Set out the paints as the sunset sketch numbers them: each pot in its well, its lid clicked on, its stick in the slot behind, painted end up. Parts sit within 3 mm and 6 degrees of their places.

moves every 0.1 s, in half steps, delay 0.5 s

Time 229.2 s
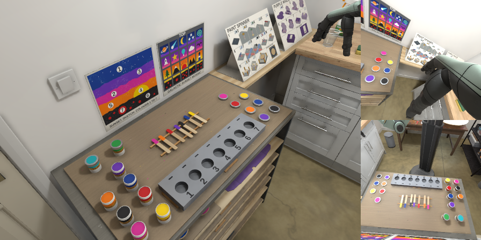C542 R630600456500600500466500594115t519487648i527625649m505626650r484626645e626597365

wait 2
Ri501500500m501500500r500488501
Ri502500500m502500500r500451492
Ri503500500m502500500r502430465
Rm502500500r503441438
Rr504473445
hold
Rr500500491
hold
B504500495
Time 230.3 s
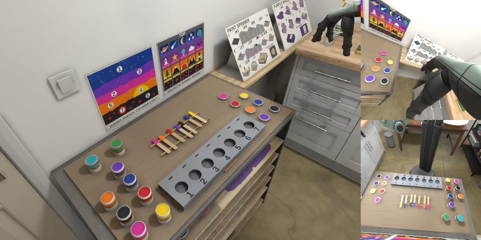C542 R630600456500600500466500594115t519487648i530625649m507626650r484563624e626597365

B516500484
B530499469
R500506508 B541498458
R502508511 B546498453
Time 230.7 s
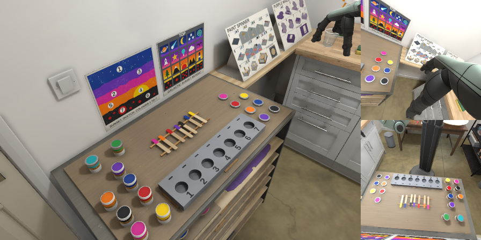C542 R630600456500600500466500594115t519487647i530625649m508626650r487549580e626597365

B545498455
B538499461
B526499473
B512500487
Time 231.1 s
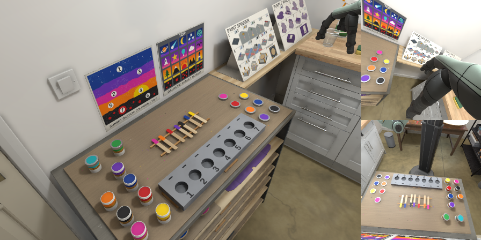C542 R639600462500600501472499596115t519487647i530625649m508626650r487549580e630597375

R497496495
hold
hold
hold
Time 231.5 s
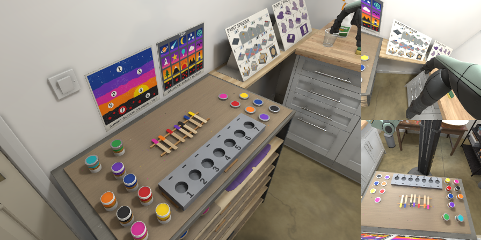C542 R658601476500600500485500599115t519487647i530625649m508626650r487549580e637597388

hold
R483504492t500503501i500494501m500497500
R462508477t500506501i500491501m500493500
R440512466t500509501i500489500m500490500
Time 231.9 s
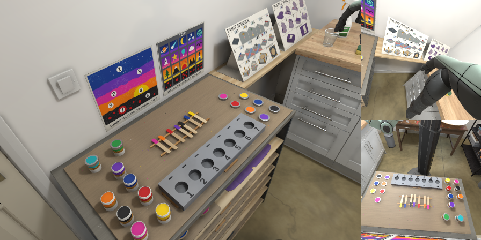C542 R659600476500600500486500599115t519487647i530625649m508626650r487549580e637597388

R423518461t500510500i500490500m500490500
R413522458t500510500i500490500m500490500
R409524456t500511500i500490500m500489500
R410522454t500511500i500489500m500489500
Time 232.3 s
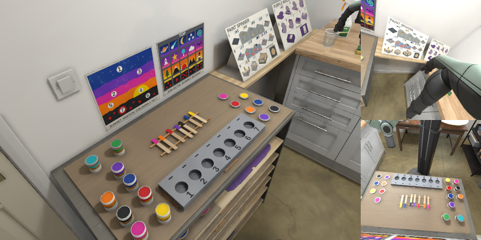C542 R657601475500600500486500599115t520488648i530621650m508624650r487549580e634599387

R408522451t500511500i500496500m500489500
R408522451498502502500t500504500i500496500m500495500
R408522453t500503500i500497500m500495500
R407522455t500503500
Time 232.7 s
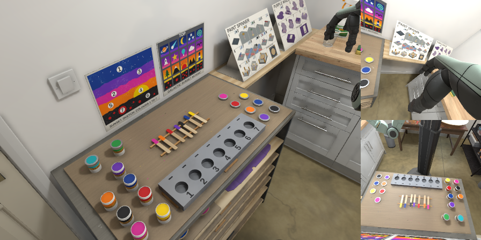C542 R640605466500600501486500599089t520501649i530607650m508611650r487549580e624609379

R407524455t500504500
R410522454t500507500i500496500m500496500r500500499
R410522452t499500500i500499500m500499500r500499500
R410522454t500499500r500499500
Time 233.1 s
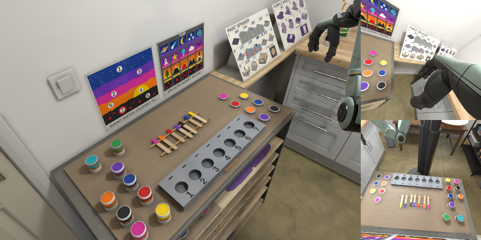C542 R620610456500600500487500599069t520512649i530599650m508600650r487549580e613616368

R410522454500502500500t500498500r500500501
R410522454r500501500
R408524453
R408524453
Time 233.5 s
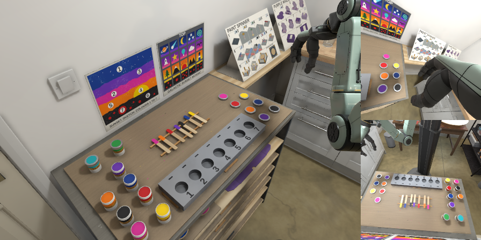C542 R597615444500600500487500599059t520517649i530595650m508595650r487548579e604621357

R410522454
R410522454500500502500
R408522453
R408522453
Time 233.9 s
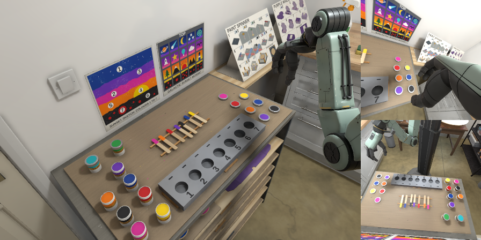C542 R577620434501600500488500599062t519515649i530596650m508596650r487549580e598624345

R410522454
R410522454498500502500
R408522453498502502500
R408522453
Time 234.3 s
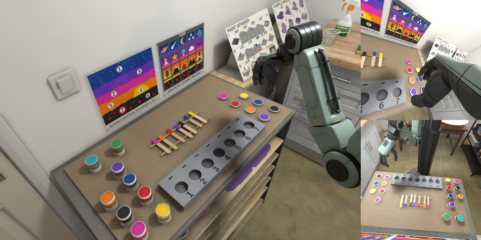C542 R559625424501600500489500599062t519515649i530596650m508596650r487549580e596625337

R410522454500500502500
R410522454
R410522454
R410522454
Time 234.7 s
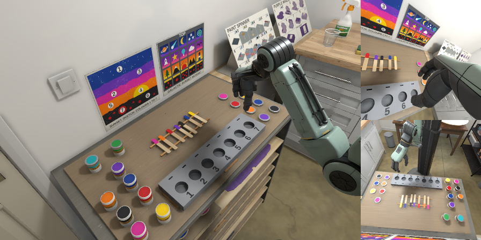C542 R537630413501600500490500599062t519515649i530596650m508596650r487549580e593625335

R408522453
R408522453
R410522452500502502500
R410522452
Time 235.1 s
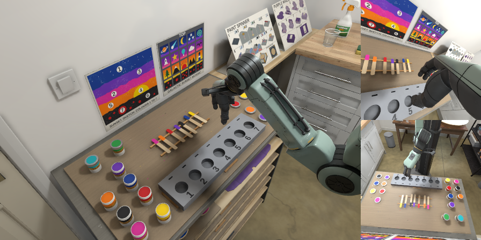C542 R519635404501600500490500599062t519515649i530596650m508596650r487549580e586624335

R408520453
R409520456
R410522454
R410522454
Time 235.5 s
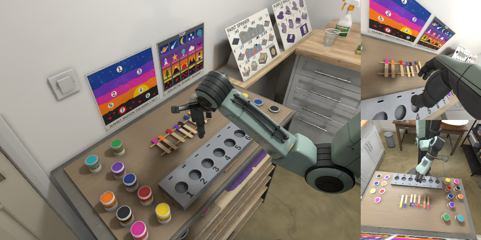C542 R496640392501600500491500600062t519515649i530596650m508596650r487549580e575622335

R410520454
R410520454
R410522454
R413522456
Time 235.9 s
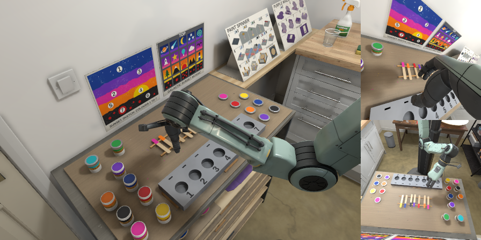C542 R476645381501600500491500600062t519515649i530596650m508596650r487549580e562617334

R425522461
R443526471
R460530479
R479530491
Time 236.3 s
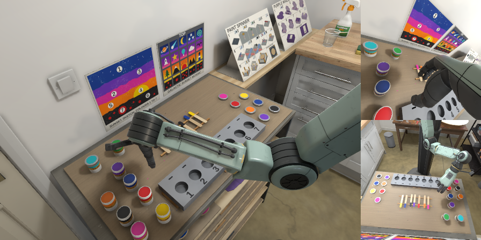C542 R459650372501600500491500600062t519515649i530596650m508596650r487549580e547610332

R494526499
R502516502
R502506500
hold
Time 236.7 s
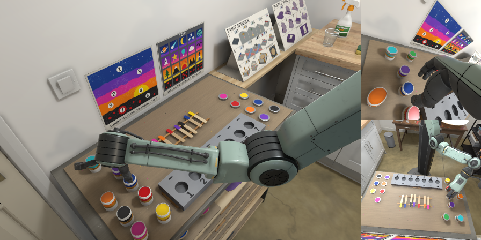C542 R444655364501600500491500600062t519515649i530596650m508596650r487549580e536601329

hold
hold
R501512504498502500500t500504500i500497500m500496500
R500526508t500505500i500495500m500495500
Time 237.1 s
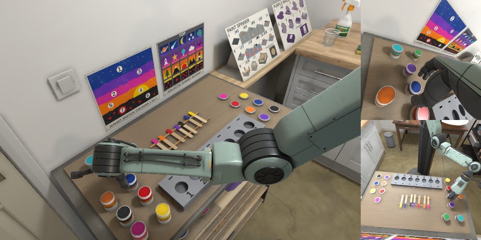C542 R442660364500600500491500600062t519515649i530596650m508596650r487549580e535601329

R501532506t500505500m500495500
R502530502t500504500i500495500m500495500
R500524500t500504500i500495500m500495500
R500518500t500504500i500495500m500495500
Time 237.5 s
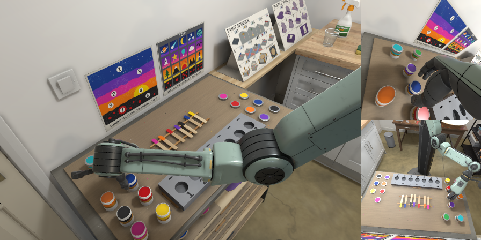C542 R442661364500600500491500600060t519516649i530596650m508595650r487549580e535601329

R500508500t500504500i501495500m500495500
Rt500504500i501495500m500495500
Rt500505500i500494500m500495500
Rt500501500i500494500m500495500
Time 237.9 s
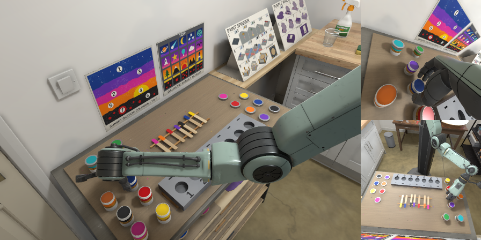C542 R442668364500600499492501600048t520522649i530589650m508588650r487549580e534600330

Rt500504499i499498499m500498499
Rt500512498i499496499m500496498r500500497
Rt501520496i499493498m500494497r500500496
R500500500t501521495i499491498m500492497
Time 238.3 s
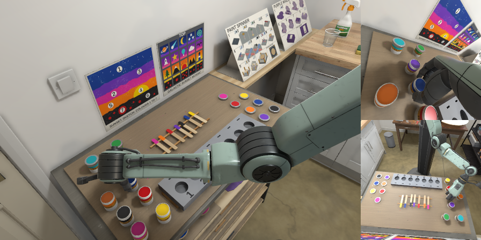C542 R442669364500600499492501600039t520525649i531583650m508583650r487549580e534600330

R500496500i499489498m500490497r500500497
R502482500r500500497
R504464499500498500500i499489497r500500497
R511444498502494500500r500500497
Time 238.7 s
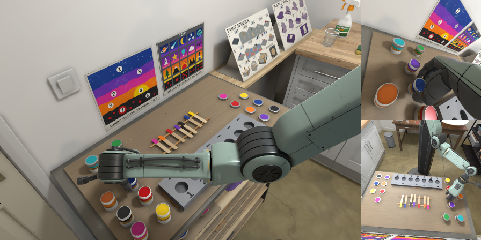C542 R442669364500600499492501600036t520527649i531582650m508582650r487549577e534600330

R524434495502492498500r500501497
R544442493500492498500
R559460491500490500500t502520496r500501497
R574476488500490500500
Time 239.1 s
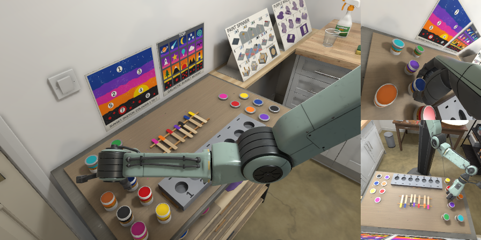C542 R442665364500600499491501600035t520527648i531582650m508582650r487549573e535601330

R587490486500490498500
R593500486500488498500r499501498
R596502484500488498500
R591504485500490498500
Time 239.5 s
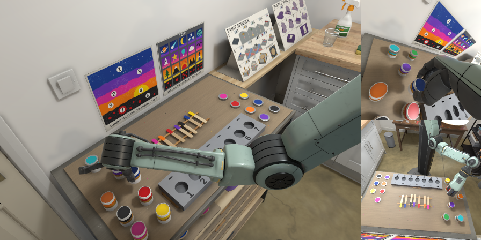C542 R451653363500600500484500599035t520527649i531582650m508582650r487550570e545609329

R583508485500492498500
R566514488498494498500
R544522493
R525528497
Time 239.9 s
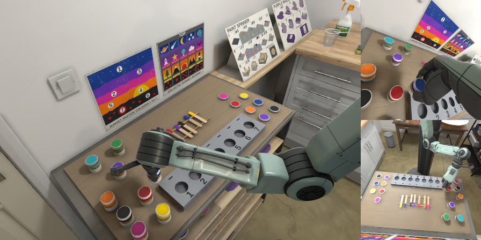C542 R470651360500600501476499597035t520527649i531582650m508582650r486551567e565619327

R511528498
R502520498
R500508500
hold
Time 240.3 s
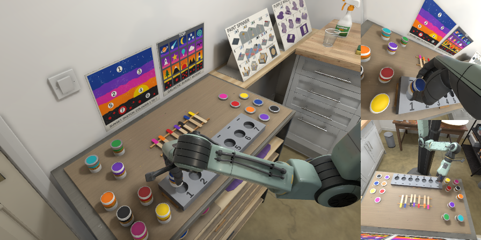C542 R485654357500600500471500596035t520527649i531582650m508582650r486551567e580624326

hold
hold
hold
R499510504500500502500
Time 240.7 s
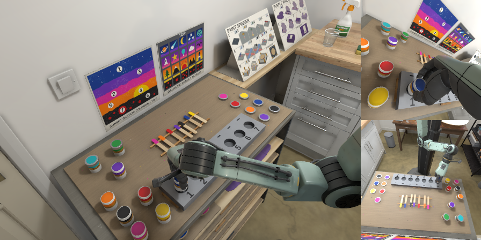C542 R486658357501600500472500596035t520527649i531582650m508582650r486551567e582624326

R499520506
R501526504
R502526500
R502524498
R500526500
R498524502498500500500i499493499m500493498r500501500
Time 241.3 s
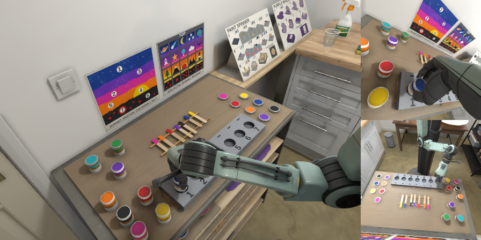C542 R486660358500600500472500596035t520527649i531582650m508582650r486551567e583624326

hold
hold
hold
Rt501511498i499496499m500496499
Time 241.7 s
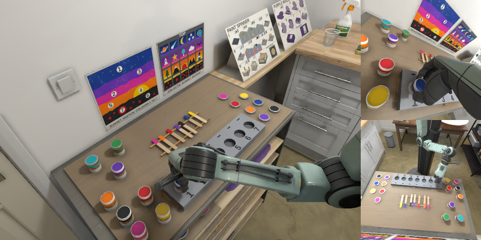C542 R487664358499600500472500596035t519526649i531580649m508581649r486551567e584624326

R498500502500498500500t500499500i500499500m500499500
Ri500500499m500500499
R500498500t500499500i500501500m500501500
R502490500
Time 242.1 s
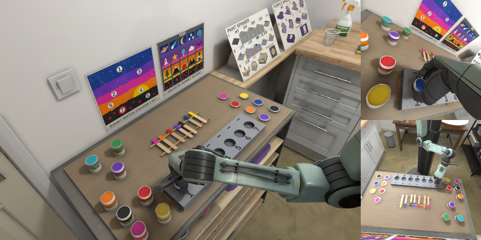C542 R487666358500600499472501596035t520526649i532581650m508581649r486552567e584624326

R500480500t500499500i500501500m500501500
R500474500500502500500t500496500i500505500m500505500
R500476500t500493500i500509500m500508500r500498505
R500486500t500496499i499508500m500507500r500499506
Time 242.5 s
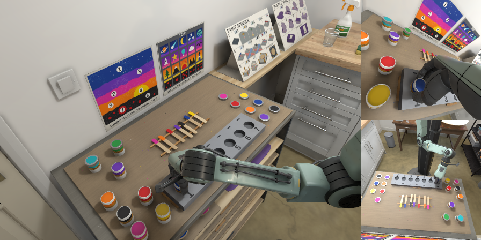C542 R486666358500600499471501596039t520524649i532582650m508582649r486552567e584624327

Rt500500499m500504500r500499506
Rt500502500m500502500r501499506
Rr501499505
R500498498500498500500t500499500i500502500m500502500r501498505
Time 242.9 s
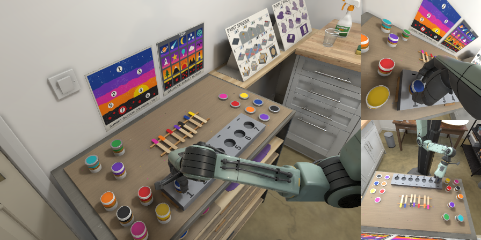C542 R486662358499600499472501596045t520522649i532585650m508586650r486552567e583624327

R497490495500492500500t500495500i500505500m500505500r500499503
R492480490502486500500
R483478482502478500500t500497500
R477482473500470500500
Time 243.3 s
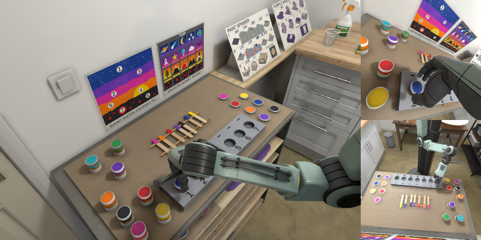C542 R486661358500600499472501596052t520520649i531592650m508591650r486550576e583624327

R472486467500466500500
R470490467500464500500
R470494467500464500500
R472496467500464500500
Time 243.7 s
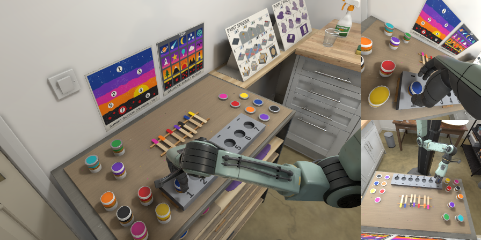C542 R485658356500600500464500593061t520516649i531596650m508596650r487548579e583624326

R474498468500464502500
R474498470498464502500
R474498470498464500500
R473496472500464500500
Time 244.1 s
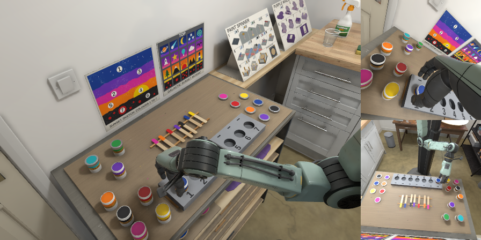C542 R478655348500600500438500579061t520516649i531596650m508596650r487549579e582624326

R474498470500462502500
R474498470500462502500
R474498470500464500500
R472498467500464500500
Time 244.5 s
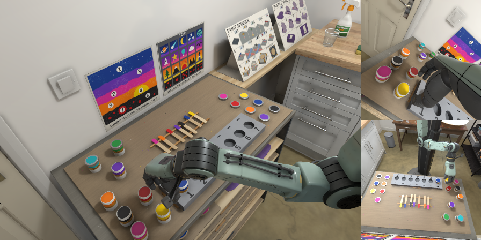C542 R473655342500600500421500562061t520516649i531596650m508596650r487549579e581624326

R470498467498464502500
R470500467498464500500
R468498466500466500500
R471502465500470502500
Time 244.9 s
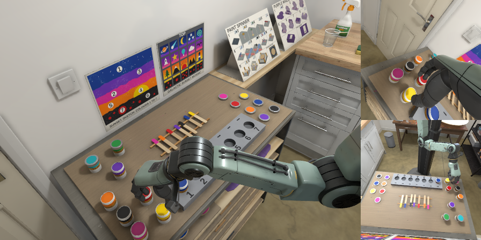C542 R467654336500600501407500537061t520516649i531596650m508596650r487549579e578623326

R474512470498478502500
R479520475498488500500
R489524485500494500500
R497524495
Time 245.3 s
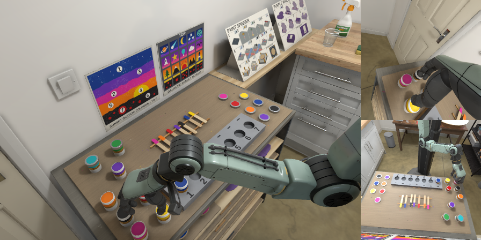C542 R460654327500600501400500506061t520516649i531596650m508596650r487549579e572621327

R502516500
hold
hold
R500500500
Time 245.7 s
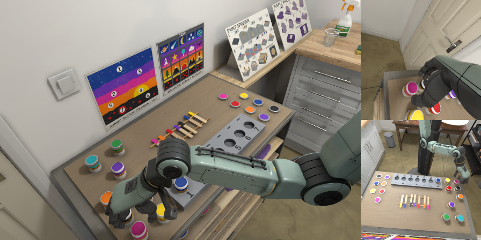C542 R455657322501600501400501495061t520516649i531596650m508596650r487549579e568620326

hold
hold
R502514500t500504500i500496500m500497500
R503526503498502500500t500506500i500495500m500495500
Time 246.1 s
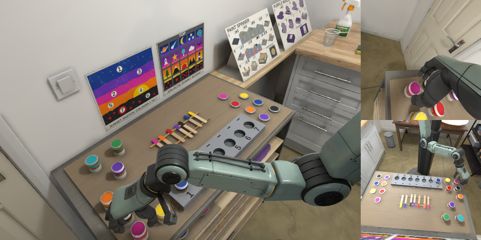C542 R455660322500600501400500495061t520516649i531596650m508596650r487549579e569621326

R502532502i500495500
R500530500t500504500i500495500m500495500
R502526500t500504500i500495500m500495500
R502518500i500495500m500495500
R500510500t500504500i500495500m500495500
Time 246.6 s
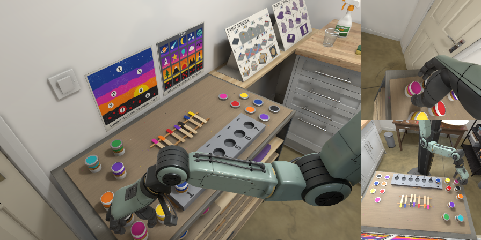C542 R455663322500600500400500495056t520519649i531593650m508594650r487549579e570621326

Rt500504500i500495500m500495500
Rt500504500i500495500m500495500
Rt500499500i500499500m500495500
Rt500507499i500497499m500498499r500500499
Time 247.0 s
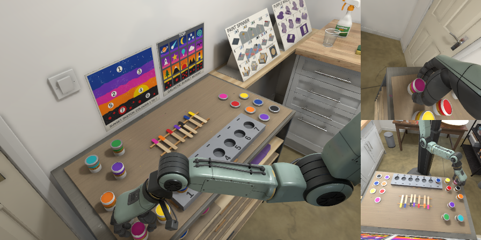C542 R456669322500600500400500496044t520524649i531587650m508588650r487549579e571621326

Rt501515497i499494498m500496498r500500497
Rt501519496i499493498m500495498r500500496
Rt501516497m500494498
R500496500t501517496i499491498m500492497r500500497
R502480500i499490498r500500497
R503458503r500500497
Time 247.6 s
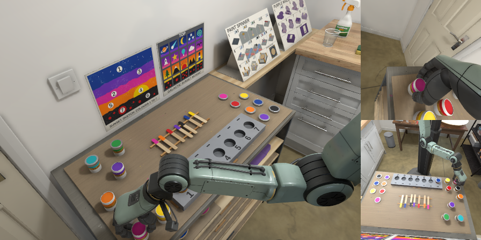C542 R455669322500600500400500496037t520526649i531583650m508583650r487549578e571621326

R512436513500502500500t501518496m500492498r500501497
R523426526500508500500t502519496m500491498r500501497
R541438546500520500500r500501497
R556458561500530500500r500501497
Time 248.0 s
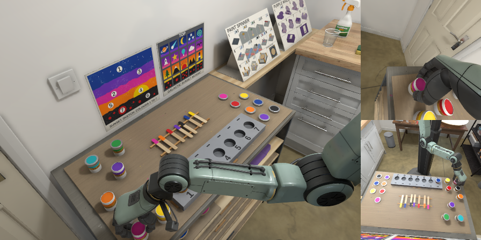C542 R456668322500600500400500496036t520528648i531583650m508583649r487549575e571621326

R561478567500536500500
R559490566500538498500
R558496564500538498500m499491497r500501499
R556498561500536498500
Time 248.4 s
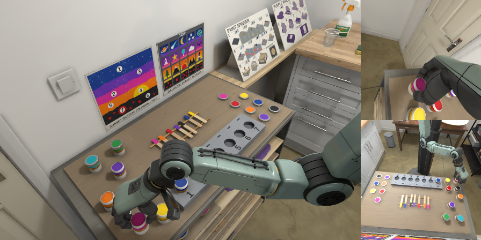C542 R461653328500600500400500503036t520528648i531583650m508583650r487550570e573622327

R556498561500536498500
R556498563500538498500
R559498566502538498500
R561498569502536498500
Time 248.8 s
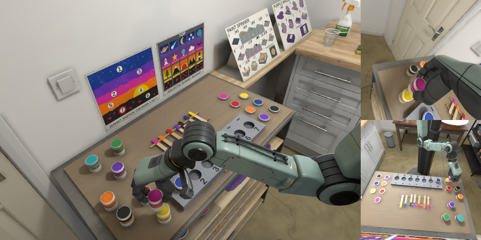C542 R473650342499600499405499530036t520528649i531583650m508583650r487551568e584624328

R561502569500534500500
R558510564500528500500
R542526544502516498500
R522540523
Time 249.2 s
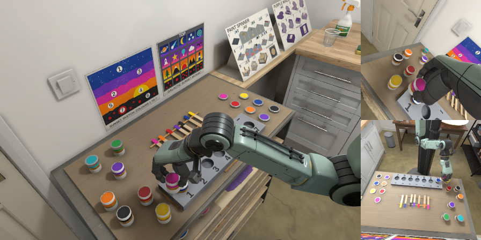C542 R484650354499600499415500552036t520528649i531583650m507583650r487551567e592625328

R508540510
R502532502
R500516500
R500504500
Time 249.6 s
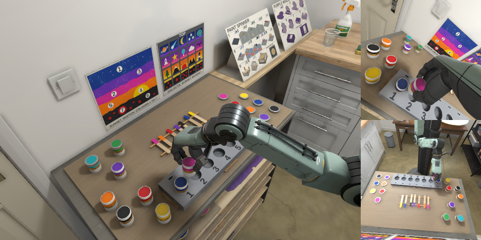C542 R497651368499600499429500570036t520528649i531583650m507583650r487551567e599626327

hold
hold
hold
R502510500
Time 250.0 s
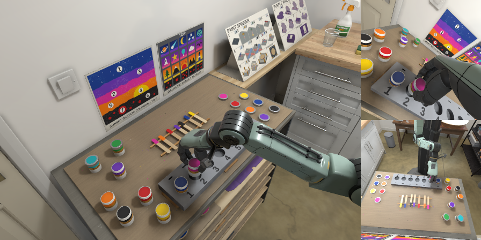C542 R498659370500600500429500571036t520528649i531583650m507583650r487551567e602626326

R502520498498500500500
R502526498
R502526500
R502524500
R500518500
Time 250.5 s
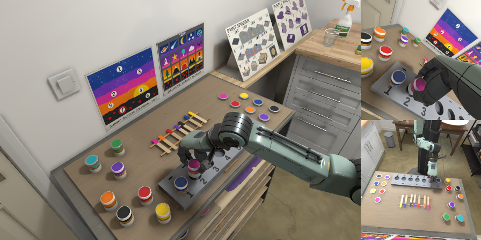C542 R498659370500600500429499571036t520528649i531583650m507583650r487551567e602626326

R500510500
hold
hold
Rt501509498i499495499m500495498
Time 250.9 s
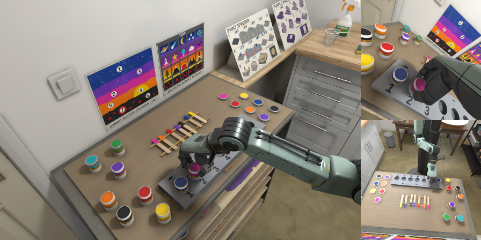C542 R499665370500600499429501571036t520528649i531583650m507583650r487551567e603626325

Rt500499500i500499500m500499500
Ri500501500m500501500
hold
R500490498t500500499i500501500m500501500
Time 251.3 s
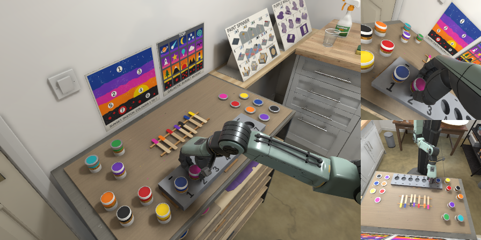C542 R499667370500600499429500571036t520528649i531583650m507583650r487551567e604626325

R500480500t500499500i500501500m500502500
R500474500t500496500i500506500m500506500r500500501
R500476500t500494500i500507500m500507500r500498506
R500486500t500496500r500499506
Rr500499506
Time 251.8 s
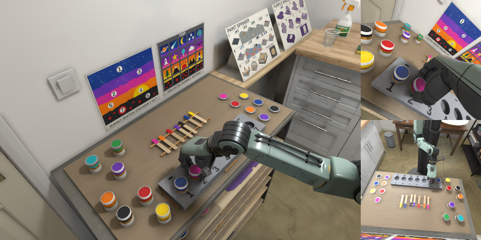C542 R499666370500600499429500571040t520525649i531585650m507584650r487551567e604626325

Ri499500500m501501500r500499506
Rr500499505
R498496500t500499500i500501500m500502500r500499504
R487486501t500496500i500505500m500505500
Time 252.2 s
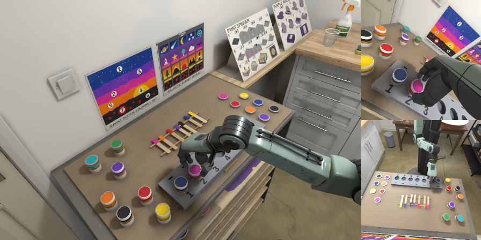C542 R499661370500600499429500571052t520520648i531592650m508591650r487550573e602626326

R472474504
R447474507
R424482510
R410490511
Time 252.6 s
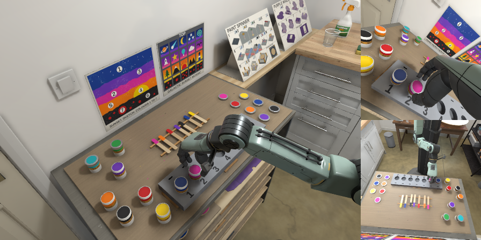C542 R499661370500600499429500571053t520520648i531592650m508592650r487549579e602626326

R401492511502500500500
R401494513
R401494513
R401494513
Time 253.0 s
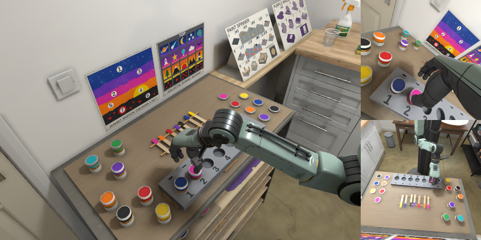C542 R485656371500600499429501571061t520516648i531596650m508597650r487548579e591625329

R399496513
R399496513
R401496513
R408496510502502502500
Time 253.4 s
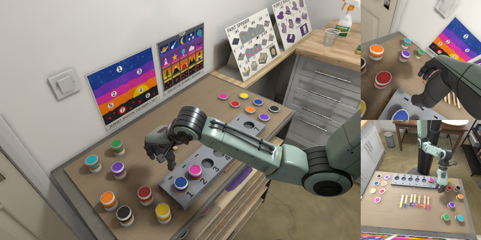C542 R466655374501600500429500571061t520516648i531596650m508597650r487548579e571621334

R418500511
R437512509
R458522505
R479526502
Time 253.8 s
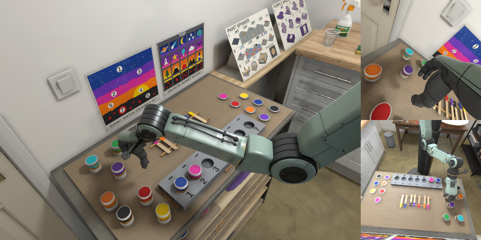C542 R444654377501600500429501571061t520516648i531596650m508597650r487548579e551611338

R496526501
R502516500
R504506501
R502500500500500500500
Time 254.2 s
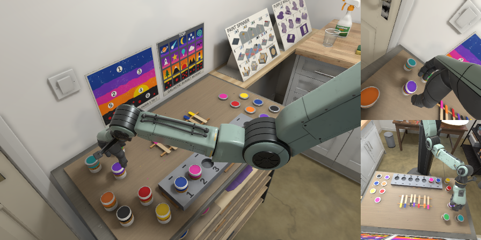C542 R429656378501600500430500571061t520516648i531596650m508597650r487548579e538602340

hold
hold
R500514500t500503500i500498500m500498500
R500526500500498500500t500506500i500495500m500495500
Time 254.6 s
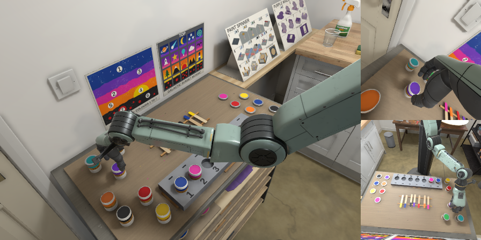C542 R429660378500600501430500571061t520516648i531596650m508597650r487548579e537601340

R502532500m500495500
R500530500t500504500i500495500m500495500
R500526500t500503500i500495500m500495500
R500518500t500503500i500495500m500495500
R502510500t500503500i500495500m500495500
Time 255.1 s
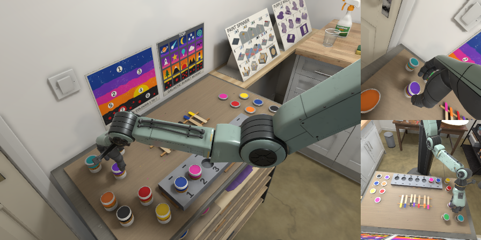C542 R429662378500600501430500571059t520518648i531595650m508596650r487548579e537601341

Rt500503500i500495500m500495500
Rt500503500i500495500m500495500
Rt500504500i500495500m500495500
Rt500499500i500500499m500495500
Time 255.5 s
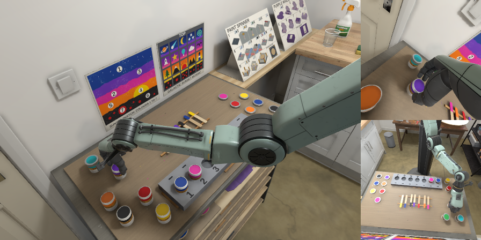C542 R429669378500600500429500571045t520523648i531588650m508588650r487548579e537601341

Rt500504499i500498499m500498499
Rt501512498i499494499m500496498r500500498
Rt501518496i499491498m500494497r500500496
R502496498t501514498i499493499m500495498
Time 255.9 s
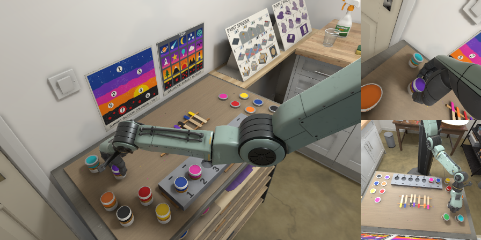C542 R429669378500600501429500571039t520525649i531584650m508583650r487548579e537601341

R512484501m500494498r500500496
R524470501500502502500t501514497i499493498r500500497
R547466502500504502500i499492498r500500497
R567470502498504500500t502516497i499491498m499493498r500501497
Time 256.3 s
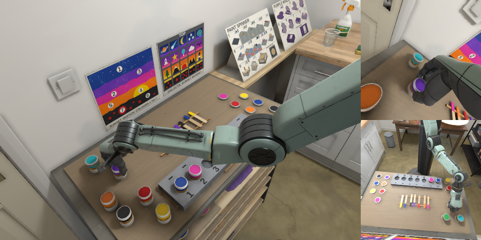C542 R429669378500600501429500571036t519526648i531582650m508581650r487548577e537601341

R583476504498504498500t502518496i499490498m499492497r500501497
R593480504500504498500t502519496m499491497r500501497
R600482503500506500500r500501497
R602482504500506500500
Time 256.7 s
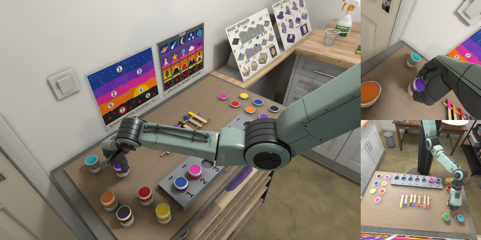C542 R435664379499600500430499572036t519527648i531582650m508581650r487548573e543606340

R603482504498506498500
R603482504498506498500r500502499
R603482504500506498500
R603482504500506498500
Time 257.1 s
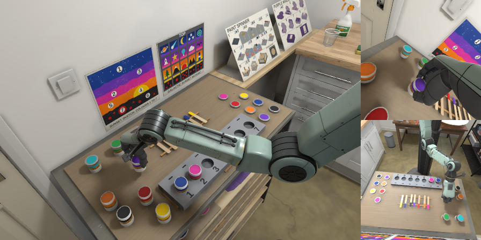C542 R454659379499600500433499574035t519527648i531582650m508581649r487550569e560616337

R605480505498506498500
R605482505498506498500
R599486505
R593492504500504498500
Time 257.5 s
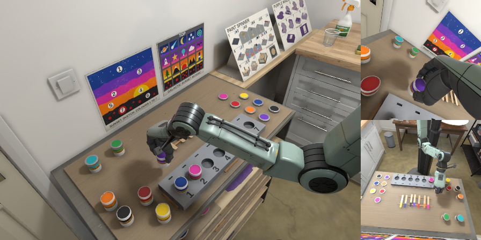C542 R477655380499600500436499577035t519527648i531582650m507581649r487552567e579623334

R571508503
R543530501
R520540502
R506536501
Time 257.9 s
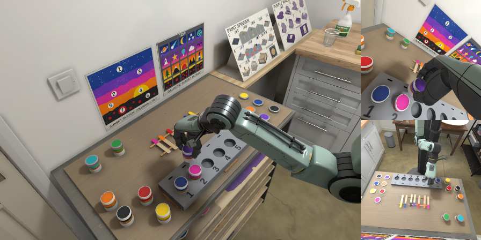C542 R500651381499600500439500579035t519527648i531582650m507581649r487552567e596626329

R500524500500500498500
hold
Ri498489497m500493498
hold
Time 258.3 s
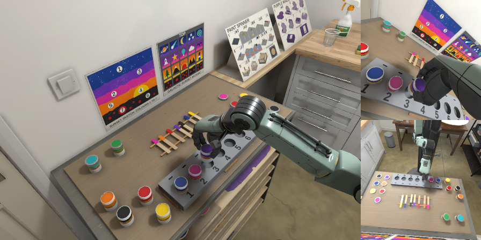C542 R511656382499600500440500580035t519527648i531582650m507581649r487552567e606626324

hold
R502508502498500502500
R502518502497500503500
R502524502
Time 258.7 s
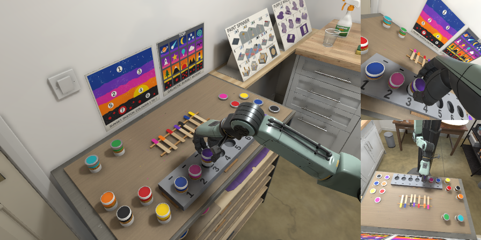C542 R511659382500600500440500580035t519527648i531582650m507581649r487552567e606626324

R502526500
R502524500
R500518500
R500510500
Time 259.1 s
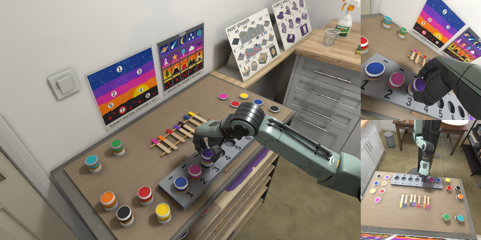C542 R511661382499600499440500580035t519527648i531582650m508581650r487552567e607626323

hold
hold
R500500500t502514497i499492498m500494498
Rt501505499i500497499m500498499
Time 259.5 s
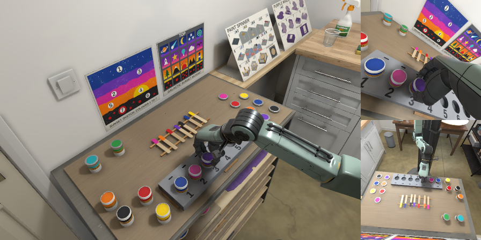C542 R511666382499600499440500580035t519527648i531582650m508581650r487552567e608626323

Rt500499500i500501500m500501500
R500498500
R500490500i500501500m500501500
R500480500t500499500i500501500m500501500
R502474500t500497500i500503500m500503500
R502476500498500500500t500493500i500508500m500509500r500498503
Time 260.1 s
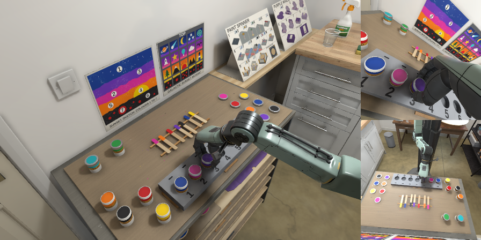C542 R511666382499600499440500580038t519525648i531583650m508582650r487552567e608626323

R500484500t500495500i500507500r500497507
Rt500499500r500497508
Rr500498507
Rr500499505
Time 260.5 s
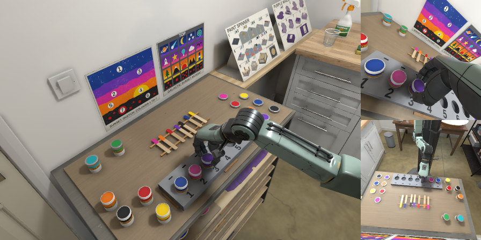C542 R511663382498600499440500580041t519524648i531585650m508584650r487552567e608626323

R498498498t500499500i500502500m501501500r500500504
R492486492t500495500i500505500m501505500
R484474480
R466474460
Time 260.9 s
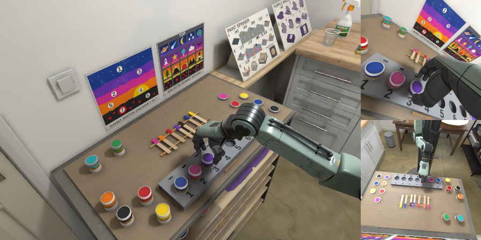C542 R511661382499600498440501580052t519520648i531591650m508592650r487548576e607626323

R449482442502500498500
R440490429
R435494422
R434496420
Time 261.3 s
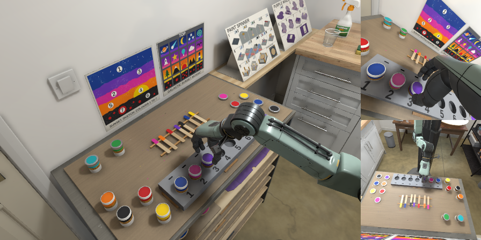C542 R509658380498600498440501580060t519517648i531595650m508596650r487548580e606626324

R435496422500498500500
R435494422
R435496422500500500500
R438498427
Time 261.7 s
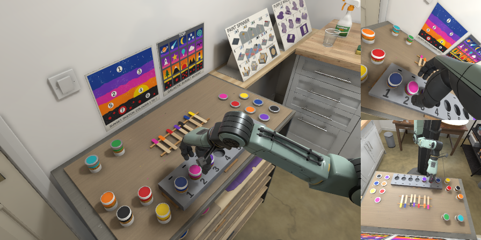C542 R495655363499600500440500580062t519516648i531596650m509597650r487548580e598626327

R445502435
R459510452
R472520467
R485526482500500500500
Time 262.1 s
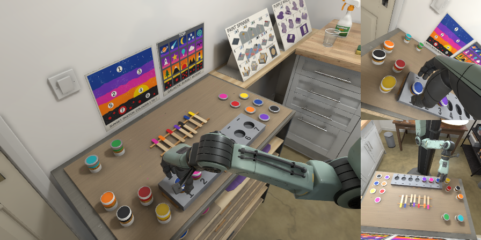C542 R482654348499600501440499580062t519516648i531596650m509597650r487548580e586625326

R497526495
R502516500
hold
hold
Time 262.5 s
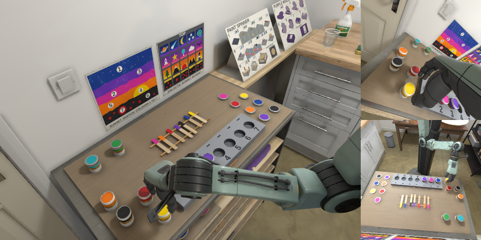C542 R473656337500600501440499580062t519516648i531596650m509597650r487548580e577623323

hold
hold
R500512502498498500500t500505500i500496500m500496500
R500524502t500506500i500495500m500495500
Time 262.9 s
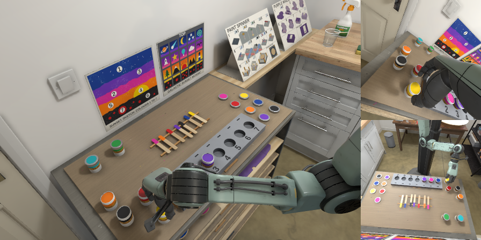C542 R472660336500600501440499580062t519516648i531596650m509597650r487548580e577623323

R500530500t500506500i500495500m500495500
R500530500t500504500i500495500m500495500
R500524500t500503500i500495500m500495500
R500518500t500503500i500495500m500495500
Rt500503500i500495500m500495500
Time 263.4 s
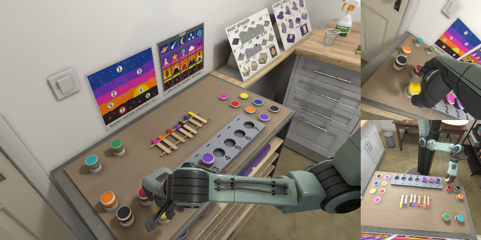C542 R472662336500600500440500580057t519518648i531594650m509595650r487548580e578623323

R500502500t500504500i500495500m500495500
Rt500504500i500495500m500495500
Rt500499500i500495500m500495500
Rt500503499i500498499m500499499
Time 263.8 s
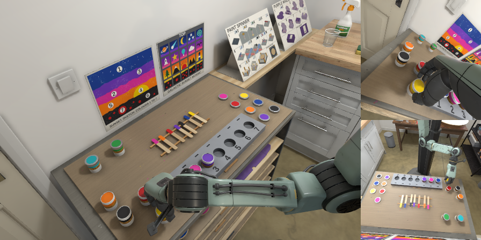C542 R472668336500600500440500580046t519523649i531588650m508588650r487548580e579623323

Rt501512498i499496499m499497498r500500497
Rt502520496i499494498m499494497r500500496
Rt502520496i499492498m499492498
R500496500i499490498m500491498r500500497
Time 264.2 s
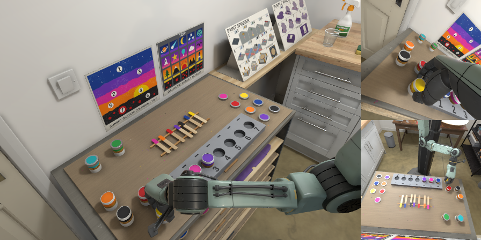C542 R472669336500600500440500580038t519525649i531583650m508583650r487548580e579623323

R500480500500504500500r500500497
R502460502500506500500t501518496m500491497r500500497
R508438510500510500500r500501497
R520426523500512500500r500501497
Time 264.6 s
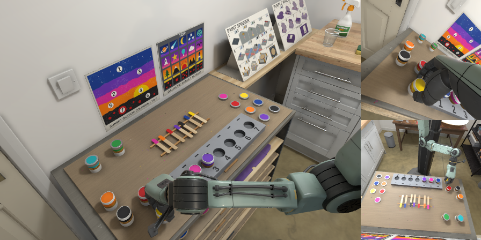C542 R472669336500600500440500580036t520527648i531583650m508582649r487549576e579623323

R538434541500516500500
R554450561500518498500r500501497
R564470571500520498500
R567482576500522498500
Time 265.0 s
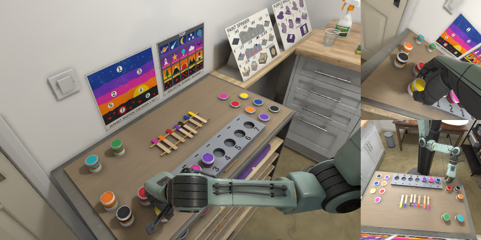C542 R473663336500600500442500582035t520527648i531582650m508582650r487549573e577623323

R569490579500522498500r500501498
R569490579502522498500
R569490577502522498500
R569490577500522498500
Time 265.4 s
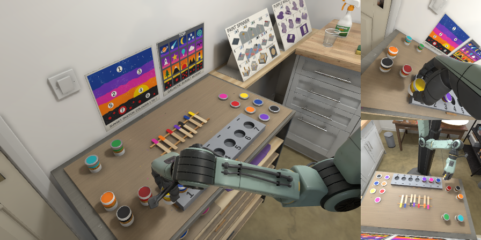C542 R483649349499600500455500589035t519527648i531582650m508582650r487550569e581624325

R569490579500520500500
R569492579502520500500
R567492576502520498500
R566496574502518498500
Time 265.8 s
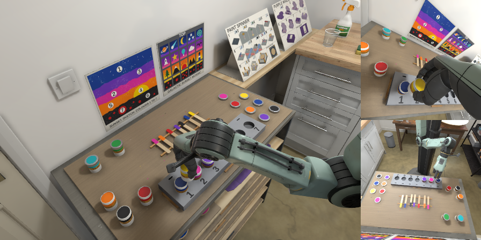C542 R496647363500600500468500595035t519527648i531582650m508582650r487551567e589625327

R557514566502514498500
R546534553502510498500
R528548531
R510552510
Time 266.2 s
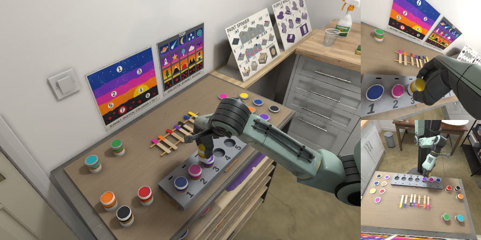C542 R511645380499600499483501598035t519527648i531582650m508582650r487551567e595626328

R500546500
R498530498
R500516498
hold
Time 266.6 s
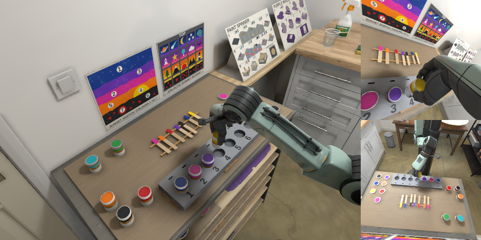C542 R522649393500600500492500600035t519527648i531582650m508582650r487551567e600626327

hold
hold
hold
R500506502
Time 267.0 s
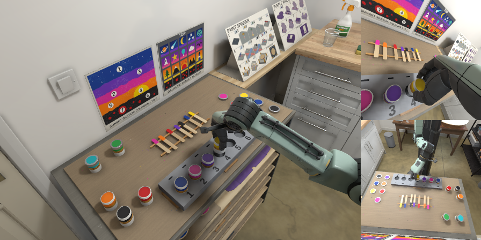C542 R523658394500600500492500600035t519527648i531582650m508582650r487551567e603626326

R500514502498500502500
R500520500
R500522500
R500522500
R500520500
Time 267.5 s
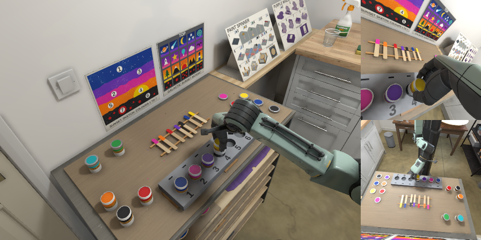C542 R523659394500600500492500600035t519527648i531582650m508582650r487551567e603626325

R500516500
R500512500
R500506500
hold
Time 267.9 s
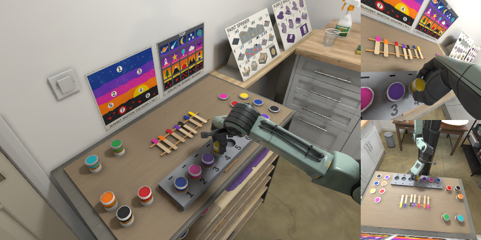C542 R523664394499600499492501600035t519527648i531582650m508582650r487551567e604626325

hold
Rt500514497i499493498m500494498
Rt500505499i500498499m500498499
Rt500499500i500501500m500501500
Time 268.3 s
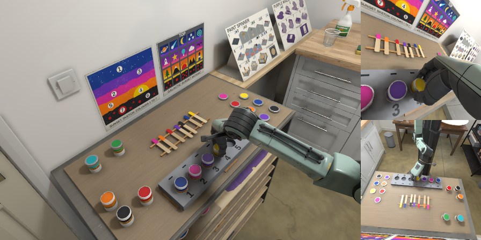C542 R523666394499600499492500600035t519527648i531582650m508582649r487551567e604626325

R500500500
R500492500i500501500m500501500
R500482500t500499500i500501500m500501500
R500474502t500497500i500503500m500503500
R500474500t500493500i500508500m500508500r500499504
R500484500t500494500r500497507
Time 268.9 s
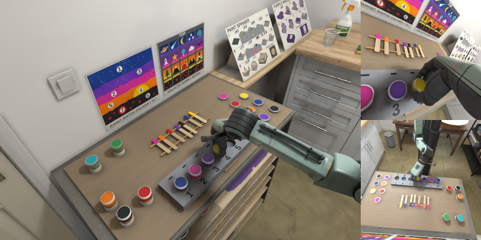C542 R523666394499600499492500600039t519525648i531583650m508583650r487551567e604626325

Rt500498500r500497508
Rr500499507
Rr500500505
R498498500t500499500i499501500m500502500r500500504
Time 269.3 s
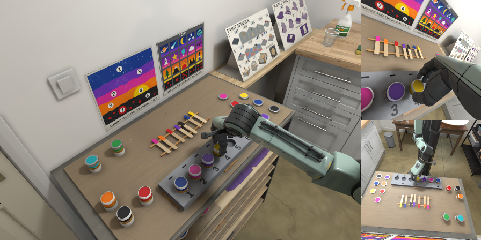C542 R523662394499600499492500600045t519522649i531587650m508587650r487551568e604626325

R489486495500498500500t500496500i499505500m500505500
R476474489500496500500
R452476477500492500500
R430484466500490498500
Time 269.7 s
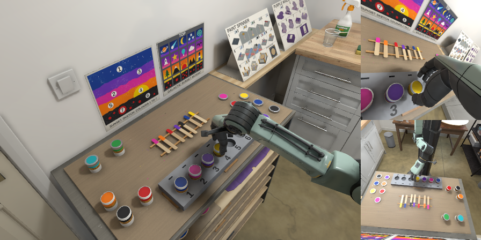C542 R523661394499600499492501600053t519520649i531592650m508592650r487548578e603626325

R415490459500488498500
R407494457500486500500
R405498457498484502500
R407498455498484502500
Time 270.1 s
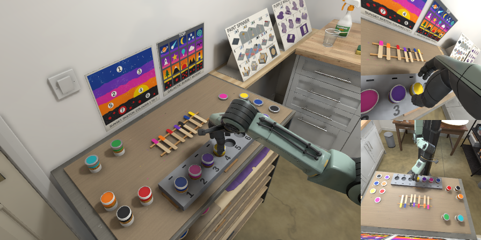C542 R517657391499600500489500599061t519517648i530596650m508597650r487548579e599626327

R407498455500484502500
R407498457500484502500
R407498457500482500500
R407498455500482500500
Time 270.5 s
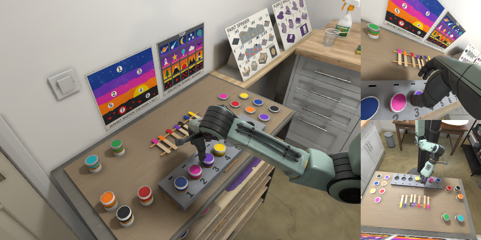C542 R497655382500600500479500598061t519516648i530597650m508597650r487548579e587625330

R407496455500484502500
R407496457500484502500
R407498457500484502500
R407498457500484502500
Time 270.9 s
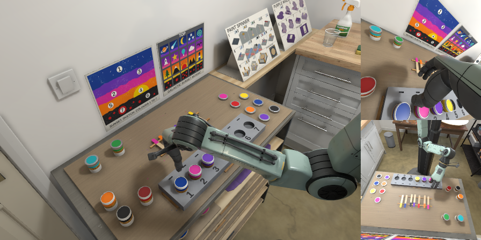C542 R477655372501600500467500594061t519516648i530597650m508597650r487548579e572621331

R407496457500486502500
R407496457500488502500
R413500458500490502500
R422504462500494502500
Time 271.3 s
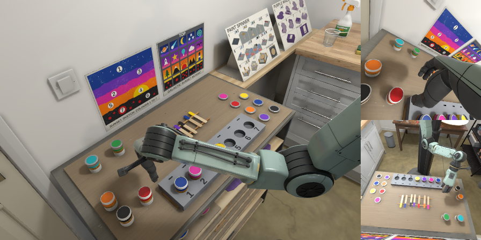C542 R456655362501600500455500589061t519516648i530597650m508597650r487548579e557615330

R440512473
R461520483
R481526494
R494526499
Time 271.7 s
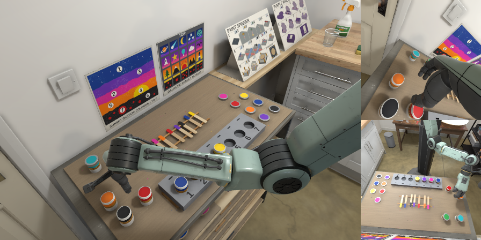C542 R436654353501600501447500585061t519516648i530597650m508597650r487548579e541606327

R502516500
hold
hold
hold
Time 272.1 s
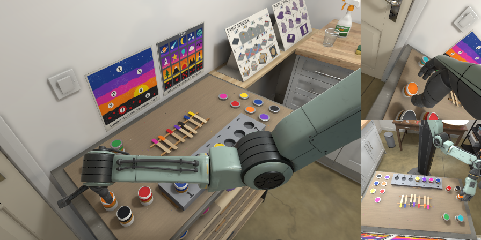C542 R426658348501600501446500584061t519516648i530597650m508597650r487548579e532598325

hold
R500514500498498500500t500505500i500497500m500497500
R502526500t500506500i500495500m500495500
R502530502m500495500
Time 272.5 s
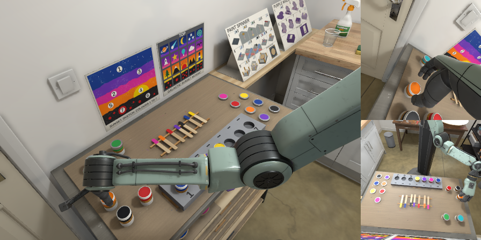C542 R427660348500600500446500584061t519516648i530597650m508597650r487548579e532598325

R500528502t500504500i500495500m500495500
R500522500t500503500i500495500m500495500
R500516498t500503500i500495500m500495500
R500508500t500503500i500495500m500495500
Rt500504500i500495500m500495500
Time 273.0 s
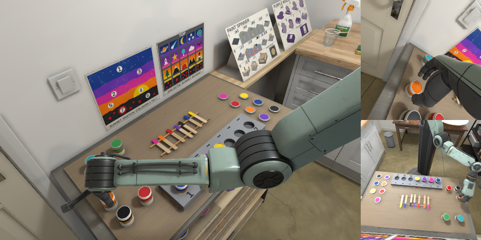C542 R427664348501600500446501584053t519521649i530593650m508593650r487548579e532598325

Rt500504500i500495500m500495500
Rt500499500i500498500m500495500
Rt500503500m500499500
Rt501511498i500496499m500497499r500501498
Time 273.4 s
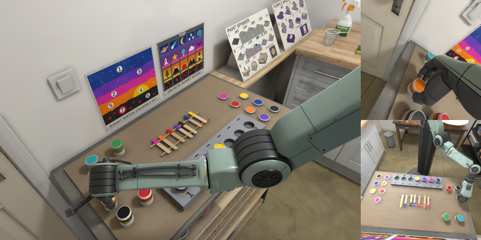C542 R427669348501600500446501584044t519524649i530587650m508587650r487548579e532598325

Rt501516497i500494499m500496498r500500496
Rt501514497m500495498
R500496500t501514497i499492498m500493497r500500496
R502478500m500493498r500500497
R504456501r500500497
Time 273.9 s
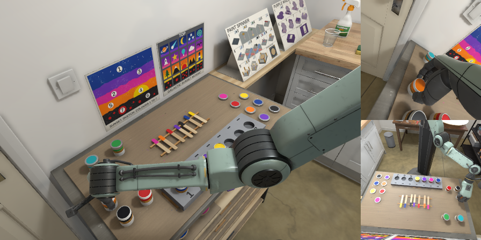C542 R427669348501600500446501584039t519525649i530584650m508583650r487548579e532598325

R517438508r500501497
R531428515t501516497i499491498m500492498r500501497
R551442528t501518496r500501497
R570462538t502520496i499490498m499491497r500501497
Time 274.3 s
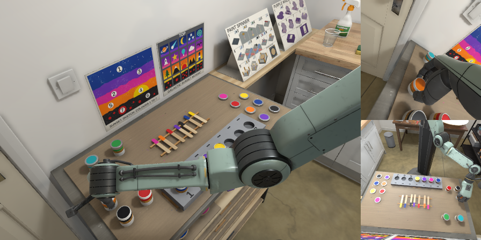C542 R427668348501600500446501584036t519527648i531583650m508583650r487548575e532598325

R582480545
R589490550r500501498
R597498552i498489498r500502499
R599500552
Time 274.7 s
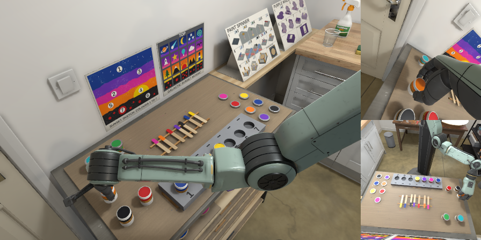C542 R431654350500600500445500584036t519527648i531583650m508582650r487549571e539604327

R599500552500496498500
R597500552500488500500
R597500554500480500500
R597498554500472498500
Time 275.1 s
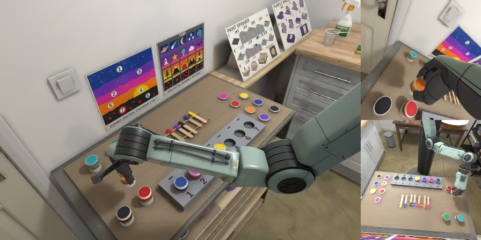C542 R449650360500600499445500584036t520528649i531583650m508582650r487551568e556615330

R595498552502468498500
R594498549502464500500
R592498549500462500500
R588498548500462498500
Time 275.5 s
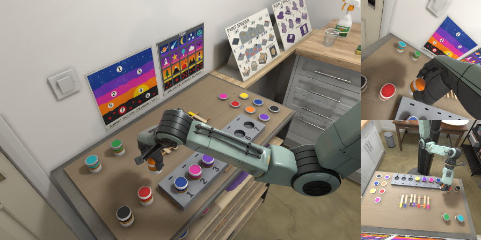C542 R471650372499600499440500580036t520528649i531583650m507582650r487552567e575622333

R586498547500464498500
R584498545500464498500
R584500545500464498500
R584498545500466500500
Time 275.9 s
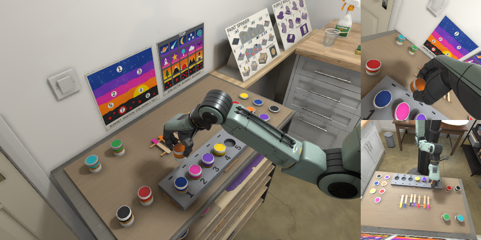C542 R492650383499600500422499562036t520528649i531583650m507582650r487552567e591625332

R586500547500468498500
R584504547500470498500
R575514541500474498500
R551530528500482498500
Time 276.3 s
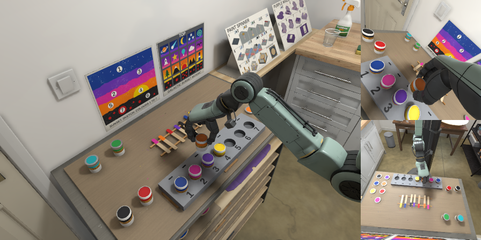C542 R513649394499600500406499535036t520528649i531583650m507582650r487552567e597626331

R527542516
R511540506501498496500
R502530500500498498500t501519496i499489497
hold
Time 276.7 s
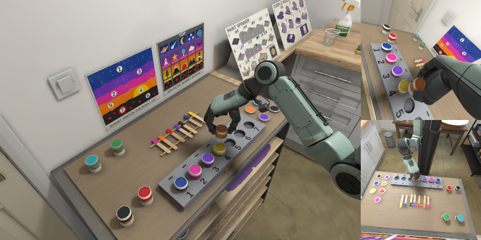C542 R529650403498600500401498515036t520528649i531583650m507582650r487552567e598626334

hold
hold
R500500500
hold
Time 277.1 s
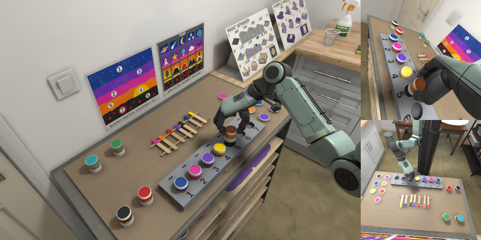C542 R535658406499600500400499509036t520528649i531583650m507582650r487552567e599626333

hold
R500508498498500498500
R500520498497500495500
R498526500
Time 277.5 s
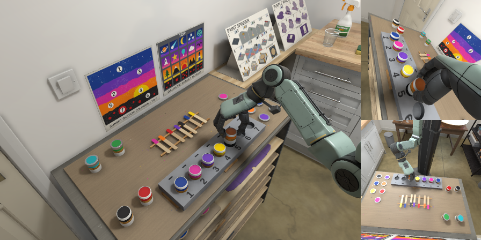C542 R535659406499600500400499508036t519528649i531583650m507582650r487552567e599626333

R500526500
R500522498
R500518498
hold
R500502500
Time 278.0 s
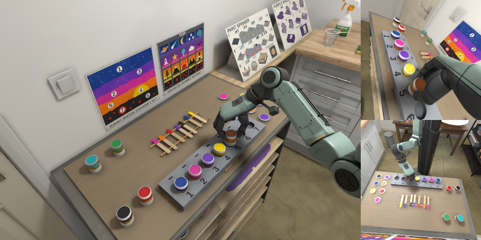C542 R535663406501600499400502508036t519528649i531583650m507582650r487552567e599626333

hold
hold
Rt501510498i499495499m500496499
Rt500501500i500499500m500499500
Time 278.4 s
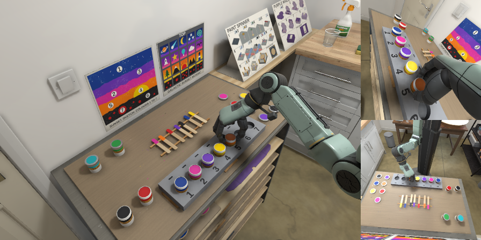C542 R535666406501600499400501508036t519527649i531583650m507582650r487552567e599626332

Rt500499500i500501500m500501500
hold
R500492500t500500499i500501500m500501500
R500482500i500501500m500502500
R500474502t500496500i500506500m500506500r500500501
R500474502t500493500i500507500m500508500r500498505
R500484500t500495500r500499506
Rt501498500r500499506
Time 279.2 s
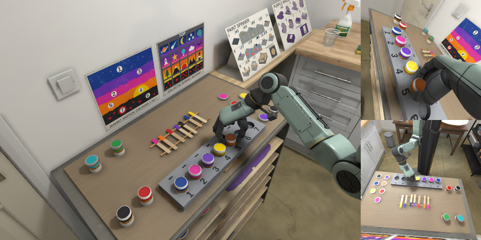C542 R535666406501600499400502508039t519525649i531584650m507583650r487552567e599626332

Rt501501500m501501500r500499506
Rr500498505
R498498500500502500500t500499500i500501500m500501500r500498504
R491486494500506500500t500495500i500505500m500505500
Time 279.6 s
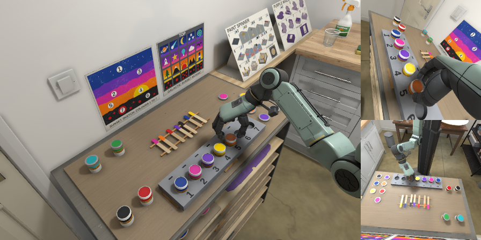C542 R535661406501600499400501508052t519520648i531591650m507591650r487551572e599626334

R479474483500510500500
R456476466500518500500r500500501
R439482452500526500500
R430490444502530502500
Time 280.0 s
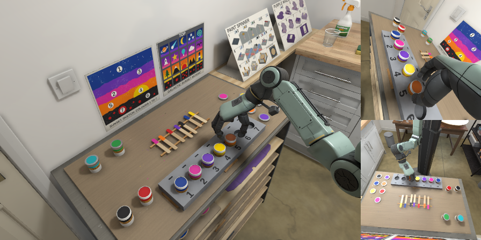C542 R535661406501600499400502509052t520520648i531592650m508592650r487549578e599626334

R428496443502530502500
R430498446502532502500
R430498448500532502500
R430498448500532502500
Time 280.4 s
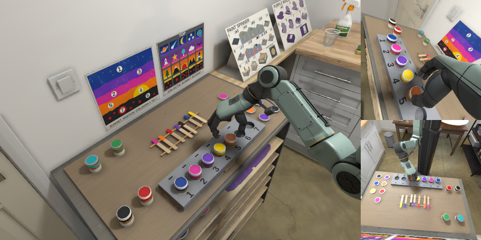C542 R526656399502600499403502522062t519516648i531596650m508597650r487548580e600626330

R428498445502532502500
R425498443502532502500
R421498440500532502500
R420496437500526502500
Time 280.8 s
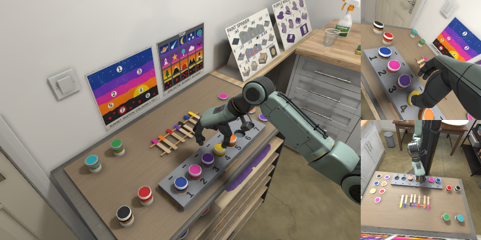C542 R512655389501600499409501542062t519515648i531596650m508597650r487548580e601626327

R420498437500516502500
R418498437
R418498437
R420496437
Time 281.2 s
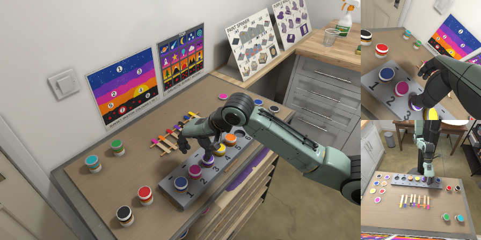C542 R496655376500600500423500563062t519515648i531596650m508597650r487548580e595626329

R420496437
R420498437
R419498439
R421498440500500500500
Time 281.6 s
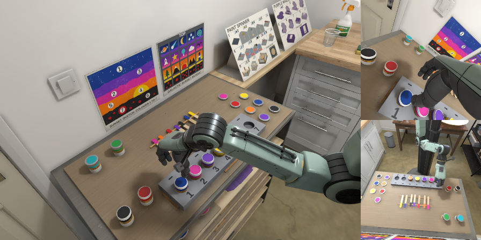C542 R478655362500600500430500571062t519515648i531596650m508597650r487548580e581624329

R427498443
R438504454
R454516465
R472524478
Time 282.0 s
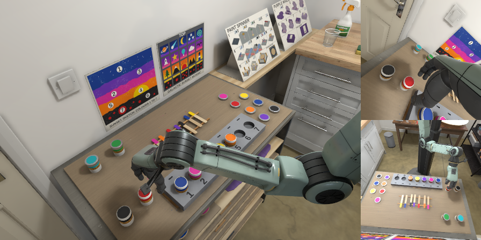C542 R460654348500600500429500571062t519515648i531596650m508597650r487548580e565619326

R490526492
R498520500
R502512500
hold
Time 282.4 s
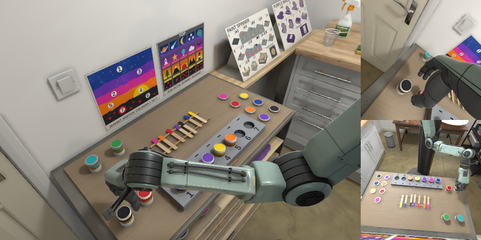C542 R444656336501600501430500571062t519515648i531596650m508597650r487548580e553613323

hold
hold
hold
R500512500t500504500i500497500m500497500
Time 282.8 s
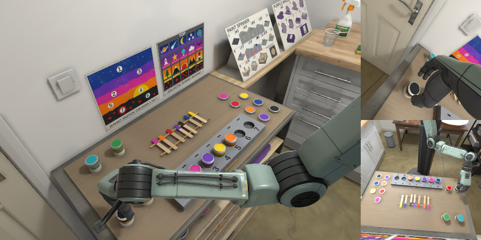C542 R442660335500600500430500571062t519515648i531596650m508597650r487548580e552613322

R500524500t500506500i500495500m500495500
R500530500i500495500m500495500
R500530500t500504500i500494500m500495500
R502526500t500503500i500494500m500495500
R502516500t500503500i500494500m500495500
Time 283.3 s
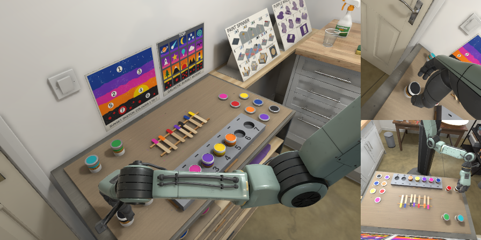C542 R442661335500600500430500571061t520516648i531596650m508596650r487548580e552613322

R500508500t500504500i500494500m500495500
Ri500494500m500495500
Rt500504500i500494500m500495500
Rt500499500i499499500m500495500
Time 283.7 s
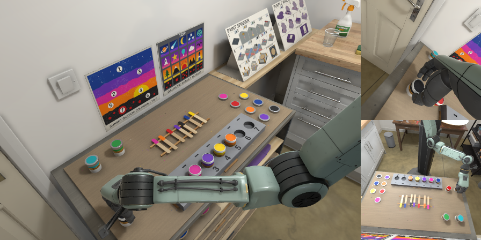C542 R442667335500600500430500571048t520522649i531588650m508589650r487548580e553613322

Rm500495500
R502500498t500502500i499497499m500499500
Rt501511499i500493499m500498499r500500498
Rt501517497i500491498m500496498r500500496
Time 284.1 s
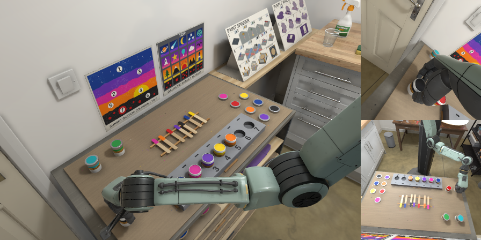C542 R442669335500600500430500571039t519525649i531582651m508583650r487548580e553613322

R500496500m500495498
R500480502t501515497i499490498m500493498r500500496
R503458503500498500500r500500497
R514436511500494500500t502515497r500500497
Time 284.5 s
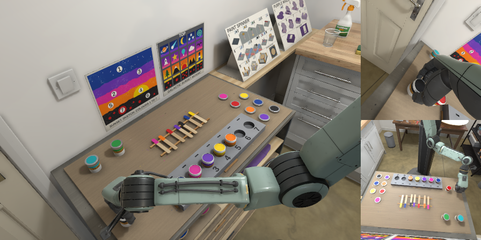C542 R442669335500600500430500571037t520525649i531581650m508581650r487548579e553613322

R530426523500492500500t502517497r500501497
R553438540498490500500t502519496i498489497m499492497r500501497
R570460556498490500500t502521496i498488497m499491497r500501497
R580482565500490500500r500501497
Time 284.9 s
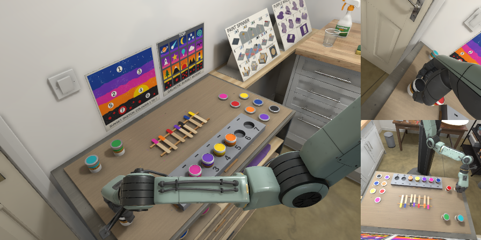C542 R443664335500600500429500570036t519526649i532580651m508581650r487548574e553613322

R583494567500488498500
R585498568500488498500r500501498
R584498565500488500500
R584498565500488500500
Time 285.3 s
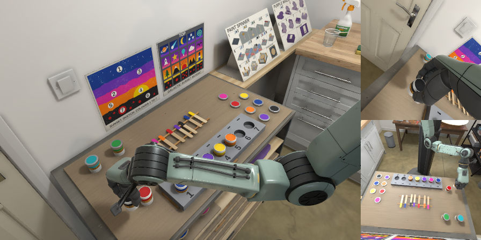C542 R453651343499600500424500565035t519526649i531580651m508580650r487549571e562618326

R584498565500488498500
R584498565500488498500
R584498565500488498500
R584498565500488498500
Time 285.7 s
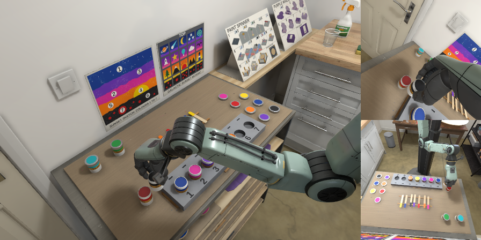C542 R471650358499600500419500558035t519526649i532580650m508580650r487551568e578623330

R584500565500488498500
R584498565502488500500
R582498565502488500500
R582498565500490498500
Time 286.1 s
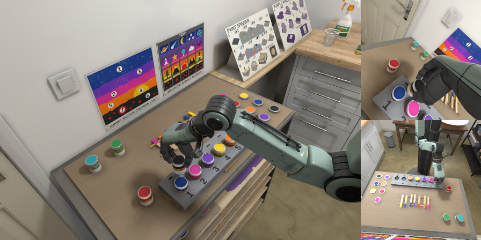C542 R490650372499600499413500550035t519526649i532580650m508580650r487551568e592625330

R582498567500490498500
R583498567500490498500
R584500565500490498500
R584498565500490498500t503521495r500501500
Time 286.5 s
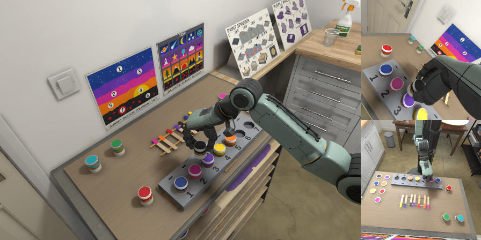C542 R508649387499600500409499541035t519526649i532580650m508580650r487551568e599626328

R582498565500492498500
R578504564
R570512556501498496500
R547526539
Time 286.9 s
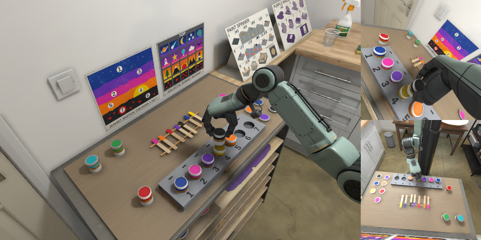C542 R527649401499600500406499534035t519526649i532580650m508580650r487551568e600626329

R524540520
R509540506i497488496
R502530500
R500516500
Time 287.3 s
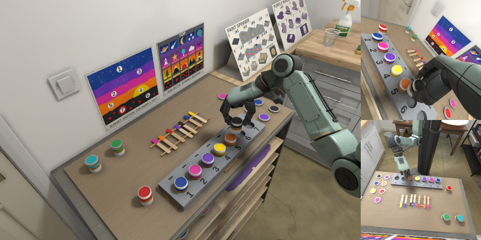C542 R544650415499600500405499530035t520526649i532580651m508580650r487552568e599626335

R500506500500500500500
hold
hold
hold
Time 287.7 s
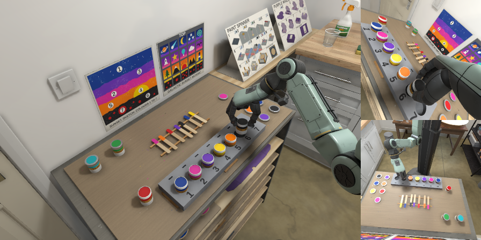C542 R547658418500600500405500530035t520526649i531580650m507580650r487552568e600626334

R496506501
R494516501502500502500
R496522501
R498524500
R500520500
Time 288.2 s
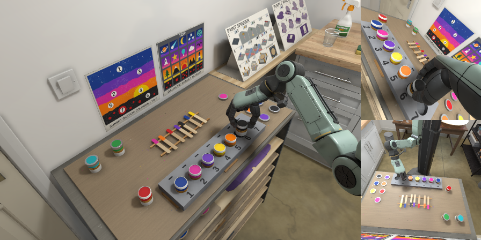C542 R547659418500600500405500530035t520526649i531580650m507580650r487552568e600626334

R500516498
R500508500
R500502500
Rt501521495m501492497
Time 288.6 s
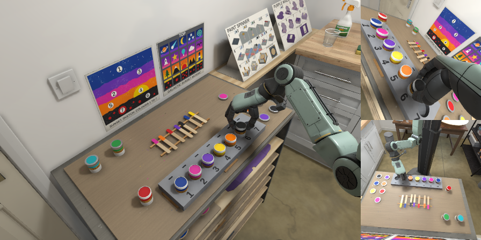C542 R546662418499600500405499530035t520526649i531580650m507580650r487552568e600626333

hold
R500502500t500516497i499491498m500494498
Rt500505499i500497499m500498499
Rt501500500i500501500m499500500
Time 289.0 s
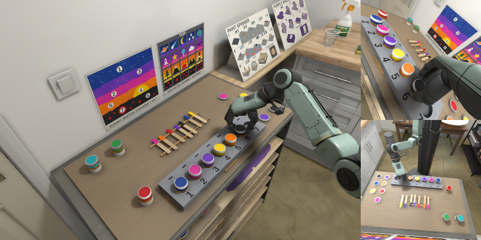C542 R546665418499600501405499530035t520526649i531580650m507580650r487552568e600626332

Rt501499500
R500500500i499501500m500501500
R500492500t500499500i499501500
R500482500t500498500i500503500m500504500
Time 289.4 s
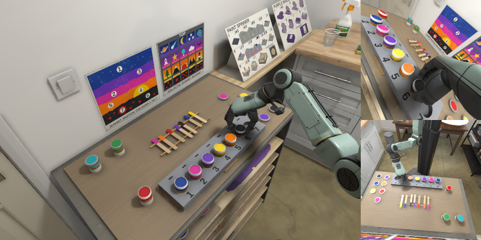C542 R546665418499600501405499530035t520526649i531580650m508580650r487552568e600626332

R500474500t500494500i500509500m500509500r500499503
R500474500t499494500i500509500m500509500r500497507
R500484500t499497500r500497508
Rt499501500m501502500r500498507
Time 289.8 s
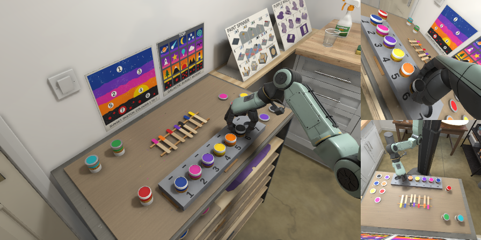C542 R546665418499600501405499530039t520524649i531582650m507582650r487552568e600626332

Rt500503500r500500505
hold
R498498500t500500499i500501500m500502500r500500502
R490486492500502500500t500496500i500505500m500505500
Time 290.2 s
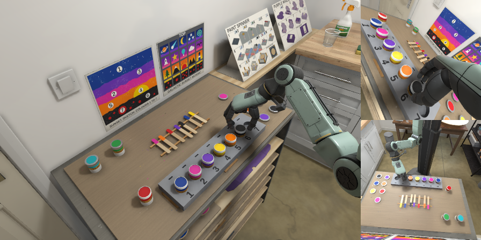C542 R546660418499600501405498530053t520518649i530591650m507590650r487549573e600626333

R477474483500504500500t500495500m500505500
R454474465500508500500
R433482451500510500500
R421492442500512500500
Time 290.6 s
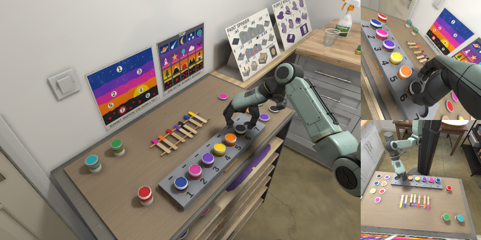C542 R546660418499600501405499530052t520520649i530592650m508591650r487549579e600626333

R415496438500514500500
R414498436500514502500
R416500436500514502500
R413498438500516502500
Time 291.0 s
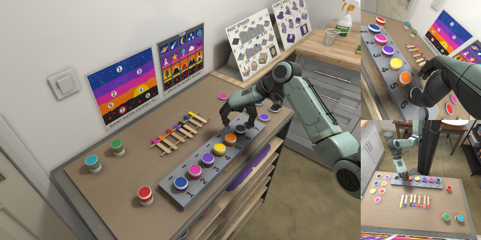C542 R539655412499600501406499534061t519516649i530596650m508596650r487548579e600626330

R413498438500516502500
R414498436500516502500
R414500436500516502500
R414498436498516502500
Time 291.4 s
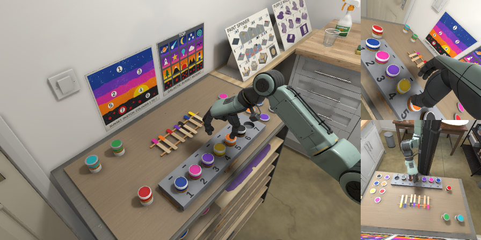C542 R518655397500600501411500545062t519516649i530597650m508597650r487548579e601626327

R413498438498516500500
R413498438500514500500
R413498438500514502500
R415498438500512502500
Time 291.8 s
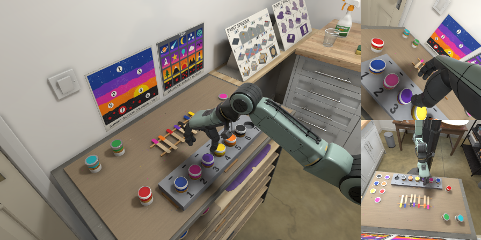C542 R501654385500600501416499555062t519516649i530597650m508597650r487548579e597626329

R415498438500512502500
R419500439498510502500
R426502445498506500500
R443510459
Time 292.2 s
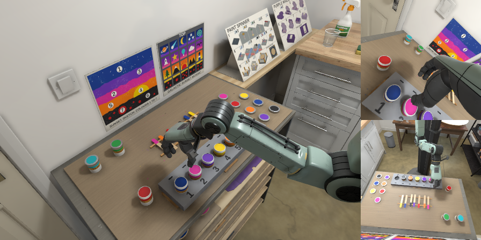C542 R482654371500600501424500564062t519516649i530597650m508597650r487548579e584624331

R461520471
R481526484
R495526497
R502516502
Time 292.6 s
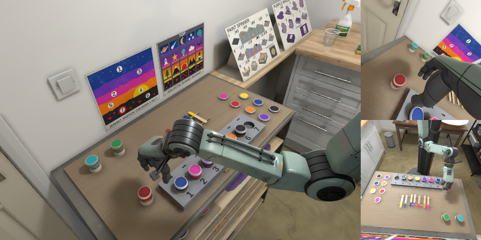C542 R464654357500600500429500571062t520516649i530597650m508597650r487548579e569620329

R502506500
hold
hold
hold
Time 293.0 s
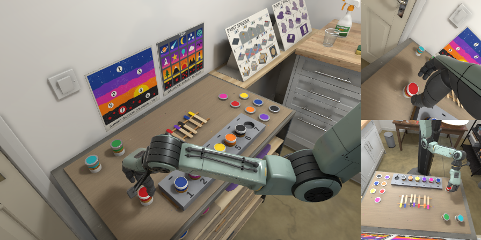C542 R456659352501600500430500571062t520516649i530597650m508597650r487548579e565619328

R500512500t500505500i500497500m500496500
R500526500t500506500i500495500m500495500
R502532500t500506500m500495500
R500530500502500502500t500505500i500495500m500495500
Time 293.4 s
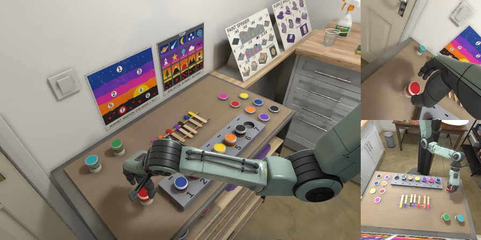C542 R457660352500600500430500571062t520516649i530597650m508597650r487548580e565619328

R500524500t500504500i500494500m500495500
R500516498t500504500i500494500m500495500
R500508500t500504500i500494500m500495500
R500504500t500504500i500494500m500495500
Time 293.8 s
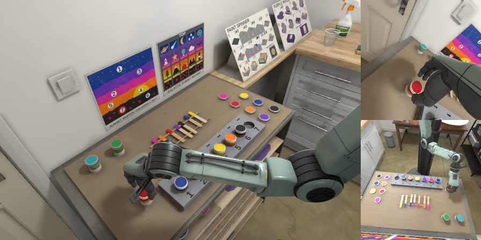C542 R457665352500600500430500571052t520521649i530592650m508592650r487548579e566619328

Rt500504500i500494500m500495500
Rt500499500i500499500m500495500
Rt500507499i500496499m500498499r500500499
Rt501515497i499493498m500495498r500500497
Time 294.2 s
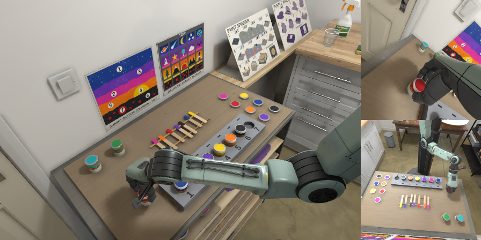C542 R457669352499600501430499571041t520525649i530585650m508586650r487548579e567620328

Rt501519496i499492498m499494498r500500496
Rt501514497i499493498m500495498
R500496500r500500497
R500480500m500495498r500500497
R503458503r500500497
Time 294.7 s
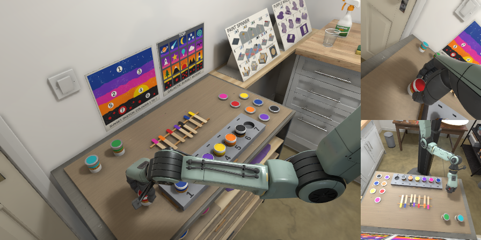C542 R456669352499600501430499571037t520526649i531583650m508582650r487548579e567620328

R512436511500498500500r500501497
R526426520t502514497m500494498r500501497
R549438537498496500500t502516496i499491498m500493498r500501497
R568460552t502518496r500501497
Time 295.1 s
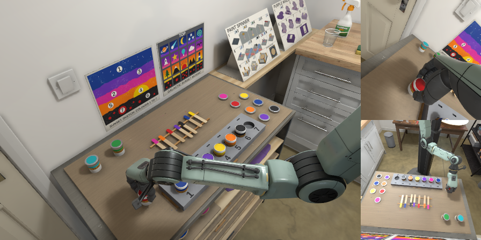C542 R457668352500600501430499571036t519527649i531583650m508583650r487548575e567620328

R579480560500498498500t501519496i499490498m499492498
R582492563500496498500r500501498
R584498564m500492497r499502499
R582498563500498498500
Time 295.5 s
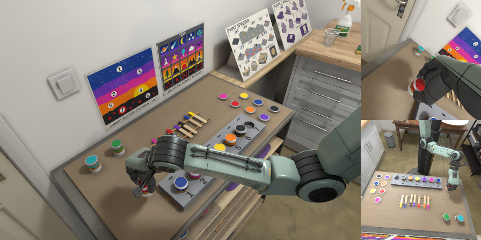C542 R460654355499600501429499570036t520528649i531583650m508583650r487549571e570621329

R583498561500496498500
R582498563
R582498563500498500500
R580498563502496500500
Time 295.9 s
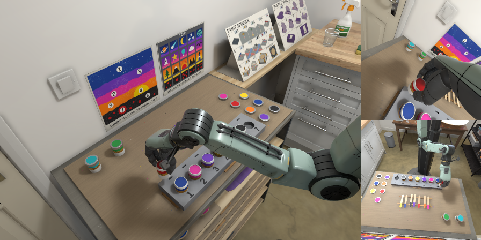C542 R478650368499600500427500568035t520528649i531583650m508583650r487551568e583624331

R582498563502496498500
R583498561500498498500
R583498561500498498500
R580498563500496498500
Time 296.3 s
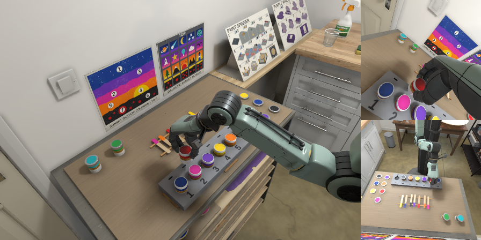C542 R498650384499600499425500566035t519528649i531583650m509583650r486552567e594626330

R580498563
R582498563500498498500
R582498563500498498500
R582498563500498498500
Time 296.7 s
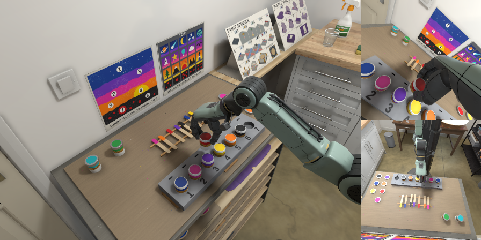C542 R514650396499600500423500564035t519528649i531583650m509583650r486552567e601626327

R582498563500498498500
R581498561500498498500t503518495
R575502557
R567512551
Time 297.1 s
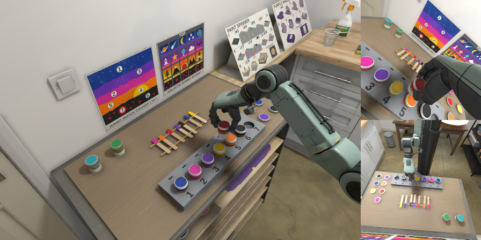C542 R532649409499600499422500562035t519528649i531583650m509583650r486552567e601626328

R544526534
R523540517
R509538506
R502530500
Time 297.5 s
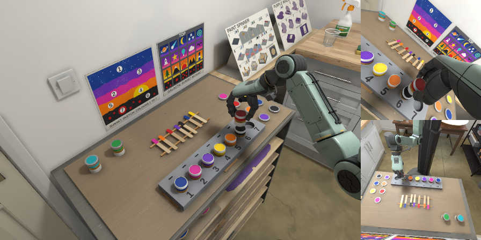C542 R550649423499600499420500561035t520528648i531583650m509582650r486552567e600626334

hold
R498504498
R500500500
hold
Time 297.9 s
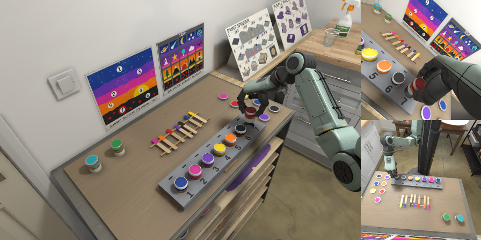C542 R559656430500600499421500561035t521528648i531583650m509582649r486552567e601626336

hold
hold
R502508500502500502500t501518496i498489497
R502520500
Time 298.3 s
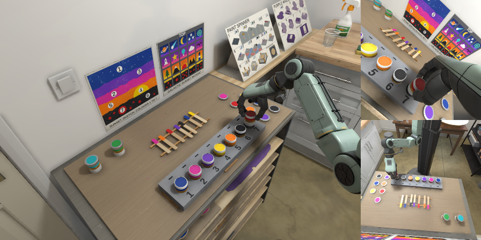C542 R559659430500600500421500561035t521528648i531583650m509582649r486552567e601626335

R502526498502500502500
R500526500
R500524500
R502528500
R503524503
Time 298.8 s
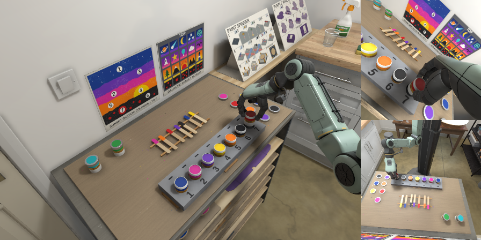C542 R559660430499600500421499561035t520528648i531583650m508582649r486552567e601626334

Rt497518496m499494499
hold
hold
R502500500500498500500t498514497i499491498m500495498
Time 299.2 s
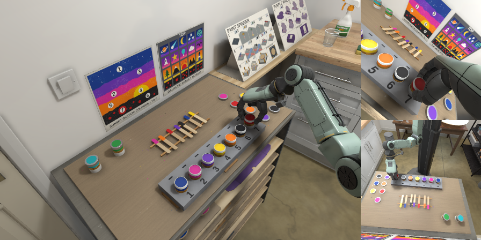C542 R558664429498600501421498561035t522528648i531583650m508581649r486552567e601626332

Rt500505499i500497499m500498499
Rt501500500i500501500m501500500
Rt501499500m500501500
R502490500i500501500
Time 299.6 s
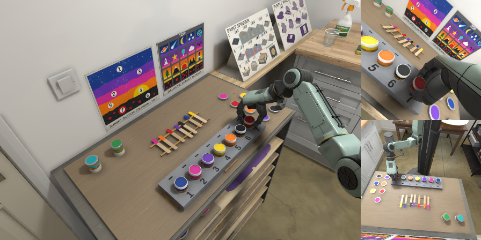C542 R559666430498600500421498561035t521528648i531583650m508582650r486552567e601626332

R500480498t500499500m500501500
R500474500t500497500i500503500m500503500
R500474500t500493500i499507500m500508500r500498503
R500484500t499494500m500508500r501497507
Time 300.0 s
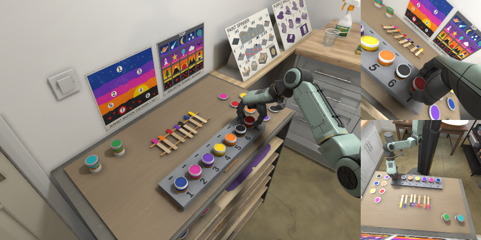C542 R559666430498600500420498560038t522527648i531585650m508583650r486552567e601626332

Rt498497500i500503500r501497508
R500500500r500499507
Rr500500505
R502498502500502500500t500499500i500501500m500501500
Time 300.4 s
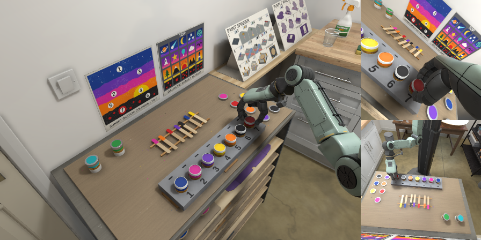C542 R559662430498600501420498560043t522524648i531587650m508585650r486552568e601626333

R505488513t500496500i500505500m500505500r500500502
R512478527500502500500t500494500i500506500m500506500
R524482550500504498500
R534494571500508498500
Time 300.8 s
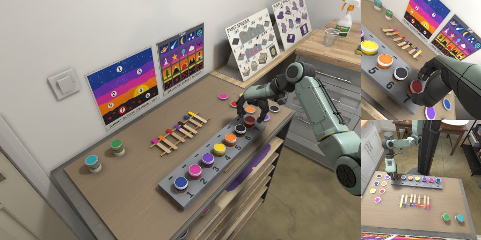C542 R559661430498600500420498560053t520520648i531592650m508592650r486549577e601626333

R540504587500510500500
R543510593500510500500
R545512594500508498500
R543512591501508496500
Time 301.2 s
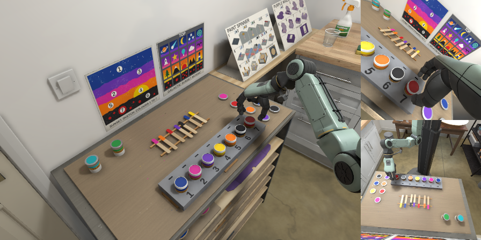C542 R561658434498600501421498561062t520516648i531597650m508597650r486549579e601625339

R541514585500508498500
R536516578502508498500
R528522559502506498500
R520528539
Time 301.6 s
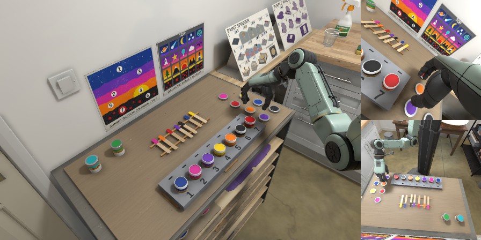C542 R570659453499600500425499567065t520514648i531598650m508598650r486549579e601622356

R508528518
R501526504
R498516498
hold
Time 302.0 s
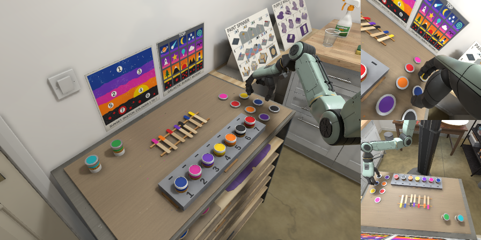C542 R578662471500600500429500571065t520514648i531598650m508598650r486549579e603616369

R500500500
hold
hold
hold
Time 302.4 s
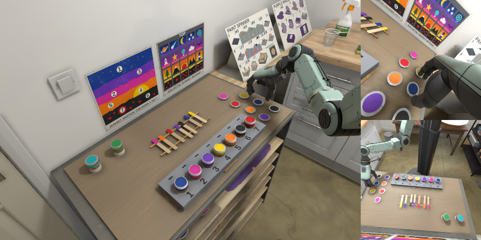C542 R580668475500600500430500571065t520514648i531598650m508598650r486549579e603615371

R498512500t500505500i500496500m500496500
R498526500t500507500i500495500m500495500
R498530500i500495500m500495500
R500528502t500504500i500495500m500495500
R500522502t500503500i500495500m500495500
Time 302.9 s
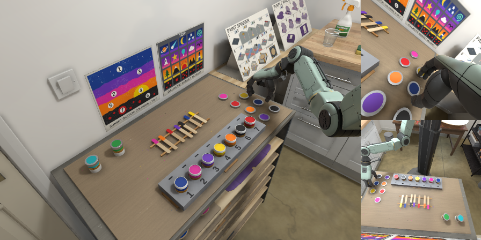C542 R580669475500600500430500571065t520514648i531598650m508598650r486549579e603616371

R500516500t500503500i500495500m500495500
Rt500498500i500495500m500495500
R500504498i500495500m500495500
Ri500494500m500495500
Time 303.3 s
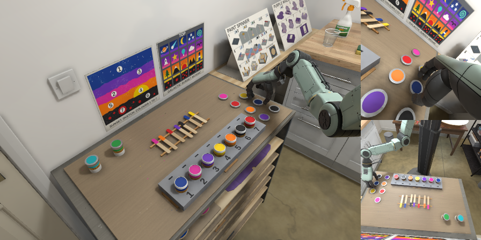C542 R580675475500600500430500571052t520521648i531592650m508592650r486549579e603616371

Ri500494500m500495500
Ri500494500m500495500
Ri500493499m500500499
Rt500503500i499498499m500499499
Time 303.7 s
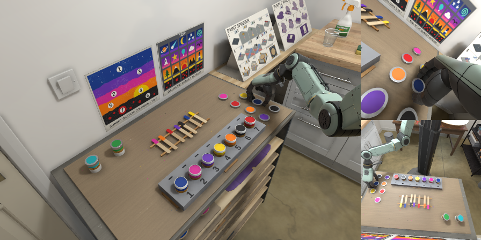C542 R580676475500600501430500571047t520520648i531587650m508586650r486549579e603615371

Rt500508499i499497499m500498499r500500499
R500502498t501513499i499496499m500495499r500500496
R500484500t501513499i499494499
R498460498m500495499r500500496
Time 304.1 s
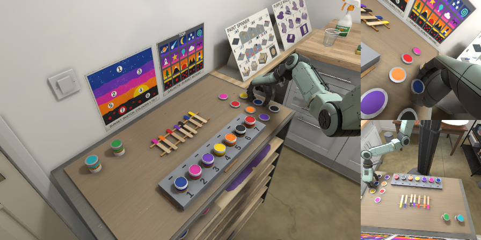C542 R580676475500600501430499571045t520518649i531582651m508582650r486549579e603615371

R488434487i499493499r500500497
R476424470r500500497
R458438448r500501497
R442460428
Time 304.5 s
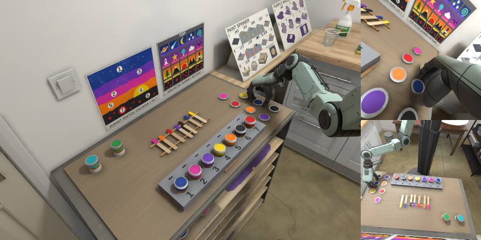C542 R580675475500600500430500571043t519520649i531583650m508582650r486549576e603616371

R434480418r500501497
R433492416
R431496415r500501497
R433496416
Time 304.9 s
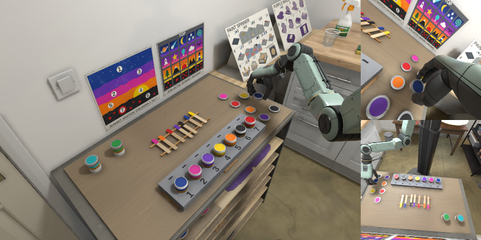C542 R575661469500600501430499571042t519520649i531583650m508581650r486549572e602618365

R434496416
R433496416
R433496416
R432496418
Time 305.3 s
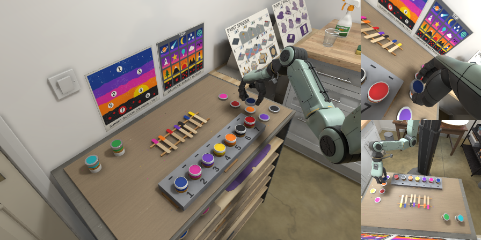C542 R558657448501600501430500571042t519520649i531582650m508581650r486551568e598623350

R432496418498498502500
R433494416
R433494416498500502500
R432496418
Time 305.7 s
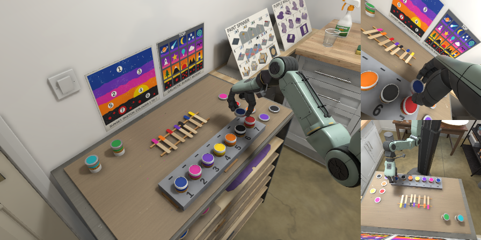C542 R546657432501600501430500571042t519520649i531582650m508581650r486551568e598625337

R434496418
R434494418
R433494416
R433496416
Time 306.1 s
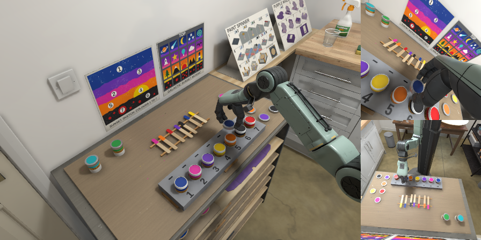C542 R531655413501600500430500571042t519520649i531582650m508581650r486551568e601626328

R432496418
R432496418
R432494418
R434494418
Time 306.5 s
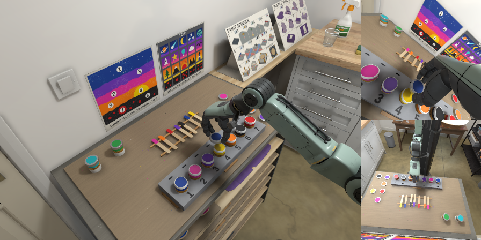C542 R516654395501600500430500571042t519520649i531582650m508581650r486551568e603626325

R438496421
R442500428
R453510443
R468518460
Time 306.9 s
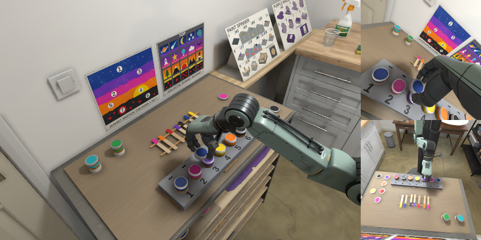C542 R501653376500600500430500571042t519520649i531582650m508581650r486551568e599626327

R484526480
R495526495
R502516500
hold
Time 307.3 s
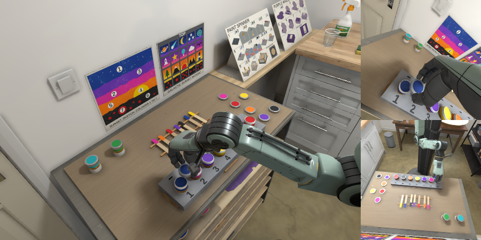C542 R488654361500600500430500571042t519520649i531582650m508581650r486551568e592626328

hold
hold
hold
R500506502
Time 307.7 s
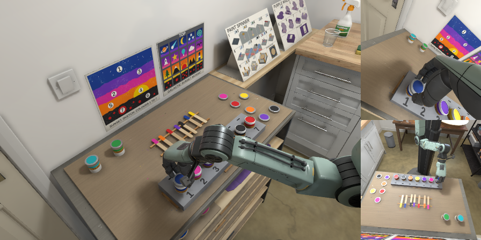C542 R486658358500600500430500571042t519520649i531582650m508581650r486551568e592626327

R499510504498500500500
R499512504
R499512504
R500512502
R500508500
R500504498
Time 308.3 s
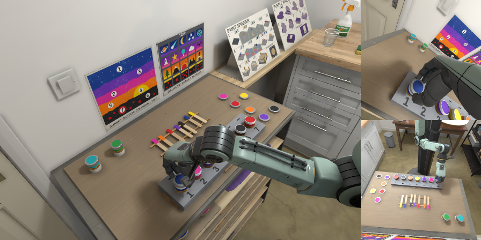C542 R486659358500600499430501571042t519520649i531582650m508581650r486551568e592626327

hold
hold
Rt501509499i500496499r500501500
R500500500500498500500t500503500i500499500m500499500
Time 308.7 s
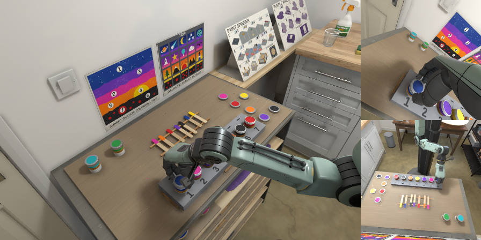C542 R486662359500600499430501571042t519520649i531582650m508581650r486551568e593626327

Rt500499500i500501500m500501500r500499500
Rr500499500
R500494498t500499500i500501500m500501500
R503488497502502500500i500501500m500501500
R503484497t500497500i500503500m500503500
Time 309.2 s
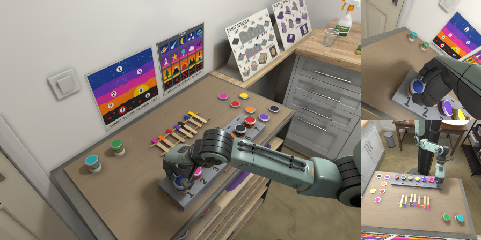C542 R486662359500600499429501571043t519520649i531583650m508581650r486551568e593626327

R503484497502500500500i500506500m500507500r500499503
R501488496t500499500i500507500m500507500r500499506
Rt500502500r500499506
R500500500t500504500i500502500r500499507
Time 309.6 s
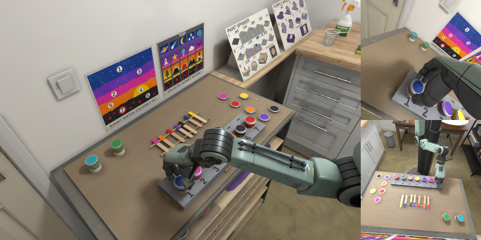C542 R486661358500600499429501571046t519518649i531584651m508583650r486551568e593626327

Rt500504500i500500499r500499506
Rt500503500i500496499m500498500r500499505
Rt500506500i500492500m500494500
Rt500508500i500490500m500491500r500500501
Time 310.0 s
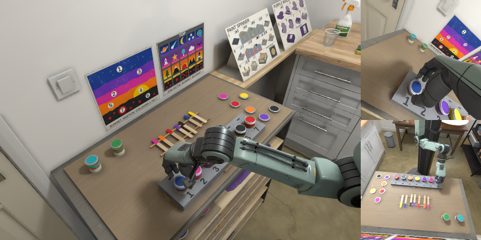C542 R487659358500600500429500571055t519516649i531591651m508590650r486549572e593626327

R502500498t500510500i500489500m500490500
Rt500511500i500494500
R500500500t500510500i500495500m500494500
Rt500504500i500496500m500495500
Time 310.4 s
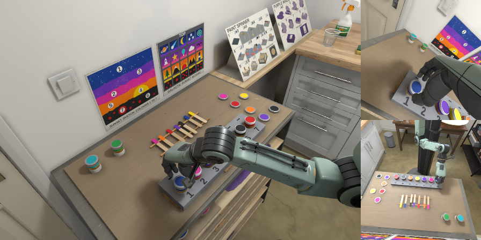C542 R487659358500600500429500571050t519521649i531589650m508590650r486548579e593626327

Ri499499500m500499500
Rt500507498i499495499m500496498r500500499
R500502500t500502500i500499500m500499500r500501500
R500506500t500504499i500498499m500497499
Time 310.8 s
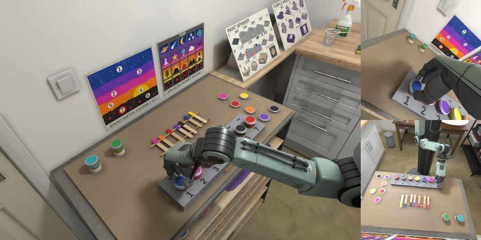C542 R487659358500600500429500571027t519533649i531578650m508579650r486548580e593626327

R500510500t501509498i499496499m500495499r500500497
R500512500t500499500i500501500m500501500r500499500
R502514500
R502520500t499494502i501504501r500500502
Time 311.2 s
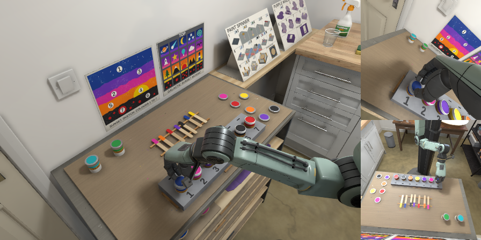C542 R487659358500600500429500571015t520539648i530573650m508574649r486548579e593626327

R502528500t499493502
R502532500t499492502i501505502m501503502
R502532500i501506502
Rt499491502
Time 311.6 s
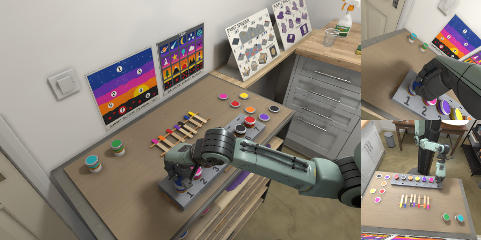C542 R487660358499600500429500571011t520542647i530571649m508573649r486548579e593626327

R502522500t499490502i501507502m500504502
R502512500t499490503i501508503
R502500500t499489503
R504492499t499488503i501508502m500504502
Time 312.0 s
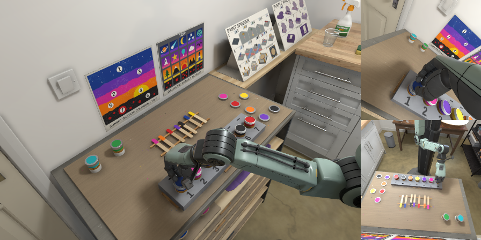C542 R487660358499600500429499571011t520542647i530571649m508573649r486548580e593626327

R502492498m500500501
Rt501503499i500499499m500498499
R500498500t501507499i500495499
Rt501507499
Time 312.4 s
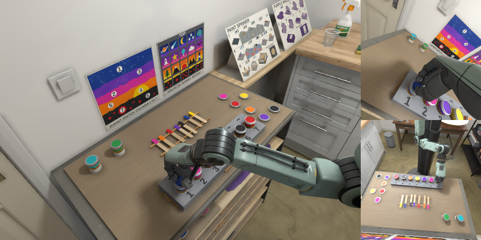C542 R486660358500600500429500571016t519539648i530574650m508575650r486548580e593626327

R502498502t500502499i500499499m500501500
R505486513t500496499i499504499m500505500
R510476527t500492499i499508499m500508500
R521478552t500490500i500510500m500510500
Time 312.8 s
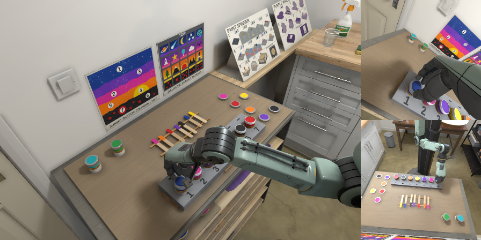C542 R487659358500600500429500571026t519532650i531579651m508576650r486548580e593626327

R531490574t500489500i500511500m500511500
R538498590t500489500i500511500m500511500
R538504596502502500500t500489500i500511500m500511500
R540506597t500491500i500508500m500508500
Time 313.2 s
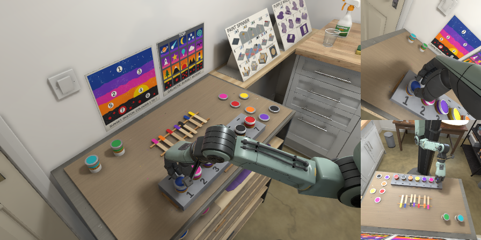C542 R488657360500600500429500571024t519534649i531578650m508578650r486548580e593626327

R540506597m500505500
R538504596
R538504596
R540506597
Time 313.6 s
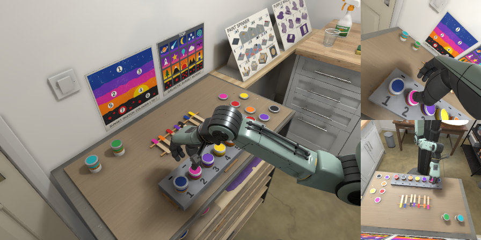C542 R494655376500600500429500571051t519521649i531592650m508592650r486548580e595626329

R540506597
R538504596
R538504596
R540506597
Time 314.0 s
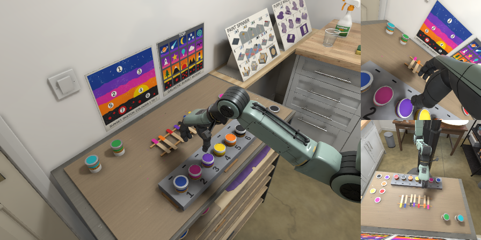C542 R503656398500600500430500571064t519514649i531598650m508598650r486548580e594625332

R540506597
R540504597
R538504596
R538504596
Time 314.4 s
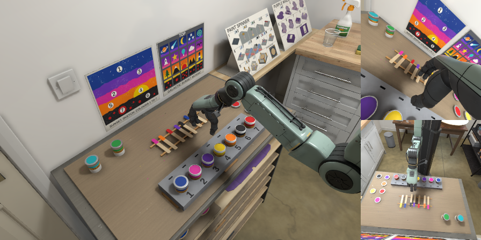C542 R513657422500600500430500571065t519514649i531598650m508598650r486548580e590624340

R538504596
R541504595
R541506595
R540506597
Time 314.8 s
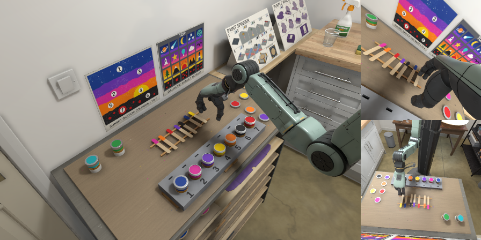C542 R520658441500600500430500571065t519514649i531598650m508598650r486548580e587621352

R538504596
R536504590
R531508581
R526516561
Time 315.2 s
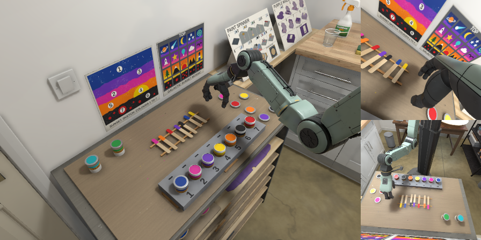C542 R529660462500600500430500571065t519514649i531598650m508598650r486548580e586616367

R519524543
R508528520
R501526506
R498518498
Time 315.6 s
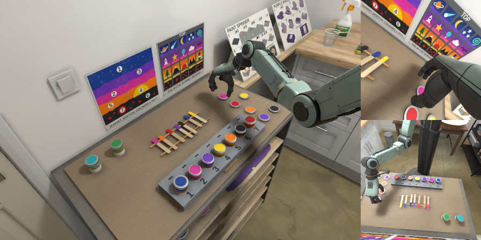C542 R537661482500600500430500571065t519514649i531598650m508598650r486548580e586606384

hold
hold
R500500500
hold
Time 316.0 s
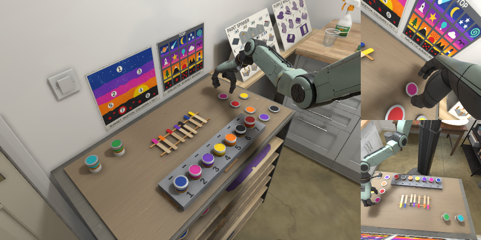C542 R541666491500600500430500571065t519514649i531598650m508598650r486548580e586602389

hold
R498512500t500503500i500498500m500498500
R498526500498500500500t500507500i500495500m500495500
R498532500m500495500
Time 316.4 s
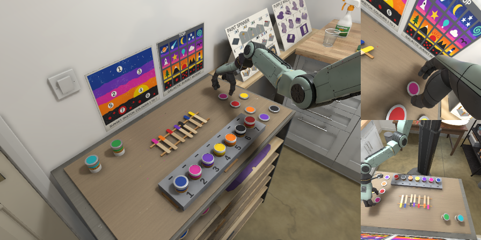C542 R540668490500600501430499571065t519514649i531598650m508598650r486548580e586603389

R498530502i500495500m500495500
R500524502t500504500i500495500m500495500
R500516500m500495500
R500508498t500498500i500496500m500495500
Rt500497500i500496500m500495500
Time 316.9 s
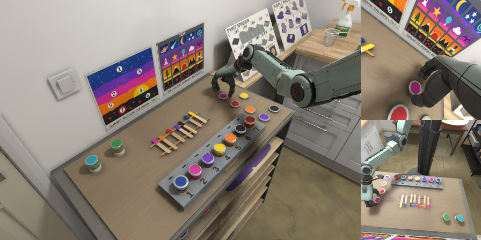C542 R540673490500600500430500571054t519520649i531593650m508594650r486548580e586601390

Ri500496500m500495500
Ri500496500m500495500
Ri500496500m500495500
Ri500496500m500500499
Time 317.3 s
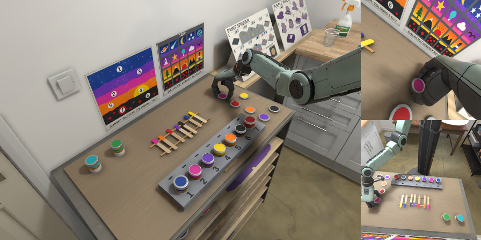C542 R540676491500600500430500571047t519522649i531589650m508588650r486548580e586601391

Ri500499500m500501500
Rt500506500m500498500r500500499
R500498500t501510499i500498499m500495499r500500497
R496486491t501513498i499496499m500494498r500500496
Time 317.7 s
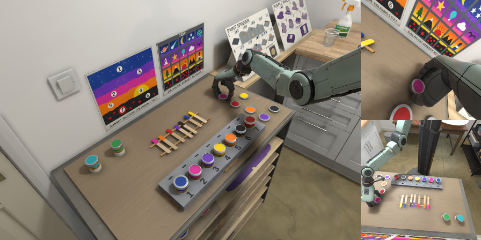C542 R540676490500600500430500571046t519519649i531584650m508583650r486548580e586601391

R491472477i499495499
R484468453i499494499m500494498r500500497
R478472434500498500500r500500497
R471480418r500500497
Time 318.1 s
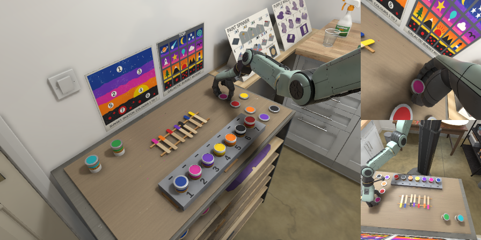C542 R540676490500600500430500571044t519520649i531584650m508583650r486548579e586601391

R469484409r500501497
R466486404r500501497
R466484404
R466484402t500511499r500501497
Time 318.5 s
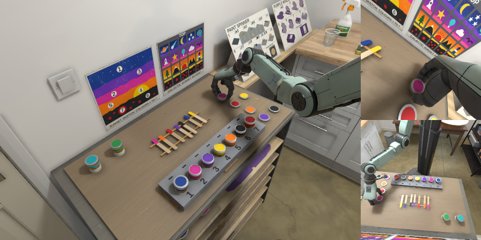C542 R536669479500600500429500571043t520521648i530584650m508582650r486548574e586609381

R464486402
R466486404
R466486404r500502498
R466486402
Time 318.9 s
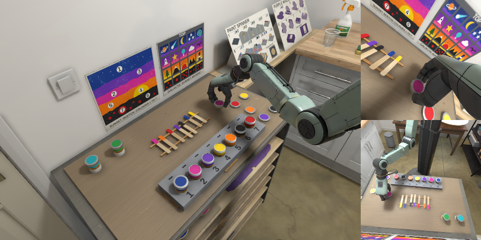C542 R530666461500600501429500571043t520521648i530583650m508582650r486549571e587618363

R466486402
R466484404
R466484404
R466484404
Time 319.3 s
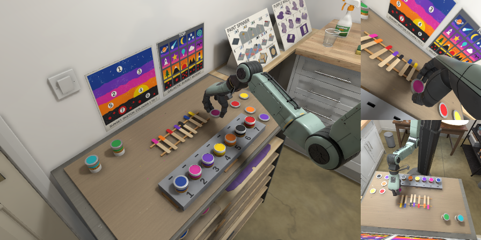C542 R523663439500600501429500571043t519521649i530583650m508582650r486551568e589623348

R466486404
R466486404
R468486405
R468486405
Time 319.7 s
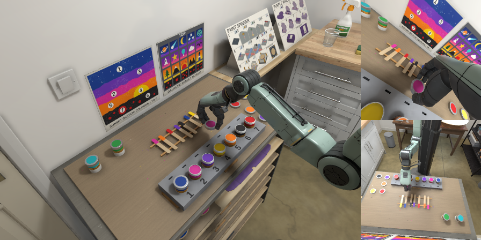C542 R515659418500600501429500571043t519521649i530583650m508582650r486552567e593625336

R468486405
R469486409
R471490418
R476502433
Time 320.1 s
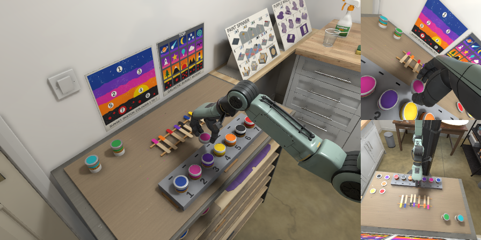C542 R508656397500600501429500571043t519521649i530583650m508582650r486552567e598626329

R482514451
R491524474
R498526491
R500518500
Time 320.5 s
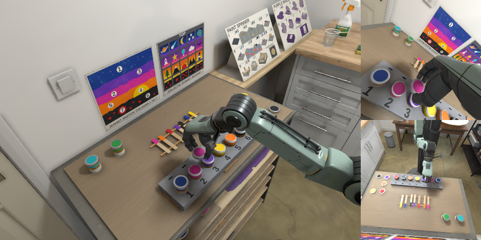C542 R501653377500600501429499571043t519521649i530583650m508582650r486552567e600626327

hold
hold
hold
hold
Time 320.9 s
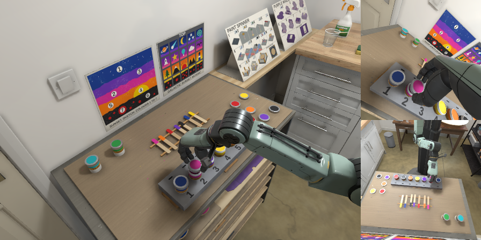C542 R499658370500600500429500571043t519521649i530583650m508582650r486552567e601626326

R500504502498500500500
R497510503
R497514503
R498514502
R498512500
R500508500
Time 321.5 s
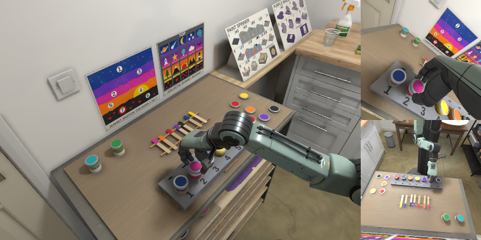C542 R499659370500600500429500571043t519521649i530583650m508582650r486552567e601626326

R500504500
hold
hold
Rt501509499i500496499m500496499
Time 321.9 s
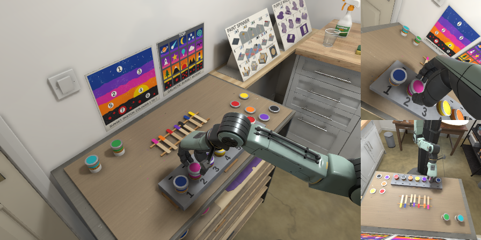C542 R498662371500600499429501571043t519521649i530583650m508582650r486552567e601626326

R500500500500498500500t500503500i500499500m500499500
Rt500499500i500501500m500501500
hold
R502494498t500499500i500501500m500501500
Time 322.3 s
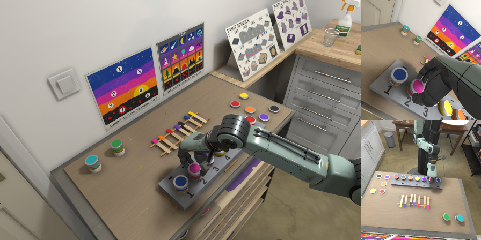C542 R498662371500600499429501571043t519521649i530583650m508582650r486552567e602626326

R503488497500502500500i500501500m500501500
R503484497t500497500i500503500m500503500
R503484497502500500500i500504500m500504500r500500501
R500488498t500499500i500505500m500505500r500498505
Rt500503500m500505500r500497507
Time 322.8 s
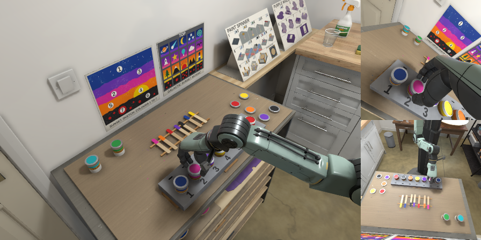C542 R498662371500600499429501570046t519519649i531584650m508584650r486552567e602626326

Rt500504500r500497508
Ri500501500r500499506
Rt500503500i500498500m500498500r500499506
R502500500t500506500i500495500m500494500
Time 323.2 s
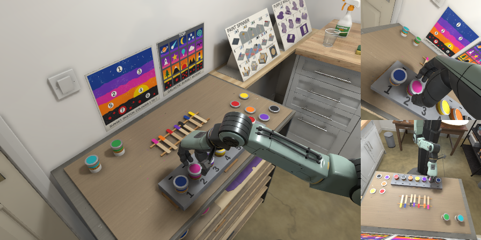C542 R499659370500600500429500570052t519516649i531588650m508587650r486552568e602626326

R502500498t500509500i500491500m500491500r500500502
Rt500511500i500490500m500489500
Rt500511500i500489500m500489500
Rt500509500i500495500m500495500
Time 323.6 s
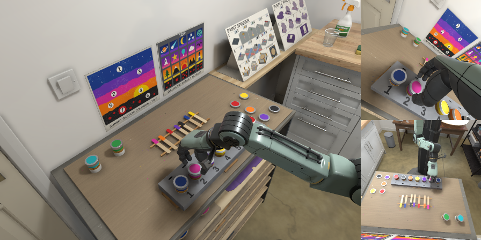C542 R499659370500600500429500570052t519520649i531591650m508591650r486549577e602626326

Rt500504500i500496500m500496500
Rt500502499m500498499
Rt501511497i499493499m499493498r500500498
R500502500t500502500i500499500m500499500r501500500
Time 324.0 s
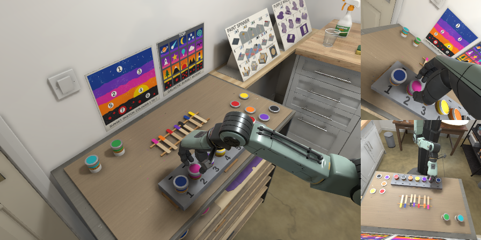C542 R499659370500600500429500570031t519530649i531581650m508580650r486548580e602626326

R500506500t501508498i499496499m500497499r500500498
R500510500t500495501i500503500m500503501r500500501
R500512500
R502514500i501503501
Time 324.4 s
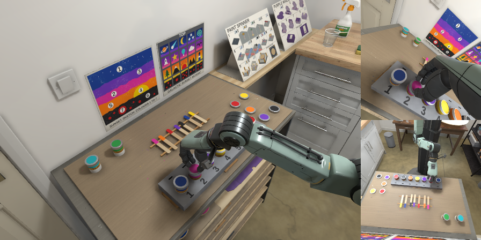C542 R499659370500600500429500570016t520539648i531574650m508573649r486549579e602626326

R502520498t499494502i501503501
R502528498t499493502i501504501m501503501
R502534498
Rt499492503i501505502
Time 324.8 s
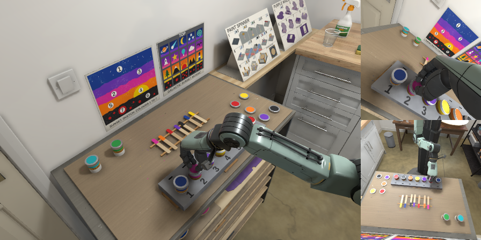C542 R499660370500600500429500570010t520542647i530572649m508573649r487548579e602626326

Rt499491503i501505502m500504502
R502522500t499490503
R502512500t499488503i501506502
R502502500i501506502m500504502
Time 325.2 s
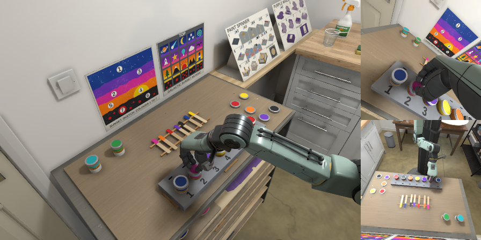C542 R499660370499600500429499571011t520542647i530572649m508573649r487549579e602626326

R504494499t499487503i501506502
R505492497i501504501m500501501
Rt500501499i500499499m500498499
R500498500t501507498i499496499
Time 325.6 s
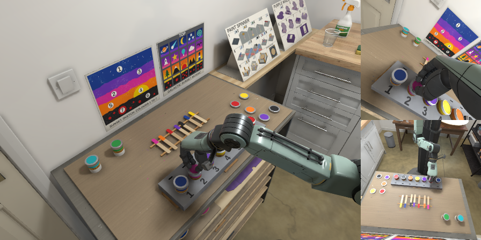C542 R499660370499600500429500571012t520542648i530573650m508574649r487549579e602626326

Rt501507498i499496499m500498499
hold
hold
R508488508500498500500t500497500i500504500m500503500
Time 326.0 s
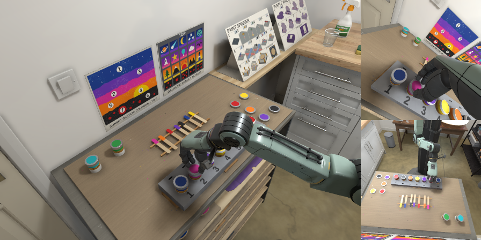C542 R499659370500600500429500570029t519529651i532579652m508577651r487549579e602626326

R520476519500496500500t500494500i500507500m500507500
R539478537500492500500t500491500i500510500m500510500
R554488553500488500500t500489500i500511500m500511500
R564496561500488500500t500489500i500511500m500511500
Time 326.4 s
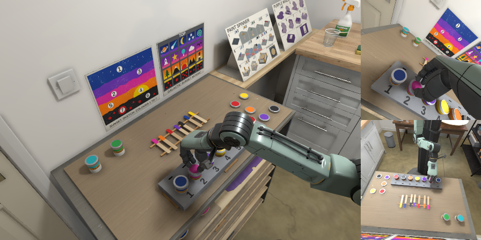C542 R499659370500600500429500570019t520537649i531575650m508575650r487549579e602626326

R568500562500486500500t500488500i500511500m500511500
R566504562500484500500t500490500i500509500m500510500
R564504563500484500500
R566506564502484498500
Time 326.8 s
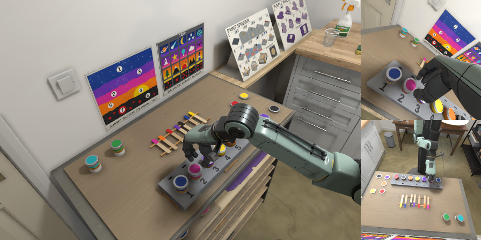C542 R505655376500600500426500567034t520530649i531583650m508583650r487549579e605626324

R566506564502484498500
R568504564500484498500
R571504567500482498500
R573504569500480498500
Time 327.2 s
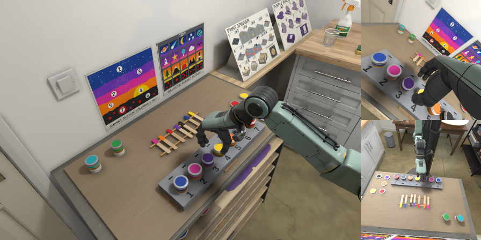C542 R520655389499600499419500558061t519516649i531596650m508597650r487549579e607626321

R573506569500482498500
R571504569500482498500
R571504569500482498500
R573504569500482498500
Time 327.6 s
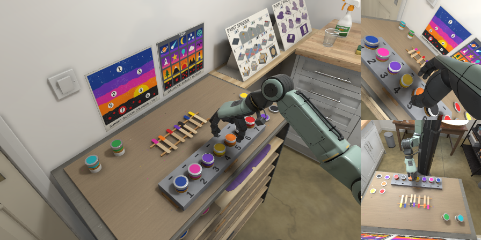C542 R537656405499600499411499545064t519515649i531597650m508599650r487549579e603626324

R573506569500484498500
R573504569500484498500
R573504567500486498500
R569508566500488498500
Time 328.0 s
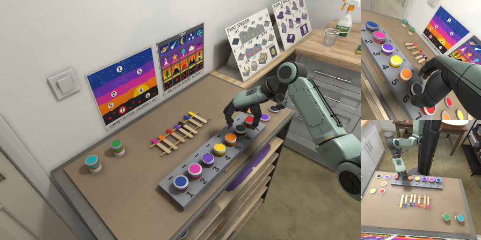C542 R550657419499600499406499534064t519515649i531598650m508599650r487549580e600626336

R564514561500492498500
R549522546
R529534527
R512540511
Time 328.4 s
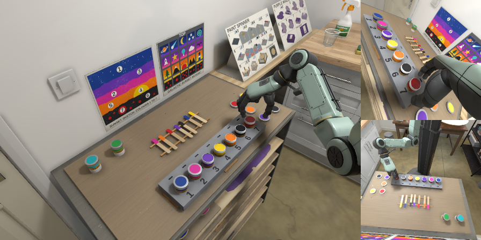C542 R567658434499600500402499521064t519515649i531598650m508599650r487549580e602623352

R503534503
R500524500
hold
hold
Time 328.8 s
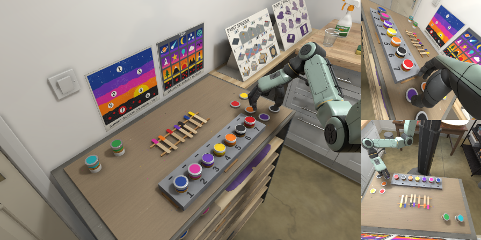C542 R579662446499600499401499516064t519515649i531598650m508599650r487549580e605619362

hold
hold
hold
R498512500502498500500t500505500i500497500m500497500
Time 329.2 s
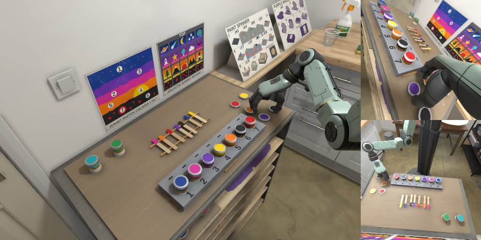C542 R580669446500600499401500517064t519515649i531598650m508599650r487549580e605620362

R498524502t500507500i500495500m500495500
R500528502i500495500m500495500
R500526502t500504500i500494500m500495500
R500522500t500504500i500494500m500495500
R500516500i500494500m500495500
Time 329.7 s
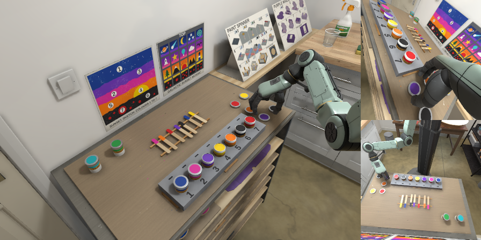C542 R580669447500600500401500516064t519515649i531597650m508598650r487549579e605620361

Rt500504500i500494500m500495500
Rt500499500i500498500m500494500
Rm500494500
Rt500502499i500497499m500499499
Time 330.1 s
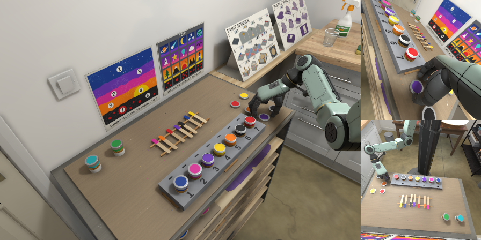C542 R580675447500600500401500516051t520522649i531591650m508592650r487549580e605620361

Rt500508499i500495499m500500499r500500499
Rt501512498i499494499m500498499r500500496
Rt501513498i499494499m500496499
Rr500500496
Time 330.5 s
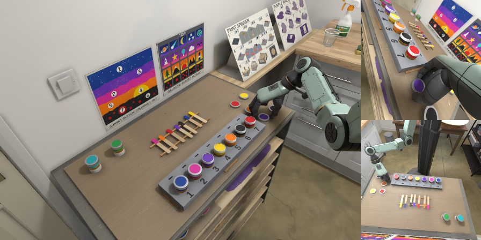C542 R580676447500600500401500516045t520522649i531587651m508586650r487549580e605620361

R500498500r500500497
R500482500500502500500r500500497
R497460497500506500500i499493499r500501497
R488438489500512500500
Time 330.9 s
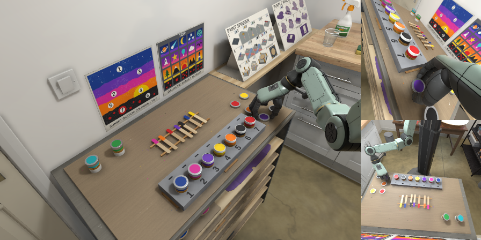C542 R580676447500600500401500516043t519524648i531585650m508586650r487549577e605620361

R478428479500516500500r500501497
R460438460500518500500
R439454444500522500500r500501497
R428474435498524500500
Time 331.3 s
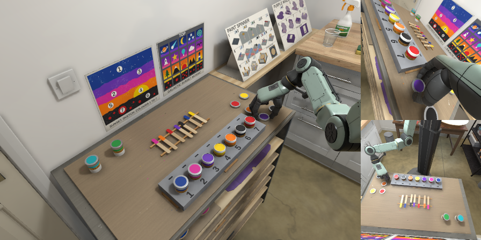C542 R580673447500600500401500517042t519524648i531586650m508586650r487549573e605620360

R425488430498524502500
R425494430500524502500r500501499
R425494430500526500500
R425492430500526502500
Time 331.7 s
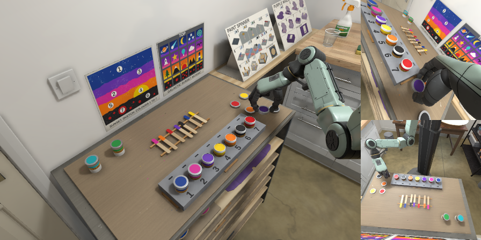C542 R573660440500600501404500529042t519524648i531585650m508586650r487550570e602623350

R425492430500526502500
R429494433500524502500
R432494436500522502500
R434494438500522502500
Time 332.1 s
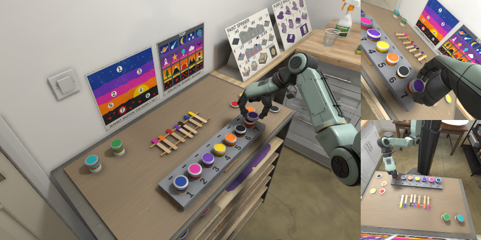C542 R555656423501600500413501550042t519524648i531585650m508586650r487551568e601626333

R437494441500520502500
R437494441500518502500
R437496441500518502500
R435494441500516502500
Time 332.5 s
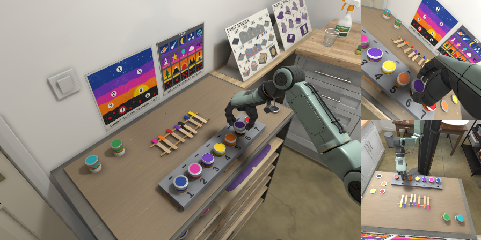C542 R541655410501600500423500563042t519524648i531585650m508586650r487551567e604626322

R435496441500512502500
R441500444498508500500
R454510457
R469520473
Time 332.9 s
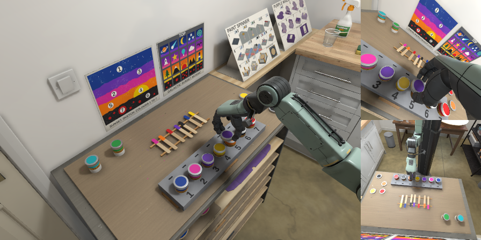C542 R527654397500600501433500574042t519524648i531585650m508586650r487551567e608626321

R485526486
R497526495
R502516498500500502500
hold
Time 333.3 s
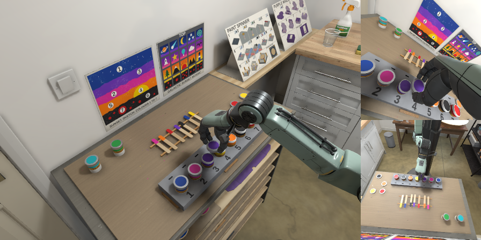C542 R512654384501600501440500580042t519524648i531585650m508586650r487551567e605626324

hold
hold
hold
R500506502
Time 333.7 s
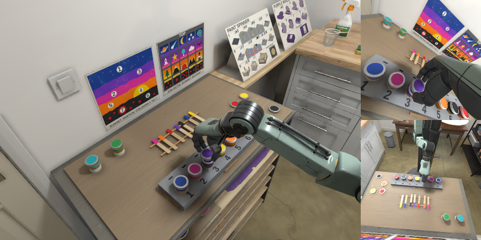C542 R510659382501600500440500580042t519524648i531585650m508586650r487551567e606626324

R500514502
R500516502
R500514500
hold
hold
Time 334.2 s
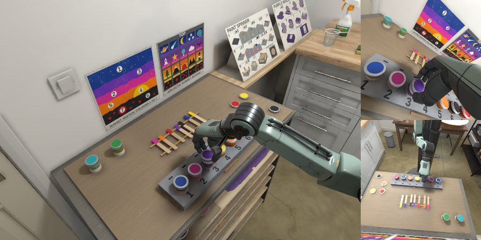C542 R510659382500600500440500580042t519524648i531585650m508586650r487551567e606626324

R500500502500500502500
hold
hold
Rt501508499i499495499m500497499
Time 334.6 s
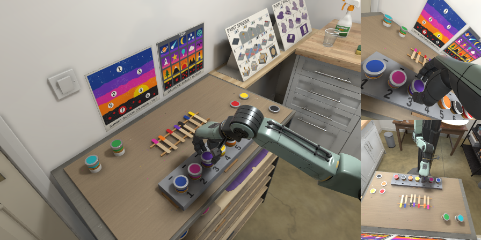C542 R511662382500600500440500580042t519524648i531585650m508586650r487551567e607626323

R500500500500498500500t500503500i500498500m500499500
Rt500499500i500501500m500501500
hold
R502494500i500501500m500501500
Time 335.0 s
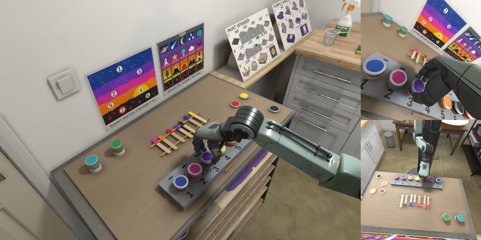C542 R510662382499600500440500580042t519524648i531585650m508586650r487551567e607626323

R502488500500502498500t500499500i500501500m500501500
R500484500t500497500i500503500m500503500
R498484500t500496500i500503500m500503500
R500490498t500498500i500504500m500503500r500499503
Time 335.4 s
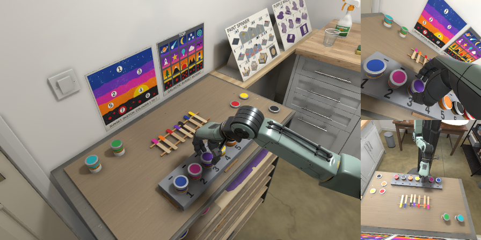C542 R510662382499600500439500579045t519522649i531586651m508586650r487551567e607626323

Rt500501500m500502500r500499506
Rr500499506
Rr500499507
Rt500502500i500496499m500498500r500498507
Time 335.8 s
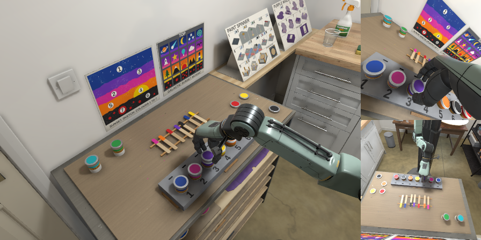C542 R511659382500600500440500580049t519520649i531589650m508589650r487551567e606626324

Rt500505500i500493499m500494500
R500498500t500509500i500490500m500491500
Rt500511500i500489500m500490500
Rt500511500i500490500m500490500
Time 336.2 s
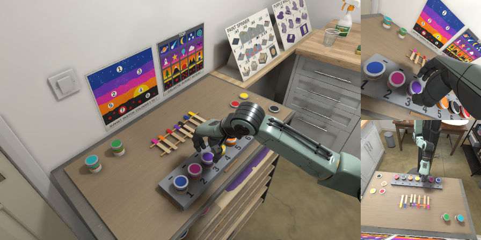C542 R511659382500600500440500580052t519520649i531592651m508591650r487550574e606626324

Rt500509500i500495500m500495500
Rt500503500i500497500m500496500
Ri499500500m500499500
Rt501506498i499495499m500495498r500500499
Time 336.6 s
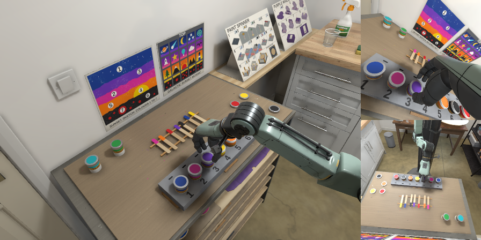C542 R511658382500600500440500580038t519527649i531583650m508584650r487548580e606626324

R500502500t500501500i500499500m500499500r500500501
R500506500t500503500i500499500m500499500r499500500
R500510500t501509498i500496499m500496499r500500497
R500512500t500499500i500501500m499500500r500500499
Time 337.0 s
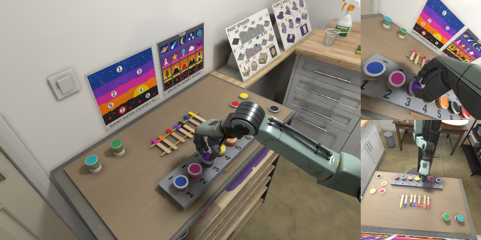C542 R511658382500600500440500580021t519536649i531576650m508576650r487548580e606626324

R500514500m500502501r500500501
R500520500t499494502m500503501r500500502
R502526498t499494502i501504501
R502532498t499493502i501505501m501503501
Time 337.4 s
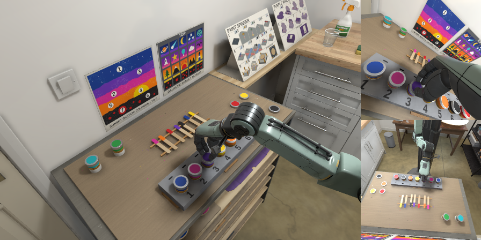C542 R511660382500600500440500580013t520540648i530573650m508573649r486548579e607626324

Rt499491502i501505501
Rt499490503i501505502
R502522500t499489503i501505502m500503502
R502510498t500492502m500502501
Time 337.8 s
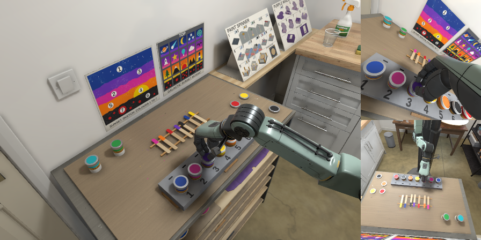C542 R510660382499600500440499580011t520542647i530572649m508573649r486548580e607626324

R502500498t500500501i500501500m500499500r500500499
R502490498t500504499i500498499m500497499r500500496
Rt500504499i500498499m500497499
R500494500t500496501i500501501m500502501r500500502
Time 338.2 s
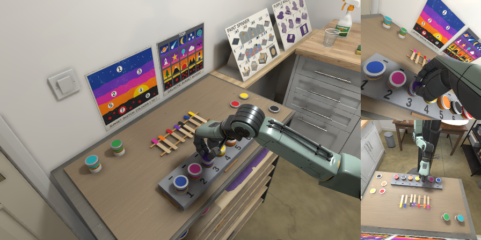C542 R510660382499600500440500580012t520542648i531572649m508574649r486548580e606626324

hold
Ri500502501r500500503
R502498502t500497500i500501500
R506486511t500495500i500505500m500504500
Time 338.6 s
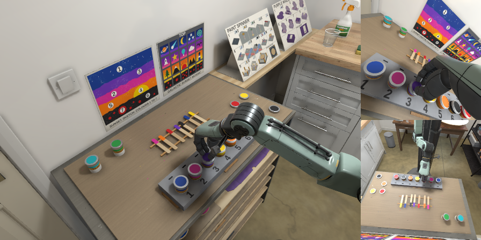C542 R511659382500600500440500580009t520544647i531572649m508572649r486548576e606626324

R515476526t500492500i500508500m500508500
R528480551500498500500t500490500i500510500m500510500
R537490574500496500500t500489500i500511500m500511500
R544500588t500489500i500511500m500511500
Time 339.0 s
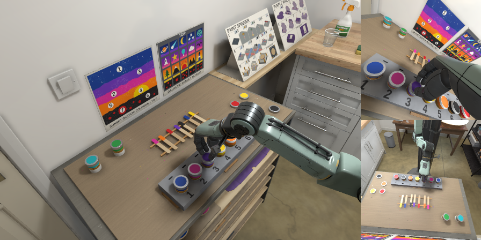C542 R511658382500600500440500580018t520538649i531574650m508575650r486548580e606626324

R547504592500498500500t500489500i500511500m500511500
R549506595502496500500t500490500i500509500m500509500
R549508593502496498500
R547506592502496498500
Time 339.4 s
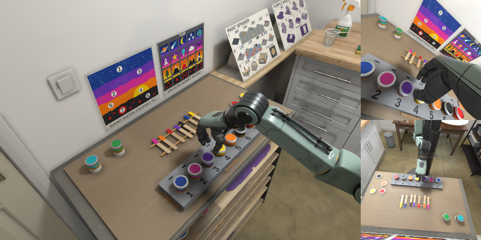C542 R516655393500600500438500579039t519527649i531585650m508585650r486548580e604626324

R547506592
R549506595502498500500
R549506595502496500500
R547506592500496498500
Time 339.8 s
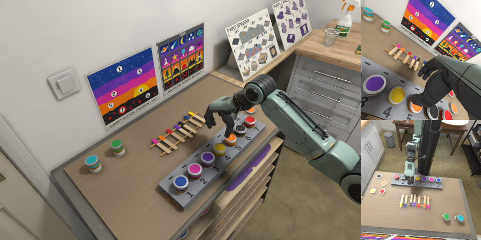C542 R527656413500600500436500577063t519515649i531597650m509597650r486548580e600626329

R547506592500496498500
R549506593
R549506593502498500500
R547506592502496500500
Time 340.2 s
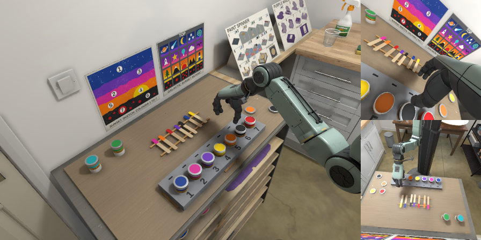C542 R537657434499600500434500575065t519514649i531598650m509598650r486548580e596625340

R547506594
R547506592502498498500
R547506592502496498500
R547506586
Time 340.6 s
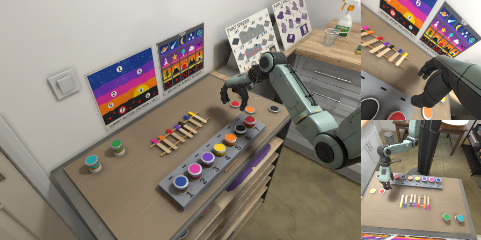C542 R548659454500600500432500573065t519514649i531598650m508598650r486548580e594621355

R542508579
R532518560
R520524541
R510528521
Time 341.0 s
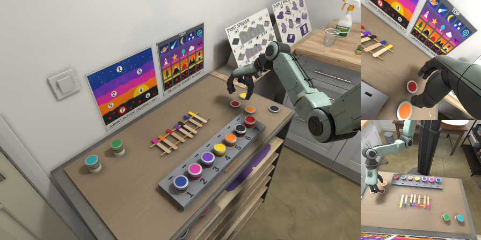C542 R558660475500600500430500571065t519514649i531598650m508598650r486548580e595614373

R503526507
R498518498
hold
hold
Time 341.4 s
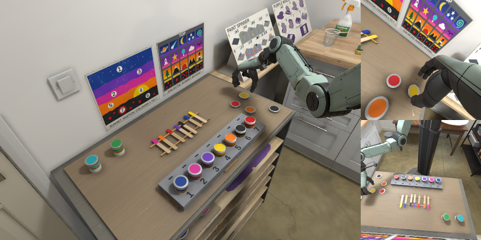C542 R566664489500600500429500571065t519514649i531598650m508598650r486548580e598607385

hold
hold
R500514500t500505500i500497500m500496500
R500526500500500502500t500507500i500495500m500495500
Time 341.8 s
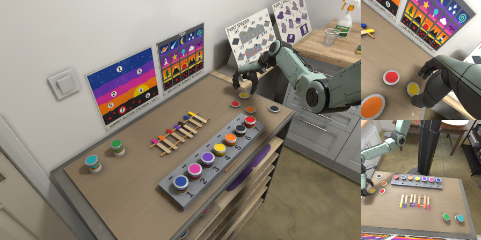C542 R566668490500600500429500571065t519514649i531598650m508598650r486548580e598606386

R500530500i500495500m500495500
R500530500t500505500i500495500m500494500
R500524500t500504500i500494500m500494500
R500516500t500504500i500494500m500494500
R500508500t500504500i500494500m500494500
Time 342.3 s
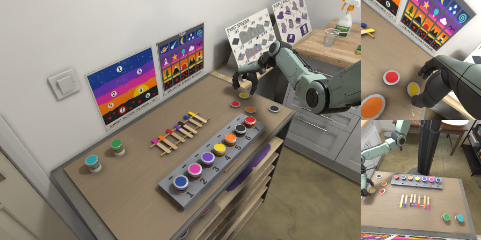C542 R566670490500600500429500571061t519516649i531596650m508596650r486548580e598606386

Rt500499500i500494500m500499500
Rt500503499i500498499m500499499
Rt500507499i499498499m500497499r500500498
Rt501512498i499497499m500495499r500500496
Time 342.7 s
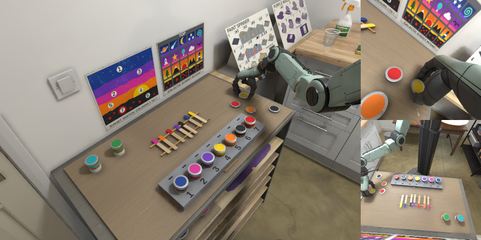C542 R566676490499600500430499571047t520523649i531589650m508589650r486548580e598606387

hold
Rt501512498i500495499r500500496
Rm499495498r500500497
R498500498r500500497
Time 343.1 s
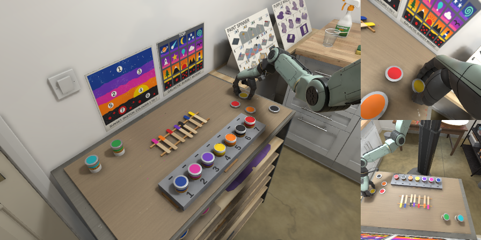C542 R566676490499600500430499571045t520522649i531586650m508587650r486548580e598605387

R494486489500506500500r500501497
R489472477500512500500
R480468459500518500500r500501497
R476472443498522500500
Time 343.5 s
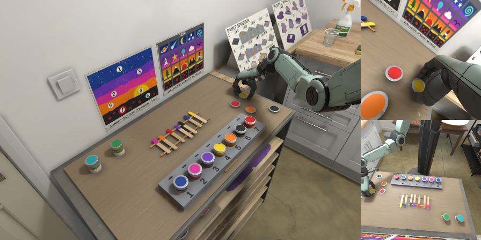C542 R566676490499600500430499571043t520524649i531586650m508586650r486548574e598606387

R470478432498528500500r500501497
R464482422500534500500
R461484418500536500500
R461484416498536500500r500502499
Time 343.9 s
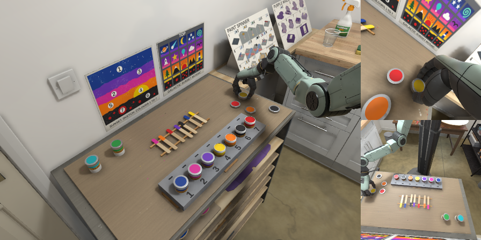C542 R564672486499600500434499575043t520524649i531586650m508586649r486549571e597611379

R461484416498536500500
R460484413498536500500
R458482411498534498500
R457482407498530498500
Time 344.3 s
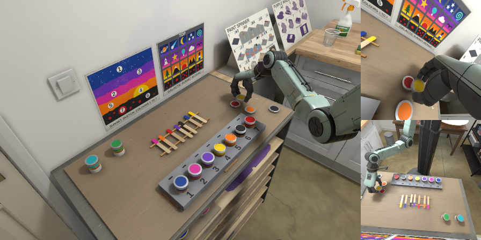C542 R557667471499600500453499588043t520524649i531586650m508586649r486550568e594620360

R455482404498522500500
R455482404
R455482404
R455482404
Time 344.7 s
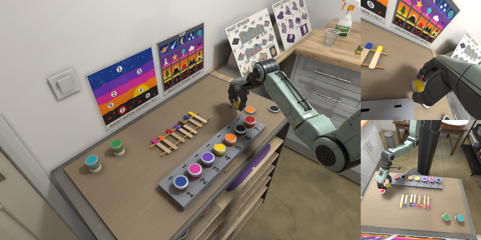C542 R549663452499600500479500598043t520524649i531586650m508586649r486552567e594624344

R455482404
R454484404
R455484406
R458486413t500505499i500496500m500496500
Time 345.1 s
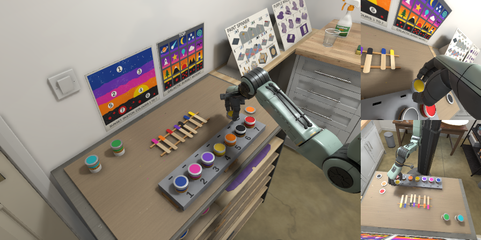C542 R539659431500600501492499600043t520524649i531586650m508586649r486552567e596626333

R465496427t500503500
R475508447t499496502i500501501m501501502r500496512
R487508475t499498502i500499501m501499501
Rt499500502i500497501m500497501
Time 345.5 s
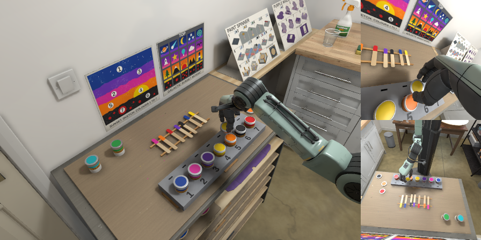C542 R530655410500600501492499600030t520533647i531582649m507582648r486552567e600626328

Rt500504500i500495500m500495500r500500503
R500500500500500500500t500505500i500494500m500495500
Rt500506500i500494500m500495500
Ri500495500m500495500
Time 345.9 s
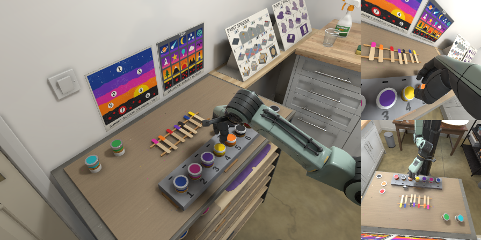C542 R523654396500600500491500600028t520533648i531581650m508580649r487549574e601626326

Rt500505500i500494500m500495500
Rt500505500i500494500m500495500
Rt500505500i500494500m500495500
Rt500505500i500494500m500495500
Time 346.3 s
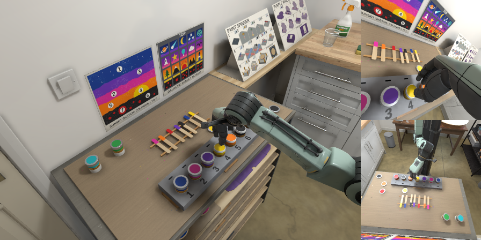C542 R523654396500600500491500600017t520537649i531574650m508574650r486548579e601626326

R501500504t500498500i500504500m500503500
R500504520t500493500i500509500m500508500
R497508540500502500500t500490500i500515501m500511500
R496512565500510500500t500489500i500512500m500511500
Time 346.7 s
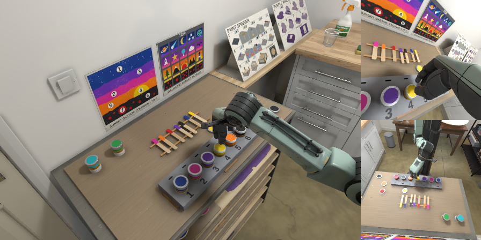C542 R523655396500600500491500600006t520543649i531568650m508569650r487548579e601626326

R497516581500518500500t500489500i500511499m500511500
R496518591500526500500t500489500i500510499m500511500
R495520595502532500500t500489500i500511500m500511500
R495520589502532500500t500488500i500511500m500511500
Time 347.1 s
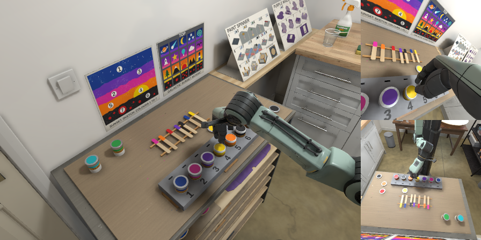C542 R523655399500600500492500600012t520541649i531571650m508572650r487548579e599626328

R497520579502528500500t500488500i500511500m500511500
R497526561502520500500i500507500
R498530538502512500500
R500530518
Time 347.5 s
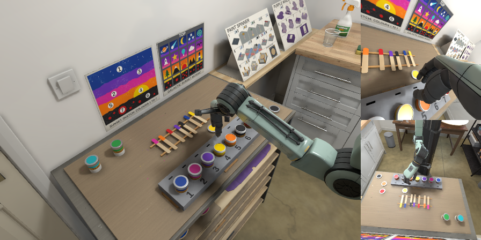C542 R522659417500600499507501600039t520527649i531586650m508586650r487548579e588624337

R501526504
R500514498
hold
hold
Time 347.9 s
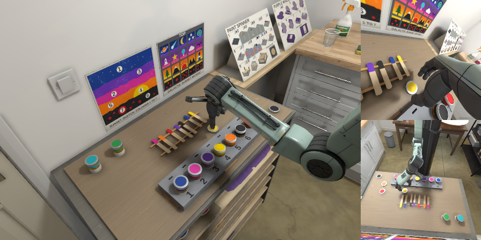C542 R521664433500600499525501597064t520515649i531598650m508598650r487548579e581622346

hold
hold
R500512500t500504500i500498500m500498500
R500524500500500498500t500507500i500495500m500495500
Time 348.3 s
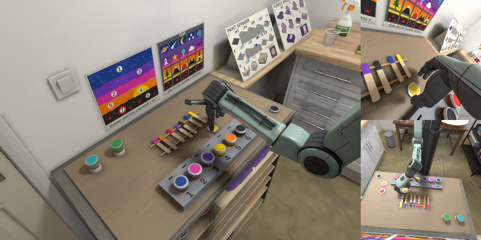C542 R522669434500600500526500597065t520514649i531598650m508598650r487548579e581622345

R500528500
R500526500t500505500i500495500m500495500
R500522500t500504500i500495500m500495500
R500516500t500504500i500495500m500495500
R500508500t500498500i500494500m500495500
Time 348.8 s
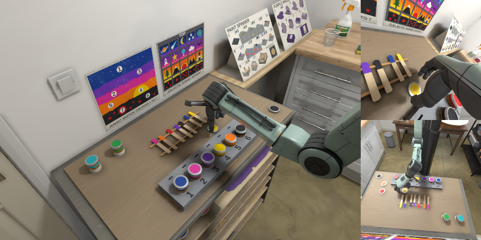C542 R522671434500600500526500597060t520517649i531596650m508596650r487548579e581622345

Ri500494500m500495500
Ri500494500m500495500
Ri500500499m500495500
Rt500505499i500499499m500500499
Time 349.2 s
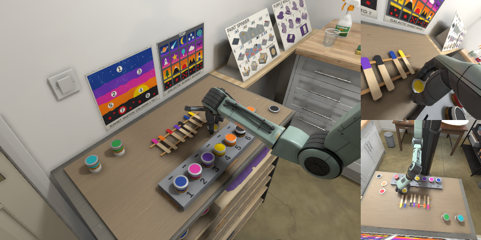C542 R521676434500600500526500597048t520523649i531589650m508590650r487548579e581622345

Rt500510498i500498499m500500499r500500498
Rt501514498i499495500m500497499r500500496
Rt501511499
R500498500i499494499m500495499r500500496
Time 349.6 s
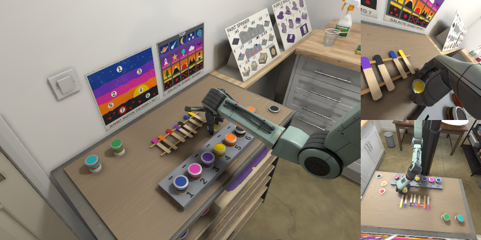C542 R521676434500600500526500597046t520520649i531585650m508585650r487548579e581622345

R501484496r500500497
R501466488r500500497
R501450467r500501497
R501444447
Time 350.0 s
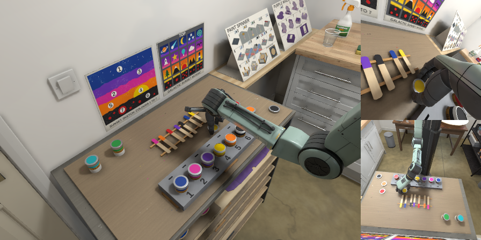C542 R521676434500600500526500597043t520523648i531585650m508586650r487548576e581622345

R502448427500496500500r500501497
R502456415500488500500
R503462411498478500500r500501497
R503466413498470500500
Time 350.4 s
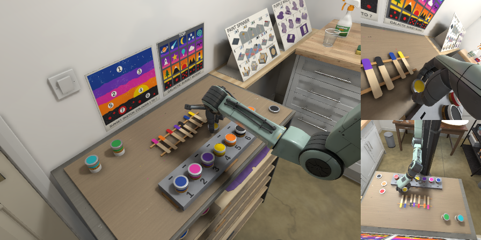C542 R521670430500600500526500597043t520523649i531584650m508586650r487549572e582622343

R503470421498468500500
R501476429498470500500r500502499
R500492443498476500500
R501508459498482500500
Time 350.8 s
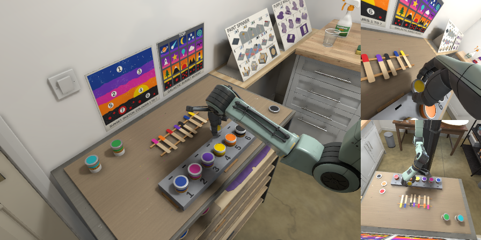C542 R522659413500600501517499598043t520523649i531584650m508586650r486550569e589625335

R501520478
R500524492
R498516500
hold
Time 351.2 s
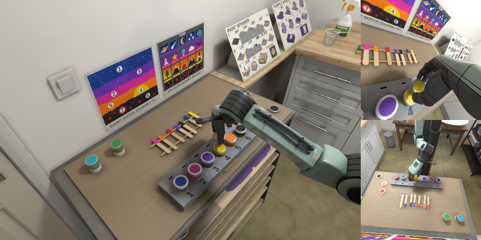C542 R523655397500600501496499600043t520523649i531584650m508586650r486552567e599626327

hold
hold
hold
R500506498
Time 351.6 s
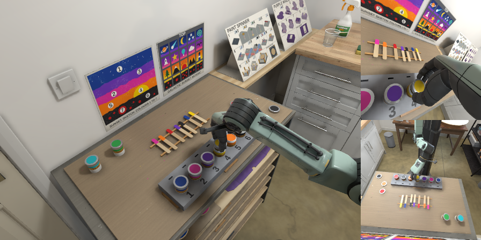C542 R522659394500600500492500600043t520523649i531584650m508586650r486552567e602626326

R500510498500498502500
R500512498
R500512498
R500512500
R500508500
R500504500
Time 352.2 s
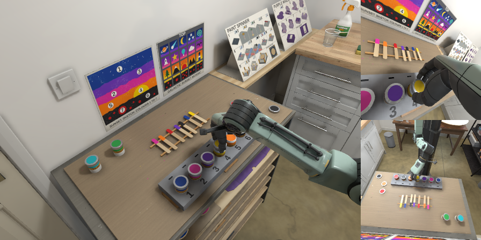C542 R522660394500600500492500600043t520523649i531584650m508586650r486552567e603626326

hold
hold
Rt500505499i500497499m500498499
Rt499500500i500499500m500499500
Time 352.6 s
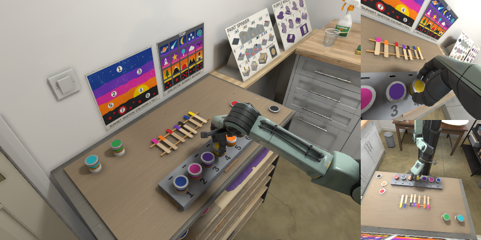C542 R522662394499600500491500600043t520523649i531584650m508586650r486552567e603626325

Rt500499500i500501500m500501500
hold
R500494500t500499500i500501500m500502500
R502488500500500498500i500502500
R502484500t500497500i500504500m500504500
R502484498i500504500m500504500r500499502
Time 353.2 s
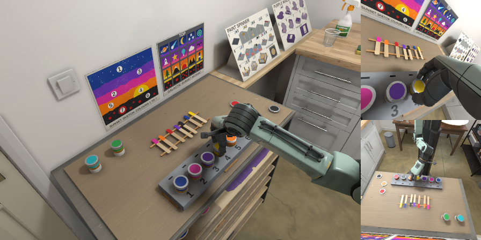C542 R522662394499600500491500600046t519521649i531585650m508586650r486552567e604626325

R502490498t500499500i500504500r500498506
Rt500502500
Rr500499506
Rr500499506
Rt500503500i500498500m500498500r500498506
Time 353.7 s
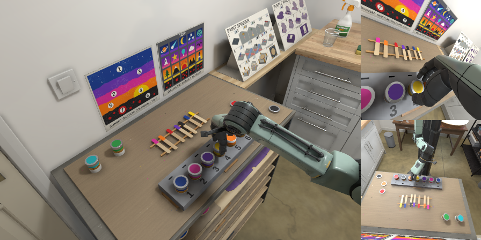C542 R523660394500600500491500600050t519519649i531588650m508590650r486552567e603626325

R498498500t500506500i500495500m500495500
R498498498t500509500i500492500m500491500
Rt500510500i500490500m500490500r500500501
Rt500511500i500489500m500489500
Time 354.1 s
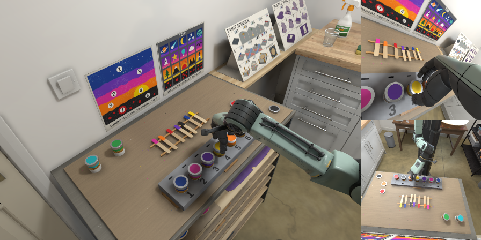C542 R523659394500600500491500600052t520520649i531591650m508592650r487550574e603626325

Rt500503499i499498499m500498499
Rt501514496i499493498m500493497r500500498
Rt500501500i500498500m500497500r500501500
Rt500500501i500499501r500500501
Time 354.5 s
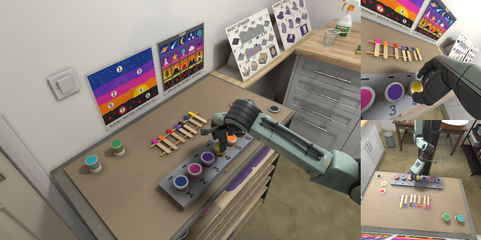C542 R523659394500600500491500600035t520529649i531583650m508583650r487548579e603626325

R500502500m500502501r500500501
R500506500t501512497i499494499m499494498r500500498
R500510500t500501500i500499500m500499500r500500499
R500512500t500505499i500498500m500498500
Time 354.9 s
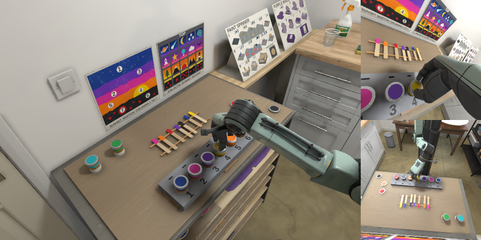C542 R523659394500600500491500600018t520539647i530576649m508576648r487548579e603626325

R500514500t499494502i501502501m500503502r500500501
R500522500t499494502m500502501r500500501
R502528500t499493502i501503501
R502532498t499492502i501504501
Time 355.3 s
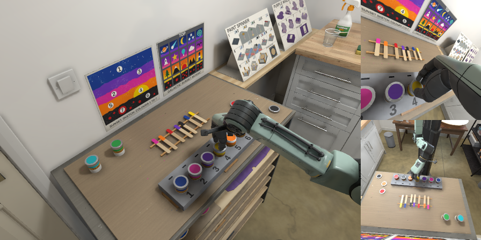C542 R523660394500600500491500600012t520542647i530573649m508573648r487549579e603626325

R502534498t499491502i501505501m500503501
R500532498t499490503i501505502
R500524498t499489503i501505502m501504502
R502512498t499488503i501506502
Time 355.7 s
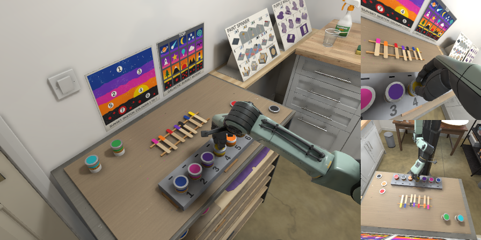C542 R523660394499600501491499600011t520542647i530572649m508573649r487549579e603626325

R502502498t499487503
R500494498500500498500t498487503i501506502
R500492498t498490502i501504501m500502501
Rt500501499i500499499m499499499
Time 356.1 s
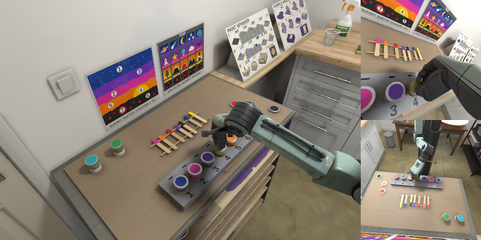C542 R523660394499600500491499600011t520542647i530572649m508573649r487548580e603626325

Rt501507498i499497499m499498499
Rt501508498i499497499
R502498502t501503499i500500499m500501500
R508488512t500497500i500504500m500505500
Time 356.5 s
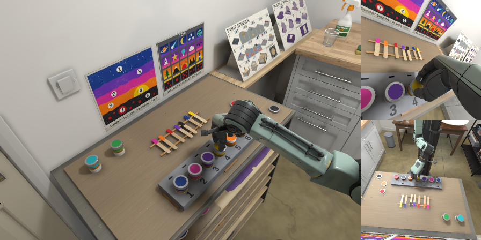C542 R523659394500600500492500600028t519530651i531578651m509577651r487548580e603626325

R515476524t500492500i500508500m500508500
R529480545500498500500t500490500i500510500m500510500
R545490567500496500500t500489500i500511500m500511500
R554498579500494500500t500489500i500511500m500511500
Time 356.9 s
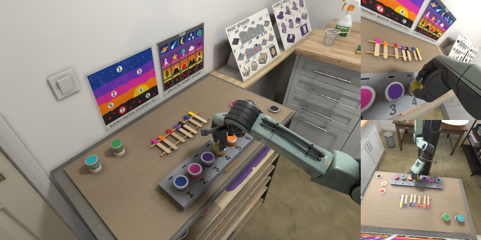C542 R523659394500600500491500600020t519536649i531576650m508575650r487548580e603626325

R557504584t500488500i500511500m500511500
R557506586502496500500i500508500m500508500
R557506586502494500500
R557506586502494500500
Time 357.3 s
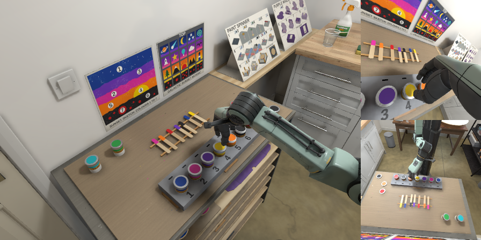C542 R528655401500600500490500600038t519528649i531585650m508585650r487548580e602626326

R558506589502494498500
R558506589502494498500
R557508586
R557508586502496500500
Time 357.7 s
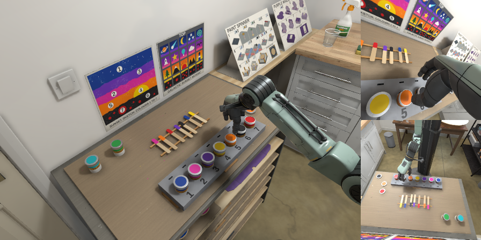C542 R540656420500600499486500599063t519515649i531597650m508597650r487549580e600626328

R555508586502494500500
R552510581
R546518570500498498500
R531532546
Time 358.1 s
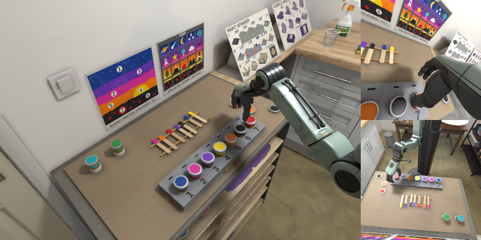C542 R553657439500600500481500598064t519514649i531598650m508598650r487549580e597625337

R515542524
R505540507
R500530500
R500516498502500500500
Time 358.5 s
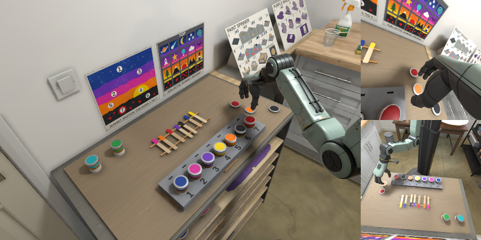C542 R565659457499600499478500598064t519514649i531598650m508598650r487549580e597623349

R500506500
hold
hold
hold
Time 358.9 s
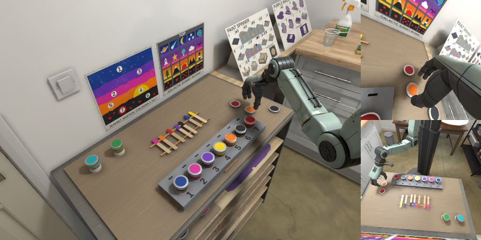C542 R568667462500600499478501598065t519514649i531598650m508598650r487549580e597623351

R500512500t500506500i500497500m500496500
R500524500t500508500i500495500m500495500
R500528500i500495500m500495500
R500526500t500504500i500495500m500495500
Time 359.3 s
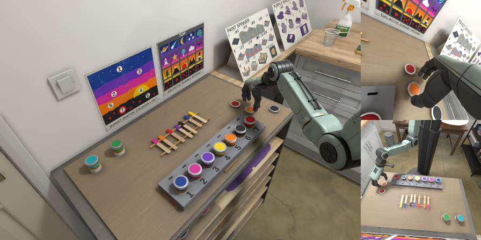C542 R568669462500600500478500598065t519514649i531598650m508598650r487549580e597623350

R500520500t500503500i500495500m500495500
R500516500t500503500i500495500m500495500
Rt500498500i500495500m500495500
Ri500495500m500495500
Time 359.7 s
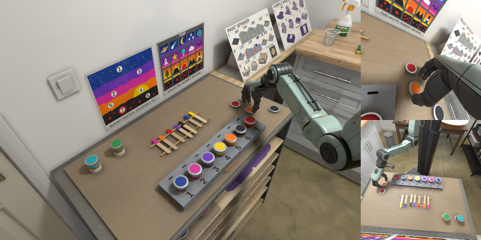C542 R568673462500600500478500598053t519521649i531594650m508594650r487549580e597623350

Ri500495500m500495500
Ri500494500m500494500
Rt500502500i500499500m500499500
Rt501507499i500499499m500499499r500500499
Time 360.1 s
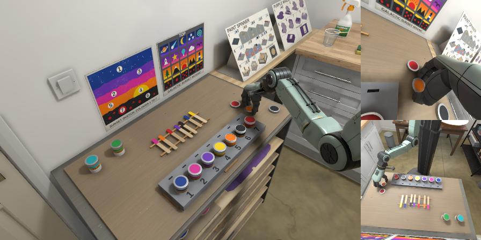C542 R568676462500600500478500598046t519522649i531587650m508587650r487549580e597623350

Rt501512498i499498499m500498498r500500496
Rt501513498i499496499m500496498
Rr500500496
Ri499494499m500495499r500500497
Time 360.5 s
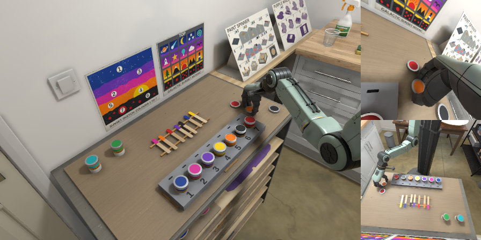C542 R568676462500600500478500598045t519520649i531584650m508583650r487549580e597623350

R500490500r500500497
R498470500500502500500r500501497
R493448492
R488428481500504500500i500495499r500501497
R476428460500506500500
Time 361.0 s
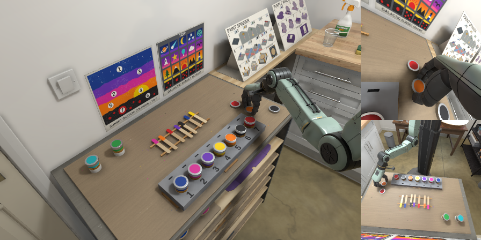C542 R568676462500600500478500598042t520523648i531584650m508584649r487549575e597623349

R461442436500506500500r500501497
R451464417498506500500
R446478410498506500500
R444488410500506500500r500501499
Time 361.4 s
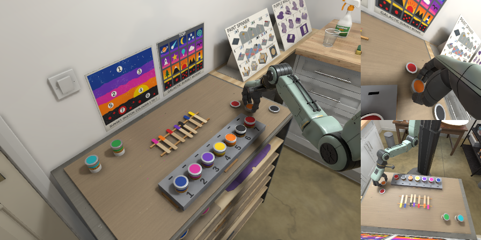C542 R567668461500600500479500598042t520522648i530584650m508584650r487550572e597623349

R444492410500506500500
R444492408498506500500
R444490408498506500500
R447492413498504502500
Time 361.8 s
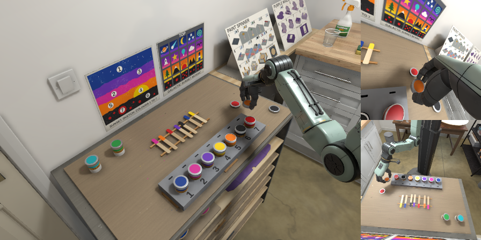C542 R558657446500600501484499599042t520522648i531584650m508584650r487551568e597625338

R449494417498504502500
R456500429
R467512446
R481524467
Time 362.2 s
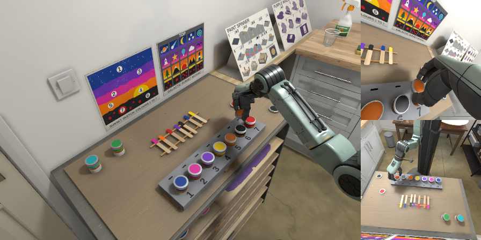C542 R546654426500600501489499599042t520522648i531584650m508584650r486551568e600626328

R490528488
R498522498
R500510500
hold
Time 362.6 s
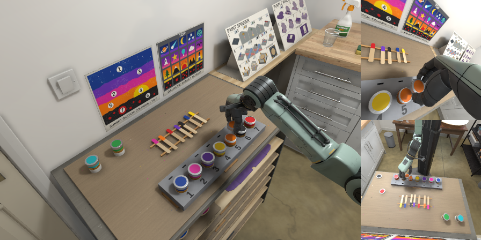C542 R536654410500600501492499600042t520522648i531584650m508584650r486551568e604626325

R500500500
hold
hold
R502508498498500500500
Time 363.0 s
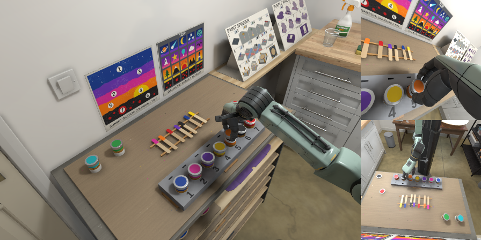C542 R534659407500600500492500600042t520522648i531584650m508584650r486551568e605626324

R503516497
R501518496
R500514498
hold
R500502500
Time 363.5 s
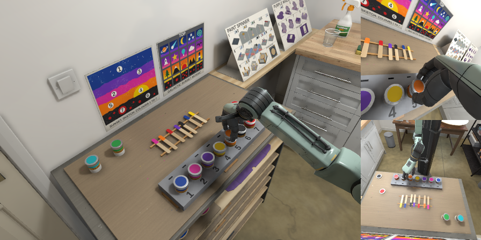C542 R535659407500600500492500600042t520522648i531584650m508584650r486551568e605626324

hold
hold
Rt500508499i499496499m500496499
Rt500503500i500499500m500499500
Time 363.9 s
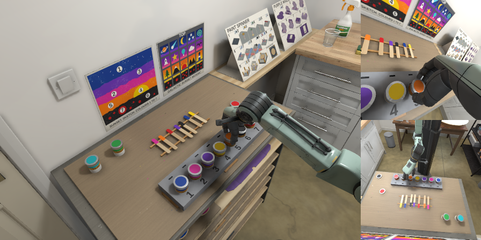C542 R535662406500600500492500600042t519522648i531584650m508584650r486551568e606626323

Rt500499500i500501500m500501500
hold
R500494500t500499500i500501500m500501500
R500488500i500501500m500501500
R500484500t500497500i500503500m500503500
R500484498i500503500m500503500
R500490498i500504500m500504500r500499502
R500496500t500501500i500503500m500504500r500499506
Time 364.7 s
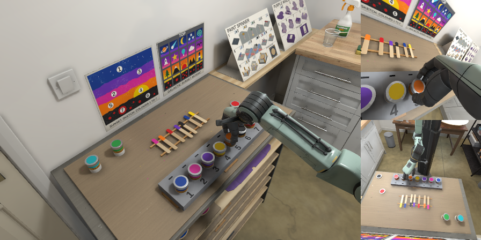C542 R535662406500600499492501600045t519521649i531585650m508585650r486551568e606626323

Rt500502500r500497508
Rm500501500r500498508
Rt500503500i499498500m500498500r500499507
R500500498502500500500t500506500i499494500m500494500r500500504
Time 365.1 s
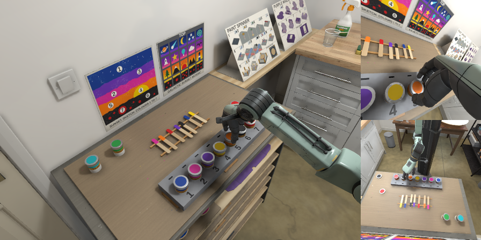C542 R535659406500600500491500600051t519518649i531588650m508588650r486551568e605626323

Rt500509500i500491500m500491500
R502500498t500510500i500490500m500489500
Rt500511500i500489500m500489500
R500500500t500509500i500495500m500495500
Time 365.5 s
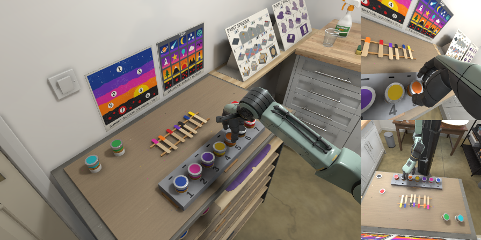C542 R535659406500600500492500600052t519520649i531591650m508591650r487548577e605626323

Rt500503500i500496500m500496500
Rt500503500
Rt501505499i499495499m500495499r500500499
R500502500t500501500i500499500m500499500r500500501
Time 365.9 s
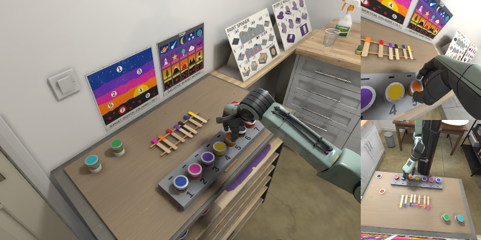C542 R535659406500600500492500600028t519531649i531579650m508579650r487549580e606626323

R500506500t500501500r500500501
R500510500t500499500r500500501
R500512500i500501500m500501500
R500516500
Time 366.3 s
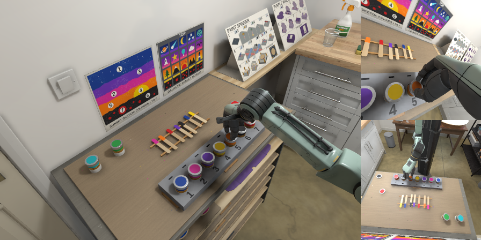C542 R535659406500600500492500600018t520537648i530574650m508574650r487549579e606626323

R500524500t500500501
R500530500t500500501i500502500
R502534500
R502536500
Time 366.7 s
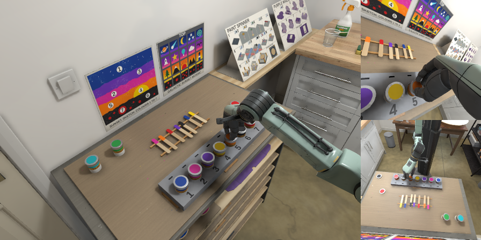C542 R535660406500600501492499600017t520538648i531574650m508574650r487549580e606626323

R502534500m500501501
R502526500t501499501i501500501
R502514500
R502504498m501502501
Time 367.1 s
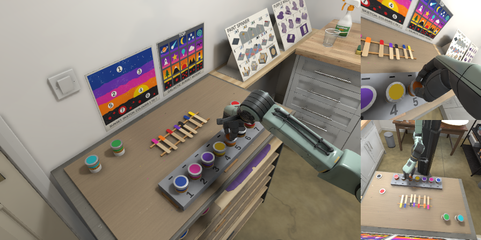C542 R535660406499600500491499600017t519538648i530575650m508574649r487549580e606626323

R502494498
Rm500501500
R500494500m500499500
hold
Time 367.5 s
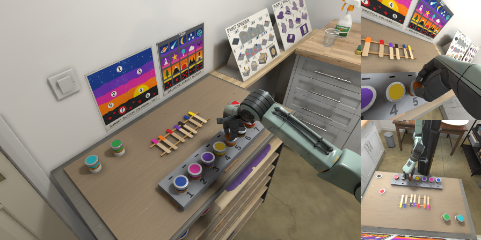C542 R535660406499600500492500600017t519538649i531574650m508574650r487549580e606626323

Ri499500499
R502500502t500500499
R508488508t500496500i500504500m500504500
R520478519t500493499i500507500m500507499
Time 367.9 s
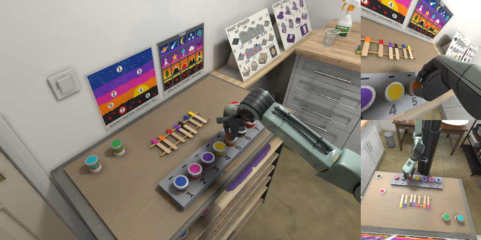C542 R535659406500600500492500600018t520537649i531575651m508576650r487549580e606626323

R541482538500498500500t500490500i500510500m500510499
R558492554500496500500t500489500i500511500m500511500
R568502562500494500500t500489500i500511500m500511500
R573508567500494500500t500489500i500511500m500511500
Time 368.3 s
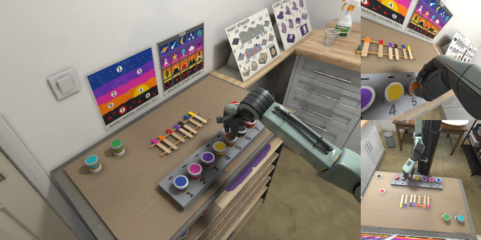C542 R536658406500600500492500600019t520537649i531576650m509576650r487549580e606626323

R575510568500496500500t500490500i500509500m499510500
R575510568502496498500i500506500
R575512568502494498500m500503500
R575510570502494498500
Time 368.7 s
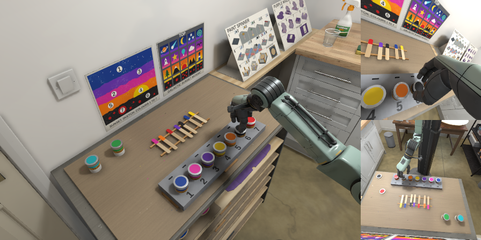C542 R547656417500600500488500599045t520524649i531589650m509589650r487549580e605626323

R575510568500496498500
R575510568500496498500
R575512568502494500500
R573512567
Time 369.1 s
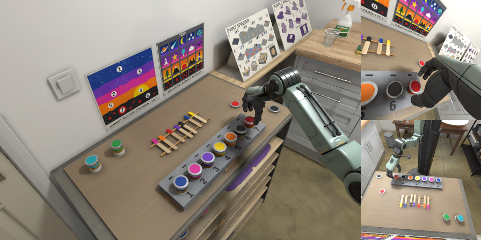C542 R564658432499600500484500599064t519515649i531598650m508598650r487549580e602626326

R568510562500498498500
R561512556500498498500
R546520543
R530528529
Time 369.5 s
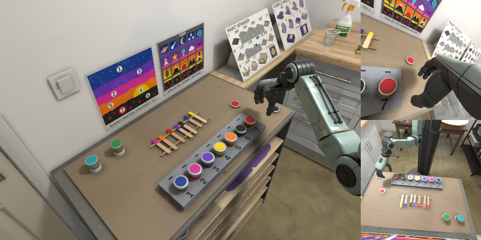C542 R582661449499600500479500598064t520514649i531598650m508598650r487549580e601626336

R515528514
R503526503
R498516498
hold
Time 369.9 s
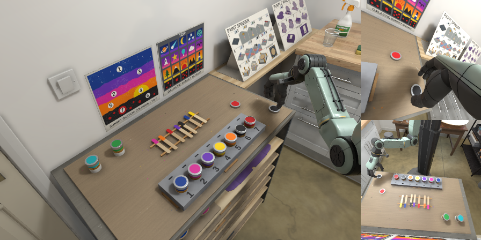C542 R594664460499600499478501598064t520514649i531598650m508598650r487549580e603624347

hold
hold
hold
R500512502500498500500t500504500i500496500m500497500
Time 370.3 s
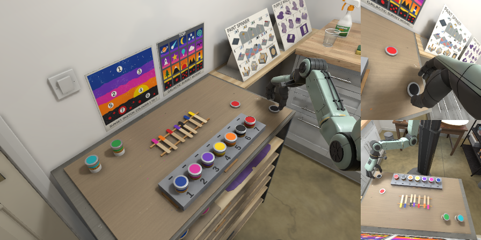C542 R595669461500600500478500598064t520514649i531598650m508598650r487549580e603624348

R500524502t500506500i500495500m500495500
R502528500i500495500m500495500
R502526500t500504500i500495500m500495500
R500520500t500504500i500495500m500495500
R498514500i500495500m500495500
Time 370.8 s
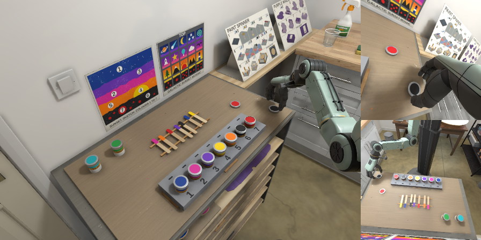C542 R595670461500600500478500598063t520515649i531597650m508598650r487549580e603624348

Rt500504500i500495500m500495500
R500502500t500504500i500495500m500495500
Rt500499500i500495500m500495500
Rt500502500i500499500m500499500
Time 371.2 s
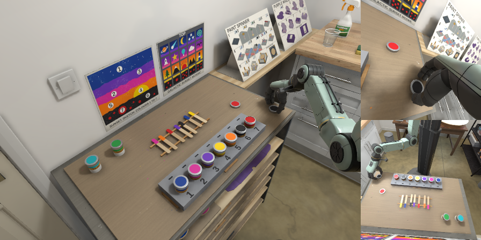C542 R596675461500600500478500597050t520521649i531590650m508591650r487549580e603624347

Rt500506499i500499499m500499499r500500498
Rt501512498i500498499m500498499r500500496
Rt501512498i499496499m500497499
Ri499495500m500495499r500500496
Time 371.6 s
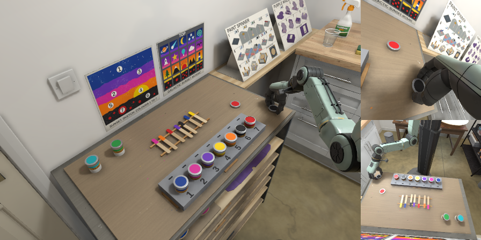C542 R595676461500600500478500597044t520522649i531586650m508586650r487549580e603624347

R498498500500498500500r500500497
R493484492500494500500i499494499r500500497
R483470484500488500500r500500497
R466460470502478500500
R450460458500470500500r500501497
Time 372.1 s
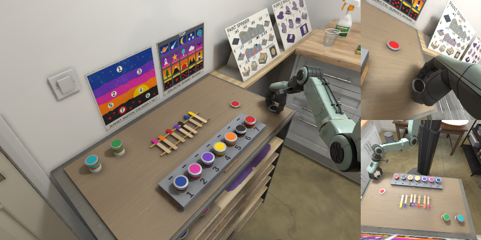C542 R596676461500600500478500597043t520524648i531586650m508586650r487549576e603624347

R443466451500466500500
R440470448500464500500r500501497
R442472448498464500500
R443474451498464500500r500501498
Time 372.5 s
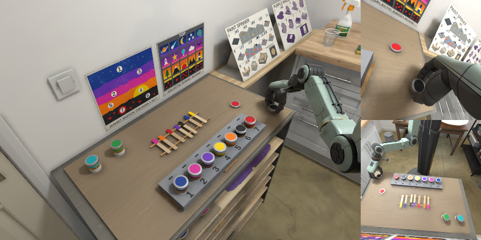C542 R593672459500600500471500596042t520524649i531586650m508586650r487549572e603624345

R443474451500464502500
R443476451498464502500
R443476451498464502500r500501499
R441474450498462502500
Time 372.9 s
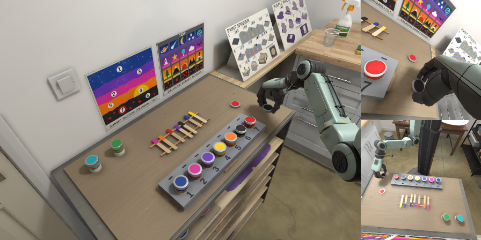C542 R580664448501600501447500585042t520524649i531586650m508586650r487550569e602625340

R438472446498462502500
R436472445500464502500
R436476445500468500500
R438484447498472500500
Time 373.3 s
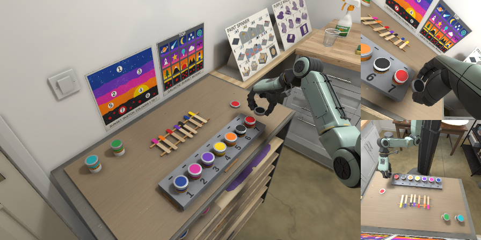C542 R568659437501600501427500568042t520524649i531586650m508586650r487551568e601625337

R455510462498482502500
R476532478
R490536490
R498530498
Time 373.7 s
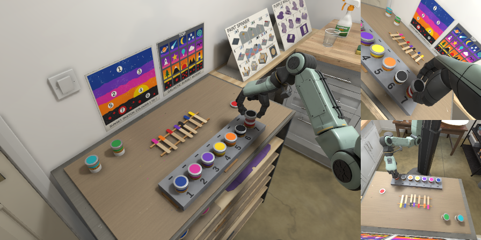C542 R555653425500600501411500545042t520524649i531586650m508586650r486551567e600625336

R500516500
hold
hold
hold
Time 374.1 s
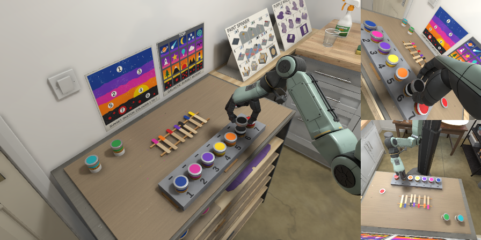C542 R546656418500600501407500536042t520524649i531586650m508586650r486551567e600626333

hold
R502508500
R502516500498500500500
R502518500
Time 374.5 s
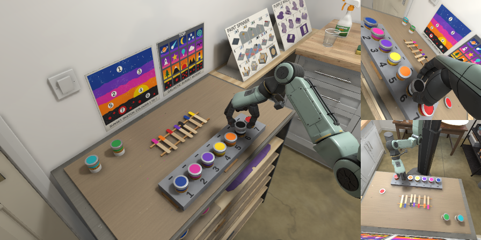C542 R546659418500600500407500536042t520524649i531586650m508586650r486551567e600626332

R500514500
R500510500
hold
hold
Rt500505499i500498499m500498499
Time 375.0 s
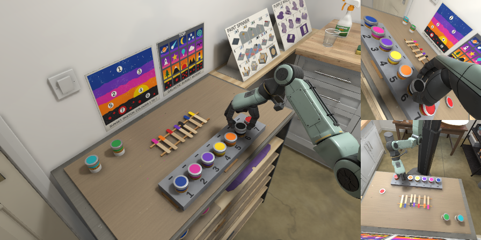C542 R547661418500600500407500536042t520524649i530585650m508586650r486551567e600626332

Rt499500500i500499500m500499500
Rt500499500i500501500m500501500
R500500500m500501500
R500494500t500499500i500501500m500502500
R502486502i500502500
R502482502502500500500t500497500i500504500m500504500
R500482500r500500501
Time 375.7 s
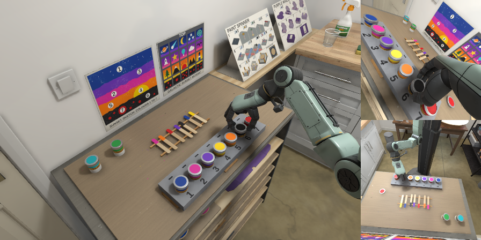C542 R547662418500600500407500536044t520522649i531586650m508586650r486551567e600626332

R500490500t500499500i500503500m500503500r500498506
Rr500497508
Rt500501500r500497508
Rr500499506
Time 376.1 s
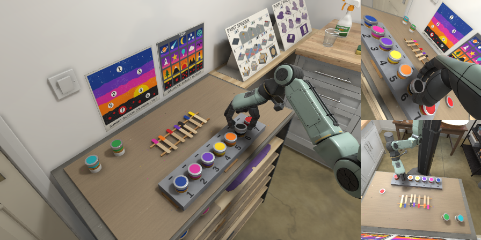C542 R547660418500600500407500536048t520521649i531589650m508588650r486551567e600626332

R500498500t500502500i500498500m500498500r500500505
Rt500506500i500495500m500495500
R502498498t500509500i500492500m500491500
Rt500511500i500490500m500490500
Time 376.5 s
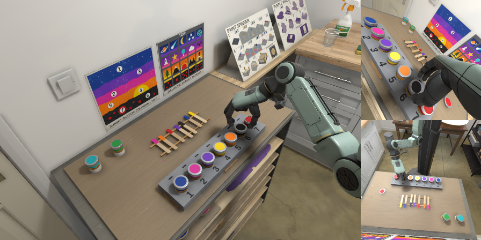C542 R547659418500600500407500536052t520520649i531591650m508591650r487548575e600626333

Rt500511500i500489500m500489500
Rt500509500i500495500m500495500
Rt500503500i500495500m500495500
Rt500499500i500499500m500499500
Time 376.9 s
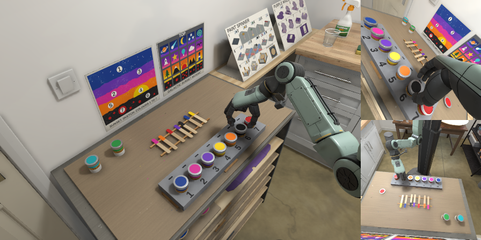C542 R547658418500600500407500536042t520525649i531587650m508586650r487548580e600626333

Rt500507498i499495499m499495498r500500499
R500502500t500501500i500499500m500499500r500500501
R500506500t500503499i500498499m500498499r500500499
R500510500t501510497i499494498m500495498r500500497
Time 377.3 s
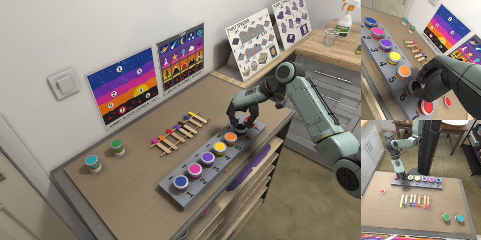C542 R547658418500600500407500536021t520536649i531576650m508576650r487548580e600626333

R500512500t500501500i500500501m500499500r500500499
R500512500t500506499i500498500m500498500r500500499
R500518500t499493503i501504502m500504502r500500502
R500526500t499492502i501506501
R500530500t499491502i501507502
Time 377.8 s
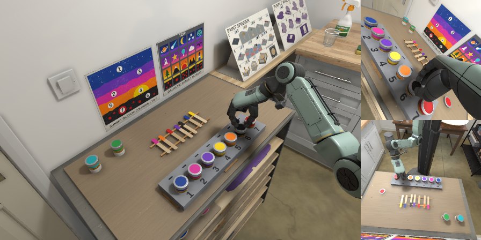C542 R547659418500600500407500536015t520539648i531574649m508574649r487548579e600626332

R500532500t498490503i501507502m500503501
R500530500t498489503i501508502
R500520498t498488503m500504501
R500510498t498487503i501509502
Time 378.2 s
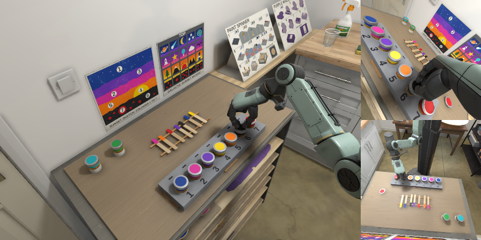C542 R547660418499600501407499536009t521543647i530570649m508572649r487548579e600626332

R500500500t498486503m500503501
R502490498t498485503i501507502
R502490498t498490502m500499500
Rt500502500i500497500
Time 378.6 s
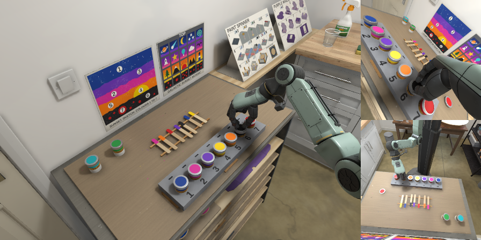C542 R547660418500600501407500536010t520543647i530572649m508574649r487548579e600626332

Rt501508499i499495499
R500500500t501508498m500499500
R502498502500502500500t501504498i500499499m500501500
R501488513500506500500t500497499i500504500m500505500
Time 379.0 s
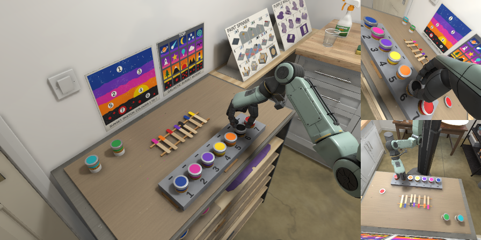C542 R547659418500600500407500536030t518529650i531580651m508576650r487548579e600626333

R502478527500512500500t500493500i500508500m500508500
R505484550500522500500t500490500i500510500m500510500
R507496569500528500500t500489500i500510500m500511500
R507504579500532500500t500489500i500511500m500511500
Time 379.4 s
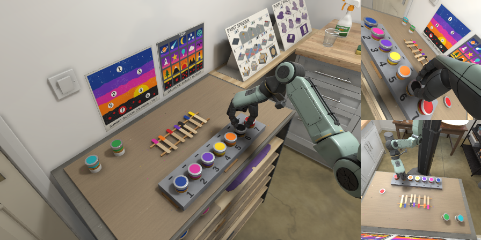C542 R547658418500600500407500537020t519536649i531576650m508576650r487548579e600626333

R506510583500534500500t500489500i500511500m500511500
R507512588500534500500t500491500i500509500m500508500
R508514594502528500500i500505500
R509514598502516498500
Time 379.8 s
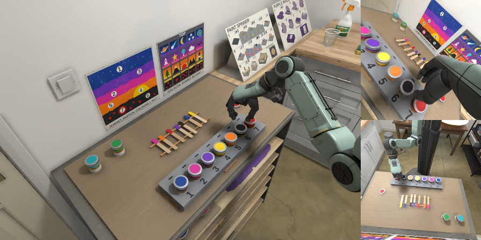C542 R548655428500600500413500550041t519526649i531586650m508586650r487548579e599625339

R509516600502506498500
R510516596
R508516584
R507522563
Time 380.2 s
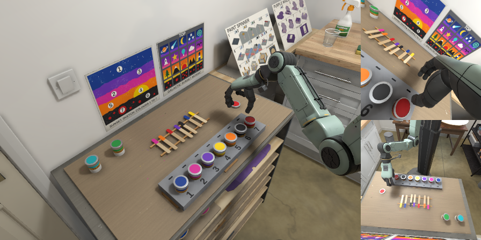C542 R550658447500600499428500569063t519515649i531598650m508598650r487548579e596623350

R503528542
R502530521
R501528506
R500516500
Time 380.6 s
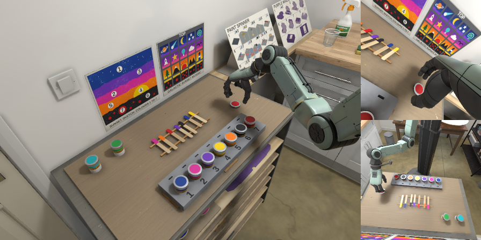C542 R552662468500600499430501571064t519514649i531598650m508598650r487548579e594617367

R500506498
hold
hold
hold
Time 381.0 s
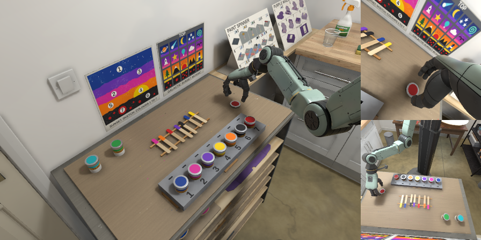C542 R552668474500600500429500571065t519514649i531598650m508598650r487548579e593614372

R500512500t501505500i500497500m500496500
R500524498t501507500i500495500m500495500
R500530498500500502500m500495500
R500528500t500504500i500495500m500495500
R500522500t500503500i500495500m500495500
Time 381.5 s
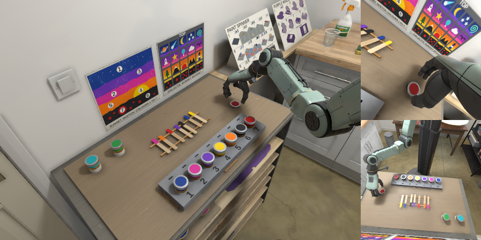C542 R552668474500600500429500571065t519514649i531598650m508598650r487548579e593615372

R500514500t500503500i500495500m500495500
R500508498t500503500i500494500m500495500
Rt500504500i500494500m500495500
Rt500499500i500498500m501500500
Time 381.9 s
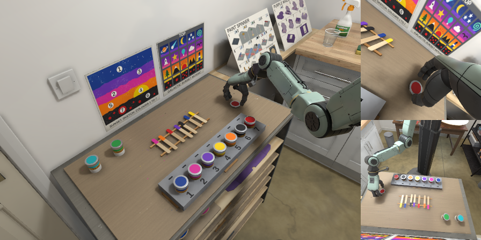C542 R552674474499600500429500571053t520520649i531594650m508593650r487548579e594615371

R500502500t500503499m500499499
Rt500508499i499497499m500497499r500500497
Rt501511499i499496499m499495499r500500496
hold
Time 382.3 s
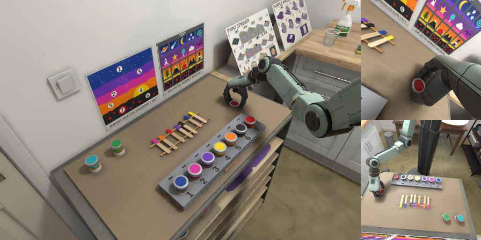C542 R552676474499600500429500571045t520523649i531587650m508587650r487548579e594615371

Rt501511499i500494499m500495499r500500497
R500500500r500500497
R500486492r500500497
R502468480r500501497
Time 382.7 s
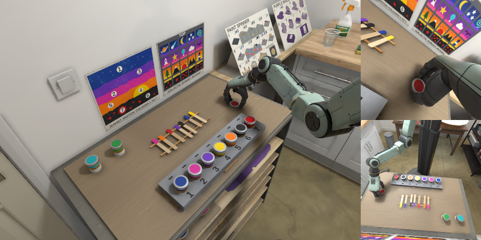C542 R552676474499600500429500571044t519523648i531587650m508587650r487548578e594615371

R506456456500498500500r500501497
R508452434500496500500
R512456419500496500500r500501497
R513458411498494500500
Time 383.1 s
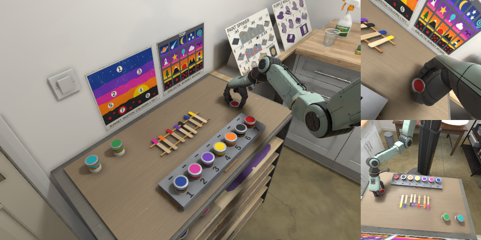C542 R552676473500600500429500571043t520524649i531586650m508586650r487549574e594615371

R512460406498494500500
R512460408498496500500r500502499
R511464414498496500500
R509472422498496500500
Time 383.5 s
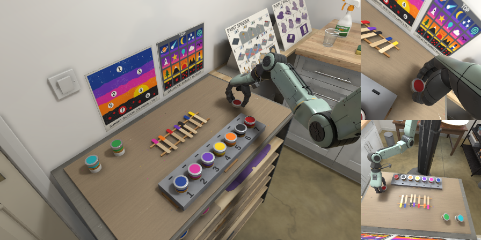C542 R554666462499600501428499570043t520524649i531586650m508586650r487550570e596620359

R507488438
R506504456498498500500
R503518476
R500524492
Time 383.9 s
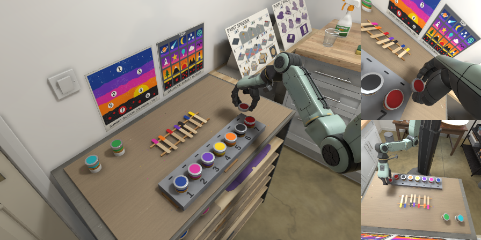C542 R557656440500600501426499567043t520524649i531586650m508586650r486552568e599625342

R500516500
R500506500498500500500
hold
hold
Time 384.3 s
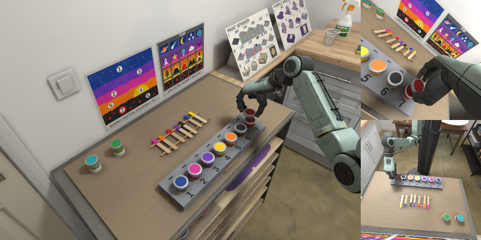C542 R558656430500600501425499566043t520524649i531586650m508586650r487552568e601626333

hold
R502504500
R504510501
R504512501
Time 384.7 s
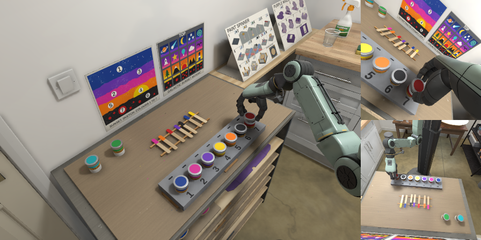C542 R558659430500600500425500566043t520524649i531586650m508586650r486552568e601626333

R502512498
R500512498
R500510500
hold
hold
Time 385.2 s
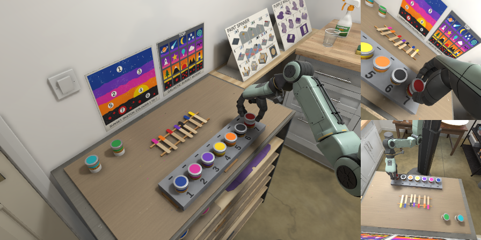C542 R559660430500600500425500566043t520524649i531586650m508586650r486552568e601626333

hold
Rt501506499i499497499m500498499
R500502500500498500500t500499500i500499500m500499500
Ri500501500m500501500
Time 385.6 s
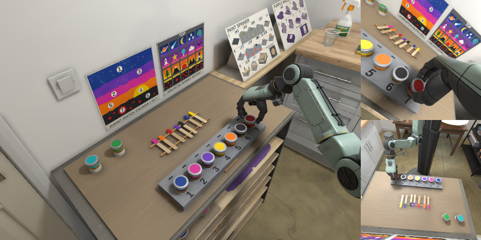C542 R559662430500600500425500566043t520524649i531586650m508586650r486552568e601626332

R500500500
R500494500t500499500i500501500m500502500
R500488500i500502500
R500486500500502500500t500497500i500504500m500504500
R502486500r500499501
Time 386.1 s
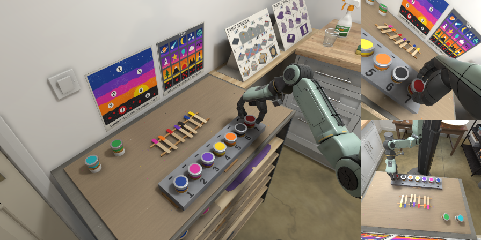C542 R559662430500600500424500565045t520522649i531587650m508586650r486552568e601626332

R500490500t500499500r500498505
R500496500t500501500r500497508
Rr500497508
Rr500499506
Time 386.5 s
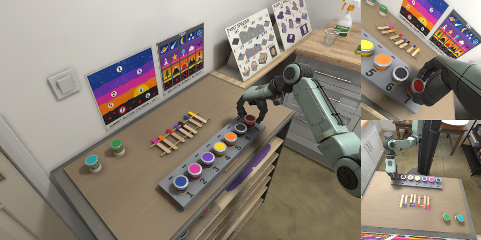C542 R559660430500600500425500566049t520521649i531589650m508589650r486552568e601626333

Rt500503500i500498500m500498500r500500504
R500498500t500506500i500494500m500494500r500500503
Rt500509500i500491500m500491500
R502498500t500511500i500489500m500490500
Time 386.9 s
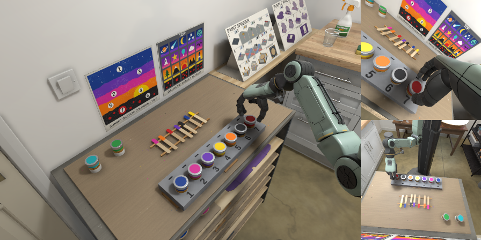C542 R559659430500600500425500566052t520520649i531592650m508591650r487549575e601626333

Rt500511500i500489500m500489500
Rt500504500i500494500m500495500
Rt500504500i499496500m500495500
Rt500504499i499497499m500498499r500500499
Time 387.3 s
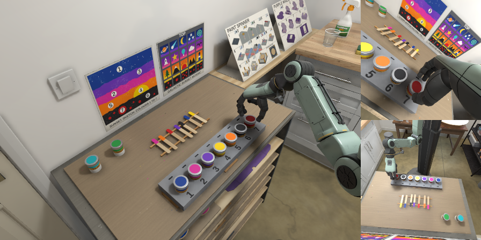C542 R559659430500600500425500566044t520524649i531588650m508588650r487548580e601626333

Rt501513496i499493498m500493497r500500497
R500504500t500501500i500499500m500499500r500501500
R500506500m500501501r500500501
R500510498t499495502
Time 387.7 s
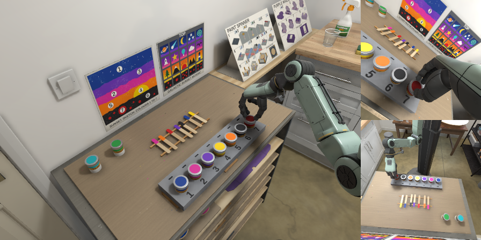C542 R559659430500600500425500566023t520534649i531576650m508577650r487548580e601626333

R500512498
R500518498i500502500
R500524498
R500530498t500498500
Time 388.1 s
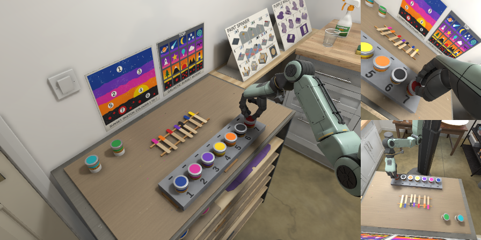C542 R559659430500600500425500566012t520541648i530572649m508573649r487549579e601626333

R500536498i501502501
hold
R500534498t499498501m500501501
R500526498t500502500i500501500m500499500
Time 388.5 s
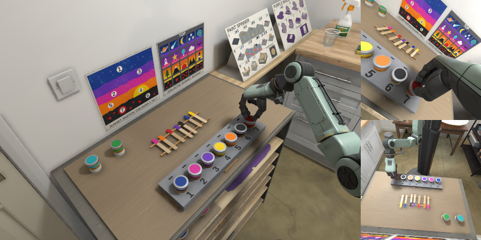C542 R559660430500600500425500566016t520539649i530573649m508574649r487548580e601626333

R500514498t500507499i500499500m500497499r500500497
R500504498t501511497i499497499m500495498r500500496
R500494498t501509498m500496499
R500492498t500504499i500498500m500499500r500500496
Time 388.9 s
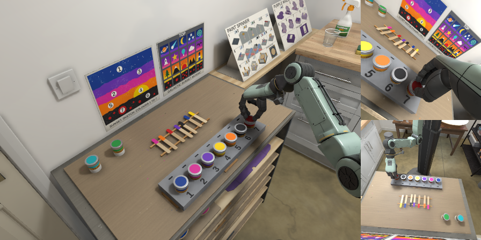C542 R559660430500600501425499566016t520538648i530573649m508574649r487548580e601626333

Rt499491502i501504501m500505502r500500504
hold
hold
R500484502r500500501
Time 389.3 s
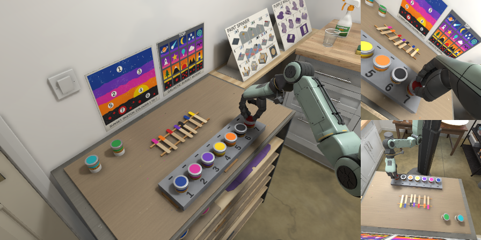C542 R559660430500600499425501566007t520545647i530571649m508570648r487548577e601626333

R500468500
R500462500
R500466500
R500480500
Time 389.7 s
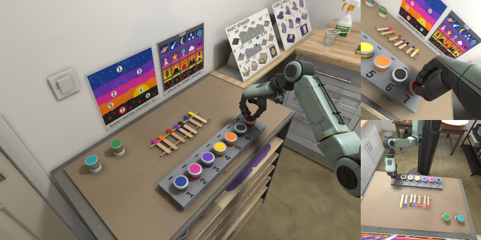C542 R559659430500600500425500566016t520539648i531574649m508574650r487548579e601626333

hold
hold
hold
Rt500495502i500507503m500496497
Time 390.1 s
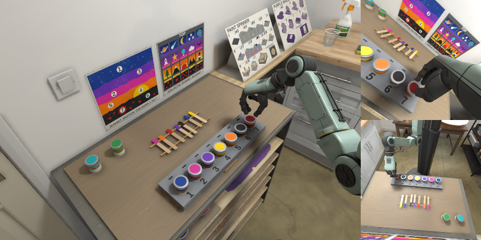C542 R559652430500600500425500566018t519538648i531575650m508574650r487548580e601626335

Rt499479503i497524504m498483483
Rt500464502i496538502m499476461
Rt501461499i493539497m500486452
Rt501469496i494527495m501497462
Ri493512496m501501480
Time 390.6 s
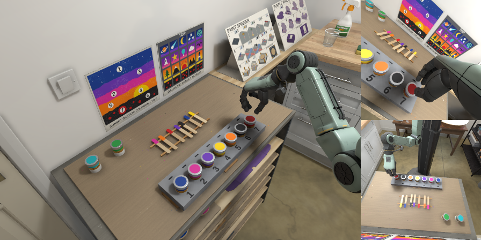C542 R559651430500600500425500566019t519537649i531576650m508574649r487548580e600626335

Rm501500492
hold
Ri499502499
hold
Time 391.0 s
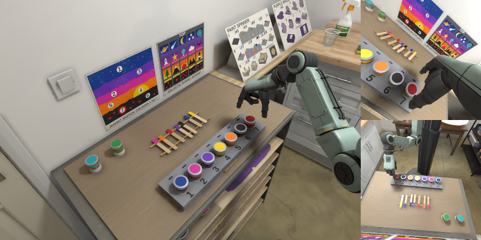C542 R559651430500600500425500566073t520494650i524621650m507553598r487548580e600626335

hold
R489492506500492502500t500506501i500499500
R475482513500484502500t500509501i500495500
R465476519500478500500t500511501i500493500
R456472521498472502500t500511500i500494499
R454468523498468502500t500511500
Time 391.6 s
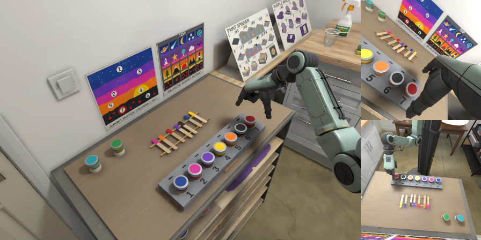C542 R559651430500600500425500566080t520487648i520621650m508553590r487548580e600626335

R454468523498466502500t500511500i500495499
R455468521498464502500t500509497i500493500
R456470521497464503500t500510491i500490496
R458472522497466503500t501511484i500489490
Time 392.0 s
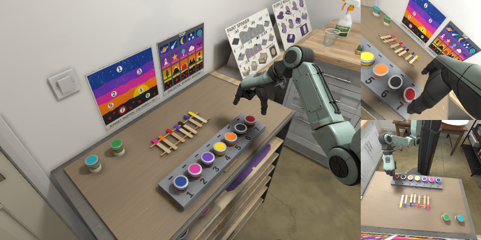C542 R552646433499600499415500553063t520500649i520611651m508553590r487548580e598624345

R459472520498466502500t501508485i501490485
R459472520498466502500t501505489i502491485
R459472520498466502500t501506495i502491491
R461472520497464503500t501508498i502491496
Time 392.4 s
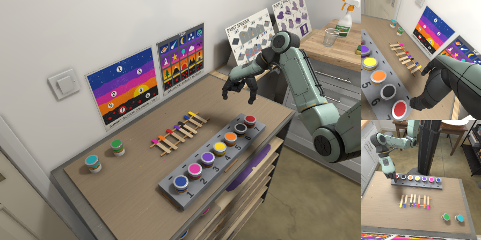C542 R543640437499600497405500532048t520511647i520605650m508553590r487548580e593619361

R459472520497464503500t500510499i501491499
R459472520498466502500t500507499
R459472520498466502500i500495500
R457472519500466502500t501502500i501496500
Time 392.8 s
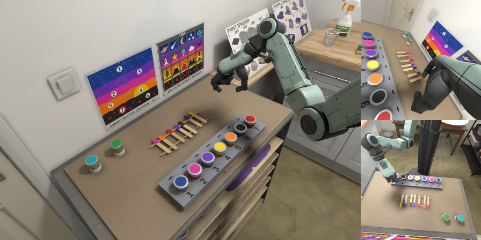C542 R534634442499600495400499506030t521522630i521590633m508553590r487548580e587612375

R456470521500466502500t501500500
R455468521498466502500t500501500
R455466521498466502500t500499500
R455468521500468502500t500503499i500496498m500500498r500500499
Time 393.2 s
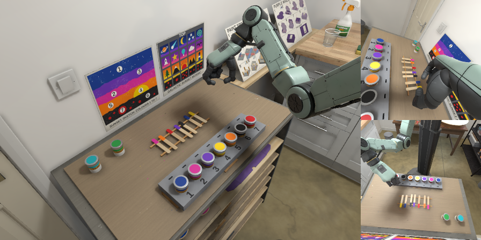C542 R525628446499600493402498478015t522532629i523580631m508553590r487548580e580602388

R456470521500472502500t500501500i499500500m499500500r500501500
R457470519500482502500i500499500r500501500
R459470520500490502500t500501501i500502501m500500501r500500501
R468476515
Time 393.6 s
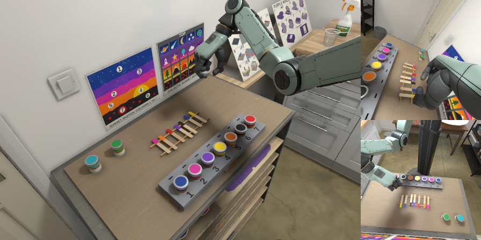C542 R515621450500600491412496453012t522534629i524577631m508553590r487548580e571587400

R477482511
R486492507
R495496503
hold
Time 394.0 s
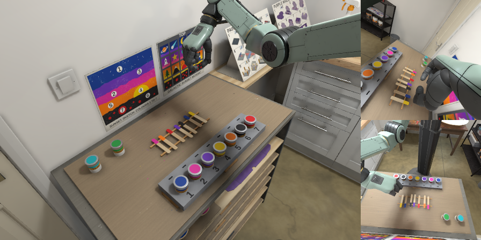C542 R505615455501599490422495438010t523535628i524575630m507553590r487549580e562570408

hold
hold
R500506500e500508500
R500516500e500518500
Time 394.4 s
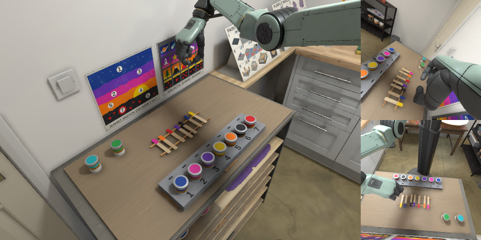C542 R501612457501599490422494437010t523536629i524576631m508553590r487548580e560564409

R500526500e500528500
R500534500e500534500
R500544500e500540500
R500550500e500544500
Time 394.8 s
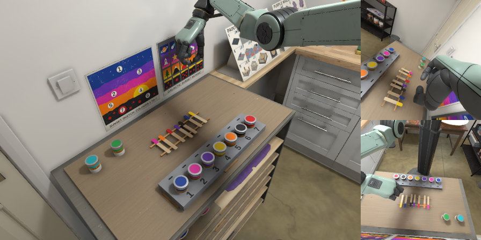C542 R501612457501600490422494438010t523536629i524576631m508553590r487548580e560565409

R500554500e500546500
R500546500e500544500
R502540500e500542500
R502540500e500542500
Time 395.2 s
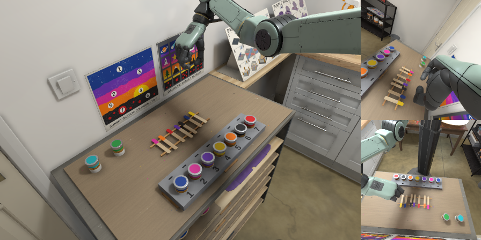C542 R501620457501600490422494438009t523536629i524576631m508553590r487548580e560572409

R500542500e500542500
R500542500e500542500
R500542500e500542500
R500540498e500542500
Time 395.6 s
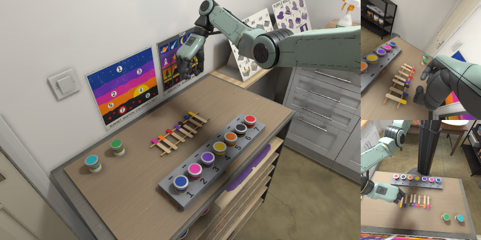C542 R501630457501600490422494438009t523536629i524576631m508553590r487548580e560582409

R500538498e500540500
R500536500e500538500
R500538500e500538500
R500538500e500538500
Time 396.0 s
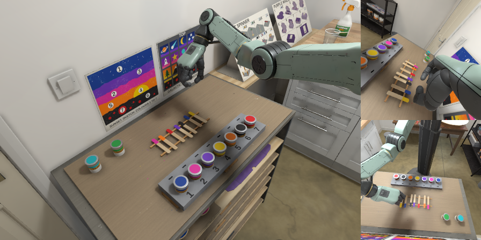C542 R501639457501600490422494438009t523536629i524576631m508553590r487548580e560591409

R500536500e500538500
R500536500e500538500
R500538500e500538500
R500538500e500538500
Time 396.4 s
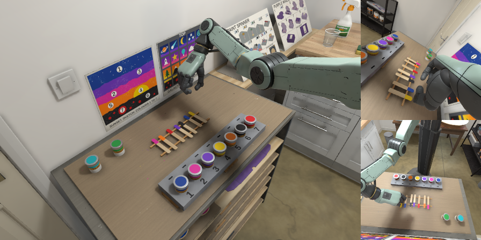C542 R501647457501600490422494438009t523536629i524576631m508553590r487548580e560600409

R500538500e500538500
R500538500e500538500
R500538500e500538500
R500538500e500538500
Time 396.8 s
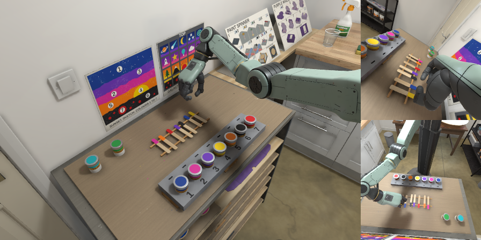C542 R501656457501600490422494438009t523536629i524576631m508553590r487548580e560608409

R500534500e500538500
R502528500e500538500
R502520500e500530500
R500510500e500516500
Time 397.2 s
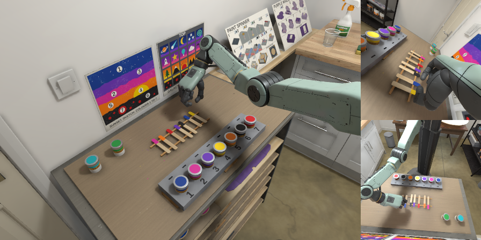C542 R501664457501600490422494438009t523536629i524576631m508553590r487548580e560617409

hold
hold
hold
hold
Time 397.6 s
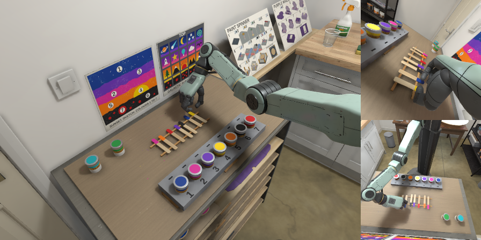C542 R501672457501600490422494437009t523536629i524576631m508553590r487548580e560625409

R500510502500500498500
R500514502
R500510500
hold
hold
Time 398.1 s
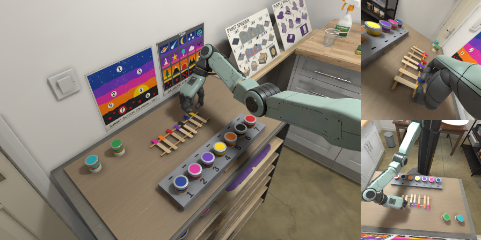C542 R501672457501600490422494438009t523536629i524576631m508553590r487548580e560625409

R500500500
hold
hold
R502508502
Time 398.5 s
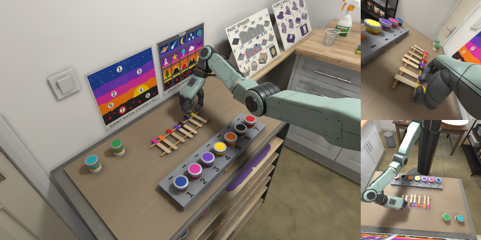C542 R501674457501600490422495438009t523536629i524576631m508553590r487548580e560625409

R502516502498502500500
R502520502
R500518502
R500514500
R500510500
hold
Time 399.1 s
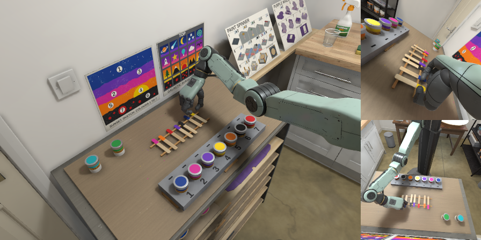C542 R501676457502599490422495438009t523536629i524576631m508553590r487548580e560624410

hold
hold
Rt500503500i500496500
Rt499505500i500495500
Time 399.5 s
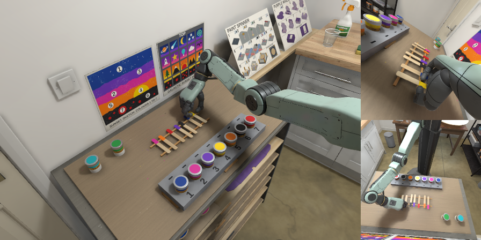C542 R501679457502599489422495438009t523536629i524576631m508553590r487548580e560624410

Ri500495500
Ri501495500
Rt500501500i500495500
Rt500499500i500498500
Rt501500498i501498498m500500499r500500499
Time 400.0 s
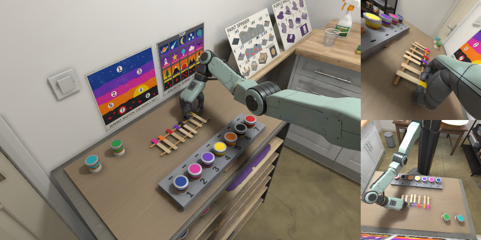C542 R501679457502599490421495438004t522539629i524573631m508553590r487548580e560624410

Rt501502498i501497498m500499496r500500496
hold
Rt500505499i500496499m500500496r500500496
Rm500500496r500500497
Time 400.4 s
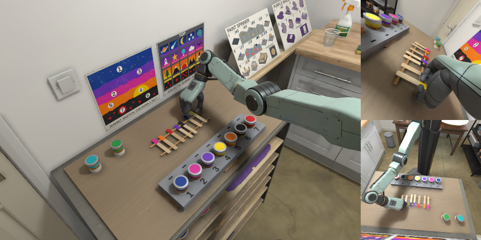C542 R501679457502599490422495438002t522540629i524570632m508553590r487548580e560624410

Rm500500496r500500497
Rm500500496r500500497
R498496498502500502500m500500496r500501497
R495490493507498506500
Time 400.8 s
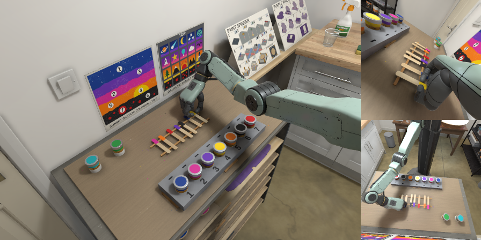C542 R501679457502599490422495438002t522539628i525569631m508552586r487549576e560624410

R494482489510498508500m500501498r500501498
R495476485513500513500
R496474483515500516500m500501499r500501498
R498472479517498516500
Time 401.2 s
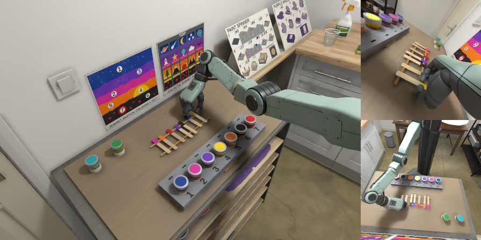C542 R501679457501600490422494438002t522540629i524569631m508552580r487549572e560625409

R497468477519498516500
R497468475520498519500
R498466471522498521500
R501466469525498524500
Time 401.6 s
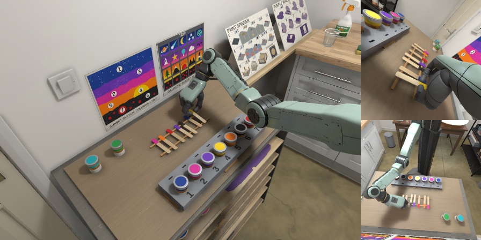C542 R499674455492600500422494437002t522540629i524569631m508553578r487550570e563638403

R503466466525498524500
R506466464525498524500
R508468465527496524500
R508470463527496524500
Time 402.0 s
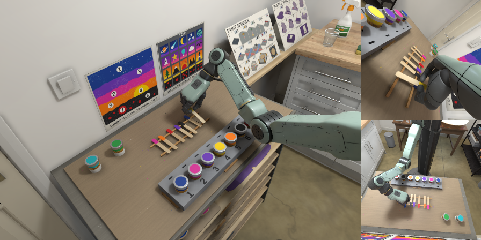C542 R498666450478596517424493435002t522540629i524569631m508553578r487551569e566650396

R511472461527498524500
R512474462527498526500
R513476460527498526500
R513478460527498524500
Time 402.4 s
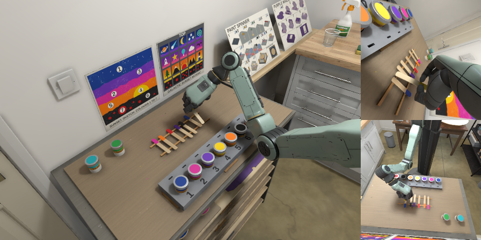C542 R499658443460585535427494432002t522540629i524569631m508553578r487551569e572661386

R515480458527498524500
R516482456527496524500
R518484457527496524500
R518486455527498524500
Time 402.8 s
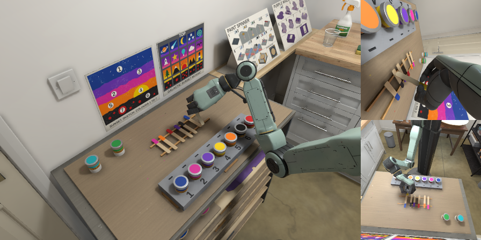C542 R501651435445566551429494430002t522540629i524569631m508553578r487551569e579671374

R519488453527498526500
R519488451527498526500
R519490451527498524500
R519494451524498520500
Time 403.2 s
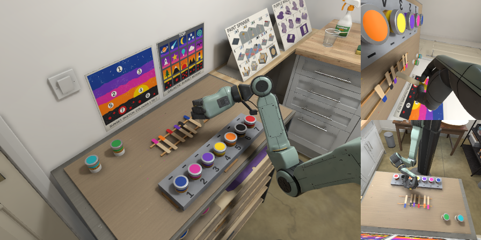C542 R504646426434543561431496428002t522540629i524569631m508553578r487551569e586679360

R521496449514498511500
R521498449
R517506461
R509514475
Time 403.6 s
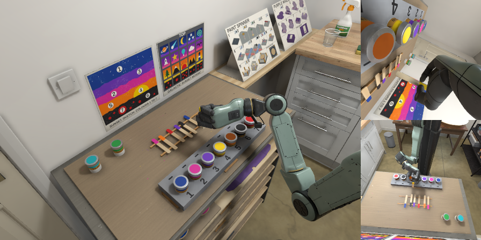C542 R508642415427516567432498426002t522540629i524569631m508553578r487551569e595685342

R504512491
hold
hold
hold
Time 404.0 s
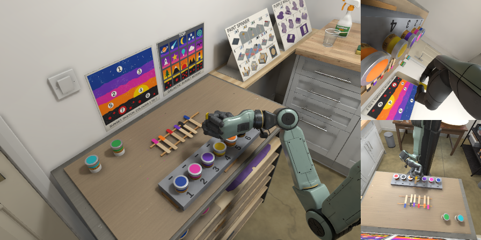C542 R512642405426509567433500426002t522540629i524569631m508553578r487551569e601686329

hold
R498512500493502503500
R496524499487504503500
R496530499487504503500
R496532499491504502500
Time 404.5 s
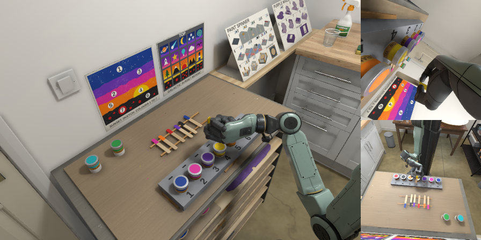C542 R513643404426509567433500426002t522540629i524569631m508553578r487551569e602687327

R498528500496502501500
R500524500
R500518500
R500514500
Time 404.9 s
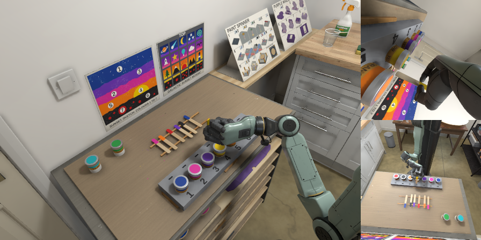C542 R512648404427512568432493427002t522540629i524569631m508553578r487551569e603687324

hold
R500502500
hold
hold
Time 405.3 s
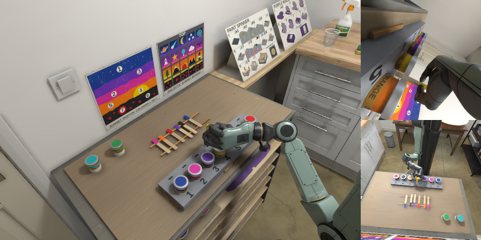C542 R512653404428513568431491428002t522540629i524569631m508553578r487551569e605686320

R502510498t502503499
R503518497m500500501r500500501
R503518497t501503499i501497498
R500514500m500500502r500500502
R500508502
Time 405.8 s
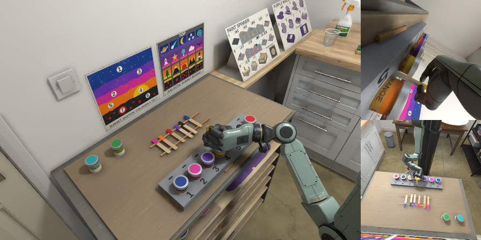C542 R512654404428513568431491428002t522540629i524569631m508553578r487551569e605686320

R500504500m500500502r500499502
hold
hold
Ri500498499
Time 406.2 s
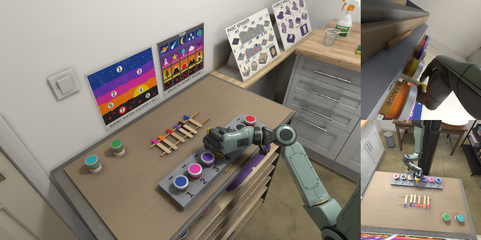C542 R512658403428513568431491428003t522539630i525569631m508553579r487551570e606686317

Rm500499501
Rt500502499
Rt500501500i500499500m500501500
Rt500499500i500501500m500501499
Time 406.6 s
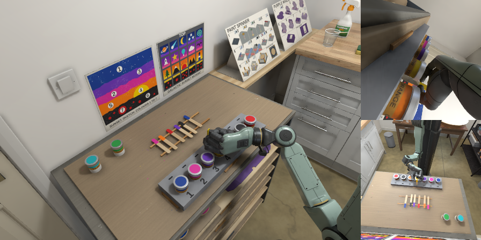C542 R512658403428513568431491428002t522539629i525569631m508553582r487550572e606686317

hold
Rt500498500i500502500
Rt500497500i499505500m500499504r500499503
Rt500496499i499507500m500499506r500499505
Rt500498499m500499506r500499506
Rm500500503
Rt500501500m500500503r500500503
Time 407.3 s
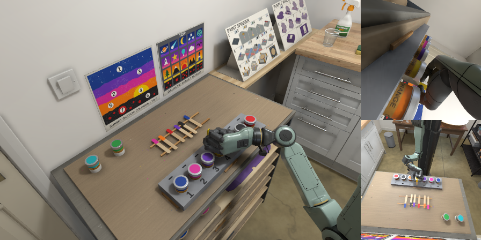C542 R512658403428513568431491428004t522539630i525570631m508554581r487550572e606686317

hold
R500498500
R505484495
R508468492
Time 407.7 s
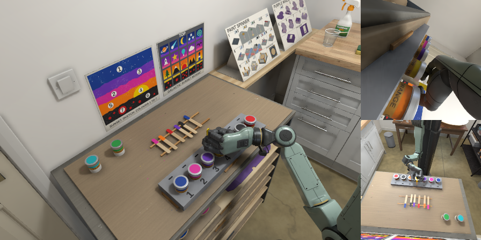C542 R512658403428513568431491428010t522535629i524576631m508552587r487548578e606686317

R501450504
R489442522498500500500
R474460545492500492500
R462486559483498484500
R464500560478498477500
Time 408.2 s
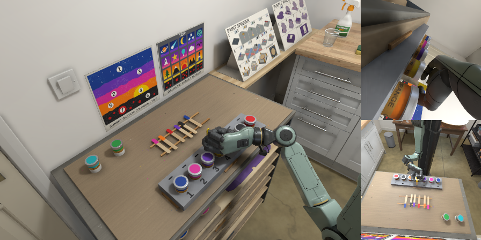C542 R513656403428513568431491428009t522536629i524577631m508552589r487548580e606686318

R472504553475498474500
R477504548475498474500
R480506545475498474500
R480506543473498472500
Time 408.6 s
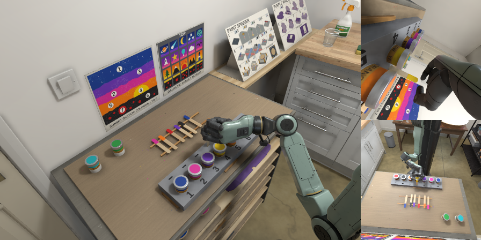C542 R509647409428519567431491428009t522536629i524577631m508552589r487548580e598686335

R480506545473498472500
R482506543475498474500
R482506543475498474500
R483506541473498472500
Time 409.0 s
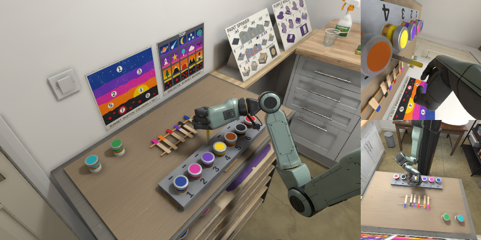C542 R503649421433544560430491429009t522536629i524577631m508552589r487548580e587681357

R483508541473498472500
R483510541475498474500
R483512541475498474500
R483516541475498474500
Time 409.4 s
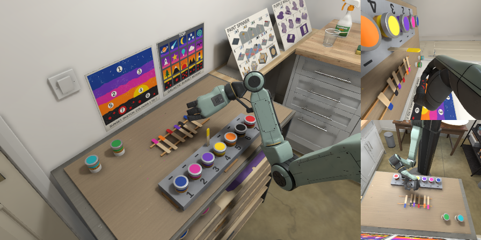C542 R499652430444567548430492429009t522536629i524577631m508552589r487548580e577671374

R485520540475498474500
R488526536477498474500
R491528531479500475500
R494532525480500477500
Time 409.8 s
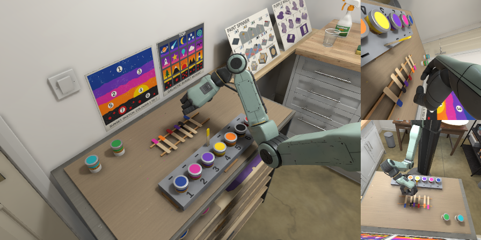C542 R496655438459586531430492430009t522536629i524577631m508552589r487548580e569658388

R495534521482498480500
R498534518483498482500
R499534514485500482500
R499534512485500484500
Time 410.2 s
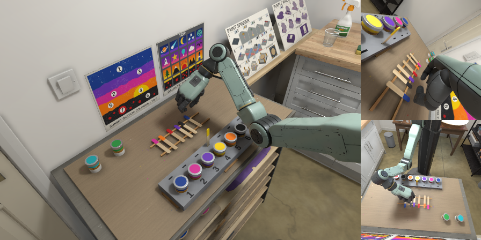C542 R494660446477596513429493430009t522536629i524577631m508552589r487548580e562644398

R502528509488500487500
R503522507492500490500
R502514502
hold
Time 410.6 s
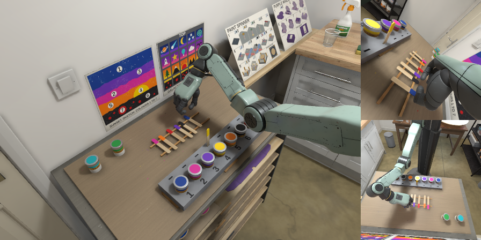C542 R494669450494600497429494430009t522536629i524577631m508552589r487548580e557632404

hold
R500500500500500500500
hold
hold
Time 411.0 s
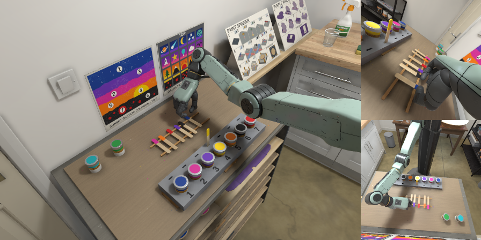C542 R494674451502599490429494430009t522536629i524577631m508552589r487548580e555622408

R502508500
R502518500500500498500
R502520500
R500518500
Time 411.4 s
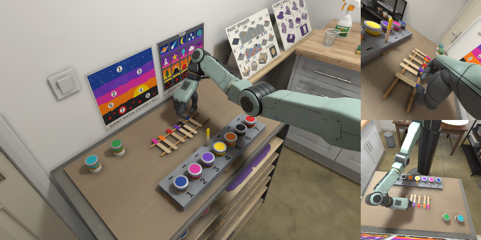C542 R494674451502599490429494430009t522536629i524577631m508552589r487548580e555622408

R500514500
R500510500
R500504500
hold
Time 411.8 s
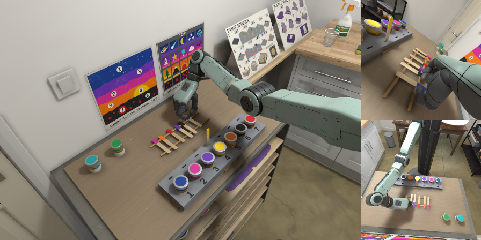C542 R495677451503599490429495430009t522536629i524577631m508552589r487548580e555622408

hold
Rt500503500i500496500
Rt500504500i500495500
Rt500504500i500495500
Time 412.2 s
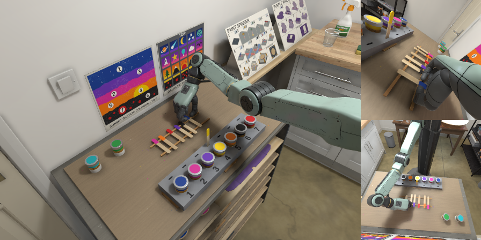C542 R495679451503599490429495430009t522536629i524577631m508552589r487548580e555622408

Ri501495500
Ri501495500
Rt500501500i501495500
Rt500499499i500499499
Rt501502498i500497497m500500498r500500497
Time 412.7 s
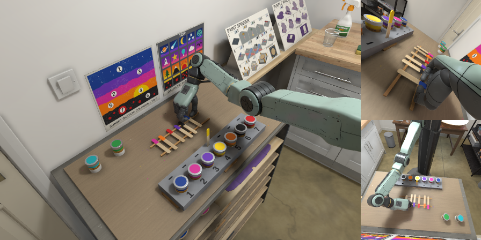C542 R495679451503599490429495430004t522539629i524573631m508552589r487548580e555622408

Rt501503498m500500496r500500496
Rt501505499i501496499
Rm500500496r500500496
Rt500505498m500500496
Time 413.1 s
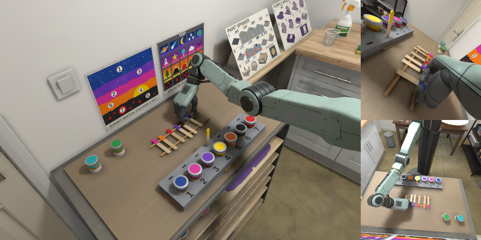C542 R495679451503599490429495430002t522540629i525569632m508552589r487548580e555622408

Rm500500496r500500497
R498494498503500503500i500496498m500500496r500501497
R494482490507500506500
R489474483508500508500m500501497r500501498
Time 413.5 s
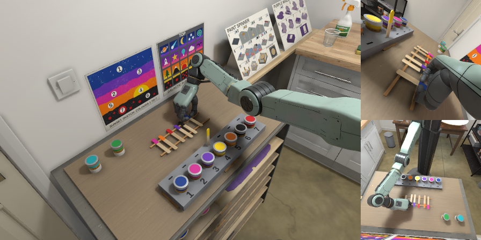C542 R495679451503599490429495430002t522539629i525569631m508552585r487548576e555622408

R487472477510500510500t501504498r500501498
R488474473512500513500
R488474469512498513500
R487472464513498513500
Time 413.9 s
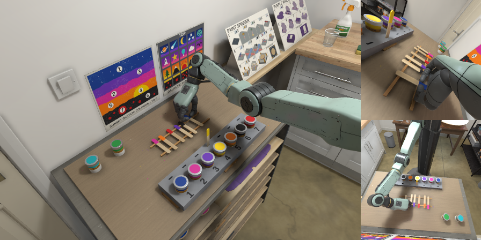C542 R494678451501600492429495430002t522540629i524569631m508552580r487549572e555627406

R486470460515500516500
R487470458517500518500
R487468456520500521500
R486466452522500523500
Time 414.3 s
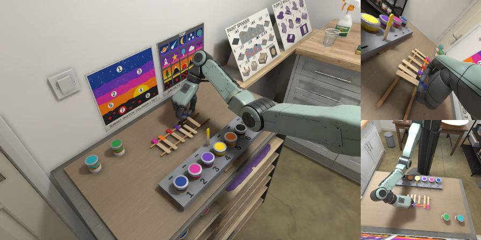C542 R491672446493600501429495430003t522539629i524569631m508553578r487550569e557639399

R487464446522500523500
R488464442523498524500
R490464443525498526500
R490466443525500526500
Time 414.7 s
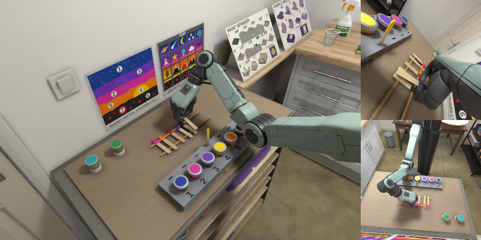C542 R488665438480597514430496429003t522539629i524569631m508553578r487550569e559651390

R492468441525500526500
R492470441525498526500
R492470441525498526500
R493472439525500526500
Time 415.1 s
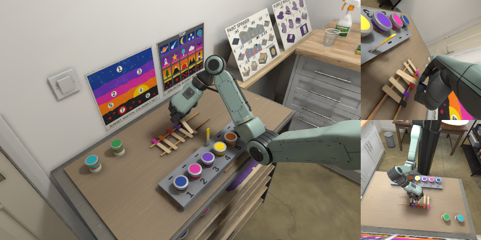C542 R484657426463588531431496428003t522539629i524569631m508553578r487550569e563662380

R493476437527500528500
R494478435527498528500
R496482434527498526500
R497486430525500526500
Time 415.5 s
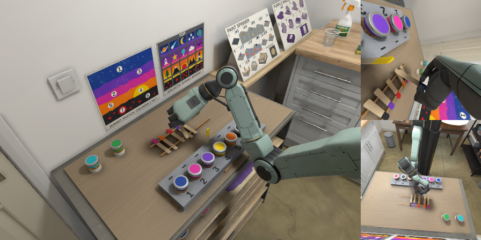C542 R482648412445569548432497427003t522539629i524569631m508553578r487550569e567671367

R496492425525500526500
R496496423527500526500
R497502421525498526500
R497508421523498524500
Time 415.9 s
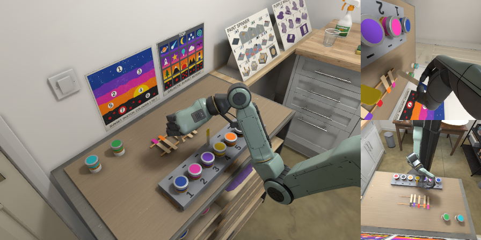C542 R480642399434545559433498426003t522539629i524569631m508553578r487550569e575679352

R495510431517500518500
R491514441508500508500
R489516455503498503500
R490516471
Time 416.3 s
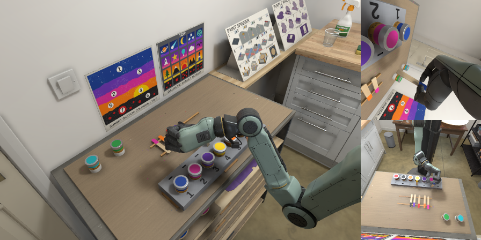C542 R479639384428523566433499426003t522539629i524569631m508553578r487550569e589685335

R495512485
hold
hold
hold
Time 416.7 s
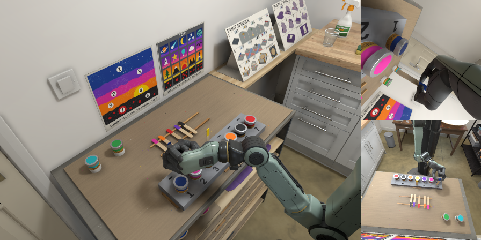C542 R478641370426509567433500426003t522539629i524569631m508553578r487550569e600687327

hold
R498512502498502500500
R496524501498504500500
R496530501498506498500
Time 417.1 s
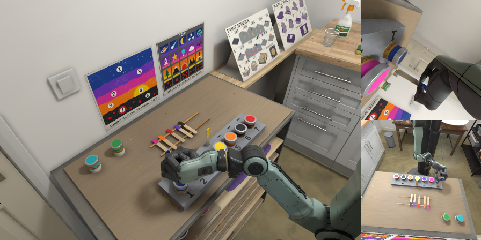C542 R477643367426508567433500426003t522539629i524569631m508553578r487550569e601687326

R498532500
R498530500498502500500
R500524500
R500518500
R500514500
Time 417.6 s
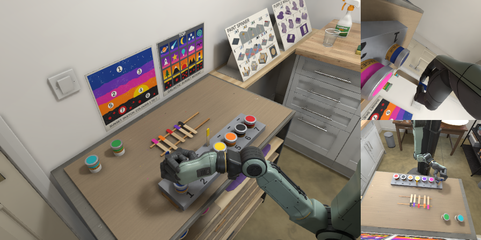C542 R476647368428510569431500428003t522539629i524569631m508553578r487550569e603687325

hold
hold
hold
R502508500t500503499
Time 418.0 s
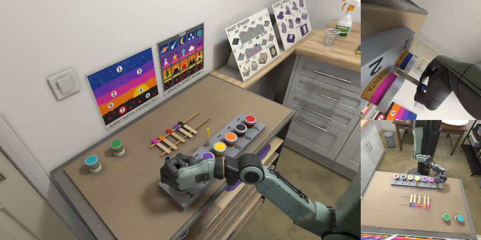C542 R476652368429510569430499428003t522539629i524569631m508553578r487550569e606686324

R502516500m500500501
R502518500r500500501
R500514500i501497498m500500502r500500502
R500508500t500503499
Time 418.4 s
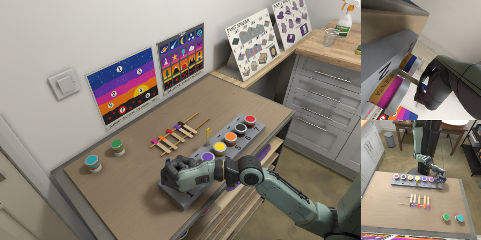C542 R476654368428510569430499428003t522539629i524569631m508553578r487550569e607686324

R500504500m500500502
Rr500500501
hold
hold
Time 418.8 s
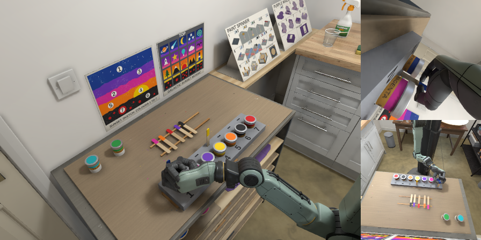C542 R476657368429510569430499428003t522539629i524569631m508553579r487550570e609686323

Rt500501499i500499499
Rt501500500i500499500
Rt500499500i500501500
Rt500499500
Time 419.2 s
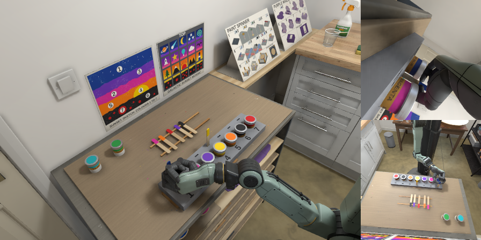C542 R476658368428510569430499428003t522539629i525569631m508553581r487550572e609686323

Rt500498500i500502500
Rt500496500i499506500m500499504r500499503
Ri499507500m500499506r500498505
Rt500499500m500499506r500499506
Rm500500504
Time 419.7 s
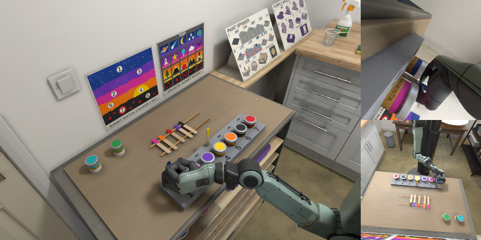C542 R476658368429510569430499428004t522538629i525569631m508553581r487550572e609686323

Rm500500503r500500503
hold
hold
R502496498
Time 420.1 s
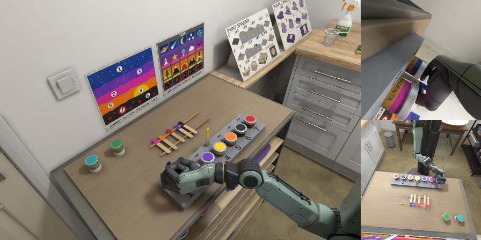C542 R476658368429510569430499428010t522535629i524576631m508552587r487549577e609686323

R505494497
R505494495
R503496497
R500498498
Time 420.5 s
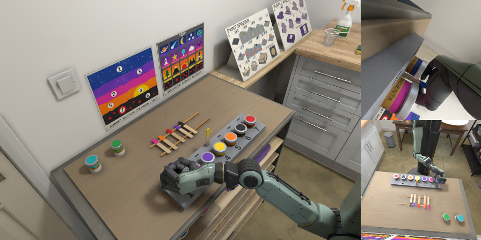C542 R476658368428510569430499428009t522536629i524577631m508552589r487549580e609686323

hold
hold
hold
Rt500503500i500496500
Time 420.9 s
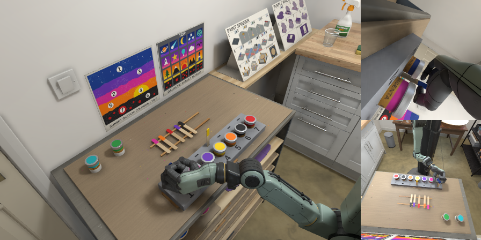C542 R477656367428510569430499428009t522536629i524577631m508552589r487549580e609686323

Rt500505500i500495500
Ri501495500
Ri501494500
Ri501495500
Rt500502500i500495500
Rt500500498i500498498
Rt500503497i500497497m500500497r500500497
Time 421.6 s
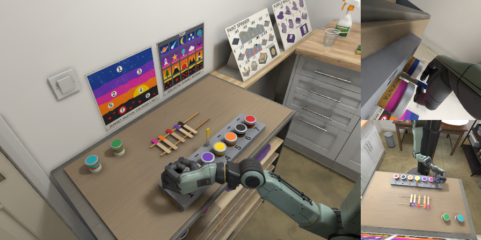C542 R477656367428510569430499428004t522539629i524573631m508552589r487549580e609686323

Rm500499496r500500496
Rt501505498i501496498
Rm500500496r500500497
Rm500500496r500500497
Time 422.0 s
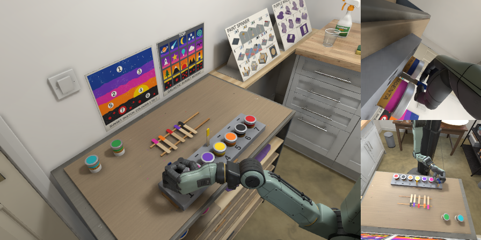C542 R477656367428510569430499428001t522540630i524569632m508552589r487549580e609686323

Rm500500496r500500497
R498500502t500504499m500500496r500501497
R495500505m500501497
R493500505i500496499r500501498
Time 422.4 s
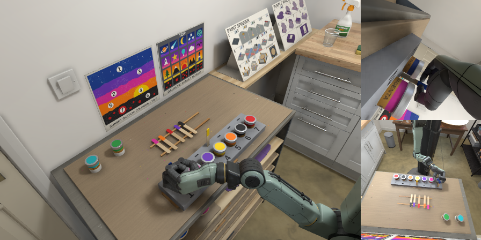C542 R477656367428510569430499428001t522539629i524569631m508551586r487549576e609686323

Rt500503499m500501500r500501499
R500502500m500501501r500501500
Rm500500502r500500501
hold
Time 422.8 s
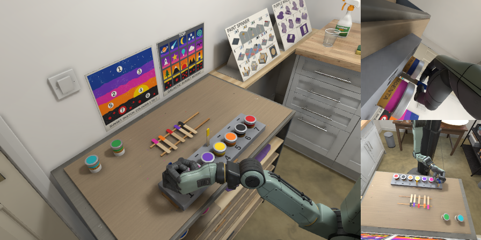C542 R477656367428510569430499428002t523540629i525569631m508552580r487549572e609686323

Rr500499501
hold
Rm500500501r500500501
hold
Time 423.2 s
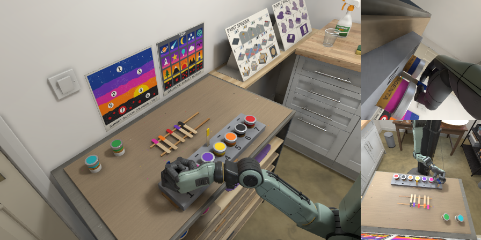C542 R476656368429510569430499428002t522539629i524569631m508553580r487550571e608686323

R500502500500498500500t500502499i500498499
Rt500499500i500499500m500500499r500500499
Ri500501500
hold
Rt500499500i500502500
R500498500t500496500i499506500m500500504r500499504
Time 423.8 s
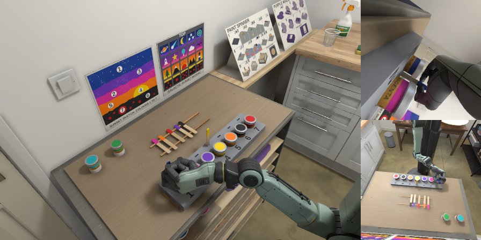C542 R476656368428510569431499428002t522539629i524569631m508552582r487550573e608686323

Ri499507499m500500506r500499506
Rm500500507r500499506
Rt501500500r500500504
Rt500501500m499500503
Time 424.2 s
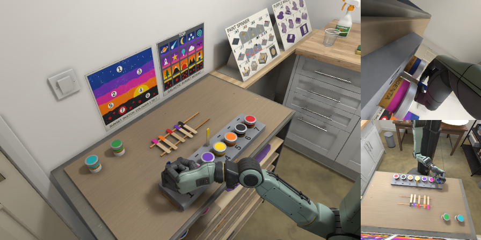C542 R476657368428510569431499428003t522539629i524569631m508552581r487550572e608686323

hold
R503492497r500500501
R508478492
R512456490
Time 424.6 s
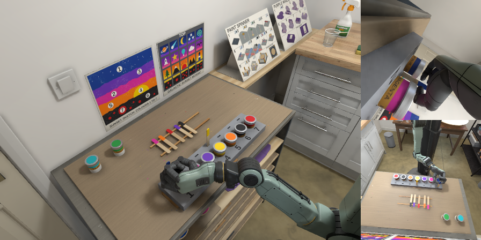C542 R476657368428510569431499428010t522535629i523576631m508552587r487548578e608686323

R510434494
R513432517497500497500
R521448552492500492500
R525470573485500484500
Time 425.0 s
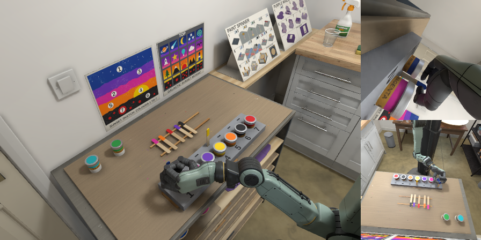C542 R477654367428510569431499428009t522536629i523577631m508552589r487549580e608686323

R520492578478500479500
R510506574473500474500
R503512570473500474500
R498514567473502474500
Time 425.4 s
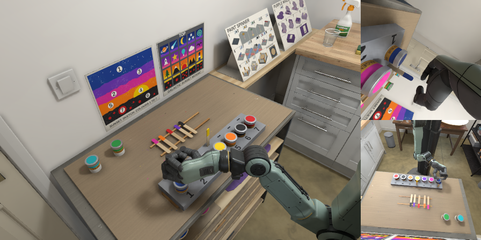C542 R480642371428514568431499427009t522536629i523577631m508552589r487549580e599686327

R495514562473502474500
R491514559473500472500
R489516559473500472500
R490516557473500474500
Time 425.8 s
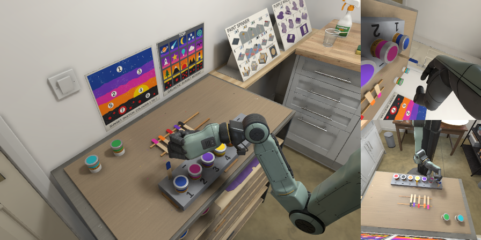C542 R483643387432538563432498427009t522536629i523577631m508552589r487549580e583684341

R490516555473500476500
R490514555473500474500
R490514557473500474500
R490516557475500474500
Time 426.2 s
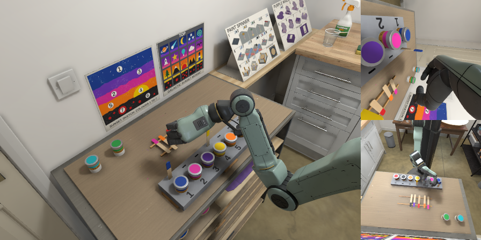C542 R482648401444566551431497428009t522536629i523577631m508552589r487549580e570676357

R490518555475500474500
R492520556475502474500
R496522554475502476500
R501524553477500476500
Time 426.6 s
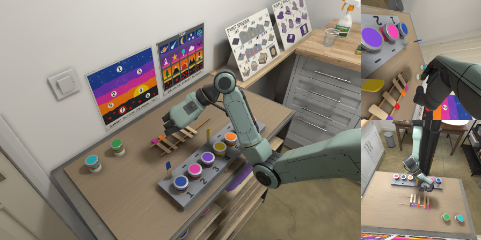C542 R480652411457582537431496428009t522536629i523577631m508552589r487549580e562666372

R503526550478500479500
R504528546478500479500
R509530543480500481500
R512530539483500482500
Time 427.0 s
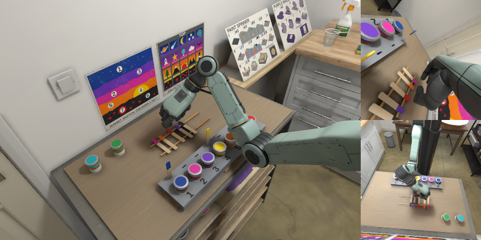C542 R479657423475595519430496429009t522536629i523577631m508552589r487549580e555654384

R512530537485500484500
R513528534487500485500
R514528532488500487500
R515526526492500490500
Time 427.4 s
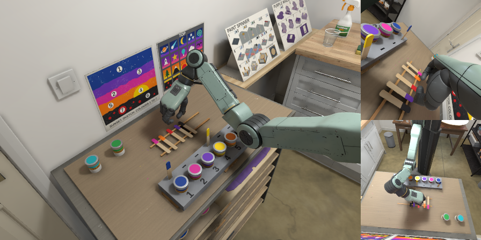C542 R482664434492600500429495429009t522536629i523577631m508552589r487549580e552641394

R514524521495502495500
R509516514
R505506507500500500500
hold
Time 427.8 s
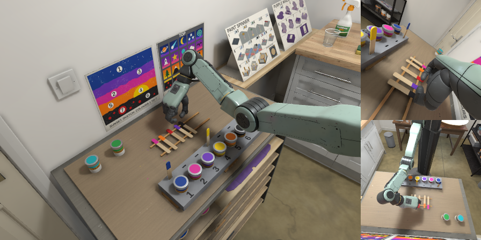C542 R484670440502600490429495430009t522536629i523577631m508552589r487549580e550629401

hold
hold
R502508502
R505518505
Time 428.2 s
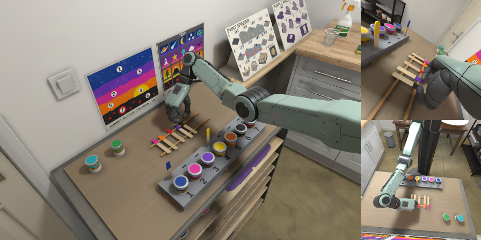C542 R487674443505599487429494430009t522536629i523577631m508552589r487549580e550624404

R505522505
R503520503
R502516502
R500512502
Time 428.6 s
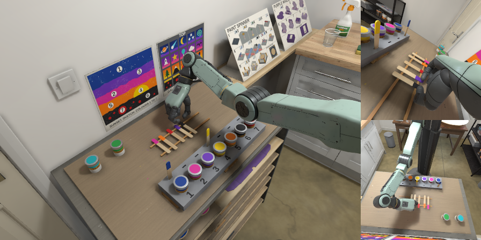C542 R487674443505599488429495430009t522536629i523577631m508552589r487549580e550624404

hold
hold
hold
Ri500500501
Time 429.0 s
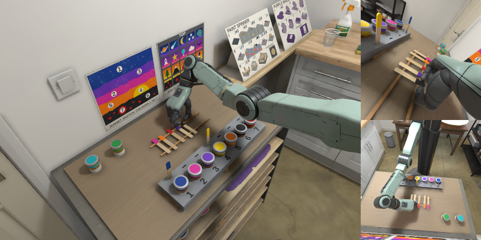C542 R487679444505599488429495430009t522536629i523577631m508552589r487549580e550624404

Rt500504500i500496501
hold
Ri500495500
Rt500502499i500495500
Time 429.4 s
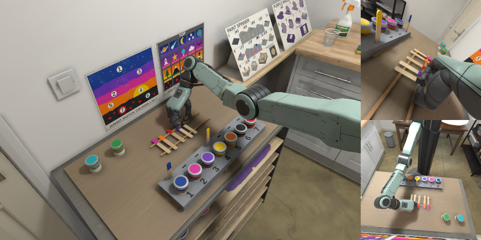C542 R487679444505599488429495430009t522536629i523577630m508552589r487549580e550623405

Ri500495500
Rt500502500i500496501
Rt500503500i500496500
Rt500504500i500496500
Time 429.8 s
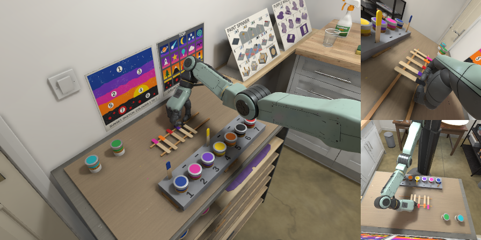C542 R487679444505599488429495430004t522539629i524573630m507552589r487549580e550623405

Rt500504500i500495500
Rt500504500
Rt500504500i500498501
Rt500504500
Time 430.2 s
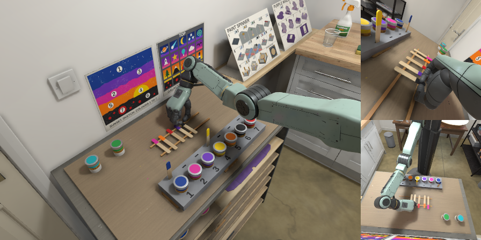C542 R487679444505599488429495430000t522542629i525567630m508552589r487549580e550623405

Rt500500499
Rt501502498i501497499m500500499r500500499
Rt501504498i501496498m501500496r500500496
hold
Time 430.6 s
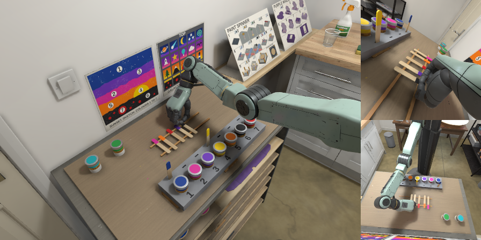C542 R487679444505599488429495430000t522547629i525563630m508552589r487549580e550623405

Rm500500497r500500497
Rt500501499i499500500m500500499r500500499
Rt500495500i499508501m500500502r500500502
Rt500489502i498513501r500500504
Rt500489502i498514501m500500503
Rt500493500i498511501m500500503
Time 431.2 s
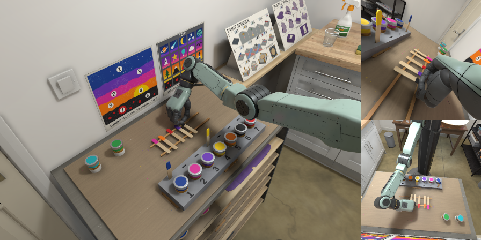C542 R487679444505599488429495430000t522547629i526562630m508552585r487549576e550623405

Ri499508500
hold
Ri499503501
hold
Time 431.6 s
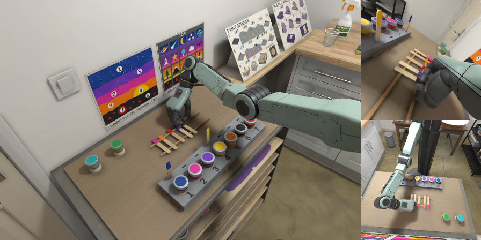C542 R487679444505599488429495430004t522539630i524573630m508552587r487549579e550623405

Ri500500501
R500496500i500499501
R500492500
R500486500i500498500
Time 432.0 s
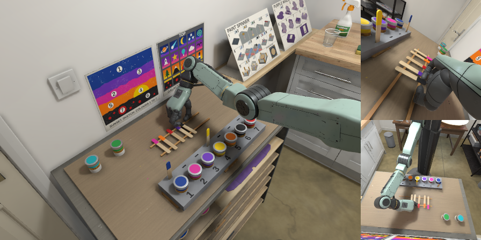C542 R487679444505599488429495430011t522536629i523580630m508552590r487549579e550623405

R500482498i500498500
R500480498i500498500
R500482500
R500488500
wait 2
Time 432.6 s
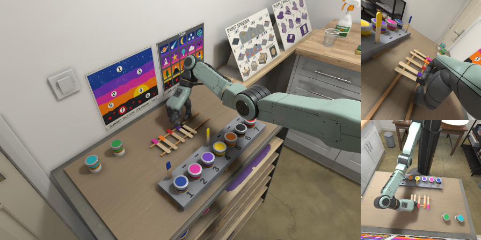C542 R487677444505599488429495430010t522536629i523578631m508552590r487549579e550624404

hold
R498500498
R495500495
R495500495500498498500
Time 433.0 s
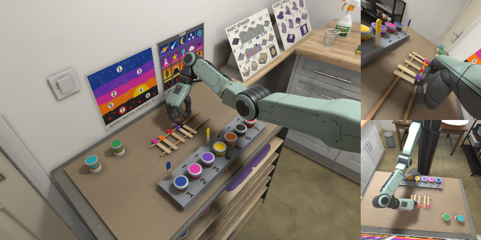C542 R487674444505599488429495430009t522536629i523577631m508552590r487549579e550624404

hold
hold
hold
hold
R507500495500508500500
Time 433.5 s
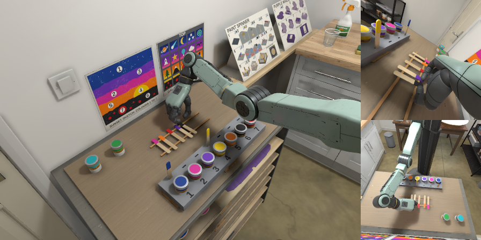C542 R487674443505599488429495430009t522536629i523577631m508552590r487549579e550623404

R514500491500514500500
R522502484500520498500
R525500481500526498500
R525502479500530498500
R527502479501534496500
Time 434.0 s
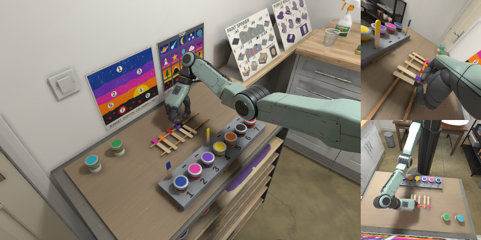C542 R487674443506599488429496430009t522536629i523577631m508552590r487549579e550626403

R527504479501534496500
R527504479501534496500
R527502481501534496500
R525502481500534498500
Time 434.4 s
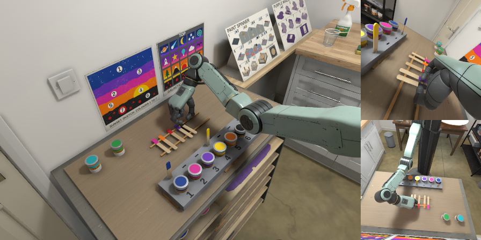C542 R491674440504599488418497443009t522536629i523577631m508552590r487549579e557642397

R523502480498532498500
R522504482499530496500
R522504484501526496500
R520504484500522498500
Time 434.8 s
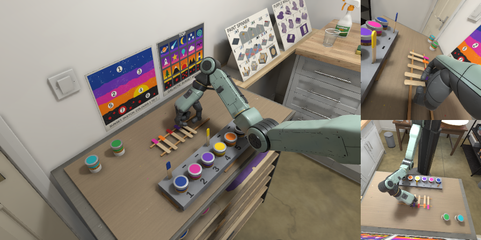C542 R497674435504599489406500467009t522536629i523577631m508552590r487549579e564655389

R520504484500520498500
R522506484500516498500
R522510482500508498500
R522512482
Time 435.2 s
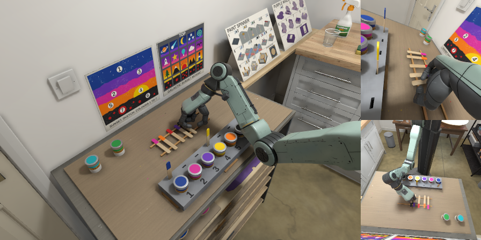C542 R503675431503599488400502493009t522536629i523577631m508552590r487549579e569663382

R517514487
R510514494
R500508502
R492502508
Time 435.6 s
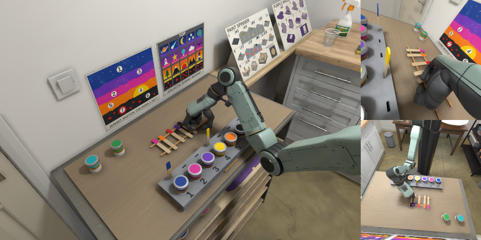C542 R507676428502599488400503504009t522536629i523577631m508552590r487549579e573668376

R487500512
R487500512
R488500510
R490498508
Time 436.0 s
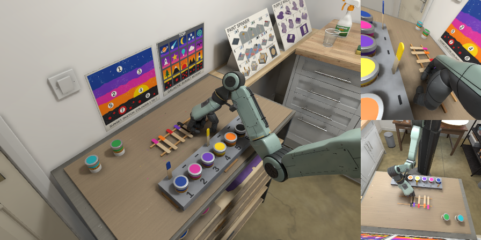C542 R510679425503599488400503505009t522536629i523577631m508552590r487549579e574670374

R495490503
R500478500
R502480498
hold
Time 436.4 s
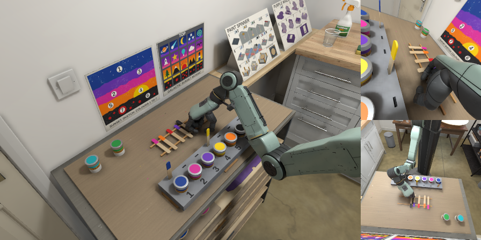C542 R507679428503599488400503504009t522536629i523577631m508552590r487549579e573668376

hold
R493500505500496502500
R485498511500490502500
R478496518500482502500
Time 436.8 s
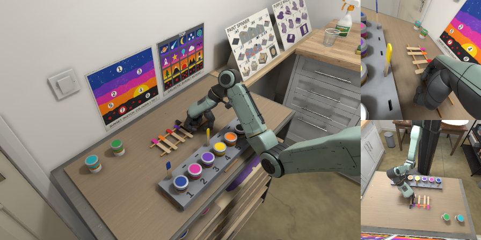C542 R506676428503599488400503504009t522536629i523577631m508552590r487549579e572667378

R471496520501474504500
R469498522503470505500
R468498524503468505500
R468496524501466504500
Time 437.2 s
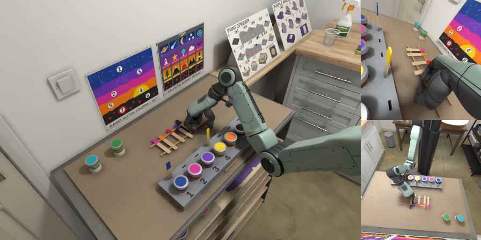C542 R506676429502599488400503502009t522536629i523577631m508552590r487549579e571666379

R469496522501466506500
R469498522503466507500
R468498524503466505500
R466496523503466505500
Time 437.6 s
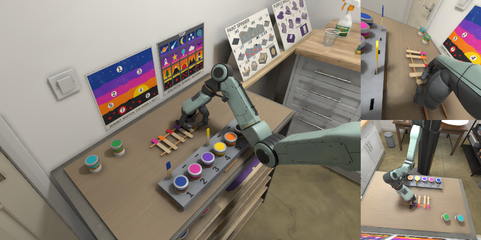C542 R499675434502599489402500482009t522536629i523577631m508552590r487549579e566658386

R468496524503468505500
R471498522501474504500
R473498521501480504500
R475496519502488502500
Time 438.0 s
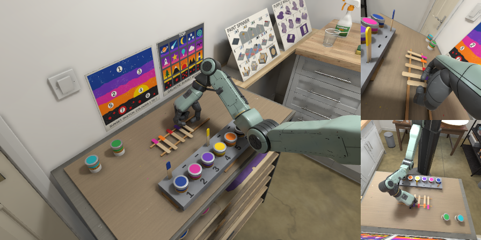C542 R491675439501600491411497454009t522536629i523577631m508552590r487549579e559646394

R478496516
R486498509502500500500
hold
hold
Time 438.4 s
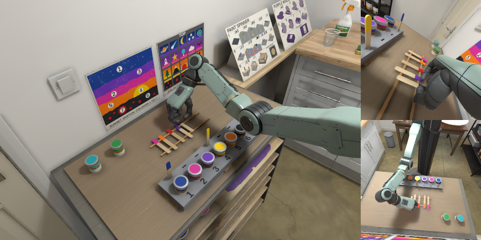C542 R485674444500600491422494438009t522536629i523577631m508552590r487549579e552631402

hold
hold
R506508501500496500500
R512516503500492500500
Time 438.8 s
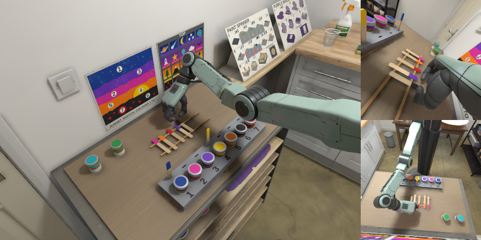C542 R481674446500600492425495435009t522536629i523577631m508552590r487549579e549623404

R514518503500492500500
R510518502502494500500
R504516499
R500512498
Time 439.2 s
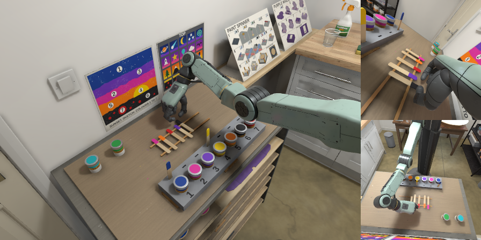C542 R481674446500600492425495434009t522536629i523577631m508552590r487549579e549623404

R500506500
hold
hold
hold
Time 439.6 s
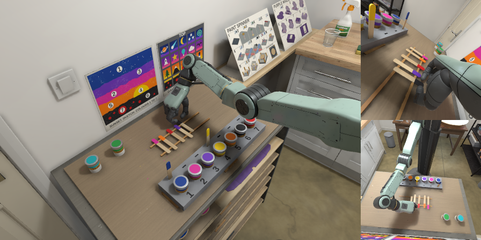C542 R484679447500600493428495431009t522536629i523577631m508552590r487549579e550623404

Rt500502500i501496500
Rt500504500i501495500
Ri501495500
Rt500503500i500495500
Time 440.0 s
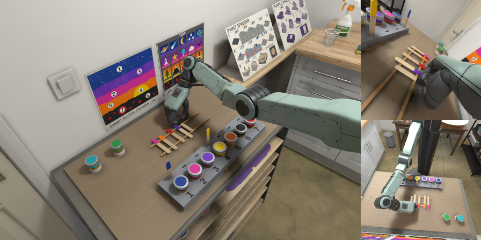C542 R484679447500600493428495431009t522536629i523577631m508552590r487549579e550623404

Ri500495500
Rt500502500i501495500
Rt500499499i500499499
Rt500502498i500497498m500500497r500500498
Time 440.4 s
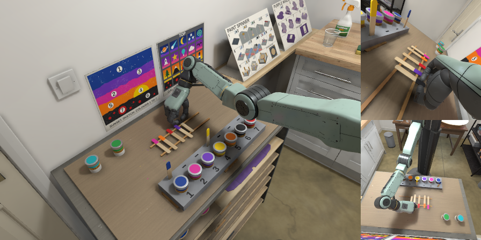C542 R484679447500600493428495431004t522539629i524572631m508552590r487549579e550623404

Rt500503497i500497497m500499496r500500496
Rt501505498i501496498
Rm500500496r500500497
Rm500500496r500500497
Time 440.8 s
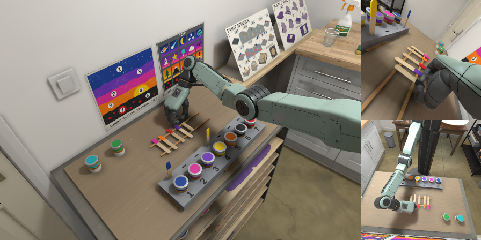C542 R484679447500600493428495431002t522539630i525569632m508552590r487549579e550623404

Rm500500496r500500497
R504492501m500500496r500500497
R508478500r500501497
R512468501501500504500
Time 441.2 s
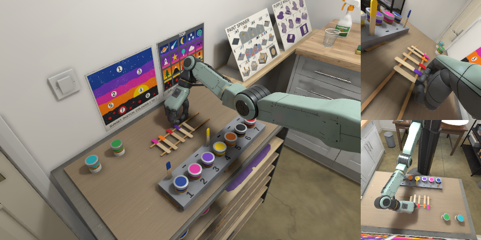C542 R484679447500600493428495431002t522539629i525569631m508551585r487549575e550623404

R514464501507500508500m500501498r500501498
R515464499512500511500
R515464497513500513500
R520464494515500516500
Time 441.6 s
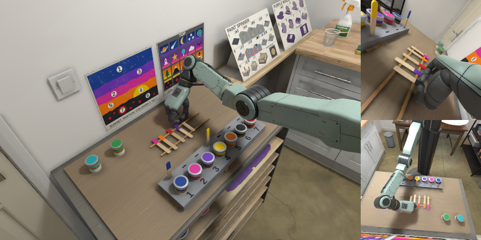C542 R485676447499600493428495431002t522539629i525569631m508552580r487549571e551624404

R522462495517500518500
R524460493520500521500
R526458491522500521500
R531458490523500524500
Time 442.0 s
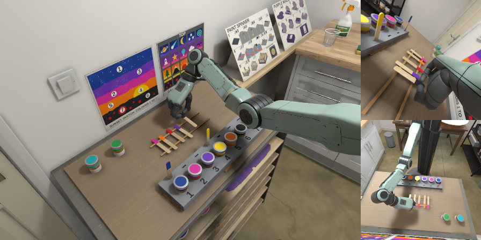C542 R487669447492600501428495430002t522539629i525569631m508553578r487550570e555634401

R534460487523498524500
R536464485525498524500
R538466486525500526500
R539470482525500526500
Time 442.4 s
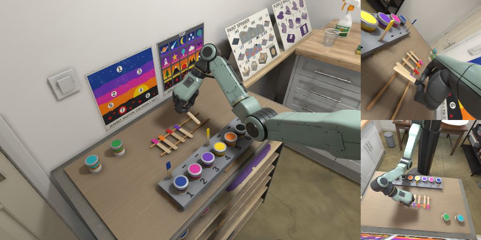C542 R492660446477596517429495430002t522539629i525569631m508553578r487550570e561646397

R541472482525500526500
R543476481525498526500
R543478481525498526500
R544480479527500526500
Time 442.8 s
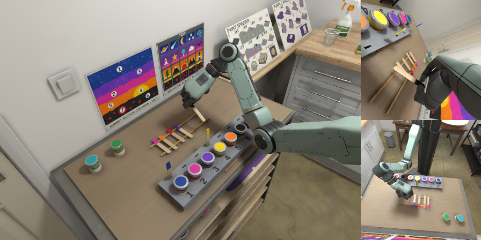C542 R499651444459585534430495428002t522539629i525569631m508553578r487550570e570656391

R545482479527500526500
R546486477525500526500
R548488478525500524500
R548492476527500524500
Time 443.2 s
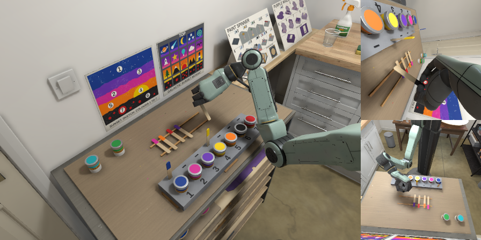C542 R509644440442564551432496427002t522539629i525569631m508553578r487550570e580666383

R548494476527500526500
R550498476525498526500
R550500476523498524500
R544504479520500521500
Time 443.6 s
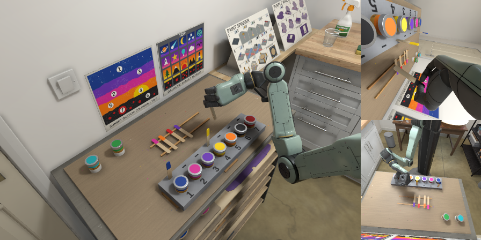C542 R518640436433543561432497427002t522539629i525569631m508553578r487550570e590675370

R537506481517502516500
R532510486512500511500
R524514493505500505500
R515514499
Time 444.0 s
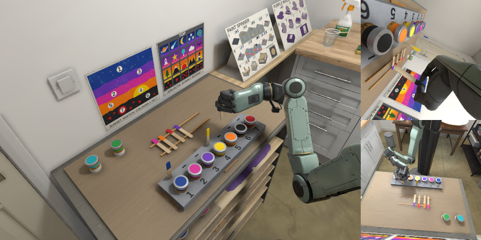C542 R529638430427517566433499426002t522539629i525569631m508553578r487550570e599682355

R506508499
hold
hold
hold
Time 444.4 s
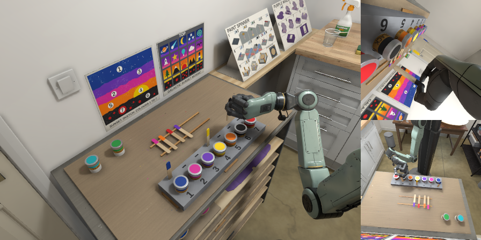C542 R536639427426505567433499426002t522539629i525569631m508553578r487550570e601685345

hold
R498512500502502498500
R498524500505504497500
R498530500505506497500
R498532500505506497500
R498530500
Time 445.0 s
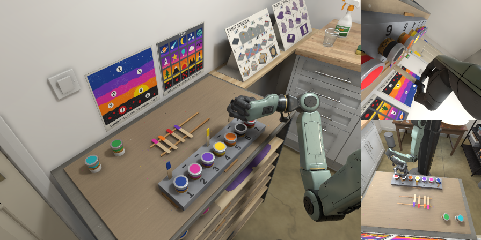C542 R536640427426505567433499426002t522539629i525569631m508553578r487550570e602685344

R500524500
R500518500
R500512500
R500506500
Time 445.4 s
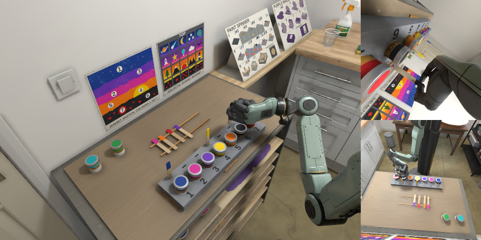C542 R536646428429504570430503429002t522539629i525569631m508553578r487550570e602686338

hold
hold
R500510498m500501500r500501500
R500520498t501504499i500497499
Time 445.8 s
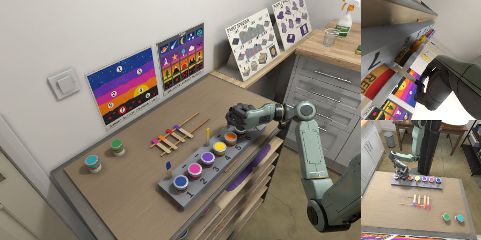C542 R536650428429504570430504429002t522539629i525569631m508553578r487550570e602686336

R500520498m500500501r500500501
R500514500t501503499m500500502
R500508500r500499502
Rm500500502
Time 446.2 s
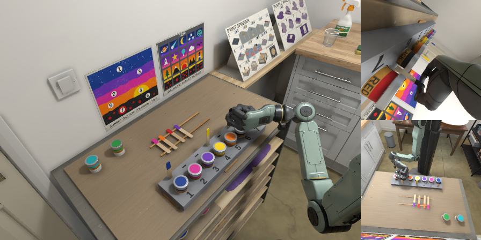C542 R536651428429504570430504429002t522539629i525569631m508553578r487550570e602686335

hold
Rr500500501
Rm500500501
hold
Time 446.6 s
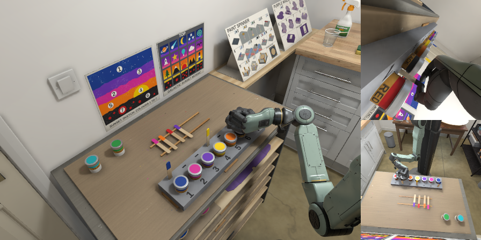C542 R536655427429504570430504429003t523539629i524569631m508553579r487550570e602686333

Rt500502499i500498499
Rt500501500i500499500
R502500500500498500500t500499500i500501500m500500499
hold
R500500502t500498500i500502500
Rt500496500i499506500m500500504r500499503
Rt500496500i499507500m500499506r500499505
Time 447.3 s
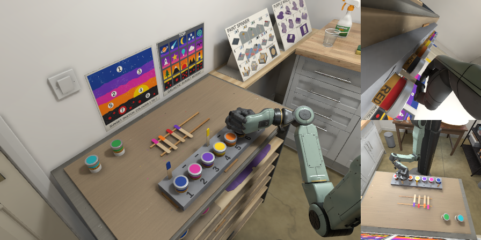C542 R536655427429504570430504429003t523539629i524569631m508553581r487550572e602686333

Rt499498499i499505499m500500507r500499505
Rt500500499r500500504
Rt500501500m499500503
Rr500500502
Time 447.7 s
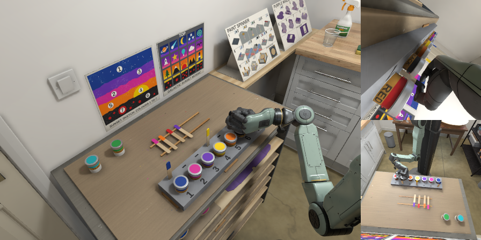C542 R536655427429504570430504428006t523537629i524572631m508553581r487550573e602686334

R500498498
R508488492
R514472485
R503448488
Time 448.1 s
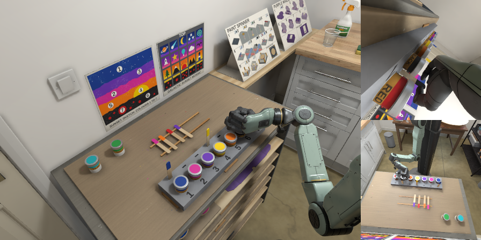C542 R536655427429504570430504428010t523535628i523577630m508553588r487549579e602686334

R484434497498500498500
R458448503488500489500
R437472509480500481500
R432490510475500476500
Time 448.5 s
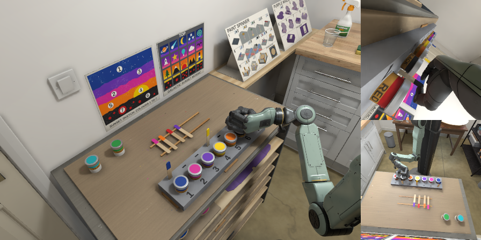C542 R538652426429504570430504428009t523536629i523577630m508552589r487549580e602686333

R438500511471500475500
R444508512471500475500
R448512513473500476500
R452514514473500476500
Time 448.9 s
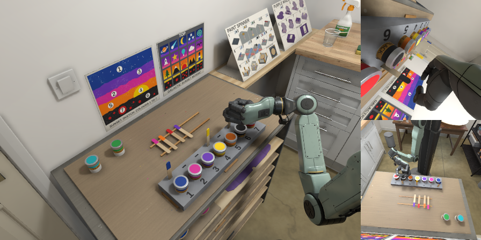C542 R530642426430515569430504428009t523536629i523577630m508552589r487549580e600684346

R454514514471498473500
R456518515471498473500
R456518515473500476500
R456520515473500476500
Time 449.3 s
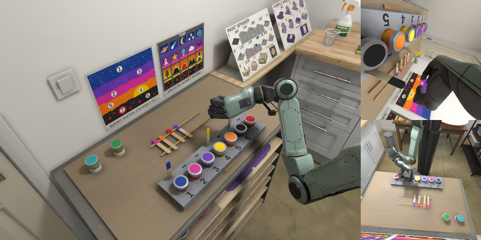C542 R517644428436543564430502428009t523536629i523577630m508552589r487549580e591679362

R458520515473500474500
R458520515471500473500
R458520515471500475500
R456522515473500476500
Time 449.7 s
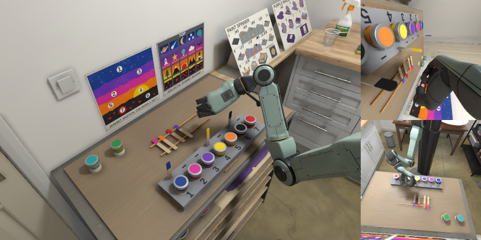C542 R507649431446567551431500428009t523536629i523577630m508552589r487549580e580671375

R457524517475502476500
R458528515475502476500
R460530514475500476500
R463532512476500478500
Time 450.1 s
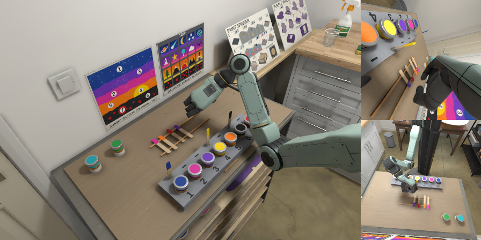C542 R498655434461586534431498428009t523536629i523577630m508552589r487549580e570662384

R465532511478500481500
R469534510480500481500
R474534509483502484500
R478534505487502487500
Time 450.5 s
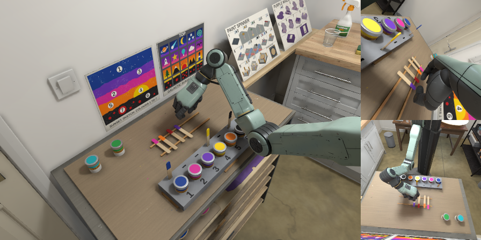C542 R490662436479597515430496429009t523536629i523577630m508552589r487549580e560650391

R483528502488500489500
R489518502493500494500
R496508501498500498500
hold
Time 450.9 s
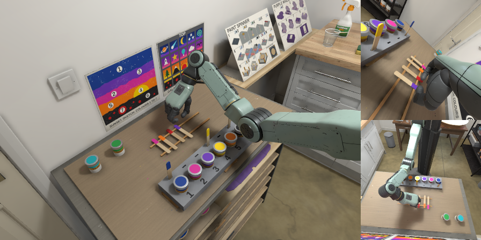C542 R484669438494600499429495430009t523536629i523577630m508552589r487549580e552638397

hold
hold
hold
R502510500
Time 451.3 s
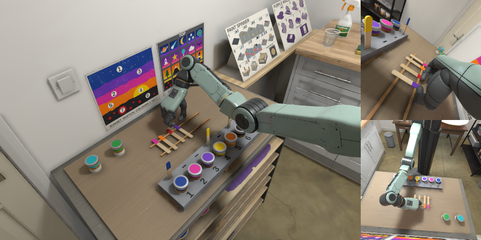C542 R481674438500600493429495430009t523536629i523577630m508552589r487549580e549632399

R502518500
R500520500
R500518500
R500516500
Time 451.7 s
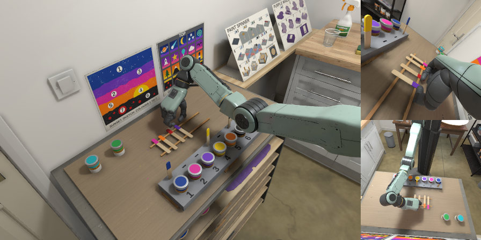C542 R481674438500600493429495430009t523536629i523577630m508552589r487549580e549632399

R500512500
R500504500500500502500
hold
hold
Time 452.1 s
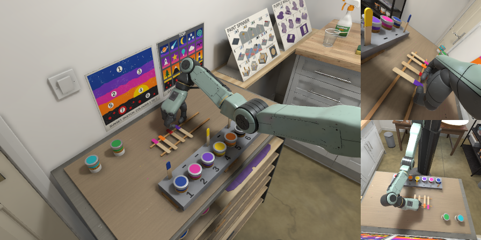C542 R481678438500600493429495430009t523536629i523577630m508552589r487549580e550633398

hold
Rt500501500i500498500
Rt500504500i501495500
hold
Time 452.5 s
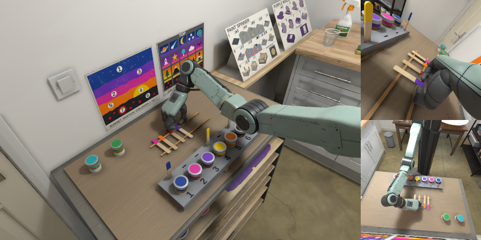C542 R481679438499600493429494430009t523536629i523577630m508552589r487549580e550634398

Ri501495500
Rt499502500i500495500
Ri500495500
Rt500499500i500498500
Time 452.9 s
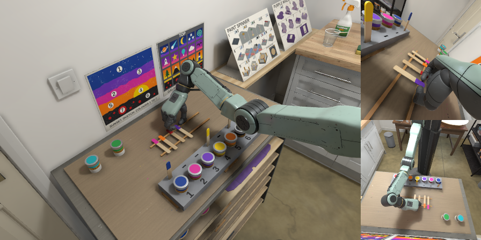C542 R481679438499600493429494430007t523537629i524575631m508552589r487549580e550634398

Rt500500499i500498499m500500499r500500499
Rt501503498i501497498m500500496r500500496
hold
Rt501505498i501496498m500500496r500500496
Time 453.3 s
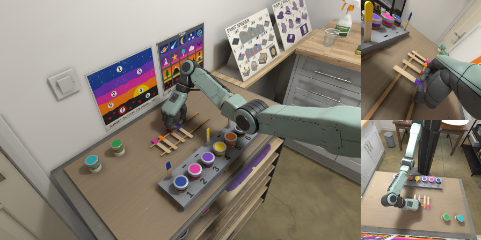C542 R481679438499600493429494430002t522540629i524570631m508552589r487549580e550634398

Rm501500496r500500497
Rr500500497
Rm500500496r500500497
R502492498503500503500m500500496r500501497
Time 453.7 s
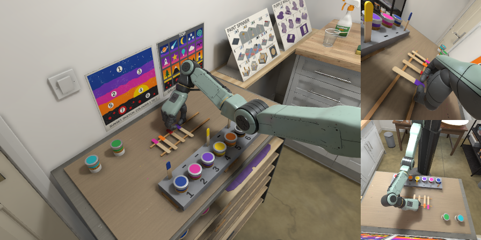C542 R481679438499600493429494430002t522539629i525569631m508552586r487549576e550634398

R503482497508500508500
R504472493513500513500m500501498r500501498
R505464489517500516500
R506462483518500518500
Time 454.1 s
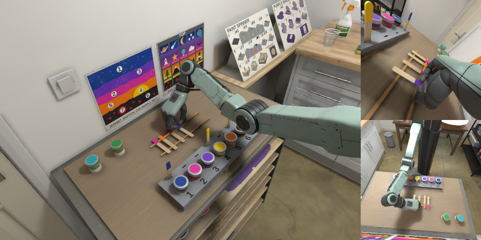C542 R481679438499600493429494430002t522539629i525569631m508552582r487549573e550634398

R506462481520500521500
R509462479522500523500
R511462476523500524500
R512462472525500526500
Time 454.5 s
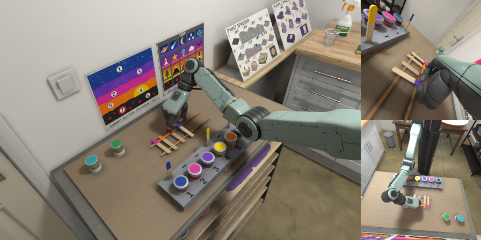C542 R482673437490599503429495429003t522539629i525569631m508553578r487550570e553642394

R511462470527500526500
R513464470527500526500
R513468468525498526500
R516470467525498526500
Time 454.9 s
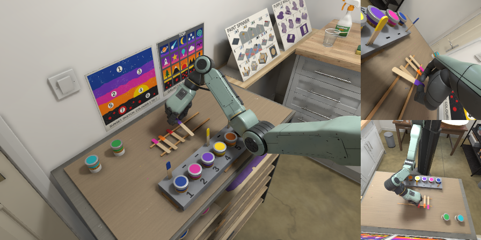C542 R483665433473594520430495429003t522539629i525569631m508553578r487550570e559654387

R517472467527500526500
R518474465527500526500
R518476463527500526500
R518478463525500526500
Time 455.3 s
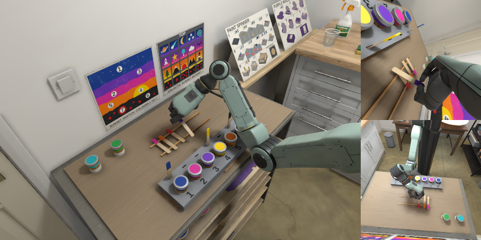C542 R485656427455581538431496428003t522539629i525569631m508553578r487550570e566664378

R518480463525500526500
R521484462527500526500
R521486460527498526500
R522486458527498526500
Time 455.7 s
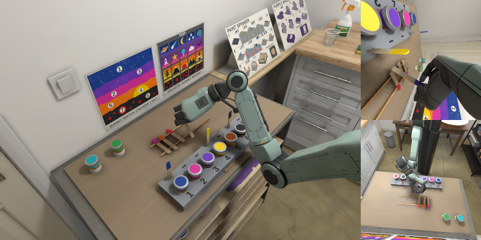C542 R489648419440558554432497427003t522539629i525569631m508553578r487550570e574674366

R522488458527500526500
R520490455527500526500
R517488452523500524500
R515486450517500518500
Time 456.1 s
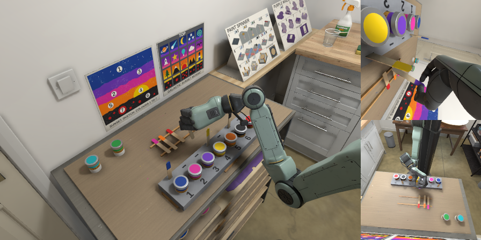C542 R492644412431537562432498426003t522539629i525569631m508553578r487550570e584681352

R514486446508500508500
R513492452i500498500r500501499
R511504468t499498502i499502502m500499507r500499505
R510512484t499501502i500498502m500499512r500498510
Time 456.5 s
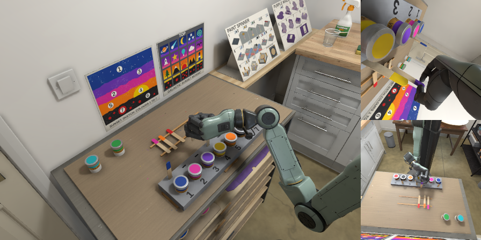C542 R497640402427511567433499426003t522539629i525569631m508553578r487550570e596686335

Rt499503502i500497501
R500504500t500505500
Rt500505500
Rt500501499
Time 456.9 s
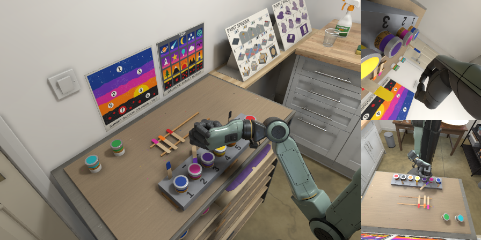C542 R500638392426506568432500426000t523544627i525565630m508553580r487550570e602687326

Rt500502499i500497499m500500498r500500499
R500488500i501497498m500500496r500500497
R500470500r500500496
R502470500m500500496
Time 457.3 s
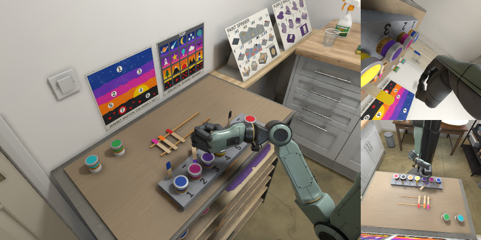C542 R500639391426506567433500426000t522547629i525563631m508552590r487548579e603687325

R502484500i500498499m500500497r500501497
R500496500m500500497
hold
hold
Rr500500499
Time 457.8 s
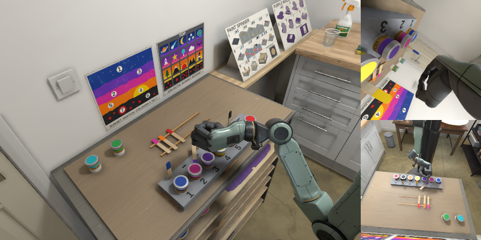C542 R500635391426506567433500426000t522547629i526562630m508552586r487548576e601687328

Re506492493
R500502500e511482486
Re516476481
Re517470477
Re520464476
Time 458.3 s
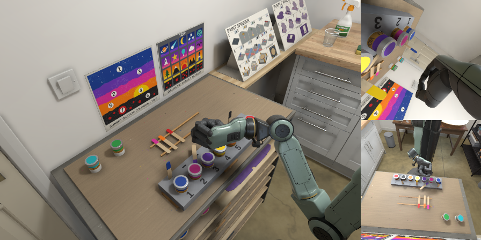C542 R500634391426506567433500426000t522547629i525562631m508552583r487549574e600687328

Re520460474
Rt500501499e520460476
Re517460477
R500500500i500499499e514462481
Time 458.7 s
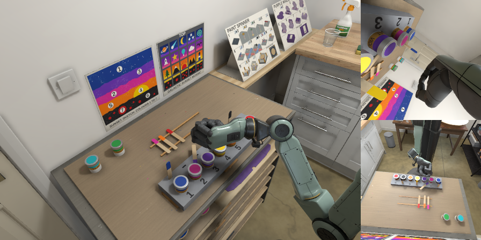C542 R500634391426506567433500426000t522547629i525562631m508552583r487549573e603682325

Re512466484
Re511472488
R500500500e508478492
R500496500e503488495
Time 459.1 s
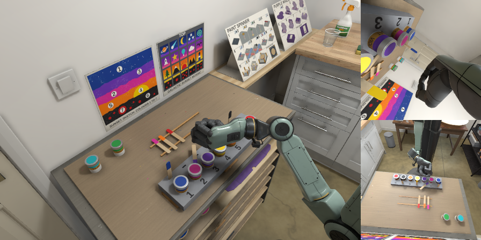C542 R500634391426506567433500426000t522547629i525562631m508552583r487549573e607673319

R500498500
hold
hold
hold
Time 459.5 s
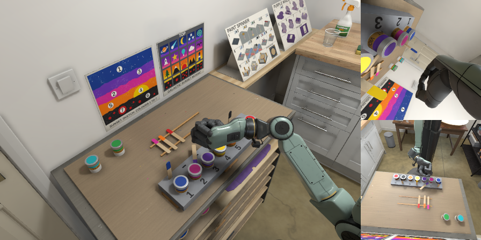C542 R500634392426506567433500426000t522547628i525562630m508552583r487549573e610666316

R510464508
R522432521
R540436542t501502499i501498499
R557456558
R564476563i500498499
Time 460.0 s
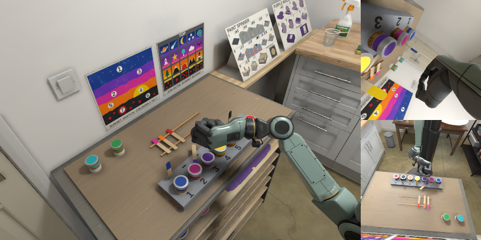C542 R500634392426506567433500426000t522547628i525562630m508552583r487549573e610666316

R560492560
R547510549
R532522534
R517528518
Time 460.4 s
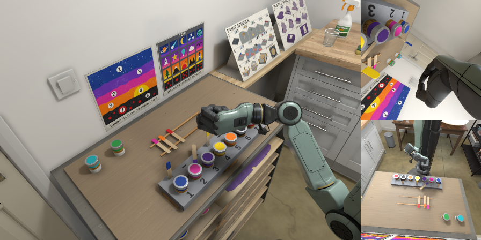C542 R508622400426506567433500426000t522547628i526562630m508552583r487549573e603667325

R505526505
R500516500
hold
hold
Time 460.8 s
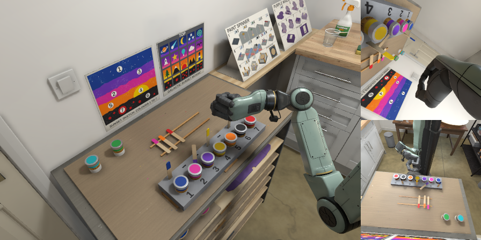C542 R519624410426506567433500426000t522547628i525562630m508552583r487549573e601666329

Rt500501499
hold
hold
R505510495t500501500i500500499r500500501
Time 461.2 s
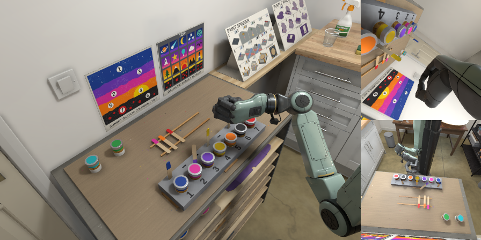C542 R520627411426506567433500426000t522547628i525562630m508552583r487549573e602667327

R510524490t500496500i499506500m500500503r500500503
R500542490496502499500t500490502i499513501m500499504r500499506
R487552495491504496500t500490501i498514501m500499505r500499506
R474534496481508492500t500493500m500500503
R466506497474512488500m500501503
R467498493468514487500i500500499
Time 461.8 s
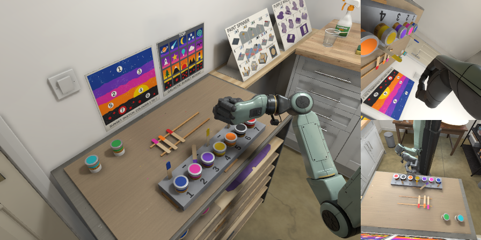C542 R521629410426506567433500426000t522546628i525564630m508552583r487549574e603667324

R470502489468512487500
R476506487468512487500i500499500
R481512486468512487500
R483514486468514487500
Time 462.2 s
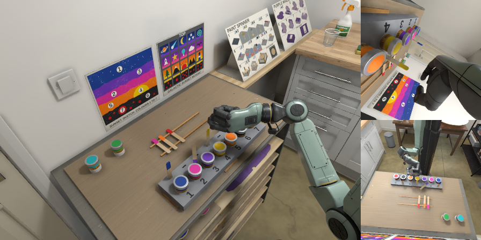C542 R516637409431519570428494431009t522536628i523577631m508552588r487548580e604666322

R485516486468514487500
R489516485468512487500
R489516485468512487500
R490518488468514487500
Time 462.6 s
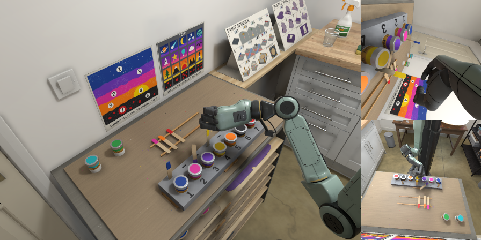C542 R511639406441542569421486441009t522536628i523577631m508552589r487548580e601667327

R490518488468512487500
R490518488466512486500
R490518490466514486500
R490520492468514487500
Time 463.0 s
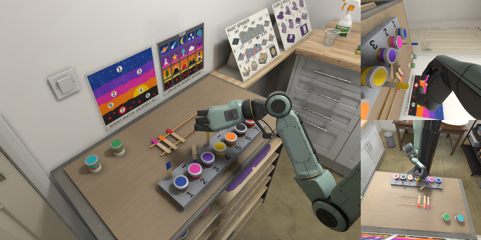C542 R508644403454564562413482453010t522536628i523577631m508552589r487548580e597666333

R488522491468512487500
R488522491468512487500
R488522491468514487500
R489524494468514487500
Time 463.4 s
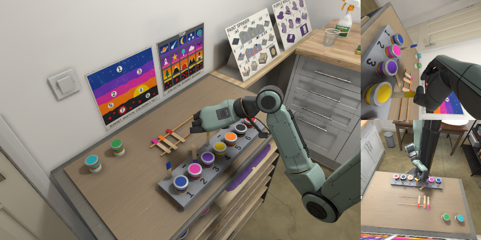C542 R507649400467582548407481468010t522536628i523577631m508552589r487548580e592665339

R489526494470512487500
R487528493470512487500
R485530493470512489500
R485532493475510491500
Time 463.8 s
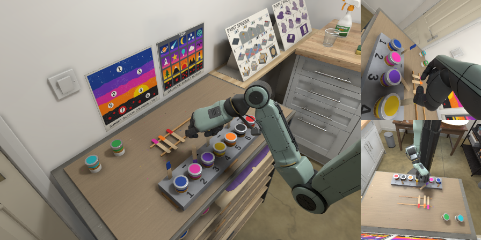C542 R505654397480594529403485481010t522536628i523577631m508552589r487548580e586663344

R485532493483508492500
R485532493
R487528493
R495516495500500502500
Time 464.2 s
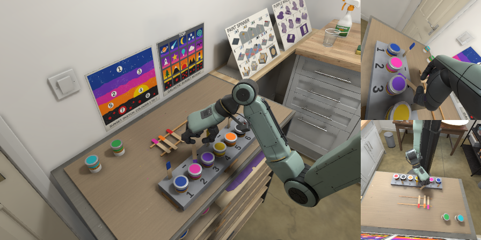C542 R502661394491599507401492494010t522536628i523577631m508552589r487548580e581662349

hold
R500500500
hold
hold
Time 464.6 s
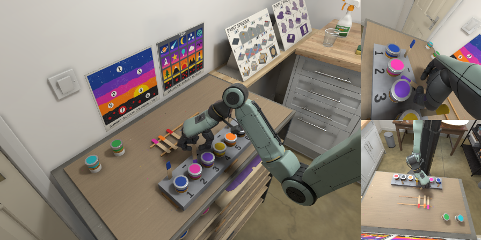C542 R499668392495600500400495498010t522536628i523577631m508552589r487548580e581662348

R500508500
R502516502
R502520502
R500518500
R500514500502500498500
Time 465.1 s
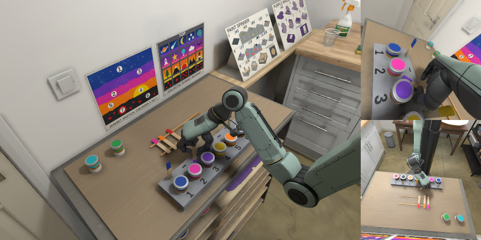C542 R499669392494600500400494498010t522536628i523577631m508552589r487548580e582662347

R500510500
R500506500500500500500
R500502500
hold
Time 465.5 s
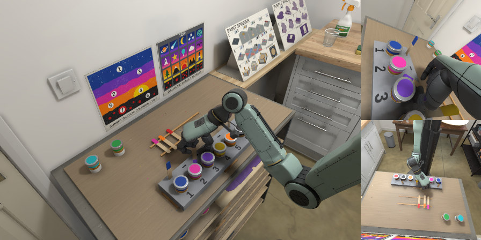C542 R499672392494600499400494498010t522536628i523577631m508552589r487548580e583663346

hold
Rt500503501i500496500
Rt500504501i501495500
Rt500504500i501495500
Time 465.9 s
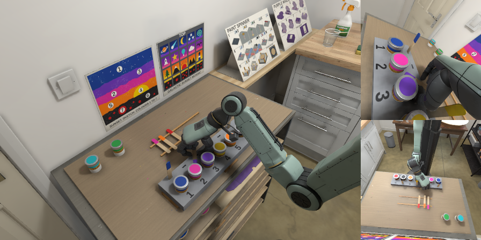C542 R499674392495600500400495498009t522536628i523577631m508552589r487548580e583663345

Rt500503500i501495500
Ri500495500
Rt500502500i500495500
Rt500499499i500499499
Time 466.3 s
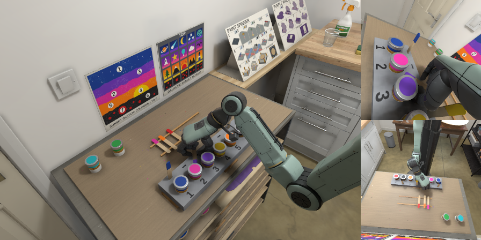C542 R499674392495600500400495498008t522537629i524575631m508552589r487548580e583663345

Rt501502498i501497498m500500498r500500498
Rm500499496r500500496
Rt501504498i501496498
Rm500500496r500500496
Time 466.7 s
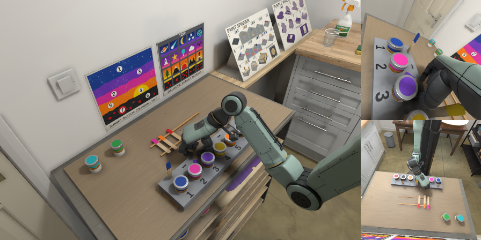C542 R499674392495600500400495498002t522539629i524569631m508552589r487548580e583663345

Rt500504499m500500496r500500497
Rm500500496r500500497
Rm500500496r500500497
hold
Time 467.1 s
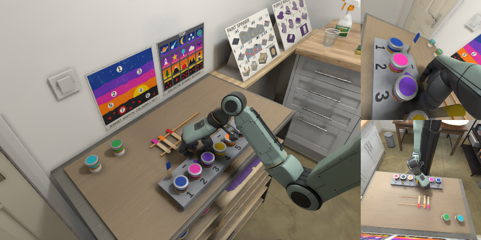C542 R499674393495600500400495498002t522539628i525569631m508551586r487548577e583663345

R500492502m500501497r500501497
R500478502
R498466508500504500500
R496460518500510500500m500501499r500502499
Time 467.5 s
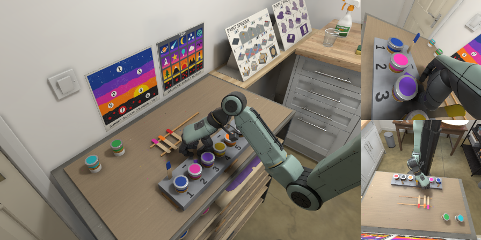C542 R499674392495600500400495498002t522539629i525569631m508552581r487548573e583663345

R495464523500520500500
R495476523500530500500
R495486521500536500500
R495492521500538500500
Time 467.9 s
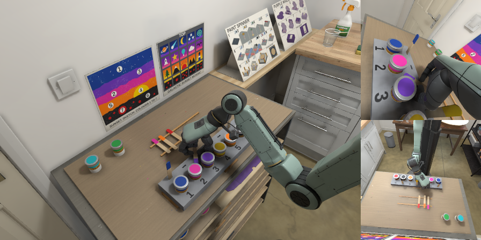C542 R499670393495600500400495499002t522539629i525569631m508553578r487549570e582662347

R495496521500536500500
R495498521500536500500
R495498521502538500500
R496500520502538500500
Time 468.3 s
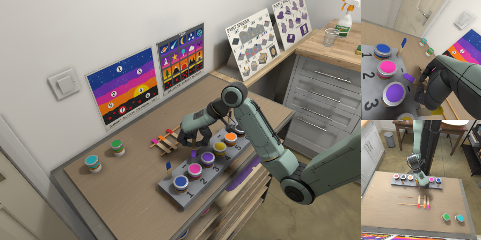C542 R498664398495600501402495520003t522539629i525569631m508554578r487551569e579661349

R496500518502536500500
R496502520500536500500
R496502520500538500500
R496502518502538498500
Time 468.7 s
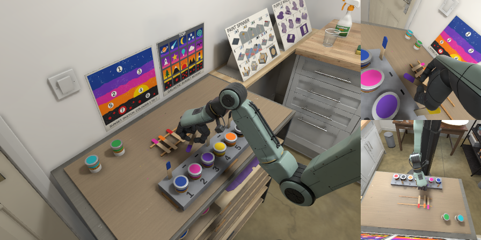C542 R497663403495600502410495543003t522539629i525569631m508554578r487551569e578661347

R494502517502536498500
R494502517500536500500
R496504518500538500500
R496504518500538500500
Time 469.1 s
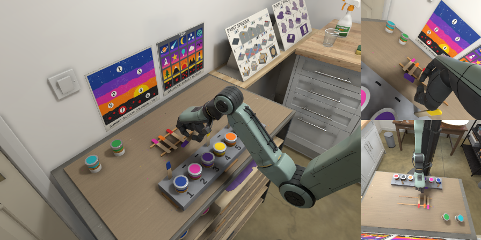C542 R496664407496600503426495567003t522539629i525569631m508554578r487551569e576661346

R496502518500536500500
R496502518502536498500
R496502518502538498500
R496502518500538500500
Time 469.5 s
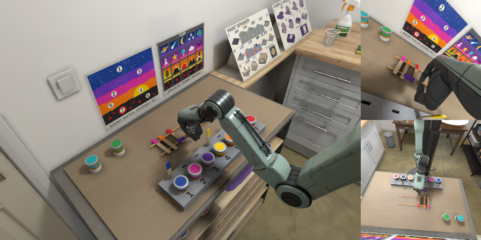C542 R495664411497600504448495585003t522539629i525569631m508554578r487551569e572660346

R494502517500536500500
R496502520500536500500
R496502520500536500500
R496502518500538500500
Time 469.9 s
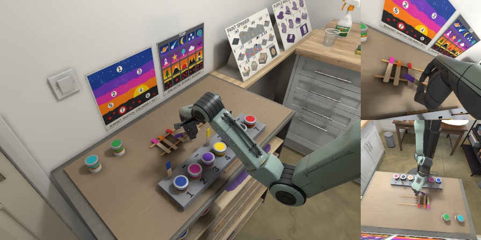C542 R494665415499600505474495596003t522539629i525569631m508554578r487551569e567658347

R496502518500538498500
R496504520500536498500t501505498
R493504521500536500500
R495502521500538500500
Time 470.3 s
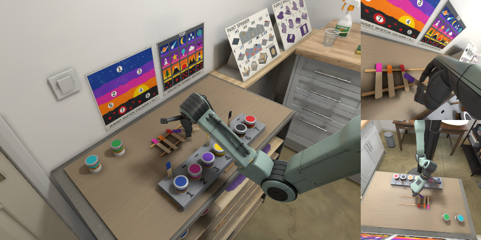C542 R493665419499600505502495600003t522539629i525569631m508554578r487551569e560654350

R495502521500538500500
R495504523500536500500
R495504523500534500500
R496504520500528500500
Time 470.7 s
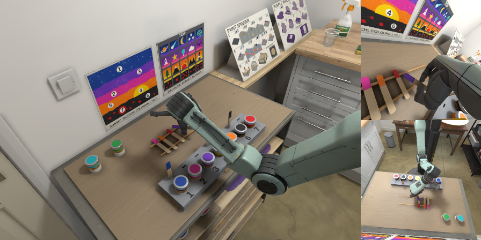C542 R492666423501600505531495595003t522539629i525569631m508554578r487551569e552649353

R496510518500520500500
R496518518500514500500
R497524516502508500500
R498528508
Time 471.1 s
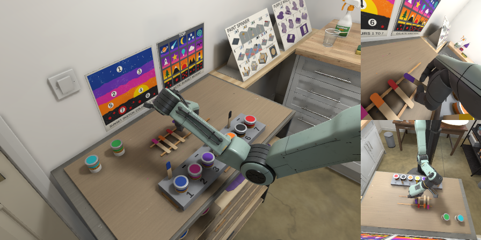C542 R491667428503600504556495583003t522539629i525569631m508554578r487551569e545642359

R500522502
R500510500
hold
hold
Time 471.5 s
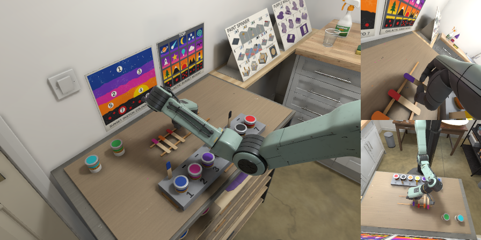C542 R490671433504600504568494573003t522539629i525569631m508554578r487551569e542638362

hold
hold
R500508498498504502500
R502516498495508503500
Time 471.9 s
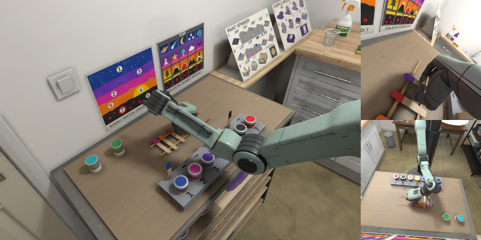C542 R490674433503600505568494573003t522539629i525569631m508554578r487551569e542639362

R502518498495508503500
R502518498496506501500
R500516498
R500510500
R500504500
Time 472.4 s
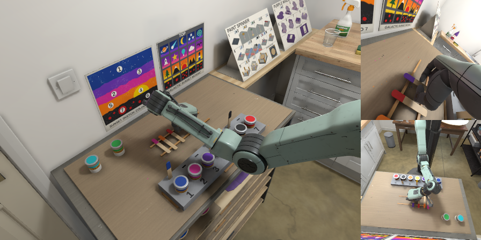C542 R490676433502600503570496571003t522539629i525569631m508554578r487551569e542638362

R500502500
hold
hold
Rt501504498i500498499
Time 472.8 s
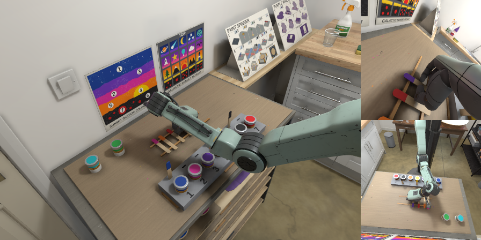C542 R490679432502600501572498569003t522539629i525569631m508554578r487551569e542638363

R500498500500498502500t500501500i500499500
Rt500499500i500501500
R500500500500500500500
Rt500498500i500501500
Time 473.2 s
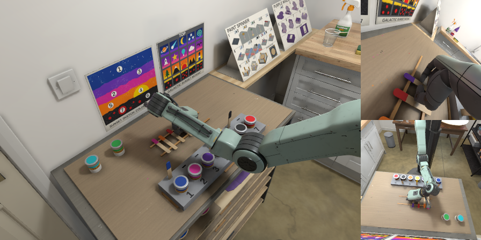C542 R490679432502600501572498569003t522539629i525569631m508554578r487551569e542638363

Rt500497500i499506500m500499504r500499504
Rt500496500i499507500m500500507r500499506
Rt500498500m500500507r500498508
Rm500500507
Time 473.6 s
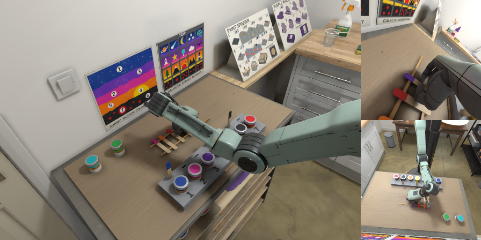C542 R490679432501600501572498570004t522538629i525569631m508554578r487551569e542638363

Rt500501500r500499504
R500498500m499500504
R500492500
R500484500m500500501r500500501
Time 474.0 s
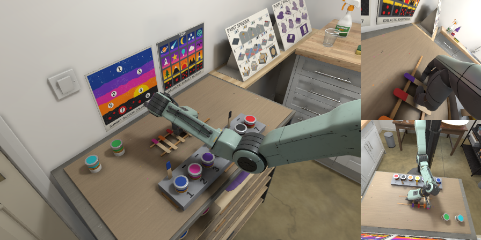C542 R490679432501600501572498570010t522535629i524576631m508553584r487550575e542638363

R500480500
R502480500
R500484500
R500488500
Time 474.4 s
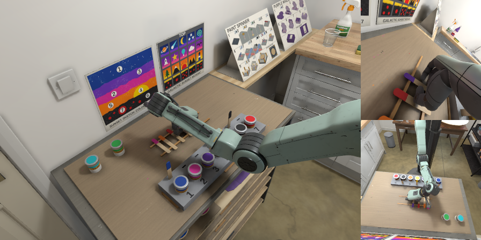C542 R490678432501600501572498570010t522536629i524577631m508553589r487549579e542638363

hold
R500498500
hold
hold
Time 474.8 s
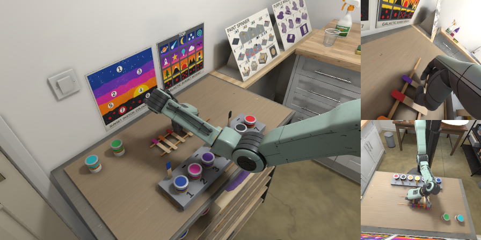C542 R490675432501600501572498570010t522536629i524577631m508553589r487549580e542638363

R500500500500492500500
R500500500500482500500
R500498500500472500500
R500498500500466500500
R500496500502462500500
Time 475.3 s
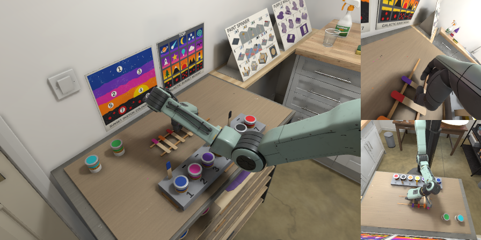C542 R490674432501600501572498570010t522536629i524577631m508553589r487549580e541637363

R500494500502462500500
R500492502500464502500
R500490502500464502500
R500490502502464502500
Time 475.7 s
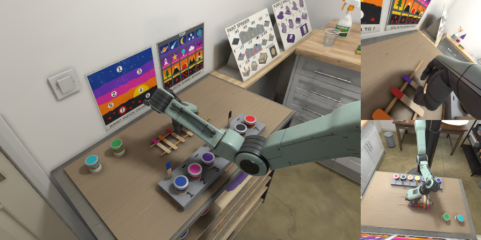C542 R490673432501600501554498584010t522536629i524577631m508553589r487549580e545642361

R499488504502464502500
R499486504502462502500
R497484503502462502500
R497484503500464502500
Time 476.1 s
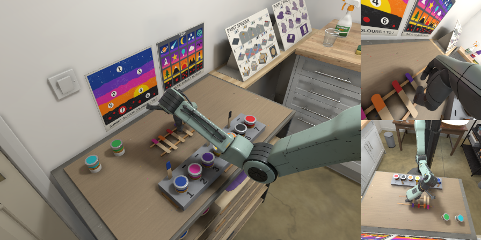C542 R490672433500600501531498595010t522536629i524577631m508553589r487549580e551647358

R497482503500464502500
R498484502502464502500
R497484503502464502500
R497482503500464502500
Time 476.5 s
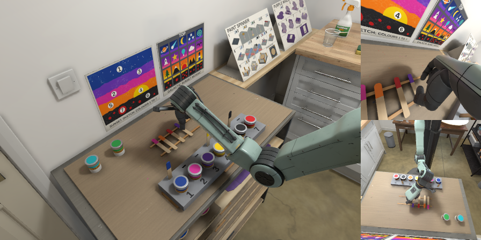C542 R489669433498600502503498600010t522536629i524577631m508553589r487549580e557650357

R497482505499462504500
R497482505499462504500
R497484505500464502500
R497484505500464502500
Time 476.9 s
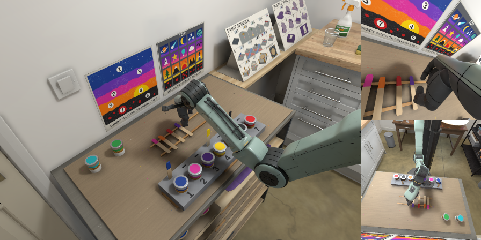C542 R488665434497600502475497597010t522536629i524577631m508553589r487549580e561652358

R497484503497464503500
R497486505497464503500
R497488505499464504500
R497490505499462504500
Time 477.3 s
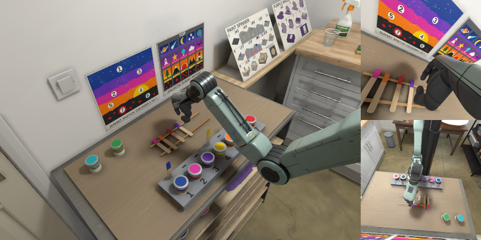C542 R487661435495600501449497586010t522536629i524577631m508553589r487549580e563651362

R497490505498462502500
R497494505498464502500
R495496505498464502500
R495496505498464502500
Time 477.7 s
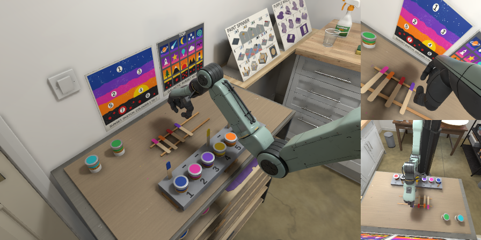C542 R486658436493600498427496568010t522536629i524577631m508553589r487549580e564650367

R497498503498464502500
R497500503498464502500
R497500505498462502500
R497500505498462502500
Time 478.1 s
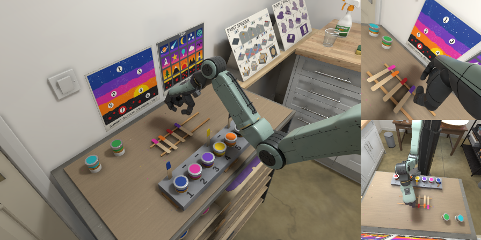C542 R486657437493600495411496545010t522536629i524577631m508553589r487549580e564646374

R495498505498464502500
R495498503498464502500
R497500503498464502500
R497500503498464500500
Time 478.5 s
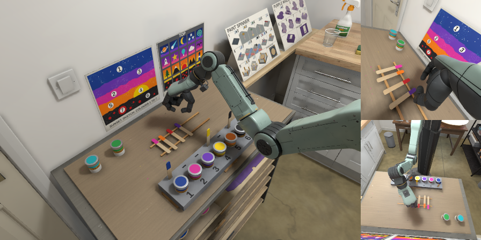C542 R485657438494600492402496517010t522536629i524577631m508553589r487549580e563641380

R497500503498464500500
R497500503498464500500
R497498503498464500500
R496498501500464500500
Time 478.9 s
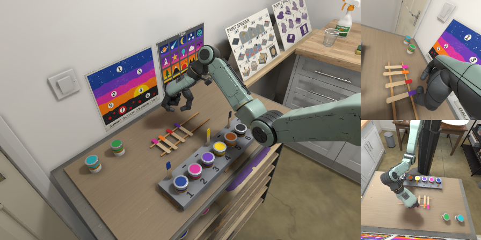C542 R484656438496599489401495489010t522536629i524577631m508553589r487549580e560634387

R498498502500464500500
R498500502500462500500
R498498502500464500500
R500498500500470500500
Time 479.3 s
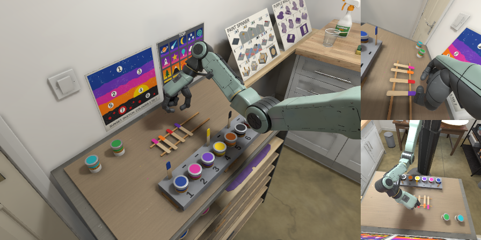C542 R483656439500599487409495459010t522536629i524577631m508553589r487549580e556624394

R500498500500478500500
hold
R500500500500498500500
R500500500
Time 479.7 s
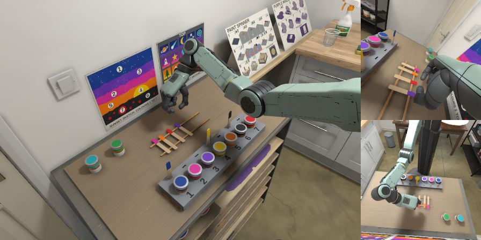C542 R483656439503599487422495438010t522536629i524577631m508553589r487549580e551612400

hold
R500500500
R500510500e500510500
R500526500e500526500
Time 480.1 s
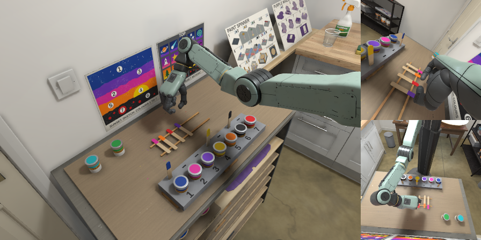C542 R483656439505599487429494430010t522536629i524577631m508553589r487549580e548606402

R500542500e500538500
R500550500e500542500
R500546500e500540500
R500540500e500538500
R500532500e500538500
R500522500e500536500
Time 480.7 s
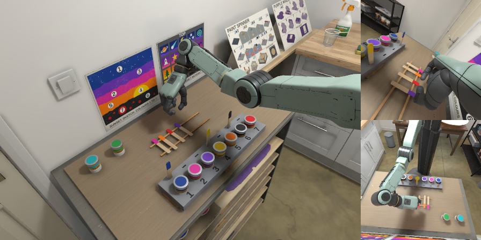C542 R483660439505599487429494430010t522536629i524577631m508553589r487549580e548611402

Re500520500
hold
hold
R502502498
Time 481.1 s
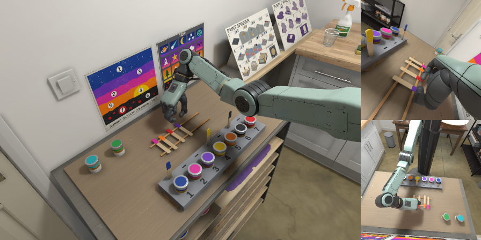C542 R483670439505599487429494430010t522536629i524577631m508553589r487549580e548620402

hold
R500504500
R500508500
R500510500500498498500
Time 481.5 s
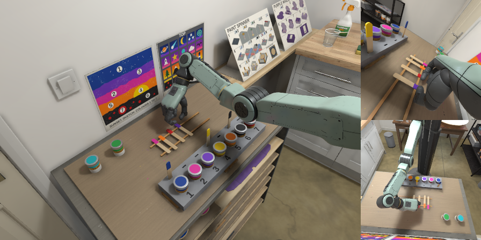C542 R483672439505599487428494430010t522536629i524577631m508553589r487549580e548622402

R500508500
R500502500
hold
hold
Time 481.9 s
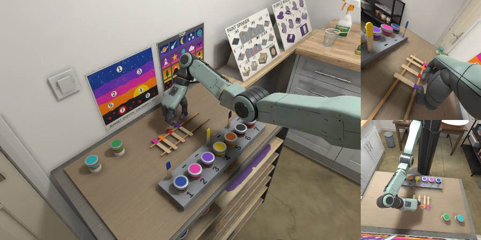C542 R483673439505599487429494430010t522536629i524577631m508553589r487549580e548623402

hold
R500510500500502502500
R500518500
R502520502500502500500
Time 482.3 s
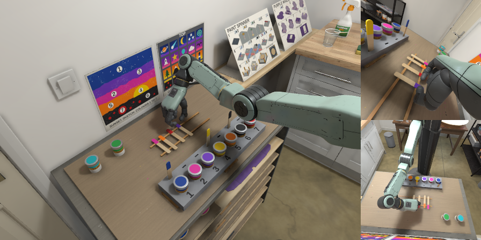C542 R483674439506599488429495430010t522536629i524577631m508553589r487549580e548622402

R500518502502502500500
R500514500
R500510498
hold
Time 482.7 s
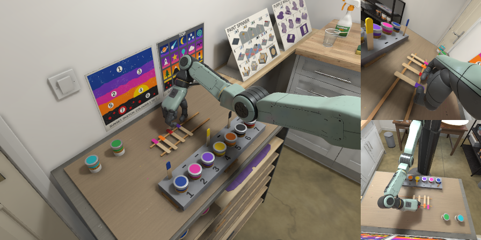C542 R483676439505599487428494430010t522536629i524577631m508553589r487549580e549623401

R500502500
hold
hold
Rt500503500i500496500
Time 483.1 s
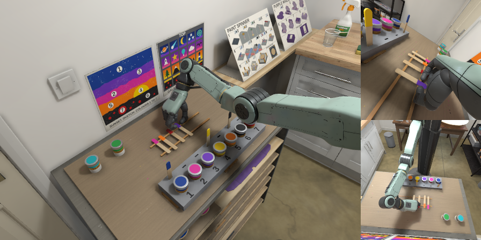C542 R483679439504599488428495431010t522536629i524577631m508553589r487549580e549624401

Rt500504500i500495500
Rt500504500i500495500
Ri501495500
Ri501495500
Rt500502500i501495500
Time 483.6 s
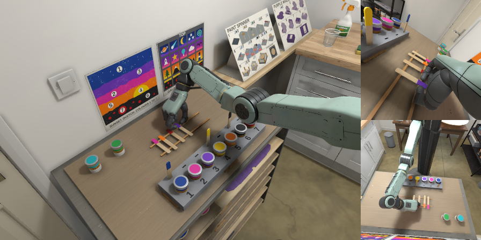C542 R483679439504599488428495431009t522536629i524577631m508553589r487549580e549624401

Rt500499499i500498498
Rt500502498i500497497m500500497r500500497
Rm500499496r500500496
Rt501505499i501496499
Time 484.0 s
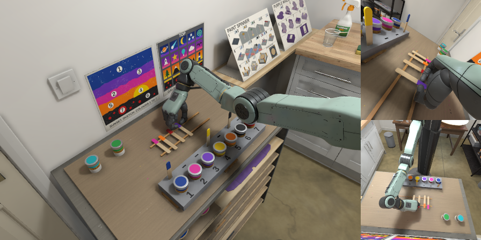C542 R483679439504599488428495431002t522540629i524570631m508553589r487549580e549624401

Rm500500496r500500497
Rm500500496r500500497
Rm500500496r500500497
R500496500502500502500m500500496r500500497
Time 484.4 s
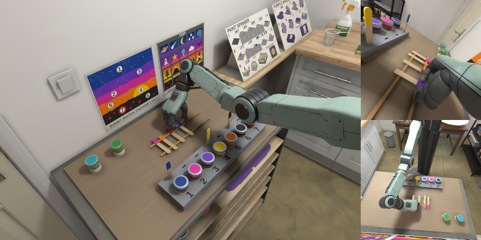C542 R483679439504599488428495431003t522539628i524569630m508553588r487549578e549624401

R500488498505500505500r500501497
R503480495510500510500
R504472491513500513500m500501498r500501498
R505470487515500516500
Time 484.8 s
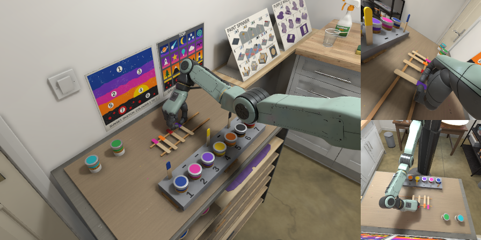C542 R483679439504599488428495431002t522540629i525569631m508552582r487549573e549624401

R505468485517500518500
R506468481518500518500
R507466479520498519500
R508466475522498521500
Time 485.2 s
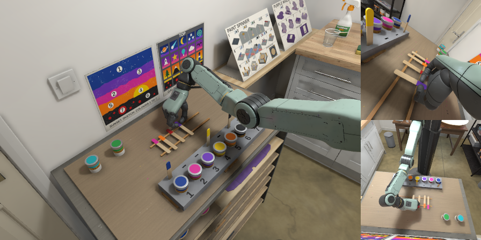C542 R483676439499600494428495431002t522539629i525569631m508552579r487550571e552633397

R510464474523500524500
R513464470525500526500
R513466468525498526500
R513468468525498526500
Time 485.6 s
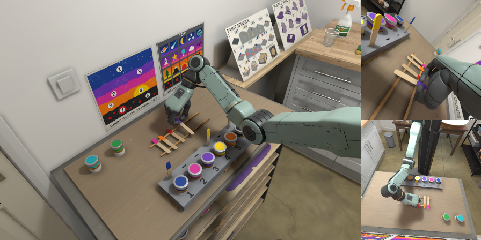C542 R484668435483598510429495430002t522539629i525569631m508553578r487550570e557645390

R513470468527500526500
R516474467527500526500
R516476465525500526500
R516476465525498526500
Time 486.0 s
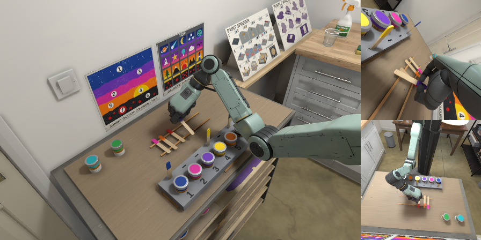C542 R486660430465589528430495428002t522539629i525569631m508553578r487550570e564657381

R518478463527498526500
R518482463527500526500
R519484461527500526500
R519484459527500526500
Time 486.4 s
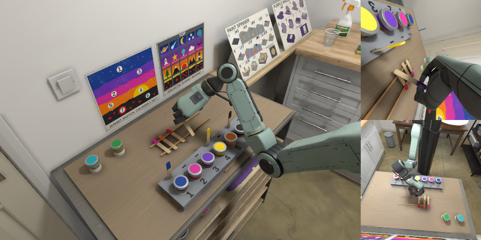C542 R488653424451576543431496428002t522539629i525569631m508553578r487550570e572667370

R519486459527500528500
R520488457527498528500
R520490455527498526500
R519490453524500522500
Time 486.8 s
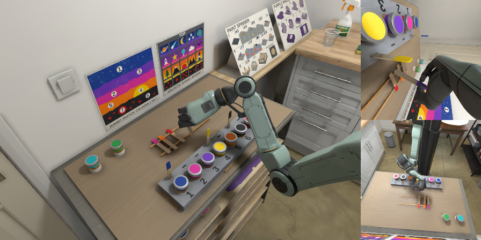C542 R491648416437554556432497427002t522539629i525569631m508553578r487550570e581675357

R515488448518500518500
R512486445510500510500
R512488447
R511500461
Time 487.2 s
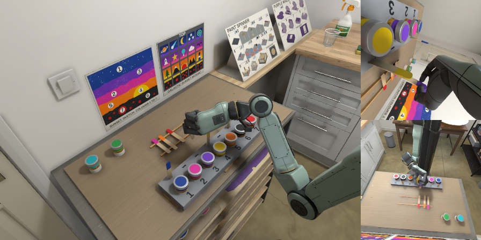C542 R495643407428528564433498426002t522539629i525569631m508553578r487550570e593681339

R511512478
R506512491
hold
hold
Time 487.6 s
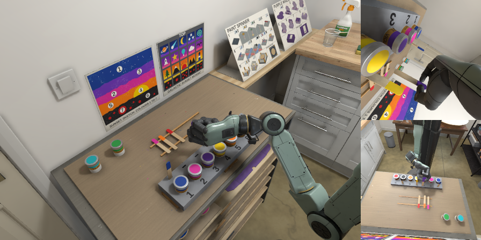C542 R499639394427513567433499426002t522539629i525569631m508553578r487550570e601682327

hold
hold
R500512500500502502500
R498526500500506502500
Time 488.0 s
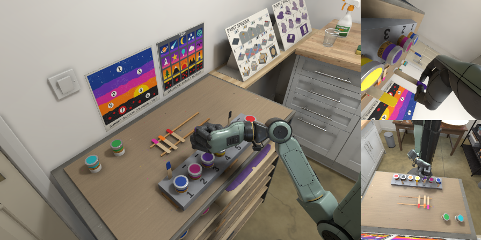C542 R500641391427513567433499426002t522539629i525569631m508553578r487550570e604682324

R498532500500506502500
R498532500500504502500
R500532500
R500526500500502500500
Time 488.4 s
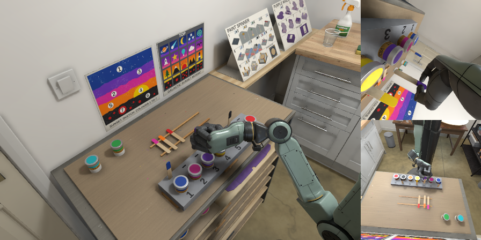C542 R500642392427513567432499426002t522539629i525569631m508553578r487550570e605682323

R500520500
R500514500
hold
R500502500
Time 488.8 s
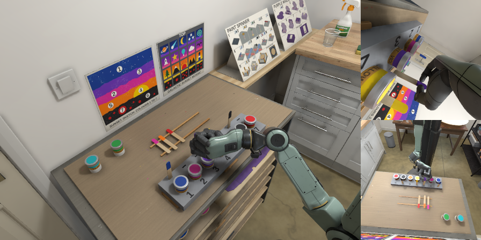C542 R500650392429512569430498429002t522540629i525569631m508553578r487550570e609682318

hold
hold
R500488500
R500474500
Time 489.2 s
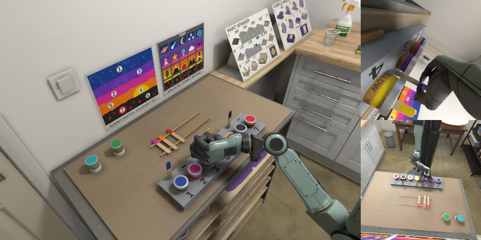C542 R500652392429512570430498429002t522540629i525569631m508553578r487550570e610682316

R500464500
R500462500
R500468500
R500476500
hold
R500496500
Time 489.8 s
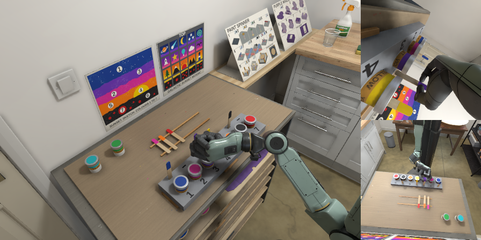C542 R500649392429512570430498429002t522540629i525569631m508553578r487550570e608682318

hold
hold
Rt502505497i500497498r499501500
hold
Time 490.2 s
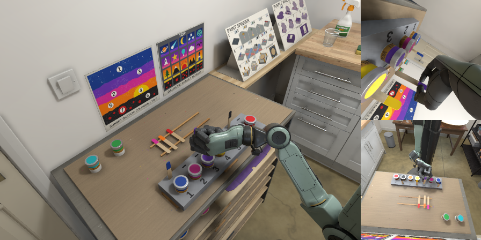C542 R500642391429512570430498429002t522540629i525569631m508553578r487550570e606682321

hold
R498512502496502499500
R496524501492504498500
R496532501492504498500t500504499i501495498
R498534502494502499500
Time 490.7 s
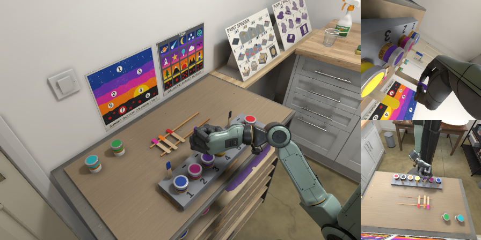C542 R500642392429512570430498429002t523540629i524569631m508553578r486550569e606682321

R500530502
R500524500
R500520500
R500514500
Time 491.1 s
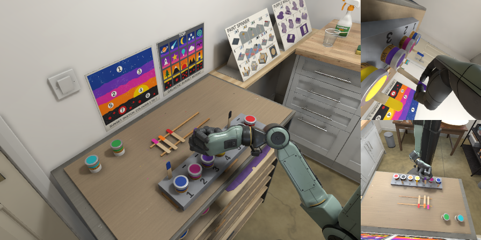C542 R499646392431515571428496430002t524540628i524570631m508553578r486551570e607682320

R500508500
hold
hold
hold
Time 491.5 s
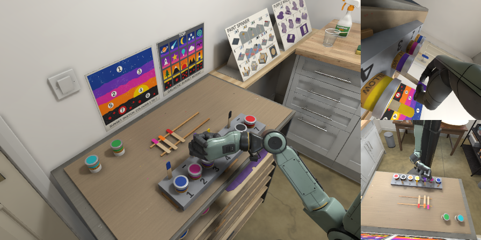C542 R499652392431517571428495431002t524540629i524569631m508553578r486551570e610682317

R500486500
R500474500
R500466500
R500464500
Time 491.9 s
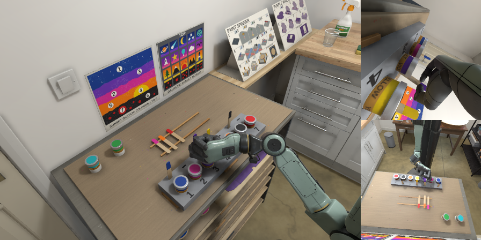C542 R499654392431517571428495431002t524540629i524569631m508553578r486551570e610682317

R500466500
R500476500
R502488500t499504498
hold
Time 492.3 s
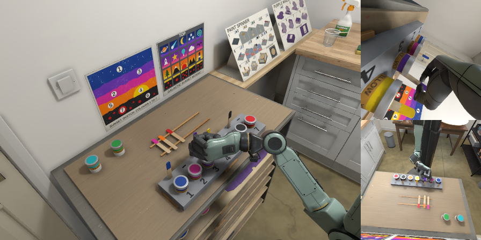C542 R499650392431517571428495431002t524540629i524569631m508553578r486551570e608682319

hold
hold
hold
R500512500505500497500
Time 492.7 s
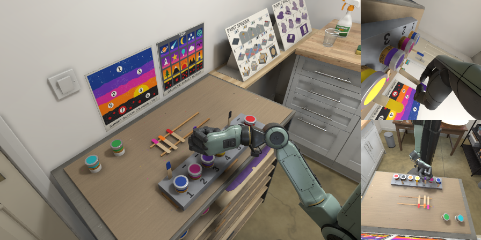C542 R499644392431517571428495431002t524540629i524569631m508553578r486551570e605682322

R500526500510498494500
R500534500511498494500
R500534500509498496500
R500532500
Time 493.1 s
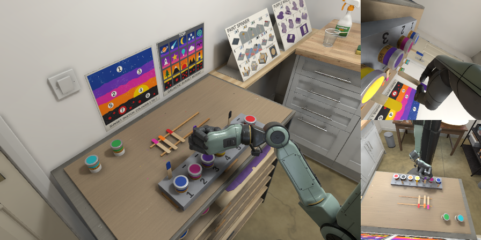C542 R499644392431517571428495431002t522540629i524569631m508553578r486551570e606682322

R500526500
R500520500
R500514500
R502508500
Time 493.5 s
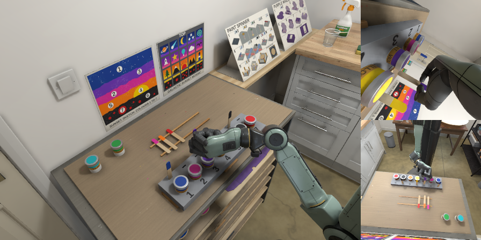C542 R499649392431515571429502430002t522540629i524569631m508553578r486551570e608682319

hold
R500502500
hold
R500500500
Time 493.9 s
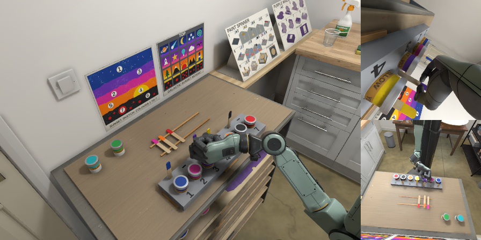C542 R499654392431514571429503430002t522540629i524569631m508553578r486551570e610682317

R500488500
R500476500
R500466500
R500462500
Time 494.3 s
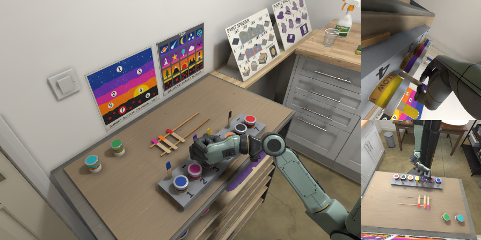C542 R499655392431514571429503430002t522540629i524569631m508553578r486551570e610682317

R500466500
R500476500
R500488500
hold
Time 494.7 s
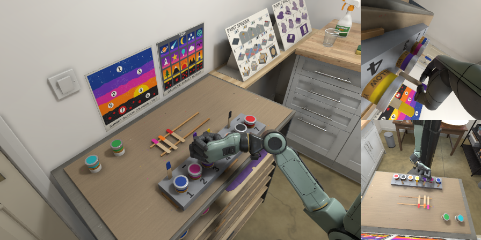C542 R500651392431514571429503430002t522540629i524569631m508553578r486551570e608682319

hold
hold
hold
R500512500498500500500
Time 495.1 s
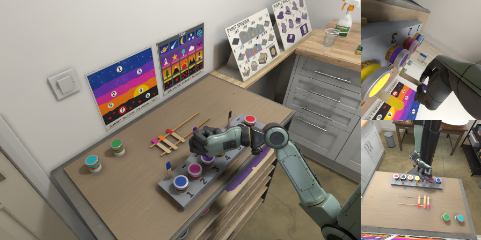C542 R500645392431514571429503430002t522540629i524569631m508553578r486551570e606682322

R500524500494500499500
R500530498494502501500
R502532498494502501500
R502530498
R500526500
R500520500
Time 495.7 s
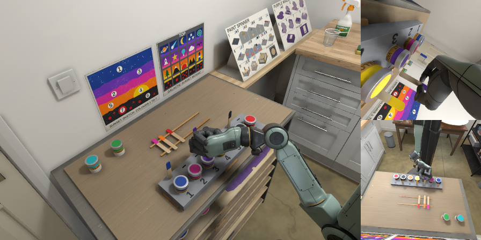C542 R499649392431516571429502430002t522540629i524569631m508553578r486551570e607682321

R500514500
hold
hold
hold
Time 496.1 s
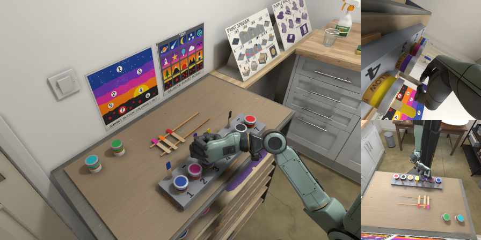C542 R500655392431518571428500430002t522540629i524569631m508553578r486551570e610682318

R502510498t501504498i500497498
R502518498t501503498m500500501
R502520498r500500501
R500516498m500500502
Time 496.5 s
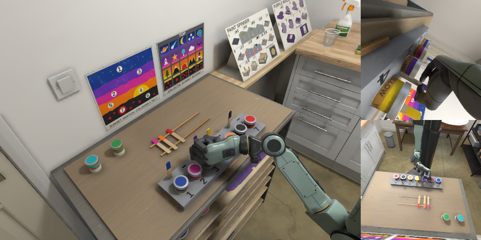C542 R500656392431518571428500430002t522540629i524569631m508553578r486551570e610682317

R500508500t501503499r501499502
Rm500500502
R500502500
Ri500498499r500500501
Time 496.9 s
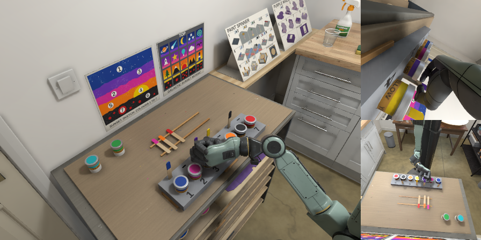C542 R500659392431518571428500430003t522539629i524569631m508553578r486551570e612681315

Rm500500501
hold
Rt500502499
Rt500501500i500499500
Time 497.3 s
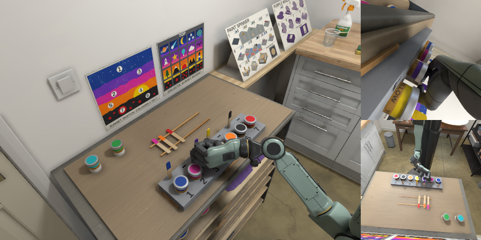C542 R500660391431518571428500430003t522539629i524569631m508553581r487550572e612681315

Rt500499500i500501500m500500499
R500500500500498500500
Rt500498500
R500498502500500500500t500496500i499506500m500499504r500499503
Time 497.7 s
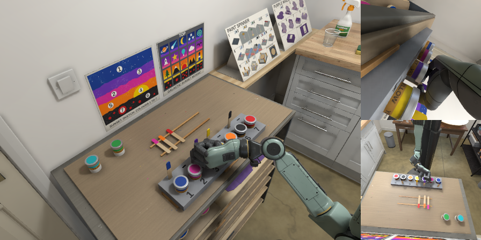C542 R500661391431518571428500430002t523539629i524569631m508553581r487550572e612681315

Rt500496500i499507500m500499506r500499505
R500500500t500498500m500500507r500499505
Ri500502499r500499504
Rt500501500m500500503
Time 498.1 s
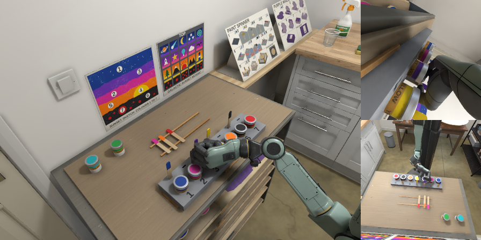C542 R500661391431518570429500430004t522538629i524570631m508553581r487550572e612681315

Rr500500502
hold
hold
R508488490
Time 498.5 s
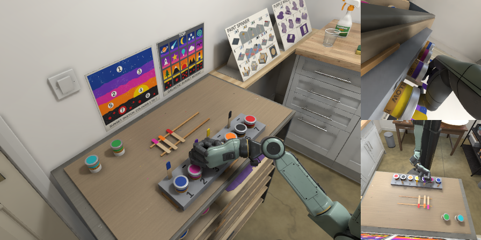C542 R500661392431518570429500430010t522535629i523577631m508553588r487549578e612681315

R516472483
R513446488
R502430500498500498500
R485446521490500490500
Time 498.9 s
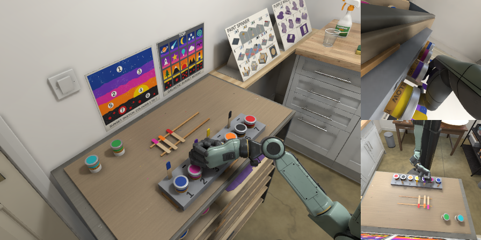C542 R500661392431518570429500430009t522536629i524577630m508552589r487549580e612681315

R473476539480500481500
R470498545474498478500
R473508541473498476500
R478512536473500474500
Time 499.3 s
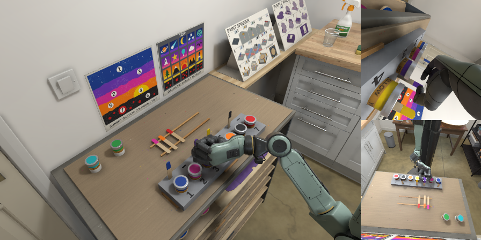C542 R502648390431520570429500430009t522536629i524577630m508552589r487549580e609682317

R478514534471500473500
R476514534471500473500
R476514534473500474500
R479516532473498476500
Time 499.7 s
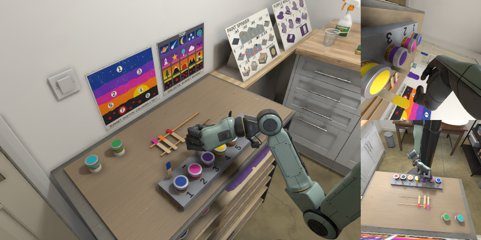C542 R496649398435541564429499429009t522536629i524577630m508552589r487549580e593681337

R479516530471498475500
R479516532471500473500
R479516532473500474500
R479516532473500476500
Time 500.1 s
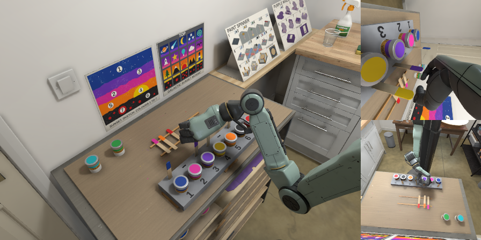C542 R492653405446565553429499430009t522536629i524577630m508552589r487549580e579676354

R479516532473498476500
R479518532473498476500
R477518532473500474500
R477518532475500476500
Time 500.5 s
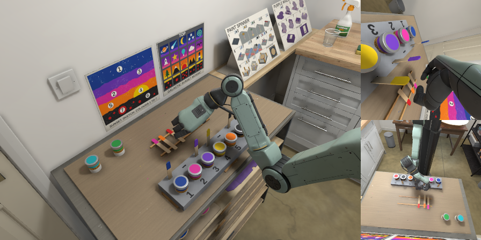C542 R488658411461584536429497429009t522536629i524577630m508552589r487549580e568667367

R477518532476500478500
R481520531478500479500
R481518529482500482500
R480518526483500484500
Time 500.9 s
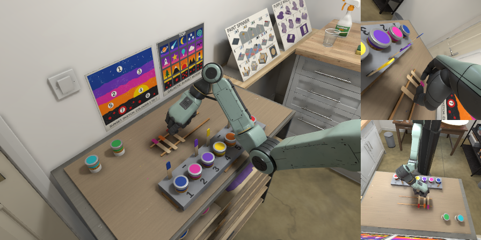C542 R484663417478596516429496429009t522536629i524577630m508552589r487549580e559656379

R482520525485500486500
R483520523488500489500
R485520523490500490500
R485518521
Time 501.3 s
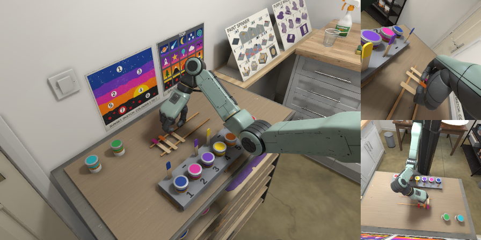C542 R480667423495600499429495430009t522536629i524577630m508552589r487549580e551644388

R486518519
R492512510
hold
hold
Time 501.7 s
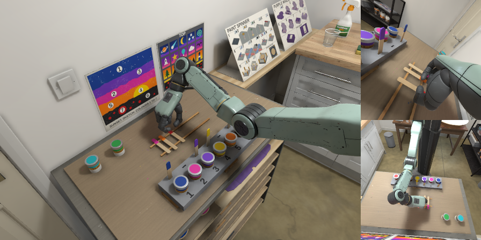C542 R476672428505599488429495430009t522536629i524577630m508552589r487549580e546630395

hold
hold
R500508502
R500518502
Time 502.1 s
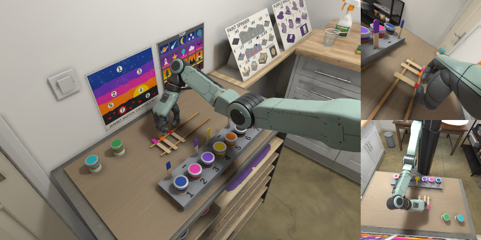C542 R474674430505599488429495430009t522536629i524577630m508552589r487549580e544625397

R500520502
R500518502
R500514500
R500510500
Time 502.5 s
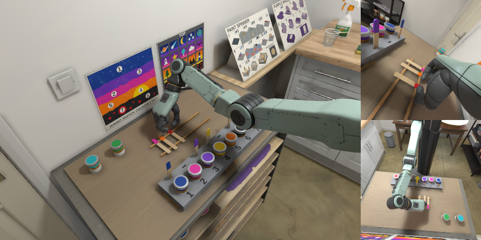C542 R474675431505599488429495430009t522536629i524577630m508552589r487549580e544625396

hold
hold
hold
Rt500501500i500499500
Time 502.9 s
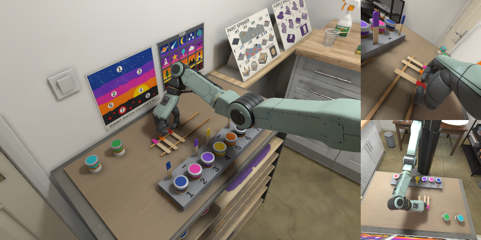C542 R474679431505599488429495430009t522536629i524577630m508552589r487549580e544625397

Rt500504500i501495500
hold
Ri501495500
Rt500502500i500496500
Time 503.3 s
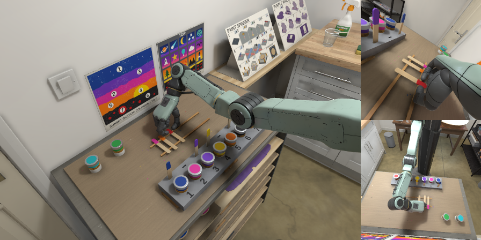C542 R474679431505599488429495430009t522536629i524577630m508552589r487549580e544625397

Ri500496500
Rt500498500i499500500
Rt500500499i500498499m500500499r500500499
Rt500502498i500497498m500500496r500500496
Rt500504499i501496499
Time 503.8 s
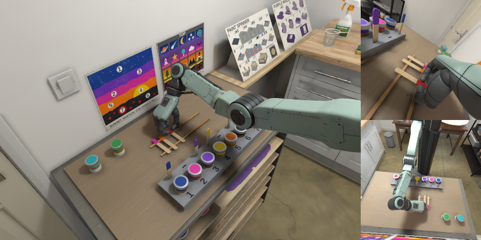C542 R474679431505599488429495430002t523540629i525571630m508552589r487549580e544625397

Rt500504499m500500496r500500496
Rm500500496r500500497
Rm500500496r500500497
R502500500m500500496r500500497
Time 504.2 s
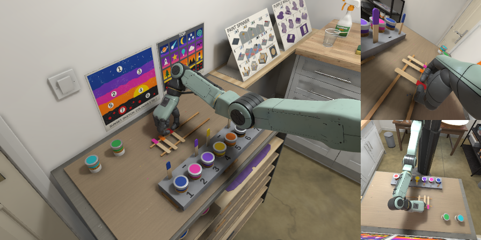C542 R474679431505599488429495430002t522539628i524570630m508552587r487549577e544625397

R505490503503500505500m500500497r500501497
R511476506508500510500
R520468511512500513500t501504498m500501498r500501498
R528466510515500514500
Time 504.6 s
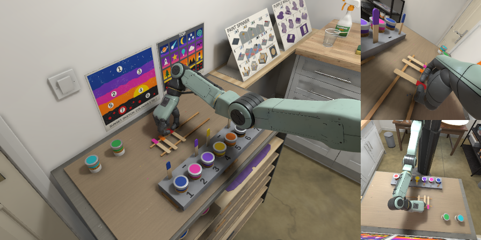C542 R474679431505599488429495430002t522540629i525569631m508552582r487549574e544625397

R532464511517500516500r500501498
R536464512518500518500
R541462511518498520500
R547460508522498521500
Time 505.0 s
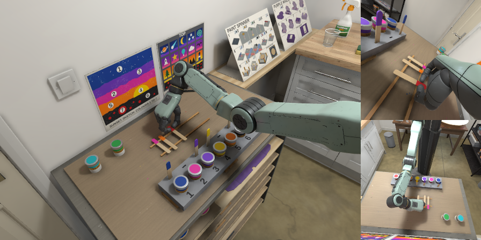C542 R476675433499600493429494430002t522540629i525569631m508553579r487550571e548632395

R549458509523500524500
R552460507525500526500
R552462505525500524500
R552462505525500524500
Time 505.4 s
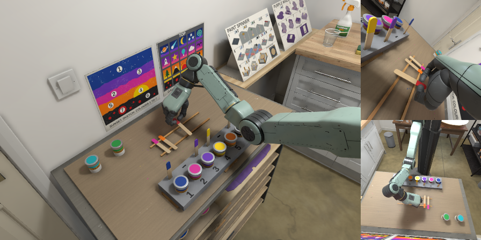C542 R483667436484598508430494429002t522540629i525569631m508553578r487551569e556643392

R550464505525500526500
R551466503525500526500
R553468501525498526500
R555470500525498524500
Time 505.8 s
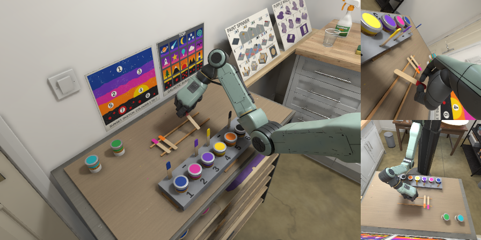C542 R494657438467590527431495428002t522540629i525569631m508553578r487551569e567654387

R555472500525500524500
R556474498525500526500
R558478498525500526500
R562482497525500526500
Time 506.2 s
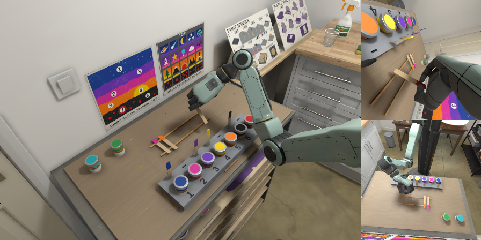C542 R505648439450575543432496427002t522540629i525569631m508553578r487551569e577662382

R564486498525500526500
R566490496525500526500
R568496497525500524500
R569502495525500524500
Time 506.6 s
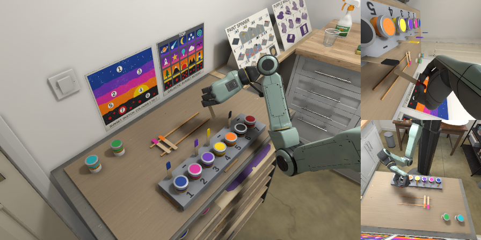C542 R517642440437554556432497427002t522540629i525569631m508553578r487551569e588669375

R569506495523500524500
R562510499515500516500
R554514506508500508500
R540516507
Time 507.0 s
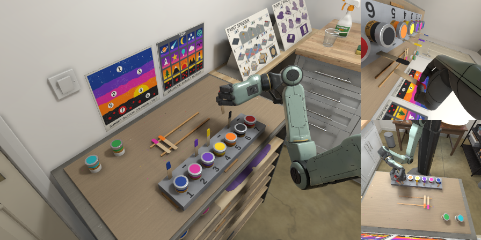C542 R531638439429530564433498426002t522540629i525569631m508553578r487551569e598675364

R525518506
R512512503
hold
hold
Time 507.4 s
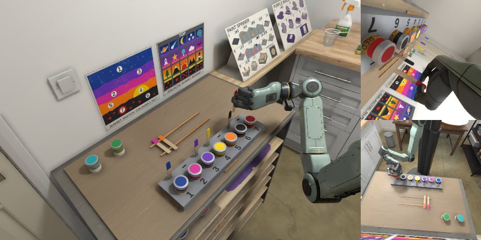C542 R545639439426512566433499426002t522540629i525569631m508553578r487551569e604678355

hold
hold
R500512500
R498524500
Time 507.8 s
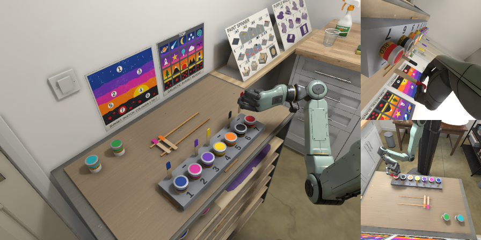C542 R549642439426512566433499426002t522540629i525569631m508553578r487551569e605678354

R498530500500498498500
R500530500
R500528500
R500524500
R500518500
R500514500
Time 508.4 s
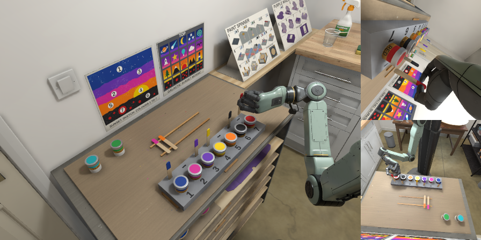C542 R548645439426512566433499426002t522540629i525569631m508553578r487551569e605679352

hold
hold
hold
R500508500t501503499r500500501
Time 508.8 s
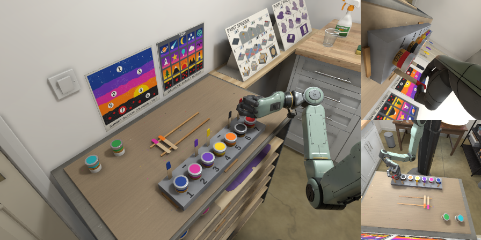C542 R548651439426512566434500425002t522540629i525569631m508553578r487551569e604680350

R500518498i500497498m500500501
R500518498r500500502
R500514500m500500502
R500510500t501503499i500498499
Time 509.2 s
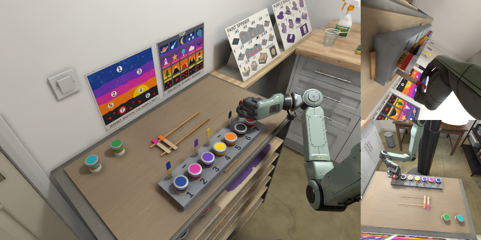C542 R548652439426512566434500425002t522540629i525569631m508553578r487551569e604680349

Rm500500502r500499501
Rr500499501
Rr500499501
Rr500500501
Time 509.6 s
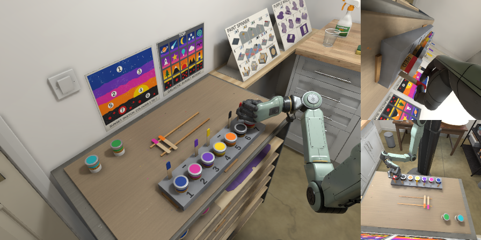C542 R548655439426512566434500425003t523539629i524569630m508553579r487551570e604680348

hold
Rt500502499i500498499
Rt500501500i500499500
R500500500500498500500t500499500i500501500
hold
Rt500498500i500502500
Rt500496500i499506500m500499504r500499503
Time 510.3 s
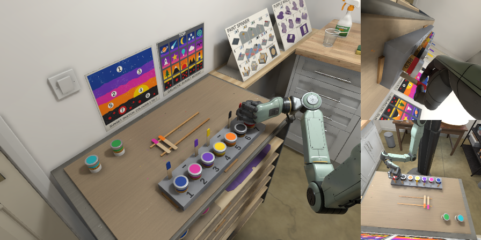C542 R548656439426512566434500425003t523539629i524569631m508553581r487550572e604680348

Ri499506500m500499506r500499505
Rt499499500m500500506r500499505
Ri500502500m499500504r500500504
hold
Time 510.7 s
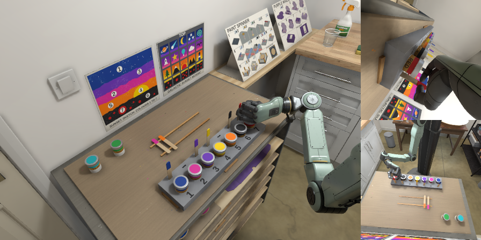C542 R548656439425512565434500425004t523538629i524570631m508553581r487550572e604680348

Rm500500502r500500502
hold
R502498498
R508488492
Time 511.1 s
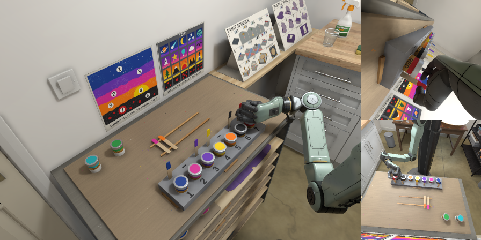C542 R548656439425512565434500425009t522536629i523576631m508552588r487549578e604680348

R513472487
R503450488
R483436494498500498500
R449452499490500490500
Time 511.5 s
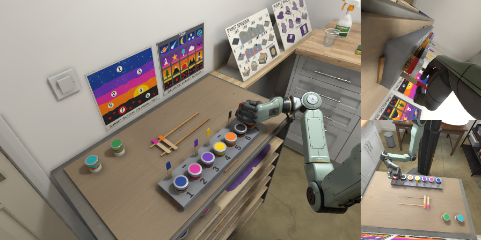C542 R548656439425512565434500425009t522536629i524577631m508552589r487549580e604680348

R422480501480500481500
R415504496475500476500
R421516489473500474500
R428522484473500474500
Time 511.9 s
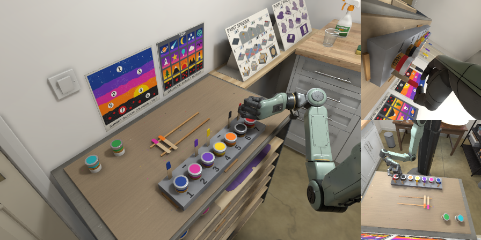C542 R548646437425513565434500425009t522536629i524577631m508552589r487549580e605679351

R432524483473500474500
R436524484473500474500
R438524484473500474500
R438524484473500474500
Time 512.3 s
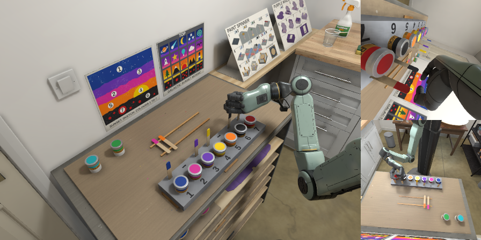C542 R529647435431540560434498425009t522536629i524577631m508552589r487549580e598676360

R438522484473500474500
R439522487473500474500
R439522487475500474500
R439522487475500474500
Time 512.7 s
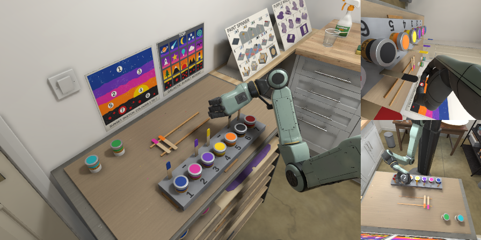C542 R517653432440562551433497426009t522536629i524577631m508552590r487549580e589673367

R439522489473500474500
R437522490473500476500
R437522490475500476500
R436522492475500474500
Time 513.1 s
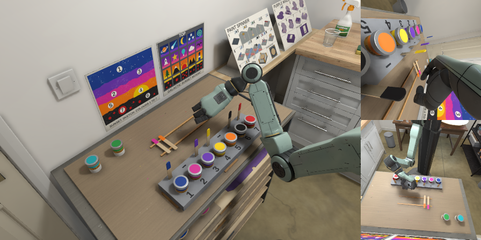C542 R504659428455582537432496427009t522536629i524577631m508552590r487549580e577667374

R434520494475502476500
R437518496478502479500
R441518497482500482500
R445516498483500484500
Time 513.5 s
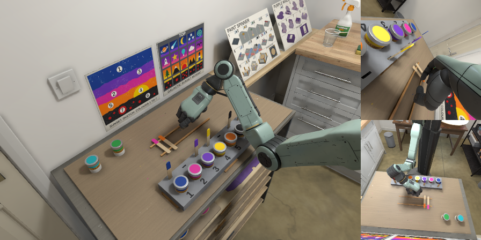C542 R490665424476596516431495428009t522536629i524577631m508552590r487549580e565658381

R451516501485502486500
R455514500488502489500
R459512501490500490500
R465510501492500492500
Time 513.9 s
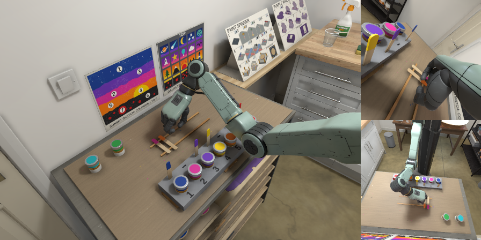C542 R478669423491600501430495429009t522536629i524577631m508552590r487549580e552645386

R475506501495500495500
hold
hold
hold
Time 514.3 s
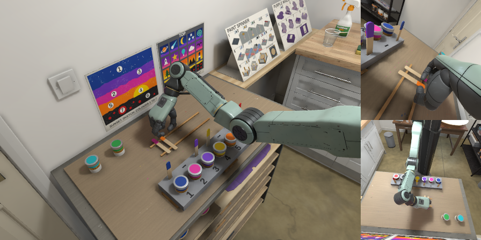C542 R468673422502599490429495430009t522536629i524577631m508552590r487549580e543632391

R500500500
hold
hold
hold
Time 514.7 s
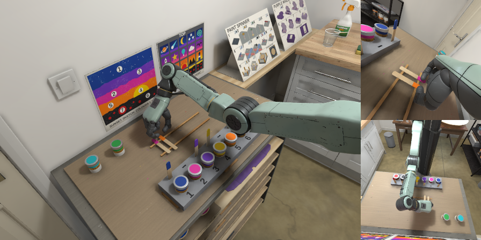C542 R465674422505599488429495430009t522536629i524577631m508552590r487549580e540626392

R502510502
R503520503
R505522503
R503520503
R502516500
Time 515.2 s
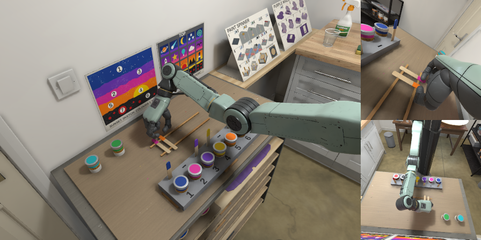C542 R465674422504599488429495430009t522536629i524577631m508552590r487549580e540627392

R500510500
hold
R500502500
hold
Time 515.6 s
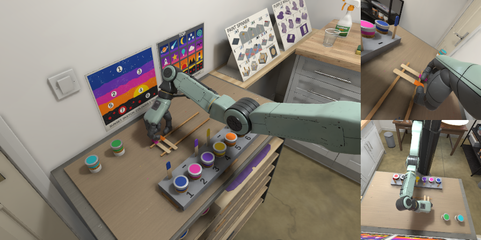C542 R466678423505599488429495430009t522536629i524577631m508552590r487549580e540627392

hold
Rt500503500i500496500
Rt500504500i500495500
R500502500i500495500
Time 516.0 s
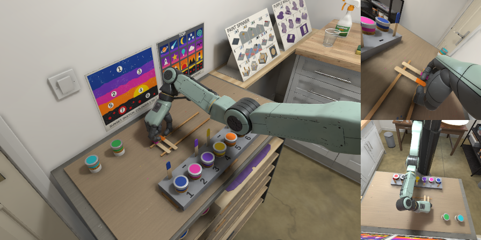C542 R466679423504599488429495430009t522536629i524577631m508552590r487549580e540627392

Ri501495500
Ri501495500
Rt500502500i501495500
Rt500500499i500498499
Rt500502498i500497497m500500497r500500497
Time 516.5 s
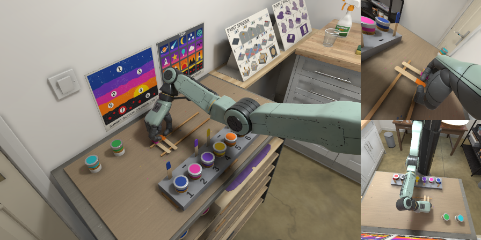C542 R466679423505599488429495430004t522540629i524572631m508552589r487549580e540627392

Rm500499496r500500496
Rt501505498i501495498
Rt501504499m500500496r500500497
Rm500500496r500500497
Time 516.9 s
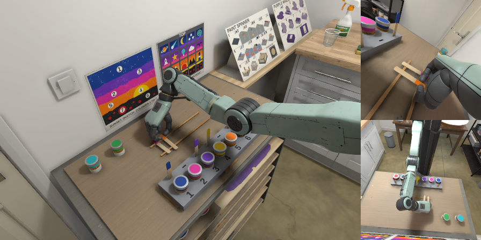C542 R466679423504599488429495430002t522540629i525569632m508552590r487549580e540627392

hold
R503498503502500502500m500500496r500500497
R509490506505500505500
R513478507510500510500m500501497r500501497
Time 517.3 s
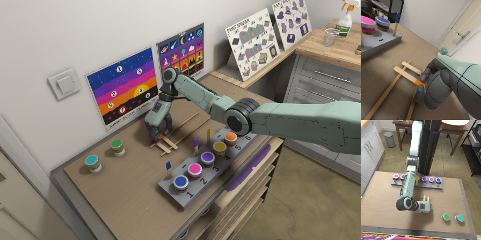C542 R466679423504599488429495430002t522539628i524569631m508552584r487549575e540627392

R517470506513500515500
R521468505517500516500
R525466506518500518500t500505498m500501499r500501499
R527464506520500521500
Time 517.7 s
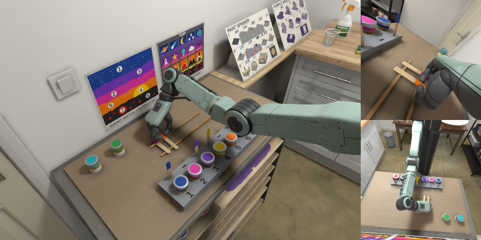C542 R467679423503599490429495430002t522539629i525569631m508552580r487549572e542630391

R530462504523500524500
R533458501525500524500
R535458499525500524500
R537462498525500526500
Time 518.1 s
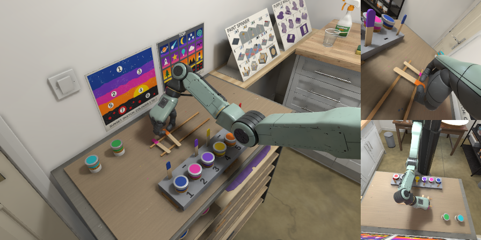C542 R471672425490599502429495429003t522539629i525569631m508553578r487550570e548641387

R538464496525500526500
R540466494525500526500
R541468493527498526500
R541470491527498524500
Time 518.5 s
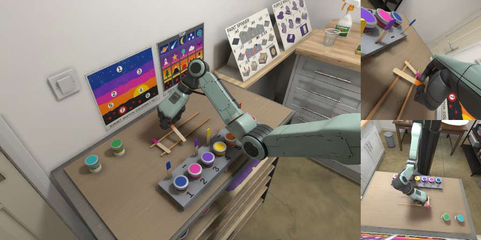C542 R477662427472594521430495429003t522539629i525569631m508554578r487550569e557652382

R541472489525500524500
R543474489525500526500
R544478487527500526500
R546480488527500526500
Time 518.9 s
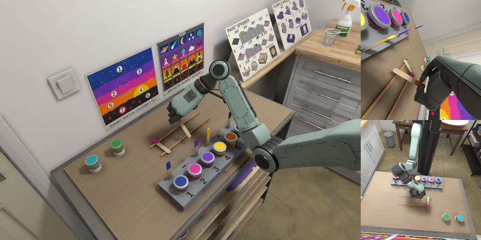C542 R486653426452578541431496427003t522539629i525569631m508554578r487550569e567662376

R548480486527500526500
R549482484527500526500
R551484484527500526500
R552486485525500526500
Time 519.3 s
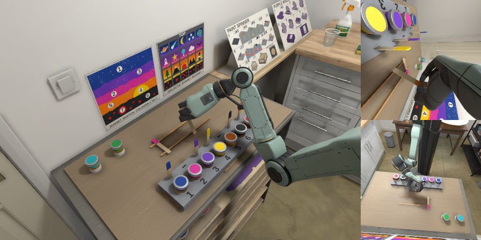C542 R494647424440560553432497427003t522539629i525569631m508554578r487550569e578671367

R555488483523500524500
R556490486523500524500
R556494486517500516500
R556498486
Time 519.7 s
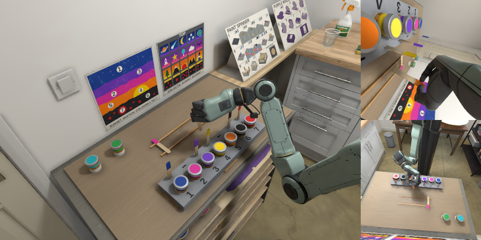C542 R504642421430535563432498426003t522539629i525569631m508554578r487550569e589678354

R546504488
R529514490
R513514495
Rt502505498i500497498
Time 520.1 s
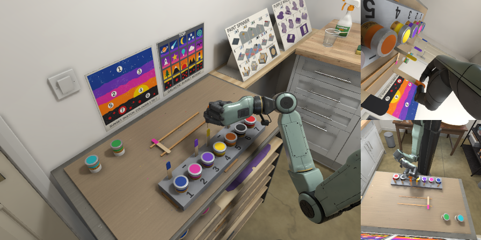C542 R517638418426513567433499426003t522539629i525569631m508554578r487550569e598681340

R500502500
hold
hold
R498512500500504498500
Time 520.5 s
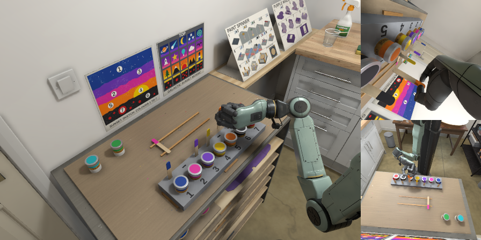C542 R524640415426512567433499426003t522539629i525569631m508554578r487550569e600682335

R498524500501506496500
R500532498501506496500
R500532498500506498500
R500530500
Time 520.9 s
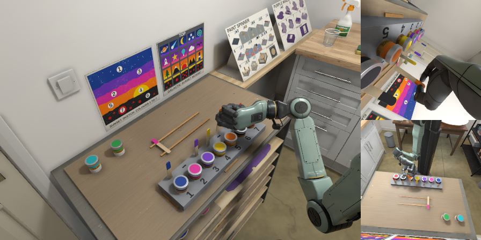C542 R524640416427512567432499426003t523539629i524569631m508554578r487550569e600682335

R500526500
R500520500
R500512500
R500506500
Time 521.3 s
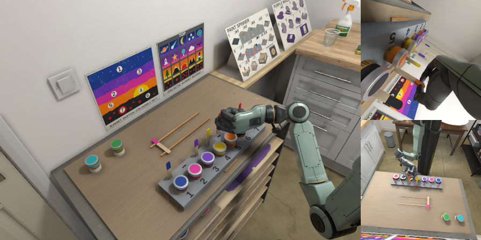C542 R524647415430514570429501429003t523539629i524569631m508554578r487550569e602682329

hold
hold
R500488500
R500476500
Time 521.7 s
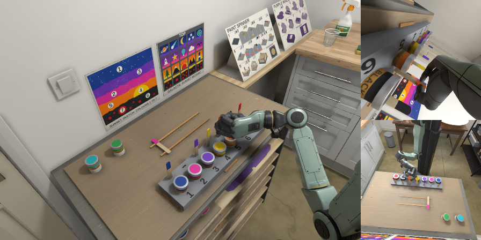C542 R524651415430514570429501429003t523539629i524569631m508554578r487550569e602682326

R500466500
R500462500
R498468500
R498476500
R500486500
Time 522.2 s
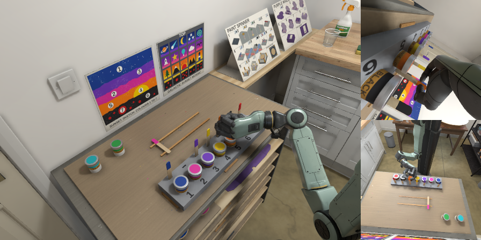C542 R524649415430514570429501429003t523539629i524569631m508554578r487550569e602682328

hold
hold
hold
hold
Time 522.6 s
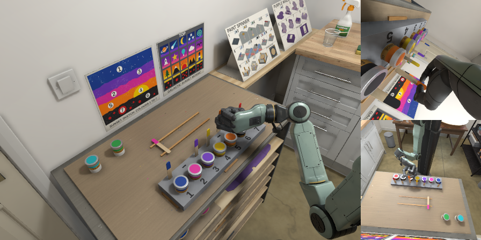C542 R524642415430514570429501429003t523539629i524569631m508554578r487550569e601682332

R500514500503502497500
R500526500504504493500
R500532498504504491500
R500532498502504492500
R502530500
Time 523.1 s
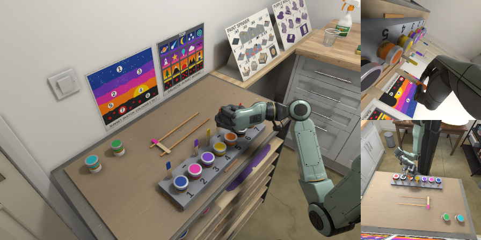C542 R524641415430514570429502430003t523539629i524569631m508554578r487550569e601682333

R502528500
R500522500
R500514500
R500506500
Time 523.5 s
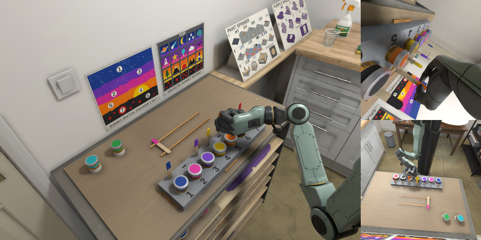C542 R524648415433516573427507432003t523539629i524569631m508554578r487550569e602682329

hold
hold
R500508500t499504498
R500518500i500497499m500500501
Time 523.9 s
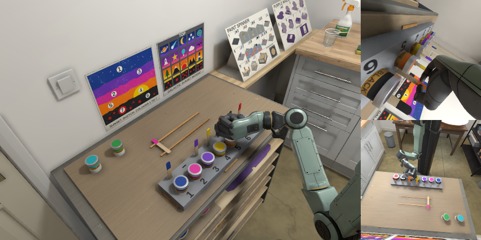C542 R524653415433516573427507432003t523539629i524569631m508554578r487550569e602682325

R500518498r500500501
R500514500m500499502r500500502
R500508500t500503499
Rm500499502
R500502500r500499501
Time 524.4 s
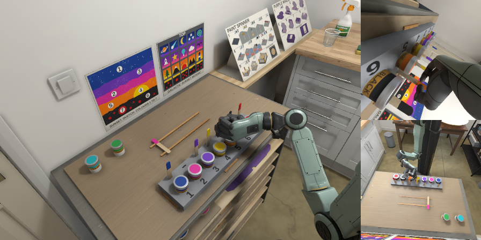C542 R524654415433516573427507432003t523539629i524569631m508554578r487550569e603682324

hold
Rm500500501
Rr500500501
Rt500502499i500498499
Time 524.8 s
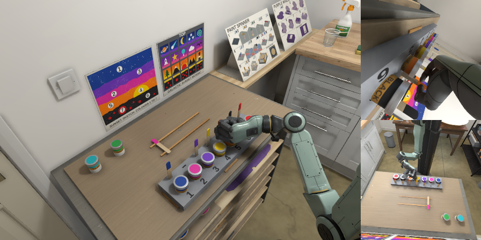C542 R524656415433516573427507432002t522540629i524570631m508553580r487550571e603682323

Rt500501500i500499500
Rt500499500i500501500m500500499r500500499
hold
Rt500498500i500502500
Rt500496500i499506500m500500504r500499503
Rt500496500i499506499m500500506r500499506
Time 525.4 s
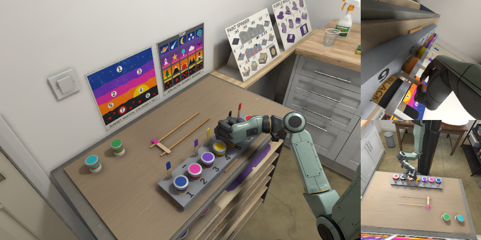C542 R524657415433516573427507432002t522540629i524570632m508552581r487550573e603682323

Rt500498500m500500507r500499506
Rr500500504
Rm500500503r500500502
hold
R500498498r500500501
R508488492
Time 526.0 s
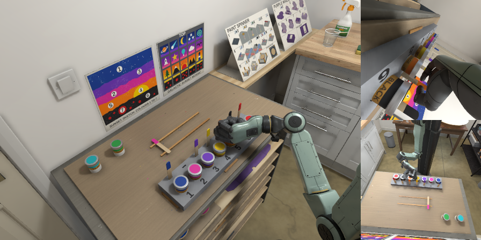C542 R524657415433516573427507432009t522535629i523576631m508552585r487548576e603682323

R513474487
R508452490500500498500
R495436497497500495500
R465448509486498489500
R441474516477498483500
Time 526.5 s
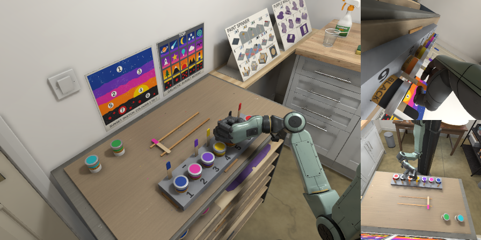C542 R524656415433516573427507432010t522536629i523577631m508552589r487548579e603682323

R433496514472500478500
R437512507473500476500
R442520502472500478500
R445522498472500478500
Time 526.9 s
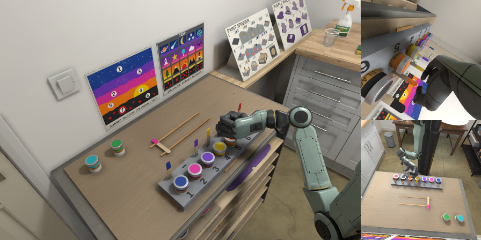C542 R525645413434520572428508432010t522535629i523577631m508552589r487548579e600682334

R447524499472500478500
R449524499472500478500
R451524499471498475500
R451524499471498475500
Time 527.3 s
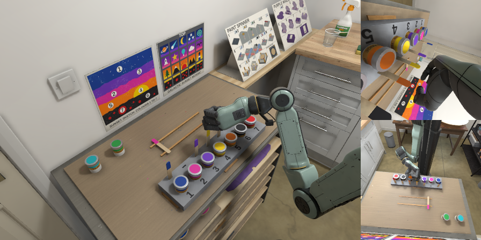C542 R511647415439545566429506430010t522535629i523577631m508552589r487548579e589678351

R451524501472500478500
R451524499472500478500
R451522499472500478500
R451522501472500478500
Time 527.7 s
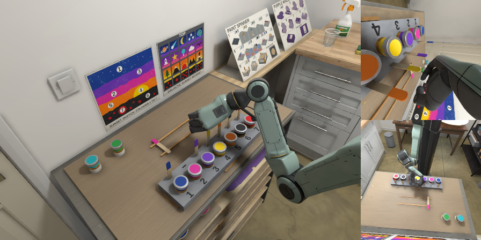C542 R500653415450567554429504429010t522535629i523577631m508552589r487548579e578673362

R450524503474500478500
R450524505474500478500
R448522505474500478500
R447520507476500480500
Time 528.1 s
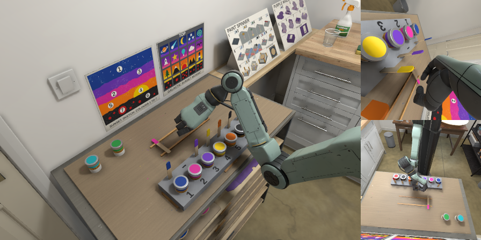C542 R488660414466587535430501429010t522535629i523577631m508552589r487548579e566665370

R451520508477500483500
R455518509479500483500
R457518509483500486500
R459516507484502488500
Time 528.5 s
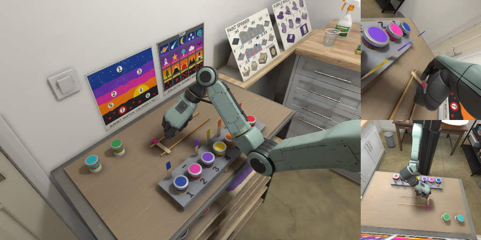C542 R479665414480596518430499429010t522535629i523577631m508552589r487548579e555655377

R463514508486502489500
R465512509490500492500
R472510506491500494500
R481508502495500497500
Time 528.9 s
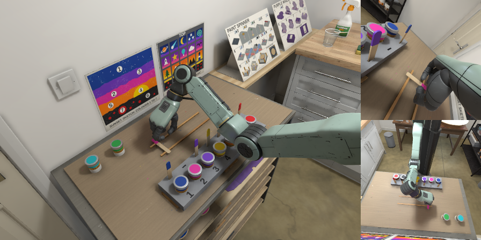C542 R469670415495600500430497429010t522535629i523577631m508552589r487548579e545642383

hold
R500500500500500500500
hold
hold
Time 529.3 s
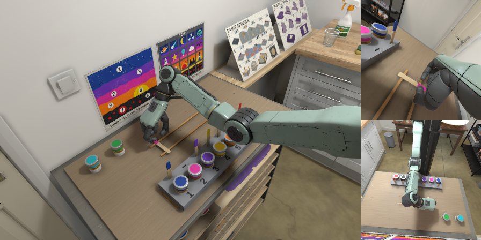C542 R461673416504599490429495429010t522535629i523577631m508552589r487548579e537628388

hold
R500508502
R502518502500502500500
R502520502
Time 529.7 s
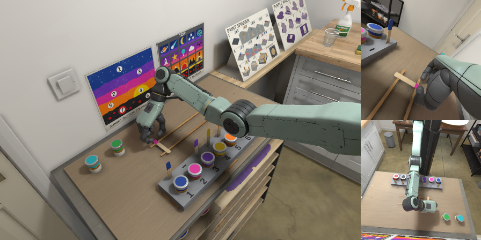C542 R460674416505599488429495429010t522535629i523577631m508552589r487548579e536626389

R502520500
R500514500
R500510500
hold
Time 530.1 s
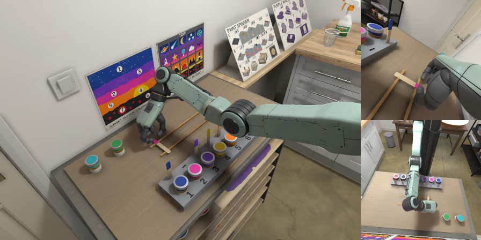C542 R460675416505599488429495430010t522535629i523577631m508552589r487548579e537626389

R500502500
hold
hold
Rt500502500i500498500
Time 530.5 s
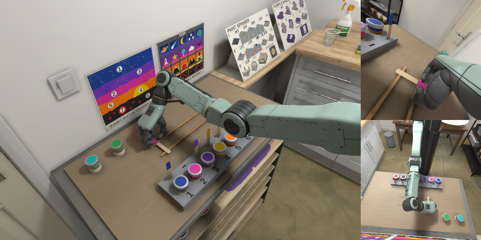C542 R460679416505599488429495430010t522535629i523577631m508552589r487548579e537627389

Rt500505500i501495500
hold
Ri501495500
Ri500495500
Rt500501500i500495500
Rt500498499i500499499
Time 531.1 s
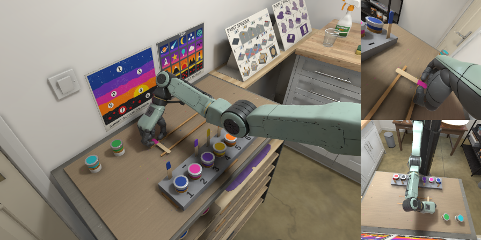C542 R460679416505599488429495430008t522536629i524576631m508552589r487548579e537627389

Rt501501498i501498498m500500498r500500498
Rt501503498i501498498m500500496r500500496
Rt500504499i500497499
Rm500500496r500500496
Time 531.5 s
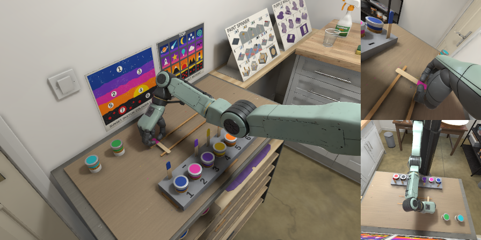C542 R460679416505599488429495430002t522540629i524570631m508552589r487548579e537627389

Rt500504499m500500496r500500497
Ri501496499m500500496r500500497
R500498500502500502500i501496498m500500496r500501497
R501492496503500505500
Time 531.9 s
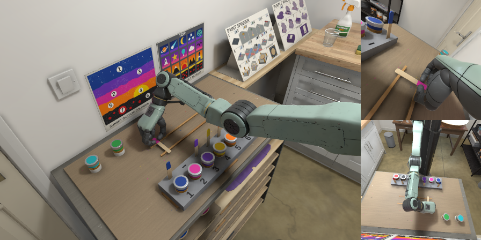C542 R460679416505599488429495430002t523539628i525569630m508552586r487549577e537627389

R504486493507500508500m500501497r500501498
R506476491512500513500
R507472487515500516500t501505498r500501498
R510470484517500516500
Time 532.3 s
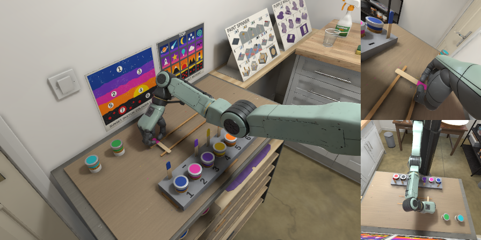C542 R460679417505599488429495430002t522539629i524569631m508552582r487549573e537627389

R510468482518500518500
R512466482520500521500
R514464481522500521500
R517464477524500522500
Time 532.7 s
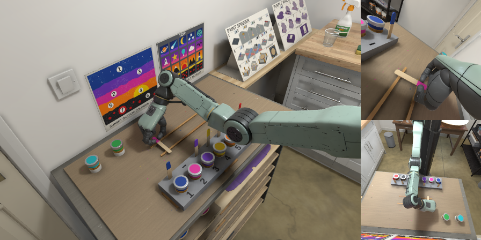C542 R460675415497600495429494430003t522539629i525569631m508553578r487550570e541638384

R520464476525500524500
R520466476525500526500
R520468476525498526500
R522470474525498524500
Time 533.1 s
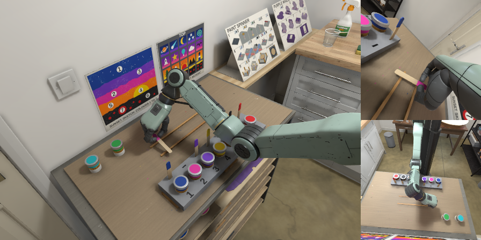C542 R462668412482598510429495429003t522539629i525569631m508553578r487551569e548650377

R522470472525500524500
R523472470525500526500
R525474471525500526500
R525476471525500526500
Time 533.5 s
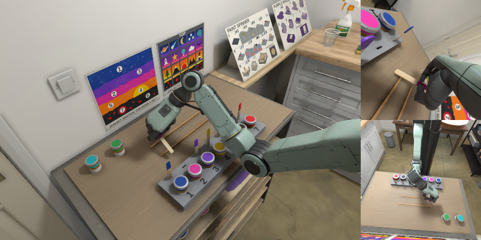C542 R465660408464589529430495428003t522539629i525569631m508553578r487551569e556660369

R527478469525500526500
R527480469525500524500
R528482467527500524500
R528482467527500526500
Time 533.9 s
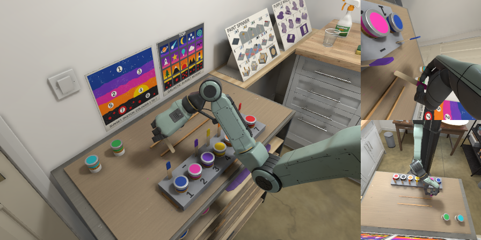C542 R470652402448573545431496427003t522539629i525569631m508553578r487551569e565669359

R530484466525500526500
R530486464525500526500
R530490466525500526500
R528490467523500524500
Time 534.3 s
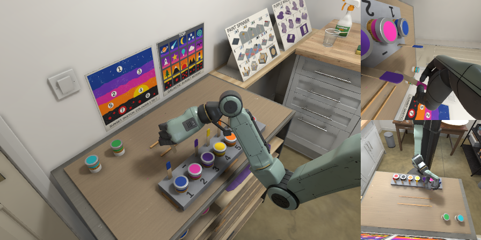C542 R476646395435549559432498427003t522539629i525569631m508553578r487551569e577677347

R526490465517500516500
R526492465508500508500
R518504473
R510514482502498500500
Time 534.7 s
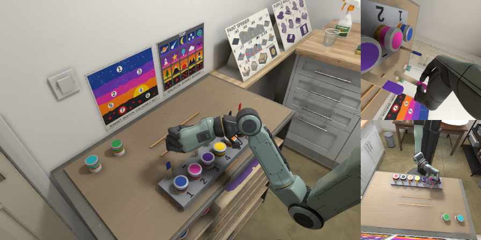C542 R482642388429526565432498426003t522539629i525569631m508553578r487551569e593682334

R504514491
hold
hold
hold
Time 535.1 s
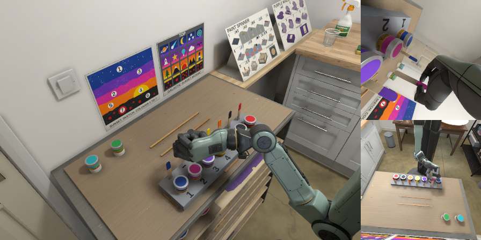C542 R487639381427512567432499426003t522539629i525569631m508553578r487551569e603682325

hold
R500512500494506499500
R498526500491510496500
R496532499493510496500
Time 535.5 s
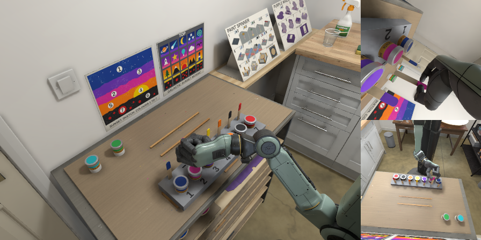C542 R488641379426512567433499426003t522539629i525569631m508553578r487551569e605682324

R496532499495508497500
R500530500496504499500
R500526500498502500500
R500520502
R500514500
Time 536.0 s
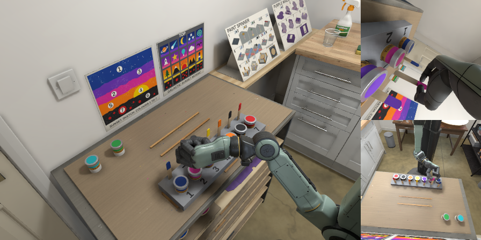C542 R488645379430516569429498429003t522539629i525569631m508553578r487551569e607682323

hold
hold
hold
R500510500t500504499i500497499
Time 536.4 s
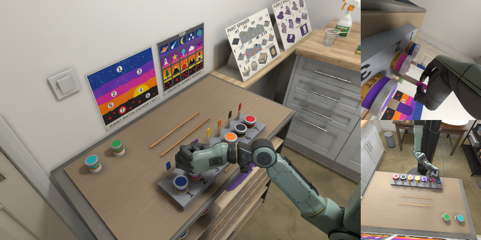C542 R488652379432518571427497431003t522539629i525569631m508553578r487551569e610682321

R502518500m500500501r500500501
R502518500
R500512500m500500502r500500502
Rt501503498
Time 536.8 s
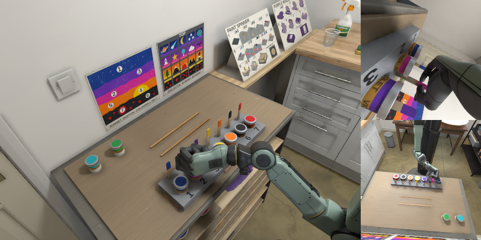C542 R488653379432518571427497431003t522539629i525569631m508553578r487551569e611682320

R500504500m500500502r500499502
Ri500498499
hold
hold
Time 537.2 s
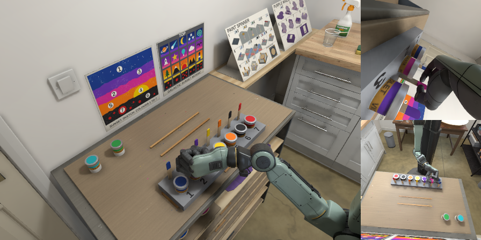C542 R488656379432518571427497431002t522540629i524569631m508553579r487551570e612682319

Rt500501499i500499499
R500500500500498500500t500499500i500499500
Ri500501500
Rt500499500
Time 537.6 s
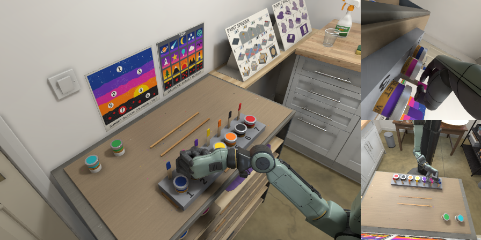C542 R488657379432518571427497431002t522540629i524569631m508553581r487550572e613682319

Rt500498500i500503500m500500501r500500501
Rt500495500i499507499m500499505r500499504
Rt500496500m500499506r500499506
Rt500499500m499500506r500499505
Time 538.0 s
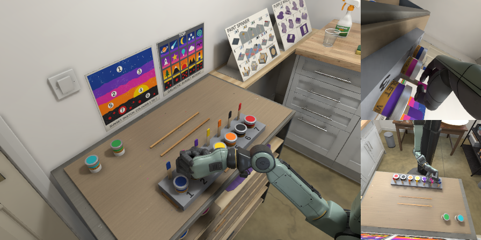C542 R488657379432518571428497431003t522539628i524569631m508553581r487550572e612682319

Ri500501500r500500503
Rm500500502r500500502
hold
R500498498t500498500i499502500m500500501
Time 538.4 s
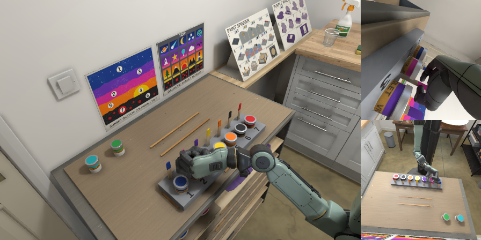C542 R488657379432518571428497431008t522536628i524574631m508552584r487549575e612682319

R508492490t500494501i499505500
R518484482t500491500i499509500
R520462482i499507500
R515440487
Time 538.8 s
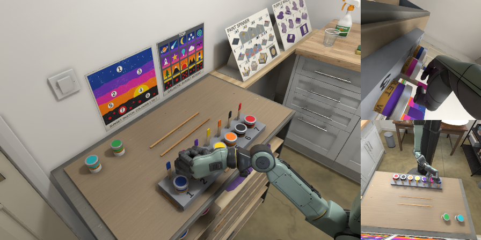C542 R488657379432518571428497431009t522536628i524577630m508552589r487548579e612682319

R506424493
R498428500
R495456503
hold
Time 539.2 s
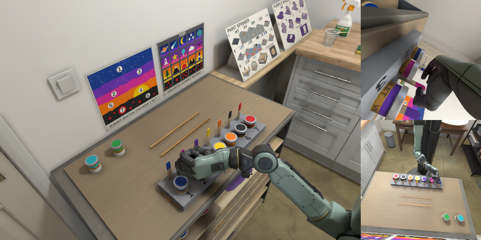C542 R491654377432518570428497431020t522529629i523584630m508552589r487548579e614681318

R500498500
hold
hold
hold
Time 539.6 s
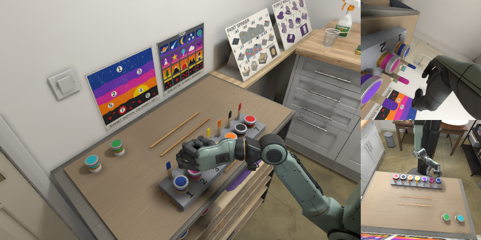C542 R491639376432518571428497431023t522527628i522586631m508552589r487548579e606682324

hold
hold
hold
R500496500
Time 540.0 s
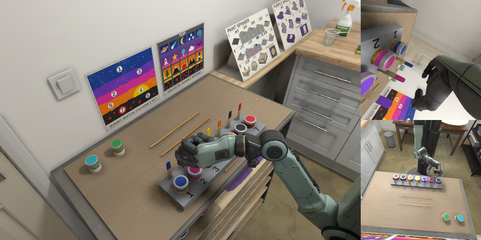C542 R491639376432518571428497431023t522527628i522586631m508552589r487548579e605682324

R500484500e500484500
R500468500e502466498
R500454500e500456500
R502448500e493456505
R500450500e493458505
R500454500e498458502
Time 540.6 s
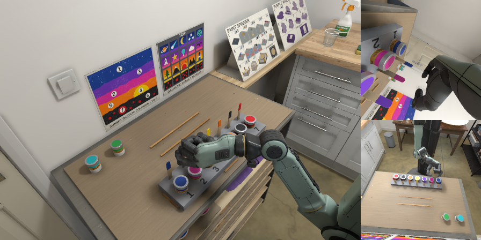C542 R491636376432518571428497431023t522527628i522586631m508552589r487548579e605681324

R500458500e502458498
R500464500e507458495
R500478500e512464492
R500492500
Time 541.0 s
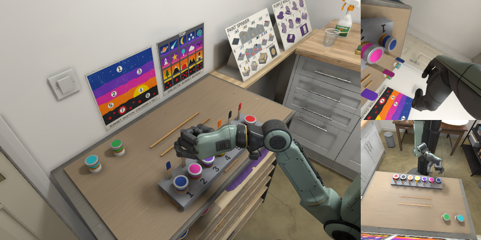C542 R491625376432518571428497431023t522527628i522586631m508552589r487548579e604672325

hold
hold
hold
hold
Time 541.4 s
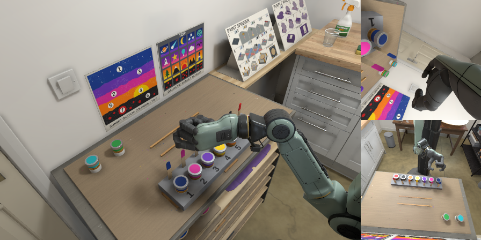C542 R491619376432518571428497431023t522527628i522586631m508552589r487548579e605663324

hold
hold
hold
hold
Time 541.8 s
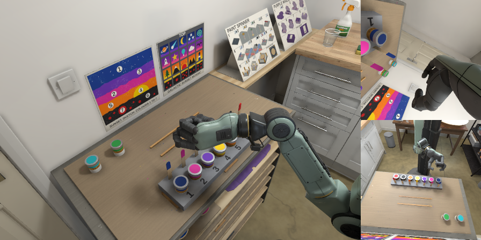C542 R491619376432518571428497431023t522527628i522586631m508552589r487548579e605662324

hold
hold
hold
hold
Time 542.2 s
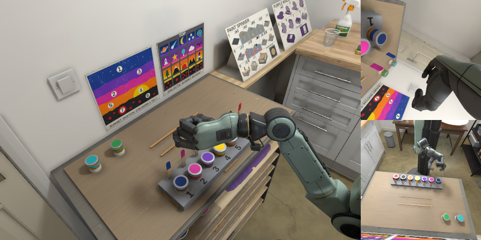C542 R491619376432518571428497431023t522527628i522586631m508552589r487548579e605662324

hold
hold
hold
hold
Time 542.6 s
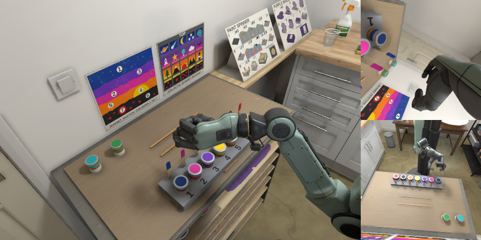C542 R491619376432518571428497431023t522527628i522586631m508552589r487548579e605662324

done
